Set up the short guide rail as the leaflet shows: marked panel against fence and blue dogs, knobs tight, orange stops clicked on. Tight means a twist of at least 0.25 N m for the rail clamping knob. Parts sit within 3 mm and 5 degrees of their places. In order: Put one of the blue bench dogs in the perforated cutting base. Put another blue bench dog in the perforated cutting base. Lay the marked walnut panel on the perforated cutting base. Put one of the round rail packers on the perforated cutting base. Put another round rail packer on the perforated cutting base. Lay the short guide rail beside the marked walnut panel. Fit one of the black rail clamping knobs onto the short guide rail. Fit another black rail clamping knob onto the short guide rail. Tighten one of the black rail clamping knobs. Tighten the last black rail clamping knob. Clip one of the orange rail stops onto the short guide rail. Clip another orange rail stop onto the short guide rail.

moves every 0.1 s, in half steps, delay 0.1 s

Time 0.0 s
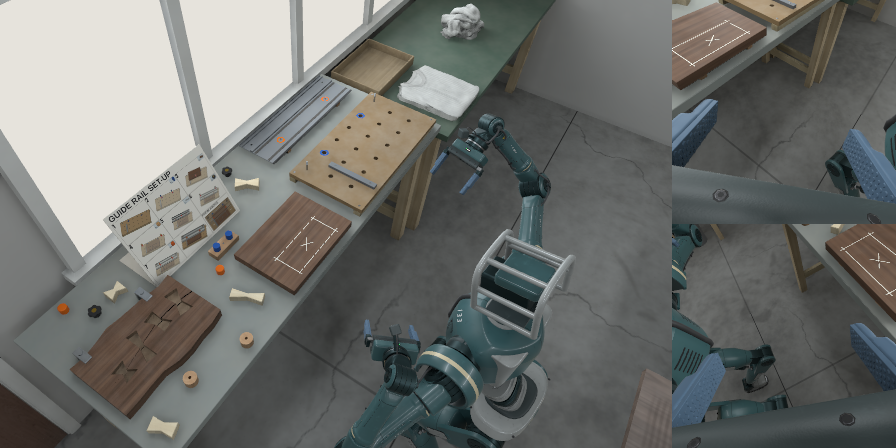C552 R594785513444563445435508575110e676805532 L546808404499550587599511495110e523846330

hold
R500496500 L500496500
R500486500e500486500 L500486500e500486500
R500472500e500472500 L500474500e500474503
R500462500e500462500 L500462500e500462500
R500454500e497456500 L500452500e502450493
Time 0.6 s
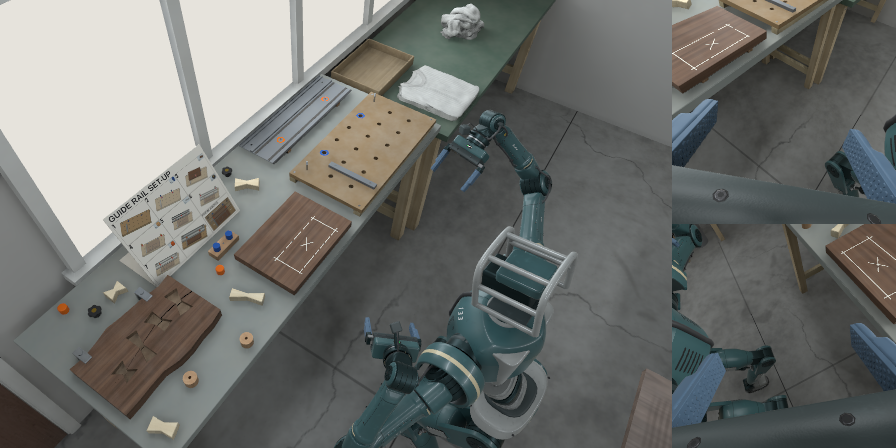C552 R594779514444563445435508575110e675799532 L546802404499550587599511495110e523841330

R500448500e494452500 L500448500e504446492
R502452499e497454500 L500452500e500452497
R500458500e500458500 L500458500e498458501
R500460500e500460500 L500460500e500460500
R500462500e500460500 L500462500e500462500
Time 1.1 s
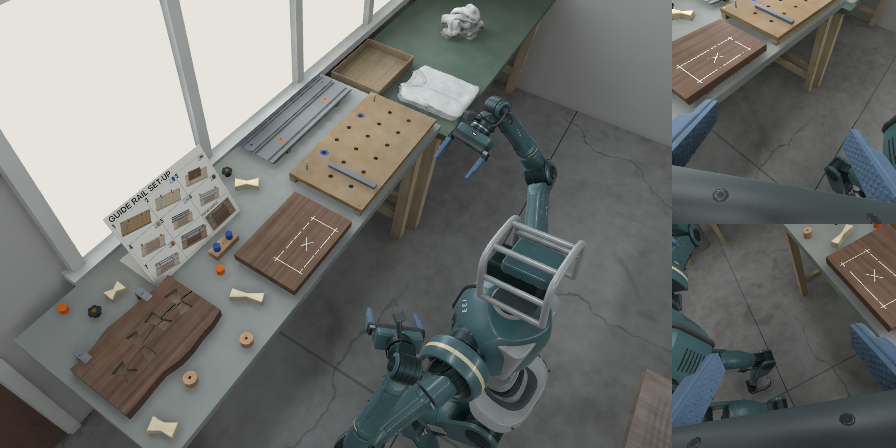C552 R594767514444563445435508575110e675789532 L546790404499550587599511495110e523829329

R500464500e503462500 L500464500e500466503
R500458500e500458500 L500458500e500458500
R500460500e500460500 L500460500e498460501
R500462500e500462500 L500462500e498464501
R500464500e501464502 L500464500e500464503
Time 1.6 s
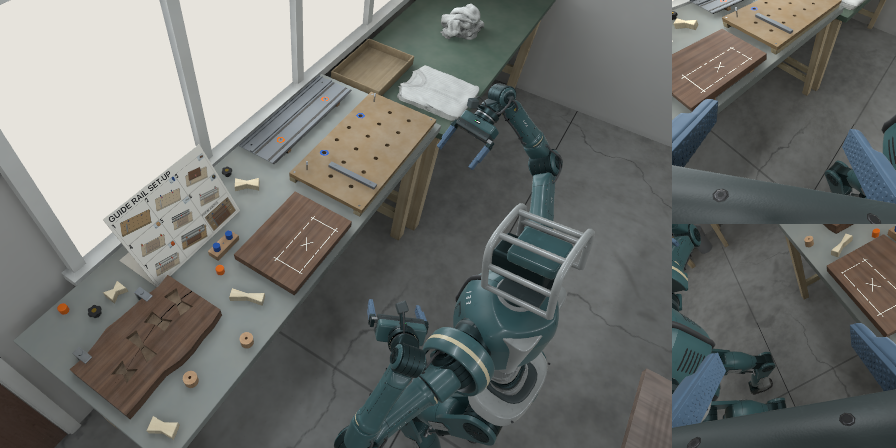C552 R594756513444563445435508575110e675778532 L546779404499550587599511495110e523818329

R500464500e503462500 L500464500e498466504
R500470500e506464500 L500470500e496472508
R500482500e506476500 L500482500e498484507
hold
hold
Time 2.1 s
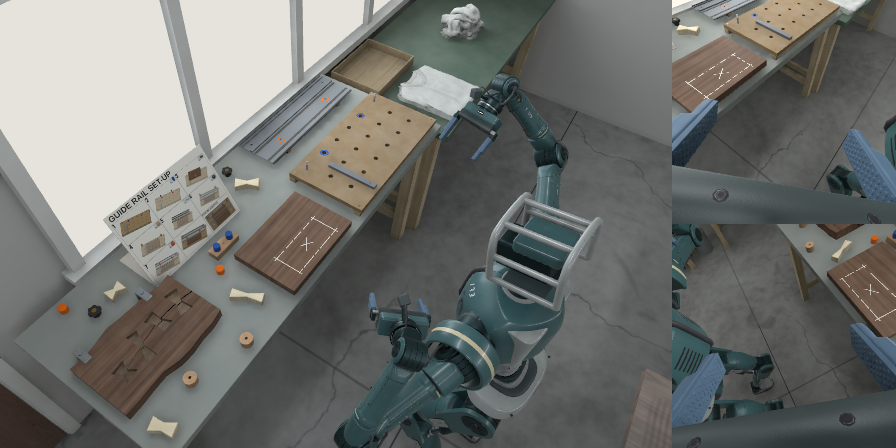C552 R594749513444563445435508575110e676769532 L546772404499550587599511495110e523811330

hold
hold
hold
R485514497502506499460 L487508506499496498460
R468534496503514495460 L469518513496494498460
R449554496504522492460 L450528521495490497460
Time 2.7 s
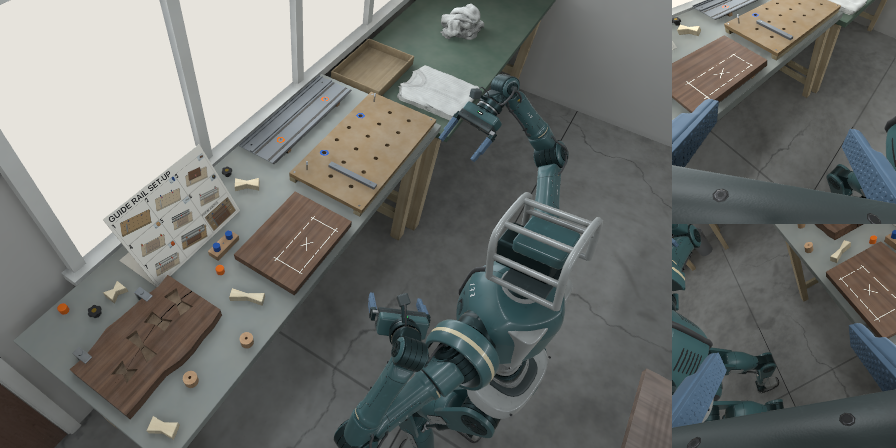C552 R593750513444563447436508577104e676769532 L545773404498550587599511496105e523811331

R437566493505526491460 L438536526493486495460
R431574490505528491460 L431542529492484494460
R430576485505528491464 L428544529492482494463
R432576481505524493500 L428546532491482495500
R434574477505522493500e474496503 L428548532491482495500
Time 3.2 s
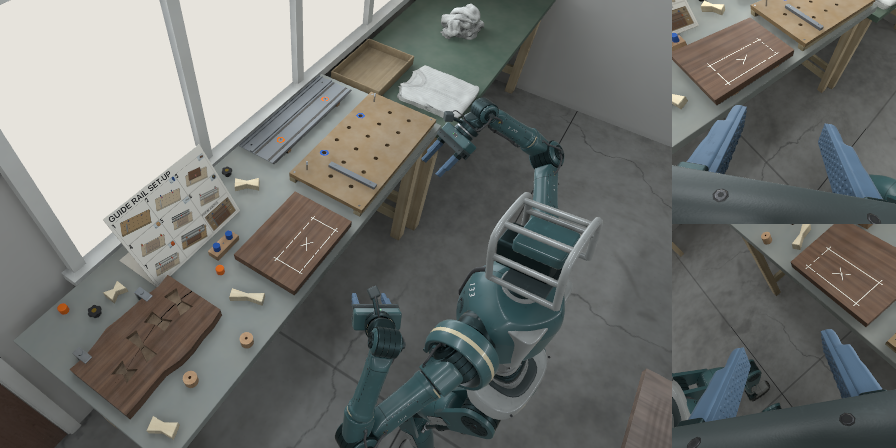C552 R577768511439570464457509590059e673771534 L529783412490556582600506508060e524818332

R435574476505522493500e467490501 L430548532491480495500
R436574473505520493500e459488501 L432550534492478494500
R437576472503518495500 L435554534492478494500
R437574472503518495500 L437556534489478493500
R439574470503518495500 L443558538489476493500e490478503
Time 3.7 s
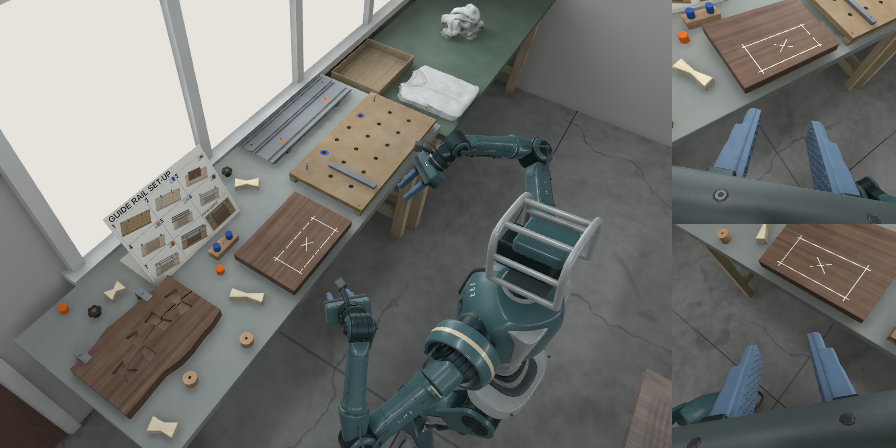C552 R557791503438576480477507597041e659769534 L509799422479565573596501527041e525816330

R439576468502518493500 L447562539489474493500e483490520
R439574468503518495500 L457564542488474492500e477506538
R439574468503518495500 L469566544488472492500e474516556
R441574466503516495500 L480568545488472492500e478530560
R442574465503516495500 L490568545488474492500
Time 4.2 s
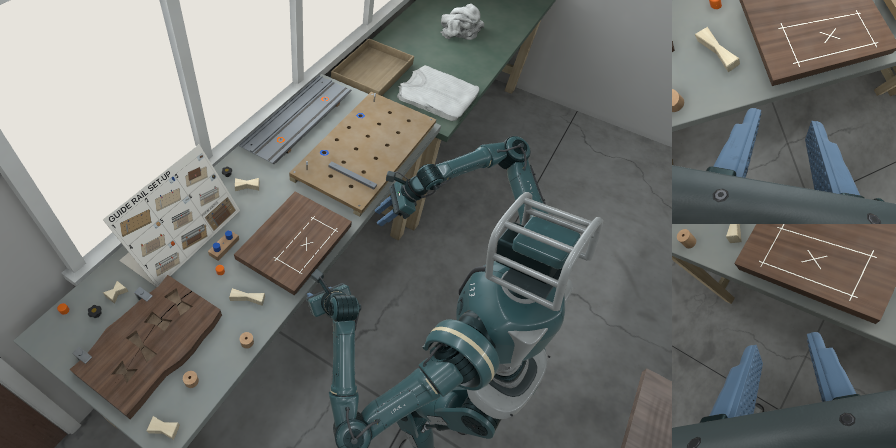C552 R542810495440580492493505600041e643767532 L498815432469574560588499547041e520817338

R441574464503516495500 L502566546487474490500
R441574464503516495500 L510564546487472490500
R445570465503516495500 L516560541488474492500
R450564469502514496500 L520554536489478493500
R460552474503512497500 L517542530492484496500
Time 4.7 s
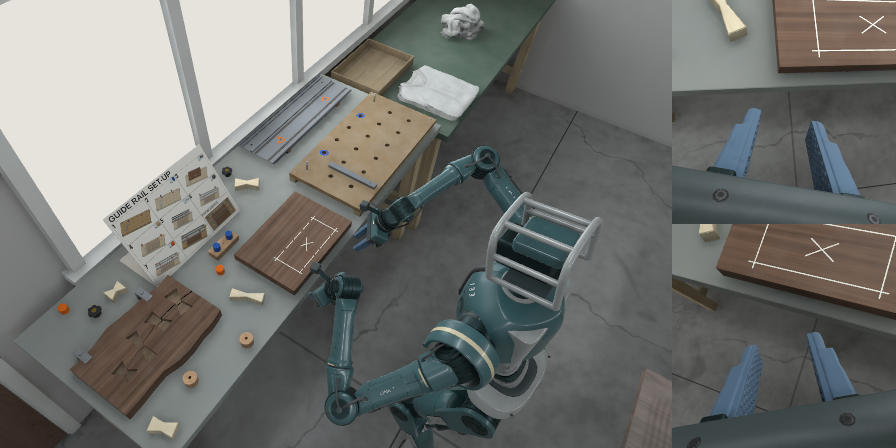C552 R524832484445583504509501600041e615772520 L500834445463584540572499569041e516827360

R472536482502508499500 L512528521495488497500e499506530
R487520490 L508514509e497498513
Le498498501
hold
hold
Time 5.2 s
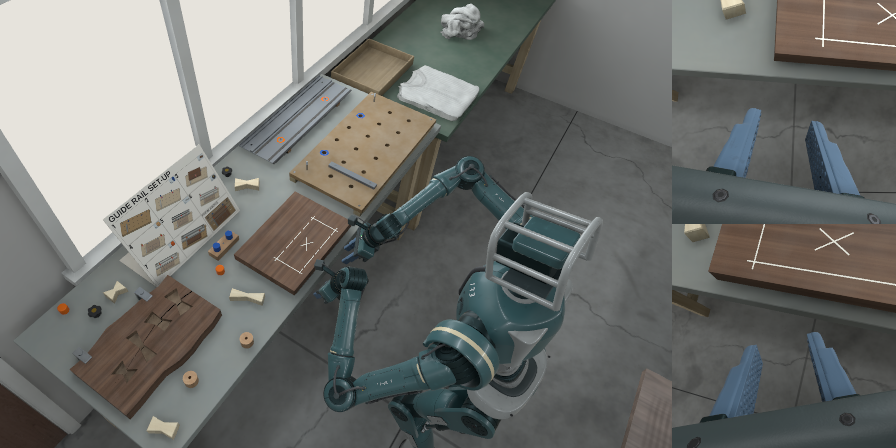C552 R519839481446584507514500599041e610775517 L502839449462586535567500574041e516828364

hold
B505499502
B514498504
B524497507
R497502503 B533497510
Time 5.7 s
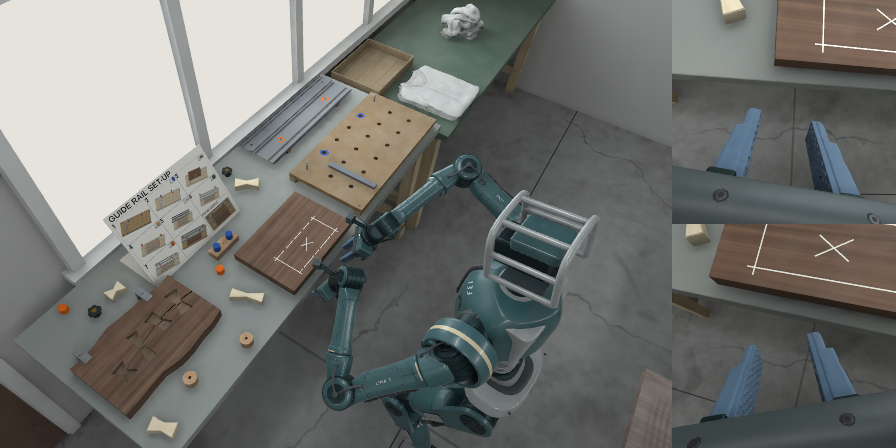C552 R515839483446584507513500599041e605775521 L498839452461586534566500575041e513828367

B541496513
B549495515
B555494517
L500502503 B560493519
B564493520
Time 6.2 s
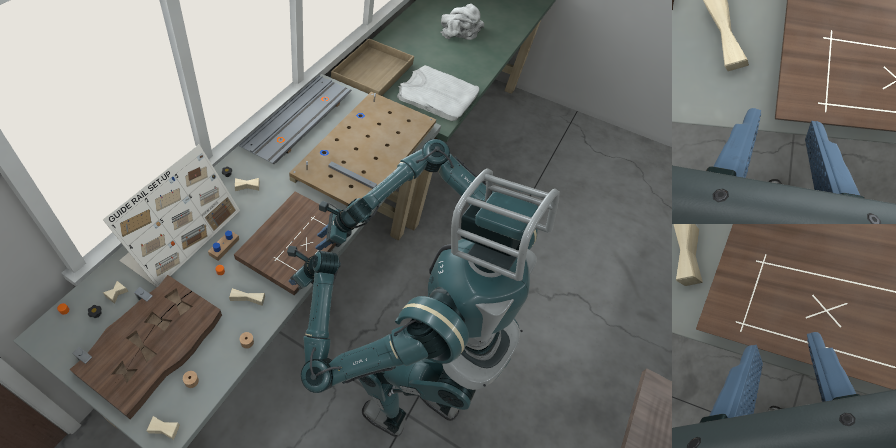C552 R494839494446584504507500600041e586775535 L479839462460586532562500578041e501828377

B567493520
B567493520
B567493521
B565493521
B561494519
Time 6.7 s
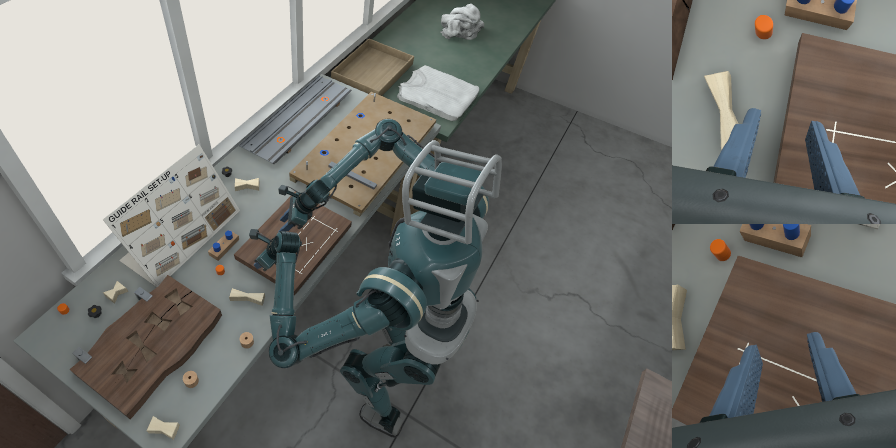C552 R459839511446584499499500600041e543775561 L447839478457586529555500583041e473828396

B556494517
B551495516
B543495514
B535496511
B527497508
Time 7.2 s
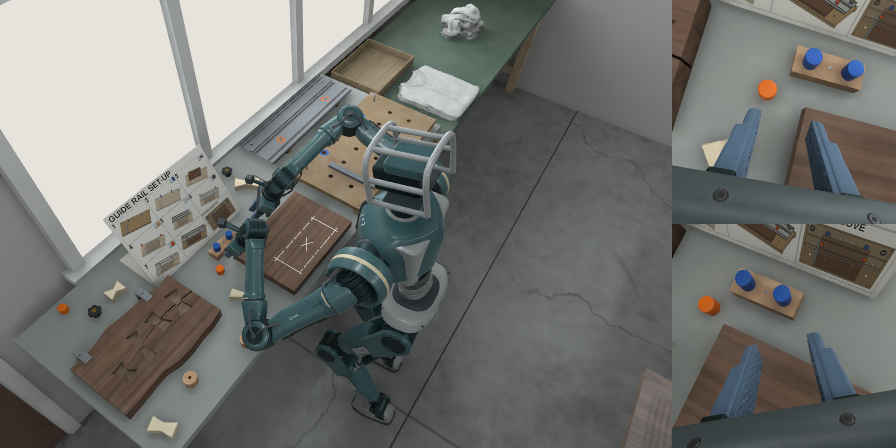C552 R435839520446584496493500600041e516775575 L425840486456586526551500586041e456828406

B517498505
B507499502
hold
hold
hold
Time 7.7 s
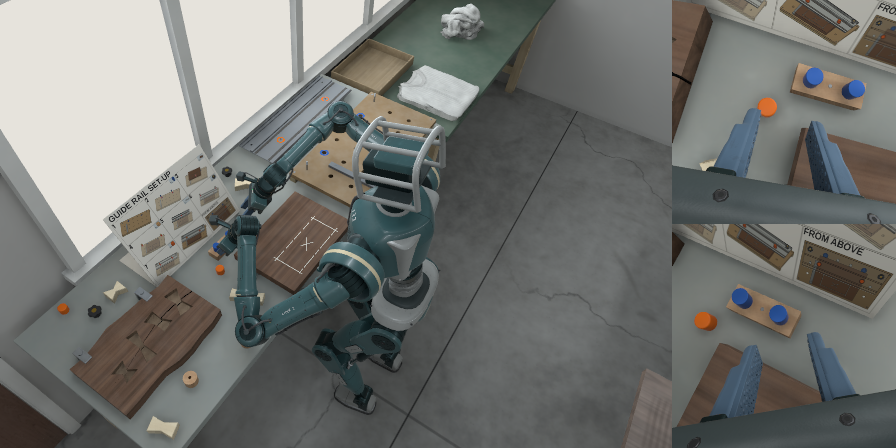C552 R431839522446584496492500600041e512775577 L421839487455586526550500587041e453828408

hold
hold
hold
R489520497
R478540493
R470560491500498500500
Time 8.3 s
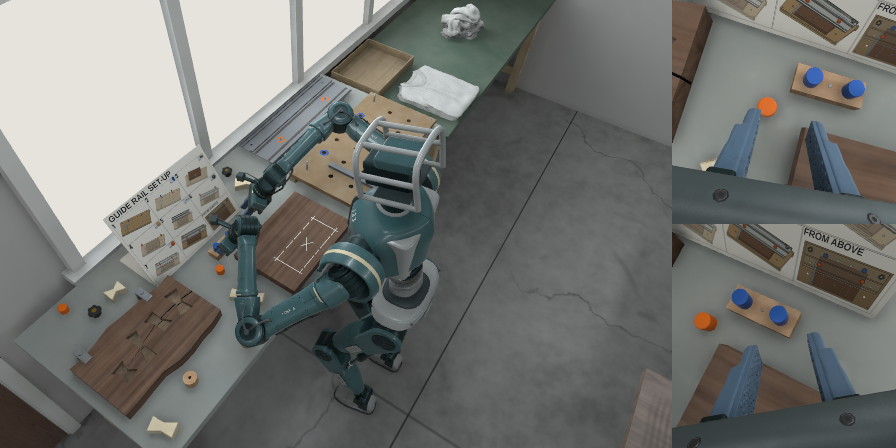C552 R430842521446584495492500600041e510778575 L421839488455586526550500587041e453828408

R463568490
R468562490
R476544492
R489522497
R497506499
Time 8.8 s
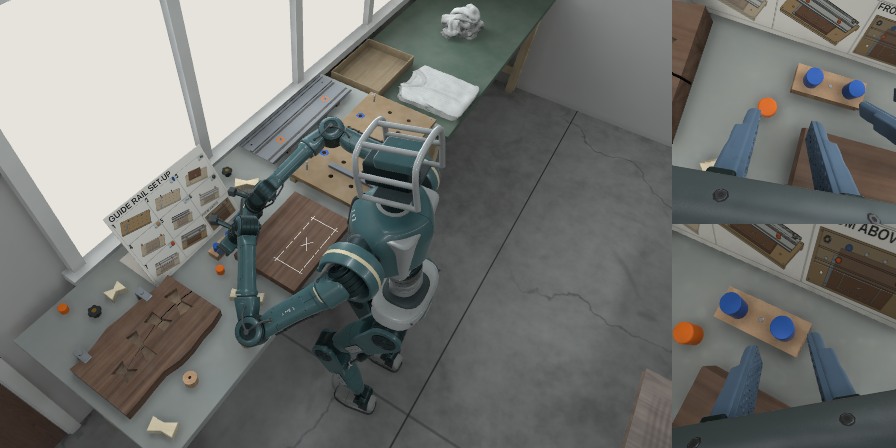C552 R422857519446584495491500600041e505787570 L421839487455586526550500587041e453828408

R500500500
hold
R498502501
R491514500
R485526497502498499500
R480530497
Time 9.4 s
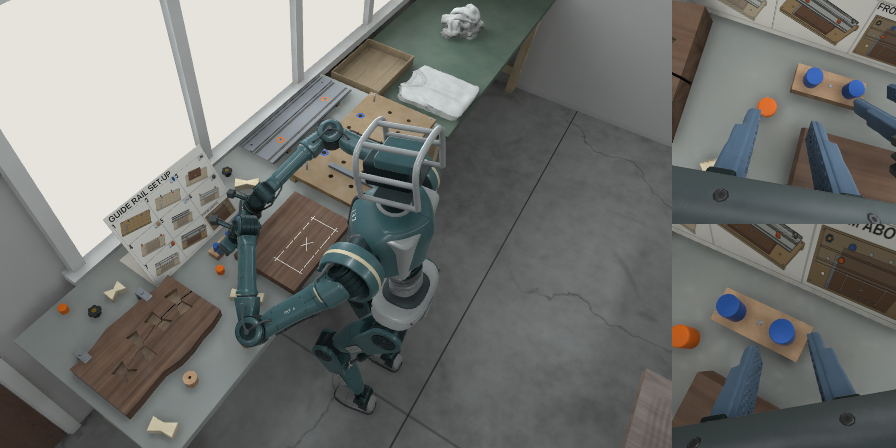C552 R420859519446584495491500600041e504790568 L421839488455586526550500587041e453828408

R478530498
R482528496
R485524497
R490514498
hold
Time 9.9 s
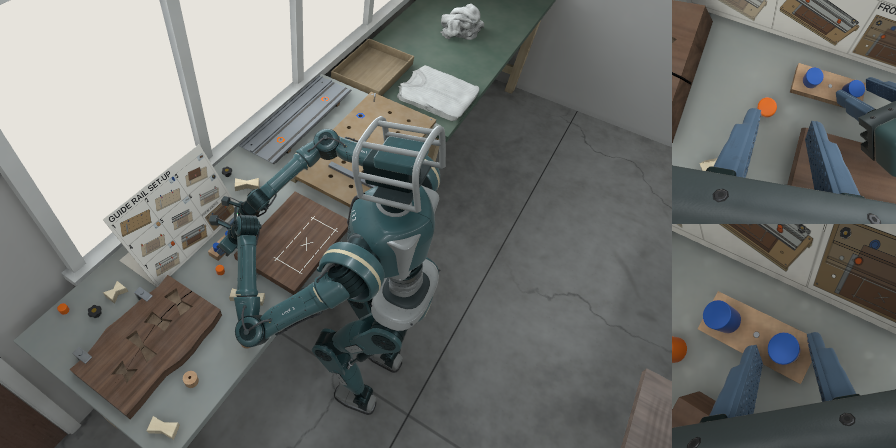C552 R416866518446584495490500600041e502795564 L421839487455586526550500587041e453828408

hold
R500500500500500500460
hold
hold
hold
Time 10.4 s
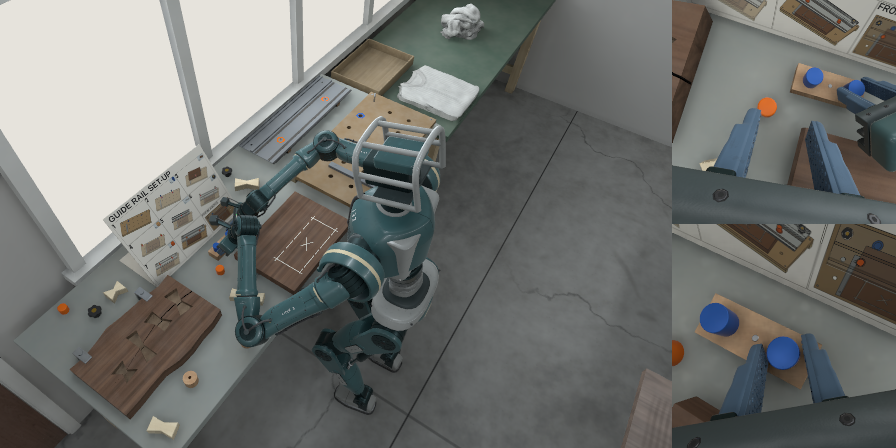C552 R415867518446584495490499600027e501795564 L421839488455586526550500587041e453828408

hold
hold
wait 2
R500480500
R501454502e503466505 L499502503
R503428505500502500500 L495512512500502500500
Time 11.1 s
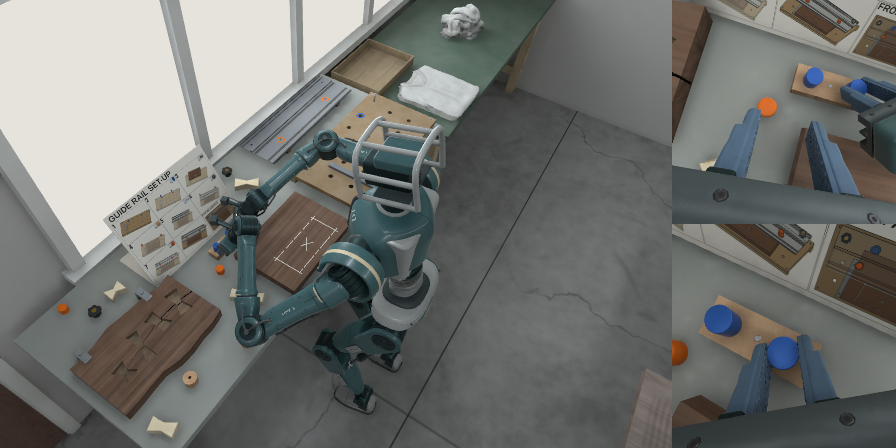C552 R415864518446584495490500600024e502794564 L421839488455586526550500587041e453828408

R507416514500504500500 L487524523
R518428543500508500500 L480536535500504500500
R528452571499514498500 L475548547500506500500
R535472590499518498500 L473552548500508500500
R538488595500520500500 L474548545500506500500
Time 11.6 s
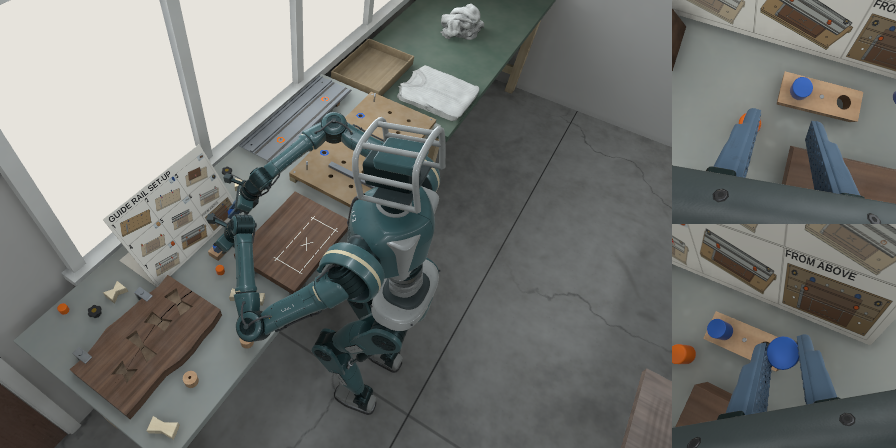C552 R420846529446584499499500600024e507782572 L416849497457586527553500585041e453831413

R539494597500520500500 L481538537500504500500
R541494596500522500500e547484552 L485526528501504502500
R539492597500522500500e550482548 L491514514
R541494596500520500500e554490548
R541496596500520500500e555498546 L500500500500500500500
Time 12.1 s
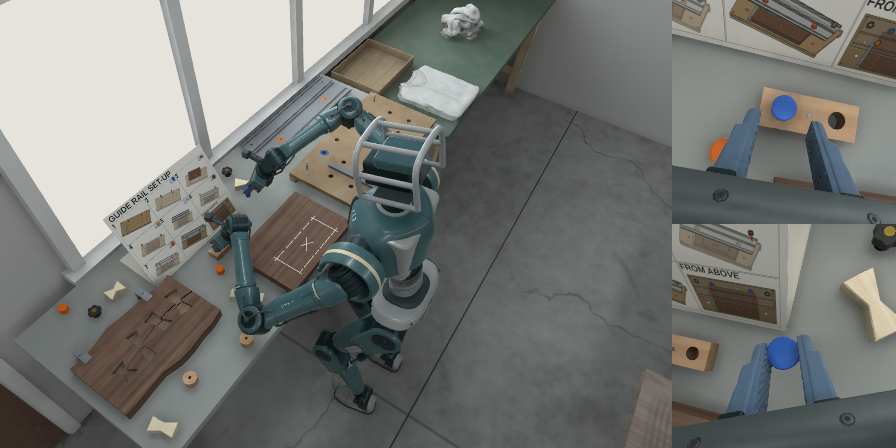C552 R432844559447584511520500598024e523778591 L412856504457586529556500583041e453834419

R540494599500520500500e552496539
R539492597500520500500e554492535
R541494596500520500500
R542494598502520499500
R541494596501520497500
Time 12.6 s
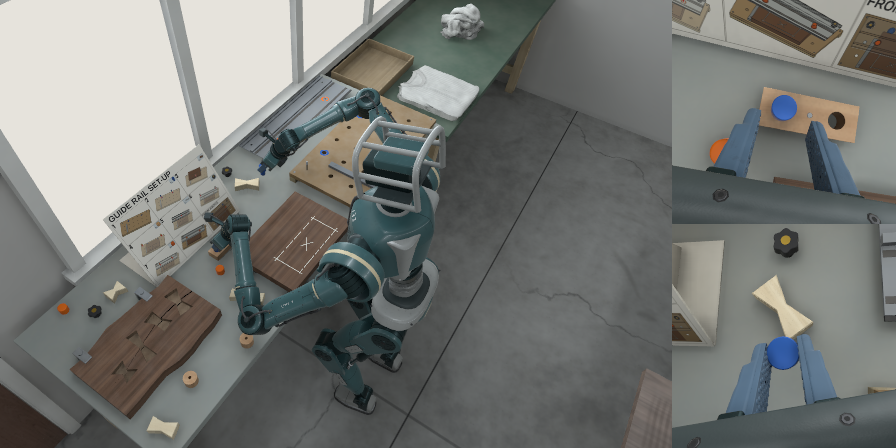C552 R443842585450584521538500592024e539777601 L412856504457586529556500583041e453834419

R541492596500520500500
R541492596500520500500e549500520
R542494598500522500500e547500516
R541494596500522500500e543502514
R541494591500520500500
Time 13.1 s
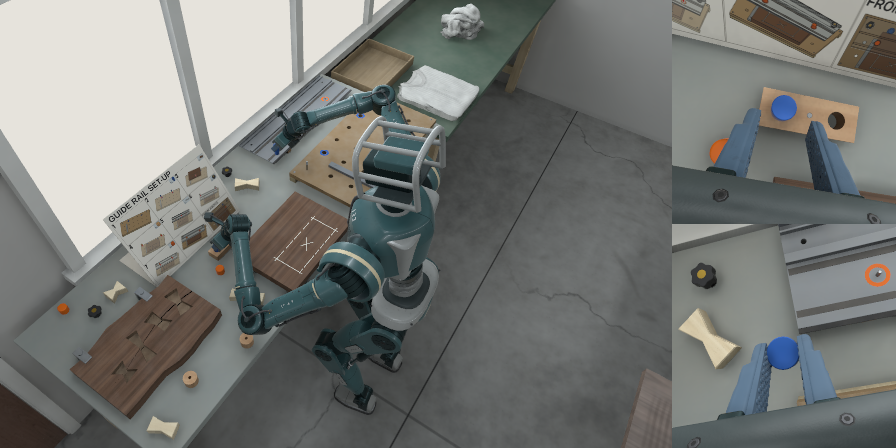C552 R455841612455584530556500583024e552778606 L412856504458586529556500583041e453834419

R537492584500518500500
R529496568500514500500
R520498548500510500500
R510498524
hold
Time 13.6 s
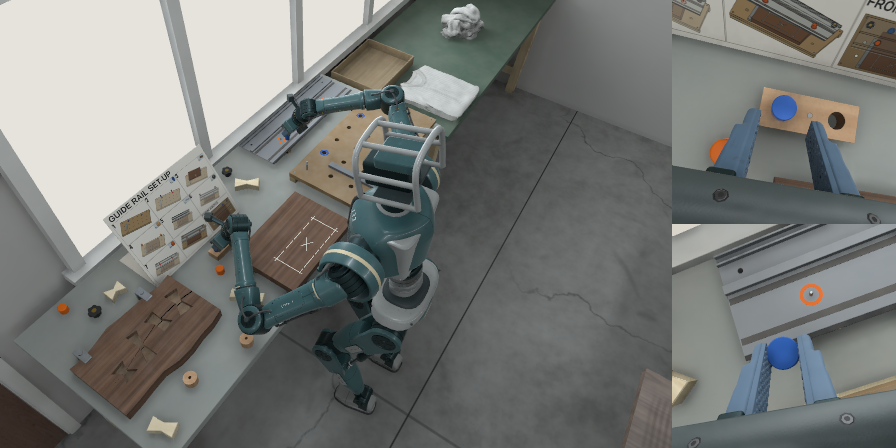C552 R462840628459584535565501576024e558780608 L412856504457586529556500583041e453834419

hold
R500500500
hold
L496508502
L492522506
L487532509
L485534510
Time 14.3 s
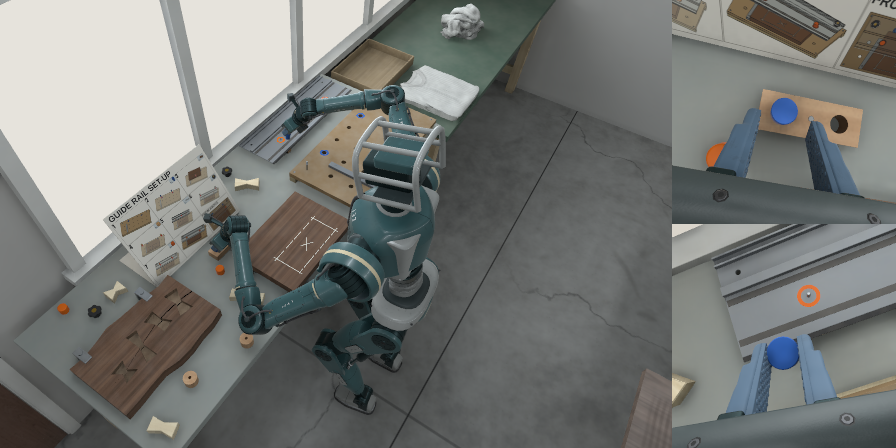C552 R462840628459584535565500576024e558780608 L411859505458586529556500583041e453834419

L487532509
L487528509
L490520507
L495510503
hold
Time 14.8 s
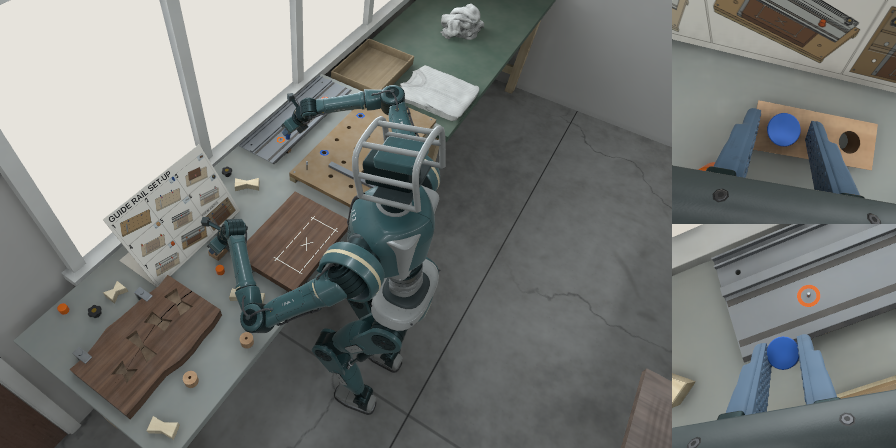C552 R462840628459584535565500576024e558780608 L408867507458586529556500583041e454836422

hold
L502500499500500500460
hold
L500500500
hold
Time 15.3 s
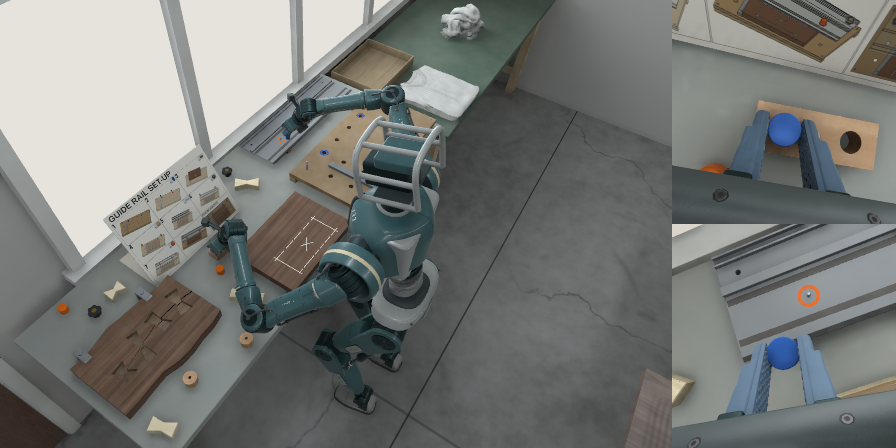C552 R462840628459584535565500576024e558780608 L408867507458586529556500583026e454836422

hold
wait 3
L500478500
L501452502
L505428504499502498500
L511416512499504498500
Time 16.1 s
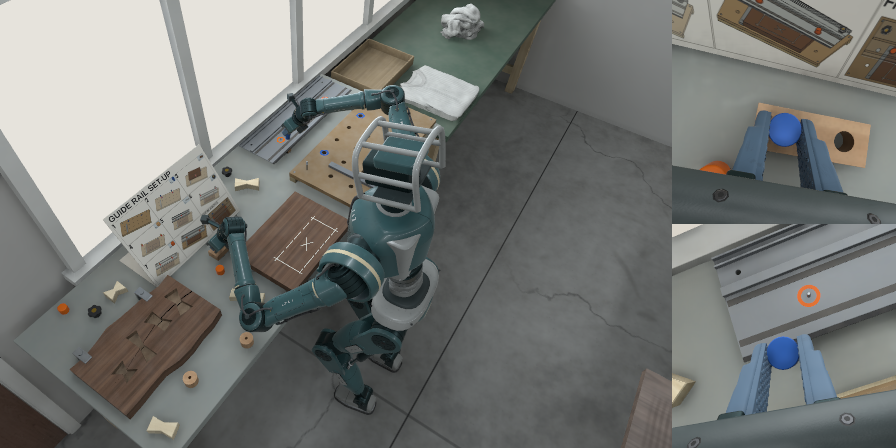C552 R461840628459584535565500576024e558780608 L408862507458586529556500583024e453835422

L530424536500510500500
L549446560500516500500
L559468575500520500500
L565482581500522500500
L567488580500522500500
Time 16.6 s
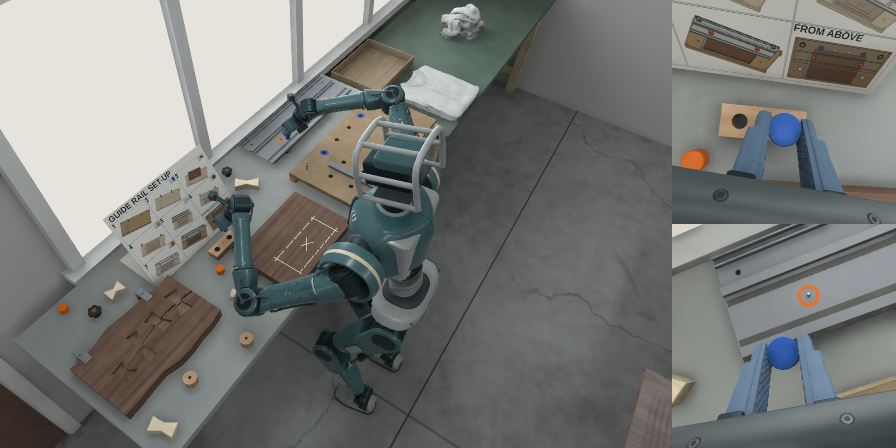C552 R462840628459584535565500576024e558780608 L419845521462586534567500574024e449829436

L567488580500522500500
L568488582500522500500
L569488581500522500500e514496570
L566488579502522499500e517496568
L559490571502520499500
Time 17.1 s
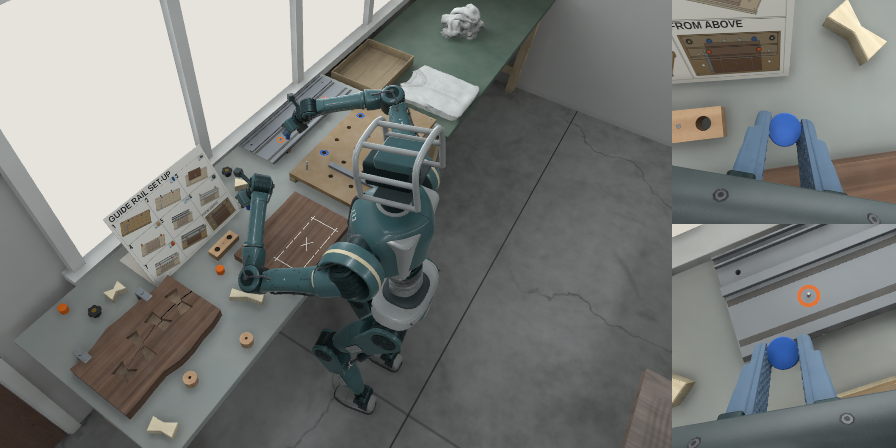C552 R462840628459584535565500576024e558780608 L436842541469586540580500560024e451827451

L547490556500516500500
L534492539500510500500
L517496520
hold
L500500500
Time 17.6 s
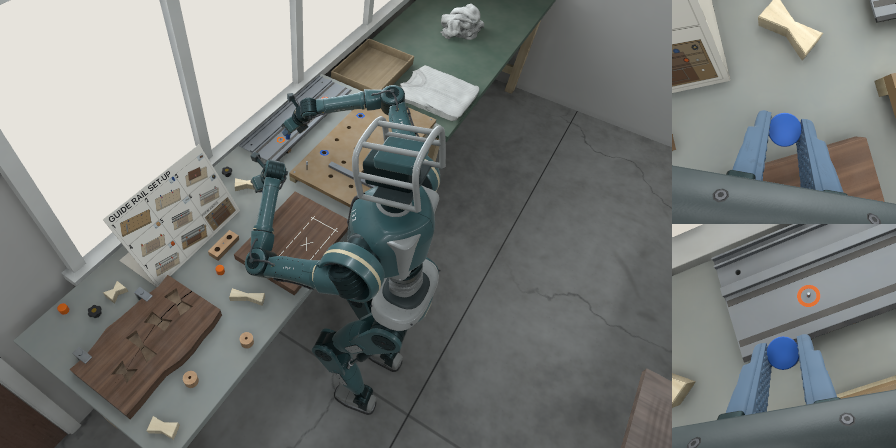C552 R462840628459584535565500576024e558780608 L448840554474586544586500550024e454825463

hold
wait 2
B500499496
B501494485
B502487469
B504481455
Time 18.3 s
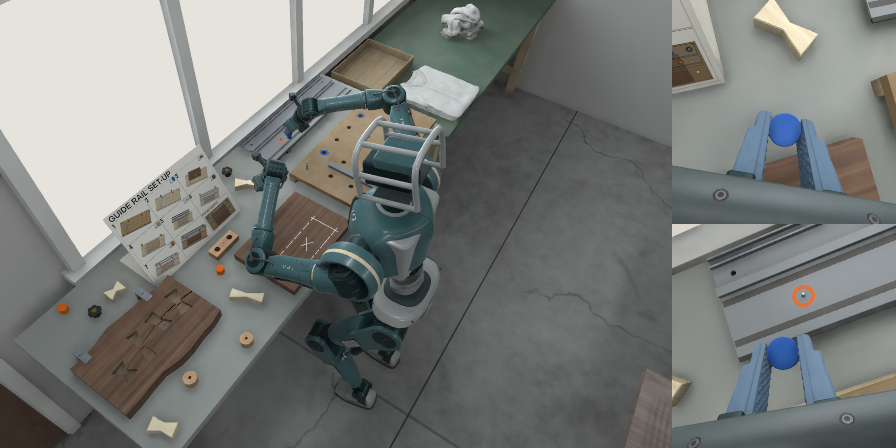C552 R464839630460584536566500575024e561780608 L449840557475586545587500549024e454825465

B505476443
B505473435
B505471431
B505472433
B504474437
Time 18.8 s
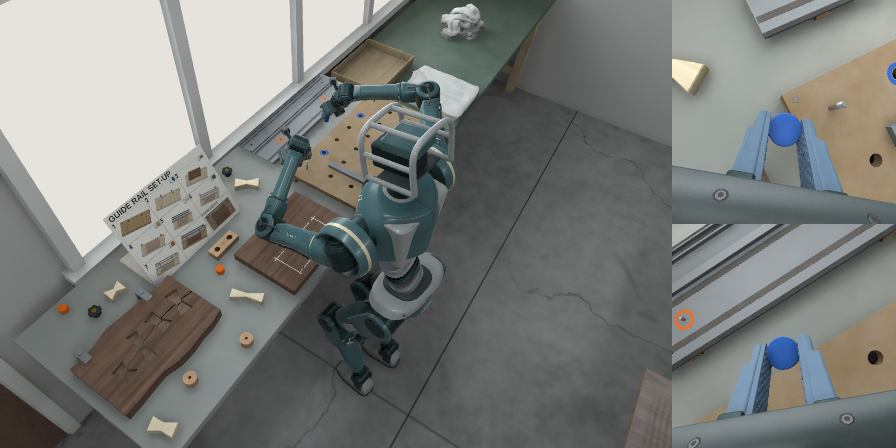C552 R511840662469584544583501556024e603780618 L478840595487586549597500526024e461825508

B504477445
B503482457
B502489473
R497498497501500498500 B501496488
hold
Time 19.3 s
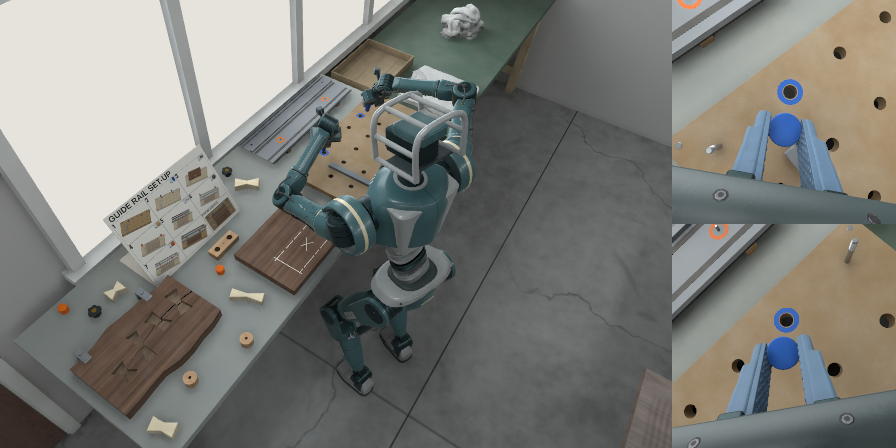C552 R546840677477584549591501542024e625780618 L502840616495586550600500510024e470825530

hold
L500500500500502500500
hold
hold
hold
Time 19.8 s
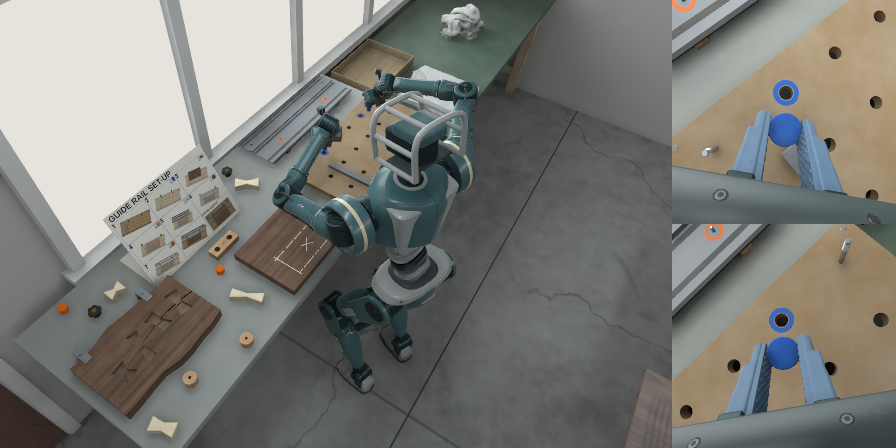C552 R545840676477584549591500542024e624780618 L502840615495586551600500509024e469825529

R498514503 L501514506
R494530508 L503528510
R489544511 L502542514
R486548512 L502548517
R489542511 L502542514
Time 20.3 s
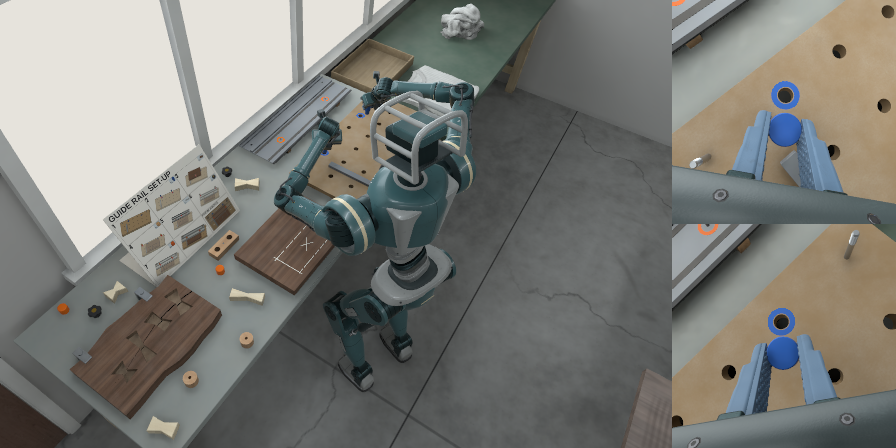C552 R543847678477584549591500542024e622782619 L502847618495586550600500509024e470827529

R491532508 L501530511
R495518504 L501516506
hold
hold
hold
hold
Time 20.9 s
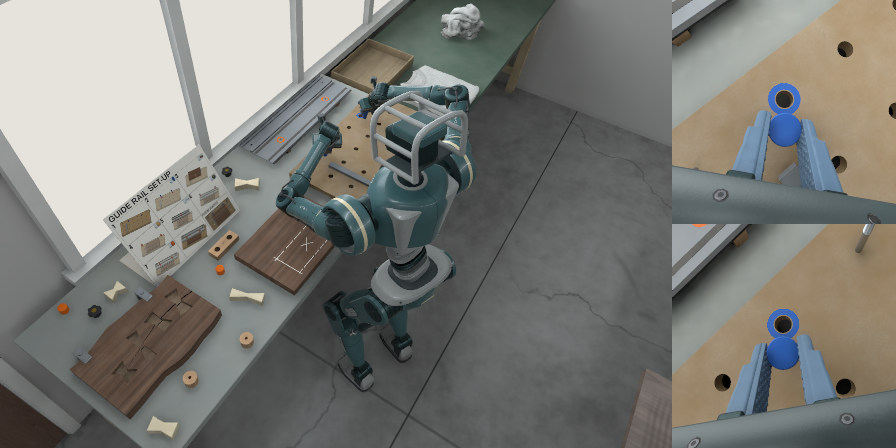C552 R542853680477584549591500542024e618785620 L502852620495586551600500509024e472829529

R493498515 L498500516
R487498530 L497500530
R483502535 L496502538
R485506532 L496506535
R490516520 L498516522
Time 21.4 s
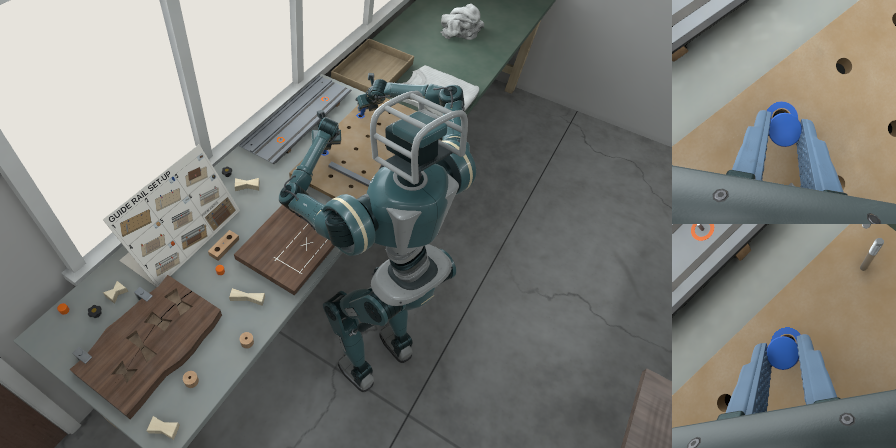C552 R539853686477584549591500542024e614786620 L501853626495586550600500509024e474827532

R495526509 L499526507
R499530502 L502532501
R500530500 L500530500
R501530498 L498530499
R501526498e492504501 L498526499
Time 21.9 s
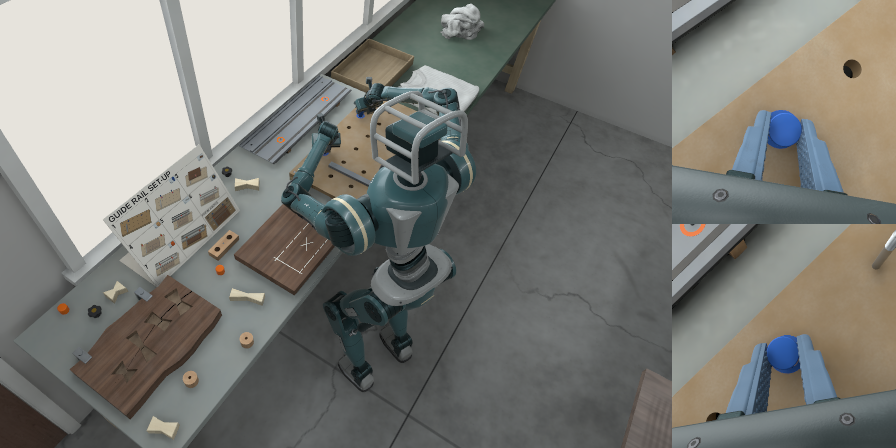C552 R538860688477584549591500542024e610790621 L501860628495586551600500509024e476828532

R501516498 L500516500
hold
hold
R503508500498500499517 L500506500497500500517
hold
L500504500500500500500
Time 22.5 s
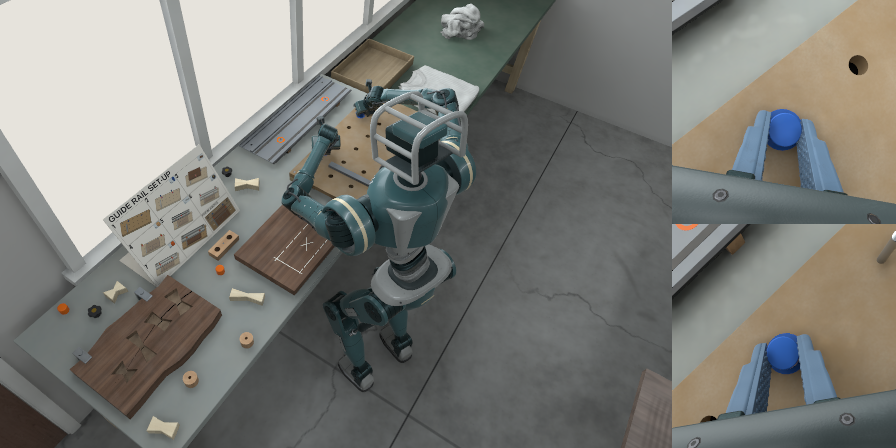C552 R538863687477584549591500542031e609791621 L501863628495586550600500509032e477830532

hold
hold
R499498502
R499490502 L500488500
R500476500 L500466500
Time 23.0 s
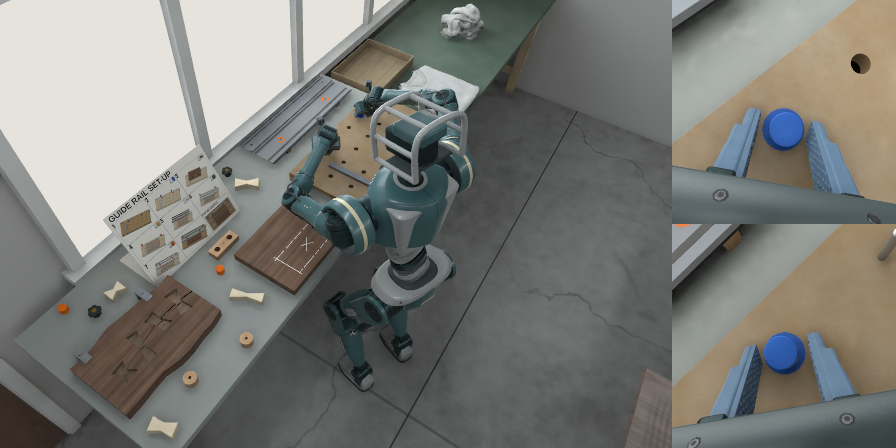C552 R538863688477584549591500542041e609791621 L501863628495586551600500509041e477830531

R501458498 L497442498500500500460
R500442497 L490422487500498500500
R491436485500500500460 L471430469500494500500e471484488
R481440465499498502500 L446458445500490497500e455504463
R473460446 L431486429500488497500e446518443
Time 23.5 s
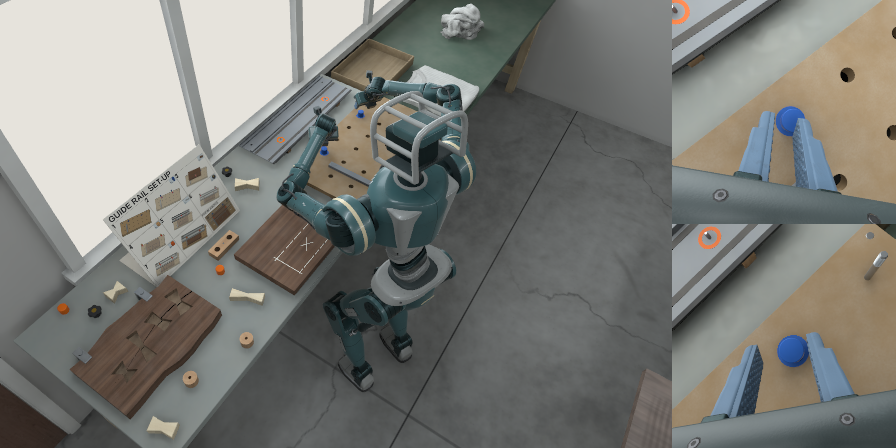C552 R536848684476584549590500543031e612784620 L495846621494586550599499513009e470826529

R466482433497498500500 L427496425501488498500e446520433
R462496425497496500500 L428502423500488500500e449518429
R462500425497496500500 L426502422498486499500e453516428
R462502425497496500500 L425502424500486497500
R462502425497496500500 L427500425500488497500
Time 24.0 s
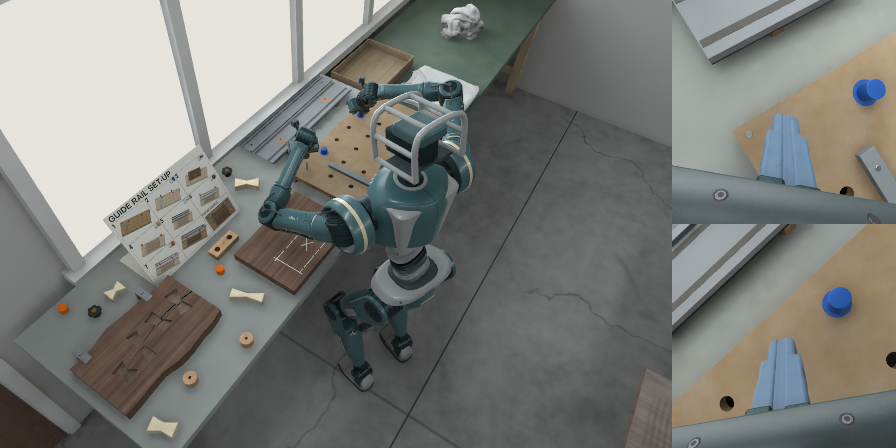C552 R527845666475585547589502545000e612780620 L476846602489586550597498524000e458830514

R462500425497496500500 L429500425498488499500
R462500425497496500500 L427500425498488499500
R462500425499496502500e471488498 L427502425501488498500
R462500425498496503500e470484497 L429502425501488498500
R462500425497496500500e467490497 L428500423498486499500
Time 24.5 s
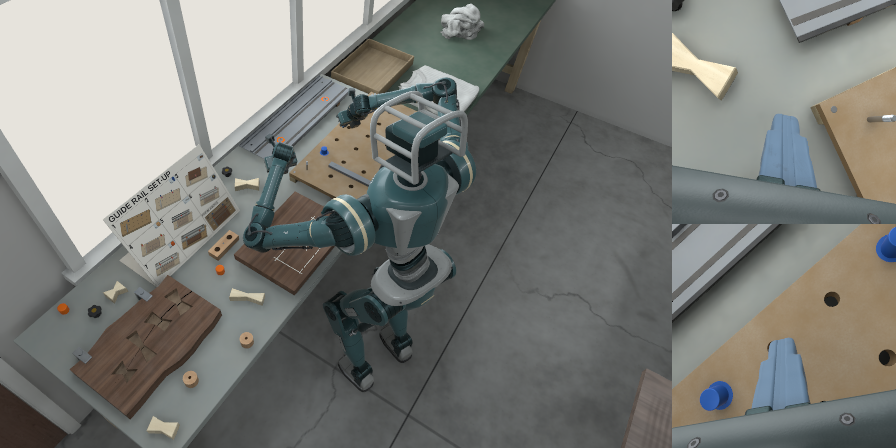C552 R517846645472585544587503548000e606778620 L456846582485586549594496535000e449830491

R462502425497496500500e460496496 L427498425498486499500
R461504424497496500500e458496495 L427500425500488497500
R462502425497496500500e457496494 L428500423501488498500
R464500429497496500500e458496492 L429500425501488498500
R469500435e459496491 L431498429501488498500
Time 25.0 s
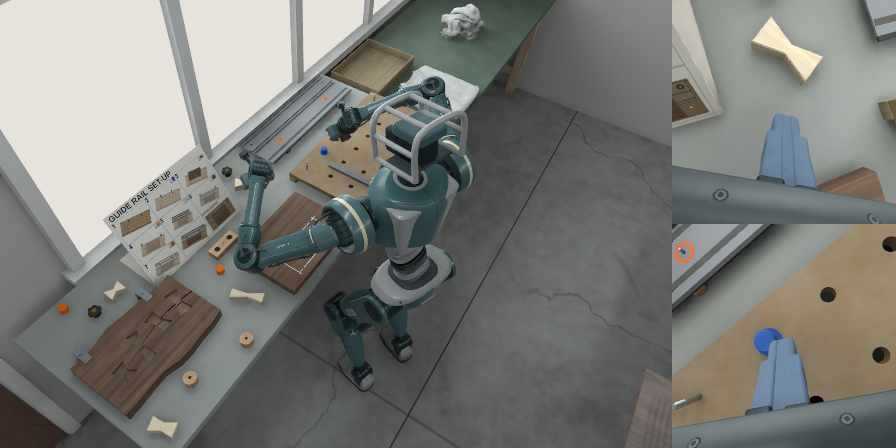C552 R506846623470586541585505552000e592776618 L434846559480586547588494547000e445824462

R473500446499498502500e466496491 L441498439498488499500
R478500460499498502500 L456500453498492499500
R487500477 L474500472500496500500
R496500489 L489500489
R500500497
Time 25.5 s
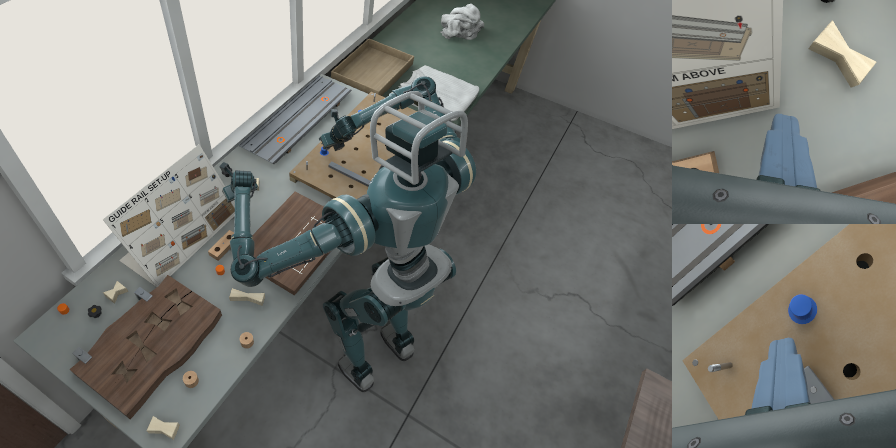C552 R501846614469586540585506553000e586776616 L424846548478586545585494553000e445819452

hold
hold
B497499504
B490496515
B480491530
B470486544
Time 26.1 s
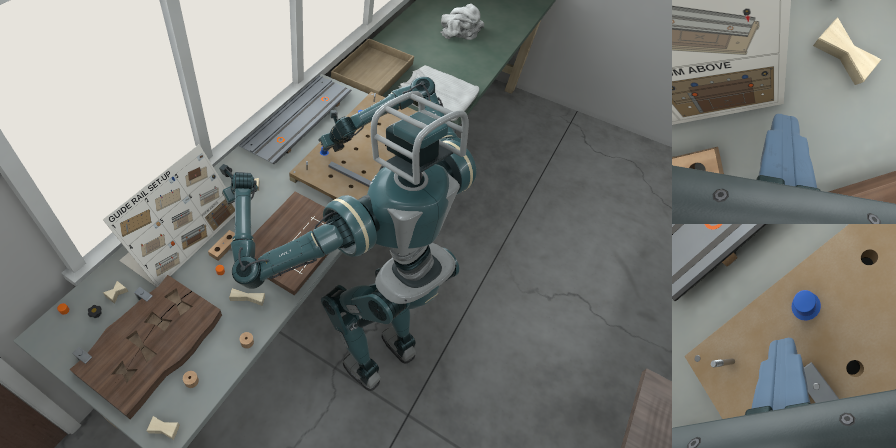C552 R500846610468586539583506555000e584776615 L425846543477587544583494555000e451819444

B462482556
B458479564
B455477569
B454477570
B456478565
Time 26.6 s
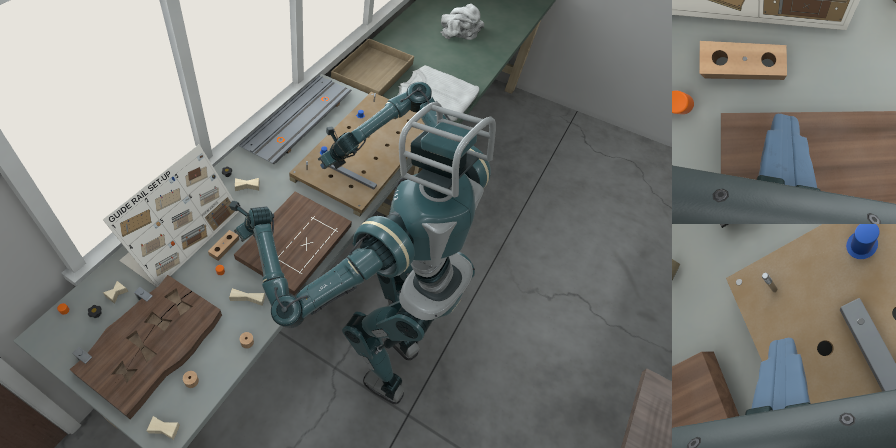C552 R499846581460586531568506573000e580776605 L441846498467586538568494573000e492819407

B461480558
B469484548
B478489535
B488495519
hold
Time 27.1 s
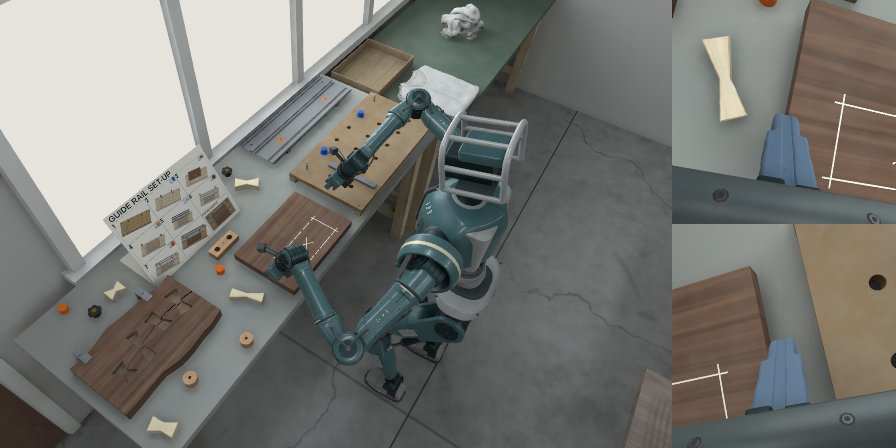C552 R503846559455586523554506584000e578776598 L462846467460586531554494584000e523819389

hold
hold
hold
hold
hold
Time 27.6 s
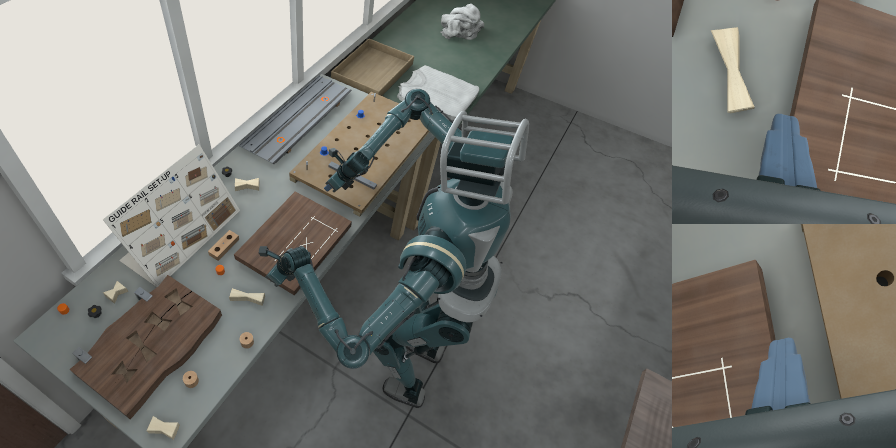C552 R503846559455586523553506584000e578776598 L462846467461586531553494584000e523819389

hold
R502514504 L483508506
R502528508500502500500 L465516515
R501532511 L450522520500502500500
R501530511 L442524522
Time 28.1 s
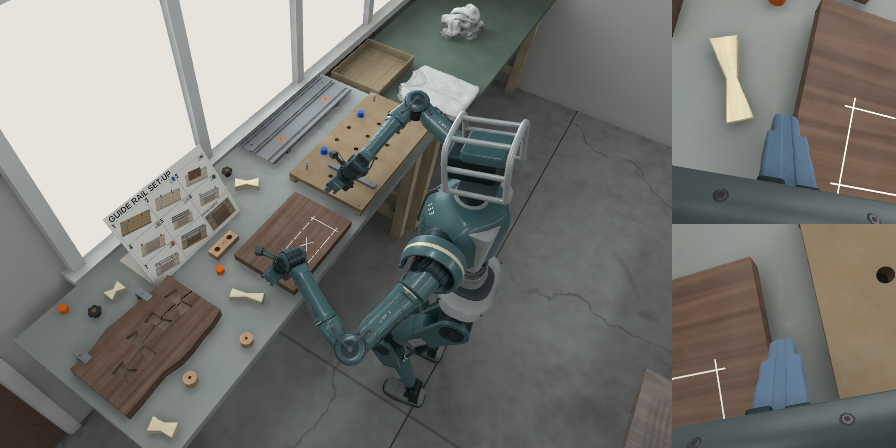C552 R503850560455586523554506584000e578777599 L457848469461587531554494584000e521821392

R501518506 L448522521
L461518517
L479508508
hold
L500500500
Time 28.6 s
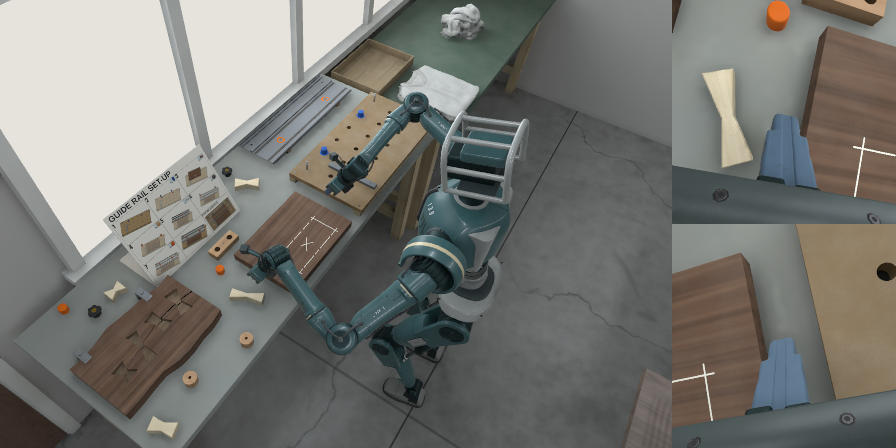C552 R504853561455586523554506584000e578780599 L446852473461586531554494584000e516825402

hold
R500502500 L500504500
R498512496 L502514504
R496528493 L502528508
R494540492 L501540511
R494548492 L503546510
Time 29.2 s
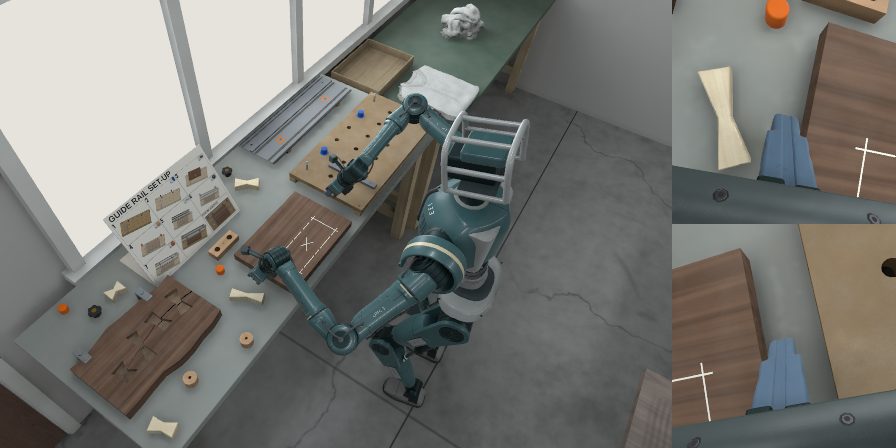C552 R503856561455586523554506584000e577781599 L447856474461586531554494584000e516826402

R495542494e487522491 L504542507
R496532493e489514492 L504534507502502499500
R491518487498502501500e488506488 L509520513
R488508479e482504482 L512506521500500500500
R484500477500500500500e481502480 L516500523
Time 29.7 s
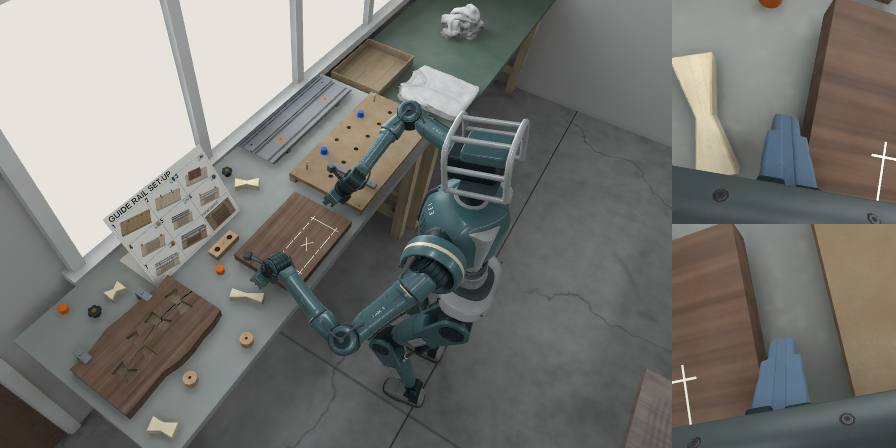C552 R501866557455586523555507583000e572787595 L448866477461586532555493583000e518830404

R486498476e481506480 L514498524
R488498481 L512500521
hold
R488500481495496503500
hold
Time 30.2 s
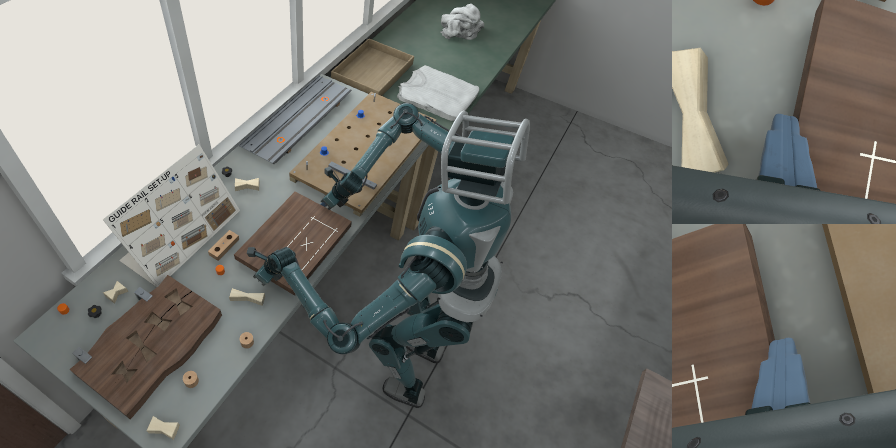C552 R500865556457587526556503583000e570787593 L449865479459586529553497585000e517830405

R488496481 L512498521
R488484481 L512484521
R488464481 L512466521
R490436480 L513438522
R493416481 L517420525
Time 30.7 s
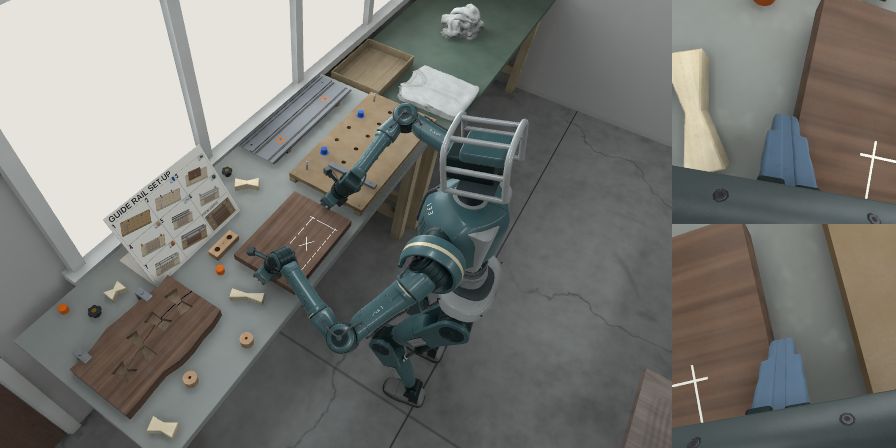C552 R500862556458587526556502583000e571784593 L449862479460587528553497585000e516829405

R496414496495494507500 L525416537508502498500
R503422514493492508500e537456526 L535426552508500498500
R511444539493488508500e554470542 L548446574510498497500
R518464558495486507500 L560468589510498497500
R519478566494486505500 L565482595508496498500
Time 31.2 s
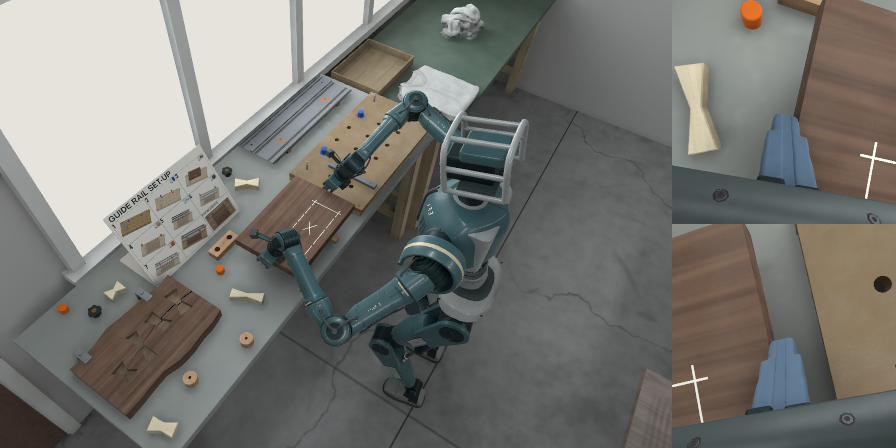C552 R503847566457587524553502585000e582777602 L455847487459587526549497587000e511827412

R518480567495486507500 L565484595508496498500
R519480564495486507500 L565484595508496498500
R519480566495486507500e571502536 L567484594508496498500
R519480564493486508500e569502531 L567484594509494500500e489504572
R519480564493486508500e569506526 L565484595509494500500e485488570
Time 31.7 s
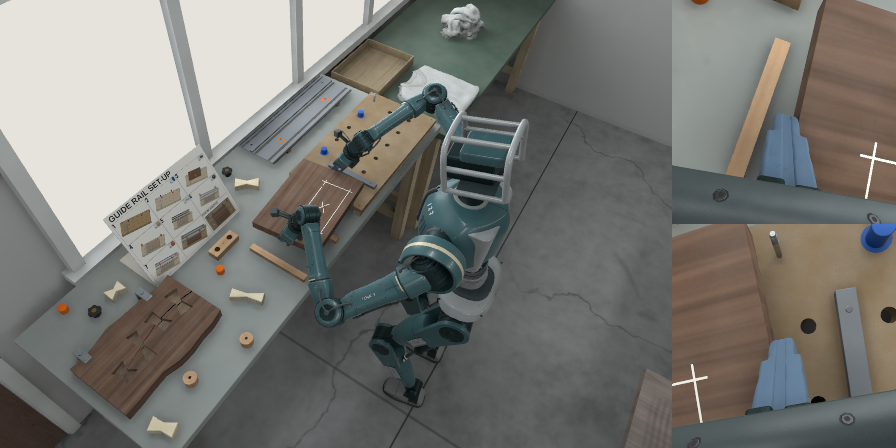C552 R509846587456587521546502589000e597778611 L467846505457587523543498590000e508829426

R519480564495486507500 L565484595508494498500e480472568
R520480564494486505500 L565484595508494498500e478460569
R519478562494486505500 L564482593508494498500e481454570
R518478563495486507500 L566482592509494500500e487454578
R517480556495486507500 L561482588509496500500e493456577
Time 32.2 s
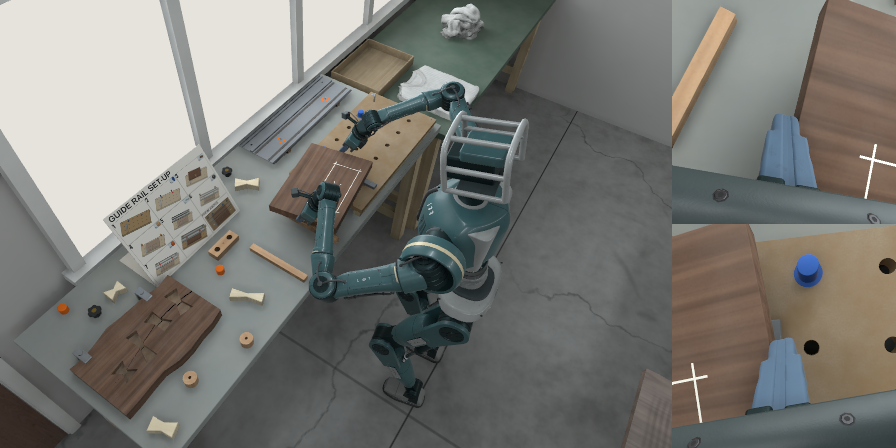C552 R518845613455588516538503593000e617781618 L483844527455587519534497594000e503819447

R515482548495488507500 L559482583508496498500e499456574
R509482536495490507500 L548482570506496499500e504466567
R503482521495490507500 L539486557507498501500
R497482499 L528486538
hold
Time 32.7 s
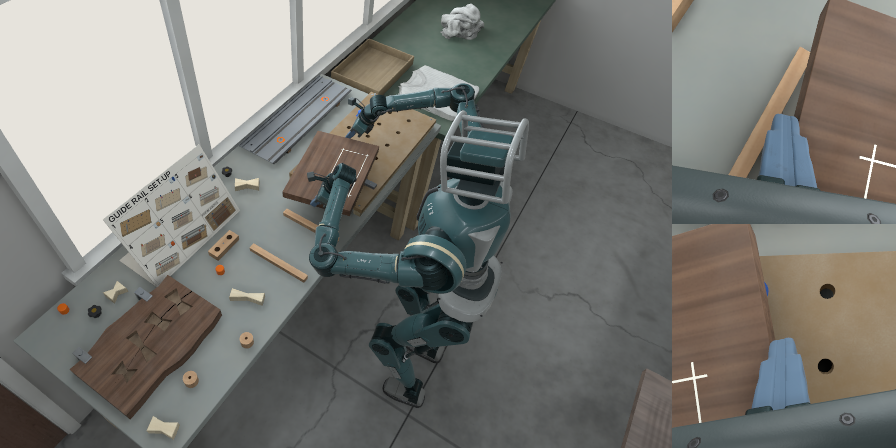C552 R523844629453587513532503595000e623783619 L493844541453587516528497596000e503813460

hold
L511488517
hold
hold
B501496495
B501490487
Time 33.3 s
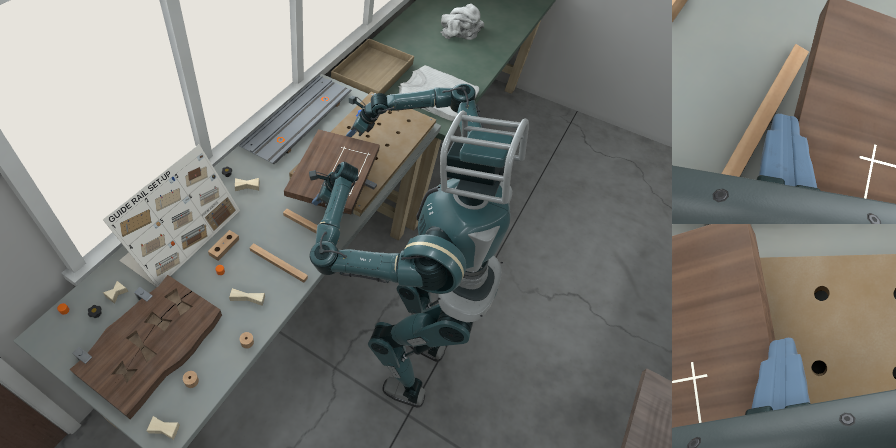C552 R523844630453587513532503595000e624783619 L494844542453587516528497596000e503812462

B500483479
B500476472
B500471466
R490484478 B500468462
B500468461
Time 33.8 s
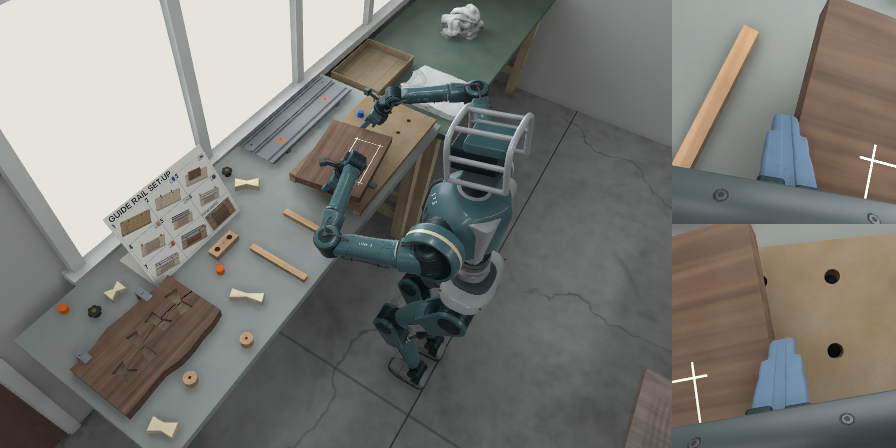C552 R540844646454587517540503592000e639783626 L504844561455587520536497593000e506813479

B500468461
B500470464
B500473468
B500479475
B500486482
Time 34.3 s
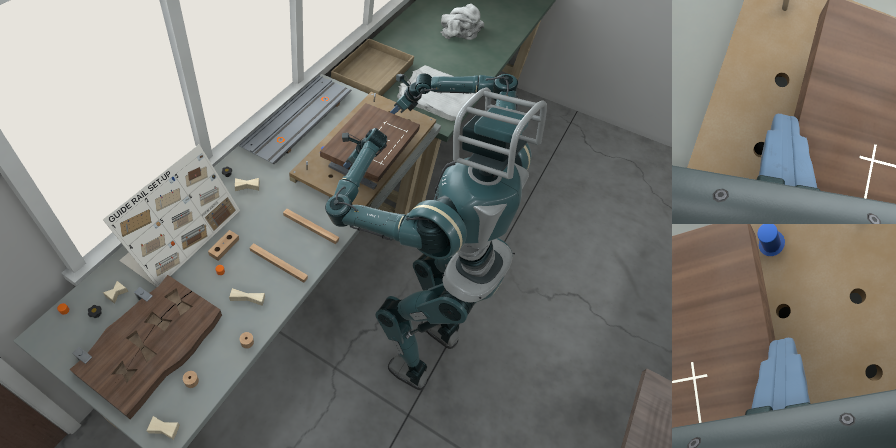C552 R572844670457587523552503585000e667783636 L524844591458587526549497587000e515813509

B500494491
hold
hold
hold
hold
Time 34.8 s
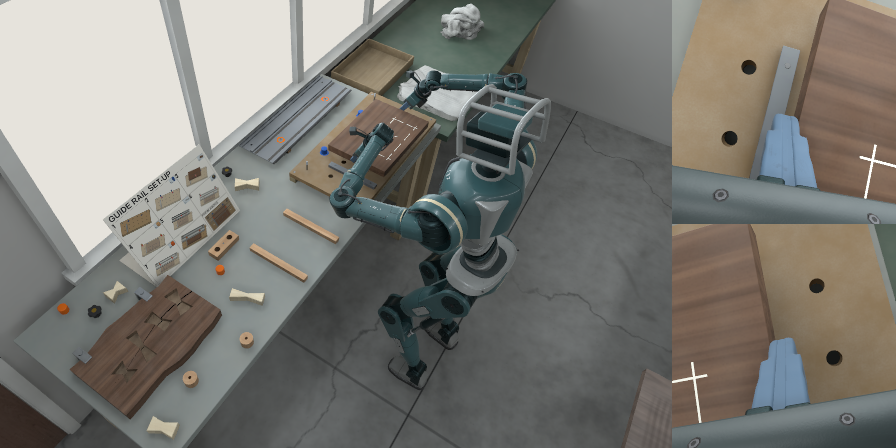C552 R580844674458587525555503583000e674783637 L529844596459587528552497585000e517813516

hold
hold
R483486480 L515490514
R478496484 L513500518
R474508488495494507500 L509512522507502496500
R469518492 L506522524
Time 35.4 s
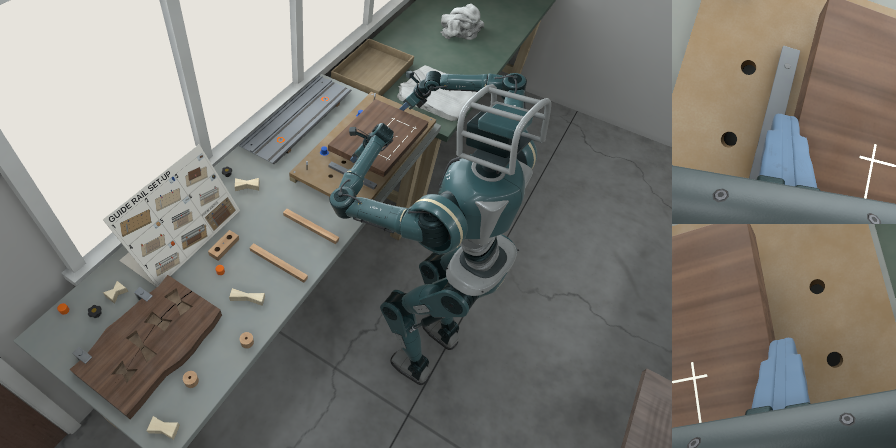C552 R580845674458587525555503583000e673784638 L529845597459587528552497585000e518813516

R469520495495494507500 L504526526506502498500
R471520491 L506524524
R474516488 L507522520
R477514483 L510520515
R479510479 L511514512
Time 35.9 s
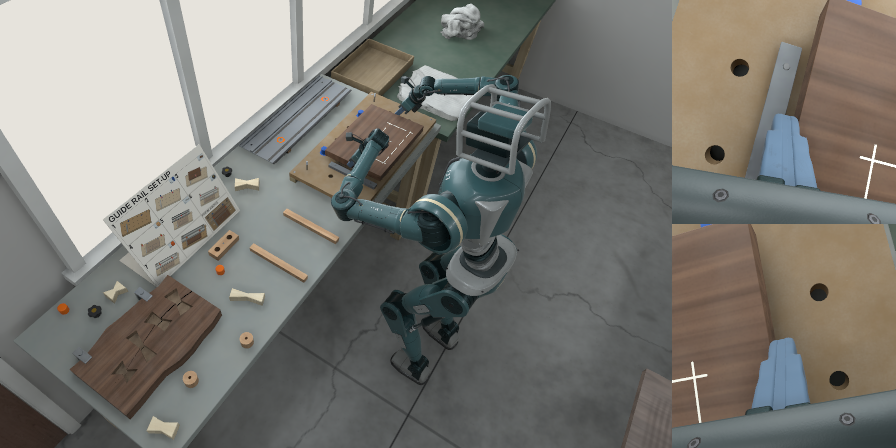C552 R576855678458587524554503584000e668787639 L527854600459587527551497586000e519817516

R476502473 L508506506
R472494471 L504496505
R469490477 L501492510
R467492484 L500494518
R473496481 L502500517
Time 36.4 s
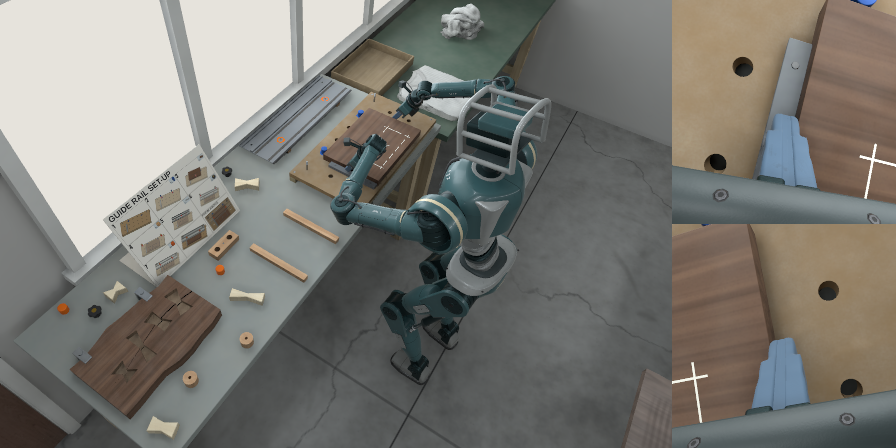C552 R574859677457587524554503584000e664789639 L524859599459587528552497586000e519819514

R479500479495494507500 L508504515
R480502477 L509506513506502498500
hold
hold
R487502488 L504506505
R493502495 L500506497
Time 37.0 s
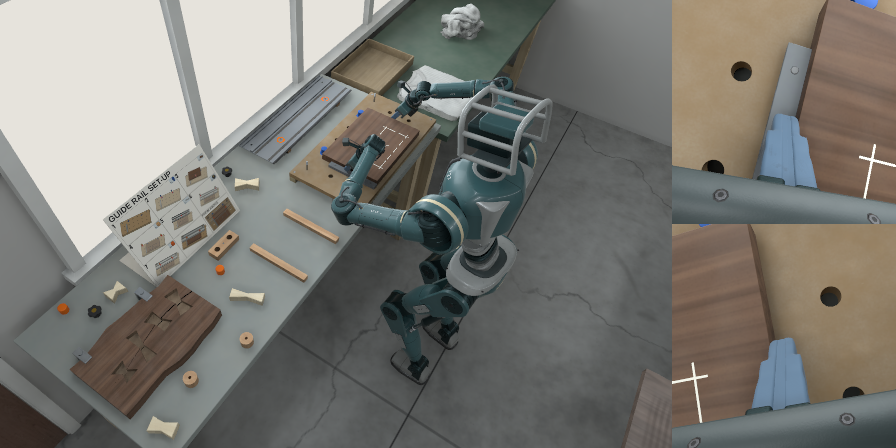C552 R573859678457587524553503585000e664789639 L524859600459587529551496586000e518819513

R493502498 L495506488
R496500501 L487500482
R504488510 L486480481
R511470522 L488458481
R512440516 L492430485
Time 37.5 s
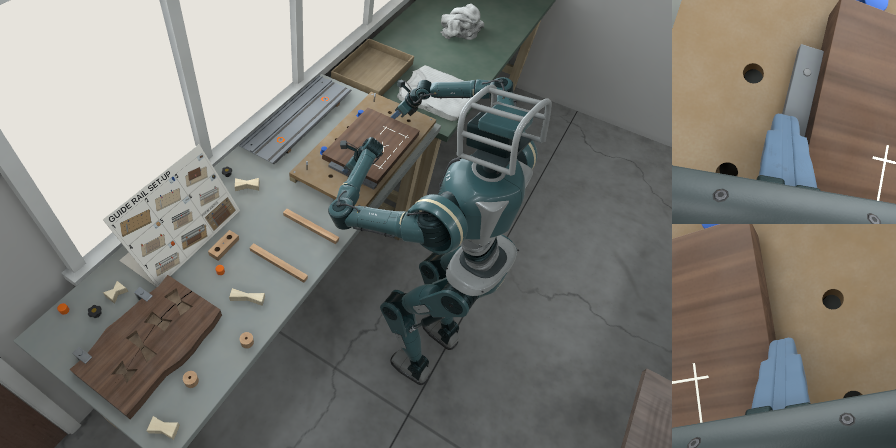C552 R573858679455587521552506585000e665789639 L522857596460587531552494585000e515818509

R502420499500500500540e510466496 L488414486500498500540
R485426465500496500540 L468432464500498500540
R472448434500492500540 L443460438497498500540
R460472412502488499540 L428482425497500500540
R455490404502486499538 L427494423498500501539
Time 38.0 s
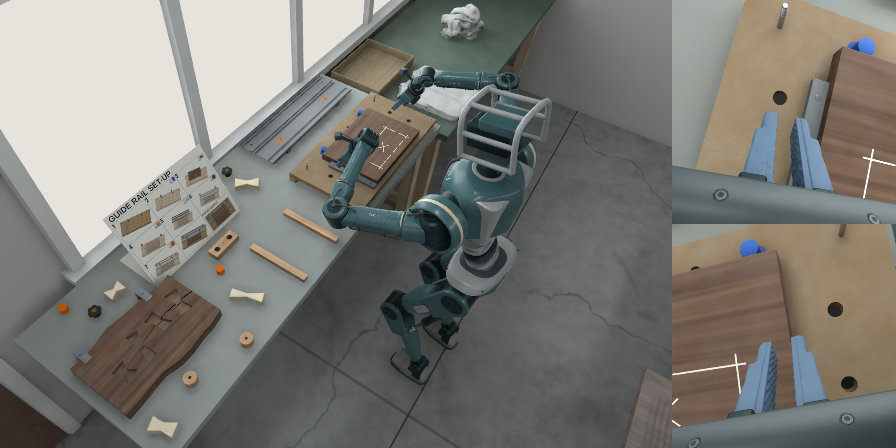C552 R571842674454586520549506587019e667783638 L514841587460587530551494586018e511812502

R455500401501486502500 L429500422497498503500
R457500402501488502500e470486500 L429498422
R457500402500488500500e460478497 L428496422498498501500
R455498401500486500500 L426498422497498500500
R455498401502486499500 L426500422497498500500
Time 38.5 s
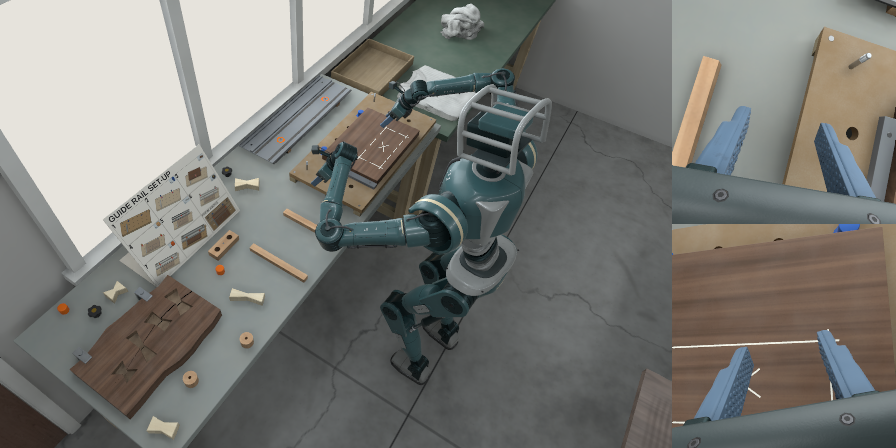C552 R558840644451586515537505593057e657778638 L492840564458587528550497586057e506809473

R457500402502486499500 L427498423497498503500
R457500402500486500500 L431498425
R455500401501486502500 L435498429
R457498402501488502500e434484483 L448498444498498501500
R457498402500488500500e429482477 L463498461
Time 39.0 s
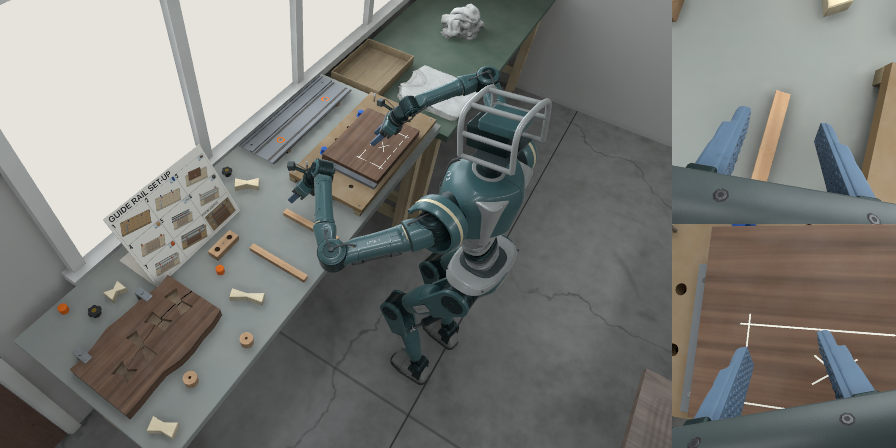C552 R547840619450586511526503597057e645777636 L474840546457587526550499587057e508807458

R455498401500486500500e429486474 L482500479
R457500402500486500500 L493500492
R457498402503486500500
R457498402503486500500
R457498399500488500500
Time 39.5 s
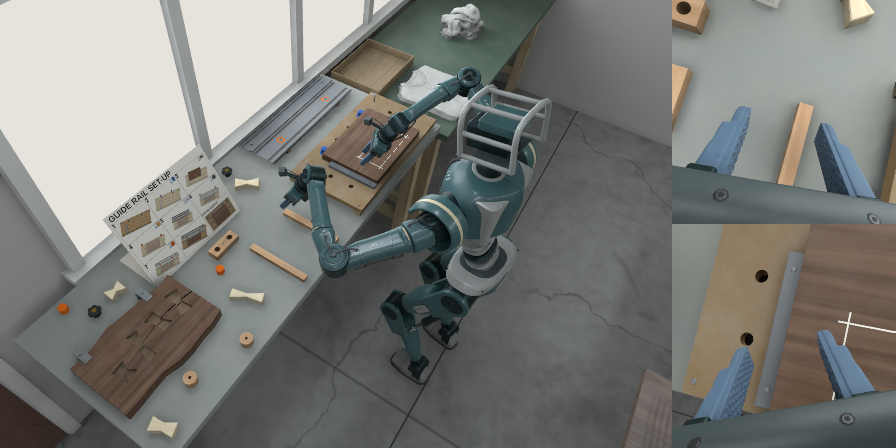C552 R534840589449586505512501599057e620773626 L469840540456586525549500587057e509806454

R458500404500488500500e434494452
R459500405501486502500 L501500502
R463498413501488502500
R470498430500492500500
R478500450500494500500
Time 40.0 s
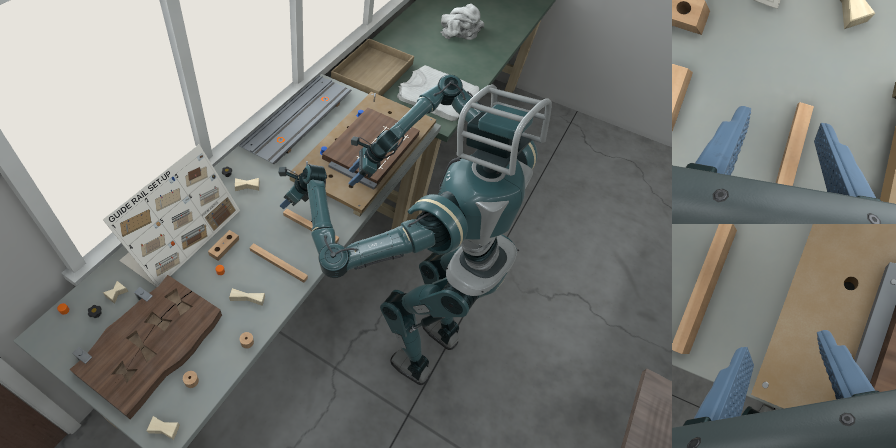C552 R523840564449586500501501600057e604773613 L469840540456586525549500587057e509806454

R489500475500496500500
R496500493
hold
R500500500
hold
B500502502
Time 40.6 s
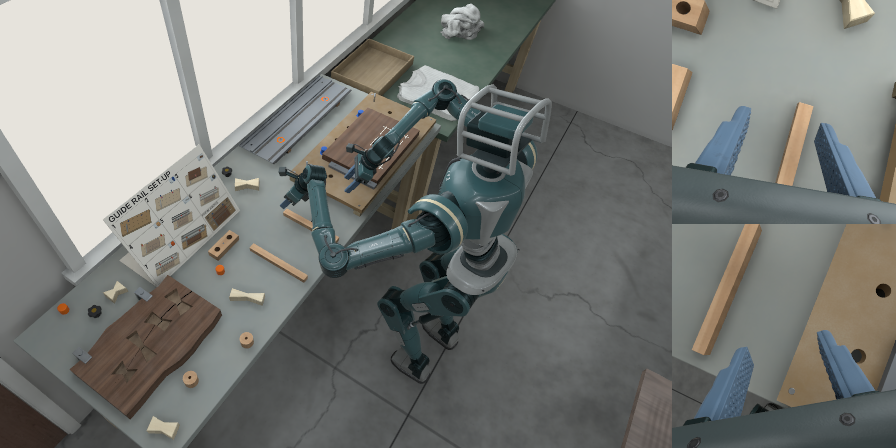C552 R521840559449586499499501600057e602774610 L469840540456586525549500587057e509806454

B501506505
B502510508
B502513511
B502516514
B503519517
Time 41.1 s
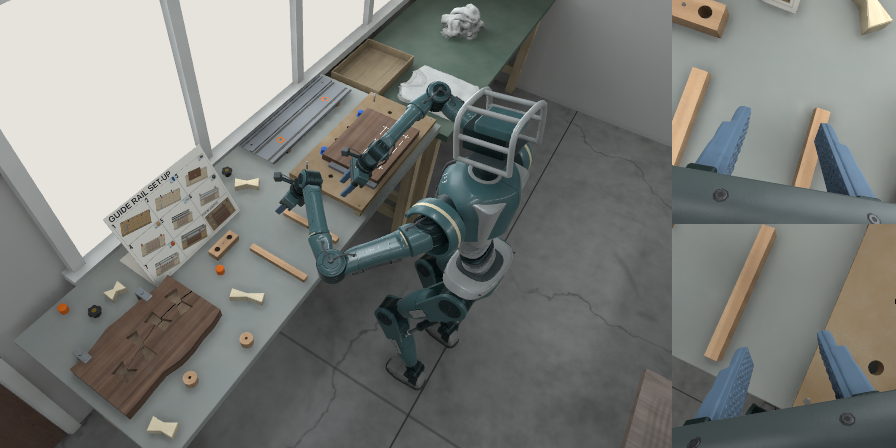C552 R515840552449586497495501600057e594774606 L464840531455586523546500589057e507806446

B503523520
B504526522
B504529524
B504530526
B504533529
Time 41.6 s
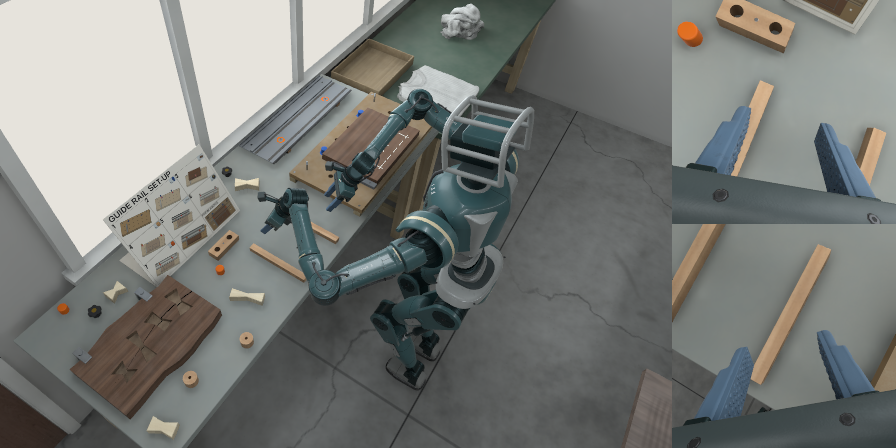C552 R502840534449586493488501599057e579774596 L453840510454586520539500592057e503806431

B505535531
B505536532
B505537532
B505538532
B505538533
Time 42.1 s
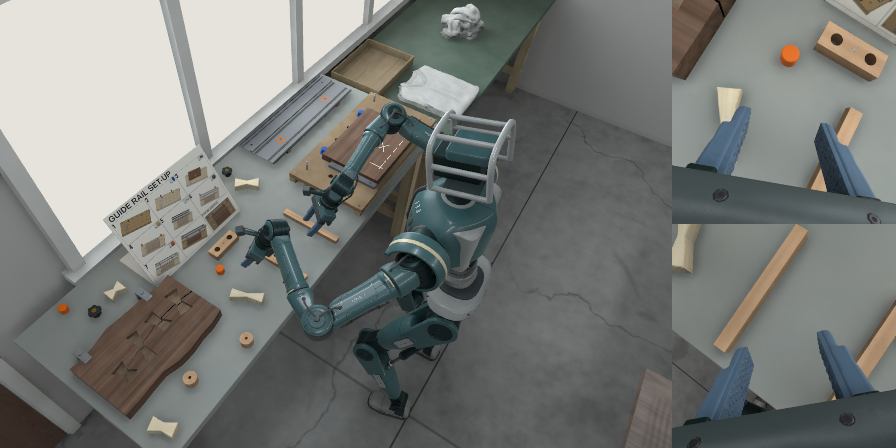C552 R486840506451586487476501597057e555774576 L440840475452586514528500596057e498806403

B505538533
B505538533
B505538532
B505536531
B505534530
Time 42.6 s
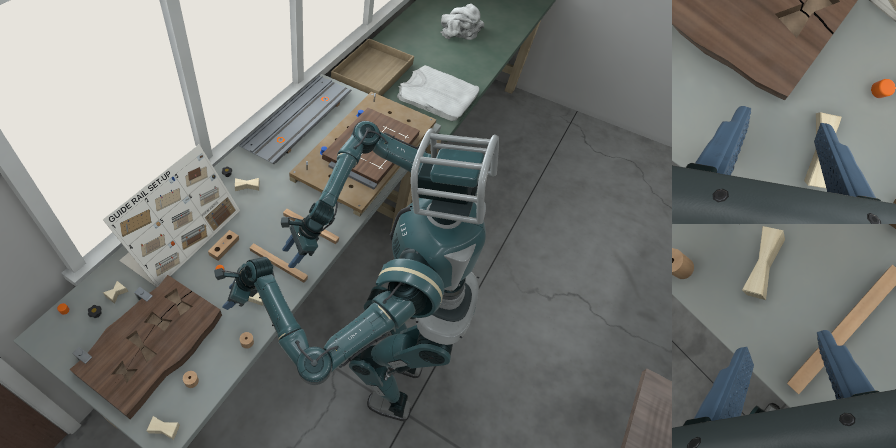C552 R471840470453586481463500593057e528774547 L429840434450586507514500599057e497806368

B505532528
B504531526
B504529525
B504525522
B503522519
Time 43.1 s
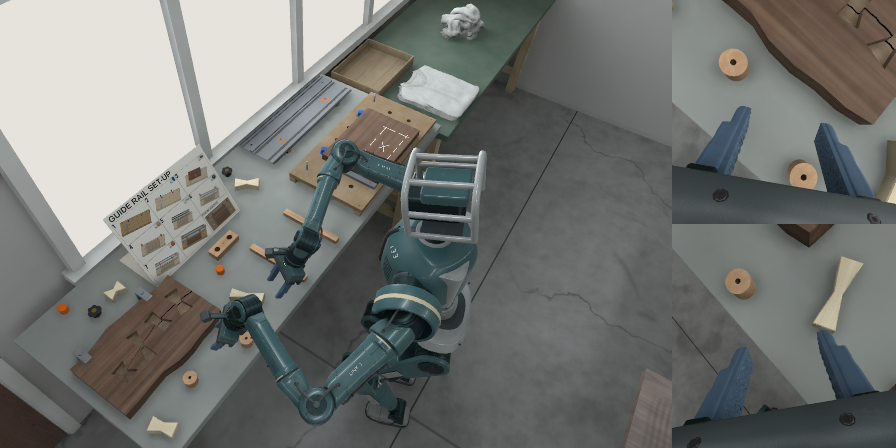C552 R463840444455586476454500589057e512774526 L425840404450586503504500600057e500806345

B502519516
B502515514
B502512511
B502509507
B501505504
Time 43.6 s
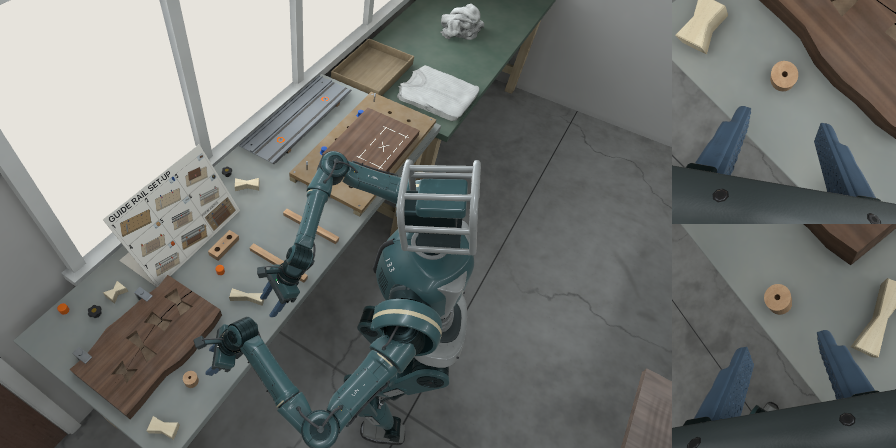C552 R460840431456586474450500586057e505774515 L425840389450586500500500600057e502806333

hold
hold
hold
hold
hold
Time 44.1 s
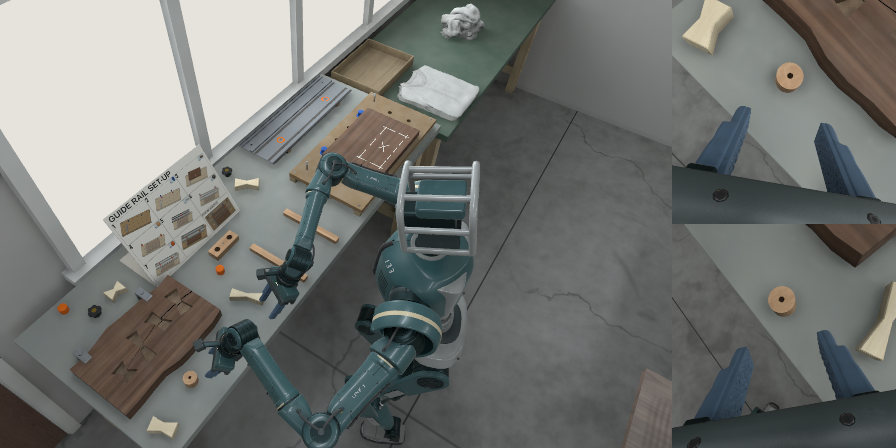C552 R460840430456586474449500586057e505774515 L425840388450586500499500600057e502806333

hold
R491516496 L490516502
R481534488 L478534502
R470554482 L464554503
R463566477 L456564503500502500500
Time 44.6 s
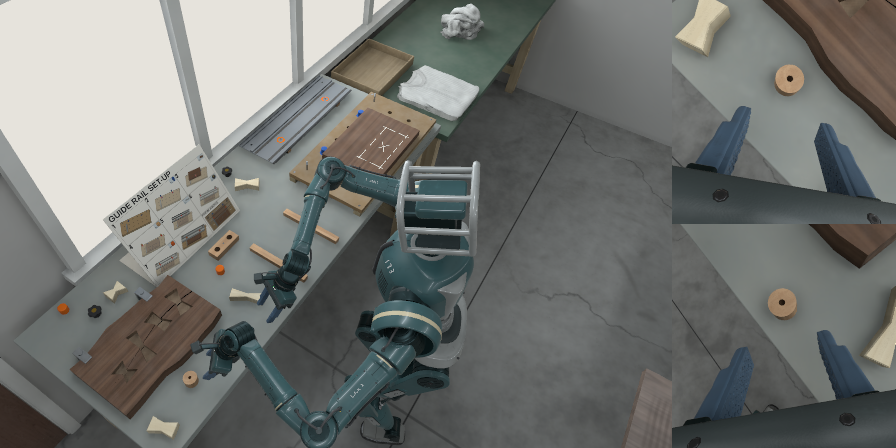C552 R457845429456586474449500586057e504776513 L421845389450587500499500600057e501807334

R463572477 L454570503
R465566479500498502500 L456566503
R470552482 L466552503
R479538486 L476536503
R491520494 L488518500
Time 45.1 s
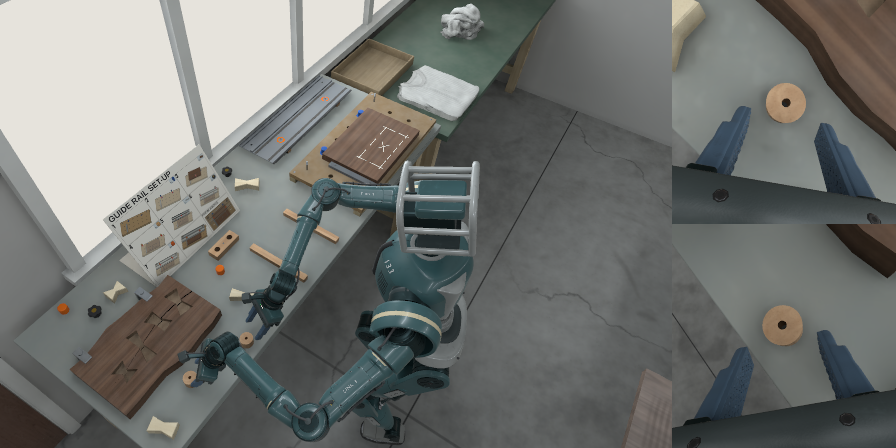C552 R448862423456586474449500586057e501791502 L410862390450587500500500600057e496815342

L496506501
hold
hold
R491512496 L492514500
R484526491 L484526501498502500500
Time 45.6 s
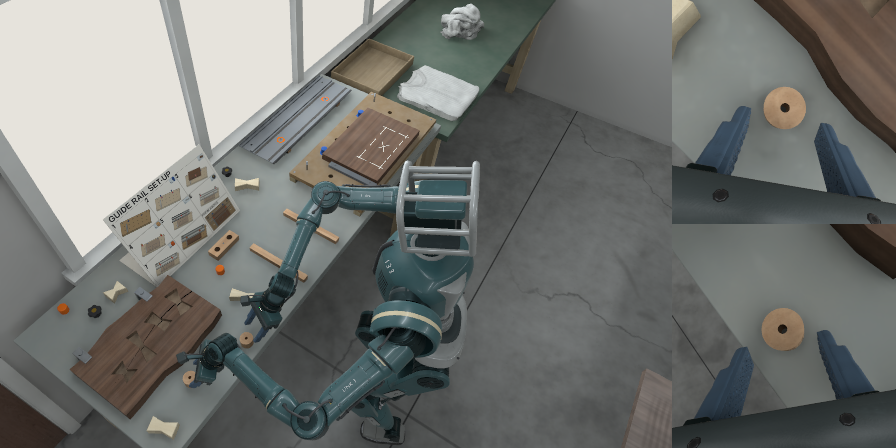C552 R447864422456586474449500586057e501792501 L409864390450587500500500600057e496815343

R482532490 L482532502
R483528489 L484530499
R486526491 L484528501
R488524492 L486526501
R493516495 L492516500
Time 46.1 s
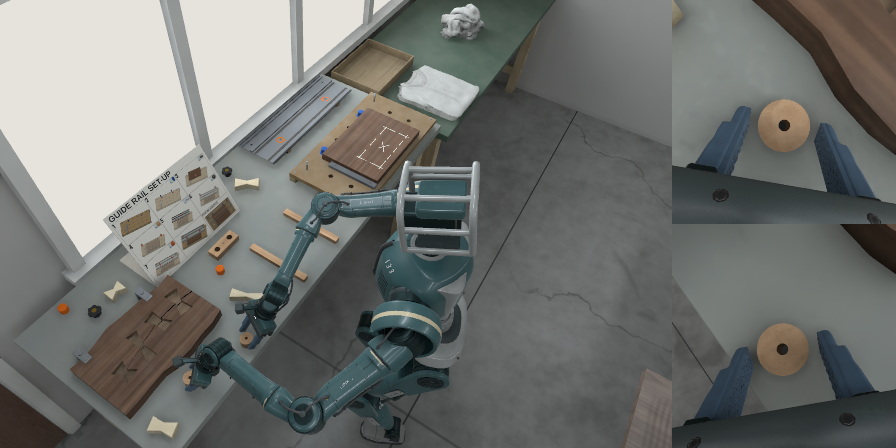C552 R442872419456586474449500586057e502799496 L404872391450587500501500600057e493818347

R498504498 L498504498
hold
R500500502500502500460 L500498500500500500460
R500500500500502500460 L500500500500500500460
R500500500500500500460 L500500500500500500460
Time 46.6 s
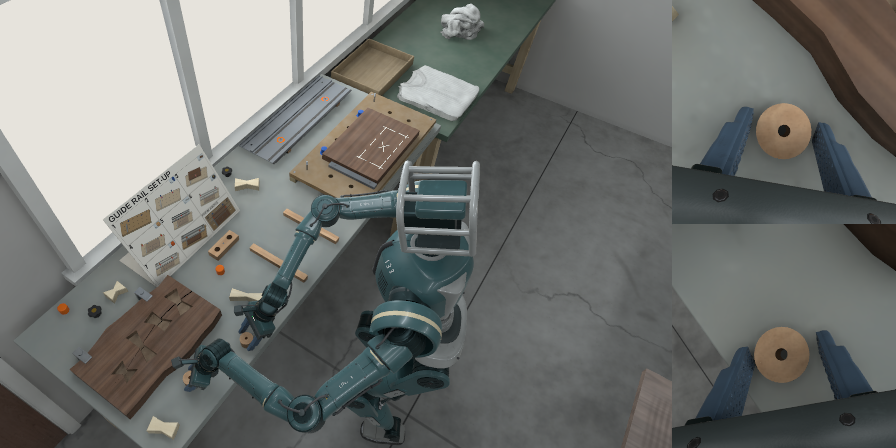C552 R442872419456586474449500586047e502799495 L404873390450587500501501600044e493819347

R500500500500500500460 L500500500500500500460
R500500500500500500490 L500500500500500500490
R500500500500500500490 L500500500500500500490
R500500500500500500490 L500500500500500500490
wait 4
R500478500 L500476500
R500452500 L500450502
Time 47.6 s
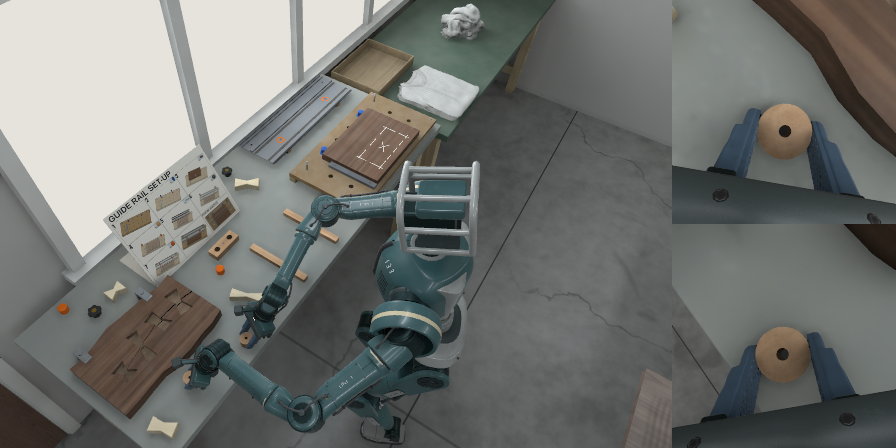C552 R442871419456586474449500586041e502798496 L404871390450587500501501600041e493818347

R500424502e498450511 L502422502e497488496
R503408505 L509406502e497462486
R512410528500506498500 L534410505502502500500
R525426554500512498500 L561424510502504500500
R535452579500518500500 L585452517500504500500
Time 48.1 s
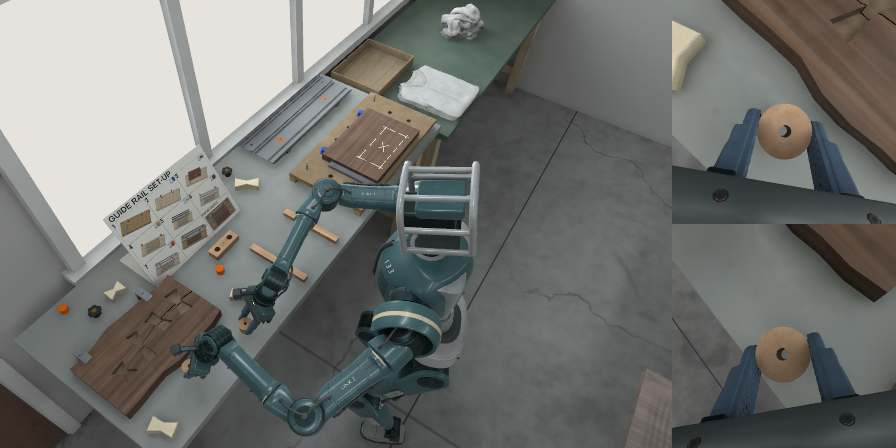C552 R444851424455586475452500588041e501786501 L409851391450586501502500600041e494811343

R539480592500520500500 L598476521500506500500
R543494599500522500500 L604492521500506498500
R543496601500522500500 L606494521500506498500
R543498601502522498500e530474577 L608494521500506498500
R543498599502522498500e536474576 L606494521502506498500
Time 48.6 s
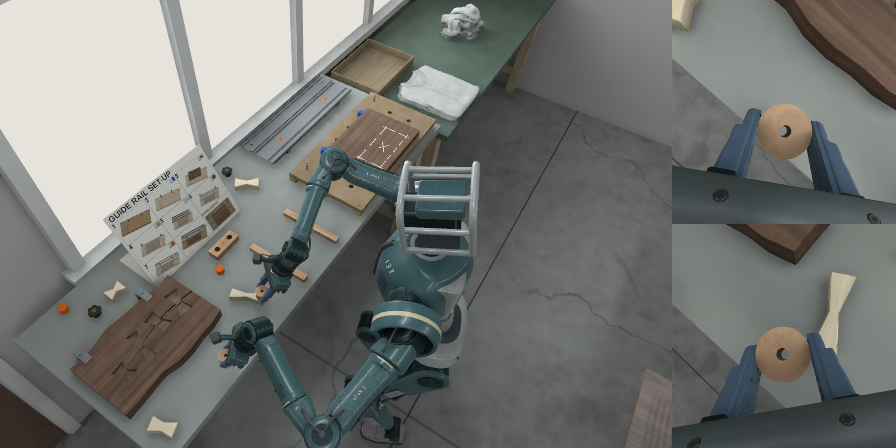C552 R456845452451586485472500596041e508775527 L439844397449586504508500600041e505807330

R545498599500522500500e540482573 L602496520502506498500
R545498601500522500500 L596496519500506500500
R543496601502522498500 L579496516500504500500
R543498599502522498500 L556498513500504498500
R543498599500524500500e559496567 L528500506
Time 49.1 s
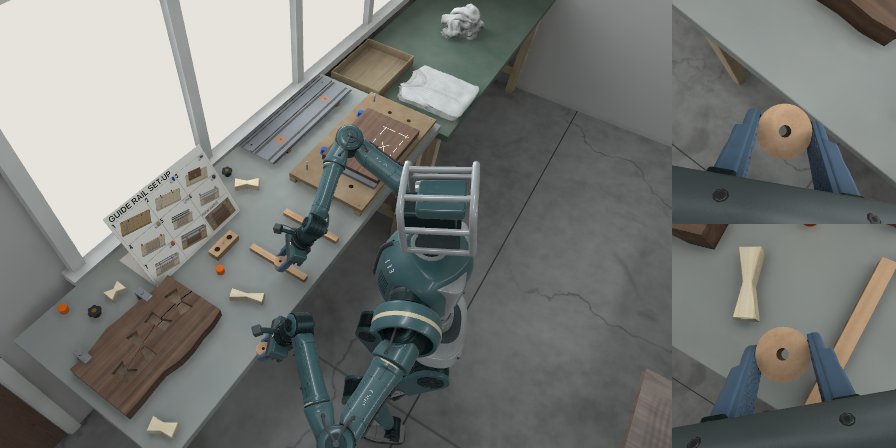C552 R468844479449586496492500600041e521772548 L462842401450586507513500599041e511805325

R543498599500522500500e567496566
R545498601502522500500e573500567
R545498601502522498500e578508563
R543496599500522500500e586512560
R545496599500522500500e593518554
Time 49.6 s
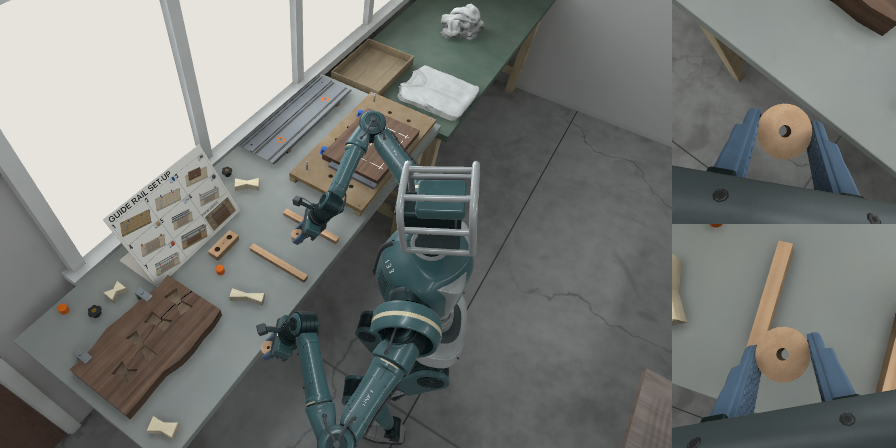C552 R479843504449586505511500599041e538772563 L463842401450587507513500599041e511805325

R545496597502522500500e596522550
R539496588502520498500e590528541
R531498569500516498500e573524526
R523498550500512500500e554518515
R513500526
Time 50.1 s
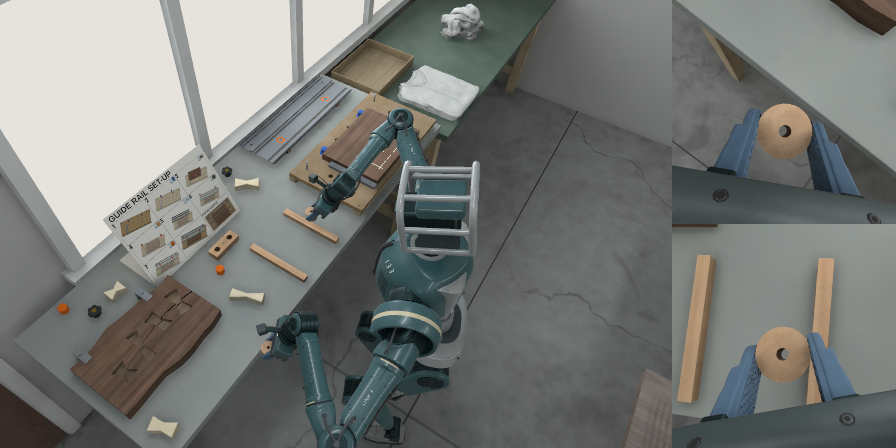C552 R490842527451586514528500596041e562778575 L463842401450587507513500599041e511805325

hold
hold
R498500500
hold
B500499500
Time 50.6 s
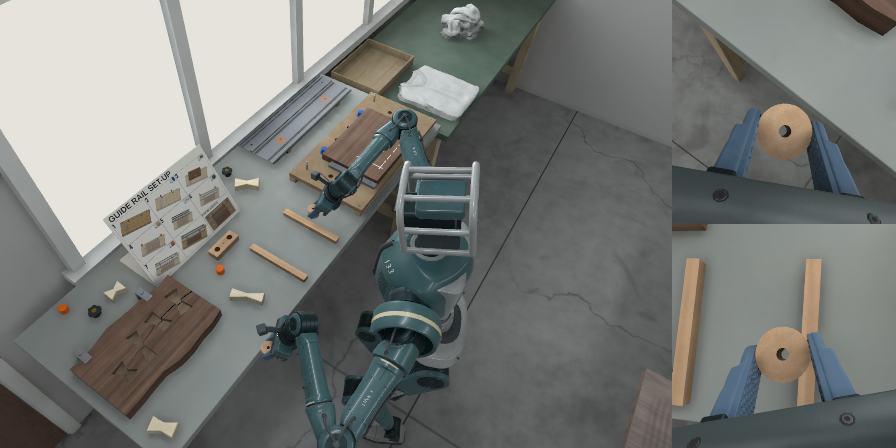C552 R491842529451586515529500596041e566780576 L463842401450587507513500599041e511805325

B500497499
B501494498
B502492497
L500500502 B502490497
B502488497
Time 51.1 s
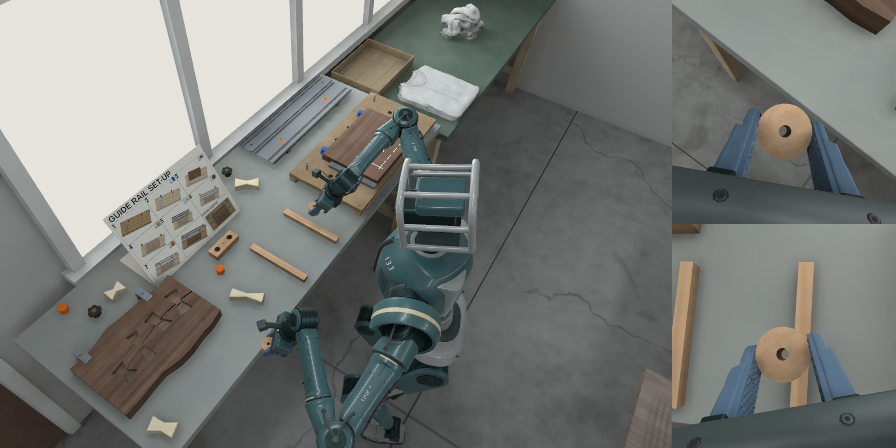C552 R491842533451586515530500595041e567780580 L463842405450587507514500599041e510805329

B502486496
B502484495
B502482494
B503480494
B504478493
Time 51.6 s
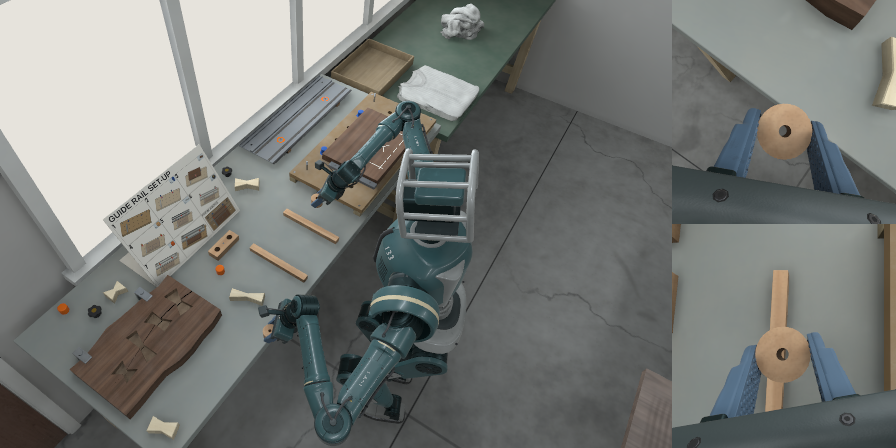C552 R494842543452586516532500595041e570780587 L463842416451587508516500599041e509805338

B504476493
B504474492
B504473492
B504471491
B504470491
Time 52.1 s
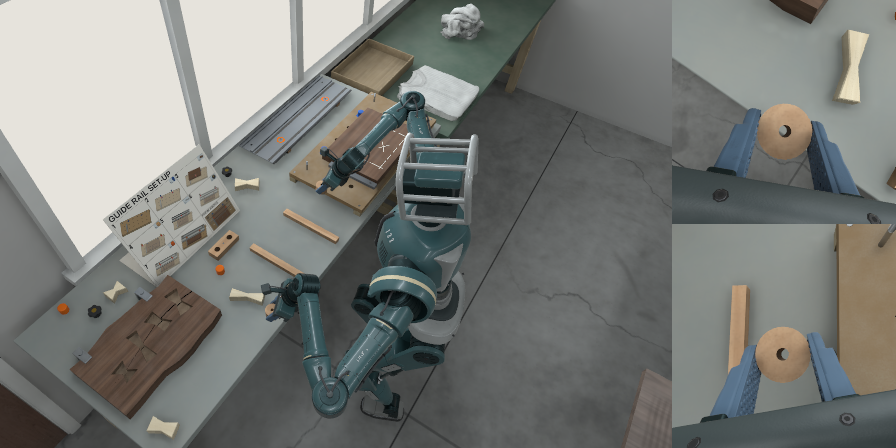C552 R498842561452586518535500594041e576780604 L464842435451587510519500598041e507805357

B505468490
B505467490
B505466489
B505465489
B506463489
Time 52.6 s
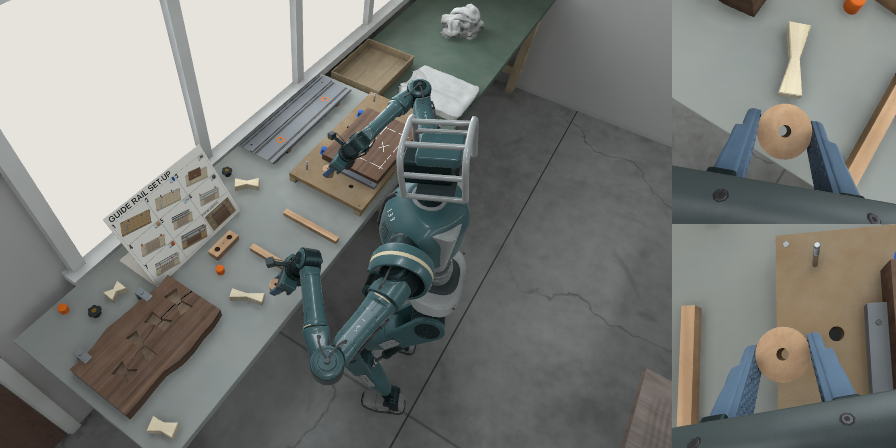C552 R504842580453586519538500592041e582780619 L465842456451587511522500597041e505805374

B506462489
B505462488
B505462488
B506461488
B506460488
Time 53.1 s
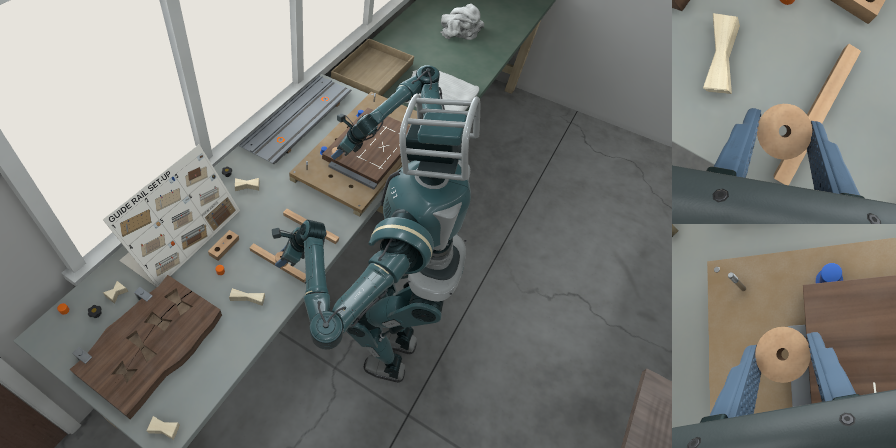C552 R512842605454586522542500591041e592780639 L467842482452587514527500596041e504805398

B506460487
B506460487
B506460488
B506460488
B506461488
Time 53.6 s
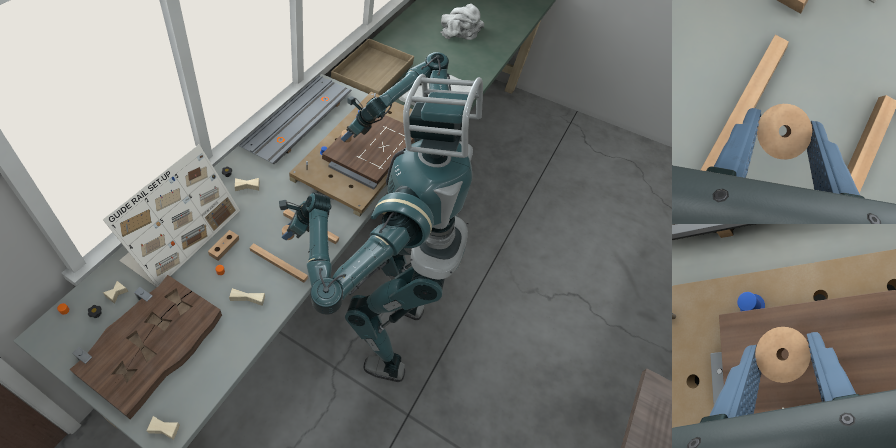C552 R523842633455586524547500588041e606780665 L472842512452587516532500595041e504805429

B506461488
B505461488
B505462488
B506462488
B506463489
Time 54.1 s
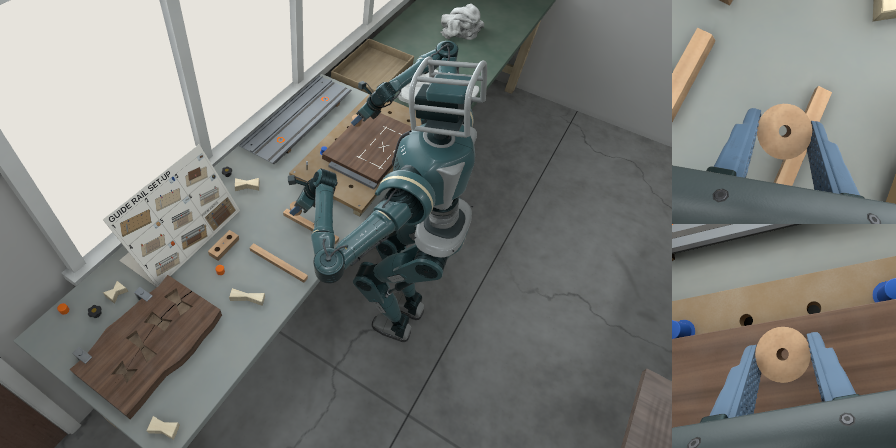C552 R533842656456586526551500586041e618780685 L477842539453586518536500593041e505805454

R500500500 B505464489
B505466489
B505466490
B505467490
B505469490
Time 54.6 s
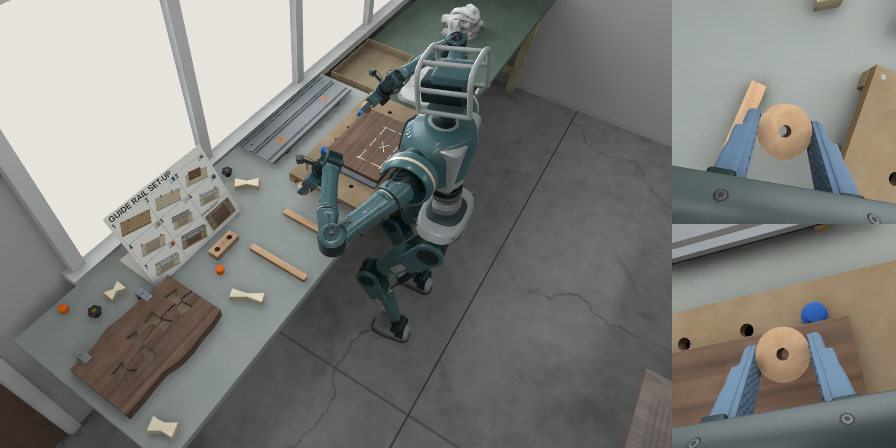C552 R543842675457586528554500584041e627780699 L482842560454587520539500592041e507805472

B504471491
B504472492
B504474492
B504475492
B504477493
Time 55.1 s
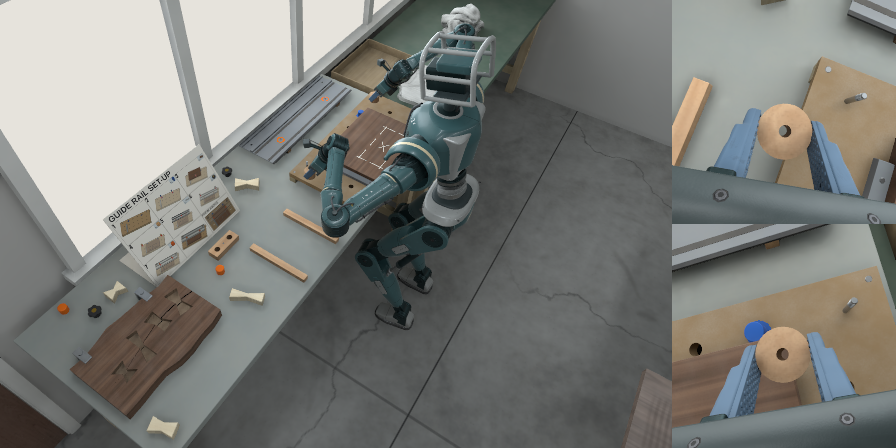C552 R553842694458586529557500582041e639780716 L488842580455587521543500590041e510805494

B503479494
B503481494
B502483495
B502485495
B502487496
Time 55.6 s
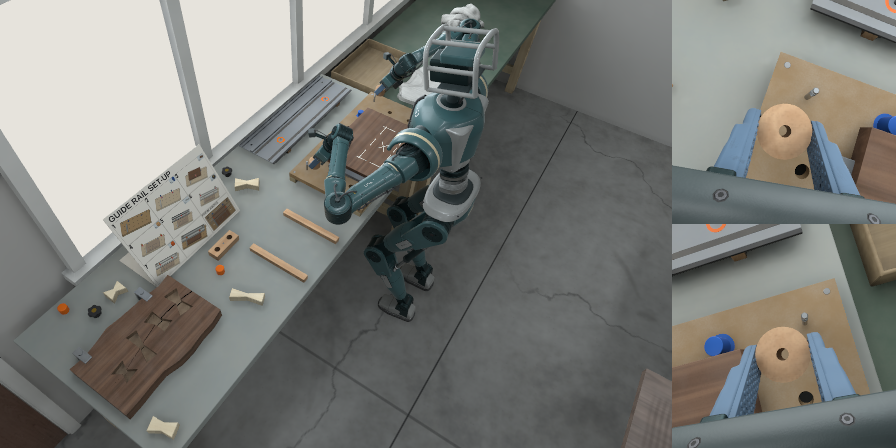C552 R558842704459586530559500581041e644780723 L491842592455587522545500590041e512805504

B502489497
B502492497
B501494498
B500496499
hold
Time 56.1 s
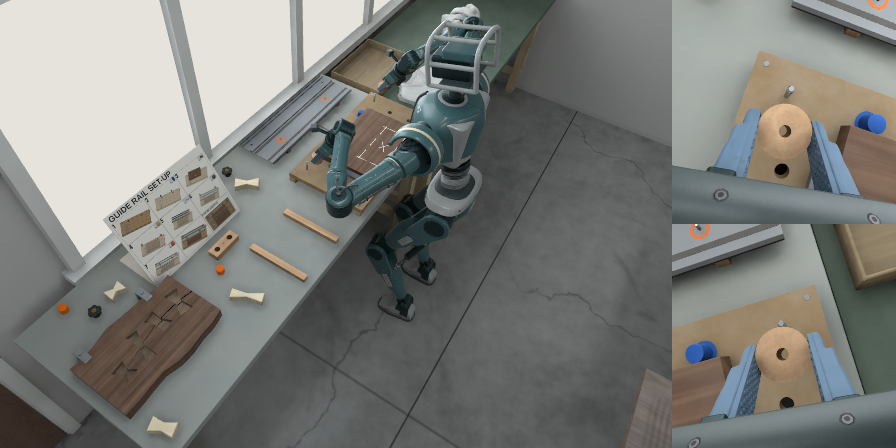C552 R562842709459586530560500580041e648780728 L493842598455587523546500589041e513805510

hold
hold
R486508508 L483506510
R473516517 L466512521
R465520519 L456516524
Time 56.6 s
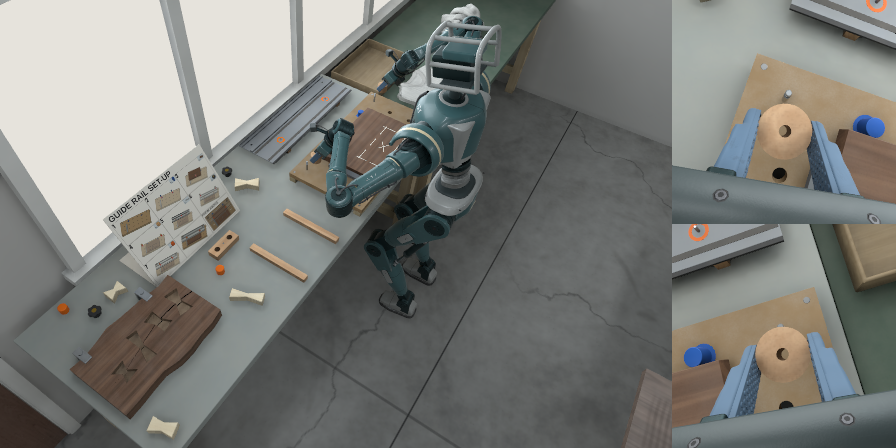C552 R559844711459586530560500580041e646780729 L490844600456587523546500589041e511807513

R468520517 L456518524
R478524511 L470524516
R491530505 L486530508
R498532501e496522505 L495532503
R502528499 L500530500
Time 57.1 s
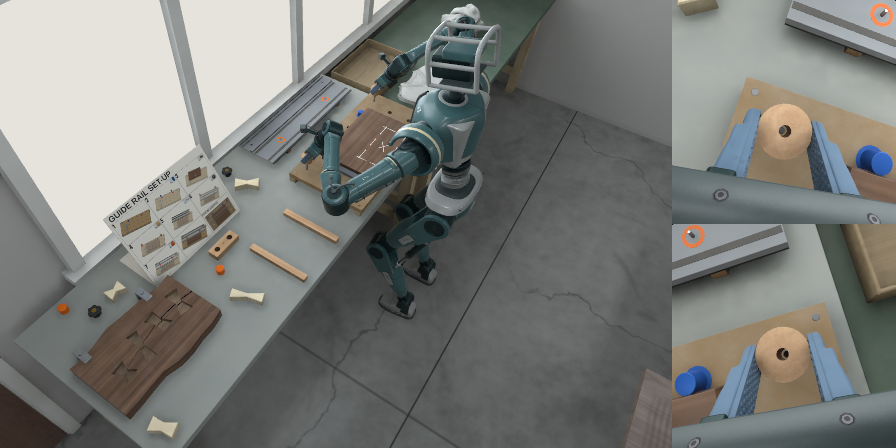C552 R554851713459586530560500580041e640782730 L483851604455587523546500589041e510810516

R502516499 L500520500
R500506500
R500500500
hold
hold
hold
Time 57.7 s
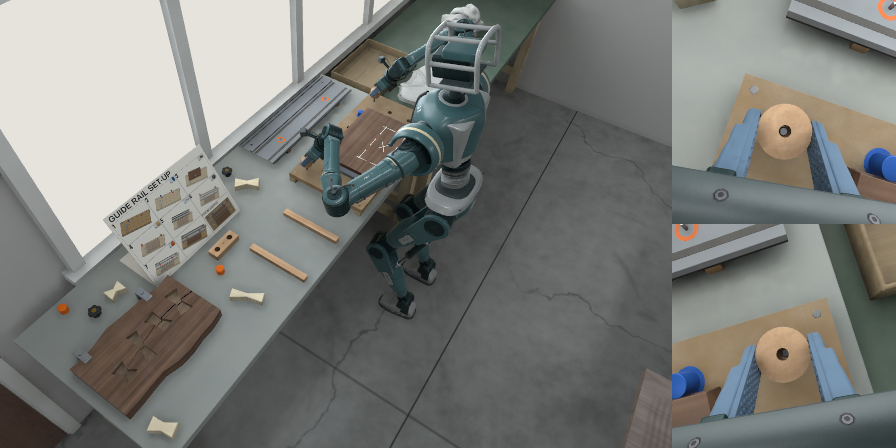C552 R554853713459586530560500580041e640783730 L483853604455587523546500589041e510811516

R500518500 L500518500
R500536500 L500536500
R500544500 L500542500
R500538500 L499536498
R500522500 L499522498
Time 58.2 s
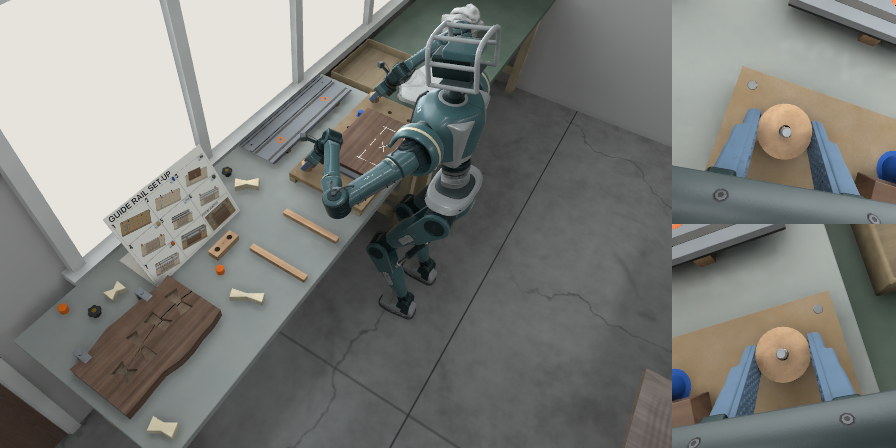C552 R554861713459586530560500580041e638787730 L483861604456587523546500589041e511814516

L500508500
hold
hold
R502506499499500498516 L500508500499500498516
hold
hold
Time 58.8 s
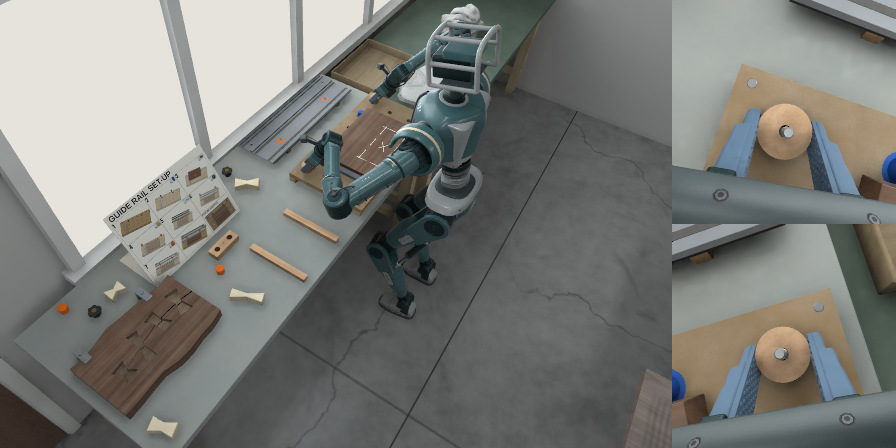C552 R554862713460586530560500580049e638787730 L483862604456587523546500589046e511814516

hold
L502498499
R498500501
R498488501 L500488500
R500468500 L500468500
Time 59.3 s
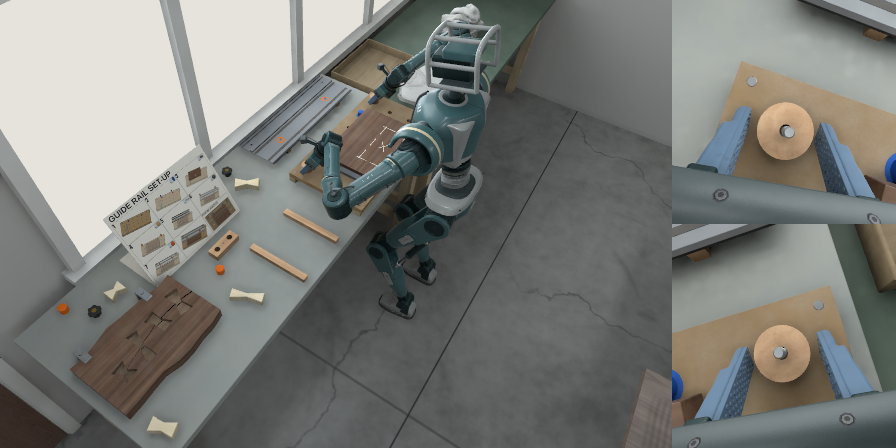C552 R554862713459586530560500580057e638787730 L483862604456587523546500589057e511814516

R496446505501500502460 L492446502501500502460
R488430514500500500460e511472495 L480428505501500502460
R470442535498498501460e502472496 L456440513502502499460e486482515
R449478559499498503460 L427478523502504499460e484492524
R437508573499498503465 L409508527503504501463
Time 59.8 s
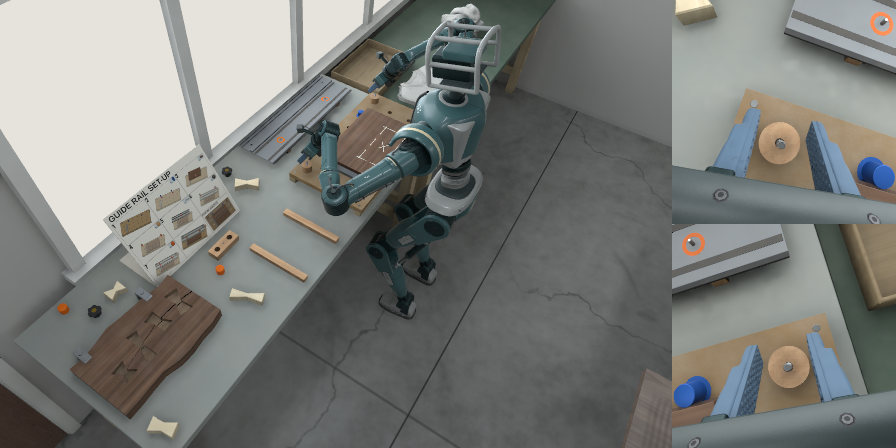C552 R551849717459586530559501581035e640782730 L478849605456586524546499589037e509810517

R434520577499496503500 L403520529505506501500
R434520577499496503500 L403520529
R434520577500498504500 L404520527504504502500
R434522577500498504500e446506495 L404522530504506502500
R436522576498496504500 L403522529505506501500
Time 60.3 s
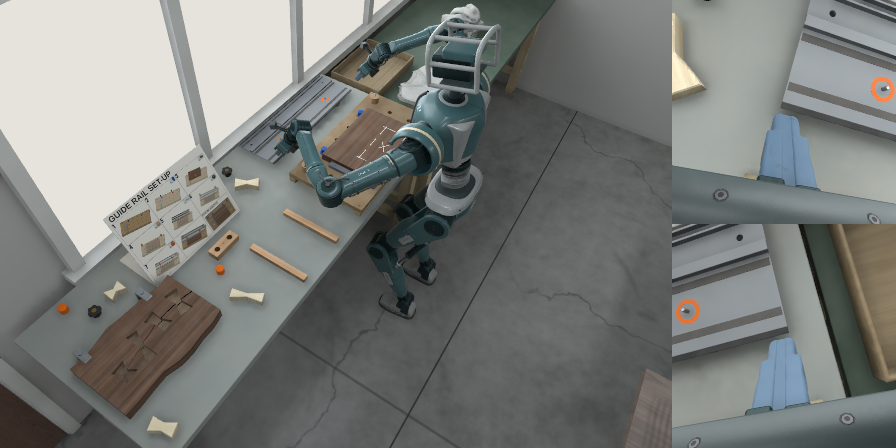C552 R533853738456585528557503582000e629784730 L452853613456585528550497587000e505813528

R435520574499496503500 L404520528
R439520570500498504500 L412518528504504502500
R448518562500498504500 L425516522504504502500
R462514546 L444514515
R474508527 L464508510501502502500
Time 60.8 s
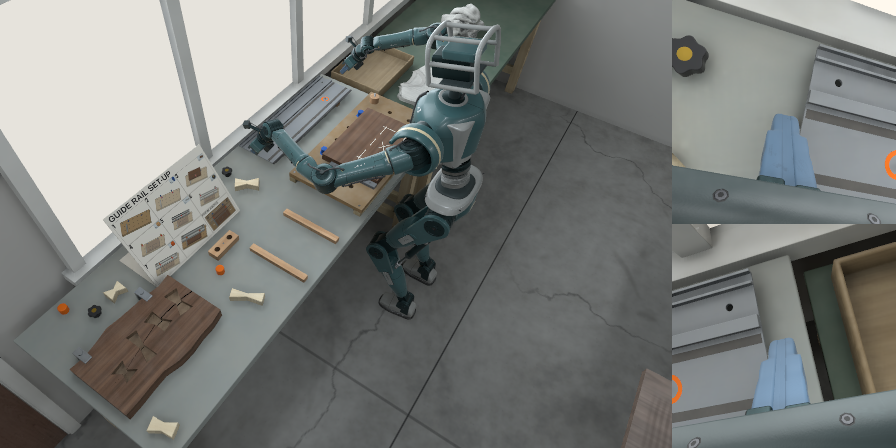C552 R516858757452584526555506583000e613789727 L428858621458584533554494584000e500815545

R488504512 L484504505
hold
hold
hold
hold
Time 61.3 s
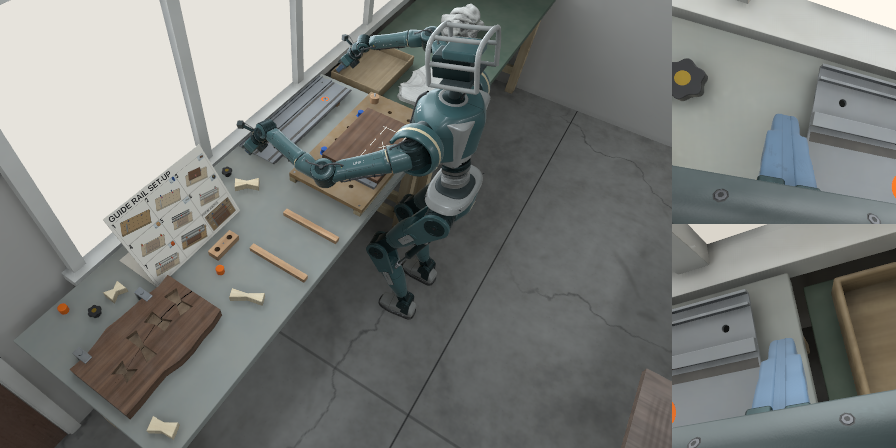C552 R513859761452584526555506584000e608791726 L423859622457584534554494584000e500814550

R498514497 L501514506
R495530491498498501500 L503530512
R491546489 L504544514
R492548491 L503548512
R495544491 L503544510
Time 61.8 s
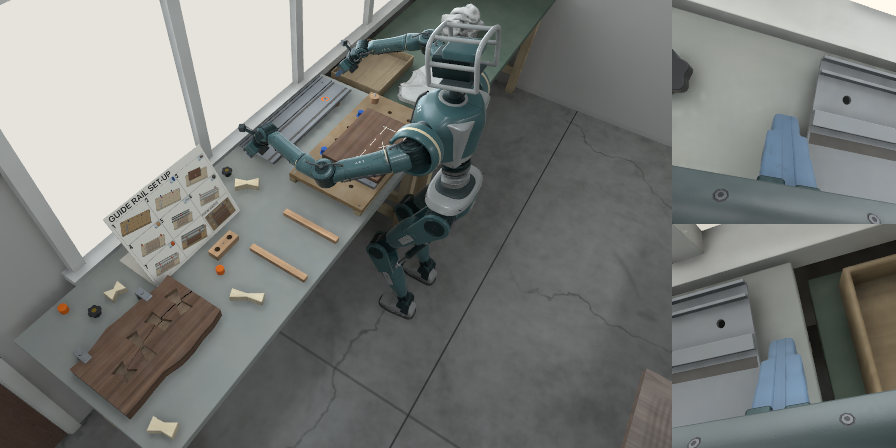C552 R511868759451584525554507584000e606796725 L424868625457584534554494584000e501818553

R496536493 L504536507
R493520488 L507518512
R488506479 L512506521
R483498475 L516500526
R484498477 L515500524
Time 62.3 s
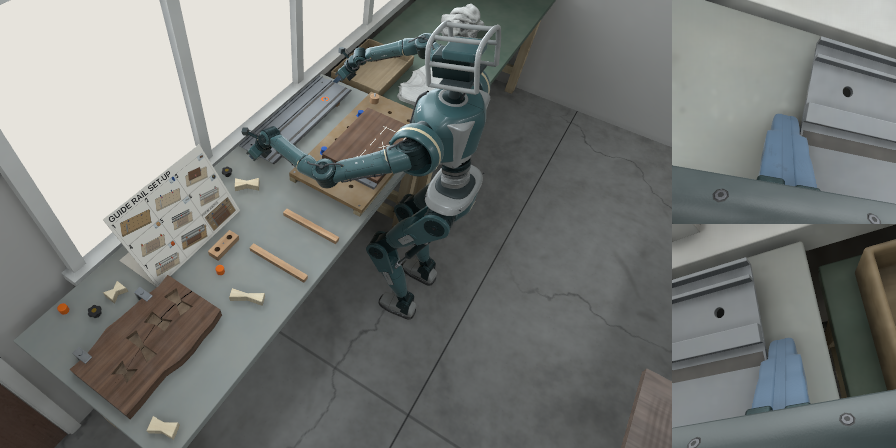C552 R509872755451584525554506584000e603798724 L426872629457584534554494584000e501820555

R489500481 L511500519
hold
hold
R487484482e495488499 L511484519
R489466481e501478502 L511466519
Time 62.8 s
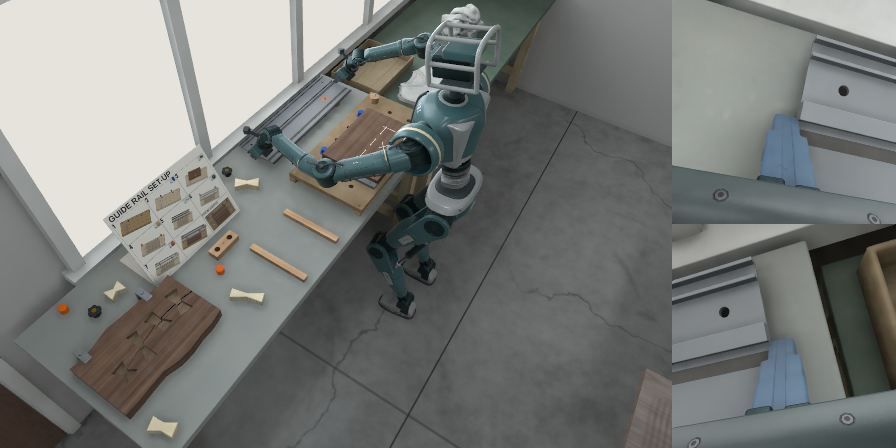C552 R509872755453584527555505583000e602797723 L426872629456584532553496585000e501820555

R489442481e507468503 L511440519e497490499
R492426479 L517426516e491472489
R506424468 L532426506
R525432457 L551432495
R542442446 L567442487
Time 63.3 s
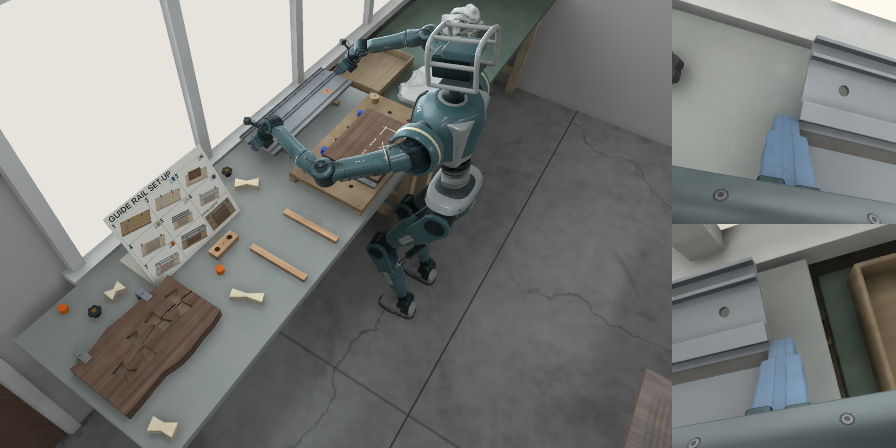C552 R513857752453584527555504583000e610787726 L431857626456584531553496585000e500814548

R552452438 L576452479
R555462436 L582464476
R557468435 L583470475
R560476433 L588478475
R560484433e565490503 L588486475
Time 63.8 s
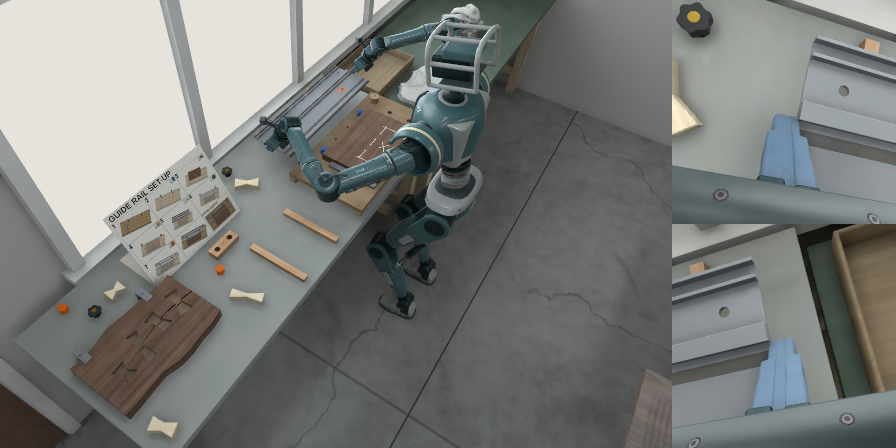C552 R531849740453584527556504583000e630782730 L449849614456584531553496585000e504812528

R560490433 L589490474506504499500
R559490431 L588492472
R562492432 L589494474
R562492432 L589494474
R560494433 L588496475
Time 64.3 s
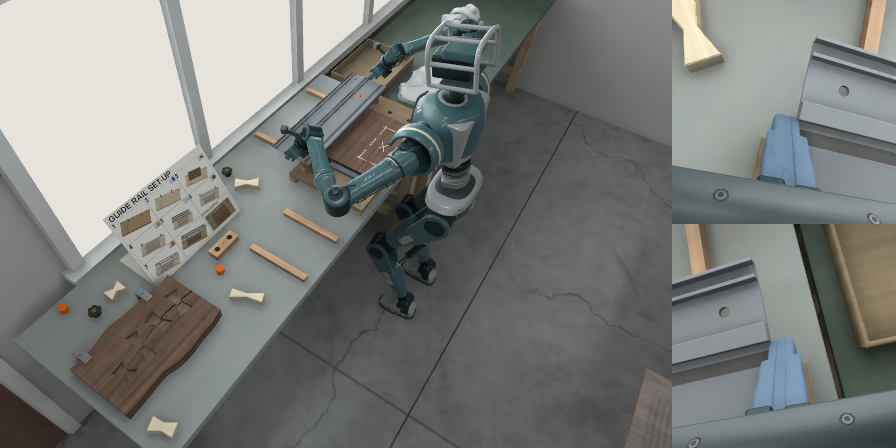C552 R549849729453584528556504583000e645783729 L467848602455584531552497585000e511809514

R558494434 L586496476
R550498439 L578498483
R540502446 L568502489
R529506452 L558508495505506497500
R522506456 L549508500
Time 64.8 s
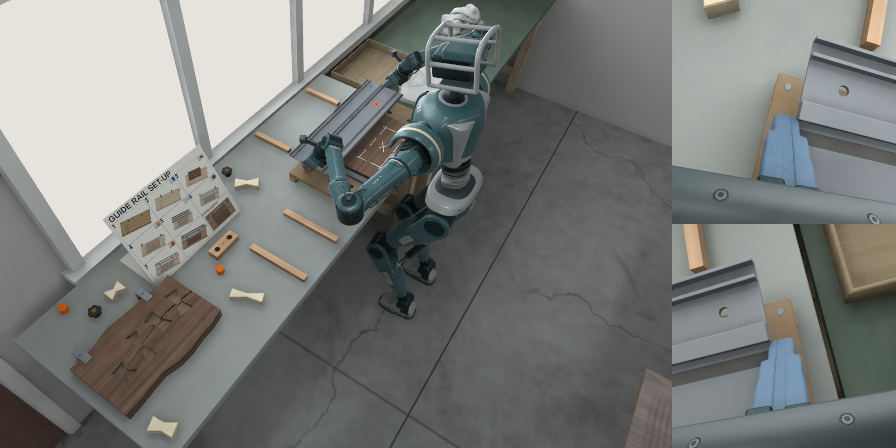C552 R565850718453584528556504583000e660789726 L483849591455584530552497585000e521802501

R510502466 L536504509
L525498518508506498500
L518496522
hold
hold
R491500477 L515500521
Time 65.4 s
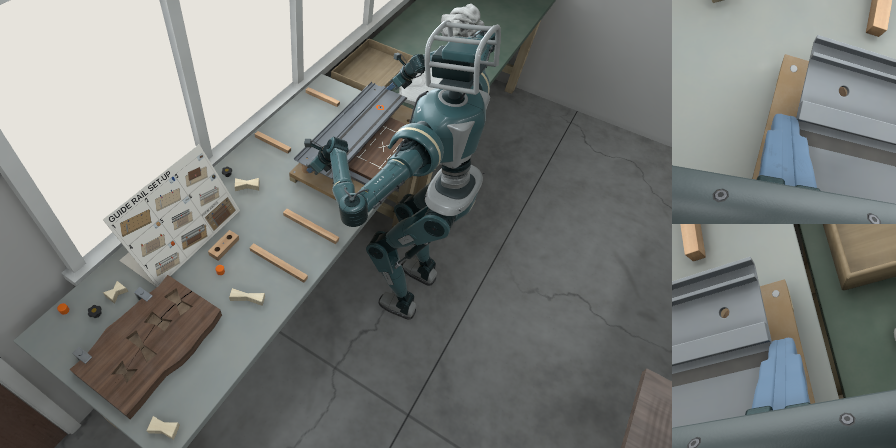C552 R569851716453584528556504583000e664792725 L487851589455584530552497586000e523800498

R493506476 L513508522
R493510476 L515514521
R491514477 L515514521
R491518477 L516516523
R492518479 L516520523
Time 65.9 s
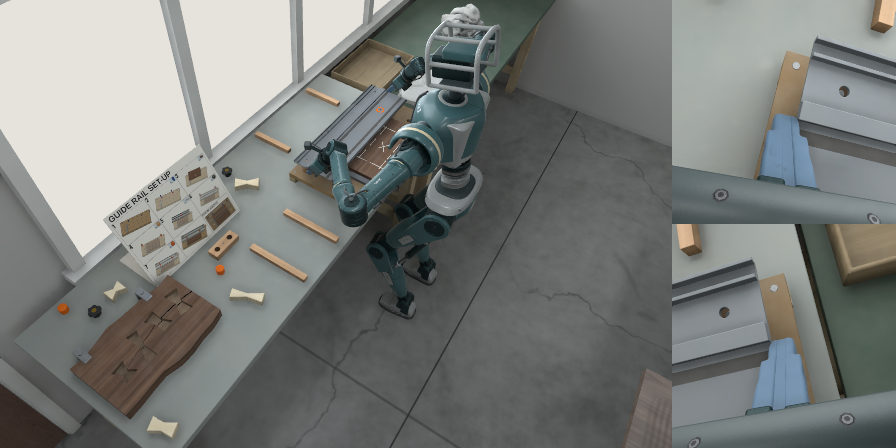C552 R569854716453584528556504583000e664792725 L487854589455584530552497586000e523801498

R490516480 L517520520
R489514478 L515516521
R489508478 L515508521
hold
hold
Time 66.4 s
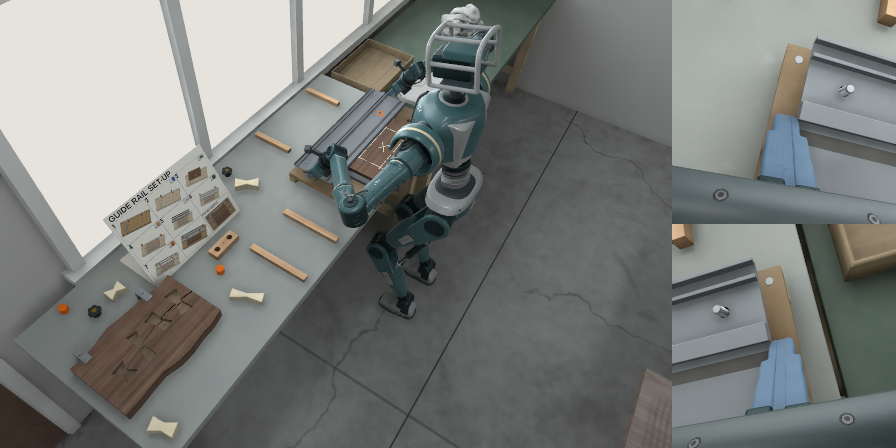C552 R569858716453584528556504583000e663792726 L487858589455584531552497585000e523802498

R496504486 L510506513
R501504495 L505506504
R505504501 L500506496
R511500510 L495502489
R510486517 L490482483
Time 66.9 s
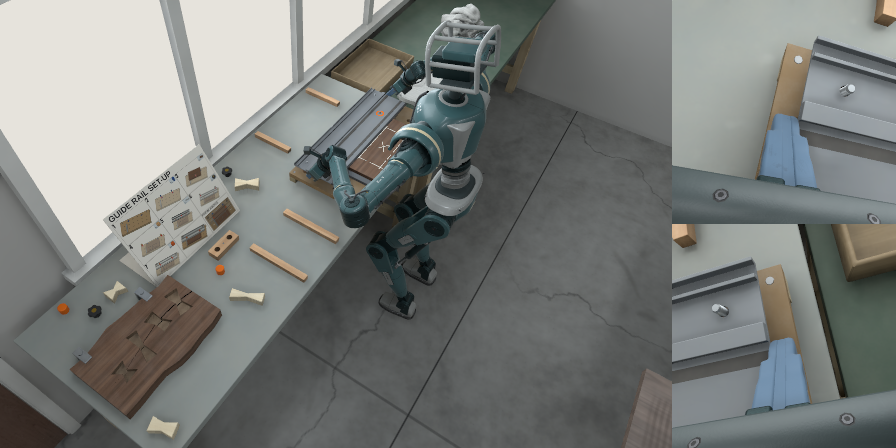C552 R570859716452584525554506584000e667794724 L486859588457584534554494584000e525800496

R510466517 L490456483
R506442510 L489428490
R498426501500500500540 L483412499500498500540
R475430482501498497540 L449432508497490499540
R451448466501496495540 L416464516496482498540e446528549
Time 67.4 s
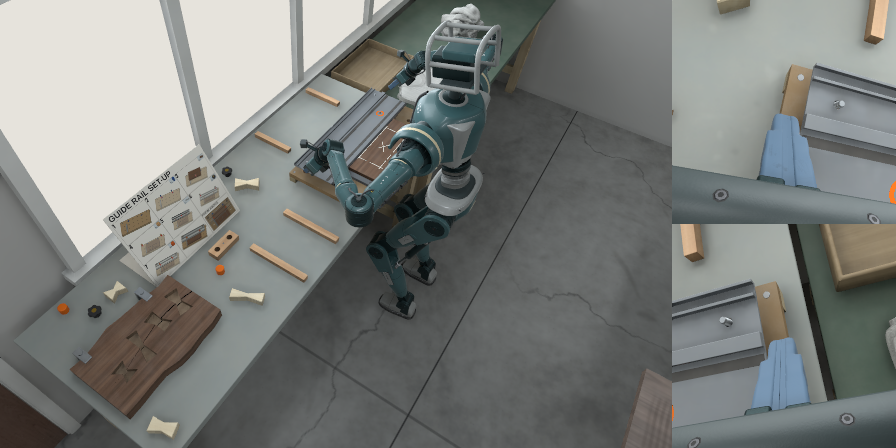C552 R572847719451584525554507584003e671794722 L483845586456584533553494584000e527796495

R433472454503494493540 L395486519496478498540e440534562
R427490449503492493536 L392494519496478500539
R428498447501492495500 L398500517494478501500
R436500452500494496500 L404498516494478501500
R449500463501496497500e421472501 L424500513496482500500
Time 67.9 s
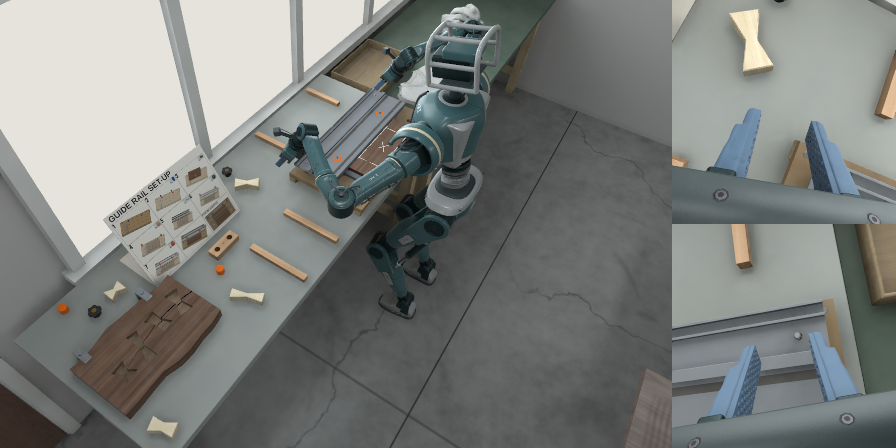C552 R553840706455586524549502587052e640782730 L454840591452585519535498594050e510806515

R466498474502496499500 L447500509498488501500
R483498487 L472500503
R495500496
R500500500500500500500
hold
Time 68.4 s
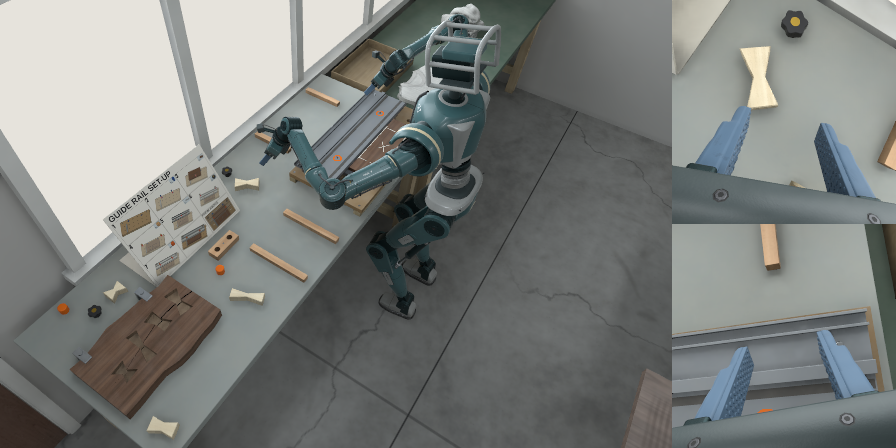C552 R547840701455586523547500588057e633779729 L444840593450586515528500596057e507807520

hold
B500501500
B500502500
B500504500
B500507500
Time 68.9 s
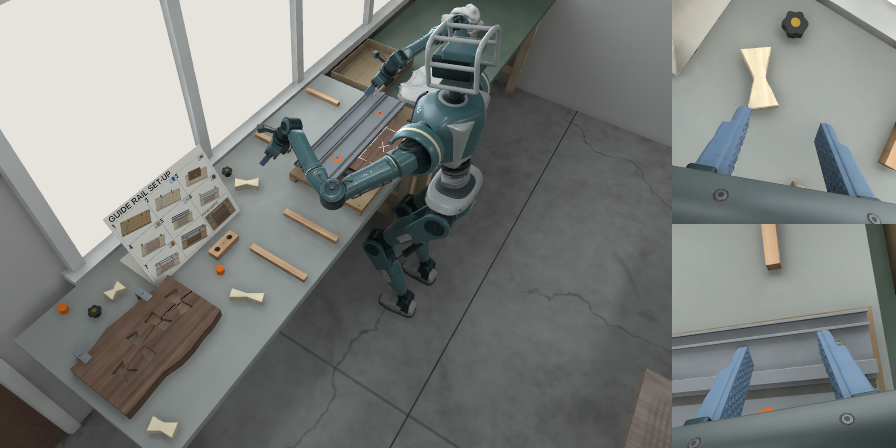C552 R546840700455586523547500588057e632779729 L444840592450586515528500596057e507807519

B500509500
B500510500
B500512500
B500514500
B500516500
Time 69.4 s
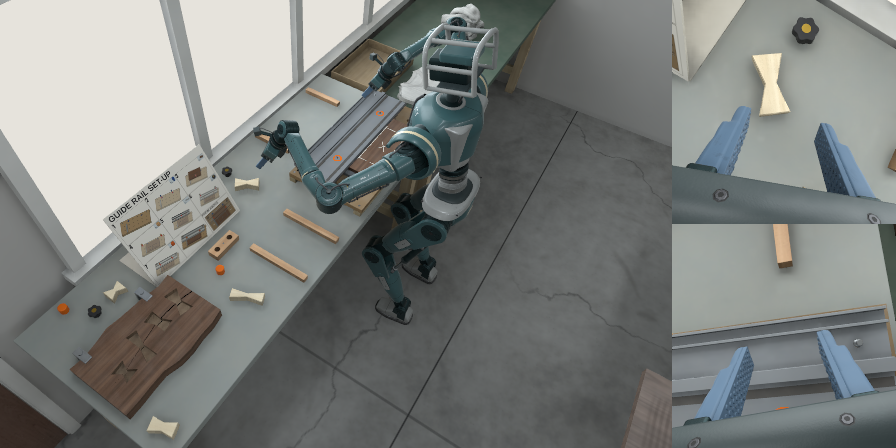C552 R543840696455586523547500588057e630779725 L441840588450586514528500596057e504807515

B499517500
B499519500
B500521500
B500523500
B500524500
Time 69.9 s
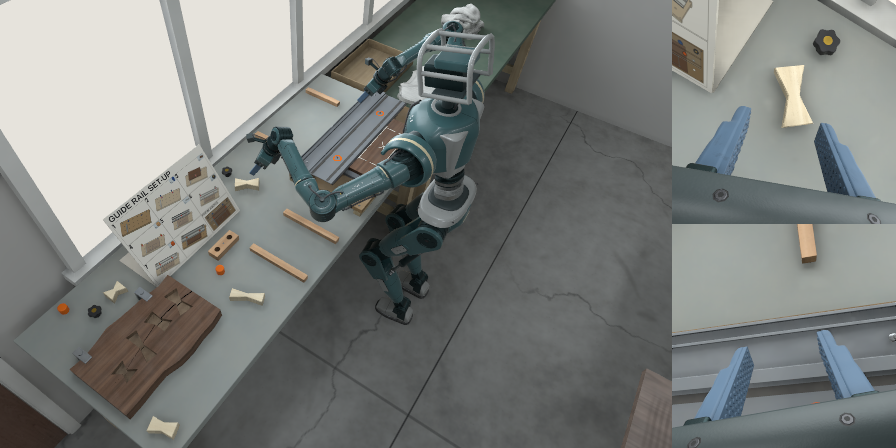C552 R538840687455586523547500588057e625779716 L436840579450586515528500596057e499807507

B500525500
B500526500
B500528500
B499530500
B499531500
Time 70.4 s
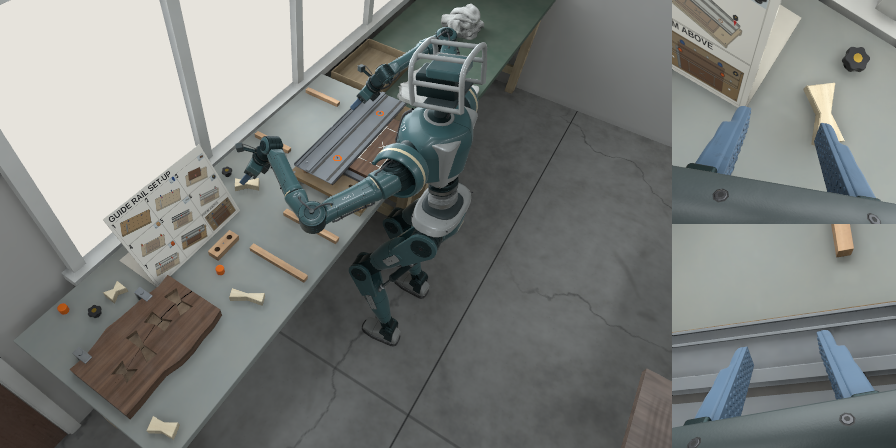C552 R529840673455586523547500588057e616779701 L427840565450586514528500596057e490807492

B500532499
B500533499
B500534500
B500535500
B499537500
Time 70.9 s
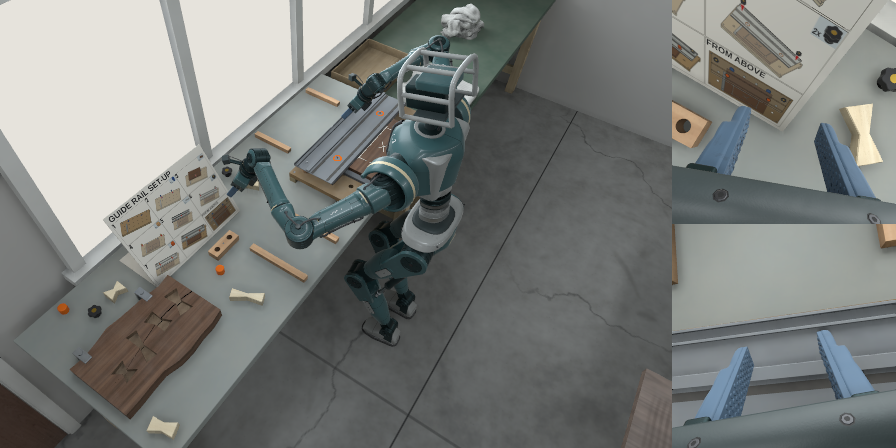C552 R520840657455586523547500588057e606779686 L417840549450586515528500596057e480807476

B499537500
B500537500
B500538500
B499539500
B499540500
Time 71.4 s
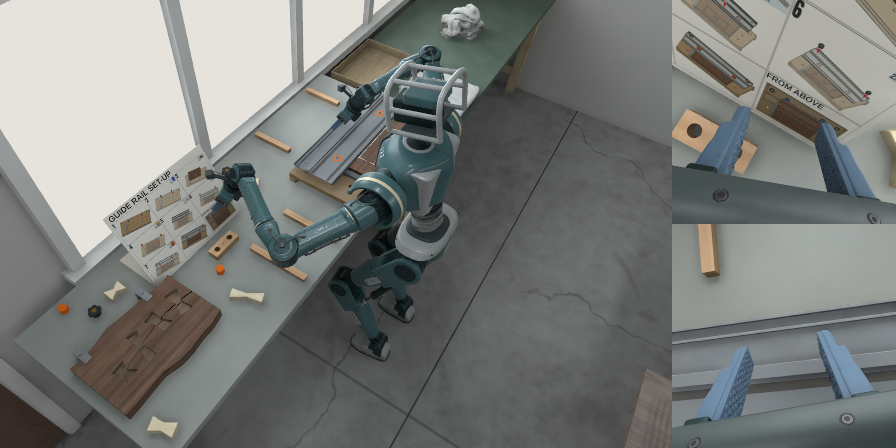C552 R509840640456586523547500588057e595779668 L406840532450586515528500596057e469807458

B500540500
B500540500
L498500501 B500540500
B499540500
B499540500
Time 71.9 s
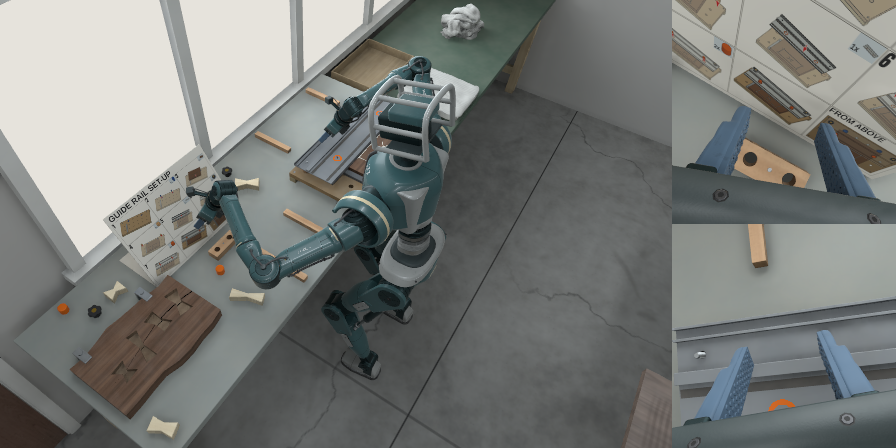C552 R497840621456586523547500588057e584779649 L395840513450586515528500596057e458807440

B500541500
B500540500
B500540500
B499540500
B499539499
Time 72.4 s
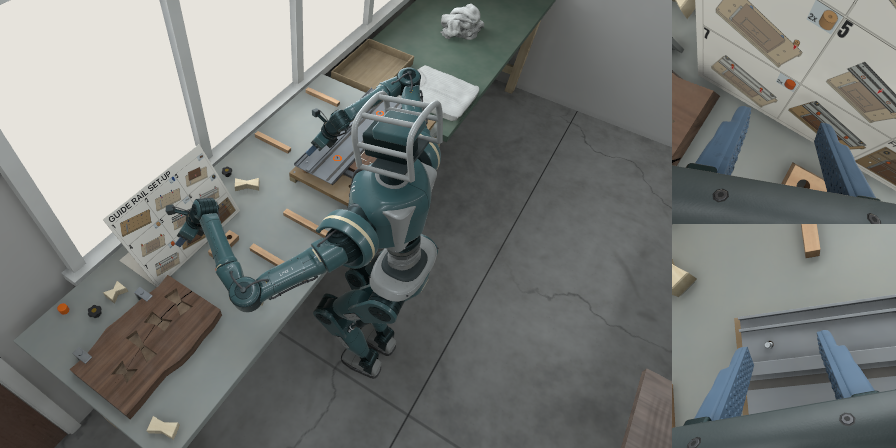C552 R486840602455586523547500588057e572779630 L383840494450586515528500596057e446807421

B500539499
B500538500
B500537500
B499536500
B499535500
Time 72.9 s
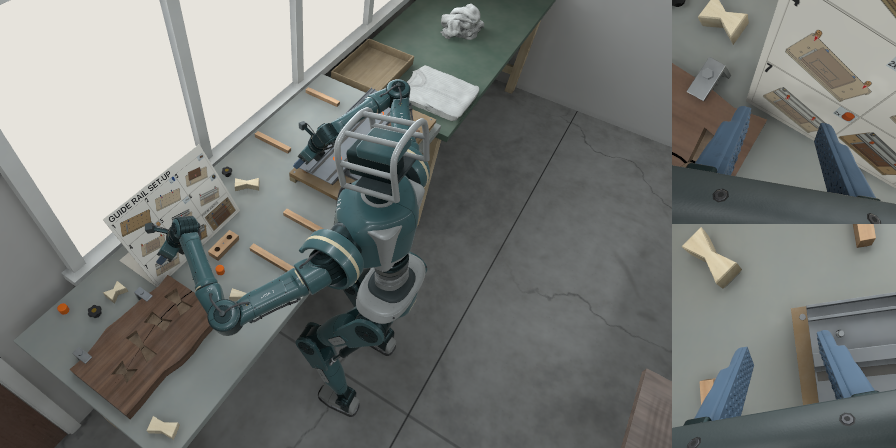C552 R475840584456586523547500588057e561779612 L372840476450586515528500596057e435807403

B500535500
B500534500
B500533500
B499532500
B499531500
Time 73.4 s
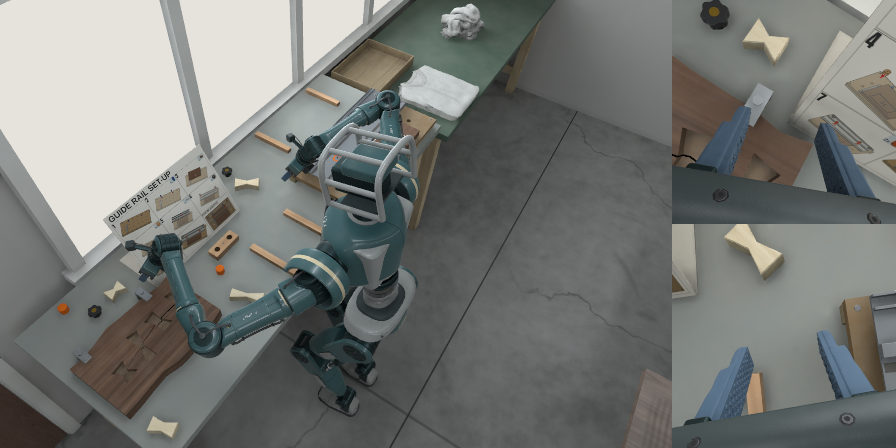C552 R466840570456586523547500588057e553779599 L363840462450586515528500596057e427807390

B500529500
B500527500
B500526500
B500525500
B500523500
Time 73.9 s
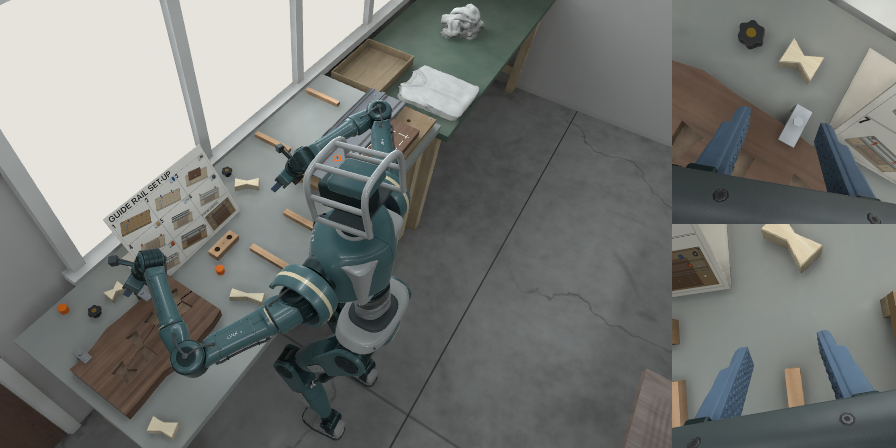C552 R457840555456586523547500588057e544779583 L354840448450586515528500596057e417807374

B500521500
B500520500
B499519500
B499517500
B500515500
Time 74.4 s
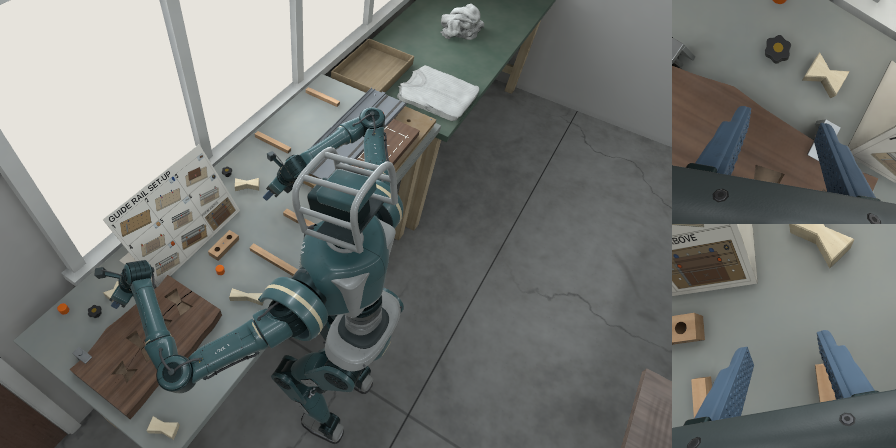C552 R452840546456586524547500588057e538779574 L349840438450586515528500596057e412807365

B500513500
B500511500
B500509500
B500508500
B500506500
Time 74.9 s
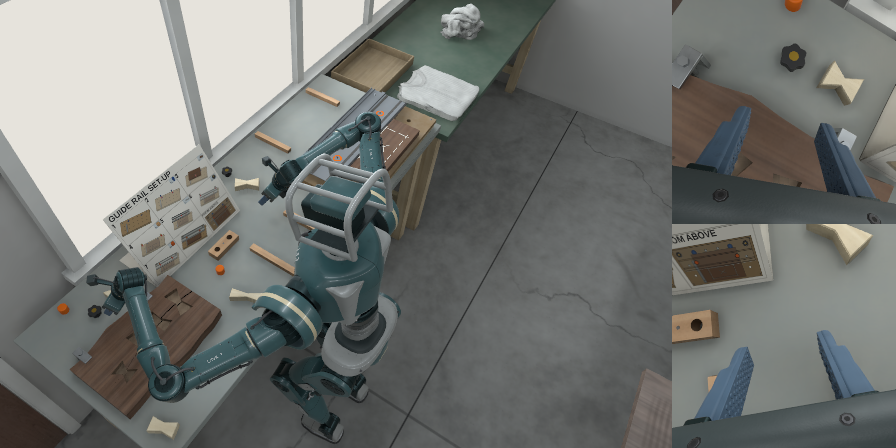C552 R449840541456586523547500588057e535779569 L346840433450586515528500596057e408807360

B500504500
hold
hold
hold
L485514507
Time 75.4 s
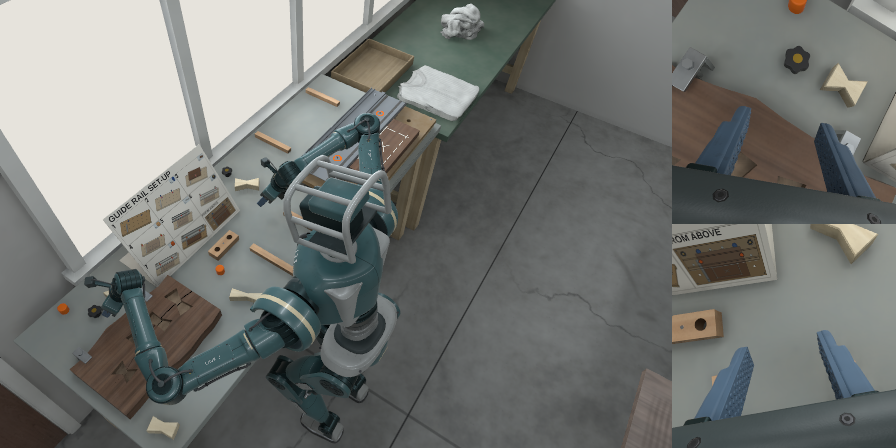C552 R448840540456586523547500588057e534779568 L345840433450586515528500596057e408807359

L469532514
L452550522500502500500
L441560527
L437564527
L438562526498502501500
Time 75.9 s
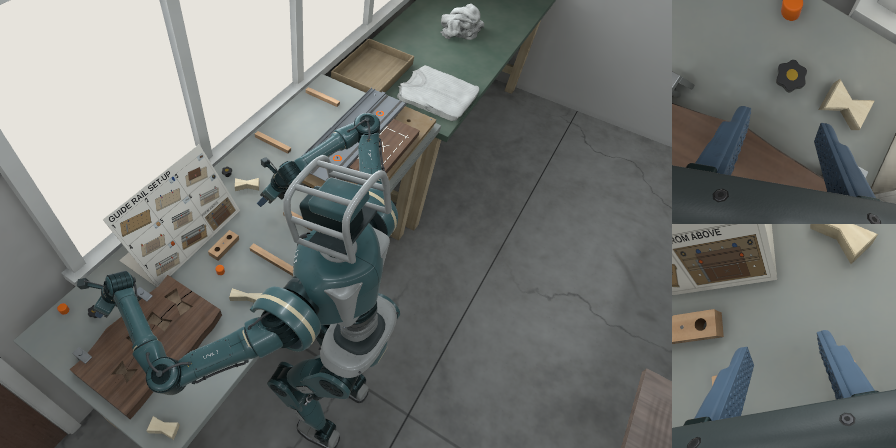C552 R448840540456586523547500588057e534779568 L332853439451586515529499596057e404813370

L451550523
L465534516
L482518509
hold
hold
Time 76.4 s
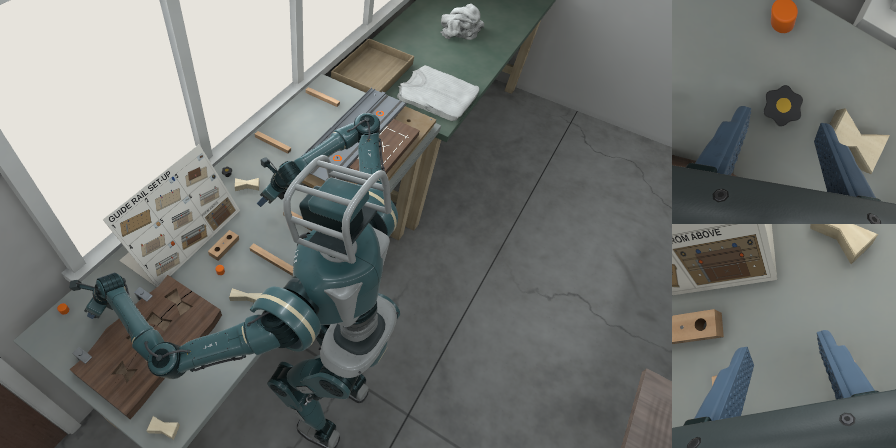C552 R448840540456586523547500588057e534779568 L324861443451586515530500596057e403815379

hold
L491514501
L483528503
L483534506
L483530506
L482528504
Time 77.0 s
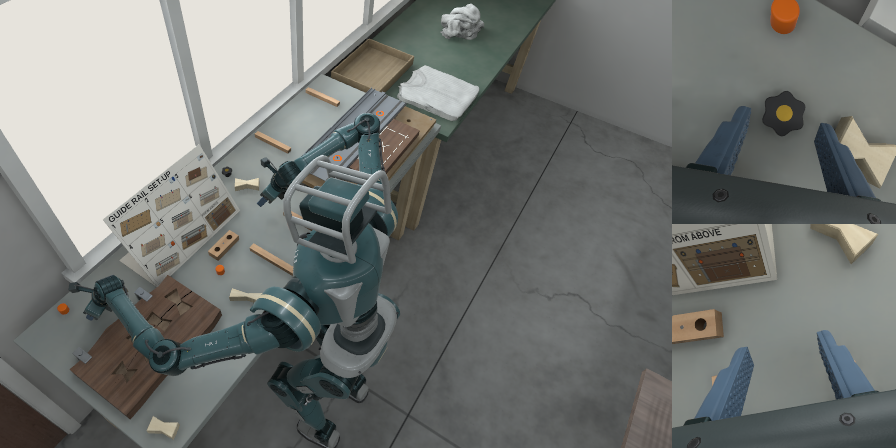C552 R448840540456586523547500588057e534779568 L321866443451586515529500596057e402817382

L484526505
L492516502
L498504501
hold
L500498500501500502460
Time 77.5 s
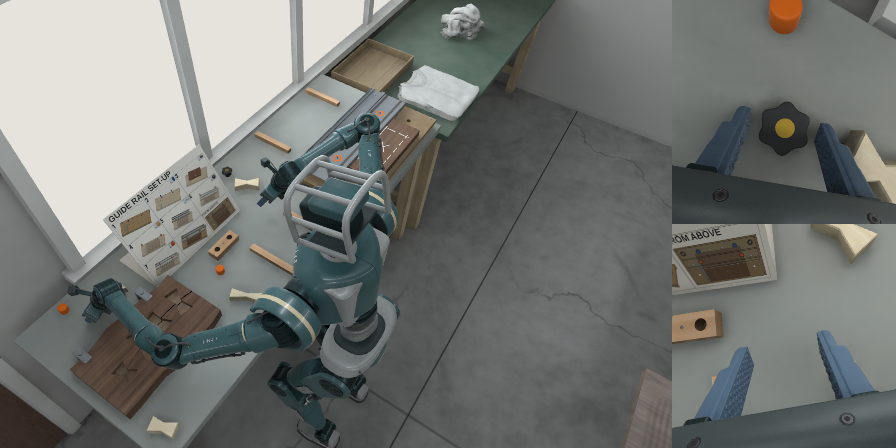C552 R448840540456586523547500588057e534779568 L318872444451586515529500596057e402818386

L500500500501500502460
L499500498500500500460
L500500500500500500460
L500500500500500500490
L500500500500500500490
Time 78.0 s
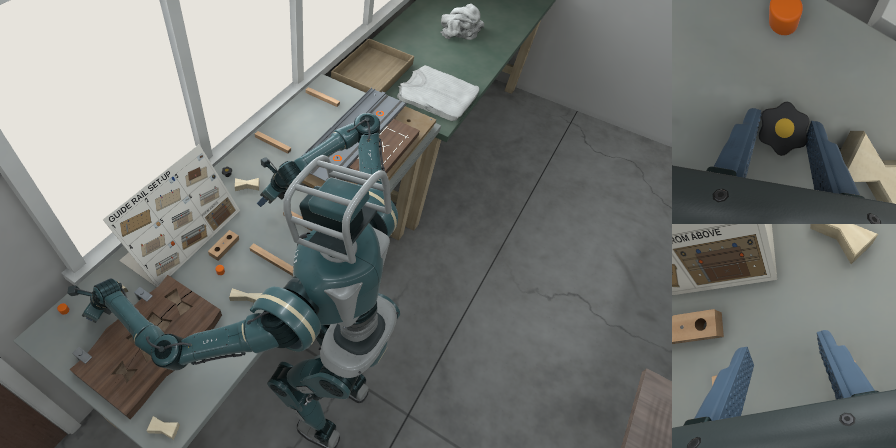C552 R448840540456586523547500588057e534779568 L318872444450585515530500596041e402818386

L500500500500500500490
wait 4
R500500512500502500500 L500480500
R500500526500504500500 L500456500
R498500539500508500500 L500428500
R498500550501510502500 L507416500
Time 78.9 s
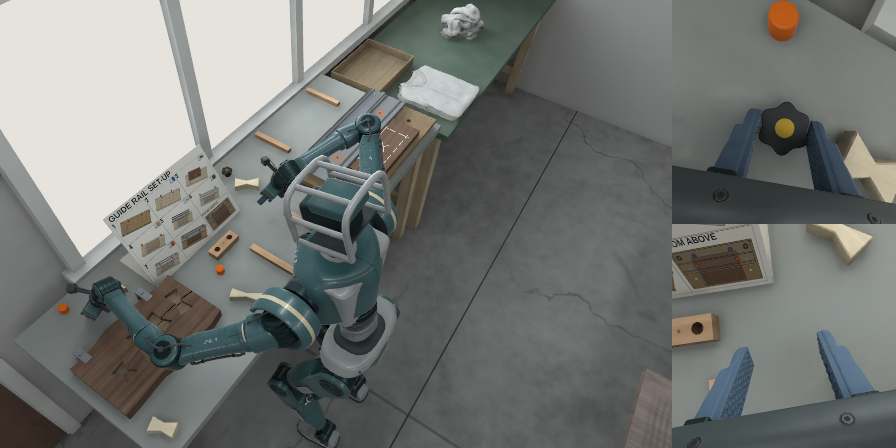C552 R448840543456586524548500588057e536780569 L318867444450585516530500596041e402817385

R499500559501510502500 L526414505499504498500
R498500567500512500500 L547424509499508498500
R498500569500512500500 L571446513502510499500
R497500568501512502500 L588472514502510499500
R495498569503512501500e507500500 L598488515499512498500
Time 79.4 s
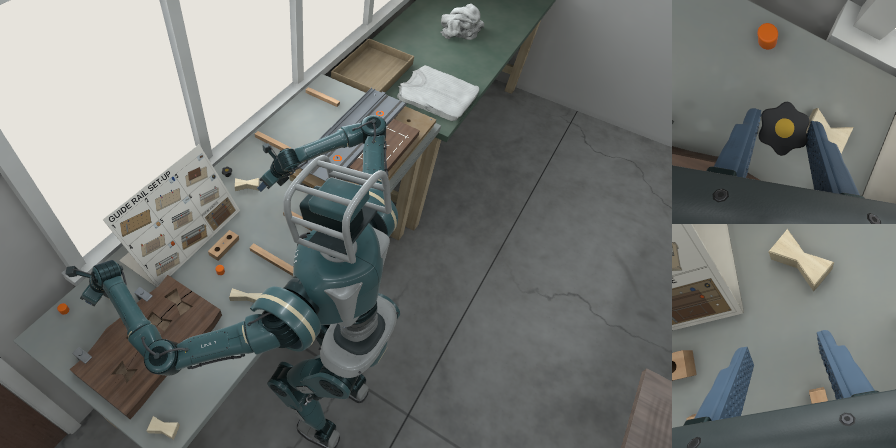C552 R447840559458586529557500582057e540782569 L328846446451585518534500594041e402810377

R496498570503512501500e504496500 L599492517499514498500
R498498569501512502500 L599494517499514498500
R498500569501514502500 L601494516499512498500
R498500569501514502500 L599494517499512498500
R497500568501512502500 L599494517499514498500
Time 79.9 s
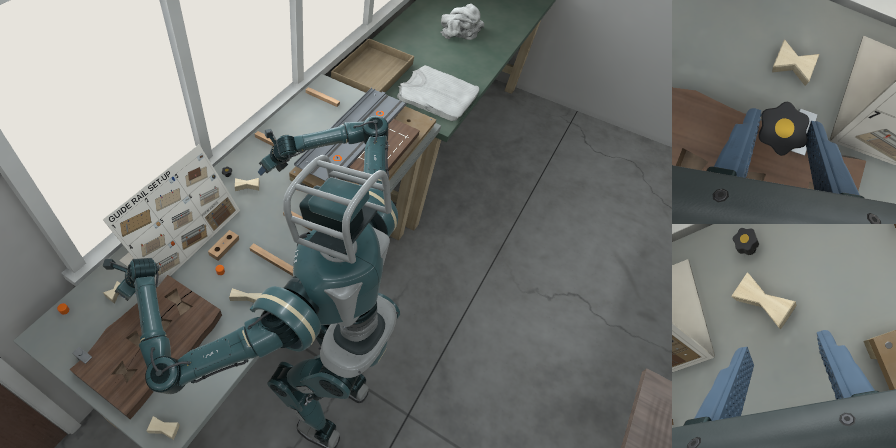C552 R446840578461585534567500575057e542783569 L355843449453585523545500589041e405810367

R497498568503512501500 L599494517499514498500
R497498565502512499500 L599492517502512499500
R498500558500510500500 L597494516502512499500
R499500548501508502500 L588494514499512498500
R500500538501506502500e490492499 L569496514499510498500
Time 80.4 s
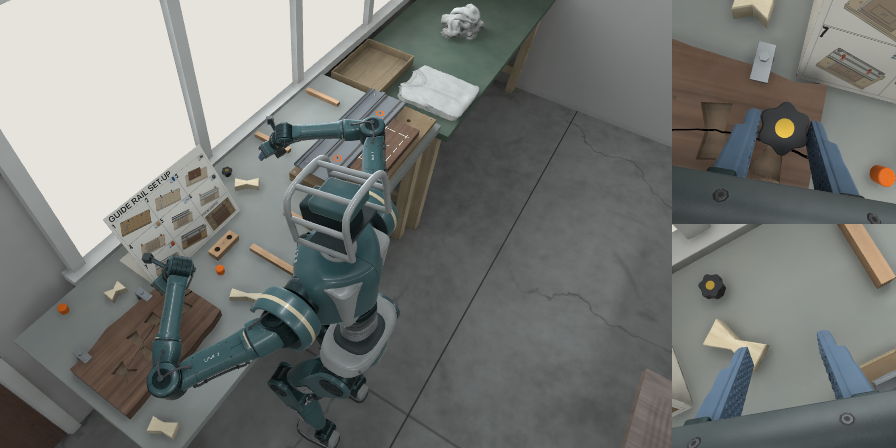C552 R445840598465585539575500566057e539784569 L385840453457585529556500583041e406811364

R498500527500506500500e490492499 L548496510e494496509
R498498515 L526498505
L508500502499502498500
hold
hold
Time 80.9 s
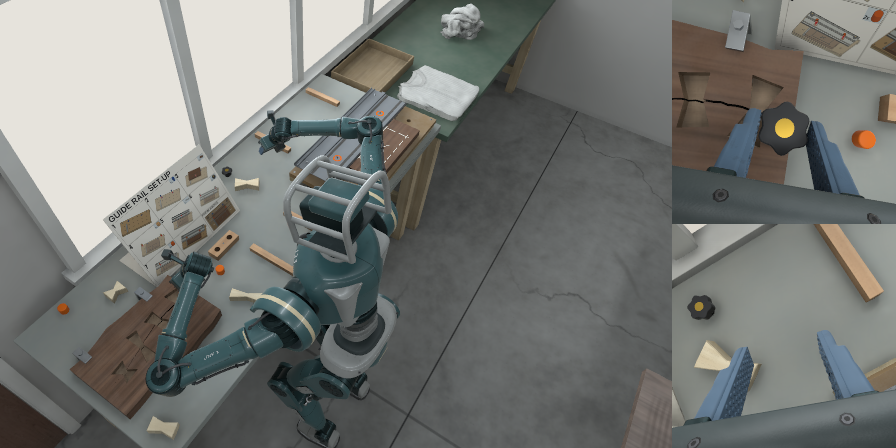C552 R445840603466585541577500564057e537783569 L394839455459586530559500581041e405810366

hold
B498497505
B496490515
B493483525
L503498501 B491477533
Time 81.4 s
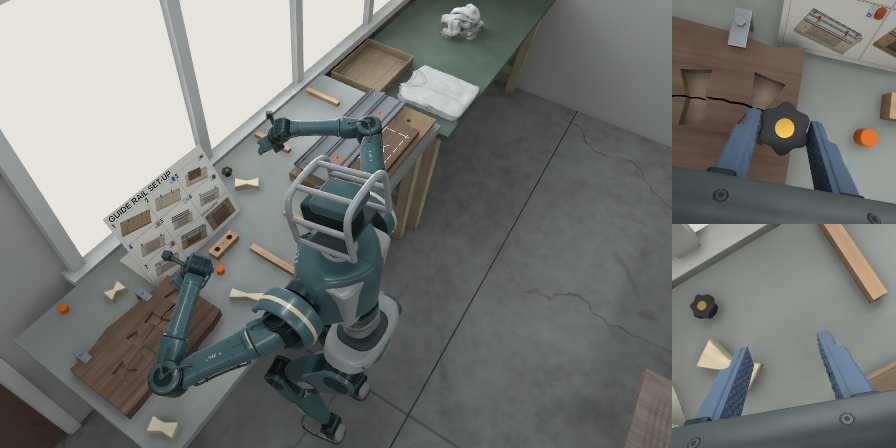C552 R443840602465585540576500565057e536783570 L394839454458586530558500581041e409810365

B489472540
B488468546
B487466549
B487466548
B487468547
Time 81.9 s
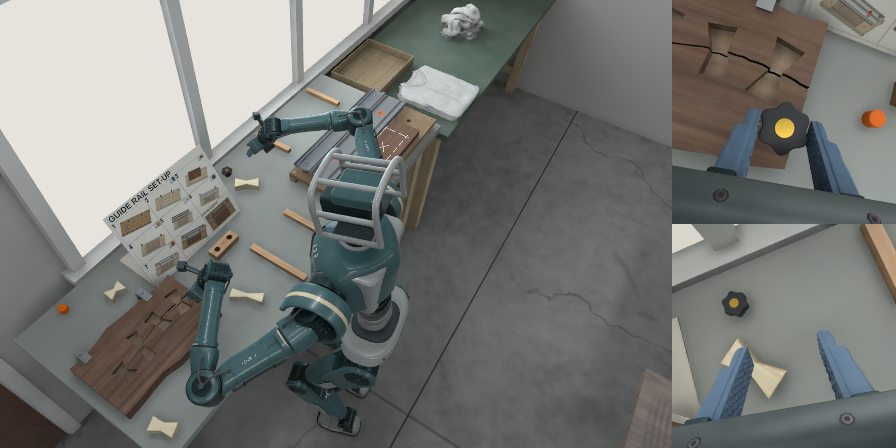C552 R431840599460585534565500576057e528783582 L407839445454586523545500590041e434810359

B489472542
B490475536
B493481528
B495488518
B498494509
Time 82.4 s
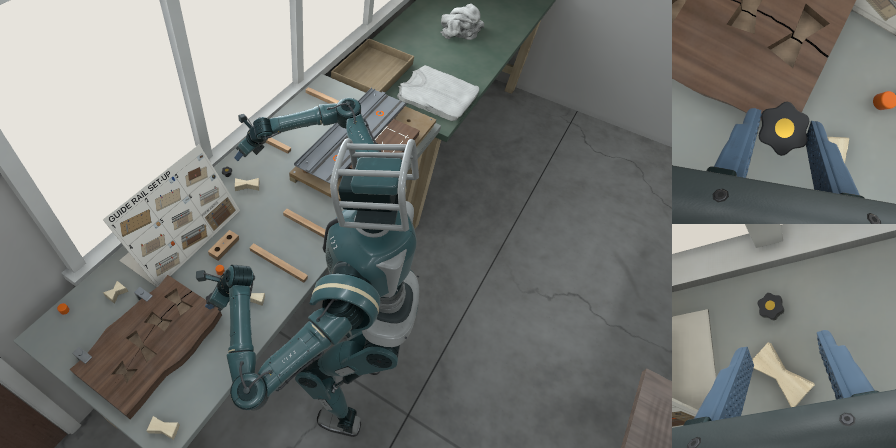C552 R420840595455585527552500585057e518783593 L420839438451586515530500595041e461810358

hold
hold
hold
hold
L500500500
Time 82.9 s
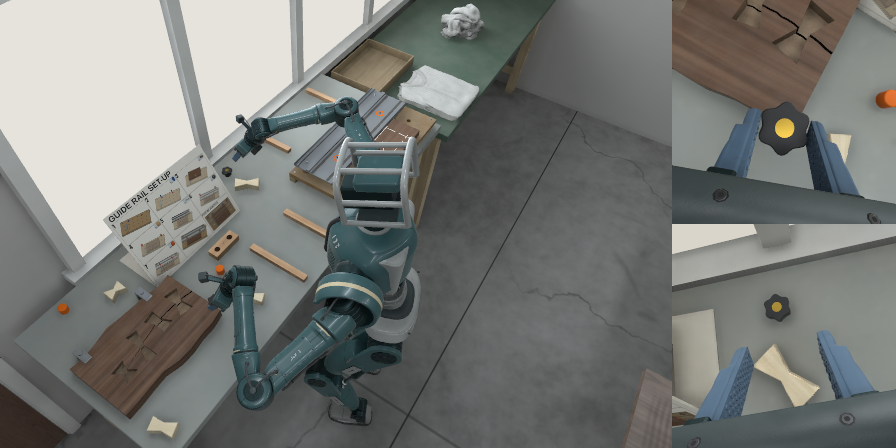C552 R419840594454585527551500586057e518783593 L420839438451586515529500596041e462810358

hold
hold
R493514504
R483532506
R471552510500498500500
R464564512
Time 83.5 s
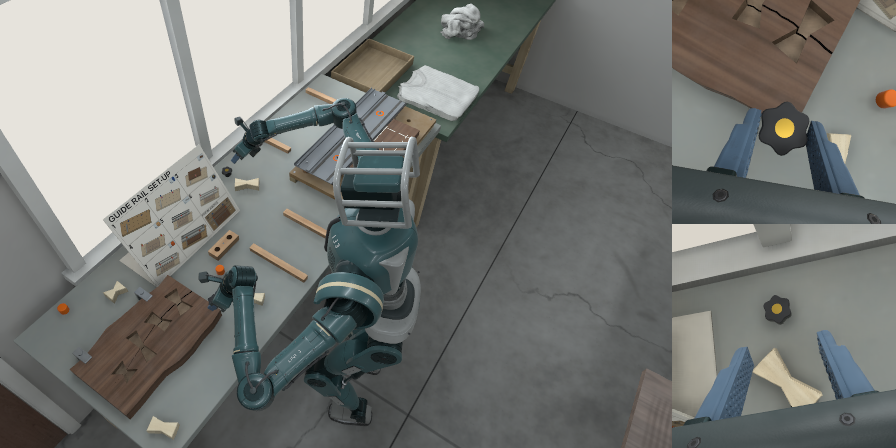C552 R416846595454585527551500586057e514785592 L421839438451586515529500596041e462810358

R462568512
R464562512500498502500
R471550510
R481534506
R491518504
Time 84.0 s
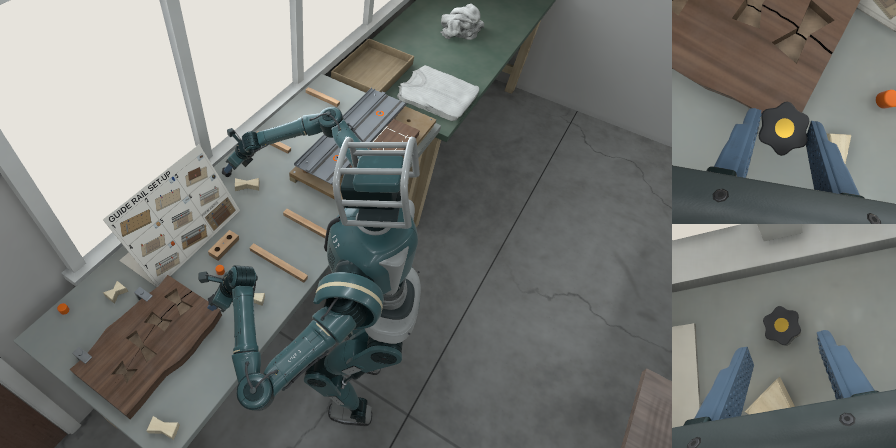C552 R407861598454585526550500587057e504792588 L420839438451586515529500596041e462810358

hold
hold
hold
R491512504502500500500
R483524508
R481532508
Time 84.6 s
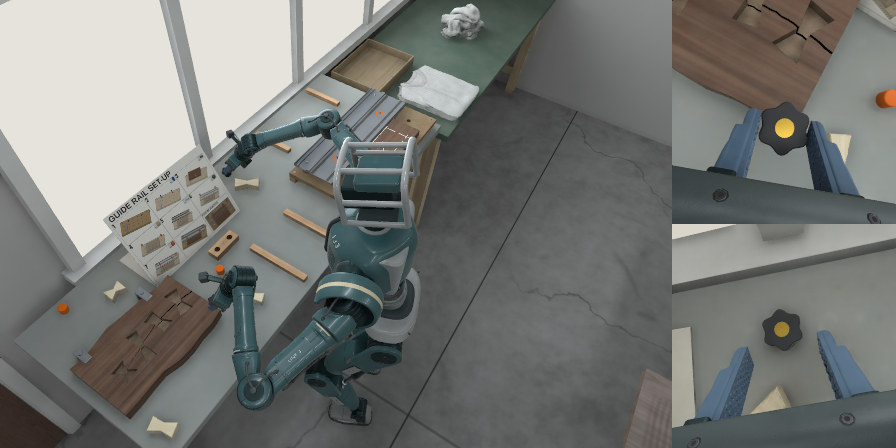C552 R406864599454584527550500587057e502793587 L421839438451586515529500596041e462810358

R482530510
R483526508
R485522507
R491514506
hold
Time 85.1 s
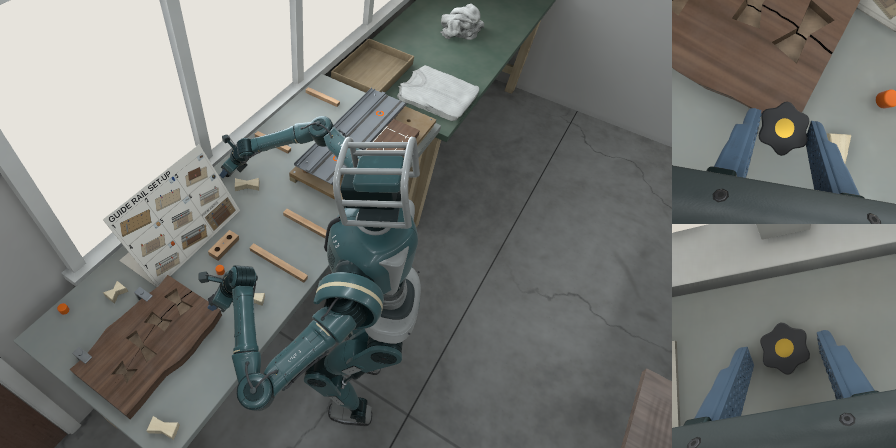C552 R401871601454585527550500587057e497798583 L420839438451586515529500596041e462810358

hold
R502500500500500500460
R500500500500500500460
R500500500500500500460
R500500500500500500460
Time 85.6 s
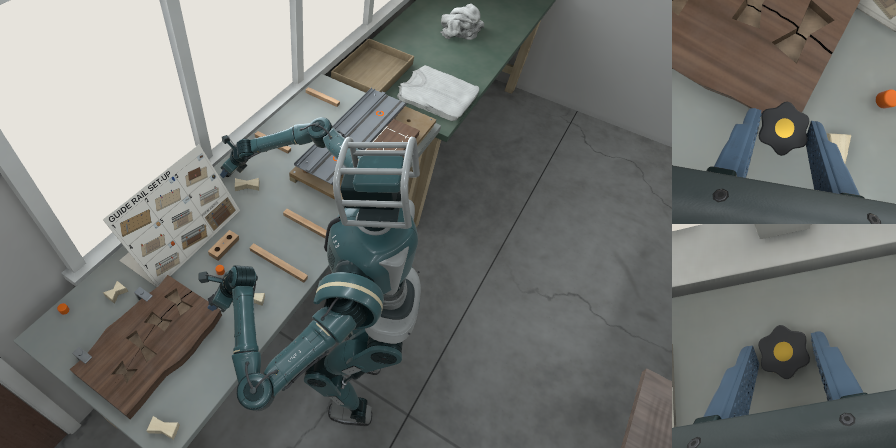C552 R401871601454584527550500587042e497798583 L420839438451586515529500596041e462810358

R500500500500500500490
R500500500500500500490
R500500500500500500490
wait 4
R500476500e505482503 L515504495
R500450500e506468507 L531510492
R504424497 L538514488500498502500
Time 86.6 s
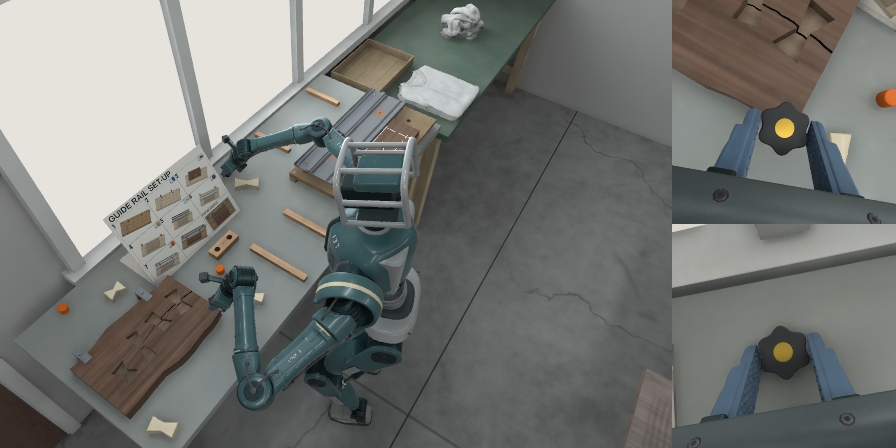C552 R401870601454584527550500587041e497797584 L422840437451586515529500596041e462810357

R509410492 L532514489
R523412475500496500500 L519508494
R542426455500494500500 L508502498
R559454439500494498500
R566478427500494498500
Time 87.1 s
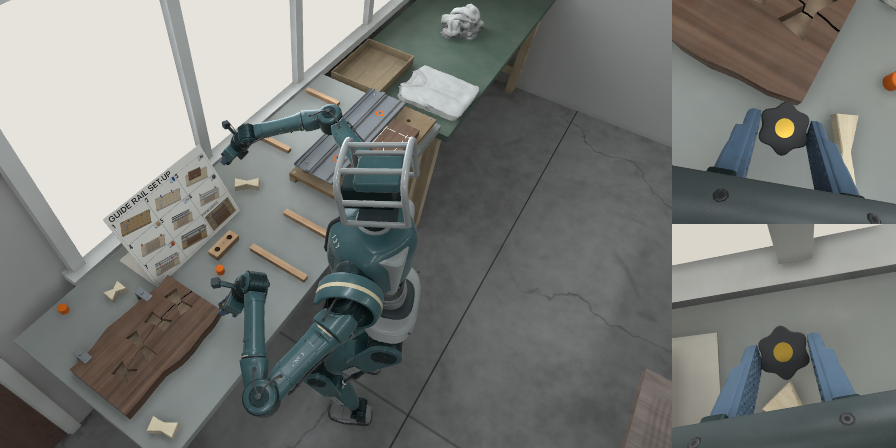C552 R406848596453584526548500588041e506786588 L428842435450586515528500596041e466811354

R572488422500492500500
R573490421498492500500
R570492424498492498500e542492514
R565494429500492498500
R552494444500494498500
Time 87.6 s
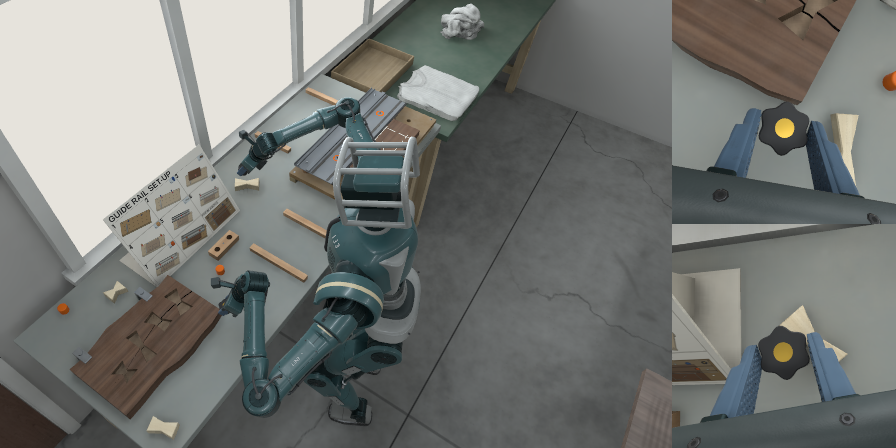C552 R427843574451584522541500591041e522783595 L428842435450586515528500596041e466811354

R537496460
R520500477498498500500
hold
hold
hold
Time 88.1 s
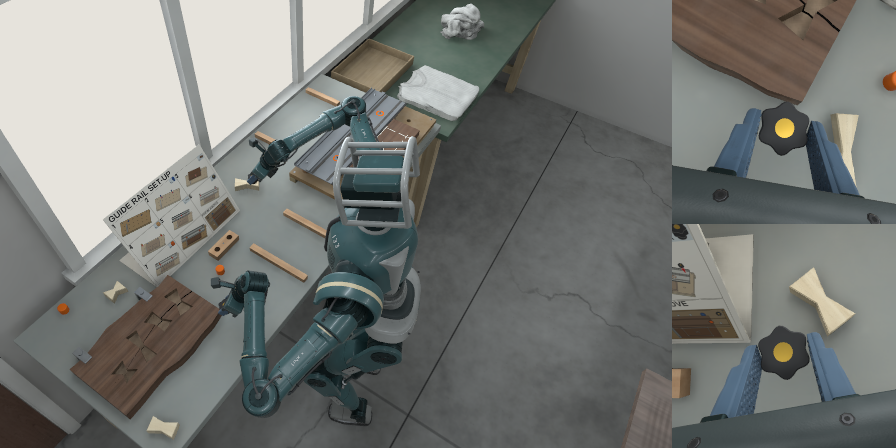C552 R434842566451585520538500592041e524783595 L428842435450586515528500596041e466811354

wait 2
B500499499
B500496497
B499493495
R500500502 B499490493
B499487491
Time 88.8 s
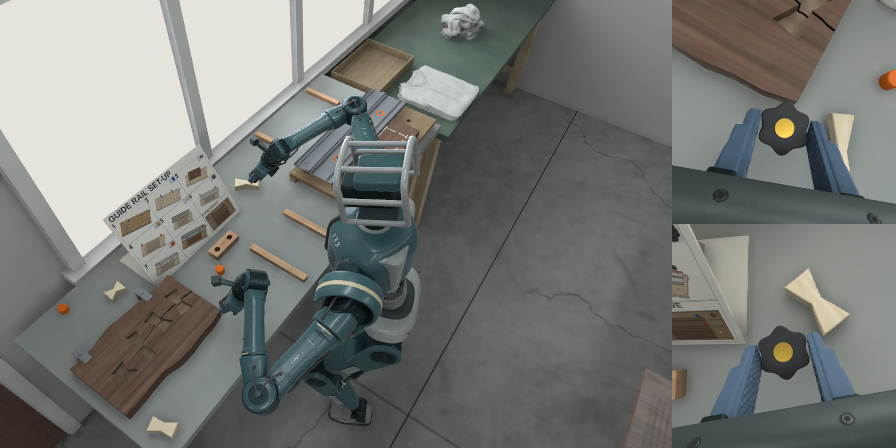C552 R435842569451585521539500592041e525783597 L429842438450586515529500596041e465811356

B498484489
B498481488
B498478486
B498476484
B497474482
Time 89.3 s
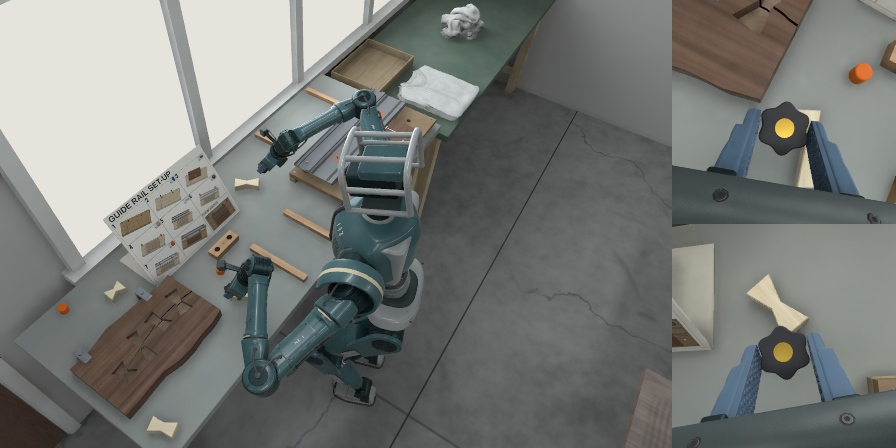C552 R444842584452585523543500590041e537783609 L431842453451586518534500594041e463811372

B497472481
B497470480
B496468479
B496466477
B496465476
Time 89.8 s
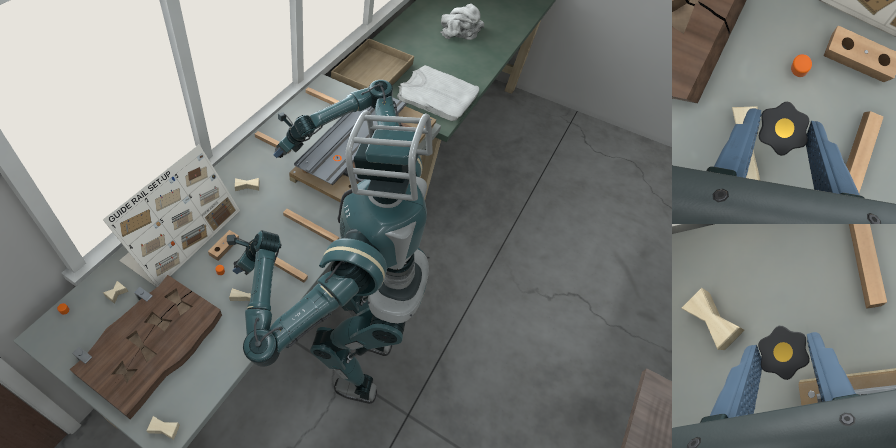C552 R458842604454585526549500587041e551783622 L436842475453586521540500592041e462811390

B496464476
B496463475
B496462474
B496462474
B495461474
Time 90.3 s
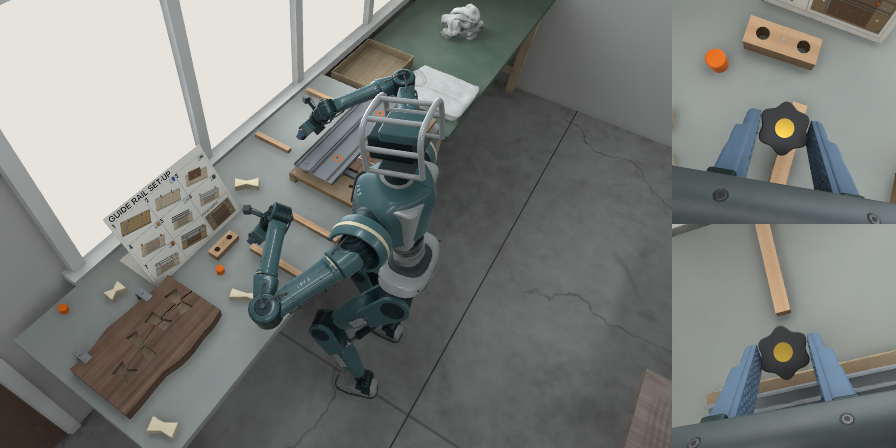C552 R479842631456585531558500582041e573783639 L445842504455586525549500587041e463811417

B495461474
B496462474
B496462474
B496462474
B495462475
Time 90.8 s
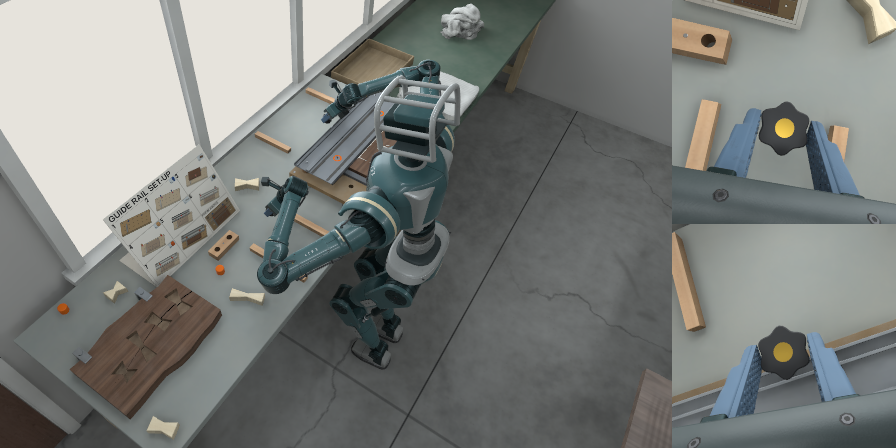C552 R504842656460585535565500576041e598783655 L457842534458586530557500582041e466811445

B496464476
B496465477
B496466478
B496468479
B497470479
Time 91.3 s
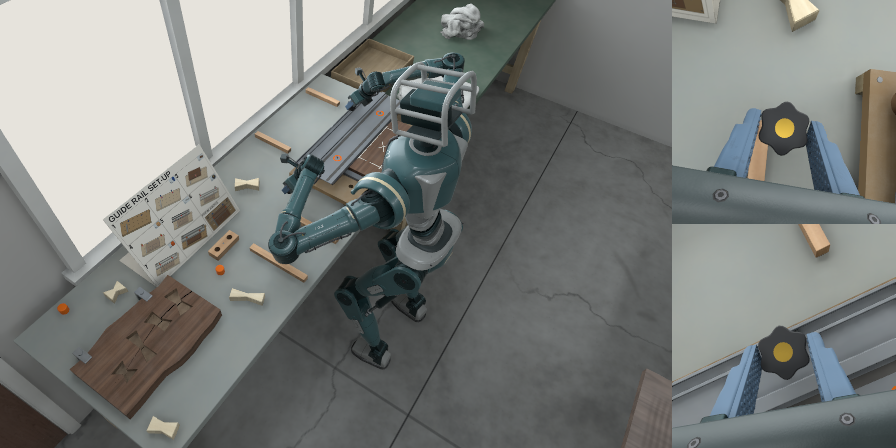C552 R531842679463585539573500569041e627783670 L472842562461586534565500576041e474811475

B497472481
B497475483
B498477484
B498479486
B498482488
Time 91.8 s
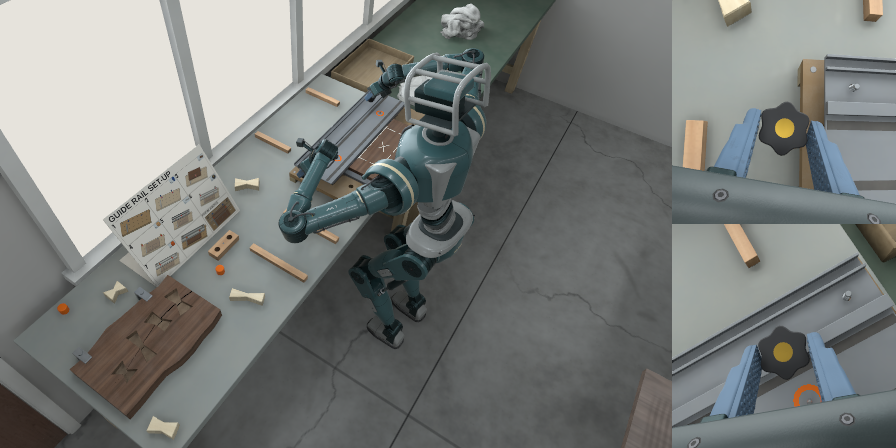C552 R549842692466585541577500564041e642783676 L483842579463586536570500572041e478811490

B498485490
B499487491
B499490493
B500493495
hold
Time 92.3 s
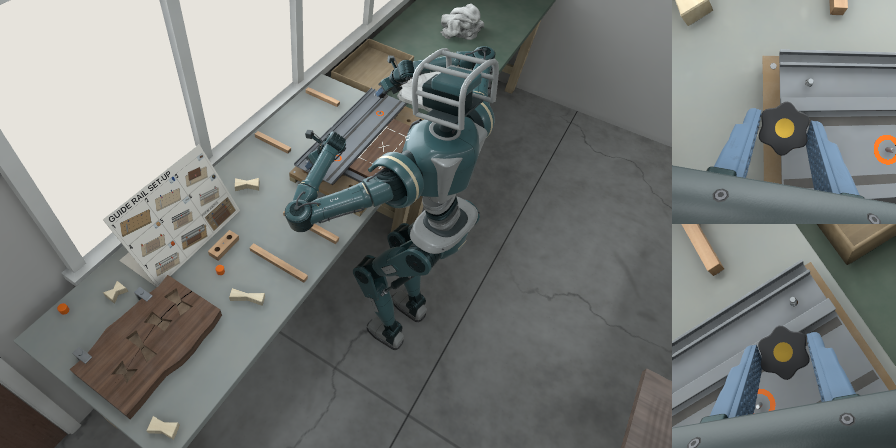C552 R561842700467585542579500561041e654783680 L491842589464586537573500569041e482811500

B500499499
hold
hold
hold
hold
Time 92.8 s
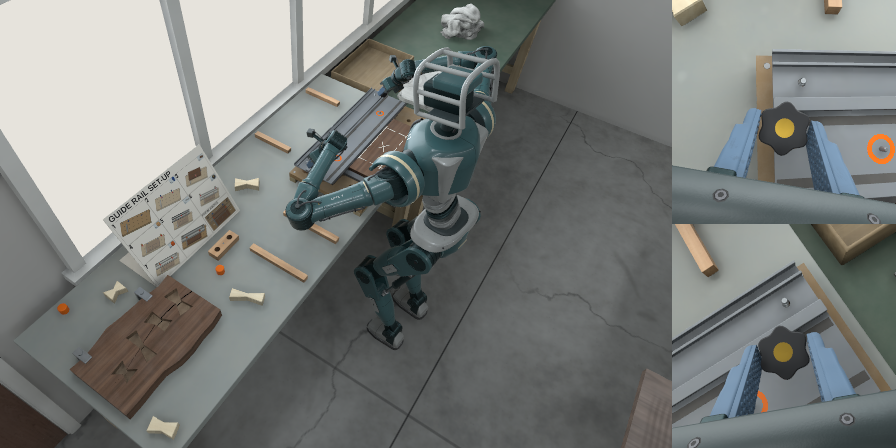C552 R562842700468585542580500561041e654783680 L491842590464586538573500569041e482811501

R492502512 L494502514
R484506528 L486504529
R474510540 L478506541
R471510545 L475508547
R475510541 L478508544
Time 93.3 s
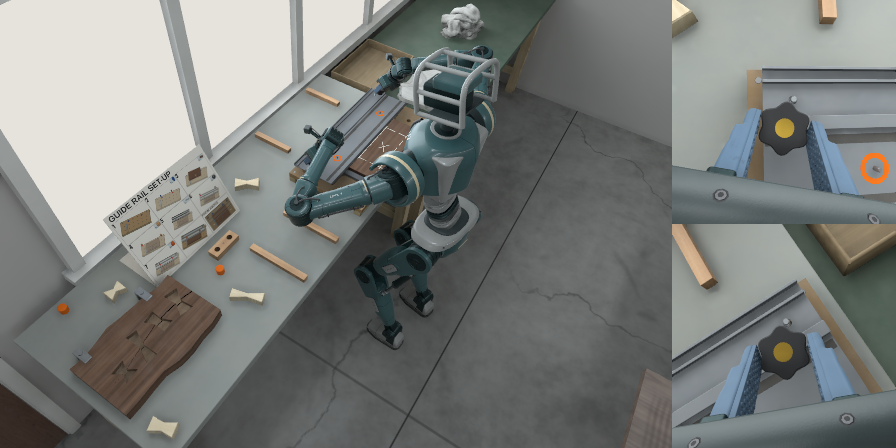C552 R557844708468585542580500561041e649784681 L487844598465586537573500569041e481813508

R480510534 L481508536
R488518519 L489516521
R495526507 L497526508
R499528501 L499528501
R501526501 L500526500
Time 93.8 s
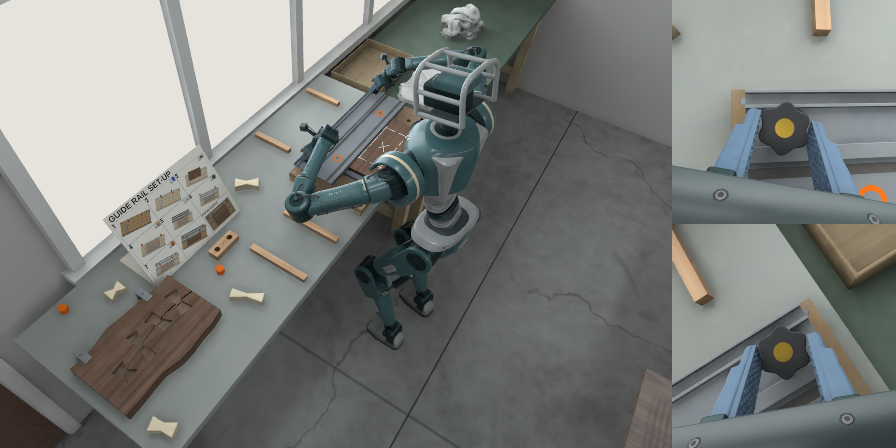C552 R554849713468585542580500561041e645786682 L484849603464585538573500569041e481816512

R500516500
L501506499
hold
hold
R500506500500500500514 L503504500499500499515
hold
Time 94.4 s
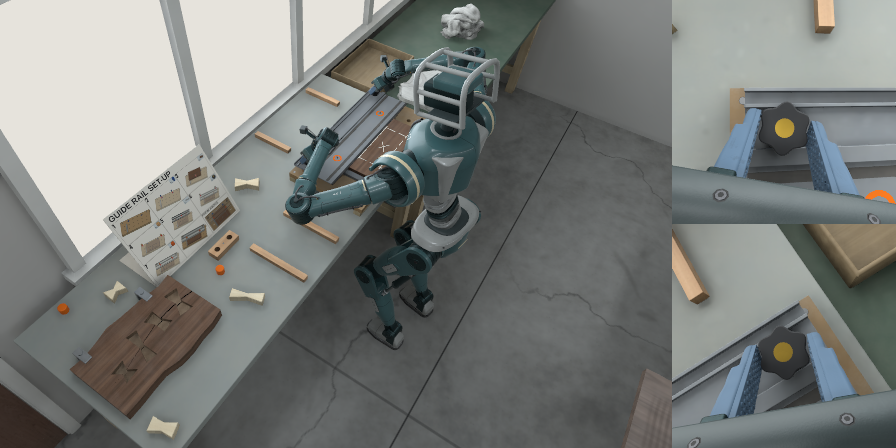C552 R554851713468584543580500561041e644786682 L484850603464585538573500569041e481816511

hold
hold
R500498500499498499500 L500498500497500497500
R500500500496492496500e494490500 L500500500493500493500
R499500499493486490500 L500502500485500486500
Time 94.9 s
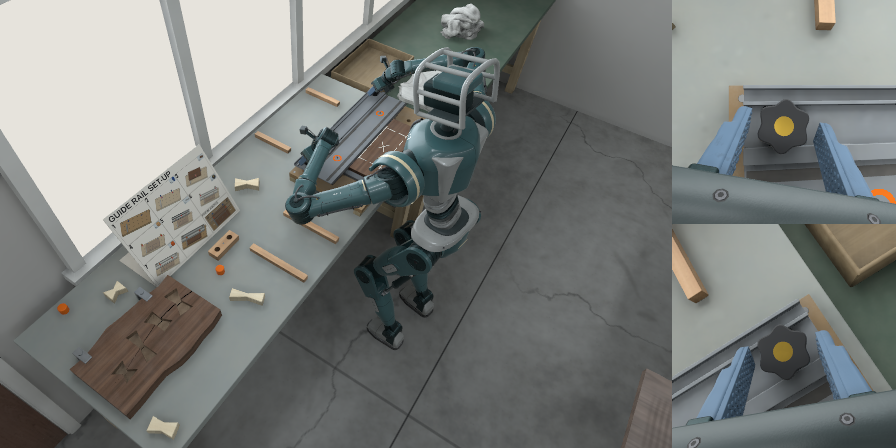C552 R554851713468585542579500561055e644786682 L484851603465586537573500569056e481817512

R499500499489480485500 L500502500478500479500
R499502499488476484500 L500502500474500475500
R500504500488476481500 L501502499474500475500
R501502499488476481500 L501500499474500475500
R500500497488474481500 L501500499474500475500
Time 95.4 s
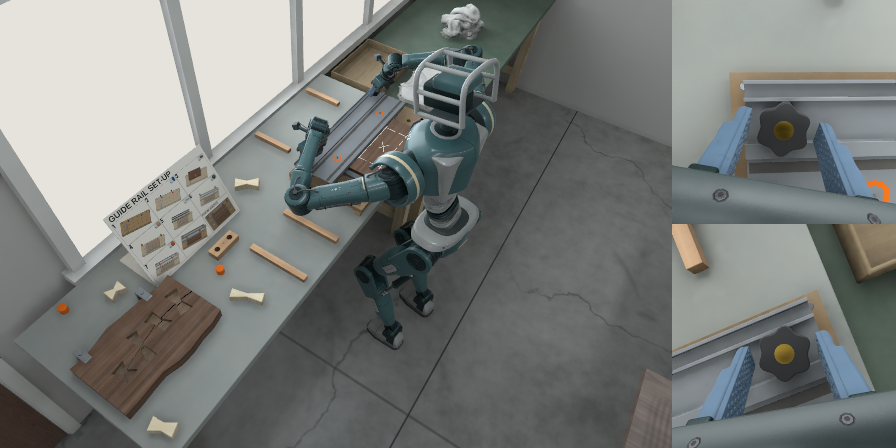C552 R554852713473592528566496575055e640784683 L484852603483597518573500569056e480815520

R500502500488474481500 L501500499478500479500e498486537
R500502500488474481500 L501500499484500485500
R501500499488474481500 L500500500491500490500e498488515
R501500499488474481500 L500500500496500496500
R501500499488476481500
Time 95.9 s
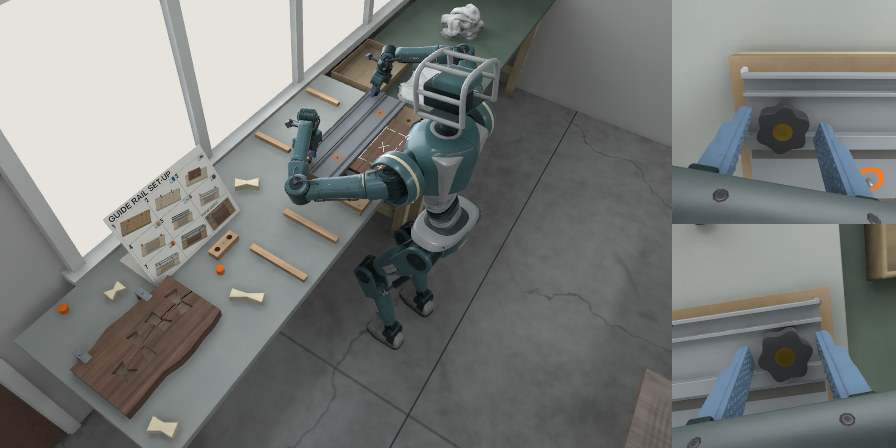C552 R554852713485598512545496589055e632784683 L484852603500600500573500569056e480812529

R501500499488478484500
R501500499491480487500
R500500500492484488500
R500500500496490493500
hold
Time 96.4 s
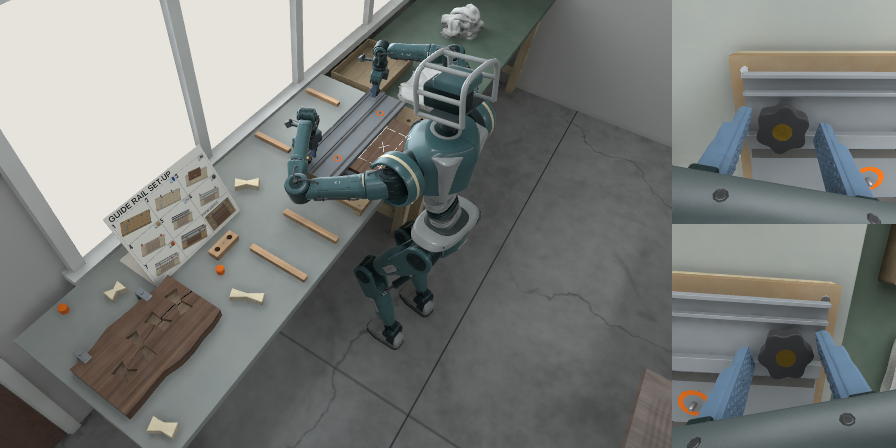C552 R554852712499600500525500597055e622785682 L484852603500600500573500569056e480812529

hold
hold
hold
R500500503 L497500500
R500500503500500500460 L496500501500500500460
R501500501499500499460 L499500501500500500460
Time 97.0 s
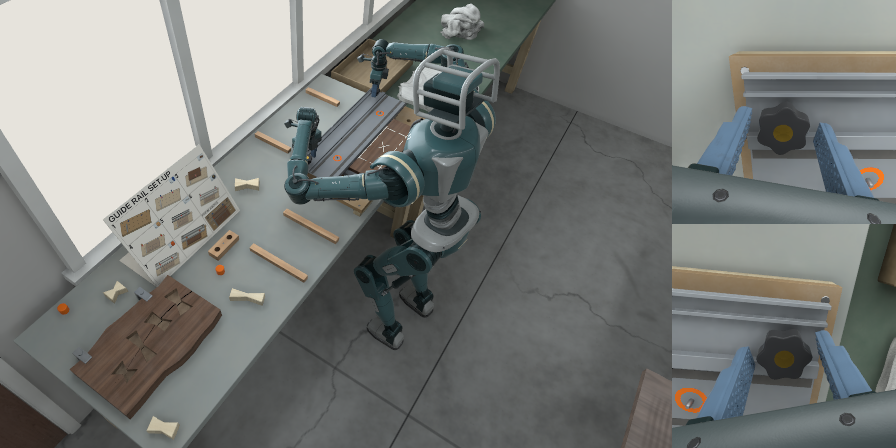C552 R554852713500600500524500597054e622785682 L484852603500600500573500569056e480812529

R500500500499500499460 L500500500500500500460
R500500500500500500460 L500500500500500500460
L500500500500500500490
L500500500500500500490
R500500500500508500500 L500500500500506500490
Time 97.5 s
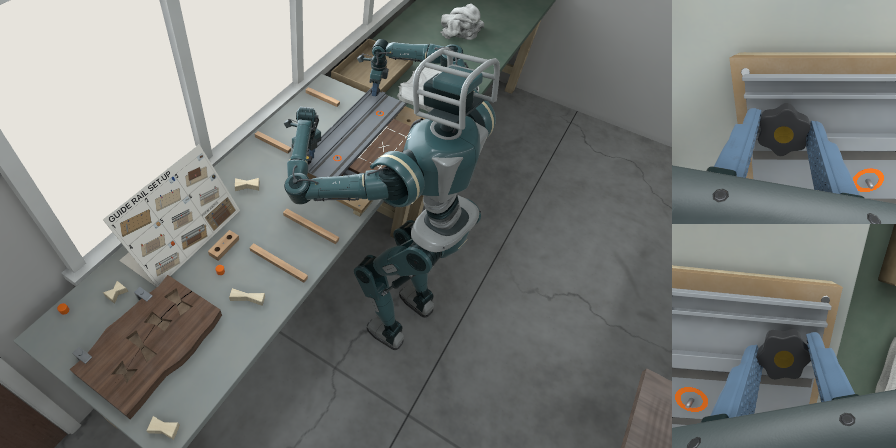C552 R554852713500600500524500597040e622785682 L484852603500600500573500569041e480812529

R500500500500542500500 L500500500500542500500
R500500500500580500500 L500500500500582500500
R500500500500598500500e499492499 L500500500500598500500
R500500500500602500500 L500500500500602500500
R500500500500602500500 L500500500500602500500
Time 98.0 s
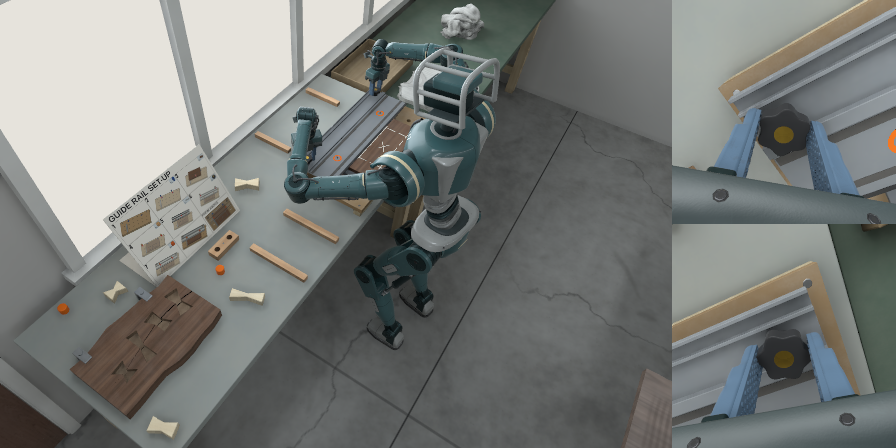C552 R554852713500600500581500559040e622783682 L484852603500600500600500506041e479810529

R500500500500600500500 L500500500500600500500
R500500500500600503500e501488499 L499500501500602500500
R500500500500602503500 L499498501500602500500
R500500500500600503500 L499498501500600500500
R500500500500600503500 L497498500500602500500
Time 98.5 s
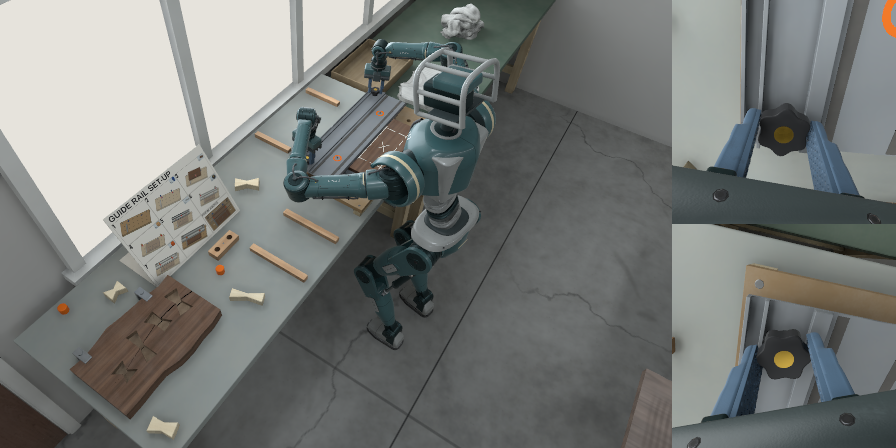C552 R554852713500600500595500468040e621781682 L484852603500600500562500422041e479808528

R500500500500602503500 L499498501500602500500
R499500501500602503500 L499498501500602500500
R499500501501600501500e497488497 L497498503500600500500
R499500501501600501500 L497498503500602500500
R499500501501592501500 L497498503500602500500
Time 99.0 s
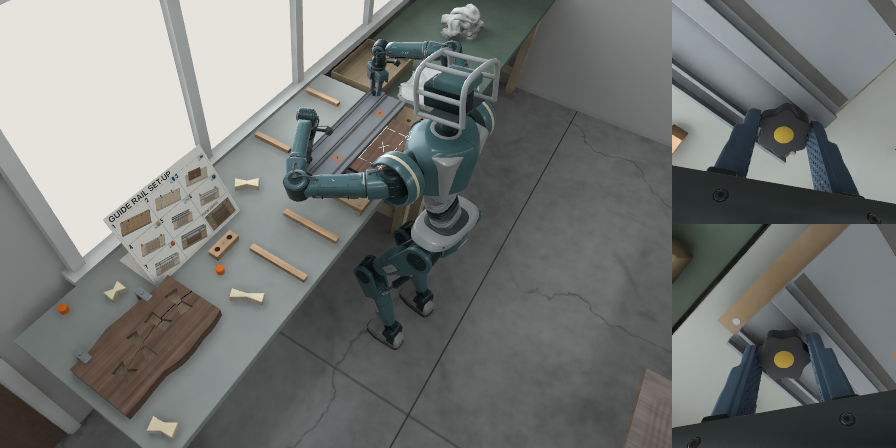C552 R554852713501600500538500408040e620780681 L484852603500600500481500402041e478807528

R499500501501576501500 L497498503499602501500
R499500501501544501500 L497498503499602501500
R499500501501516501500 L497498503500600500500
L497498503500592500500
L498498504499576501500
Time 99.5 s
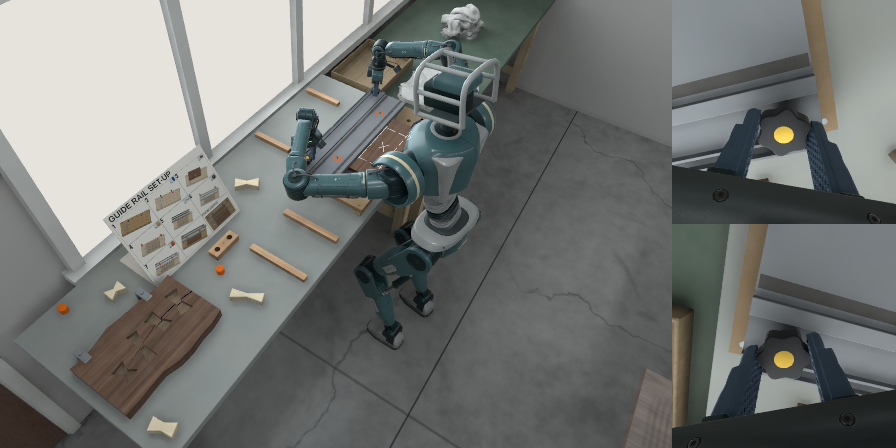C552 R554852713501600500493500400040e620779681 L484852602501600500409501458041e478805527

L498498504500544500500
L498498504500514500500
hold
hold
R499500501501498501512 L498498504501500501512
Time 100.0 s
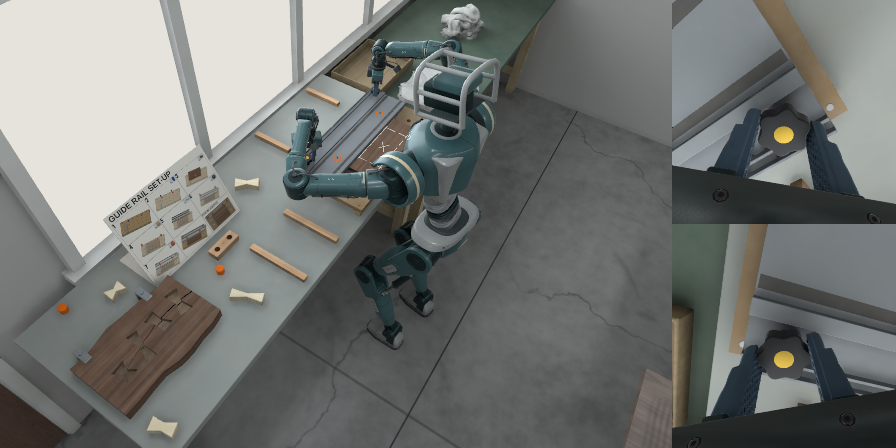C552 R554852713500600500493500400040e620779681 L484852602501600500401501485041e478805527

hold
hold
hold
R501500499500476500500 L500500500500474500500
R500500500500432500500 L500500500500430500500
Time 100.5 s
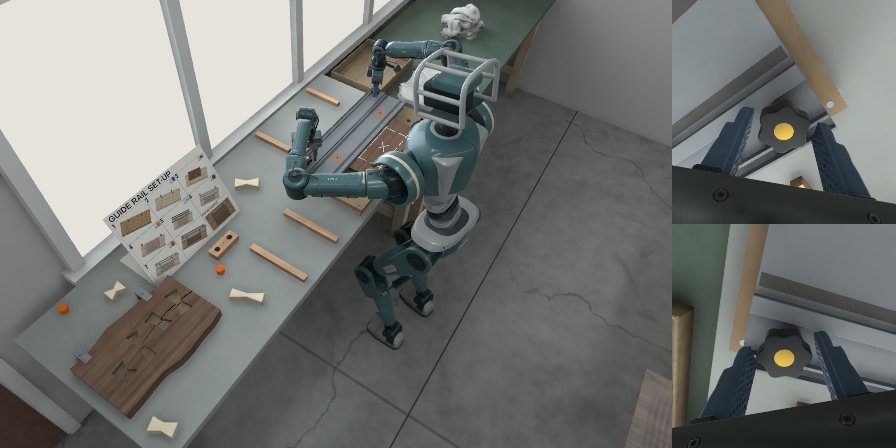C552 R554852713500600500496500400052e620779681 L484852603500600501402500482053e478804528

R500500500500402500500 L500500500500402500500
R501500501501394499500 L500500500500392500500
R501500501501390499500 L501500499500390500500
R500500500501390499500e500500500 L501500499500390500500
R500500500500390500500 L500500500500390500500
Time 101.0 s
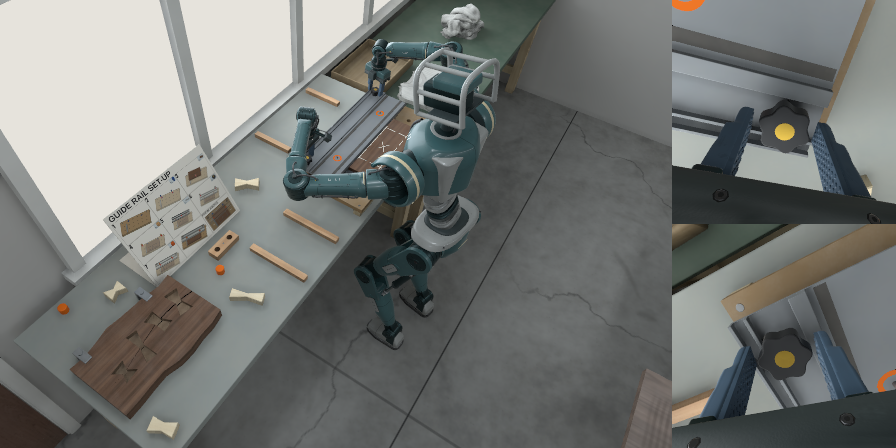C552 R554852713500600500578500437052e621781682 L484852603500600500456500410053e478806528

R499500499500390500500 L500500500500390500500
R500502500501390499500 L500500500500390500500
R500500500501392499500 L500500500500392500500
R500500500500392500500 L500502500500392500500
R500500500500392500500 L500500500501390501500
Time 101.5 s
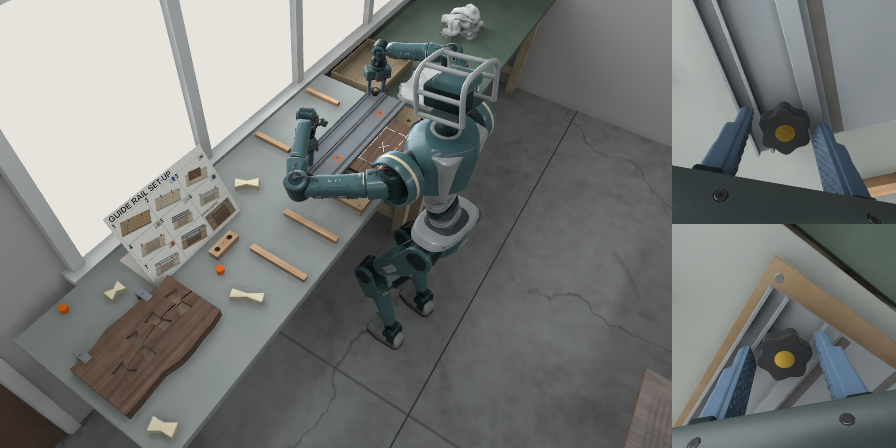C552 R554852713500600500590500544052e622783682 L484852603500600500563500423053e479808529

R500500500501392499500 L500500500501390501500
R500500500501390499500e500502500 L500500500500390500500
R500500500500390500500 L500500500500392500500
R500500500500392500500 L500500500500392500500
R503500500501392499500 L500500500500390500500
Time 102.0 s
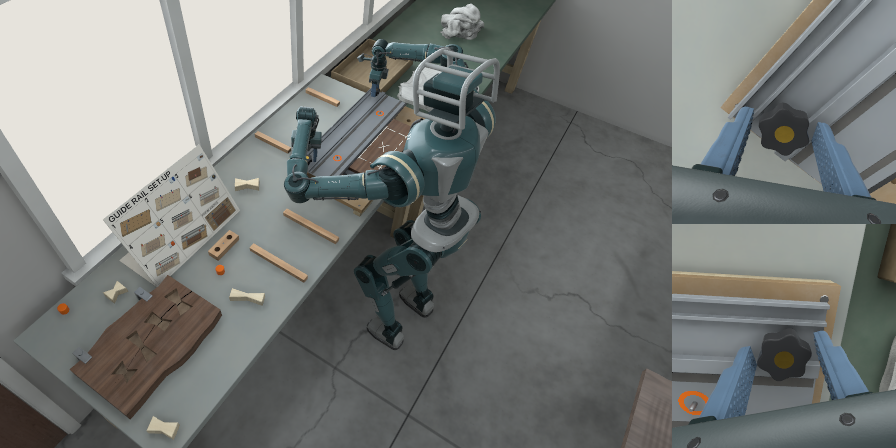C552 R554852713500600500508500600052e622785682 L484852603500600500599500515053e479811529

R500500500500390500500 L500500500501390501500
R500500500500390500500e500500500 L500500500501392501500e497488497
R500500500501392499500 L500500500500390500500
R500498500501392499500 L500500500500390500500
R500500500500390500500 L500502500500390500500e500500500
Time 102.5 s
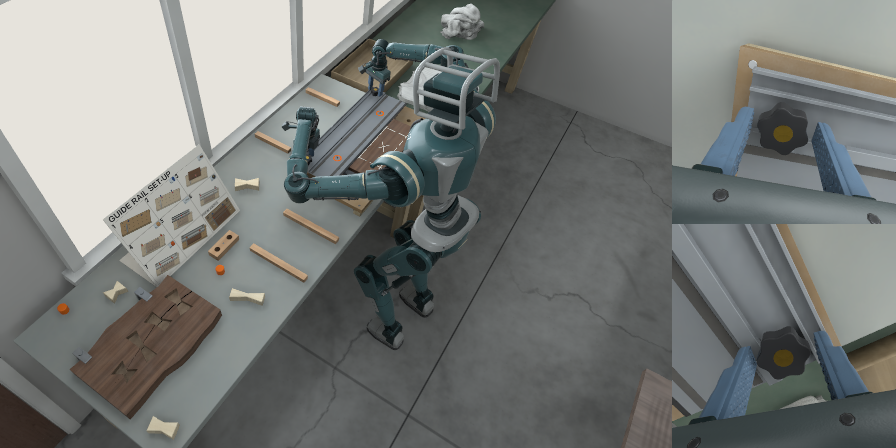C552 R554852713500600500418500558052e623786683 L484852603500600500537500593053e479811529

R500502500500390500500 L500500500500390500500
R500500500501392499500 L500498500500390500500
R500500500501392499500 L500500500500392500500e499494499
R500500500500390500500 L500500500500390500500
R500500500500398500500 L500500500500396500500
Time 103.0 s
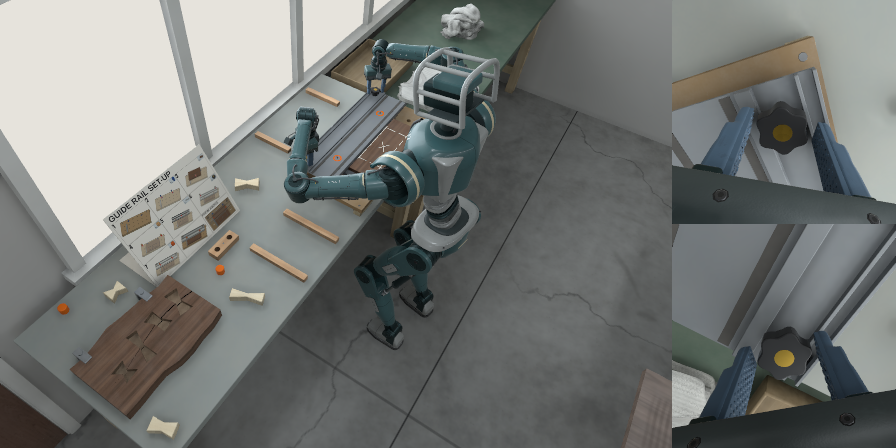C552 R554852713500600500405500469052e623787683 L484852603500600500447500585053e479810529

R500500500501408499500 L500500500500408500500
R500500500501432499500 L500500500500434500500
R500500500500470500500 L500500500500470500500
hold
hold
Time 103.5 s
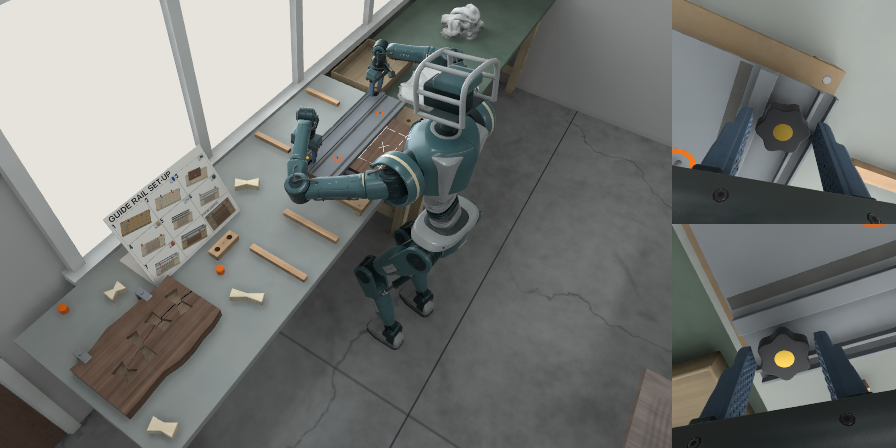C552 R554852713500600500439500421052e623788683 L484852603500600500409500540053e479811529

R500500500500500500460 L500500500500502500460
R500500500500500500460 L500500500500500500460
R500500500500500500460 L500500500500500500460
R500500500500500500460
R500500500500500500490
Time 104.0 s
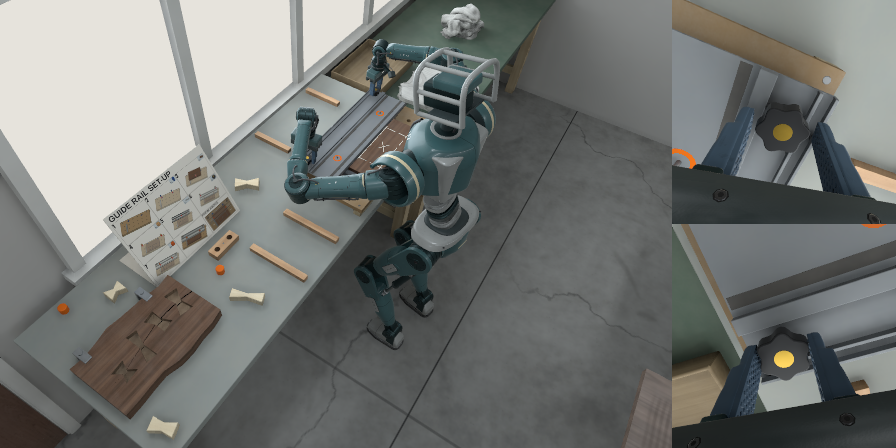C552 R554852713499600500439500421040e623788683 L484852603500600500409500541043e479811529

R500500500500500500490 L500500500500500500460
R500500500499500499490 L499500501500500500490
L499500501500500500490
R500500500500526500500e497492500 L499500501500524500490
R500500500500570500500 L499500501500568500500
R500500500500600500500 L499500501500600500500
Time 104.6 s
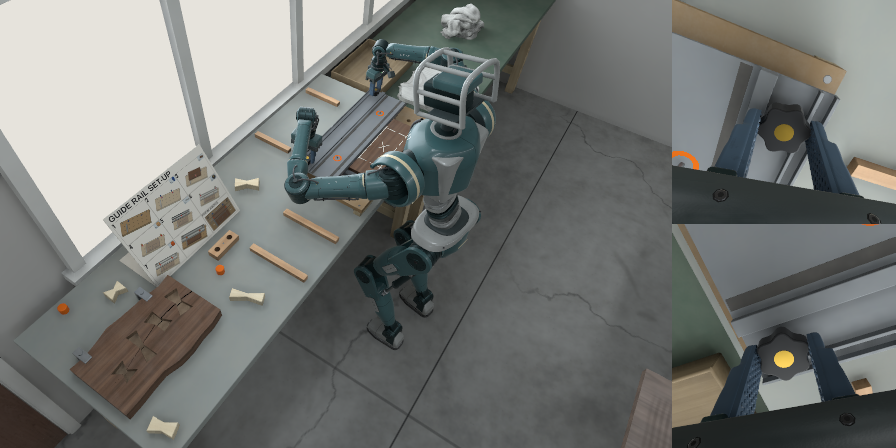C552 R554852713500600500428500431040e623787683 L484852603500600500415500553040e479811529

R500500500500608500500 L499500501500610500500
R500500500499608501500 L499500501500612500500
R500500500499610501500e497492500 L499500501500612500500
R500500500499610501500 L499500501500610500500
R500500500499610501500 L499500501500612500500
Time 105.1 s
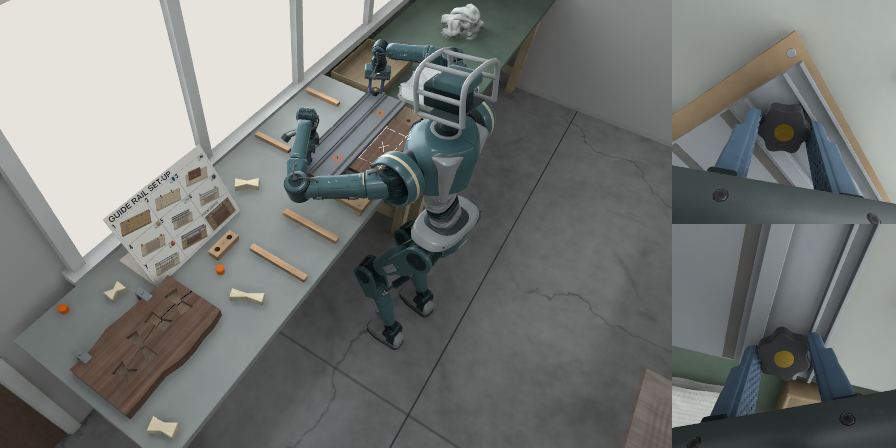C552 R554852713500600500403500525040e622786683 L484852603500600500501500600040e479808528

R500500500499612501500 L497500503500612500500
R500500500500612503500 L497500503500612500500
R500498500500610503500e500490500 L497498503500612500500
R500498500500610503500 L497498503500612500500e497486500
R499498501500610503500 L497498503500612500500
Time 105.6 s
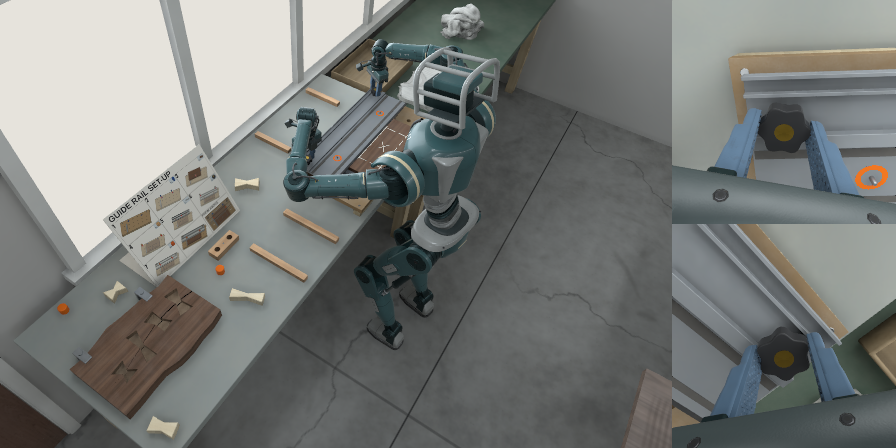C552 R554852713501600500463500593040e622785682 L484852603500600500582500558040e479807528

R499498501500610503500 L498498504500610500500
R499498501500610503500 L498498504500610500500
R499498501500610503500 L498498504500612500500
R499498501501610501500 L500498503500612500500
R499498501501612501500e503488497 L500498503500612500500
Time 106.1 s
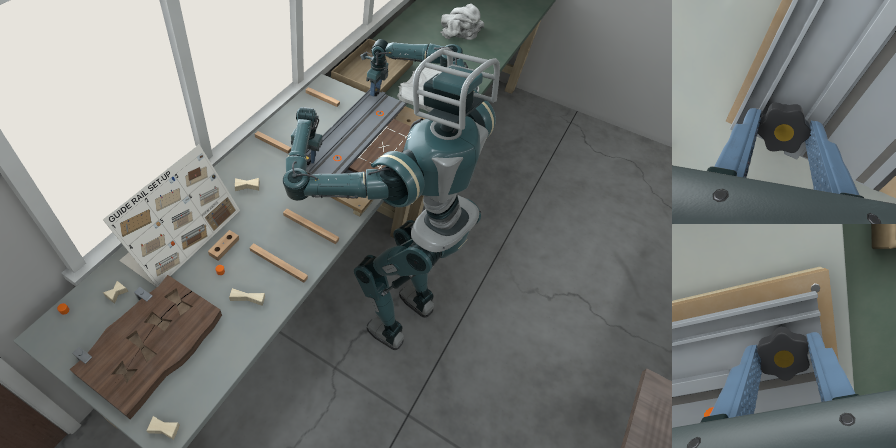C552 R554852713501600500561500579040e622784682 L484852603500600500591500459040e478805527

R499498501500610503500 L500498503500612500500
R499498501501610501500 L500498503500612500500
R499498501501610501500 L500498503500612500500
R499498501501610501500 L500498503500612500500
R499498501501610501500e500486497 L500498503500610500500
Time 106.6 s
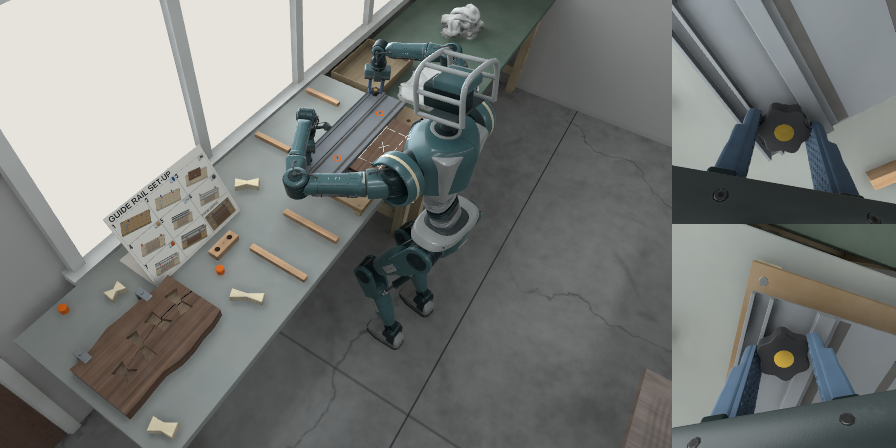C552 R554852713501600499597499476040e621782682 L484852603500600500500500400040e478803527

R499498501501610501500 L500498503500610500500
R499498501501610501500 L500498503500612500500
R499498501501610501500 L500498503500612500500
R500498500501602501500 L500498503500604500500
R500498500501592501500 L499498501500594500500
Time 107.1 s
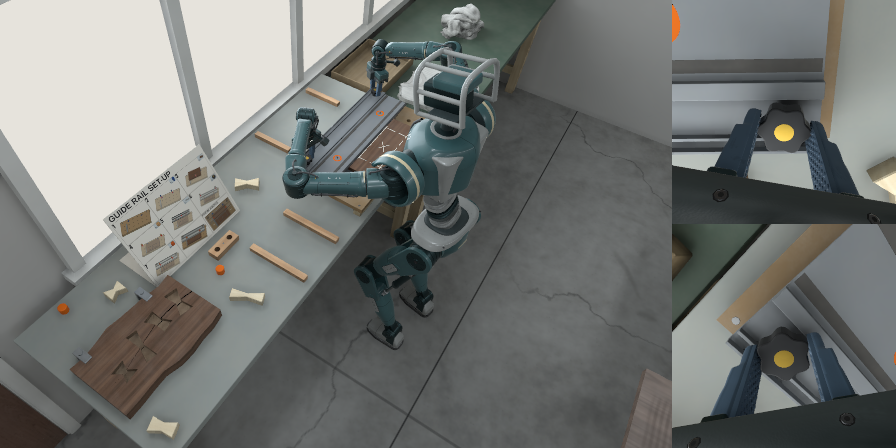C552 R554852713500600499530499404040e620780682 L484852603500600500414500448040e478802527

R499498501501568501500 L499498501500570500500
R499498501501532501500 L499496501500532500500
hold
L499496501500502500500
hold
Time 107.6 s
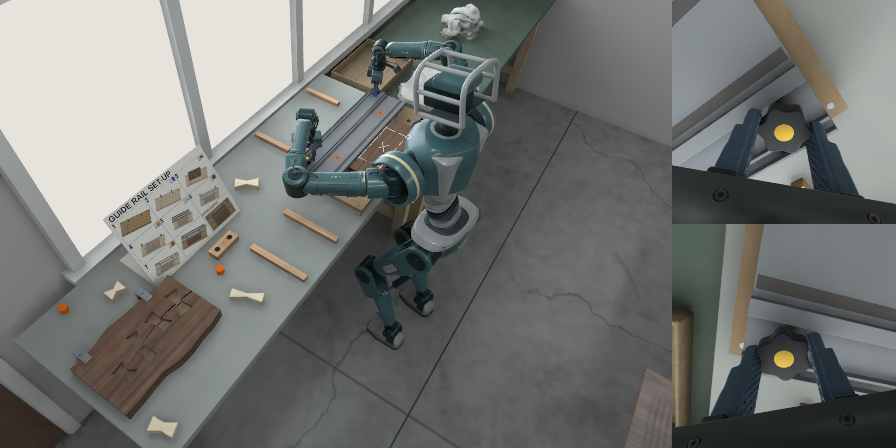C552 R554852713500600499490499401040e620780681 L484852603501600500401501486040e478802527

hold
R500498500501500501512 L499496501500500500512
hold
hold
hold
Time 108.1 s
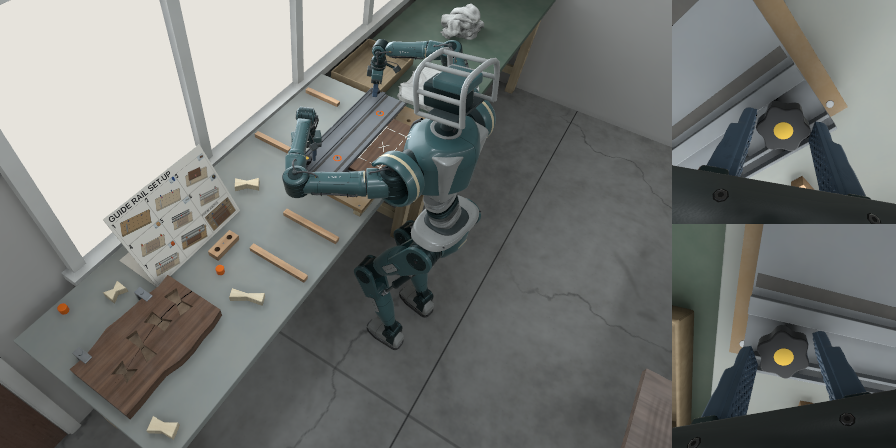C552 R554852713500600500490500401052e621779681 L484851603500600500401500486052e478802527

R501500501501474499500e496494498 L500502500499476501500
R500500500501430499500 L500502500500432500500e500496503
R500500500500402500500 L500500500500402500500
R500502500500392500500 L500498500500390500500
R500500500501390499500 L500500500500390500500
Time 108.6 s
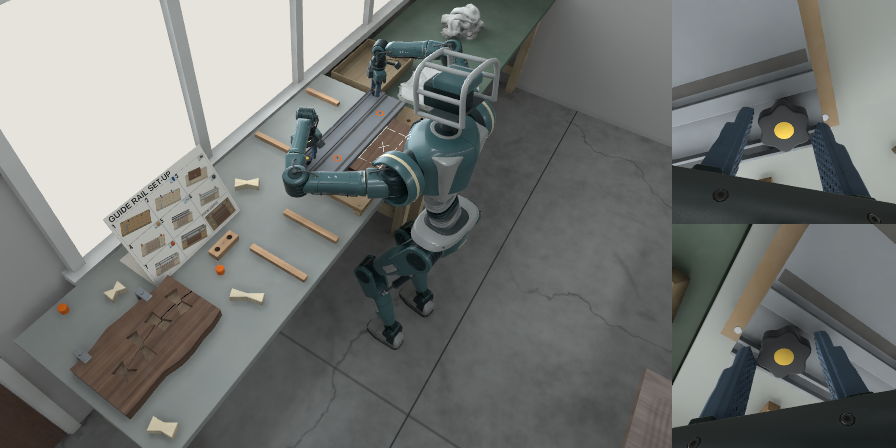C552 R554852713500600500543500410052e621780682 L484852603500600500422500437052e478802528

R500500500501390499500 L500500500500390500500
R500500500500390500500 L500500500500390500500
R501500501500390500500 L500500500501390501500
R500500500501390499500 L500500500501390501500
R500500500501390499500 L501500499500390500500
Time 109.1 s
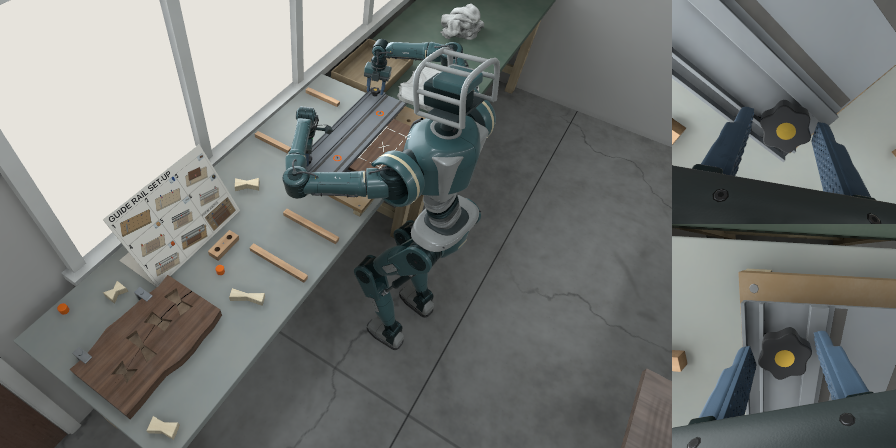C552 R554852713500600500598500482052e622782682 L484852603500600500505500400052e478803528

R500500500500392500500 L500500500500392500500
R500500500500392500500e500500500 L500500500500390500500
R500500500501390499500 L500500500500390500500
R499500499501388499500 L500500500500390500500
R500502500500390500500 L500500500500392500500
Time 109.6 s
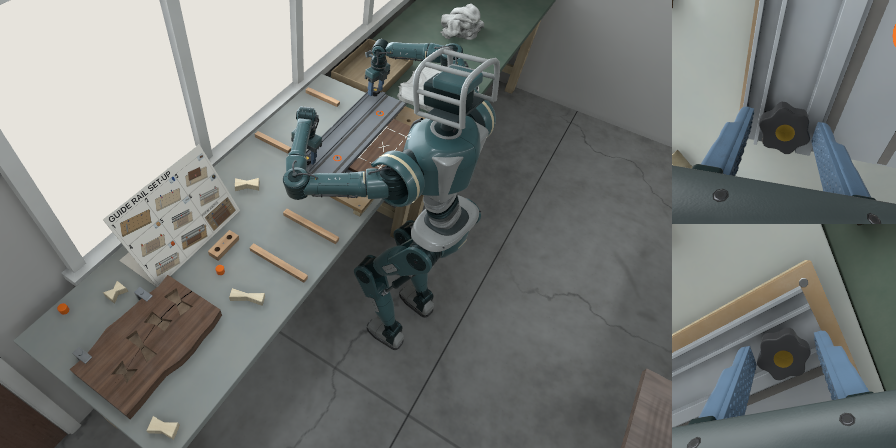C552 R554852713500600500566500575052e622783682 L484852603500600500589500454052e478805528

R501500501500392500500 L501500501500390500500
R500498500500392500500 L500500500501390501500
R500500500500390500500 L500500500501390501500
R500502500501390499500e500500500 L500500500500390500500e500502500
R500500500501390499500 L500500500500390500500
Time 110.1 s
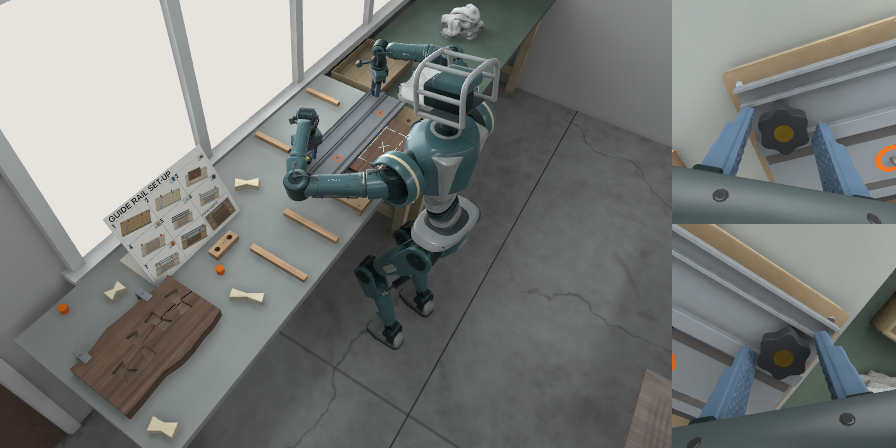C552 R554852713500600500459500591052e622786683 L484851603500600500579500562052e479807528

R499498499500390500500 L500500500500392500500
R501500499500390500500 L500502500500390500500
R501502501500390500500 L500502500500390500500
R499500501501390499500 L500500500500390500500
R500500500501390499500 L500500500500390500500
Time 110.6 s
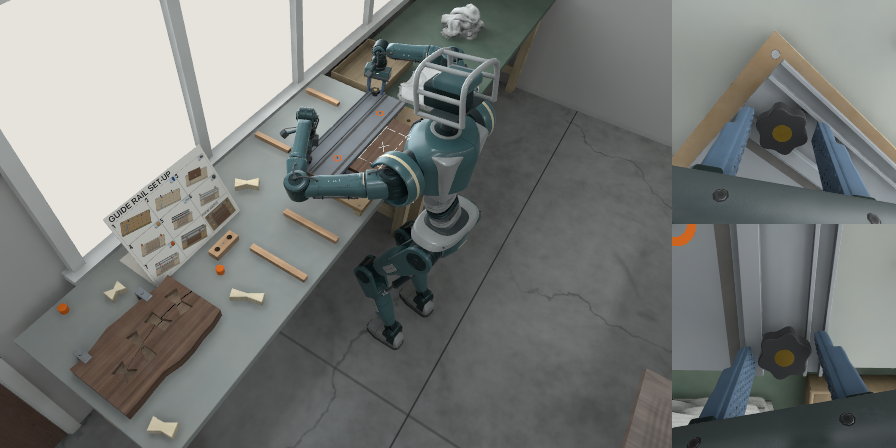C552 R554852713500600500401500510052e623787683 L484852603500600500486500599052e479809528

R499500499500390500500e501496499 L500500500500392500500
R500500500500396500500 L500498500500398500500
R500498500501406499500 L500500500500406500500
R500500500501434499500 L500500500500432500500
R500500500500470500500 L501500499500470500500
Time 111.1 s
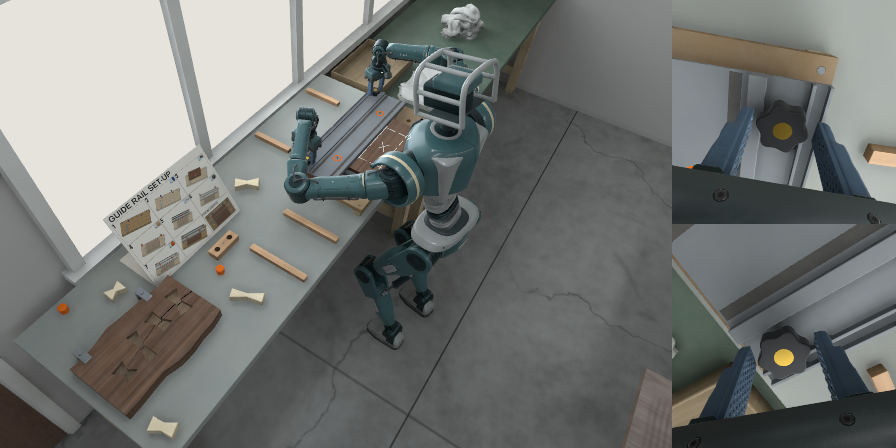C552 R554852713500600500429500430052e623787683 L484852603500600500415500553052e479811529

hold
hold
R500502500500502500460 L500500500500500500460
R500502500500502500460 L500500500500500500460
R500500500500500500460 L500500500500500500460
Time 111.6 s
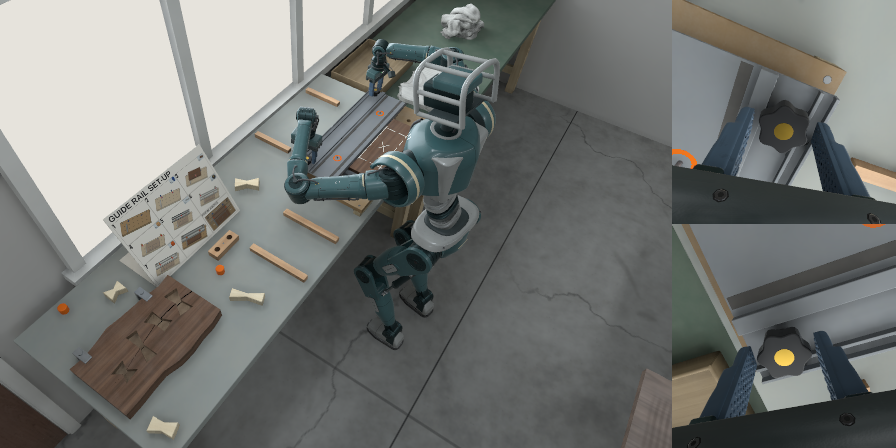C552 R554852713500600500439500421047e623788683 L484852603500600500409500541047e479811529

R500500500500500500490 L499500501500500500490
R500500500500500500490 L499500501500500500490
R500500500500500500490 L499500501500500500490
R500500500499524499500 L499500501500526500500
R500500500500568500500 L499500501500570500500
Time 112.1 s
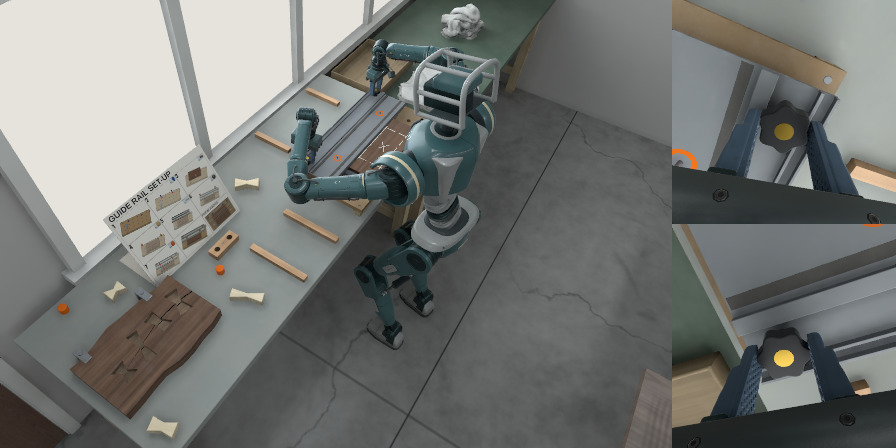C552 R554852713500600500437500423040e623788683 L484852603500600500410500543040e479811529

R500500500500600500500 L499500501500600500500
R500500500499610501500 L499500501500610500500e496482496
R500500500499610501500 L499500501500612500500
R500498500499610501500 L499500501500610500500
R500498500499610501500e499488499 L499500501500610500500
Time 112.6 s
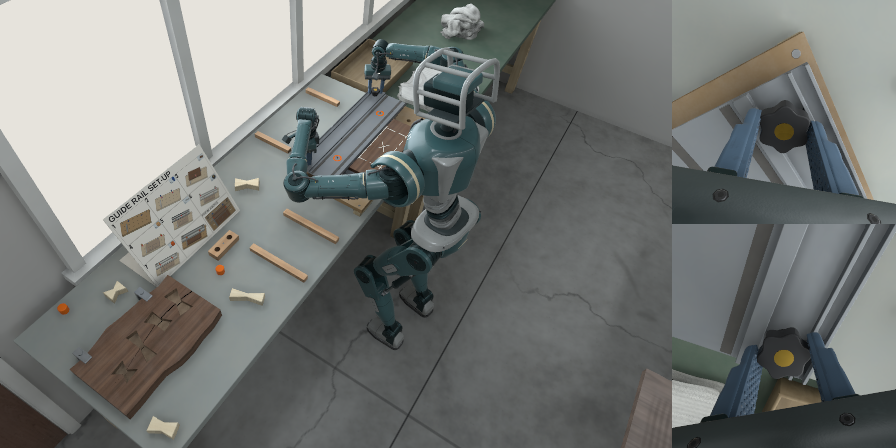C552 R554852713500600500400500505040e623787683 L484852603500600500482500598040e479808528

R500498500499610501500 L497500503500612500500
R500498500500612503500 L497500503500614500500
R500498500500610503500 L497500503500612500500
R500498500500610503500 L497500503500612500500
R499498501500610503500 L497500503500610500500
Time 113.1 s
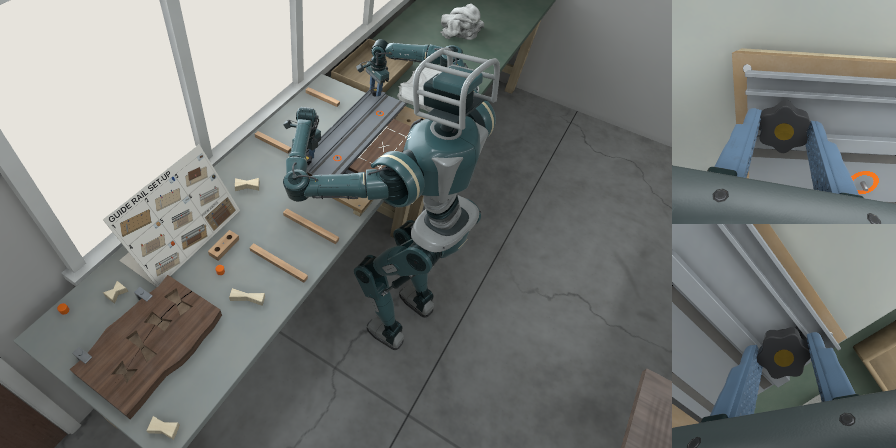C552 R554852713501600500463500593040e622786682 L484852603501600500582500557040e478806528

R499498501500610503500 L497500503501612501500
R499498501500610503500e501488499 L498498504501612501500
R499498501501612501500 L498498504500612500500
R499498501501610501500 L498498504500610500500
R499498501501610501500 L498498504501610501500
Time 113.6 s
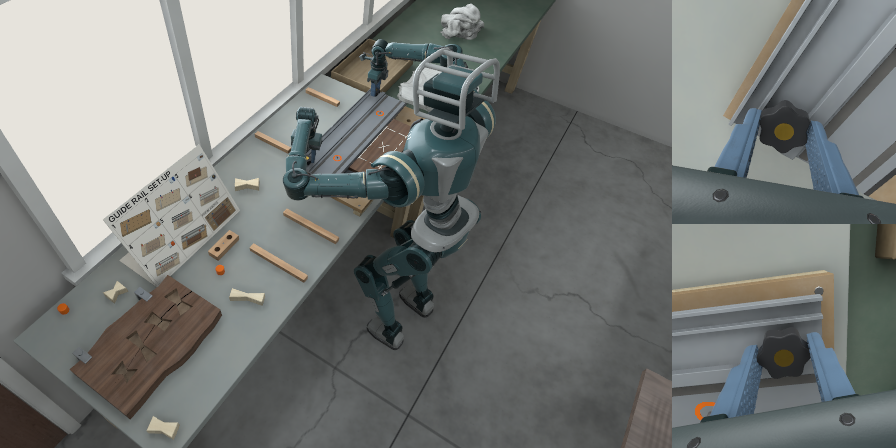C552 R554852713501600499554500584040e621784682 L484852602500600499595500468040e478805528

R499498501501610501500 L500498503501612499500
R499498501501610501500 L500498503501614499500
R499498501501610501500 L500498503501612499500
R499498501501612501500e500486497 L500498503500612500500
R499498501501610501500 L500498503500610500500
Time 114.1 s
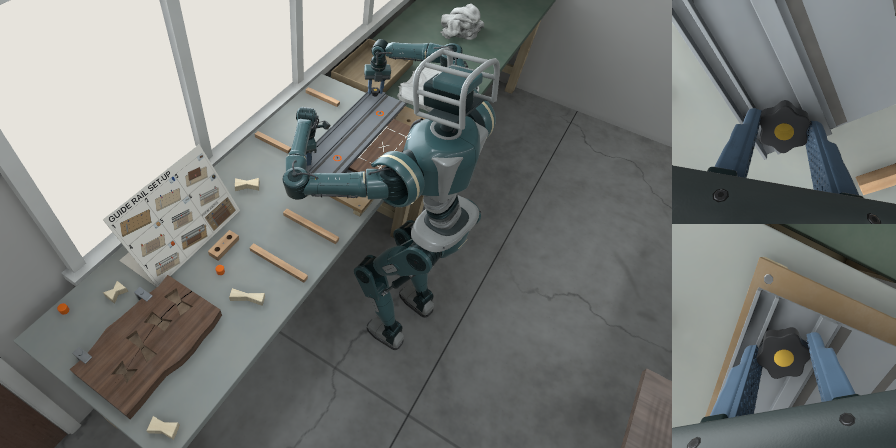C552 R554852712501600499599499486040e621782682 L484852603500600500510500401040e478804528

R499498501501610501500 L500498503500612500500
R500498503501610501500 L500498503500610500500e499488499
R499498501501610501500 L500498503500610500500
R499498501501610501500 L500498503499612499500
R500498500501602501500 L499498501499604499500
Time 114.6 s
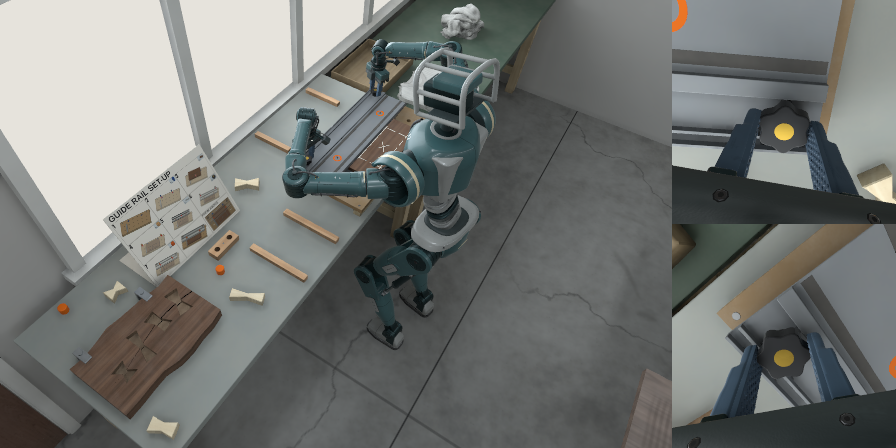C552 R554852713500600499547499412040e621781682 L484852603500600500426500433040e478802527

R500496500501594501500 L499498501500594500500
R500496500501566501500 L499498501501566501500
R500496500501530501500 L499498501501532501500
hold
hold
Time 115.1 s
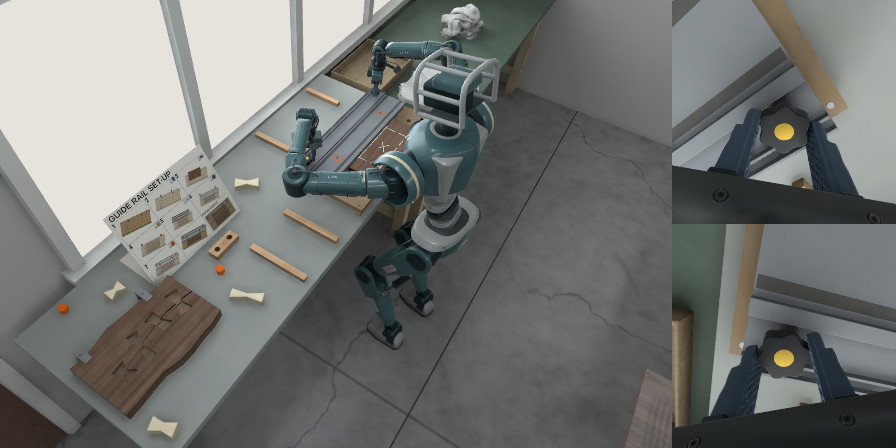C552 R554852713500600500490500401040e620780681 L484852603500600500401500487040e478801527

hold
hold
R500494500
hold
R500492500
hold
hold
R500492500500500500512 L499498501501498501512
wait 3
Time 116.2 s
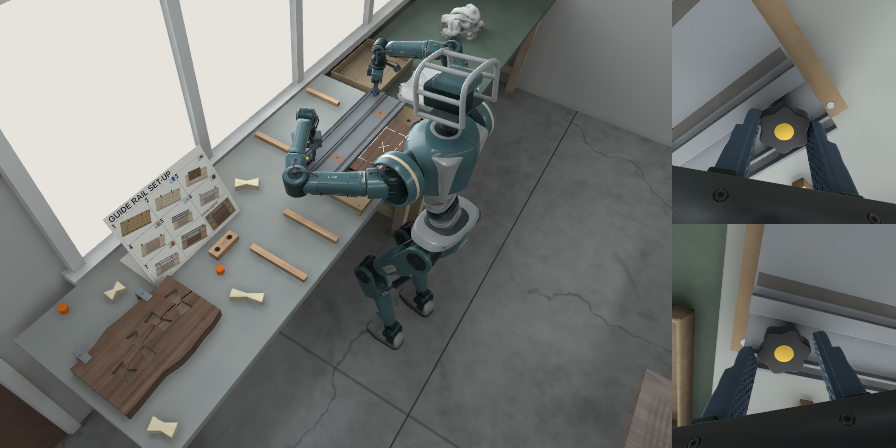C552 R554851713500600500490500401052e621779681 L484852603500600500401500487040e478801527

L499498501500500500500
hold
hold
hold
R500502500501476499500 L500500500500476500500
R500502500501432499500e499496499 L500500500500432500500
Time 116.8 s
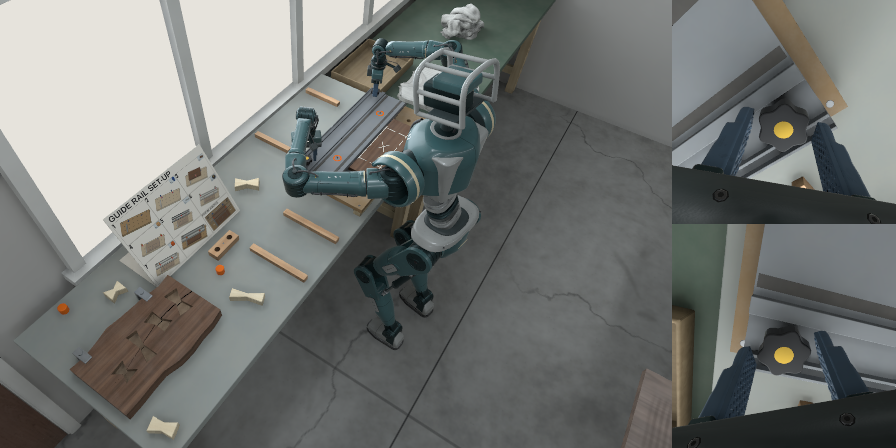C552 R554851713500600500492500400052e621779681 L484852603500600500401500484052e478801528

R500500500500400500500 L500500500500400500500
R500498500500392500500 L500500500500392500500
R500500500500392500500 L500500500500390500500
R500500500500390500500 L500500500500390500500
R500500500501390499500 L500500500500390500500
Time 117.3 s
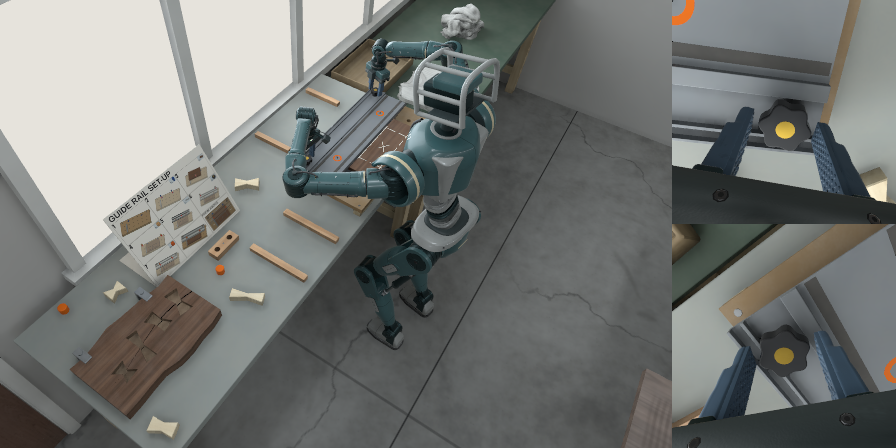C552 R554851713500600500576500435052e621781682 L484852603500600500455500411052e478803528

R500500500501390499500 L500500500500390500500
R500500500500390500500 L500500500500390500500
R500500500500390500500 L500500500500390500500
R500500500500390500500e503502500 L501500499500390500500
R500500500500390500500 L500500500500390500500
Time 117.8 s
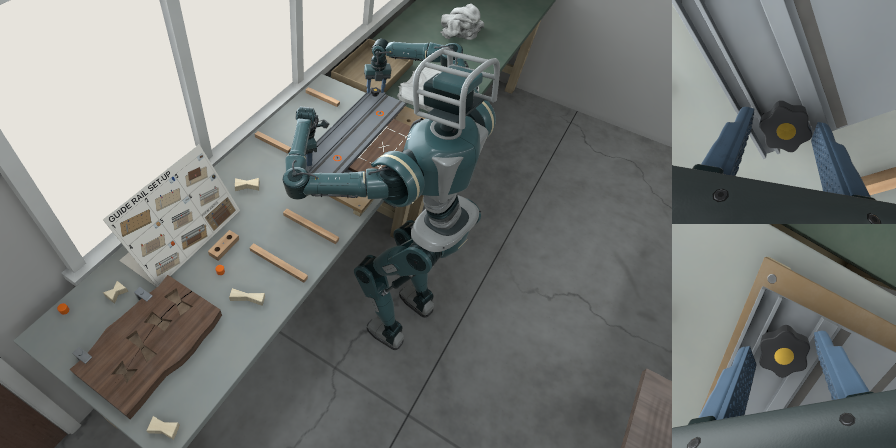C552 R554852713500600500594500533052e622783682 L484852603500600500554500416052e478804528

R500500500500392500500 L500500500500390500500
R500500500501390499500 L500500500499390501500
R500500500503388500500 L500500500499390501500e500500500
R500500500500392500500 L500500500501392501500
R501500501500392500500 L500500500501392501500
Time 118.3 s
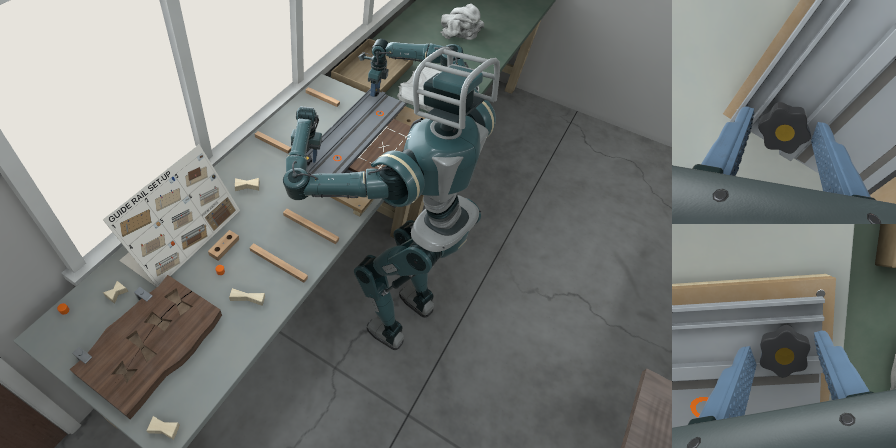C552 R554852712500600500520500598052e622785683 L484852603500600500600500504052e478805528

R500500500500390500500 L500500500500390500500
R500500500500390500500e500500500 L501500501500390500500
R500500500501390499500 L500500500500390500500
R500500500501388499500 L500500500500388500500
R500502500500390500500 L500500500500390500500
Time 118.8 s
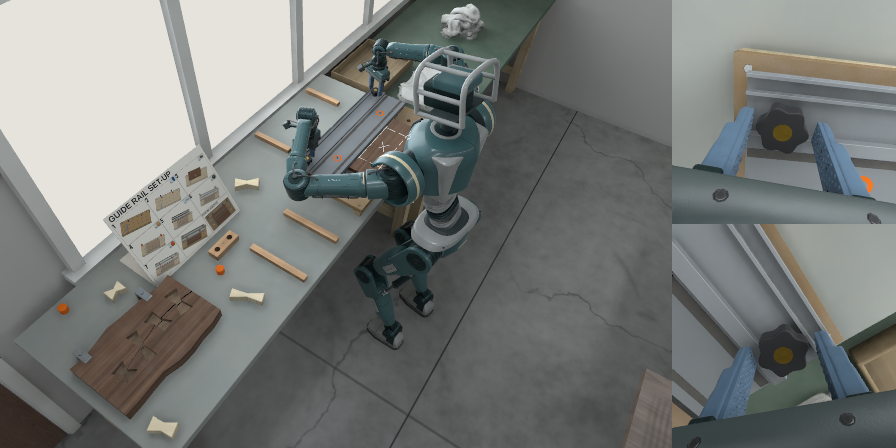C552 R554851713500600500425500566052e623786683 L484852603500600500547500588052e479807528

R500500500500392500500 L500500500500390500500
R500498500501392499500 L500500500500392500500
R500500500501390499500e497498500 L501500499500392500500
R500502500500390500500 L500500500500390500500
R500500500500396500500 L500500500500396500500
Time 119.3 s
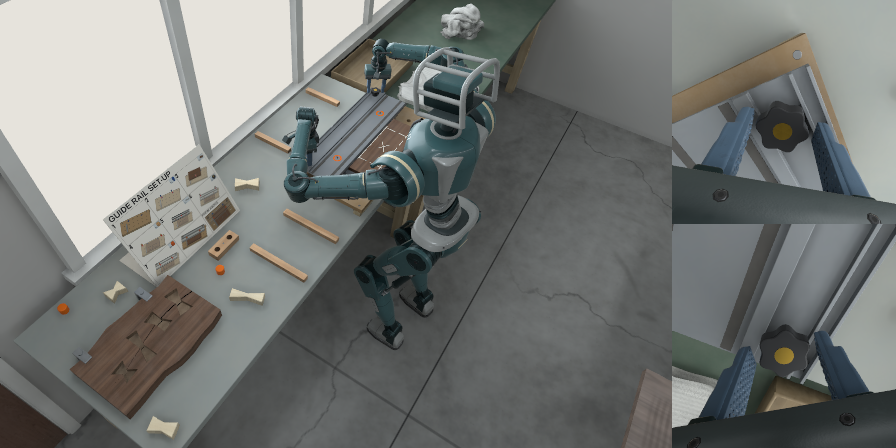C552 R554852713500600500405500470052e623787683 L484852603500600500448500586052e479810529

R500500500501406499500 L500500500499406501500e500500500
R500500500501432499500 L500500500499432501500
R500500500500470500500 L500500500500468500500
hold
R500500500500500500500
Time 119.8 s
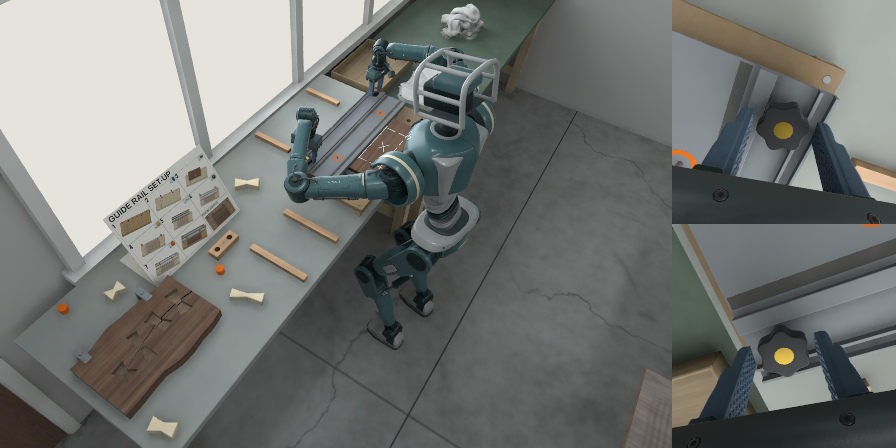C552 R554852713500600500438500421052e623788683 L484852603500600500409500541052e479810529

R500500500500500500460 L500500500500502500460
R500500500500500500460 L500500500500502500460
R500500500500500500460 L500500500500500500460
R500500500500500500460 L499500501500500500460
R500500500500500500490
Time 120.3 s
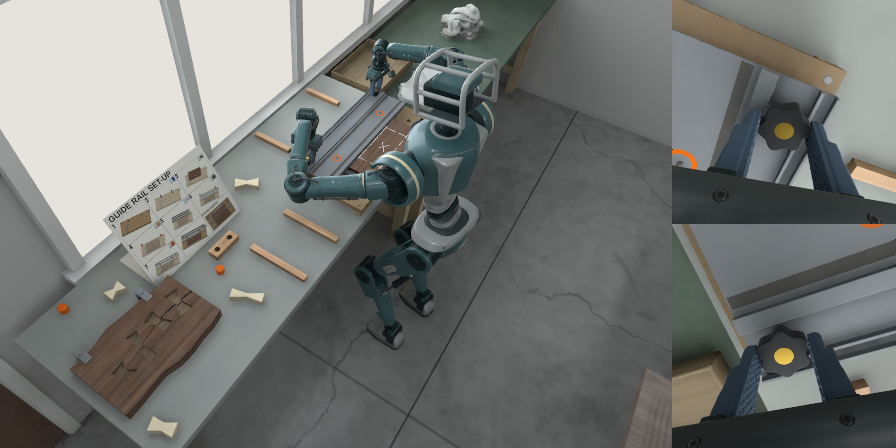C552 R554852713499600500439500421041e623788683 L484852603500600500409500541040e479810529

R500500500500500500490
R500500500500526500490 L499500501500524500500
R500500500500570500500 L499500501500568500500
R500500500500598500500 L499500501500600500500
R500500500500608500500e499490499 L499500501500610500500
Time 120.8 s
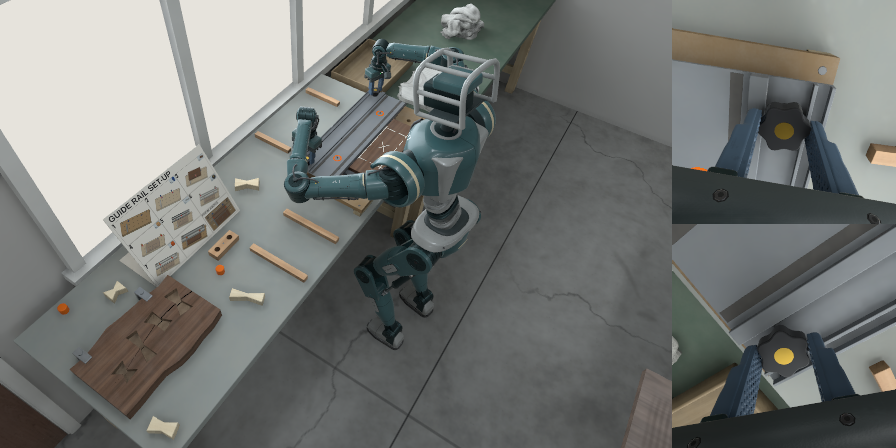C552 R554852713500600500416500446041e623788683 L484852603500600500427500569040e479810529

R500500500499610501500 L499500501500612500500
R500500500499610501500 L499500501500610500500
R500500500499610501500 L499498501500610500500
R500500500499610501500 L497498503500612500500
R500500500499610501500 L497498503500614500500
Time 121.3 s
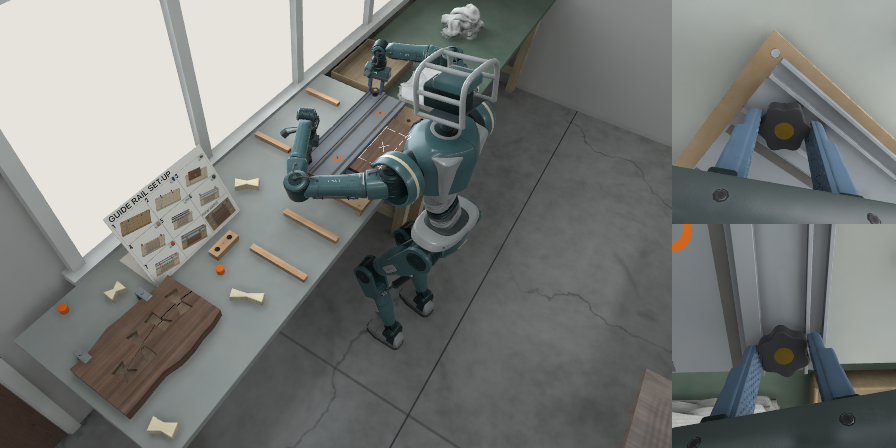C552 R554852713501600501411500546041e622786683 L484852603500600500522500597040e479808528

R500500500500610503500e500490500 L497498503500612500500
R500498500500612503500 L497498503500612500500
R500498500500610503500 L497498503500610500500
R500498500500610503500 L498498504500610500500
R500498500500608503500 L498498504500610500500
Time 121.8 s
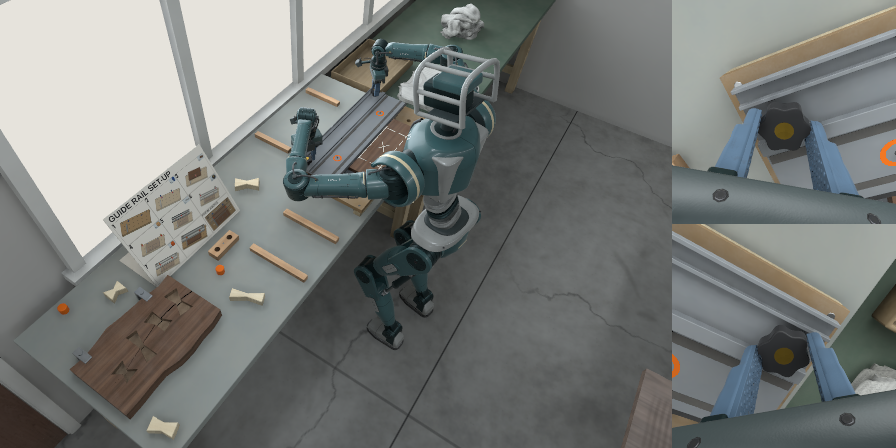C552 R554852713501600500505500600041e622785682 L484852602500600500598500520040e478806528

R500498500500608503500 L498498504500612500500
R500498500501610501500e501490499 L498498504500612500500
R500498500501612501500 L498498504500612500500
R500498500500610503500 L498498504500612500500
R500498500500610503500 L500498503500612500500
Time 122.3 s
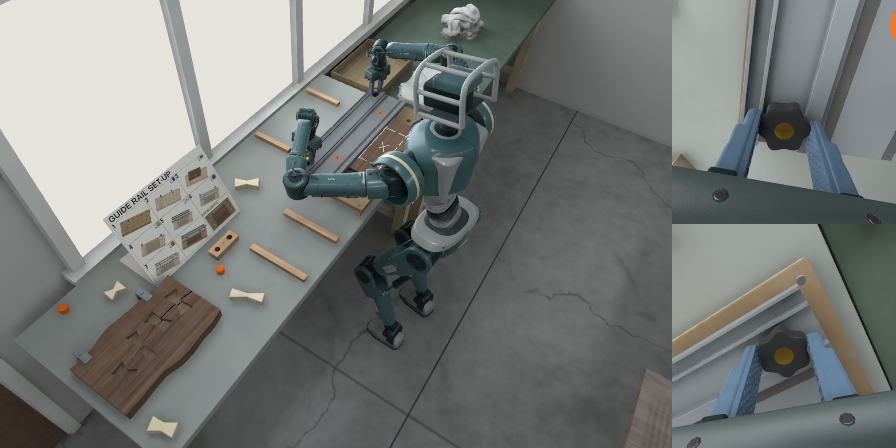C552 R554852713500600500583500556041e622784682 L484852602500600500574500433040e478805528

R500498500500610503500e501488499 L500498503500610500500
R500498500500610503500 L500498503500612500500
R500498500500610503500 L500498503500612500500
R500498500500612503500 L500498503499612499500
R500498500500612503500 L500498503499612499500
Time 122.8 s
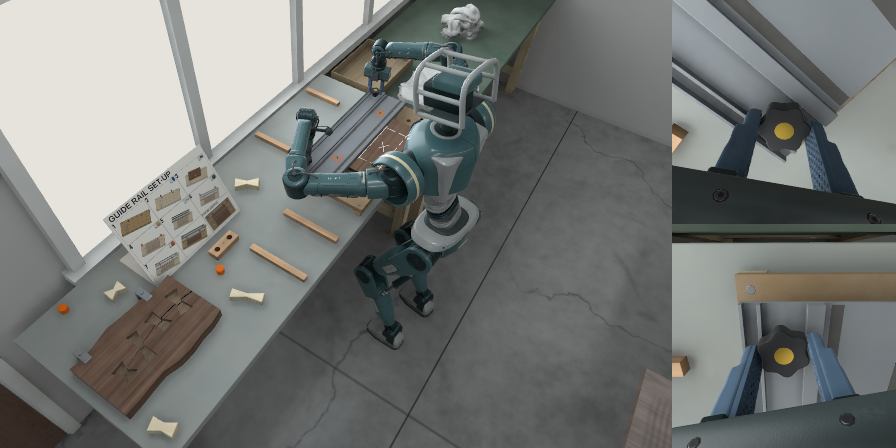C552 R554852713501600500585499447041e621782682 L484852603500600500469500405040e478803527

R500498500500608503500 L500496503500610500500e499486501
R500498500500608503500 L500496503500612500500
R500498500501606501500e500488497 L500496503500606500500
R500498500501594501500 L499496501500594500500
R500498500501566501500 L499496501500568500500
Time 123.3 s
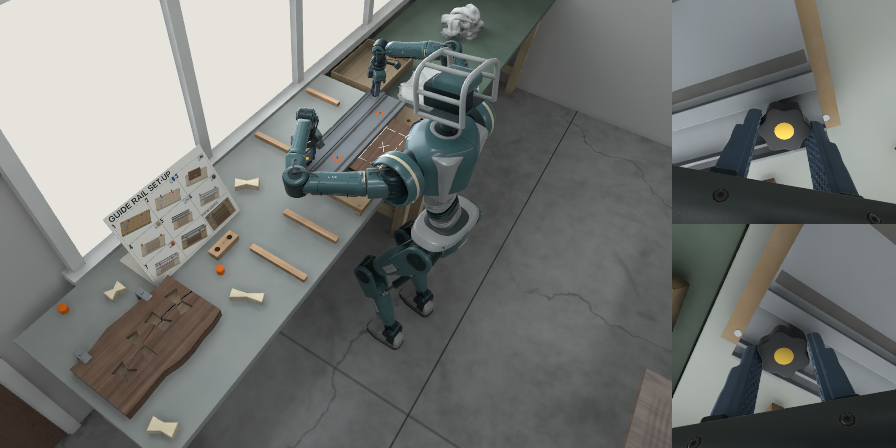C552 R554852713501600499503499400041e620780681 L484852603500600500404500472040e478801527

R500498500501530501500 L499496501500532500500
R500498500501508501500
hold
hold
R500498500501500501512 L499496501500502500512
hold
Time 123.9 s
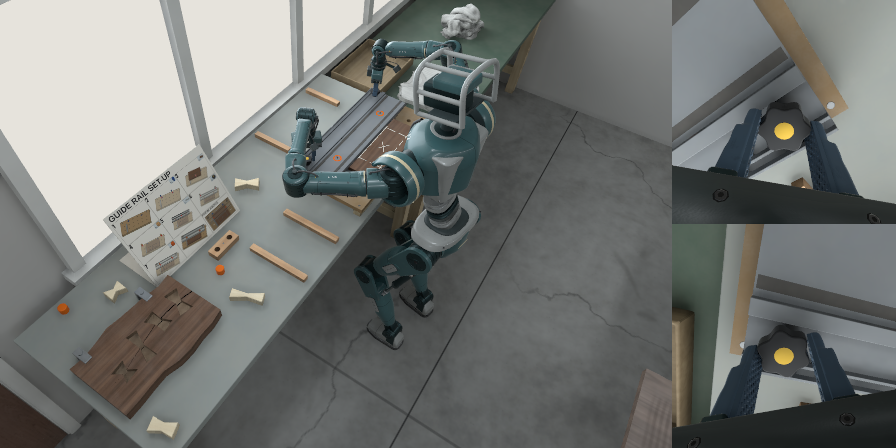C552 R554852713500600499490499401041e620779681 L484852603500600500401500486040e478801527

hold
hold
R500500500500476500500 L500500500500476500500
R500500500501434499500 L500500500500434500500
R500500500501404499500 L501500499500404500500
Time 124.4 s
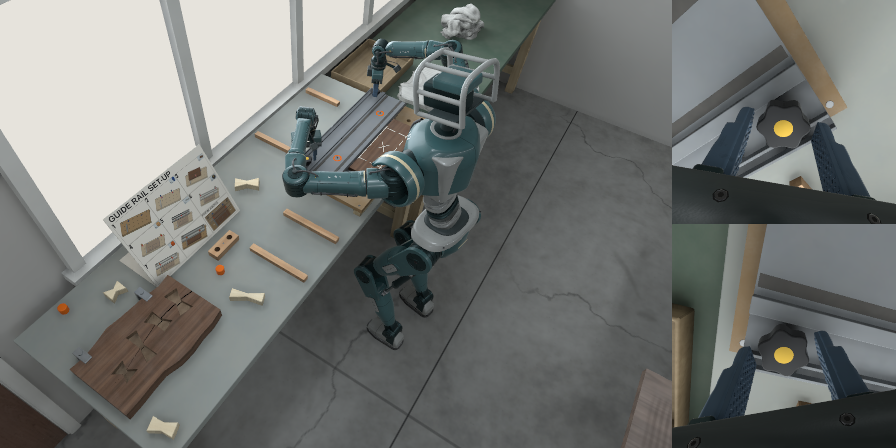C552 R554851713500600500504500400053e621780681 L484852603500600500404500473052e478801527

R500500500500396500500 L500500500500396500500
R500500500500394500500e501504501 L500500500500394500500
R501502501501394499500 L500502500500394500500
R500500500501394499500 L500502500500394500500
R500500500500394500500 L500500500500394500500
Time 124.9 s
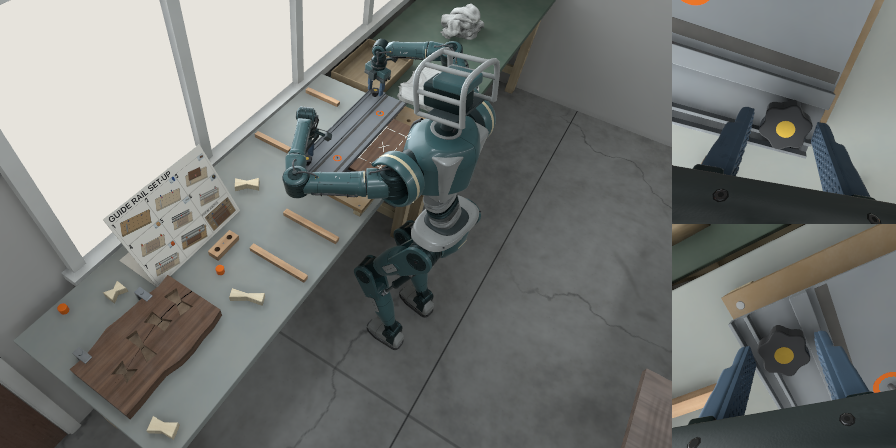C552 R554852713500600500585500448053e621782682 L484852603500600500469500405052e478803528

R500500500500394500500 L500498500500394500500
R500500500501396499500 L500500500500396500500
R500500500500396500500e500500500 L500500500500396500500
R500500500500394500500 L500500500500394500500
R500500500500394500500 L500500500500394500500
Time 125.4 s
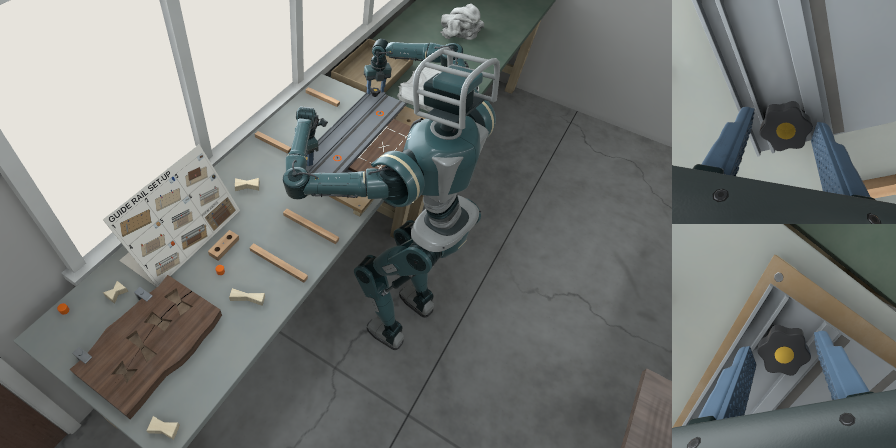C552 R554852713500600500590500544053e622783682 L484852603500600500564500423052e478804528

R500500500501394499500 L500500500500394500500
R500500500501394499500 L500500500500394500500
R500500500500394500500 L500500500500394500500e500498503
R500500500500396500500 L500500500500396500500
R500500500500396500500 L500500500501396501500
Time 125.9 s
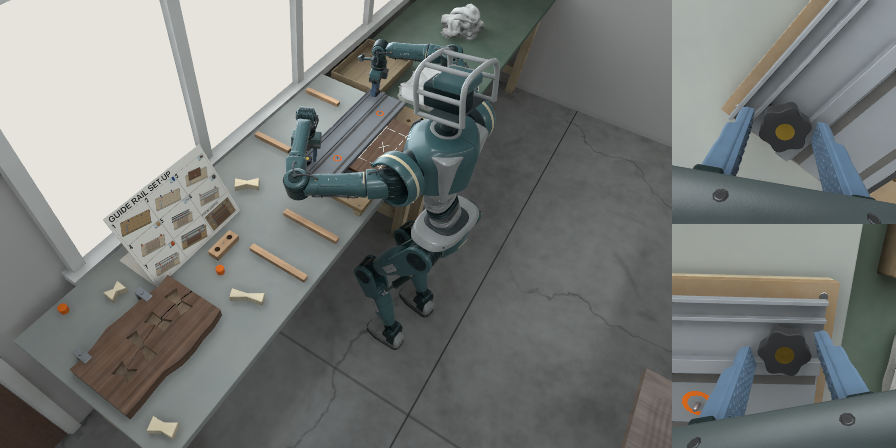C552 R554852713500600500511500599053e622785683 L484852603500600500599500513052e478805528

R500500500501396499500 L500500500501396501500
R500500500501396499500e501496499 L500500500500396500500
R500500500500394500500 L501500499500394500500
R500500500500394500500 L500500500500394500500
R500500500500394500500 L500500500500394500500
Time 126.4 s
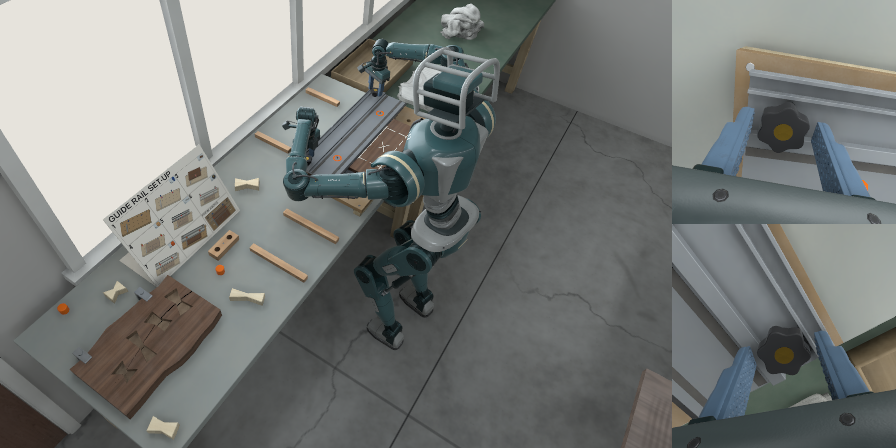C552 R554851713500600500423500563053e623786683 L484852603500600500543500590052e479807528

R500500500501394499500 L500500500500394500500
R500500500501394499500 L500500500500394500500
R500500500501394499500 L501500501500394500500
R500500500500400500500 L500502500500400500500
R500500500499410499500 L500502500500410500500
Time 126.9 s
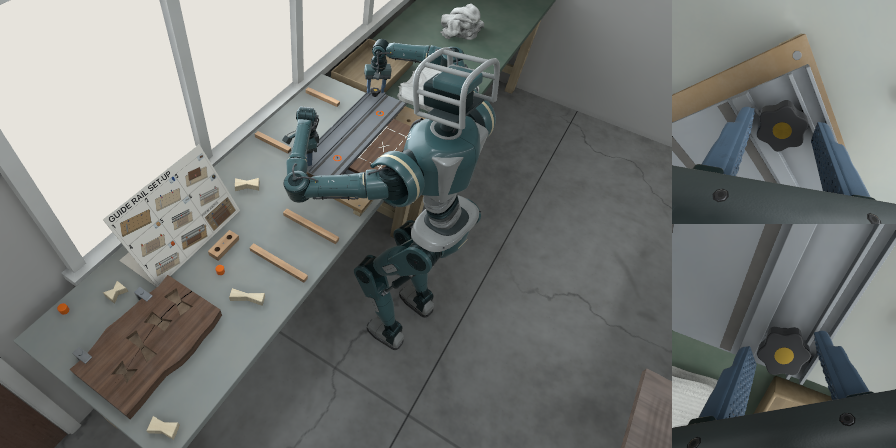C552 R554851713500600501402500479053e623787683 L484851603500600500457500590052e479809528

R500500500500436497500 L500500500500436500500
R500500500500472500500 L500498500500472500500
R500500500
R500500500500500500500e497494500 L500500500500500500500
R500500500500500500460e497492500 L500500500500500500460
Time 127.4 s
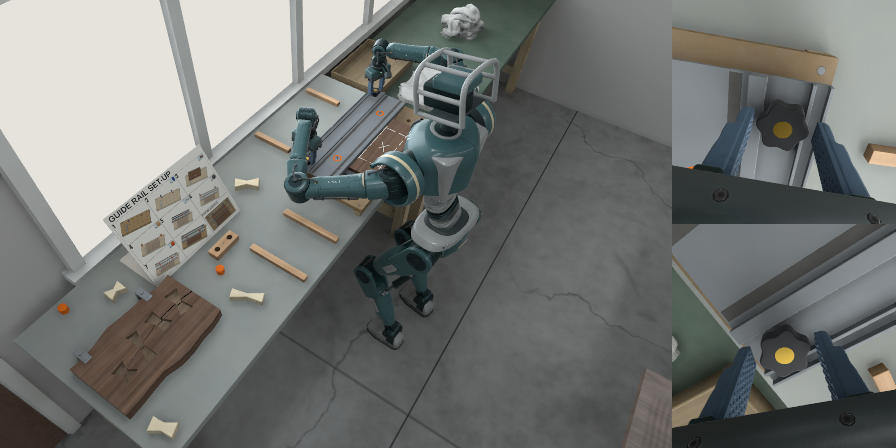C552 R554852713500600500422500437053e623788683 L484851603500600500420500560052e479810529

R499500501500500500460 L500502500500500500460
R500500500500500500460 L500500500500500500460
R500500500500500500460 L499500501500500500460
L499500501500500500490
L499500501500500500490
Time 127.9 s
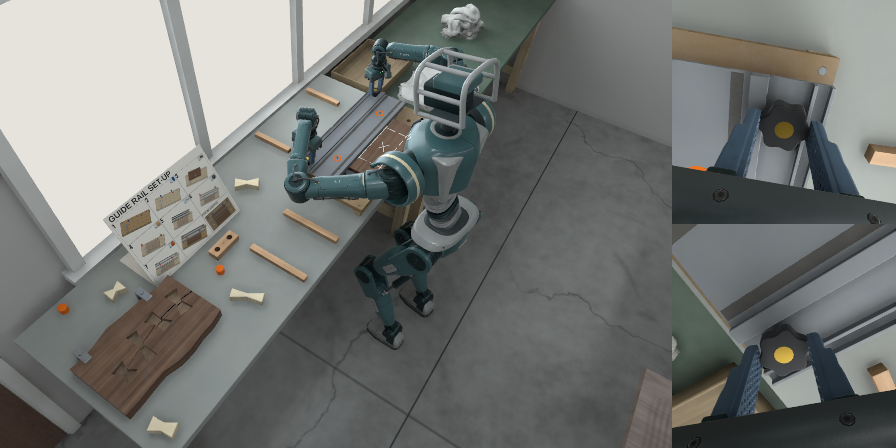C552 R554851713500600500423500437040e623787683 L484852603500600500420500560041e479810529

R500500500500524500500 L499500501500524500490
R500500500500568500500 L499500501500568500500
R500500500500598500500 L499500501500598500500
R500500500500604500500 L499500501500606500500
R500500500500606500500 L499500501500610500500
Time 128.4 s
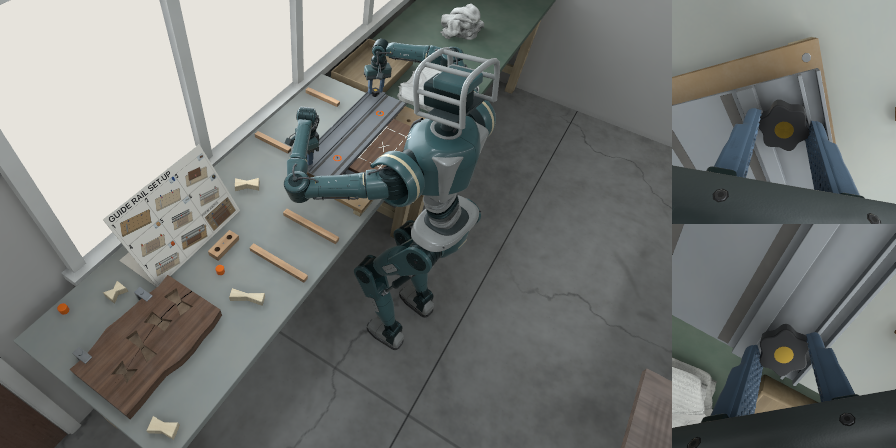C552 R554851713500600500401500485040e623787683 L484852603500600500461500592041e479809528

R500500500500606500500e499490499 L499500501500608500500
R500500500499608501500 L497500503500610500500
R500500500499608501500 L497500503500610500500
R500500500499606501500 L497500503500608500500
R500500500501606501500 L497500503500608500500
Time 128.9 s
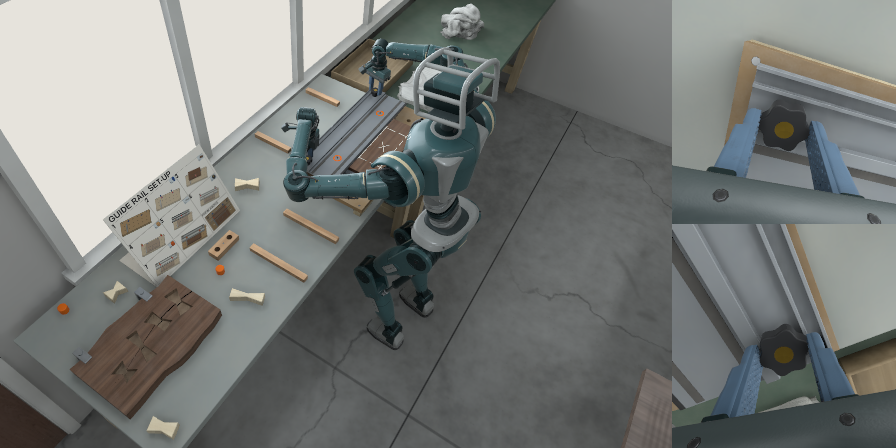C552 R554852713500600500442500582040e622786683 L484852603500600500566500575041e479807528

R500500500501608501500 L497500503500608500500
R500500500501608501500e501488499 L497500503500608500500
R500500500501606501500 L498500504500608500500
R500500500501606501500 L498500504500610500500
R499500501501606501500 L498500504500610500500
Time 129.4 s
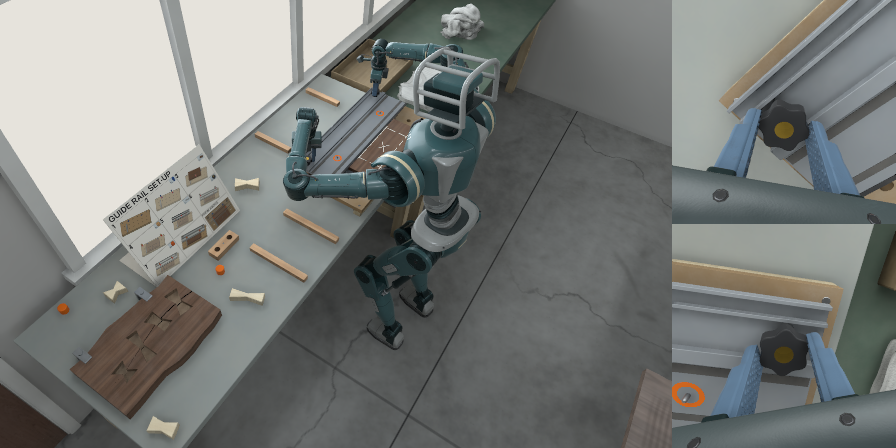C552 R554852713500600500529500596040e622784682 L484852602500600500600500494041e478806528

R499500501501608501500 L498498504500610500500
R499500501501608501500 L498498504500608500500e499488501
R500500500499606501500 L500498503500608500500
R500500500499606501500 L500498503500610500500
R500498500499608501500e496488498 L500498503500610500500
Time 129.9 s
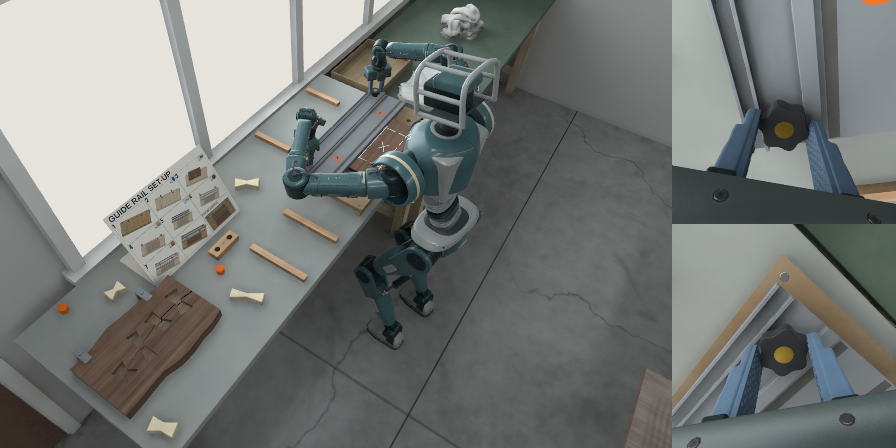C552 R554852712501600500599499517040e622783682 L484852603500600500539500408041e478803527

R500498500500608503500 L500498503500604500500
R500498500500606503500 L500498503500592500500
R500498500500608503500 L500498503500568500500
R499498501500608503500 L500498503500534500500
R500498500500600503500
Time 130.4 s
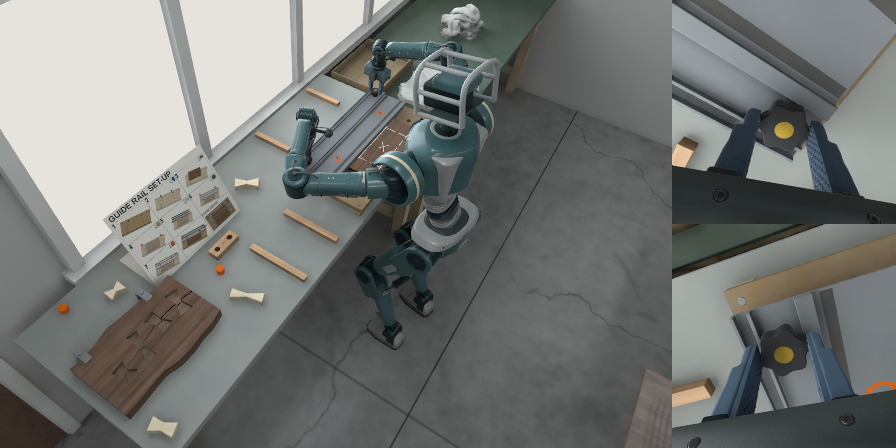C552 R554852713501600500567499426040e621781682 L484852603500600500474500404041e478803527

R500498500500592503500 L500498503500508500500
R500498500500566503500
R500498500501532501500
R500498500500512500500
hold
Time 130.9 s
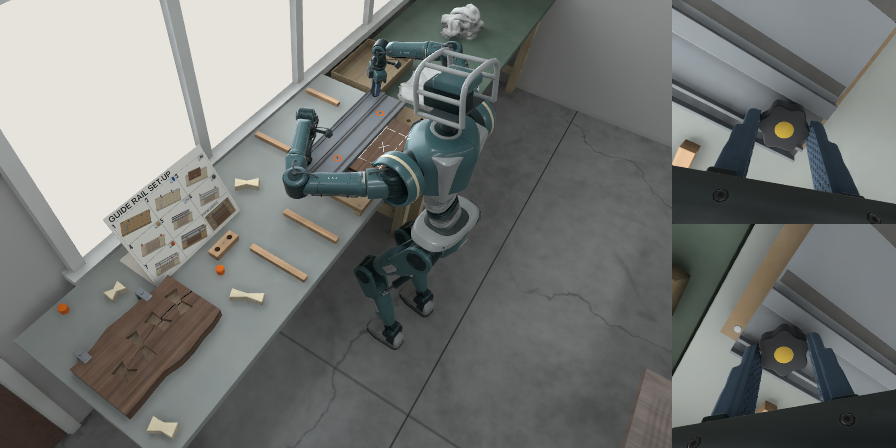C552 R554852713500600500527500404040e621781682 L484852603500600500473500404041e478803527

hold
R500498500500506500513 L500498503500506500511
hold
hold
hold
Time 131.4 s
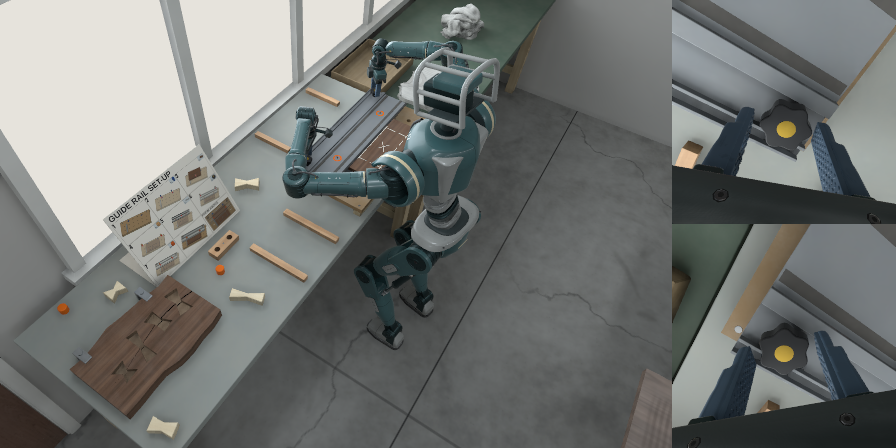C552 R554851713500600500524500403052e621780682 L484852603501600500471500404052e478803528

R500502500500478500500e499496499 L500500500501480501500
R500502500500438500500 L500500500501440501500
R500500500501412499500 L500500500500412500500
R501500501501404499500 L501500499499404499500
R500500500500404500500 L501500499500404500500e500498500
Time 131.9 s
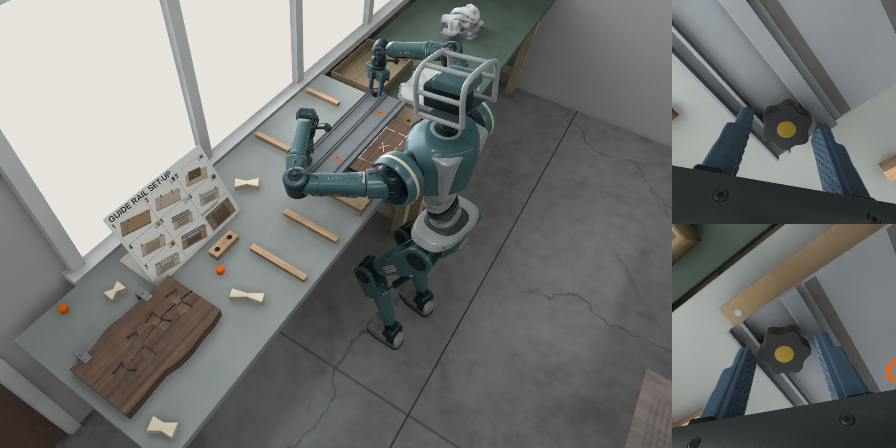C552 R554852713500600500573500432052e621781682 L484851603500600500527500404052e478804528

R500500500500402500500 L500500500500402500500
R500500500501402499500 L500500500500402500500
R500500500501402499500 L500502500500402500500
R500500500500408500500 L500502500500408500500
R500500500500418500500 L500500500500418500500
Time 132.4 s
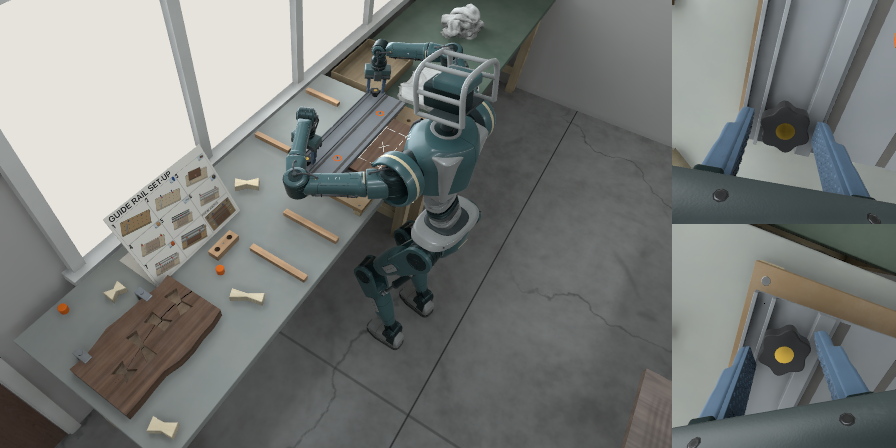C552 R554852713500600500599500516052e622783682 L484852603500600500593500462052e478804528

R500492500500442500500 L500486500500442500500
R500478500500472500500 L500464500500472500500
R499462496501492501492e506478497 L493452495503488503493
R495450486503496503500e510470496 L480454483507484505500
R486454467504490504500 L467466473511474506500
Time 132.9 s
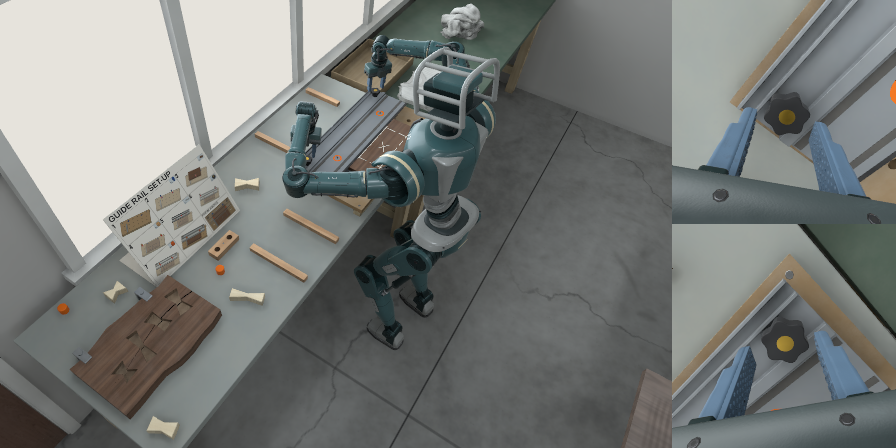C552 R554844711499600501590501543052e623780682 L482843602498600502600502494045e478801526

R477476445507484507500 L459484470512470508500
R471494432509480510500 L456496469512468508500
R470498428511476512500 L456502467512466508500
R470498428511476512500 L455500465514466509500
R471498429508476512500 L456498467514466509500
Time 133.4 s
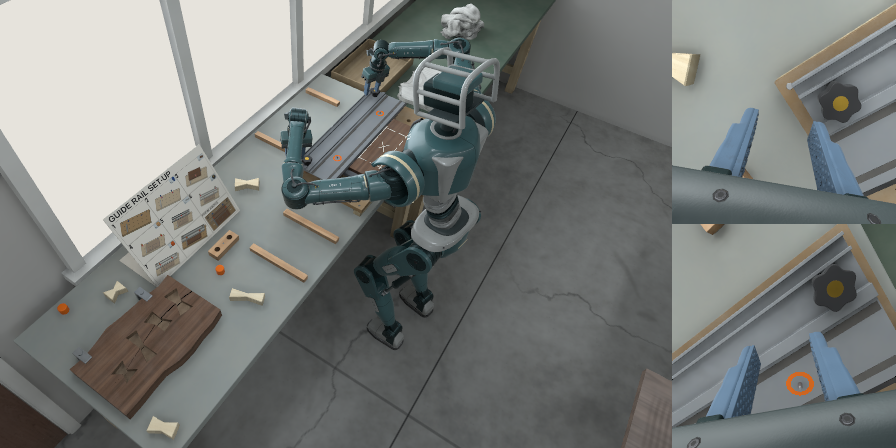C552 R546841694489599509580504560044e627777682 L470841593488599513596508526045e478801511

R471498429508476512500 L456498467514466509500
R471498429509478510500e492488497 L455500468512468508500
R470498428509478510500e488484495 L454498466512468508500
R470500428508476512500 L455498465514466509500
R470500428509476513500 L457498464514466509500
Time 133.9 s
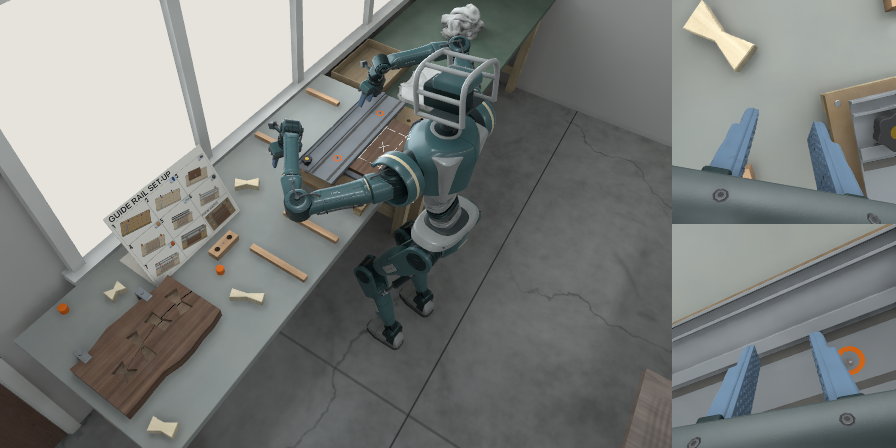C552 R539840676477596513566505575044e626774681 L459840585477596519584510553045e480801502

R470498428511476512500 L456498467514466509500
R471498426509476510500 L455498465512466508500
R470498425508476512500 L455498465512466508500
R470498428508478512500 L455498465512466511500
R470498428509478510500e460488488 L457498464512466511500
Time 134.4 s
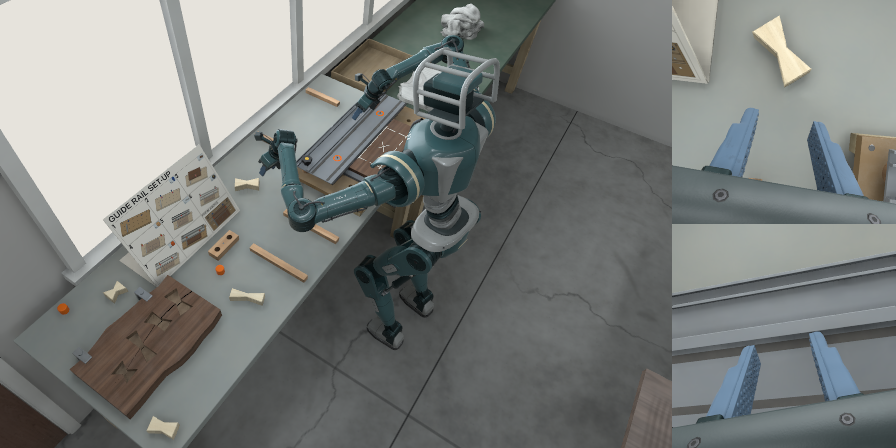C552 R530840653462591515544504590044e617773679 L445840574461590521559507580045e484800490

R472498431509478510500e460486485 L457498464512468508500
R476498438509480510500 L458498465512470508500
R481498449508484509500 L465498470510472508500
R484498461504488507500 L473498476508478506500
R489498475501492504500 L482500486506488503500
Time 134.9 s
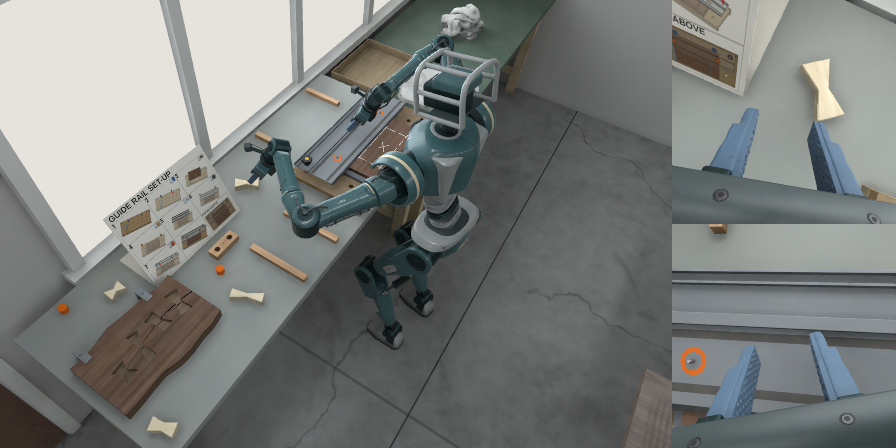C552 R524839638452586514528500596044e607771676 L435839566450585518535501594045e487800485

R496500490
hold
hold
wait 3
R499502501
R499504501
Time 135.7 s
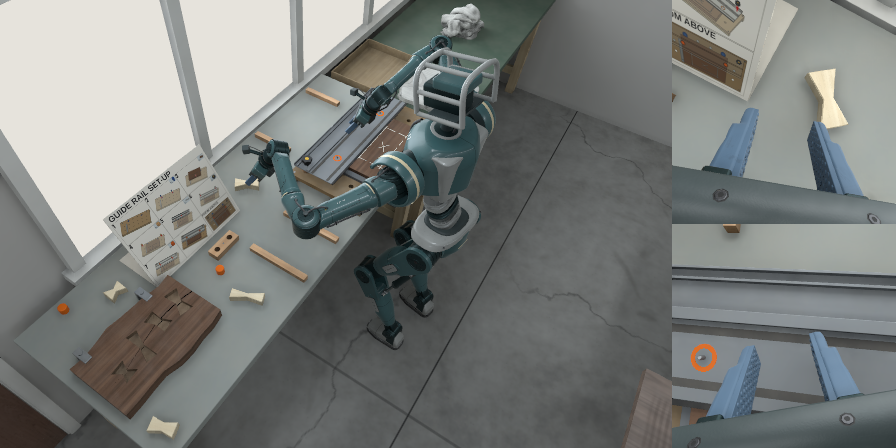C552 R524839637451586514527500596044e607771676 L434839565450584518533500594045e487800484

hold
hold
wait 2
B500502500
B499504500
B498505499
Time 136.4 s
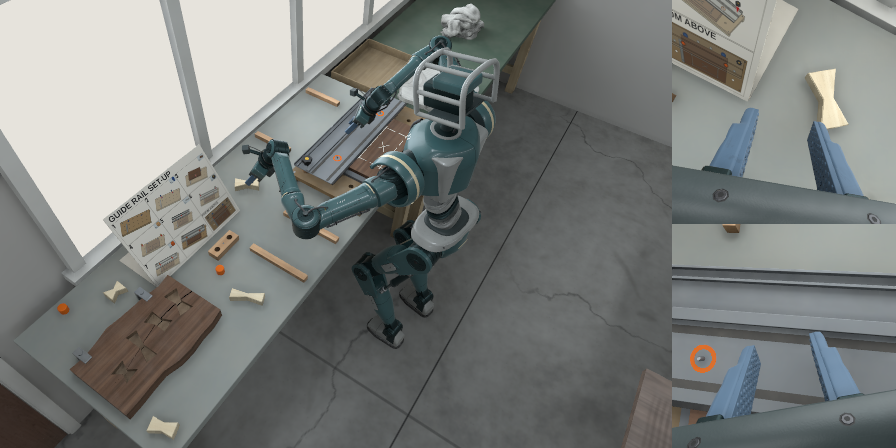C552 R523840636451586513527500596044e606771675 L434839565450584518533500594045e487800484

B498507499
B498509499
B497510498
L499500499 B497512498
B496514498
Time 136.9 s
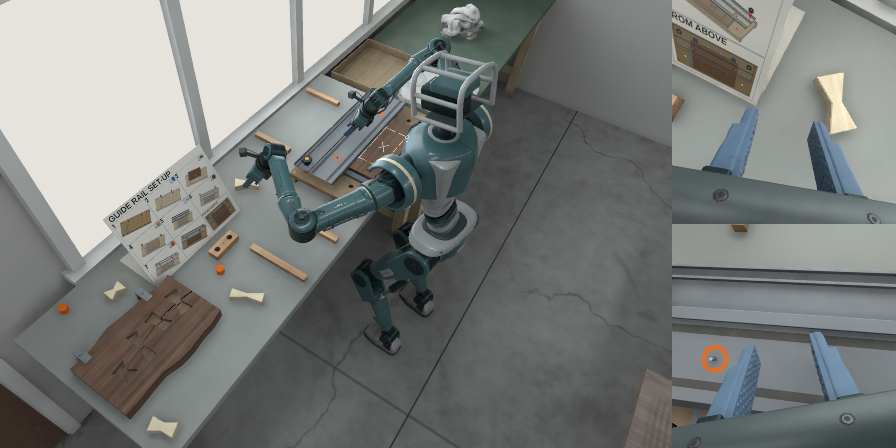C552 R522840632451586514528500596044e605771672 L432840561450585518534500594045e485800481

B496516498
B495517498
B495519498
B495521497
B494522497
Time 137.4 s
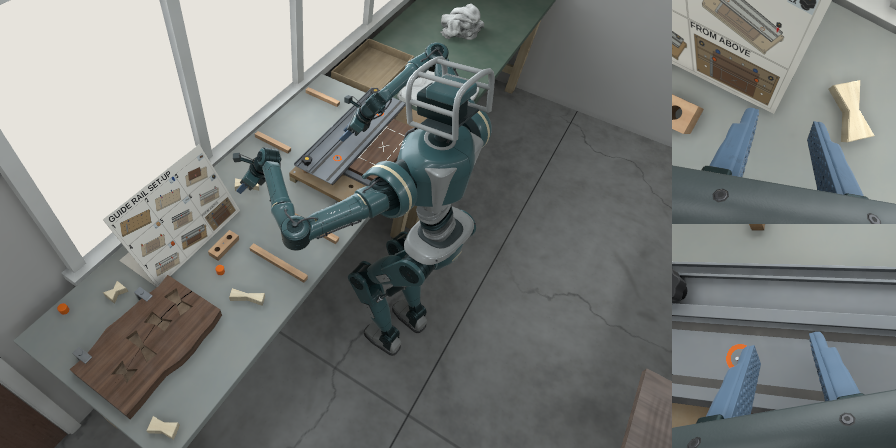C552 R517840624451586514529500596044e600771661 L426839553450584518535500594045e478800472

B494523497
B493525496
B493526496
B493528496
B492529496
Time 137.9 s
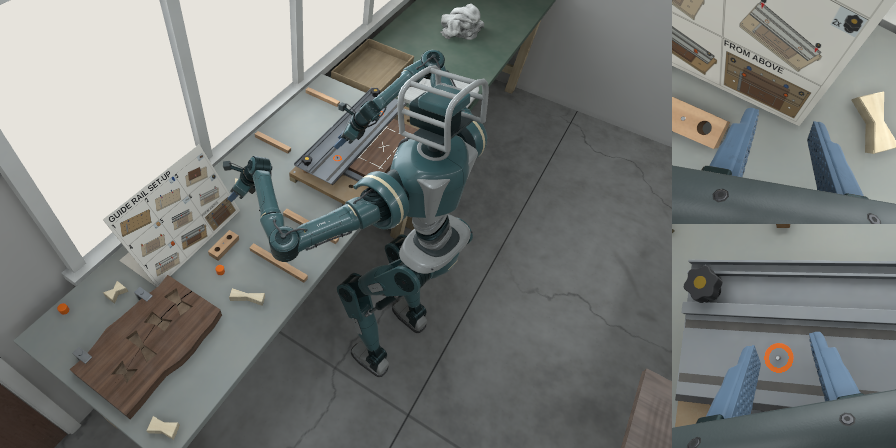C552 R512840613451586515530500595044e596771651 L420839544450585519536500593045e472800463

B492530496
B492531496
B491533496
B491534496
B491535495
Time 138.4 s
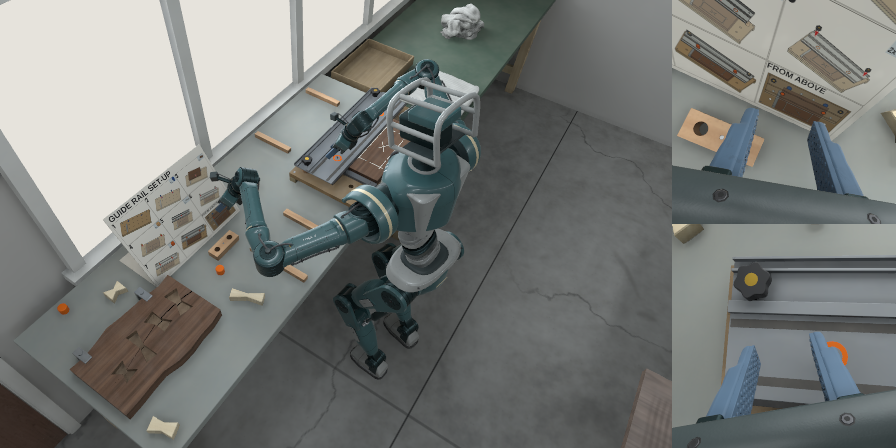C552 R504840599451586516531500595044e590771636 L412839531450585520537500593045e463800450

B491535495
B490536495
B490537495
B490538495
B490538495
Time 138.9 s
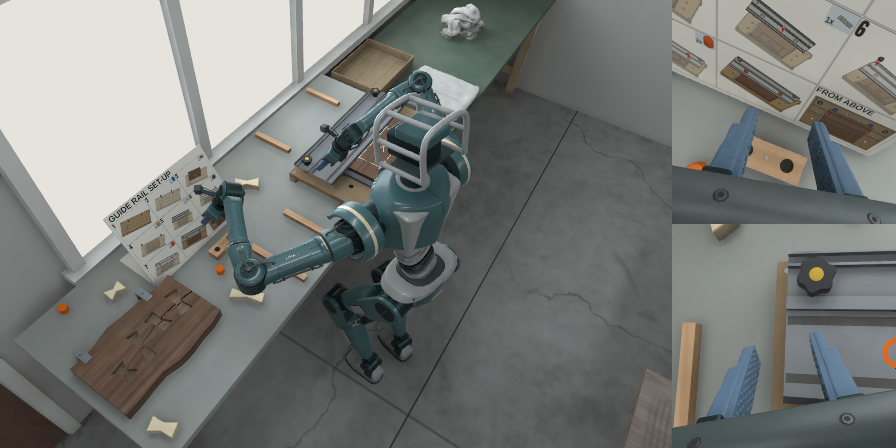C552 R494840581452586517533500594044e579771614 L400839515451585521539500592045e448800431

B490539494
B490539494
B489539495
B489540495
B489541495
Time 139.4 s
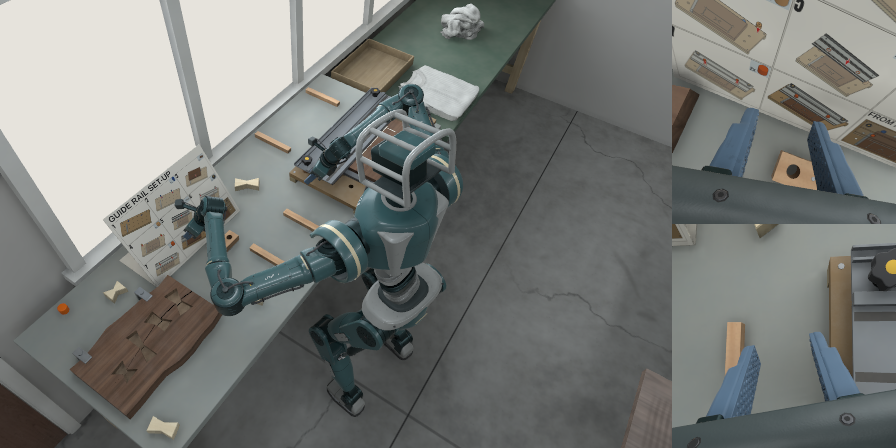C552 R485840565452586518535500594044e572771599 L390839501451585522541500591045e438800418

B490541494
R500500500 B490541494
B489540494
B489540495
B489540495
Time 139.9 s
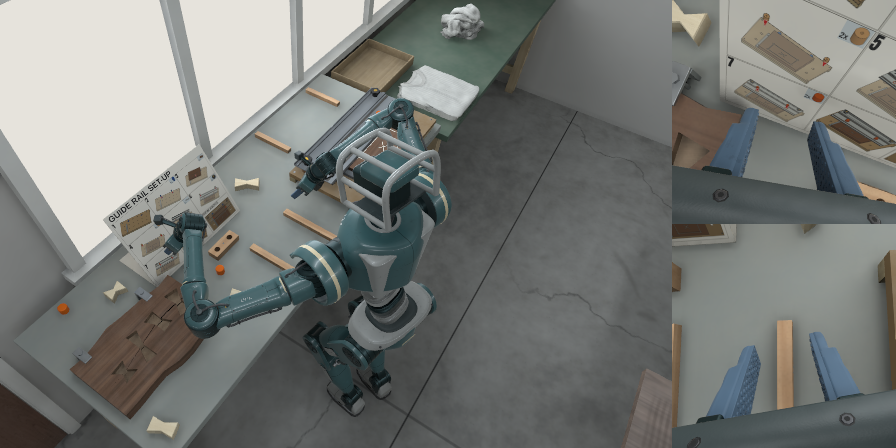C552 R475840547453586519537500593044e562771579 L378839486452585523543500590045e424800401

B490540495
B490540494
B490539494
B489538495
B490538495
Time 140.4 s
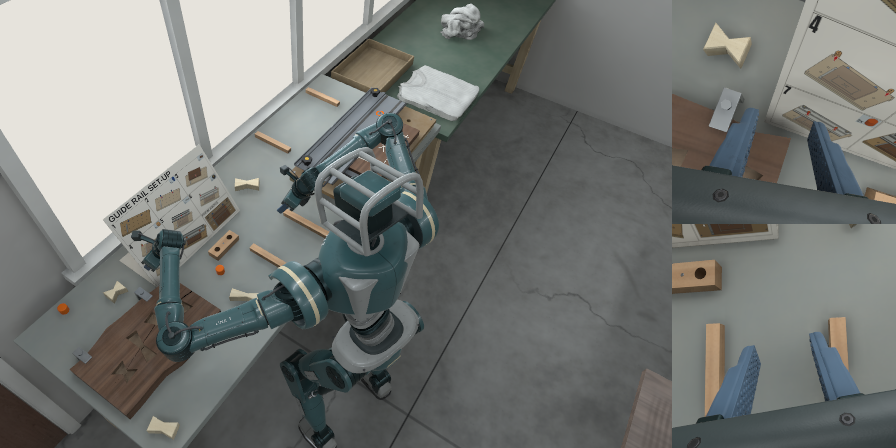C552 R464840530453586520539500592044e552771560 L366839470452585524545500589045e410800385

B490537495
B490536495
B490536495
B491535495
B491534496
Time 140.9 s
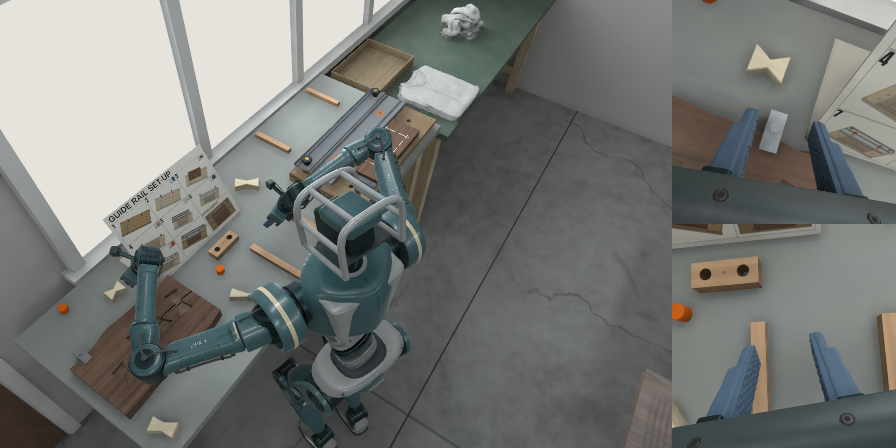C552 R453840514453586521541500591044e542771542 L354839456453584525547500588045e397800370

B492533496
B492532496
B492530495
B492529496
B492528496
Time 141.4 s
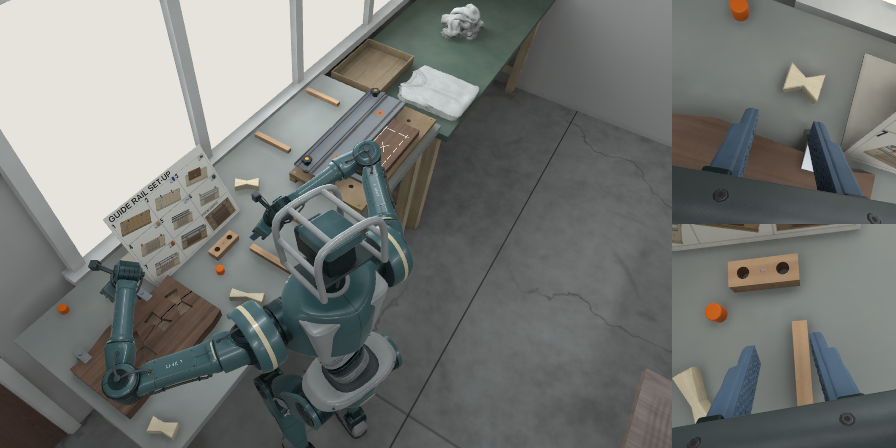C552 R443840500454586521542500591044e531771525 L343839444453585526548500588045e382800355

B493527496
B494525497
B494524497
B494522497
B494521497
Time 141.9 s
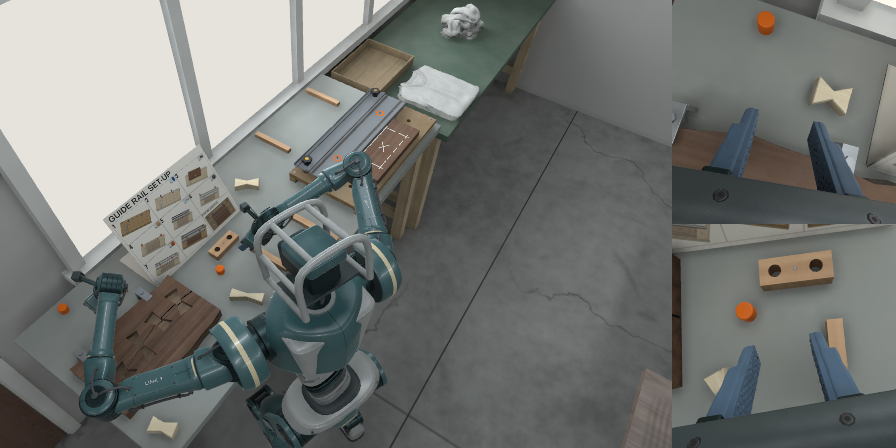C552 R436840490454586522543500590044e525771515 L335839435453585526549500587045e375800347

B495519497
B495518498
B496516498
B496514498
B496512498
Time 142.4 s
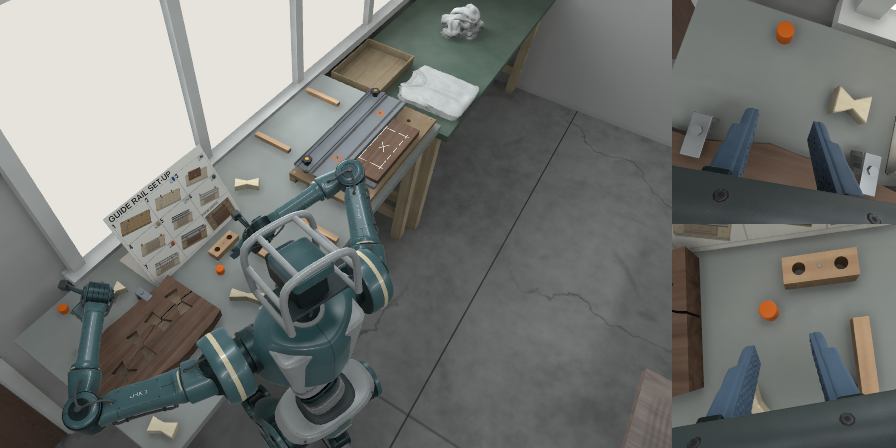C552 R430840482454586522544500590044e519771505 L329839428454585527550500587045e367800339

B497511499
B498509499
B498507499
B498506499
B499504499
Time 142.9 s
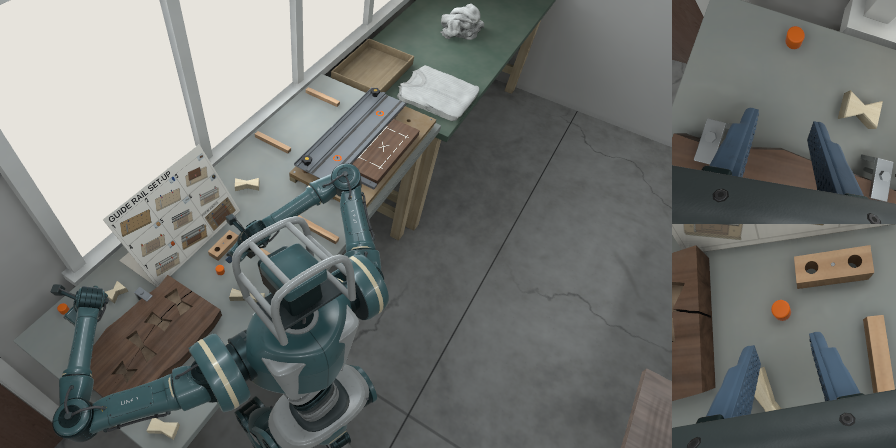C552 R428840479454586522545500589044e517771502 L326839425454585527551500586045e364800336

hold
hold
hold
hold
hold
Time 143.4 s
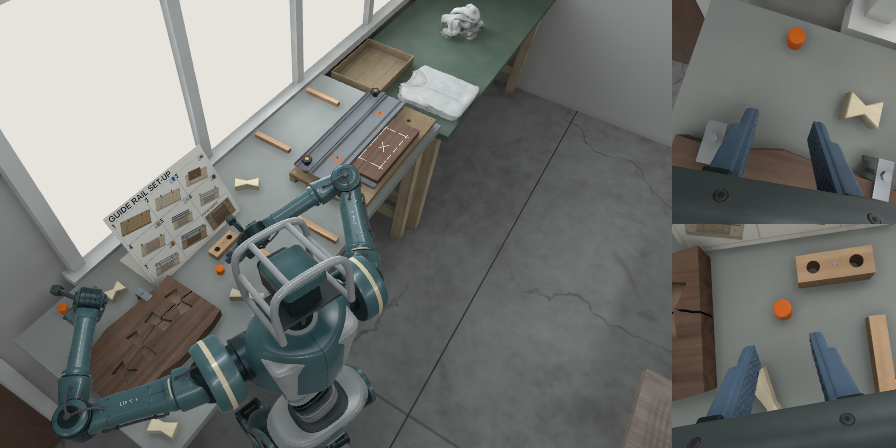C552 R428840478454586523545500589044e516771501 L326839425454584527551500586045e363800336

R496512502 L485504506
R489524504 L468508516
R481538508 L451516525
R477548510 L437518533
R474558511 L428520536
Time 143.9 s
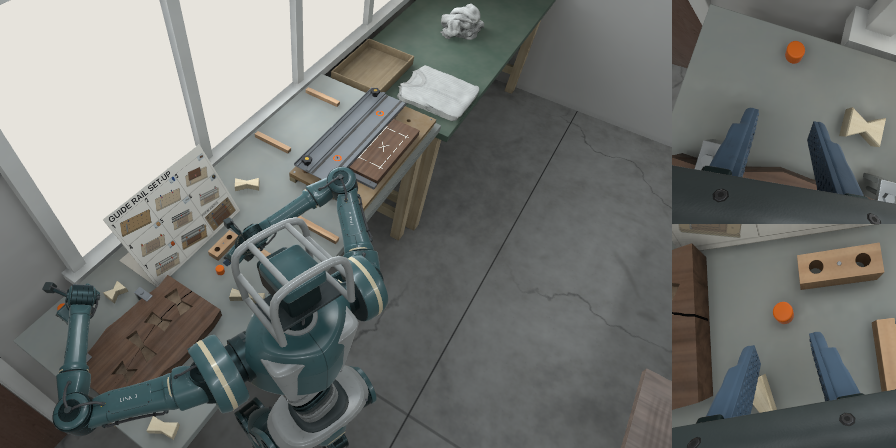C552 R424847480454586523545500589044e512776501 L316842430454585527551500586045e361802343

R473560512 L428524536502498501500
R476556512502498501500e474530498 L436534532
R478548509 L449542527
R484536505 L466538519
R489526504 L479530512
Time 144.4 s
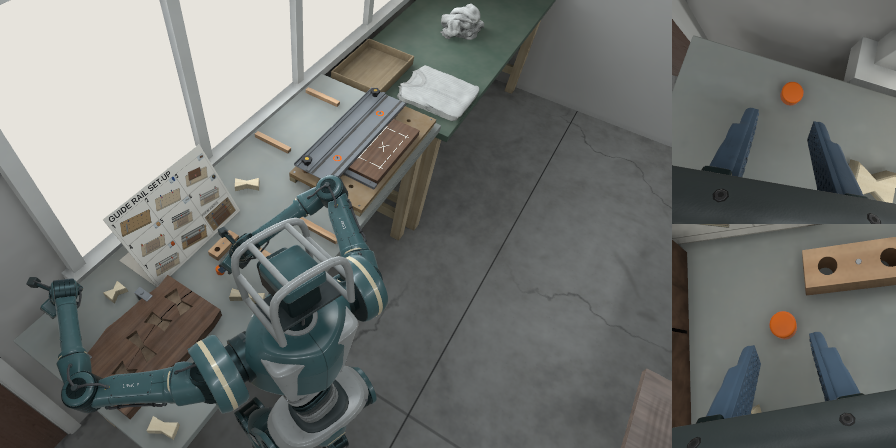C552 R418861482454586523544500590044e505785501 L300852438454585527550500587045e360807356

R495514504 L491518506
hold
hold
hold
hold
R494508501 L496516509
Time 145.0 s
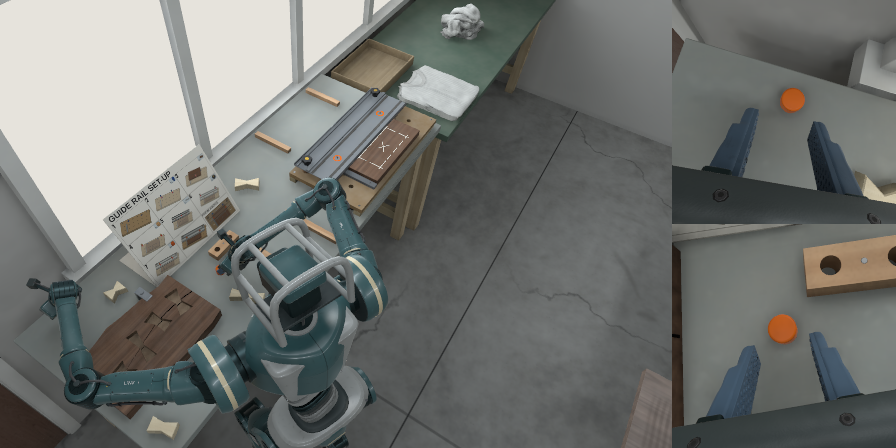C552 R417863483454586523544500590044e505786501 L299854439453584527550500587045e360808357

R489518504 L491534518500502500500
R485524506 L486550525
R484524508 L481558526500502500500
R485524506 L479556522500502500500
R488524506 L477548518
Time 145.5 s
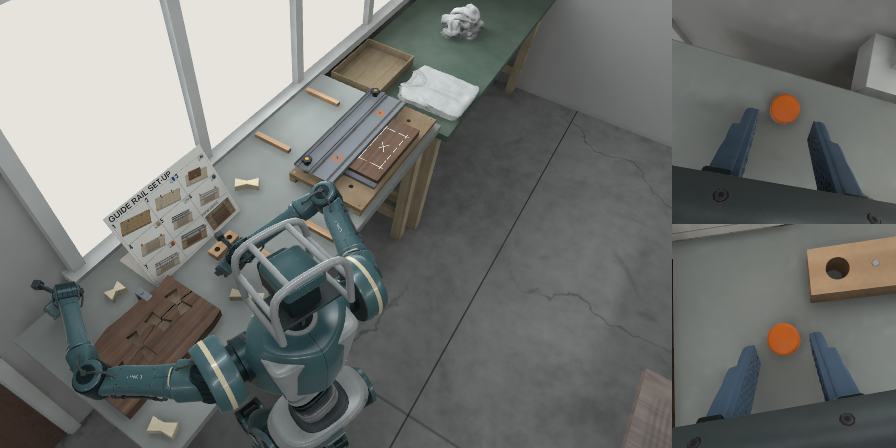C552 R413869484454586522544500590044e501791500 L295867445454585528551500586045e361813367

R489520504 L480536513
R490518503e486502495 L486528509
R495510504e492496497 L492516504
Re500498500
hold
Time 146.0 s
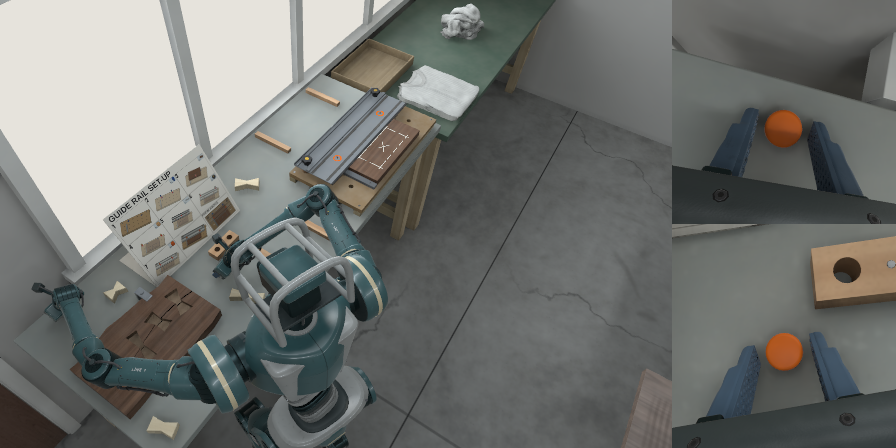C552 R411873485454586523544500590044e499792499 L292874447454584528551500586045e363815373

R500500500500500497460 L500498500500500500460
R500500500500500497460 L498500499500500500460
R500500500500500500460 L500500500500500500460
L500500500500500500466
L500500500
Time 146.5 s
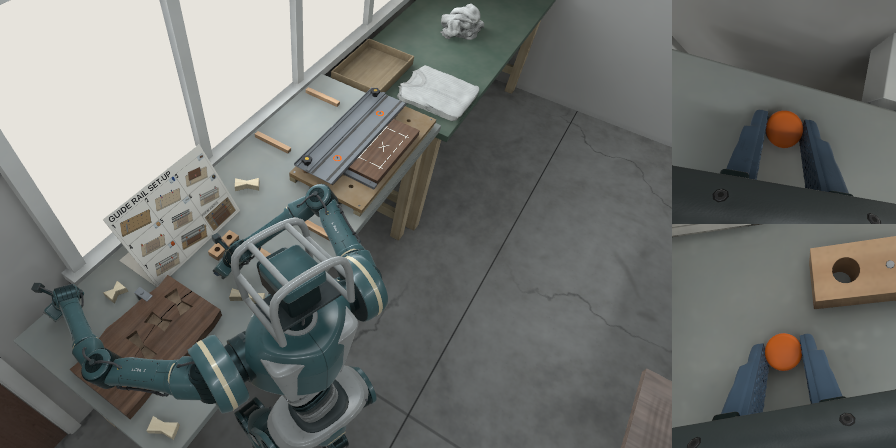C552 R412873485454586522544500590028e499792499 L292873447454584528551500586029e363815373

hold
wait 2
R498486499 L500478500
R498472499 L500452500
R500456500 L500426500
R502444501 L506412502500502500500
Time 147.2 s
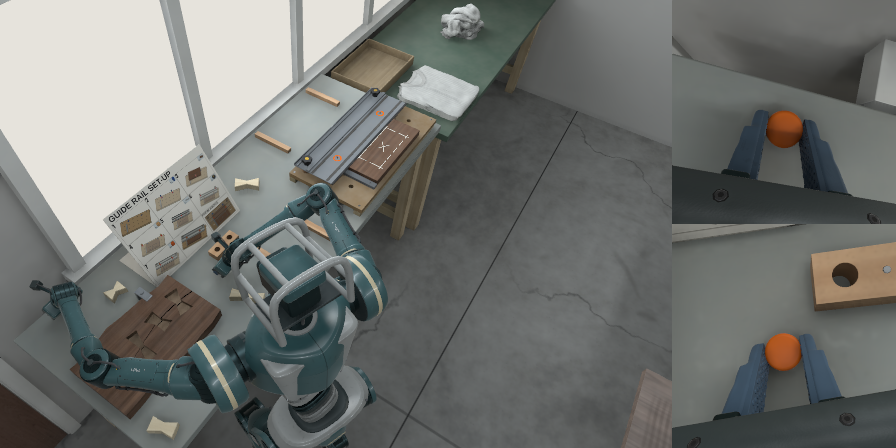C552 R411869485454586522544500590028e500789499 L292866447454584528551500586029e362812371

R502432501 L525410507500506500500
R504428505500502500500 L547420511500508500500
R512432517500506500500 L574446518500514500500
R522444534500508500500e532464504 L592474524498518499500e497488468
R529460547500510500500e538472506 L601492526498520499500
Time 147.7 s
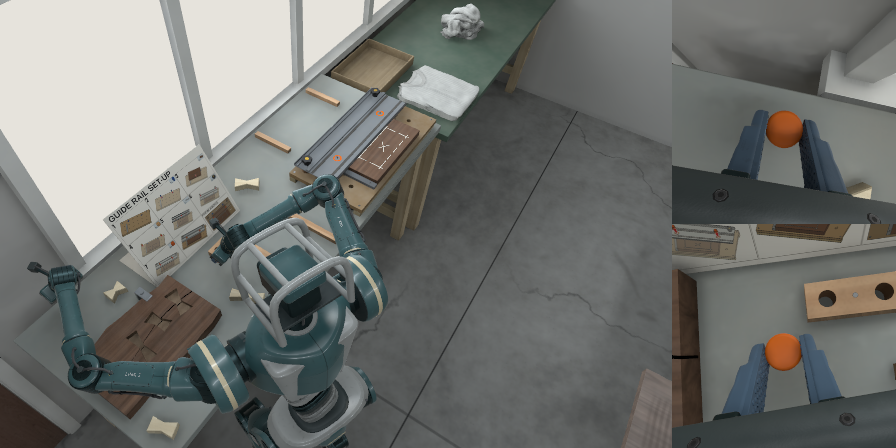C552 R413852487455586524546500589028e504781500 L302847449455584531557500582029e360806365

R537476558500514500500e546484509 L604496526500522500500
R539488565500516500500 L604500526500522500500
R539494565500516500500 L602500527500520497500
R541496566500516500500 L602500527500520497500
R541496566500516500500 L604498526498522499500
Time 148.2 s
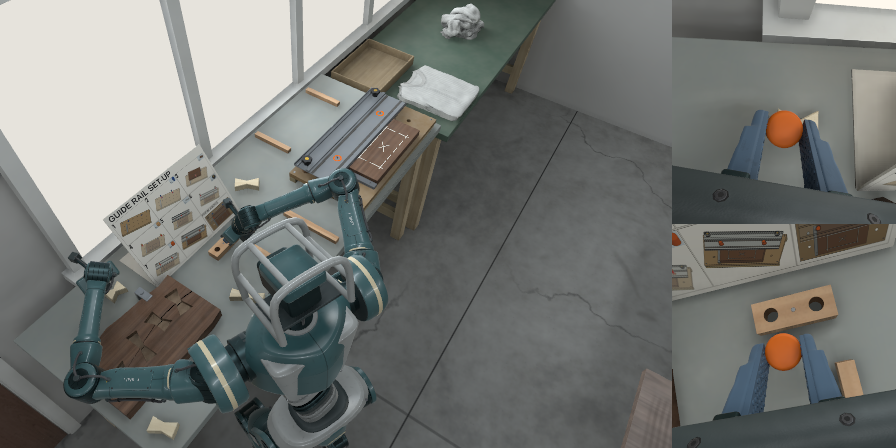C552 R422846502458586529557500582028e516777502 L330845456462584539572500569029e360806360

R541494566500516500500 L604498526500522500500
R539494565500516500500e536496502 L604498526500520500500
R541496566500516500500e534496501 L603498526500520500500
R540496563502516501500e532502501 L601496526498520499500
R542496564503516500500e530502500 L604496526498522499500
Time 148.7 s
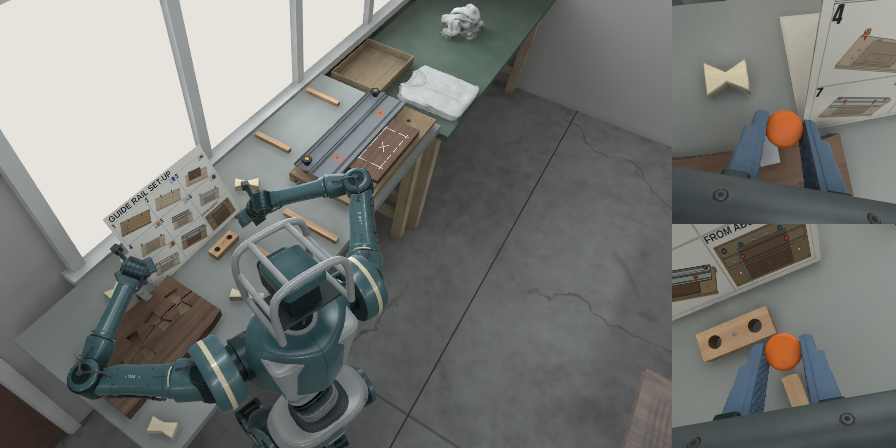C552 R433844520463586535569501573028e527777503 L359844462470584545584500554029e360807364

R542496564501516498500e526500499 L603498526500522500500
R542494564500516500500 L604498526500520500500
R540494563500516500500 L604496526500520500500
R540496563500516500500 L603496526500520500500e512500554
R540496563500516500500 L602496524500522500500
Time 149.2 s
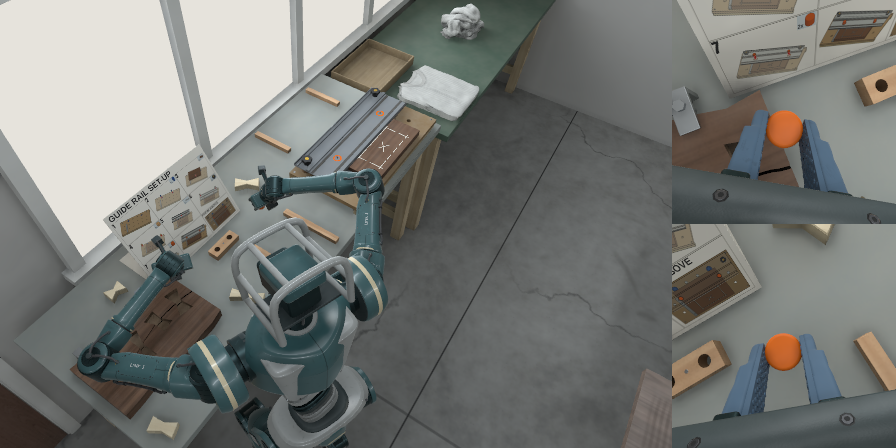C552 R445843538468586540579500562028e534778503 L387843469480584550593501536029e362809376

R535496557500512500500 L599496522498520499500
R529496547500512500500 L592498522498518499500
R523498535502510501500 L572498517501514498500
R516498525502506501500 L552498511501510498500
R508498513 L526500505500506500500
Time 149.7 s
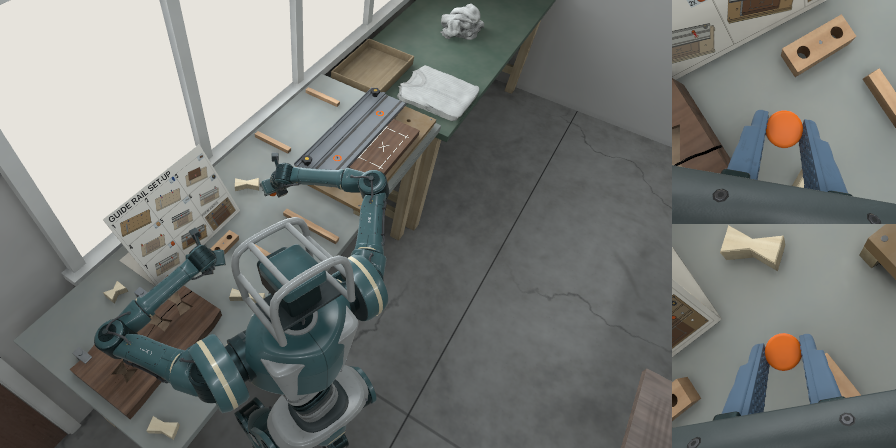C552 R454842553473586544586500551028e538780503 L414842475490584553598500519029e368810393

hold
L500500500
hold
hold
B501499500
B502496499
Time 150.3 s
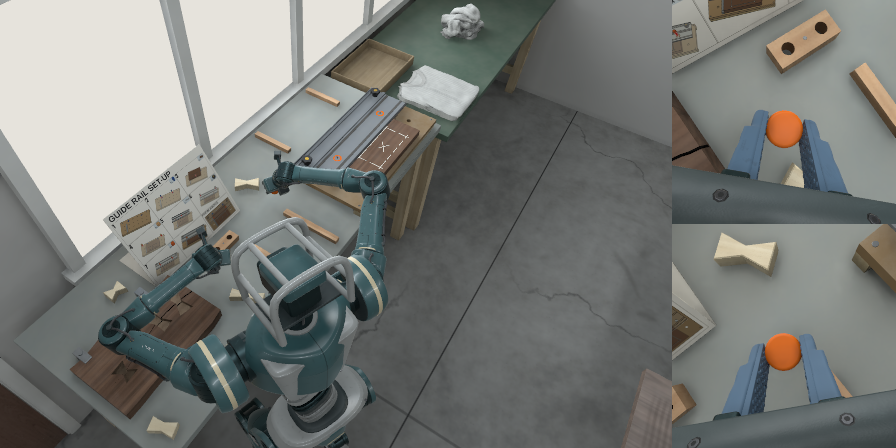C552 R455842554474586545586500551028e538780503 L416842475491584553599500517029e369810394

B502493499
B503491498
B505488498
B506486497
B507483497
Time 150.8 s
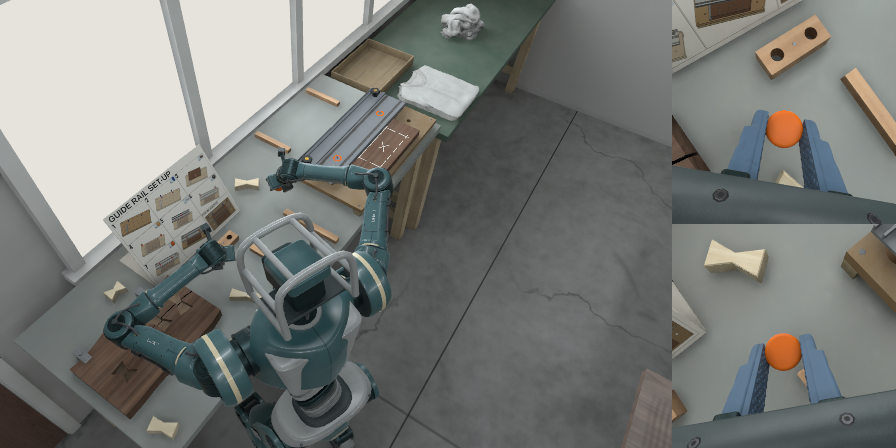C552 R459842559474586545587500550028e542780508 L420842481491584553599500516029e372810400

R502500501 B508481496
B509478496
B509476496
B510474496
B511473495
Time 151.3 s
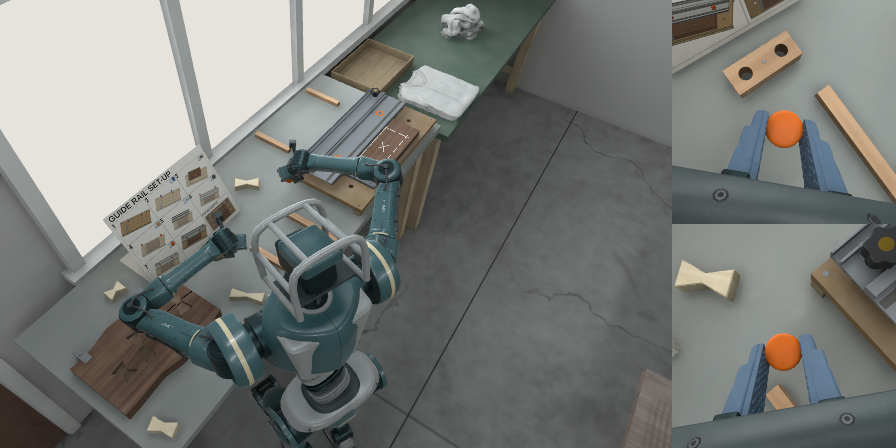C552 R469842571475586545587500549028e551780518 L429842493492584553599500515029e379810413

B512470494
B512469494
B513467494
B514465494
B514464493
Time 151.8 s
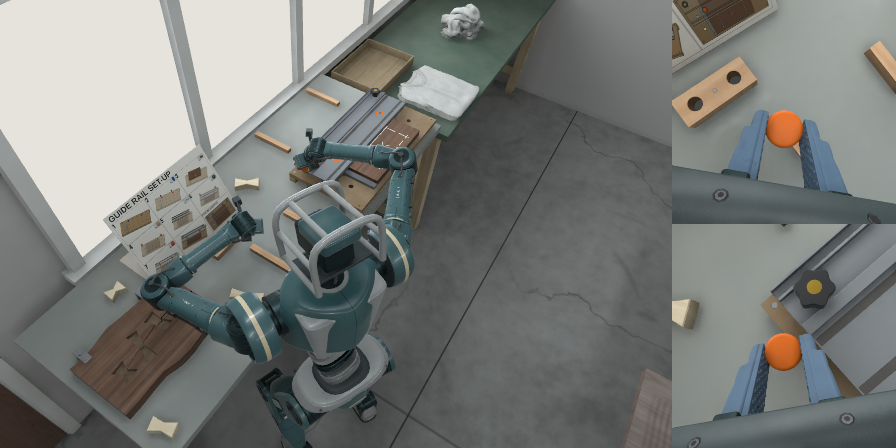C552 R482842586476585546588500547028e562780530 L440842508493584553599500513029e388810427

B514464493
B515463493
B515462493
B516461493
B516460493
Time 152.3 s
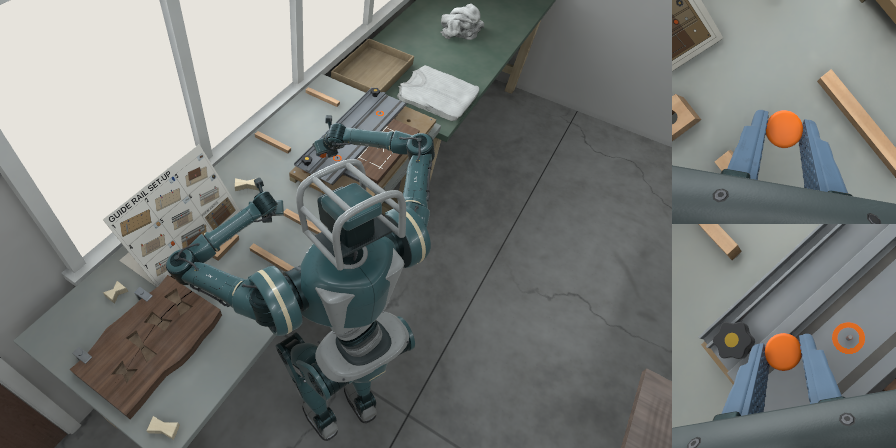C552 R501842607477586546590500544028e581780550 L457842530495584553600500510029e404810453

B516461493
B516460492
B515460492
B515461493
B515462493
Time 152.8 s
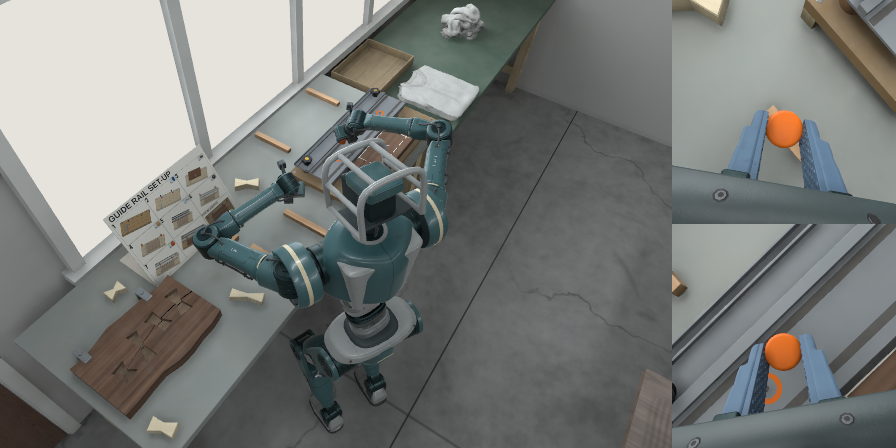C552 R520842626478586547591500542028e598780567 L474842551496585553600500507029e418810475

B515462493
B515463493
B515464494
B514466494
B513467494
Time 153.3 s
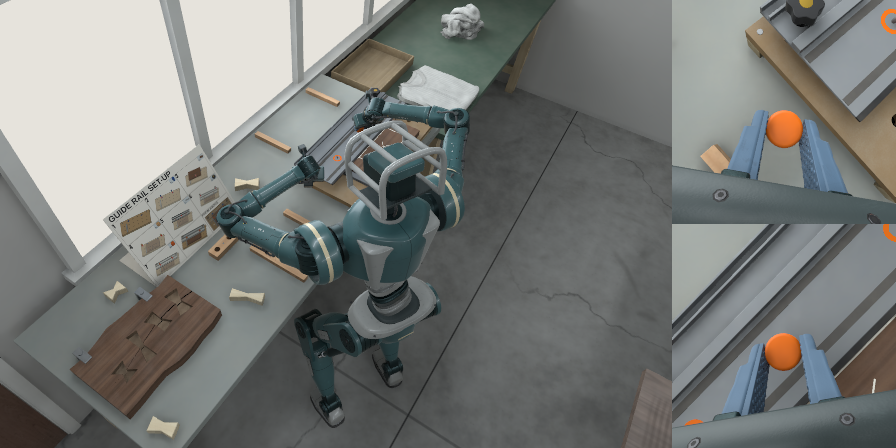C552 R536842642479586547592500540028e611780580 L488842568497584553600500505029e430810491

B512468494
B512469494
B511471494
B511473495
B510476496
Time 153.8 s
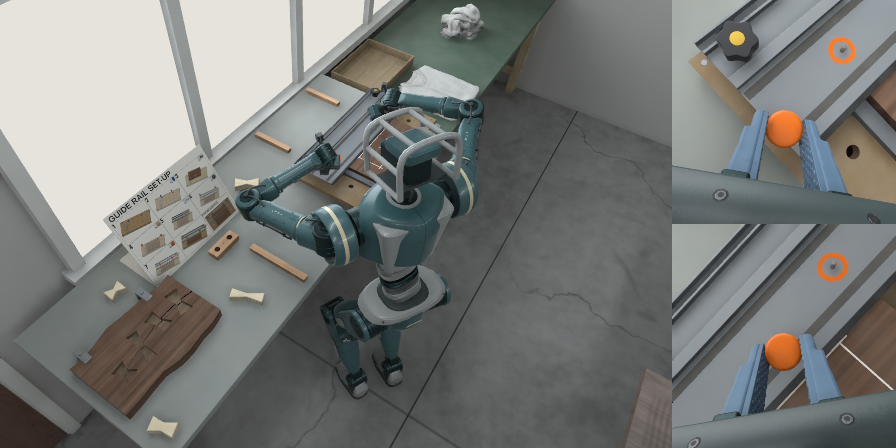C552 R552842656480586548593500538028e626780593 L502842584498585553600500503029e442810509

B509478496
B508480496
B507483497
B506485497
B505487498
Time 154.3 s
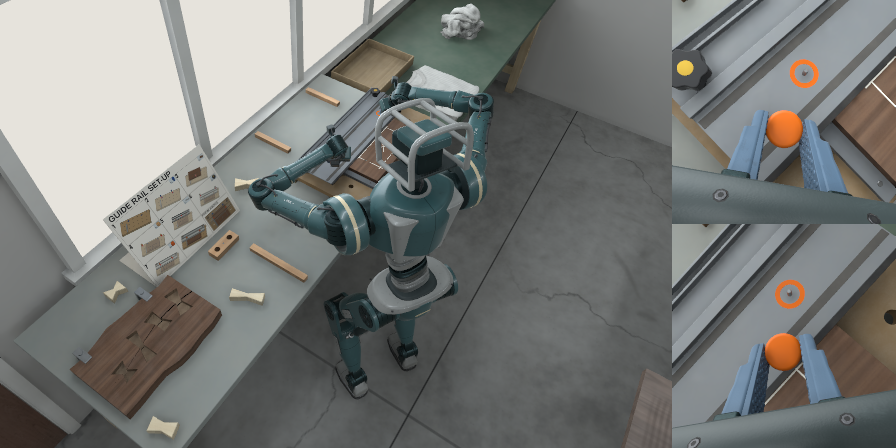C552 R563842666481586548593500536028e637780602 L512842594499585553600500501029e452810522

B504490498
B503493499
B502496499
hold
hold
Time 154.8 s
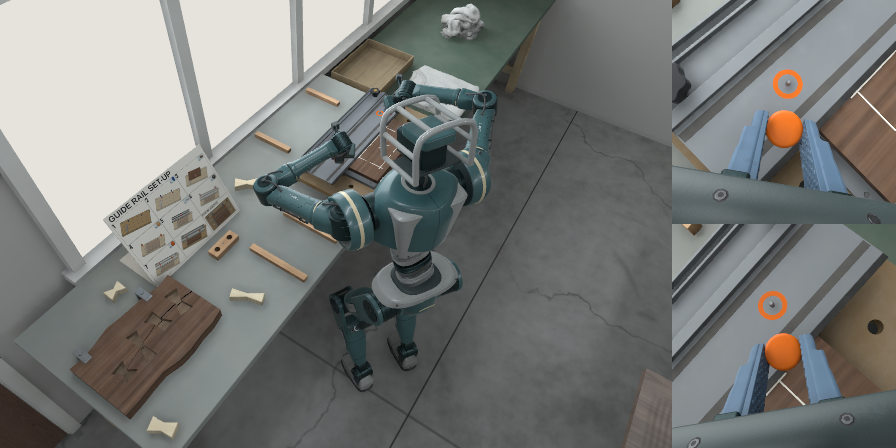C552 R566842669481586548593500536028e640780605 L515842597500584553600500501029e454810525

hold
R491504513 L500504513
R483510527 L499510531
R477516540 L499514545
R474518545 L499514549
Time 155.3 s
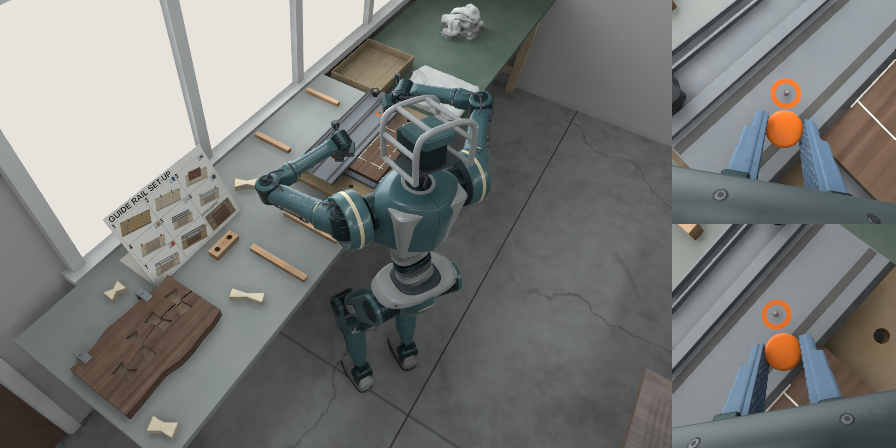C552 R563843673481586548593500536028e637781606 L515844602500585553600500501029e456811526

R476516542 L499514545
R480516535 L499516536
R487522520 L501522521
R495526509 L501528507
R499530502 L499528502
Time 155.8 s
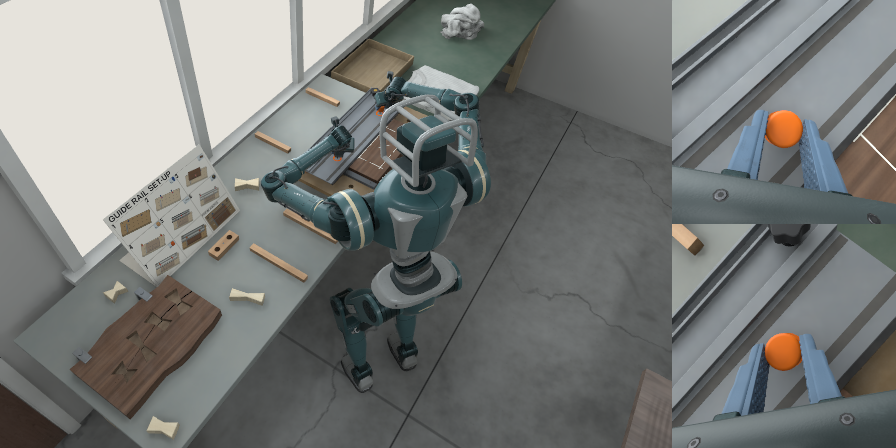C552 R558850682481586548593500536028e626786609 L515850611500585553600500501029e460813531

R500526500 L500524500
R500516500 L500516500
hold
hold
R500514500 L498510499
R500526500 L498516499
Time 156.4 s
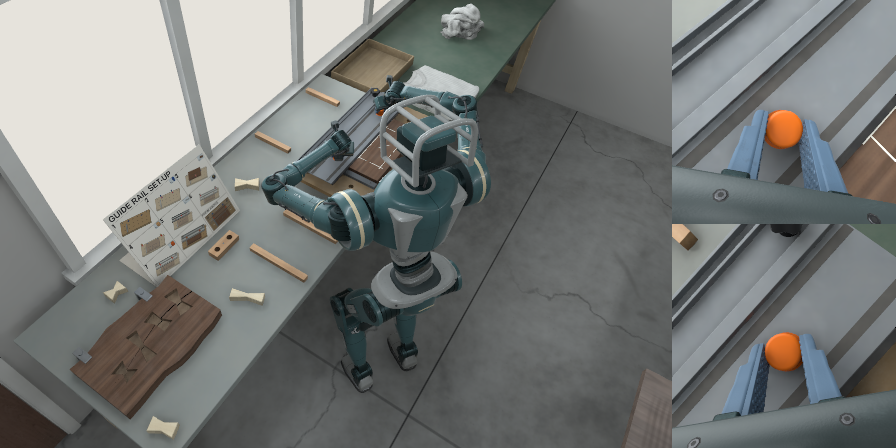C552 R558853682481585549593500536028e625788609 L515853611500584554600500501029e460815530

R500536500 L498526499
R501546498 L500534500
R501546498 L500542500
L500548500
hold
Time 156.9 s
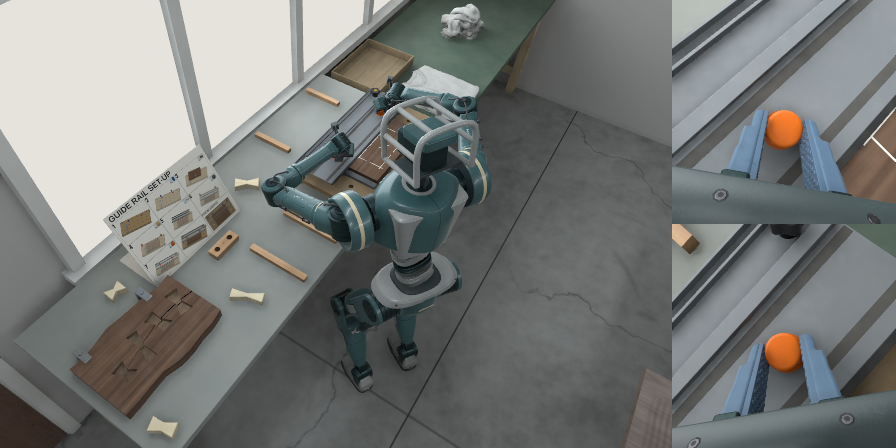C552 R558853682480584551593500536028e625789609 L515853611500582557600500501029e460816529

hold
R499534497 L501534498
R499522497 L501522498
R499508497 L501508498
R499498497 L501498498
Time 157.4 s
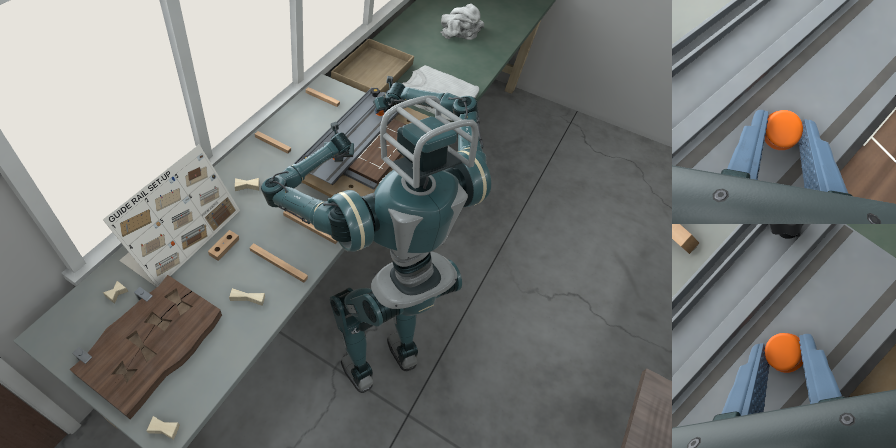C552 R558853682480584551593500536028e625789609 L515853611500582557600500501029e460816529

R499494497 L501494498
hold
hold
R499494497498500499518 L501494498500500500517
hold
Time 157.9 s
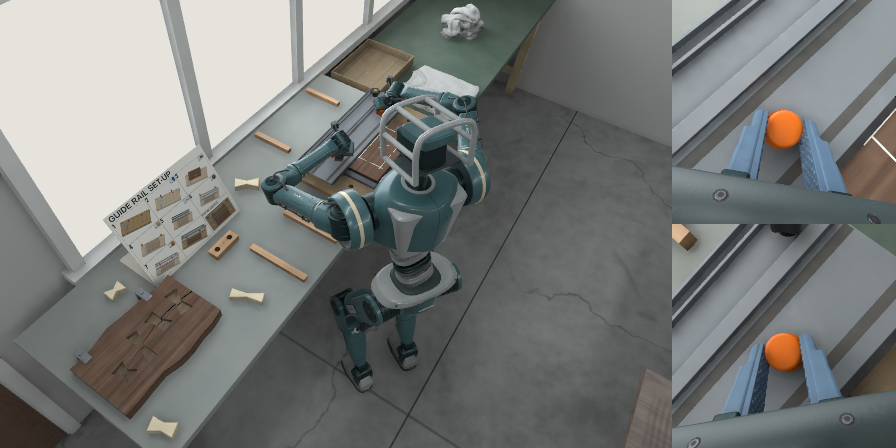C552 R558853682481585549593500536028e625788609 L515853611500584554600500501029e460815530

hold
hold
hold
hold
R500492500 L500492500
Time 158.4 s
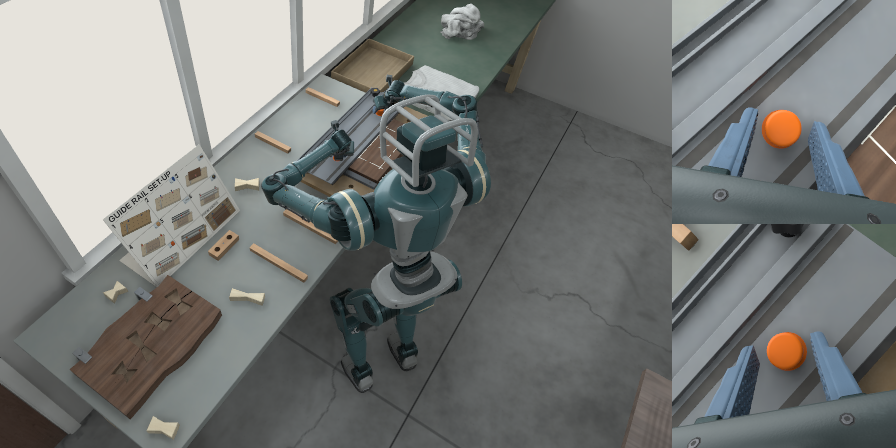C552 R558853682481586548593500536046e625788609 L515852611500584554600500501046e460815530

R500476500 L500476500
R501454498e504472497 L502456496
R504438493 L502438492
R508428484 L500426482
R513424471 L501424467
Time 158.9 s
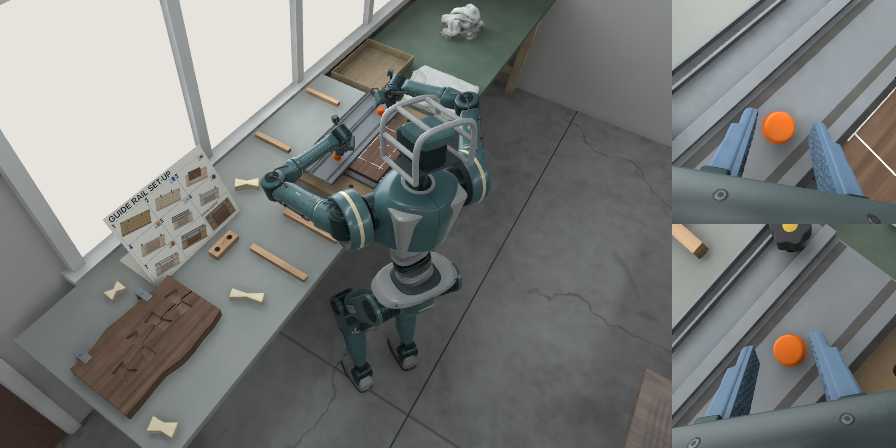C552 R558843681481586548593500536046e626783608 L515843610499584554600500501046e460811531

R514428460502500501500 L501430455
R515438458 L501438455
R513450466 L502450462
R508462475 L500462473e489474492
R507476483 L500476482
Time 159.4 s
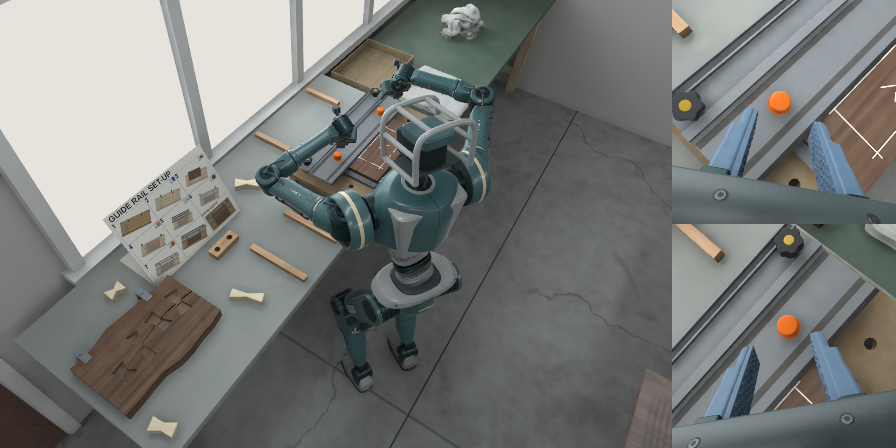C552 R562824671481585549593500536046e637773604 L515824599499584554600500501046e456801529

L499492493500500500500
L500500500
hold
hold
hold
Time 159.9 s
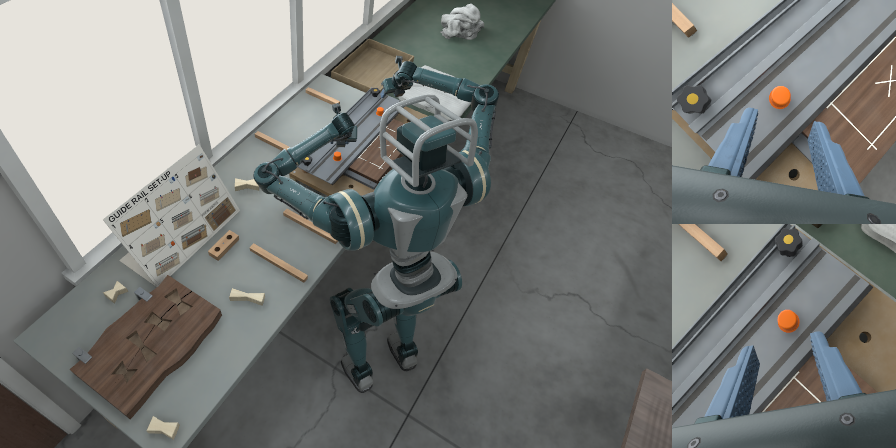C552 R563822670481585549593500536046e638773604 L515822598499584554600500501046e455800529

hold
hold
hold
hold
hold
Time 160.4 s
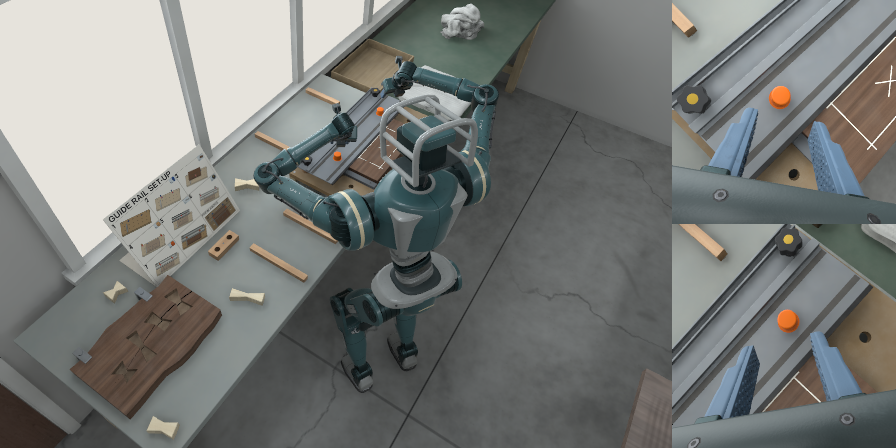C552 R563822670481585549593500536046e638773604 L515822598499584554600500501046e455800529

hold
hold
hold
hold
hold
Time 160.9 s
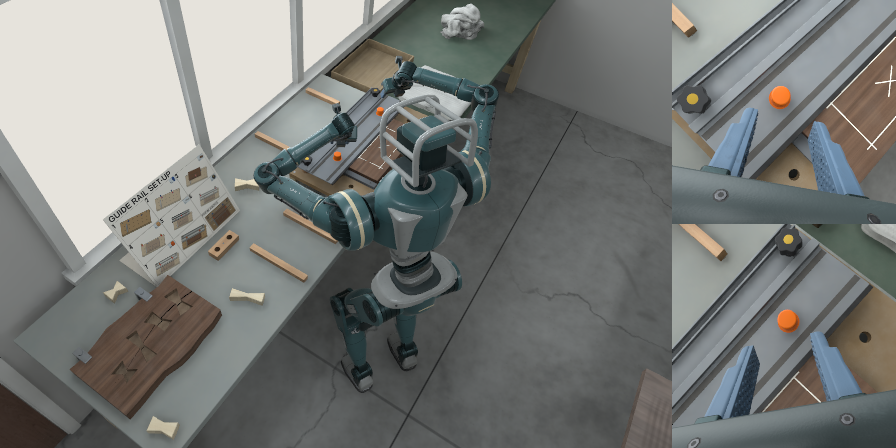C552 R563822670481585549593500536046e638773604 L515822598499584554600500501046e455800529

done
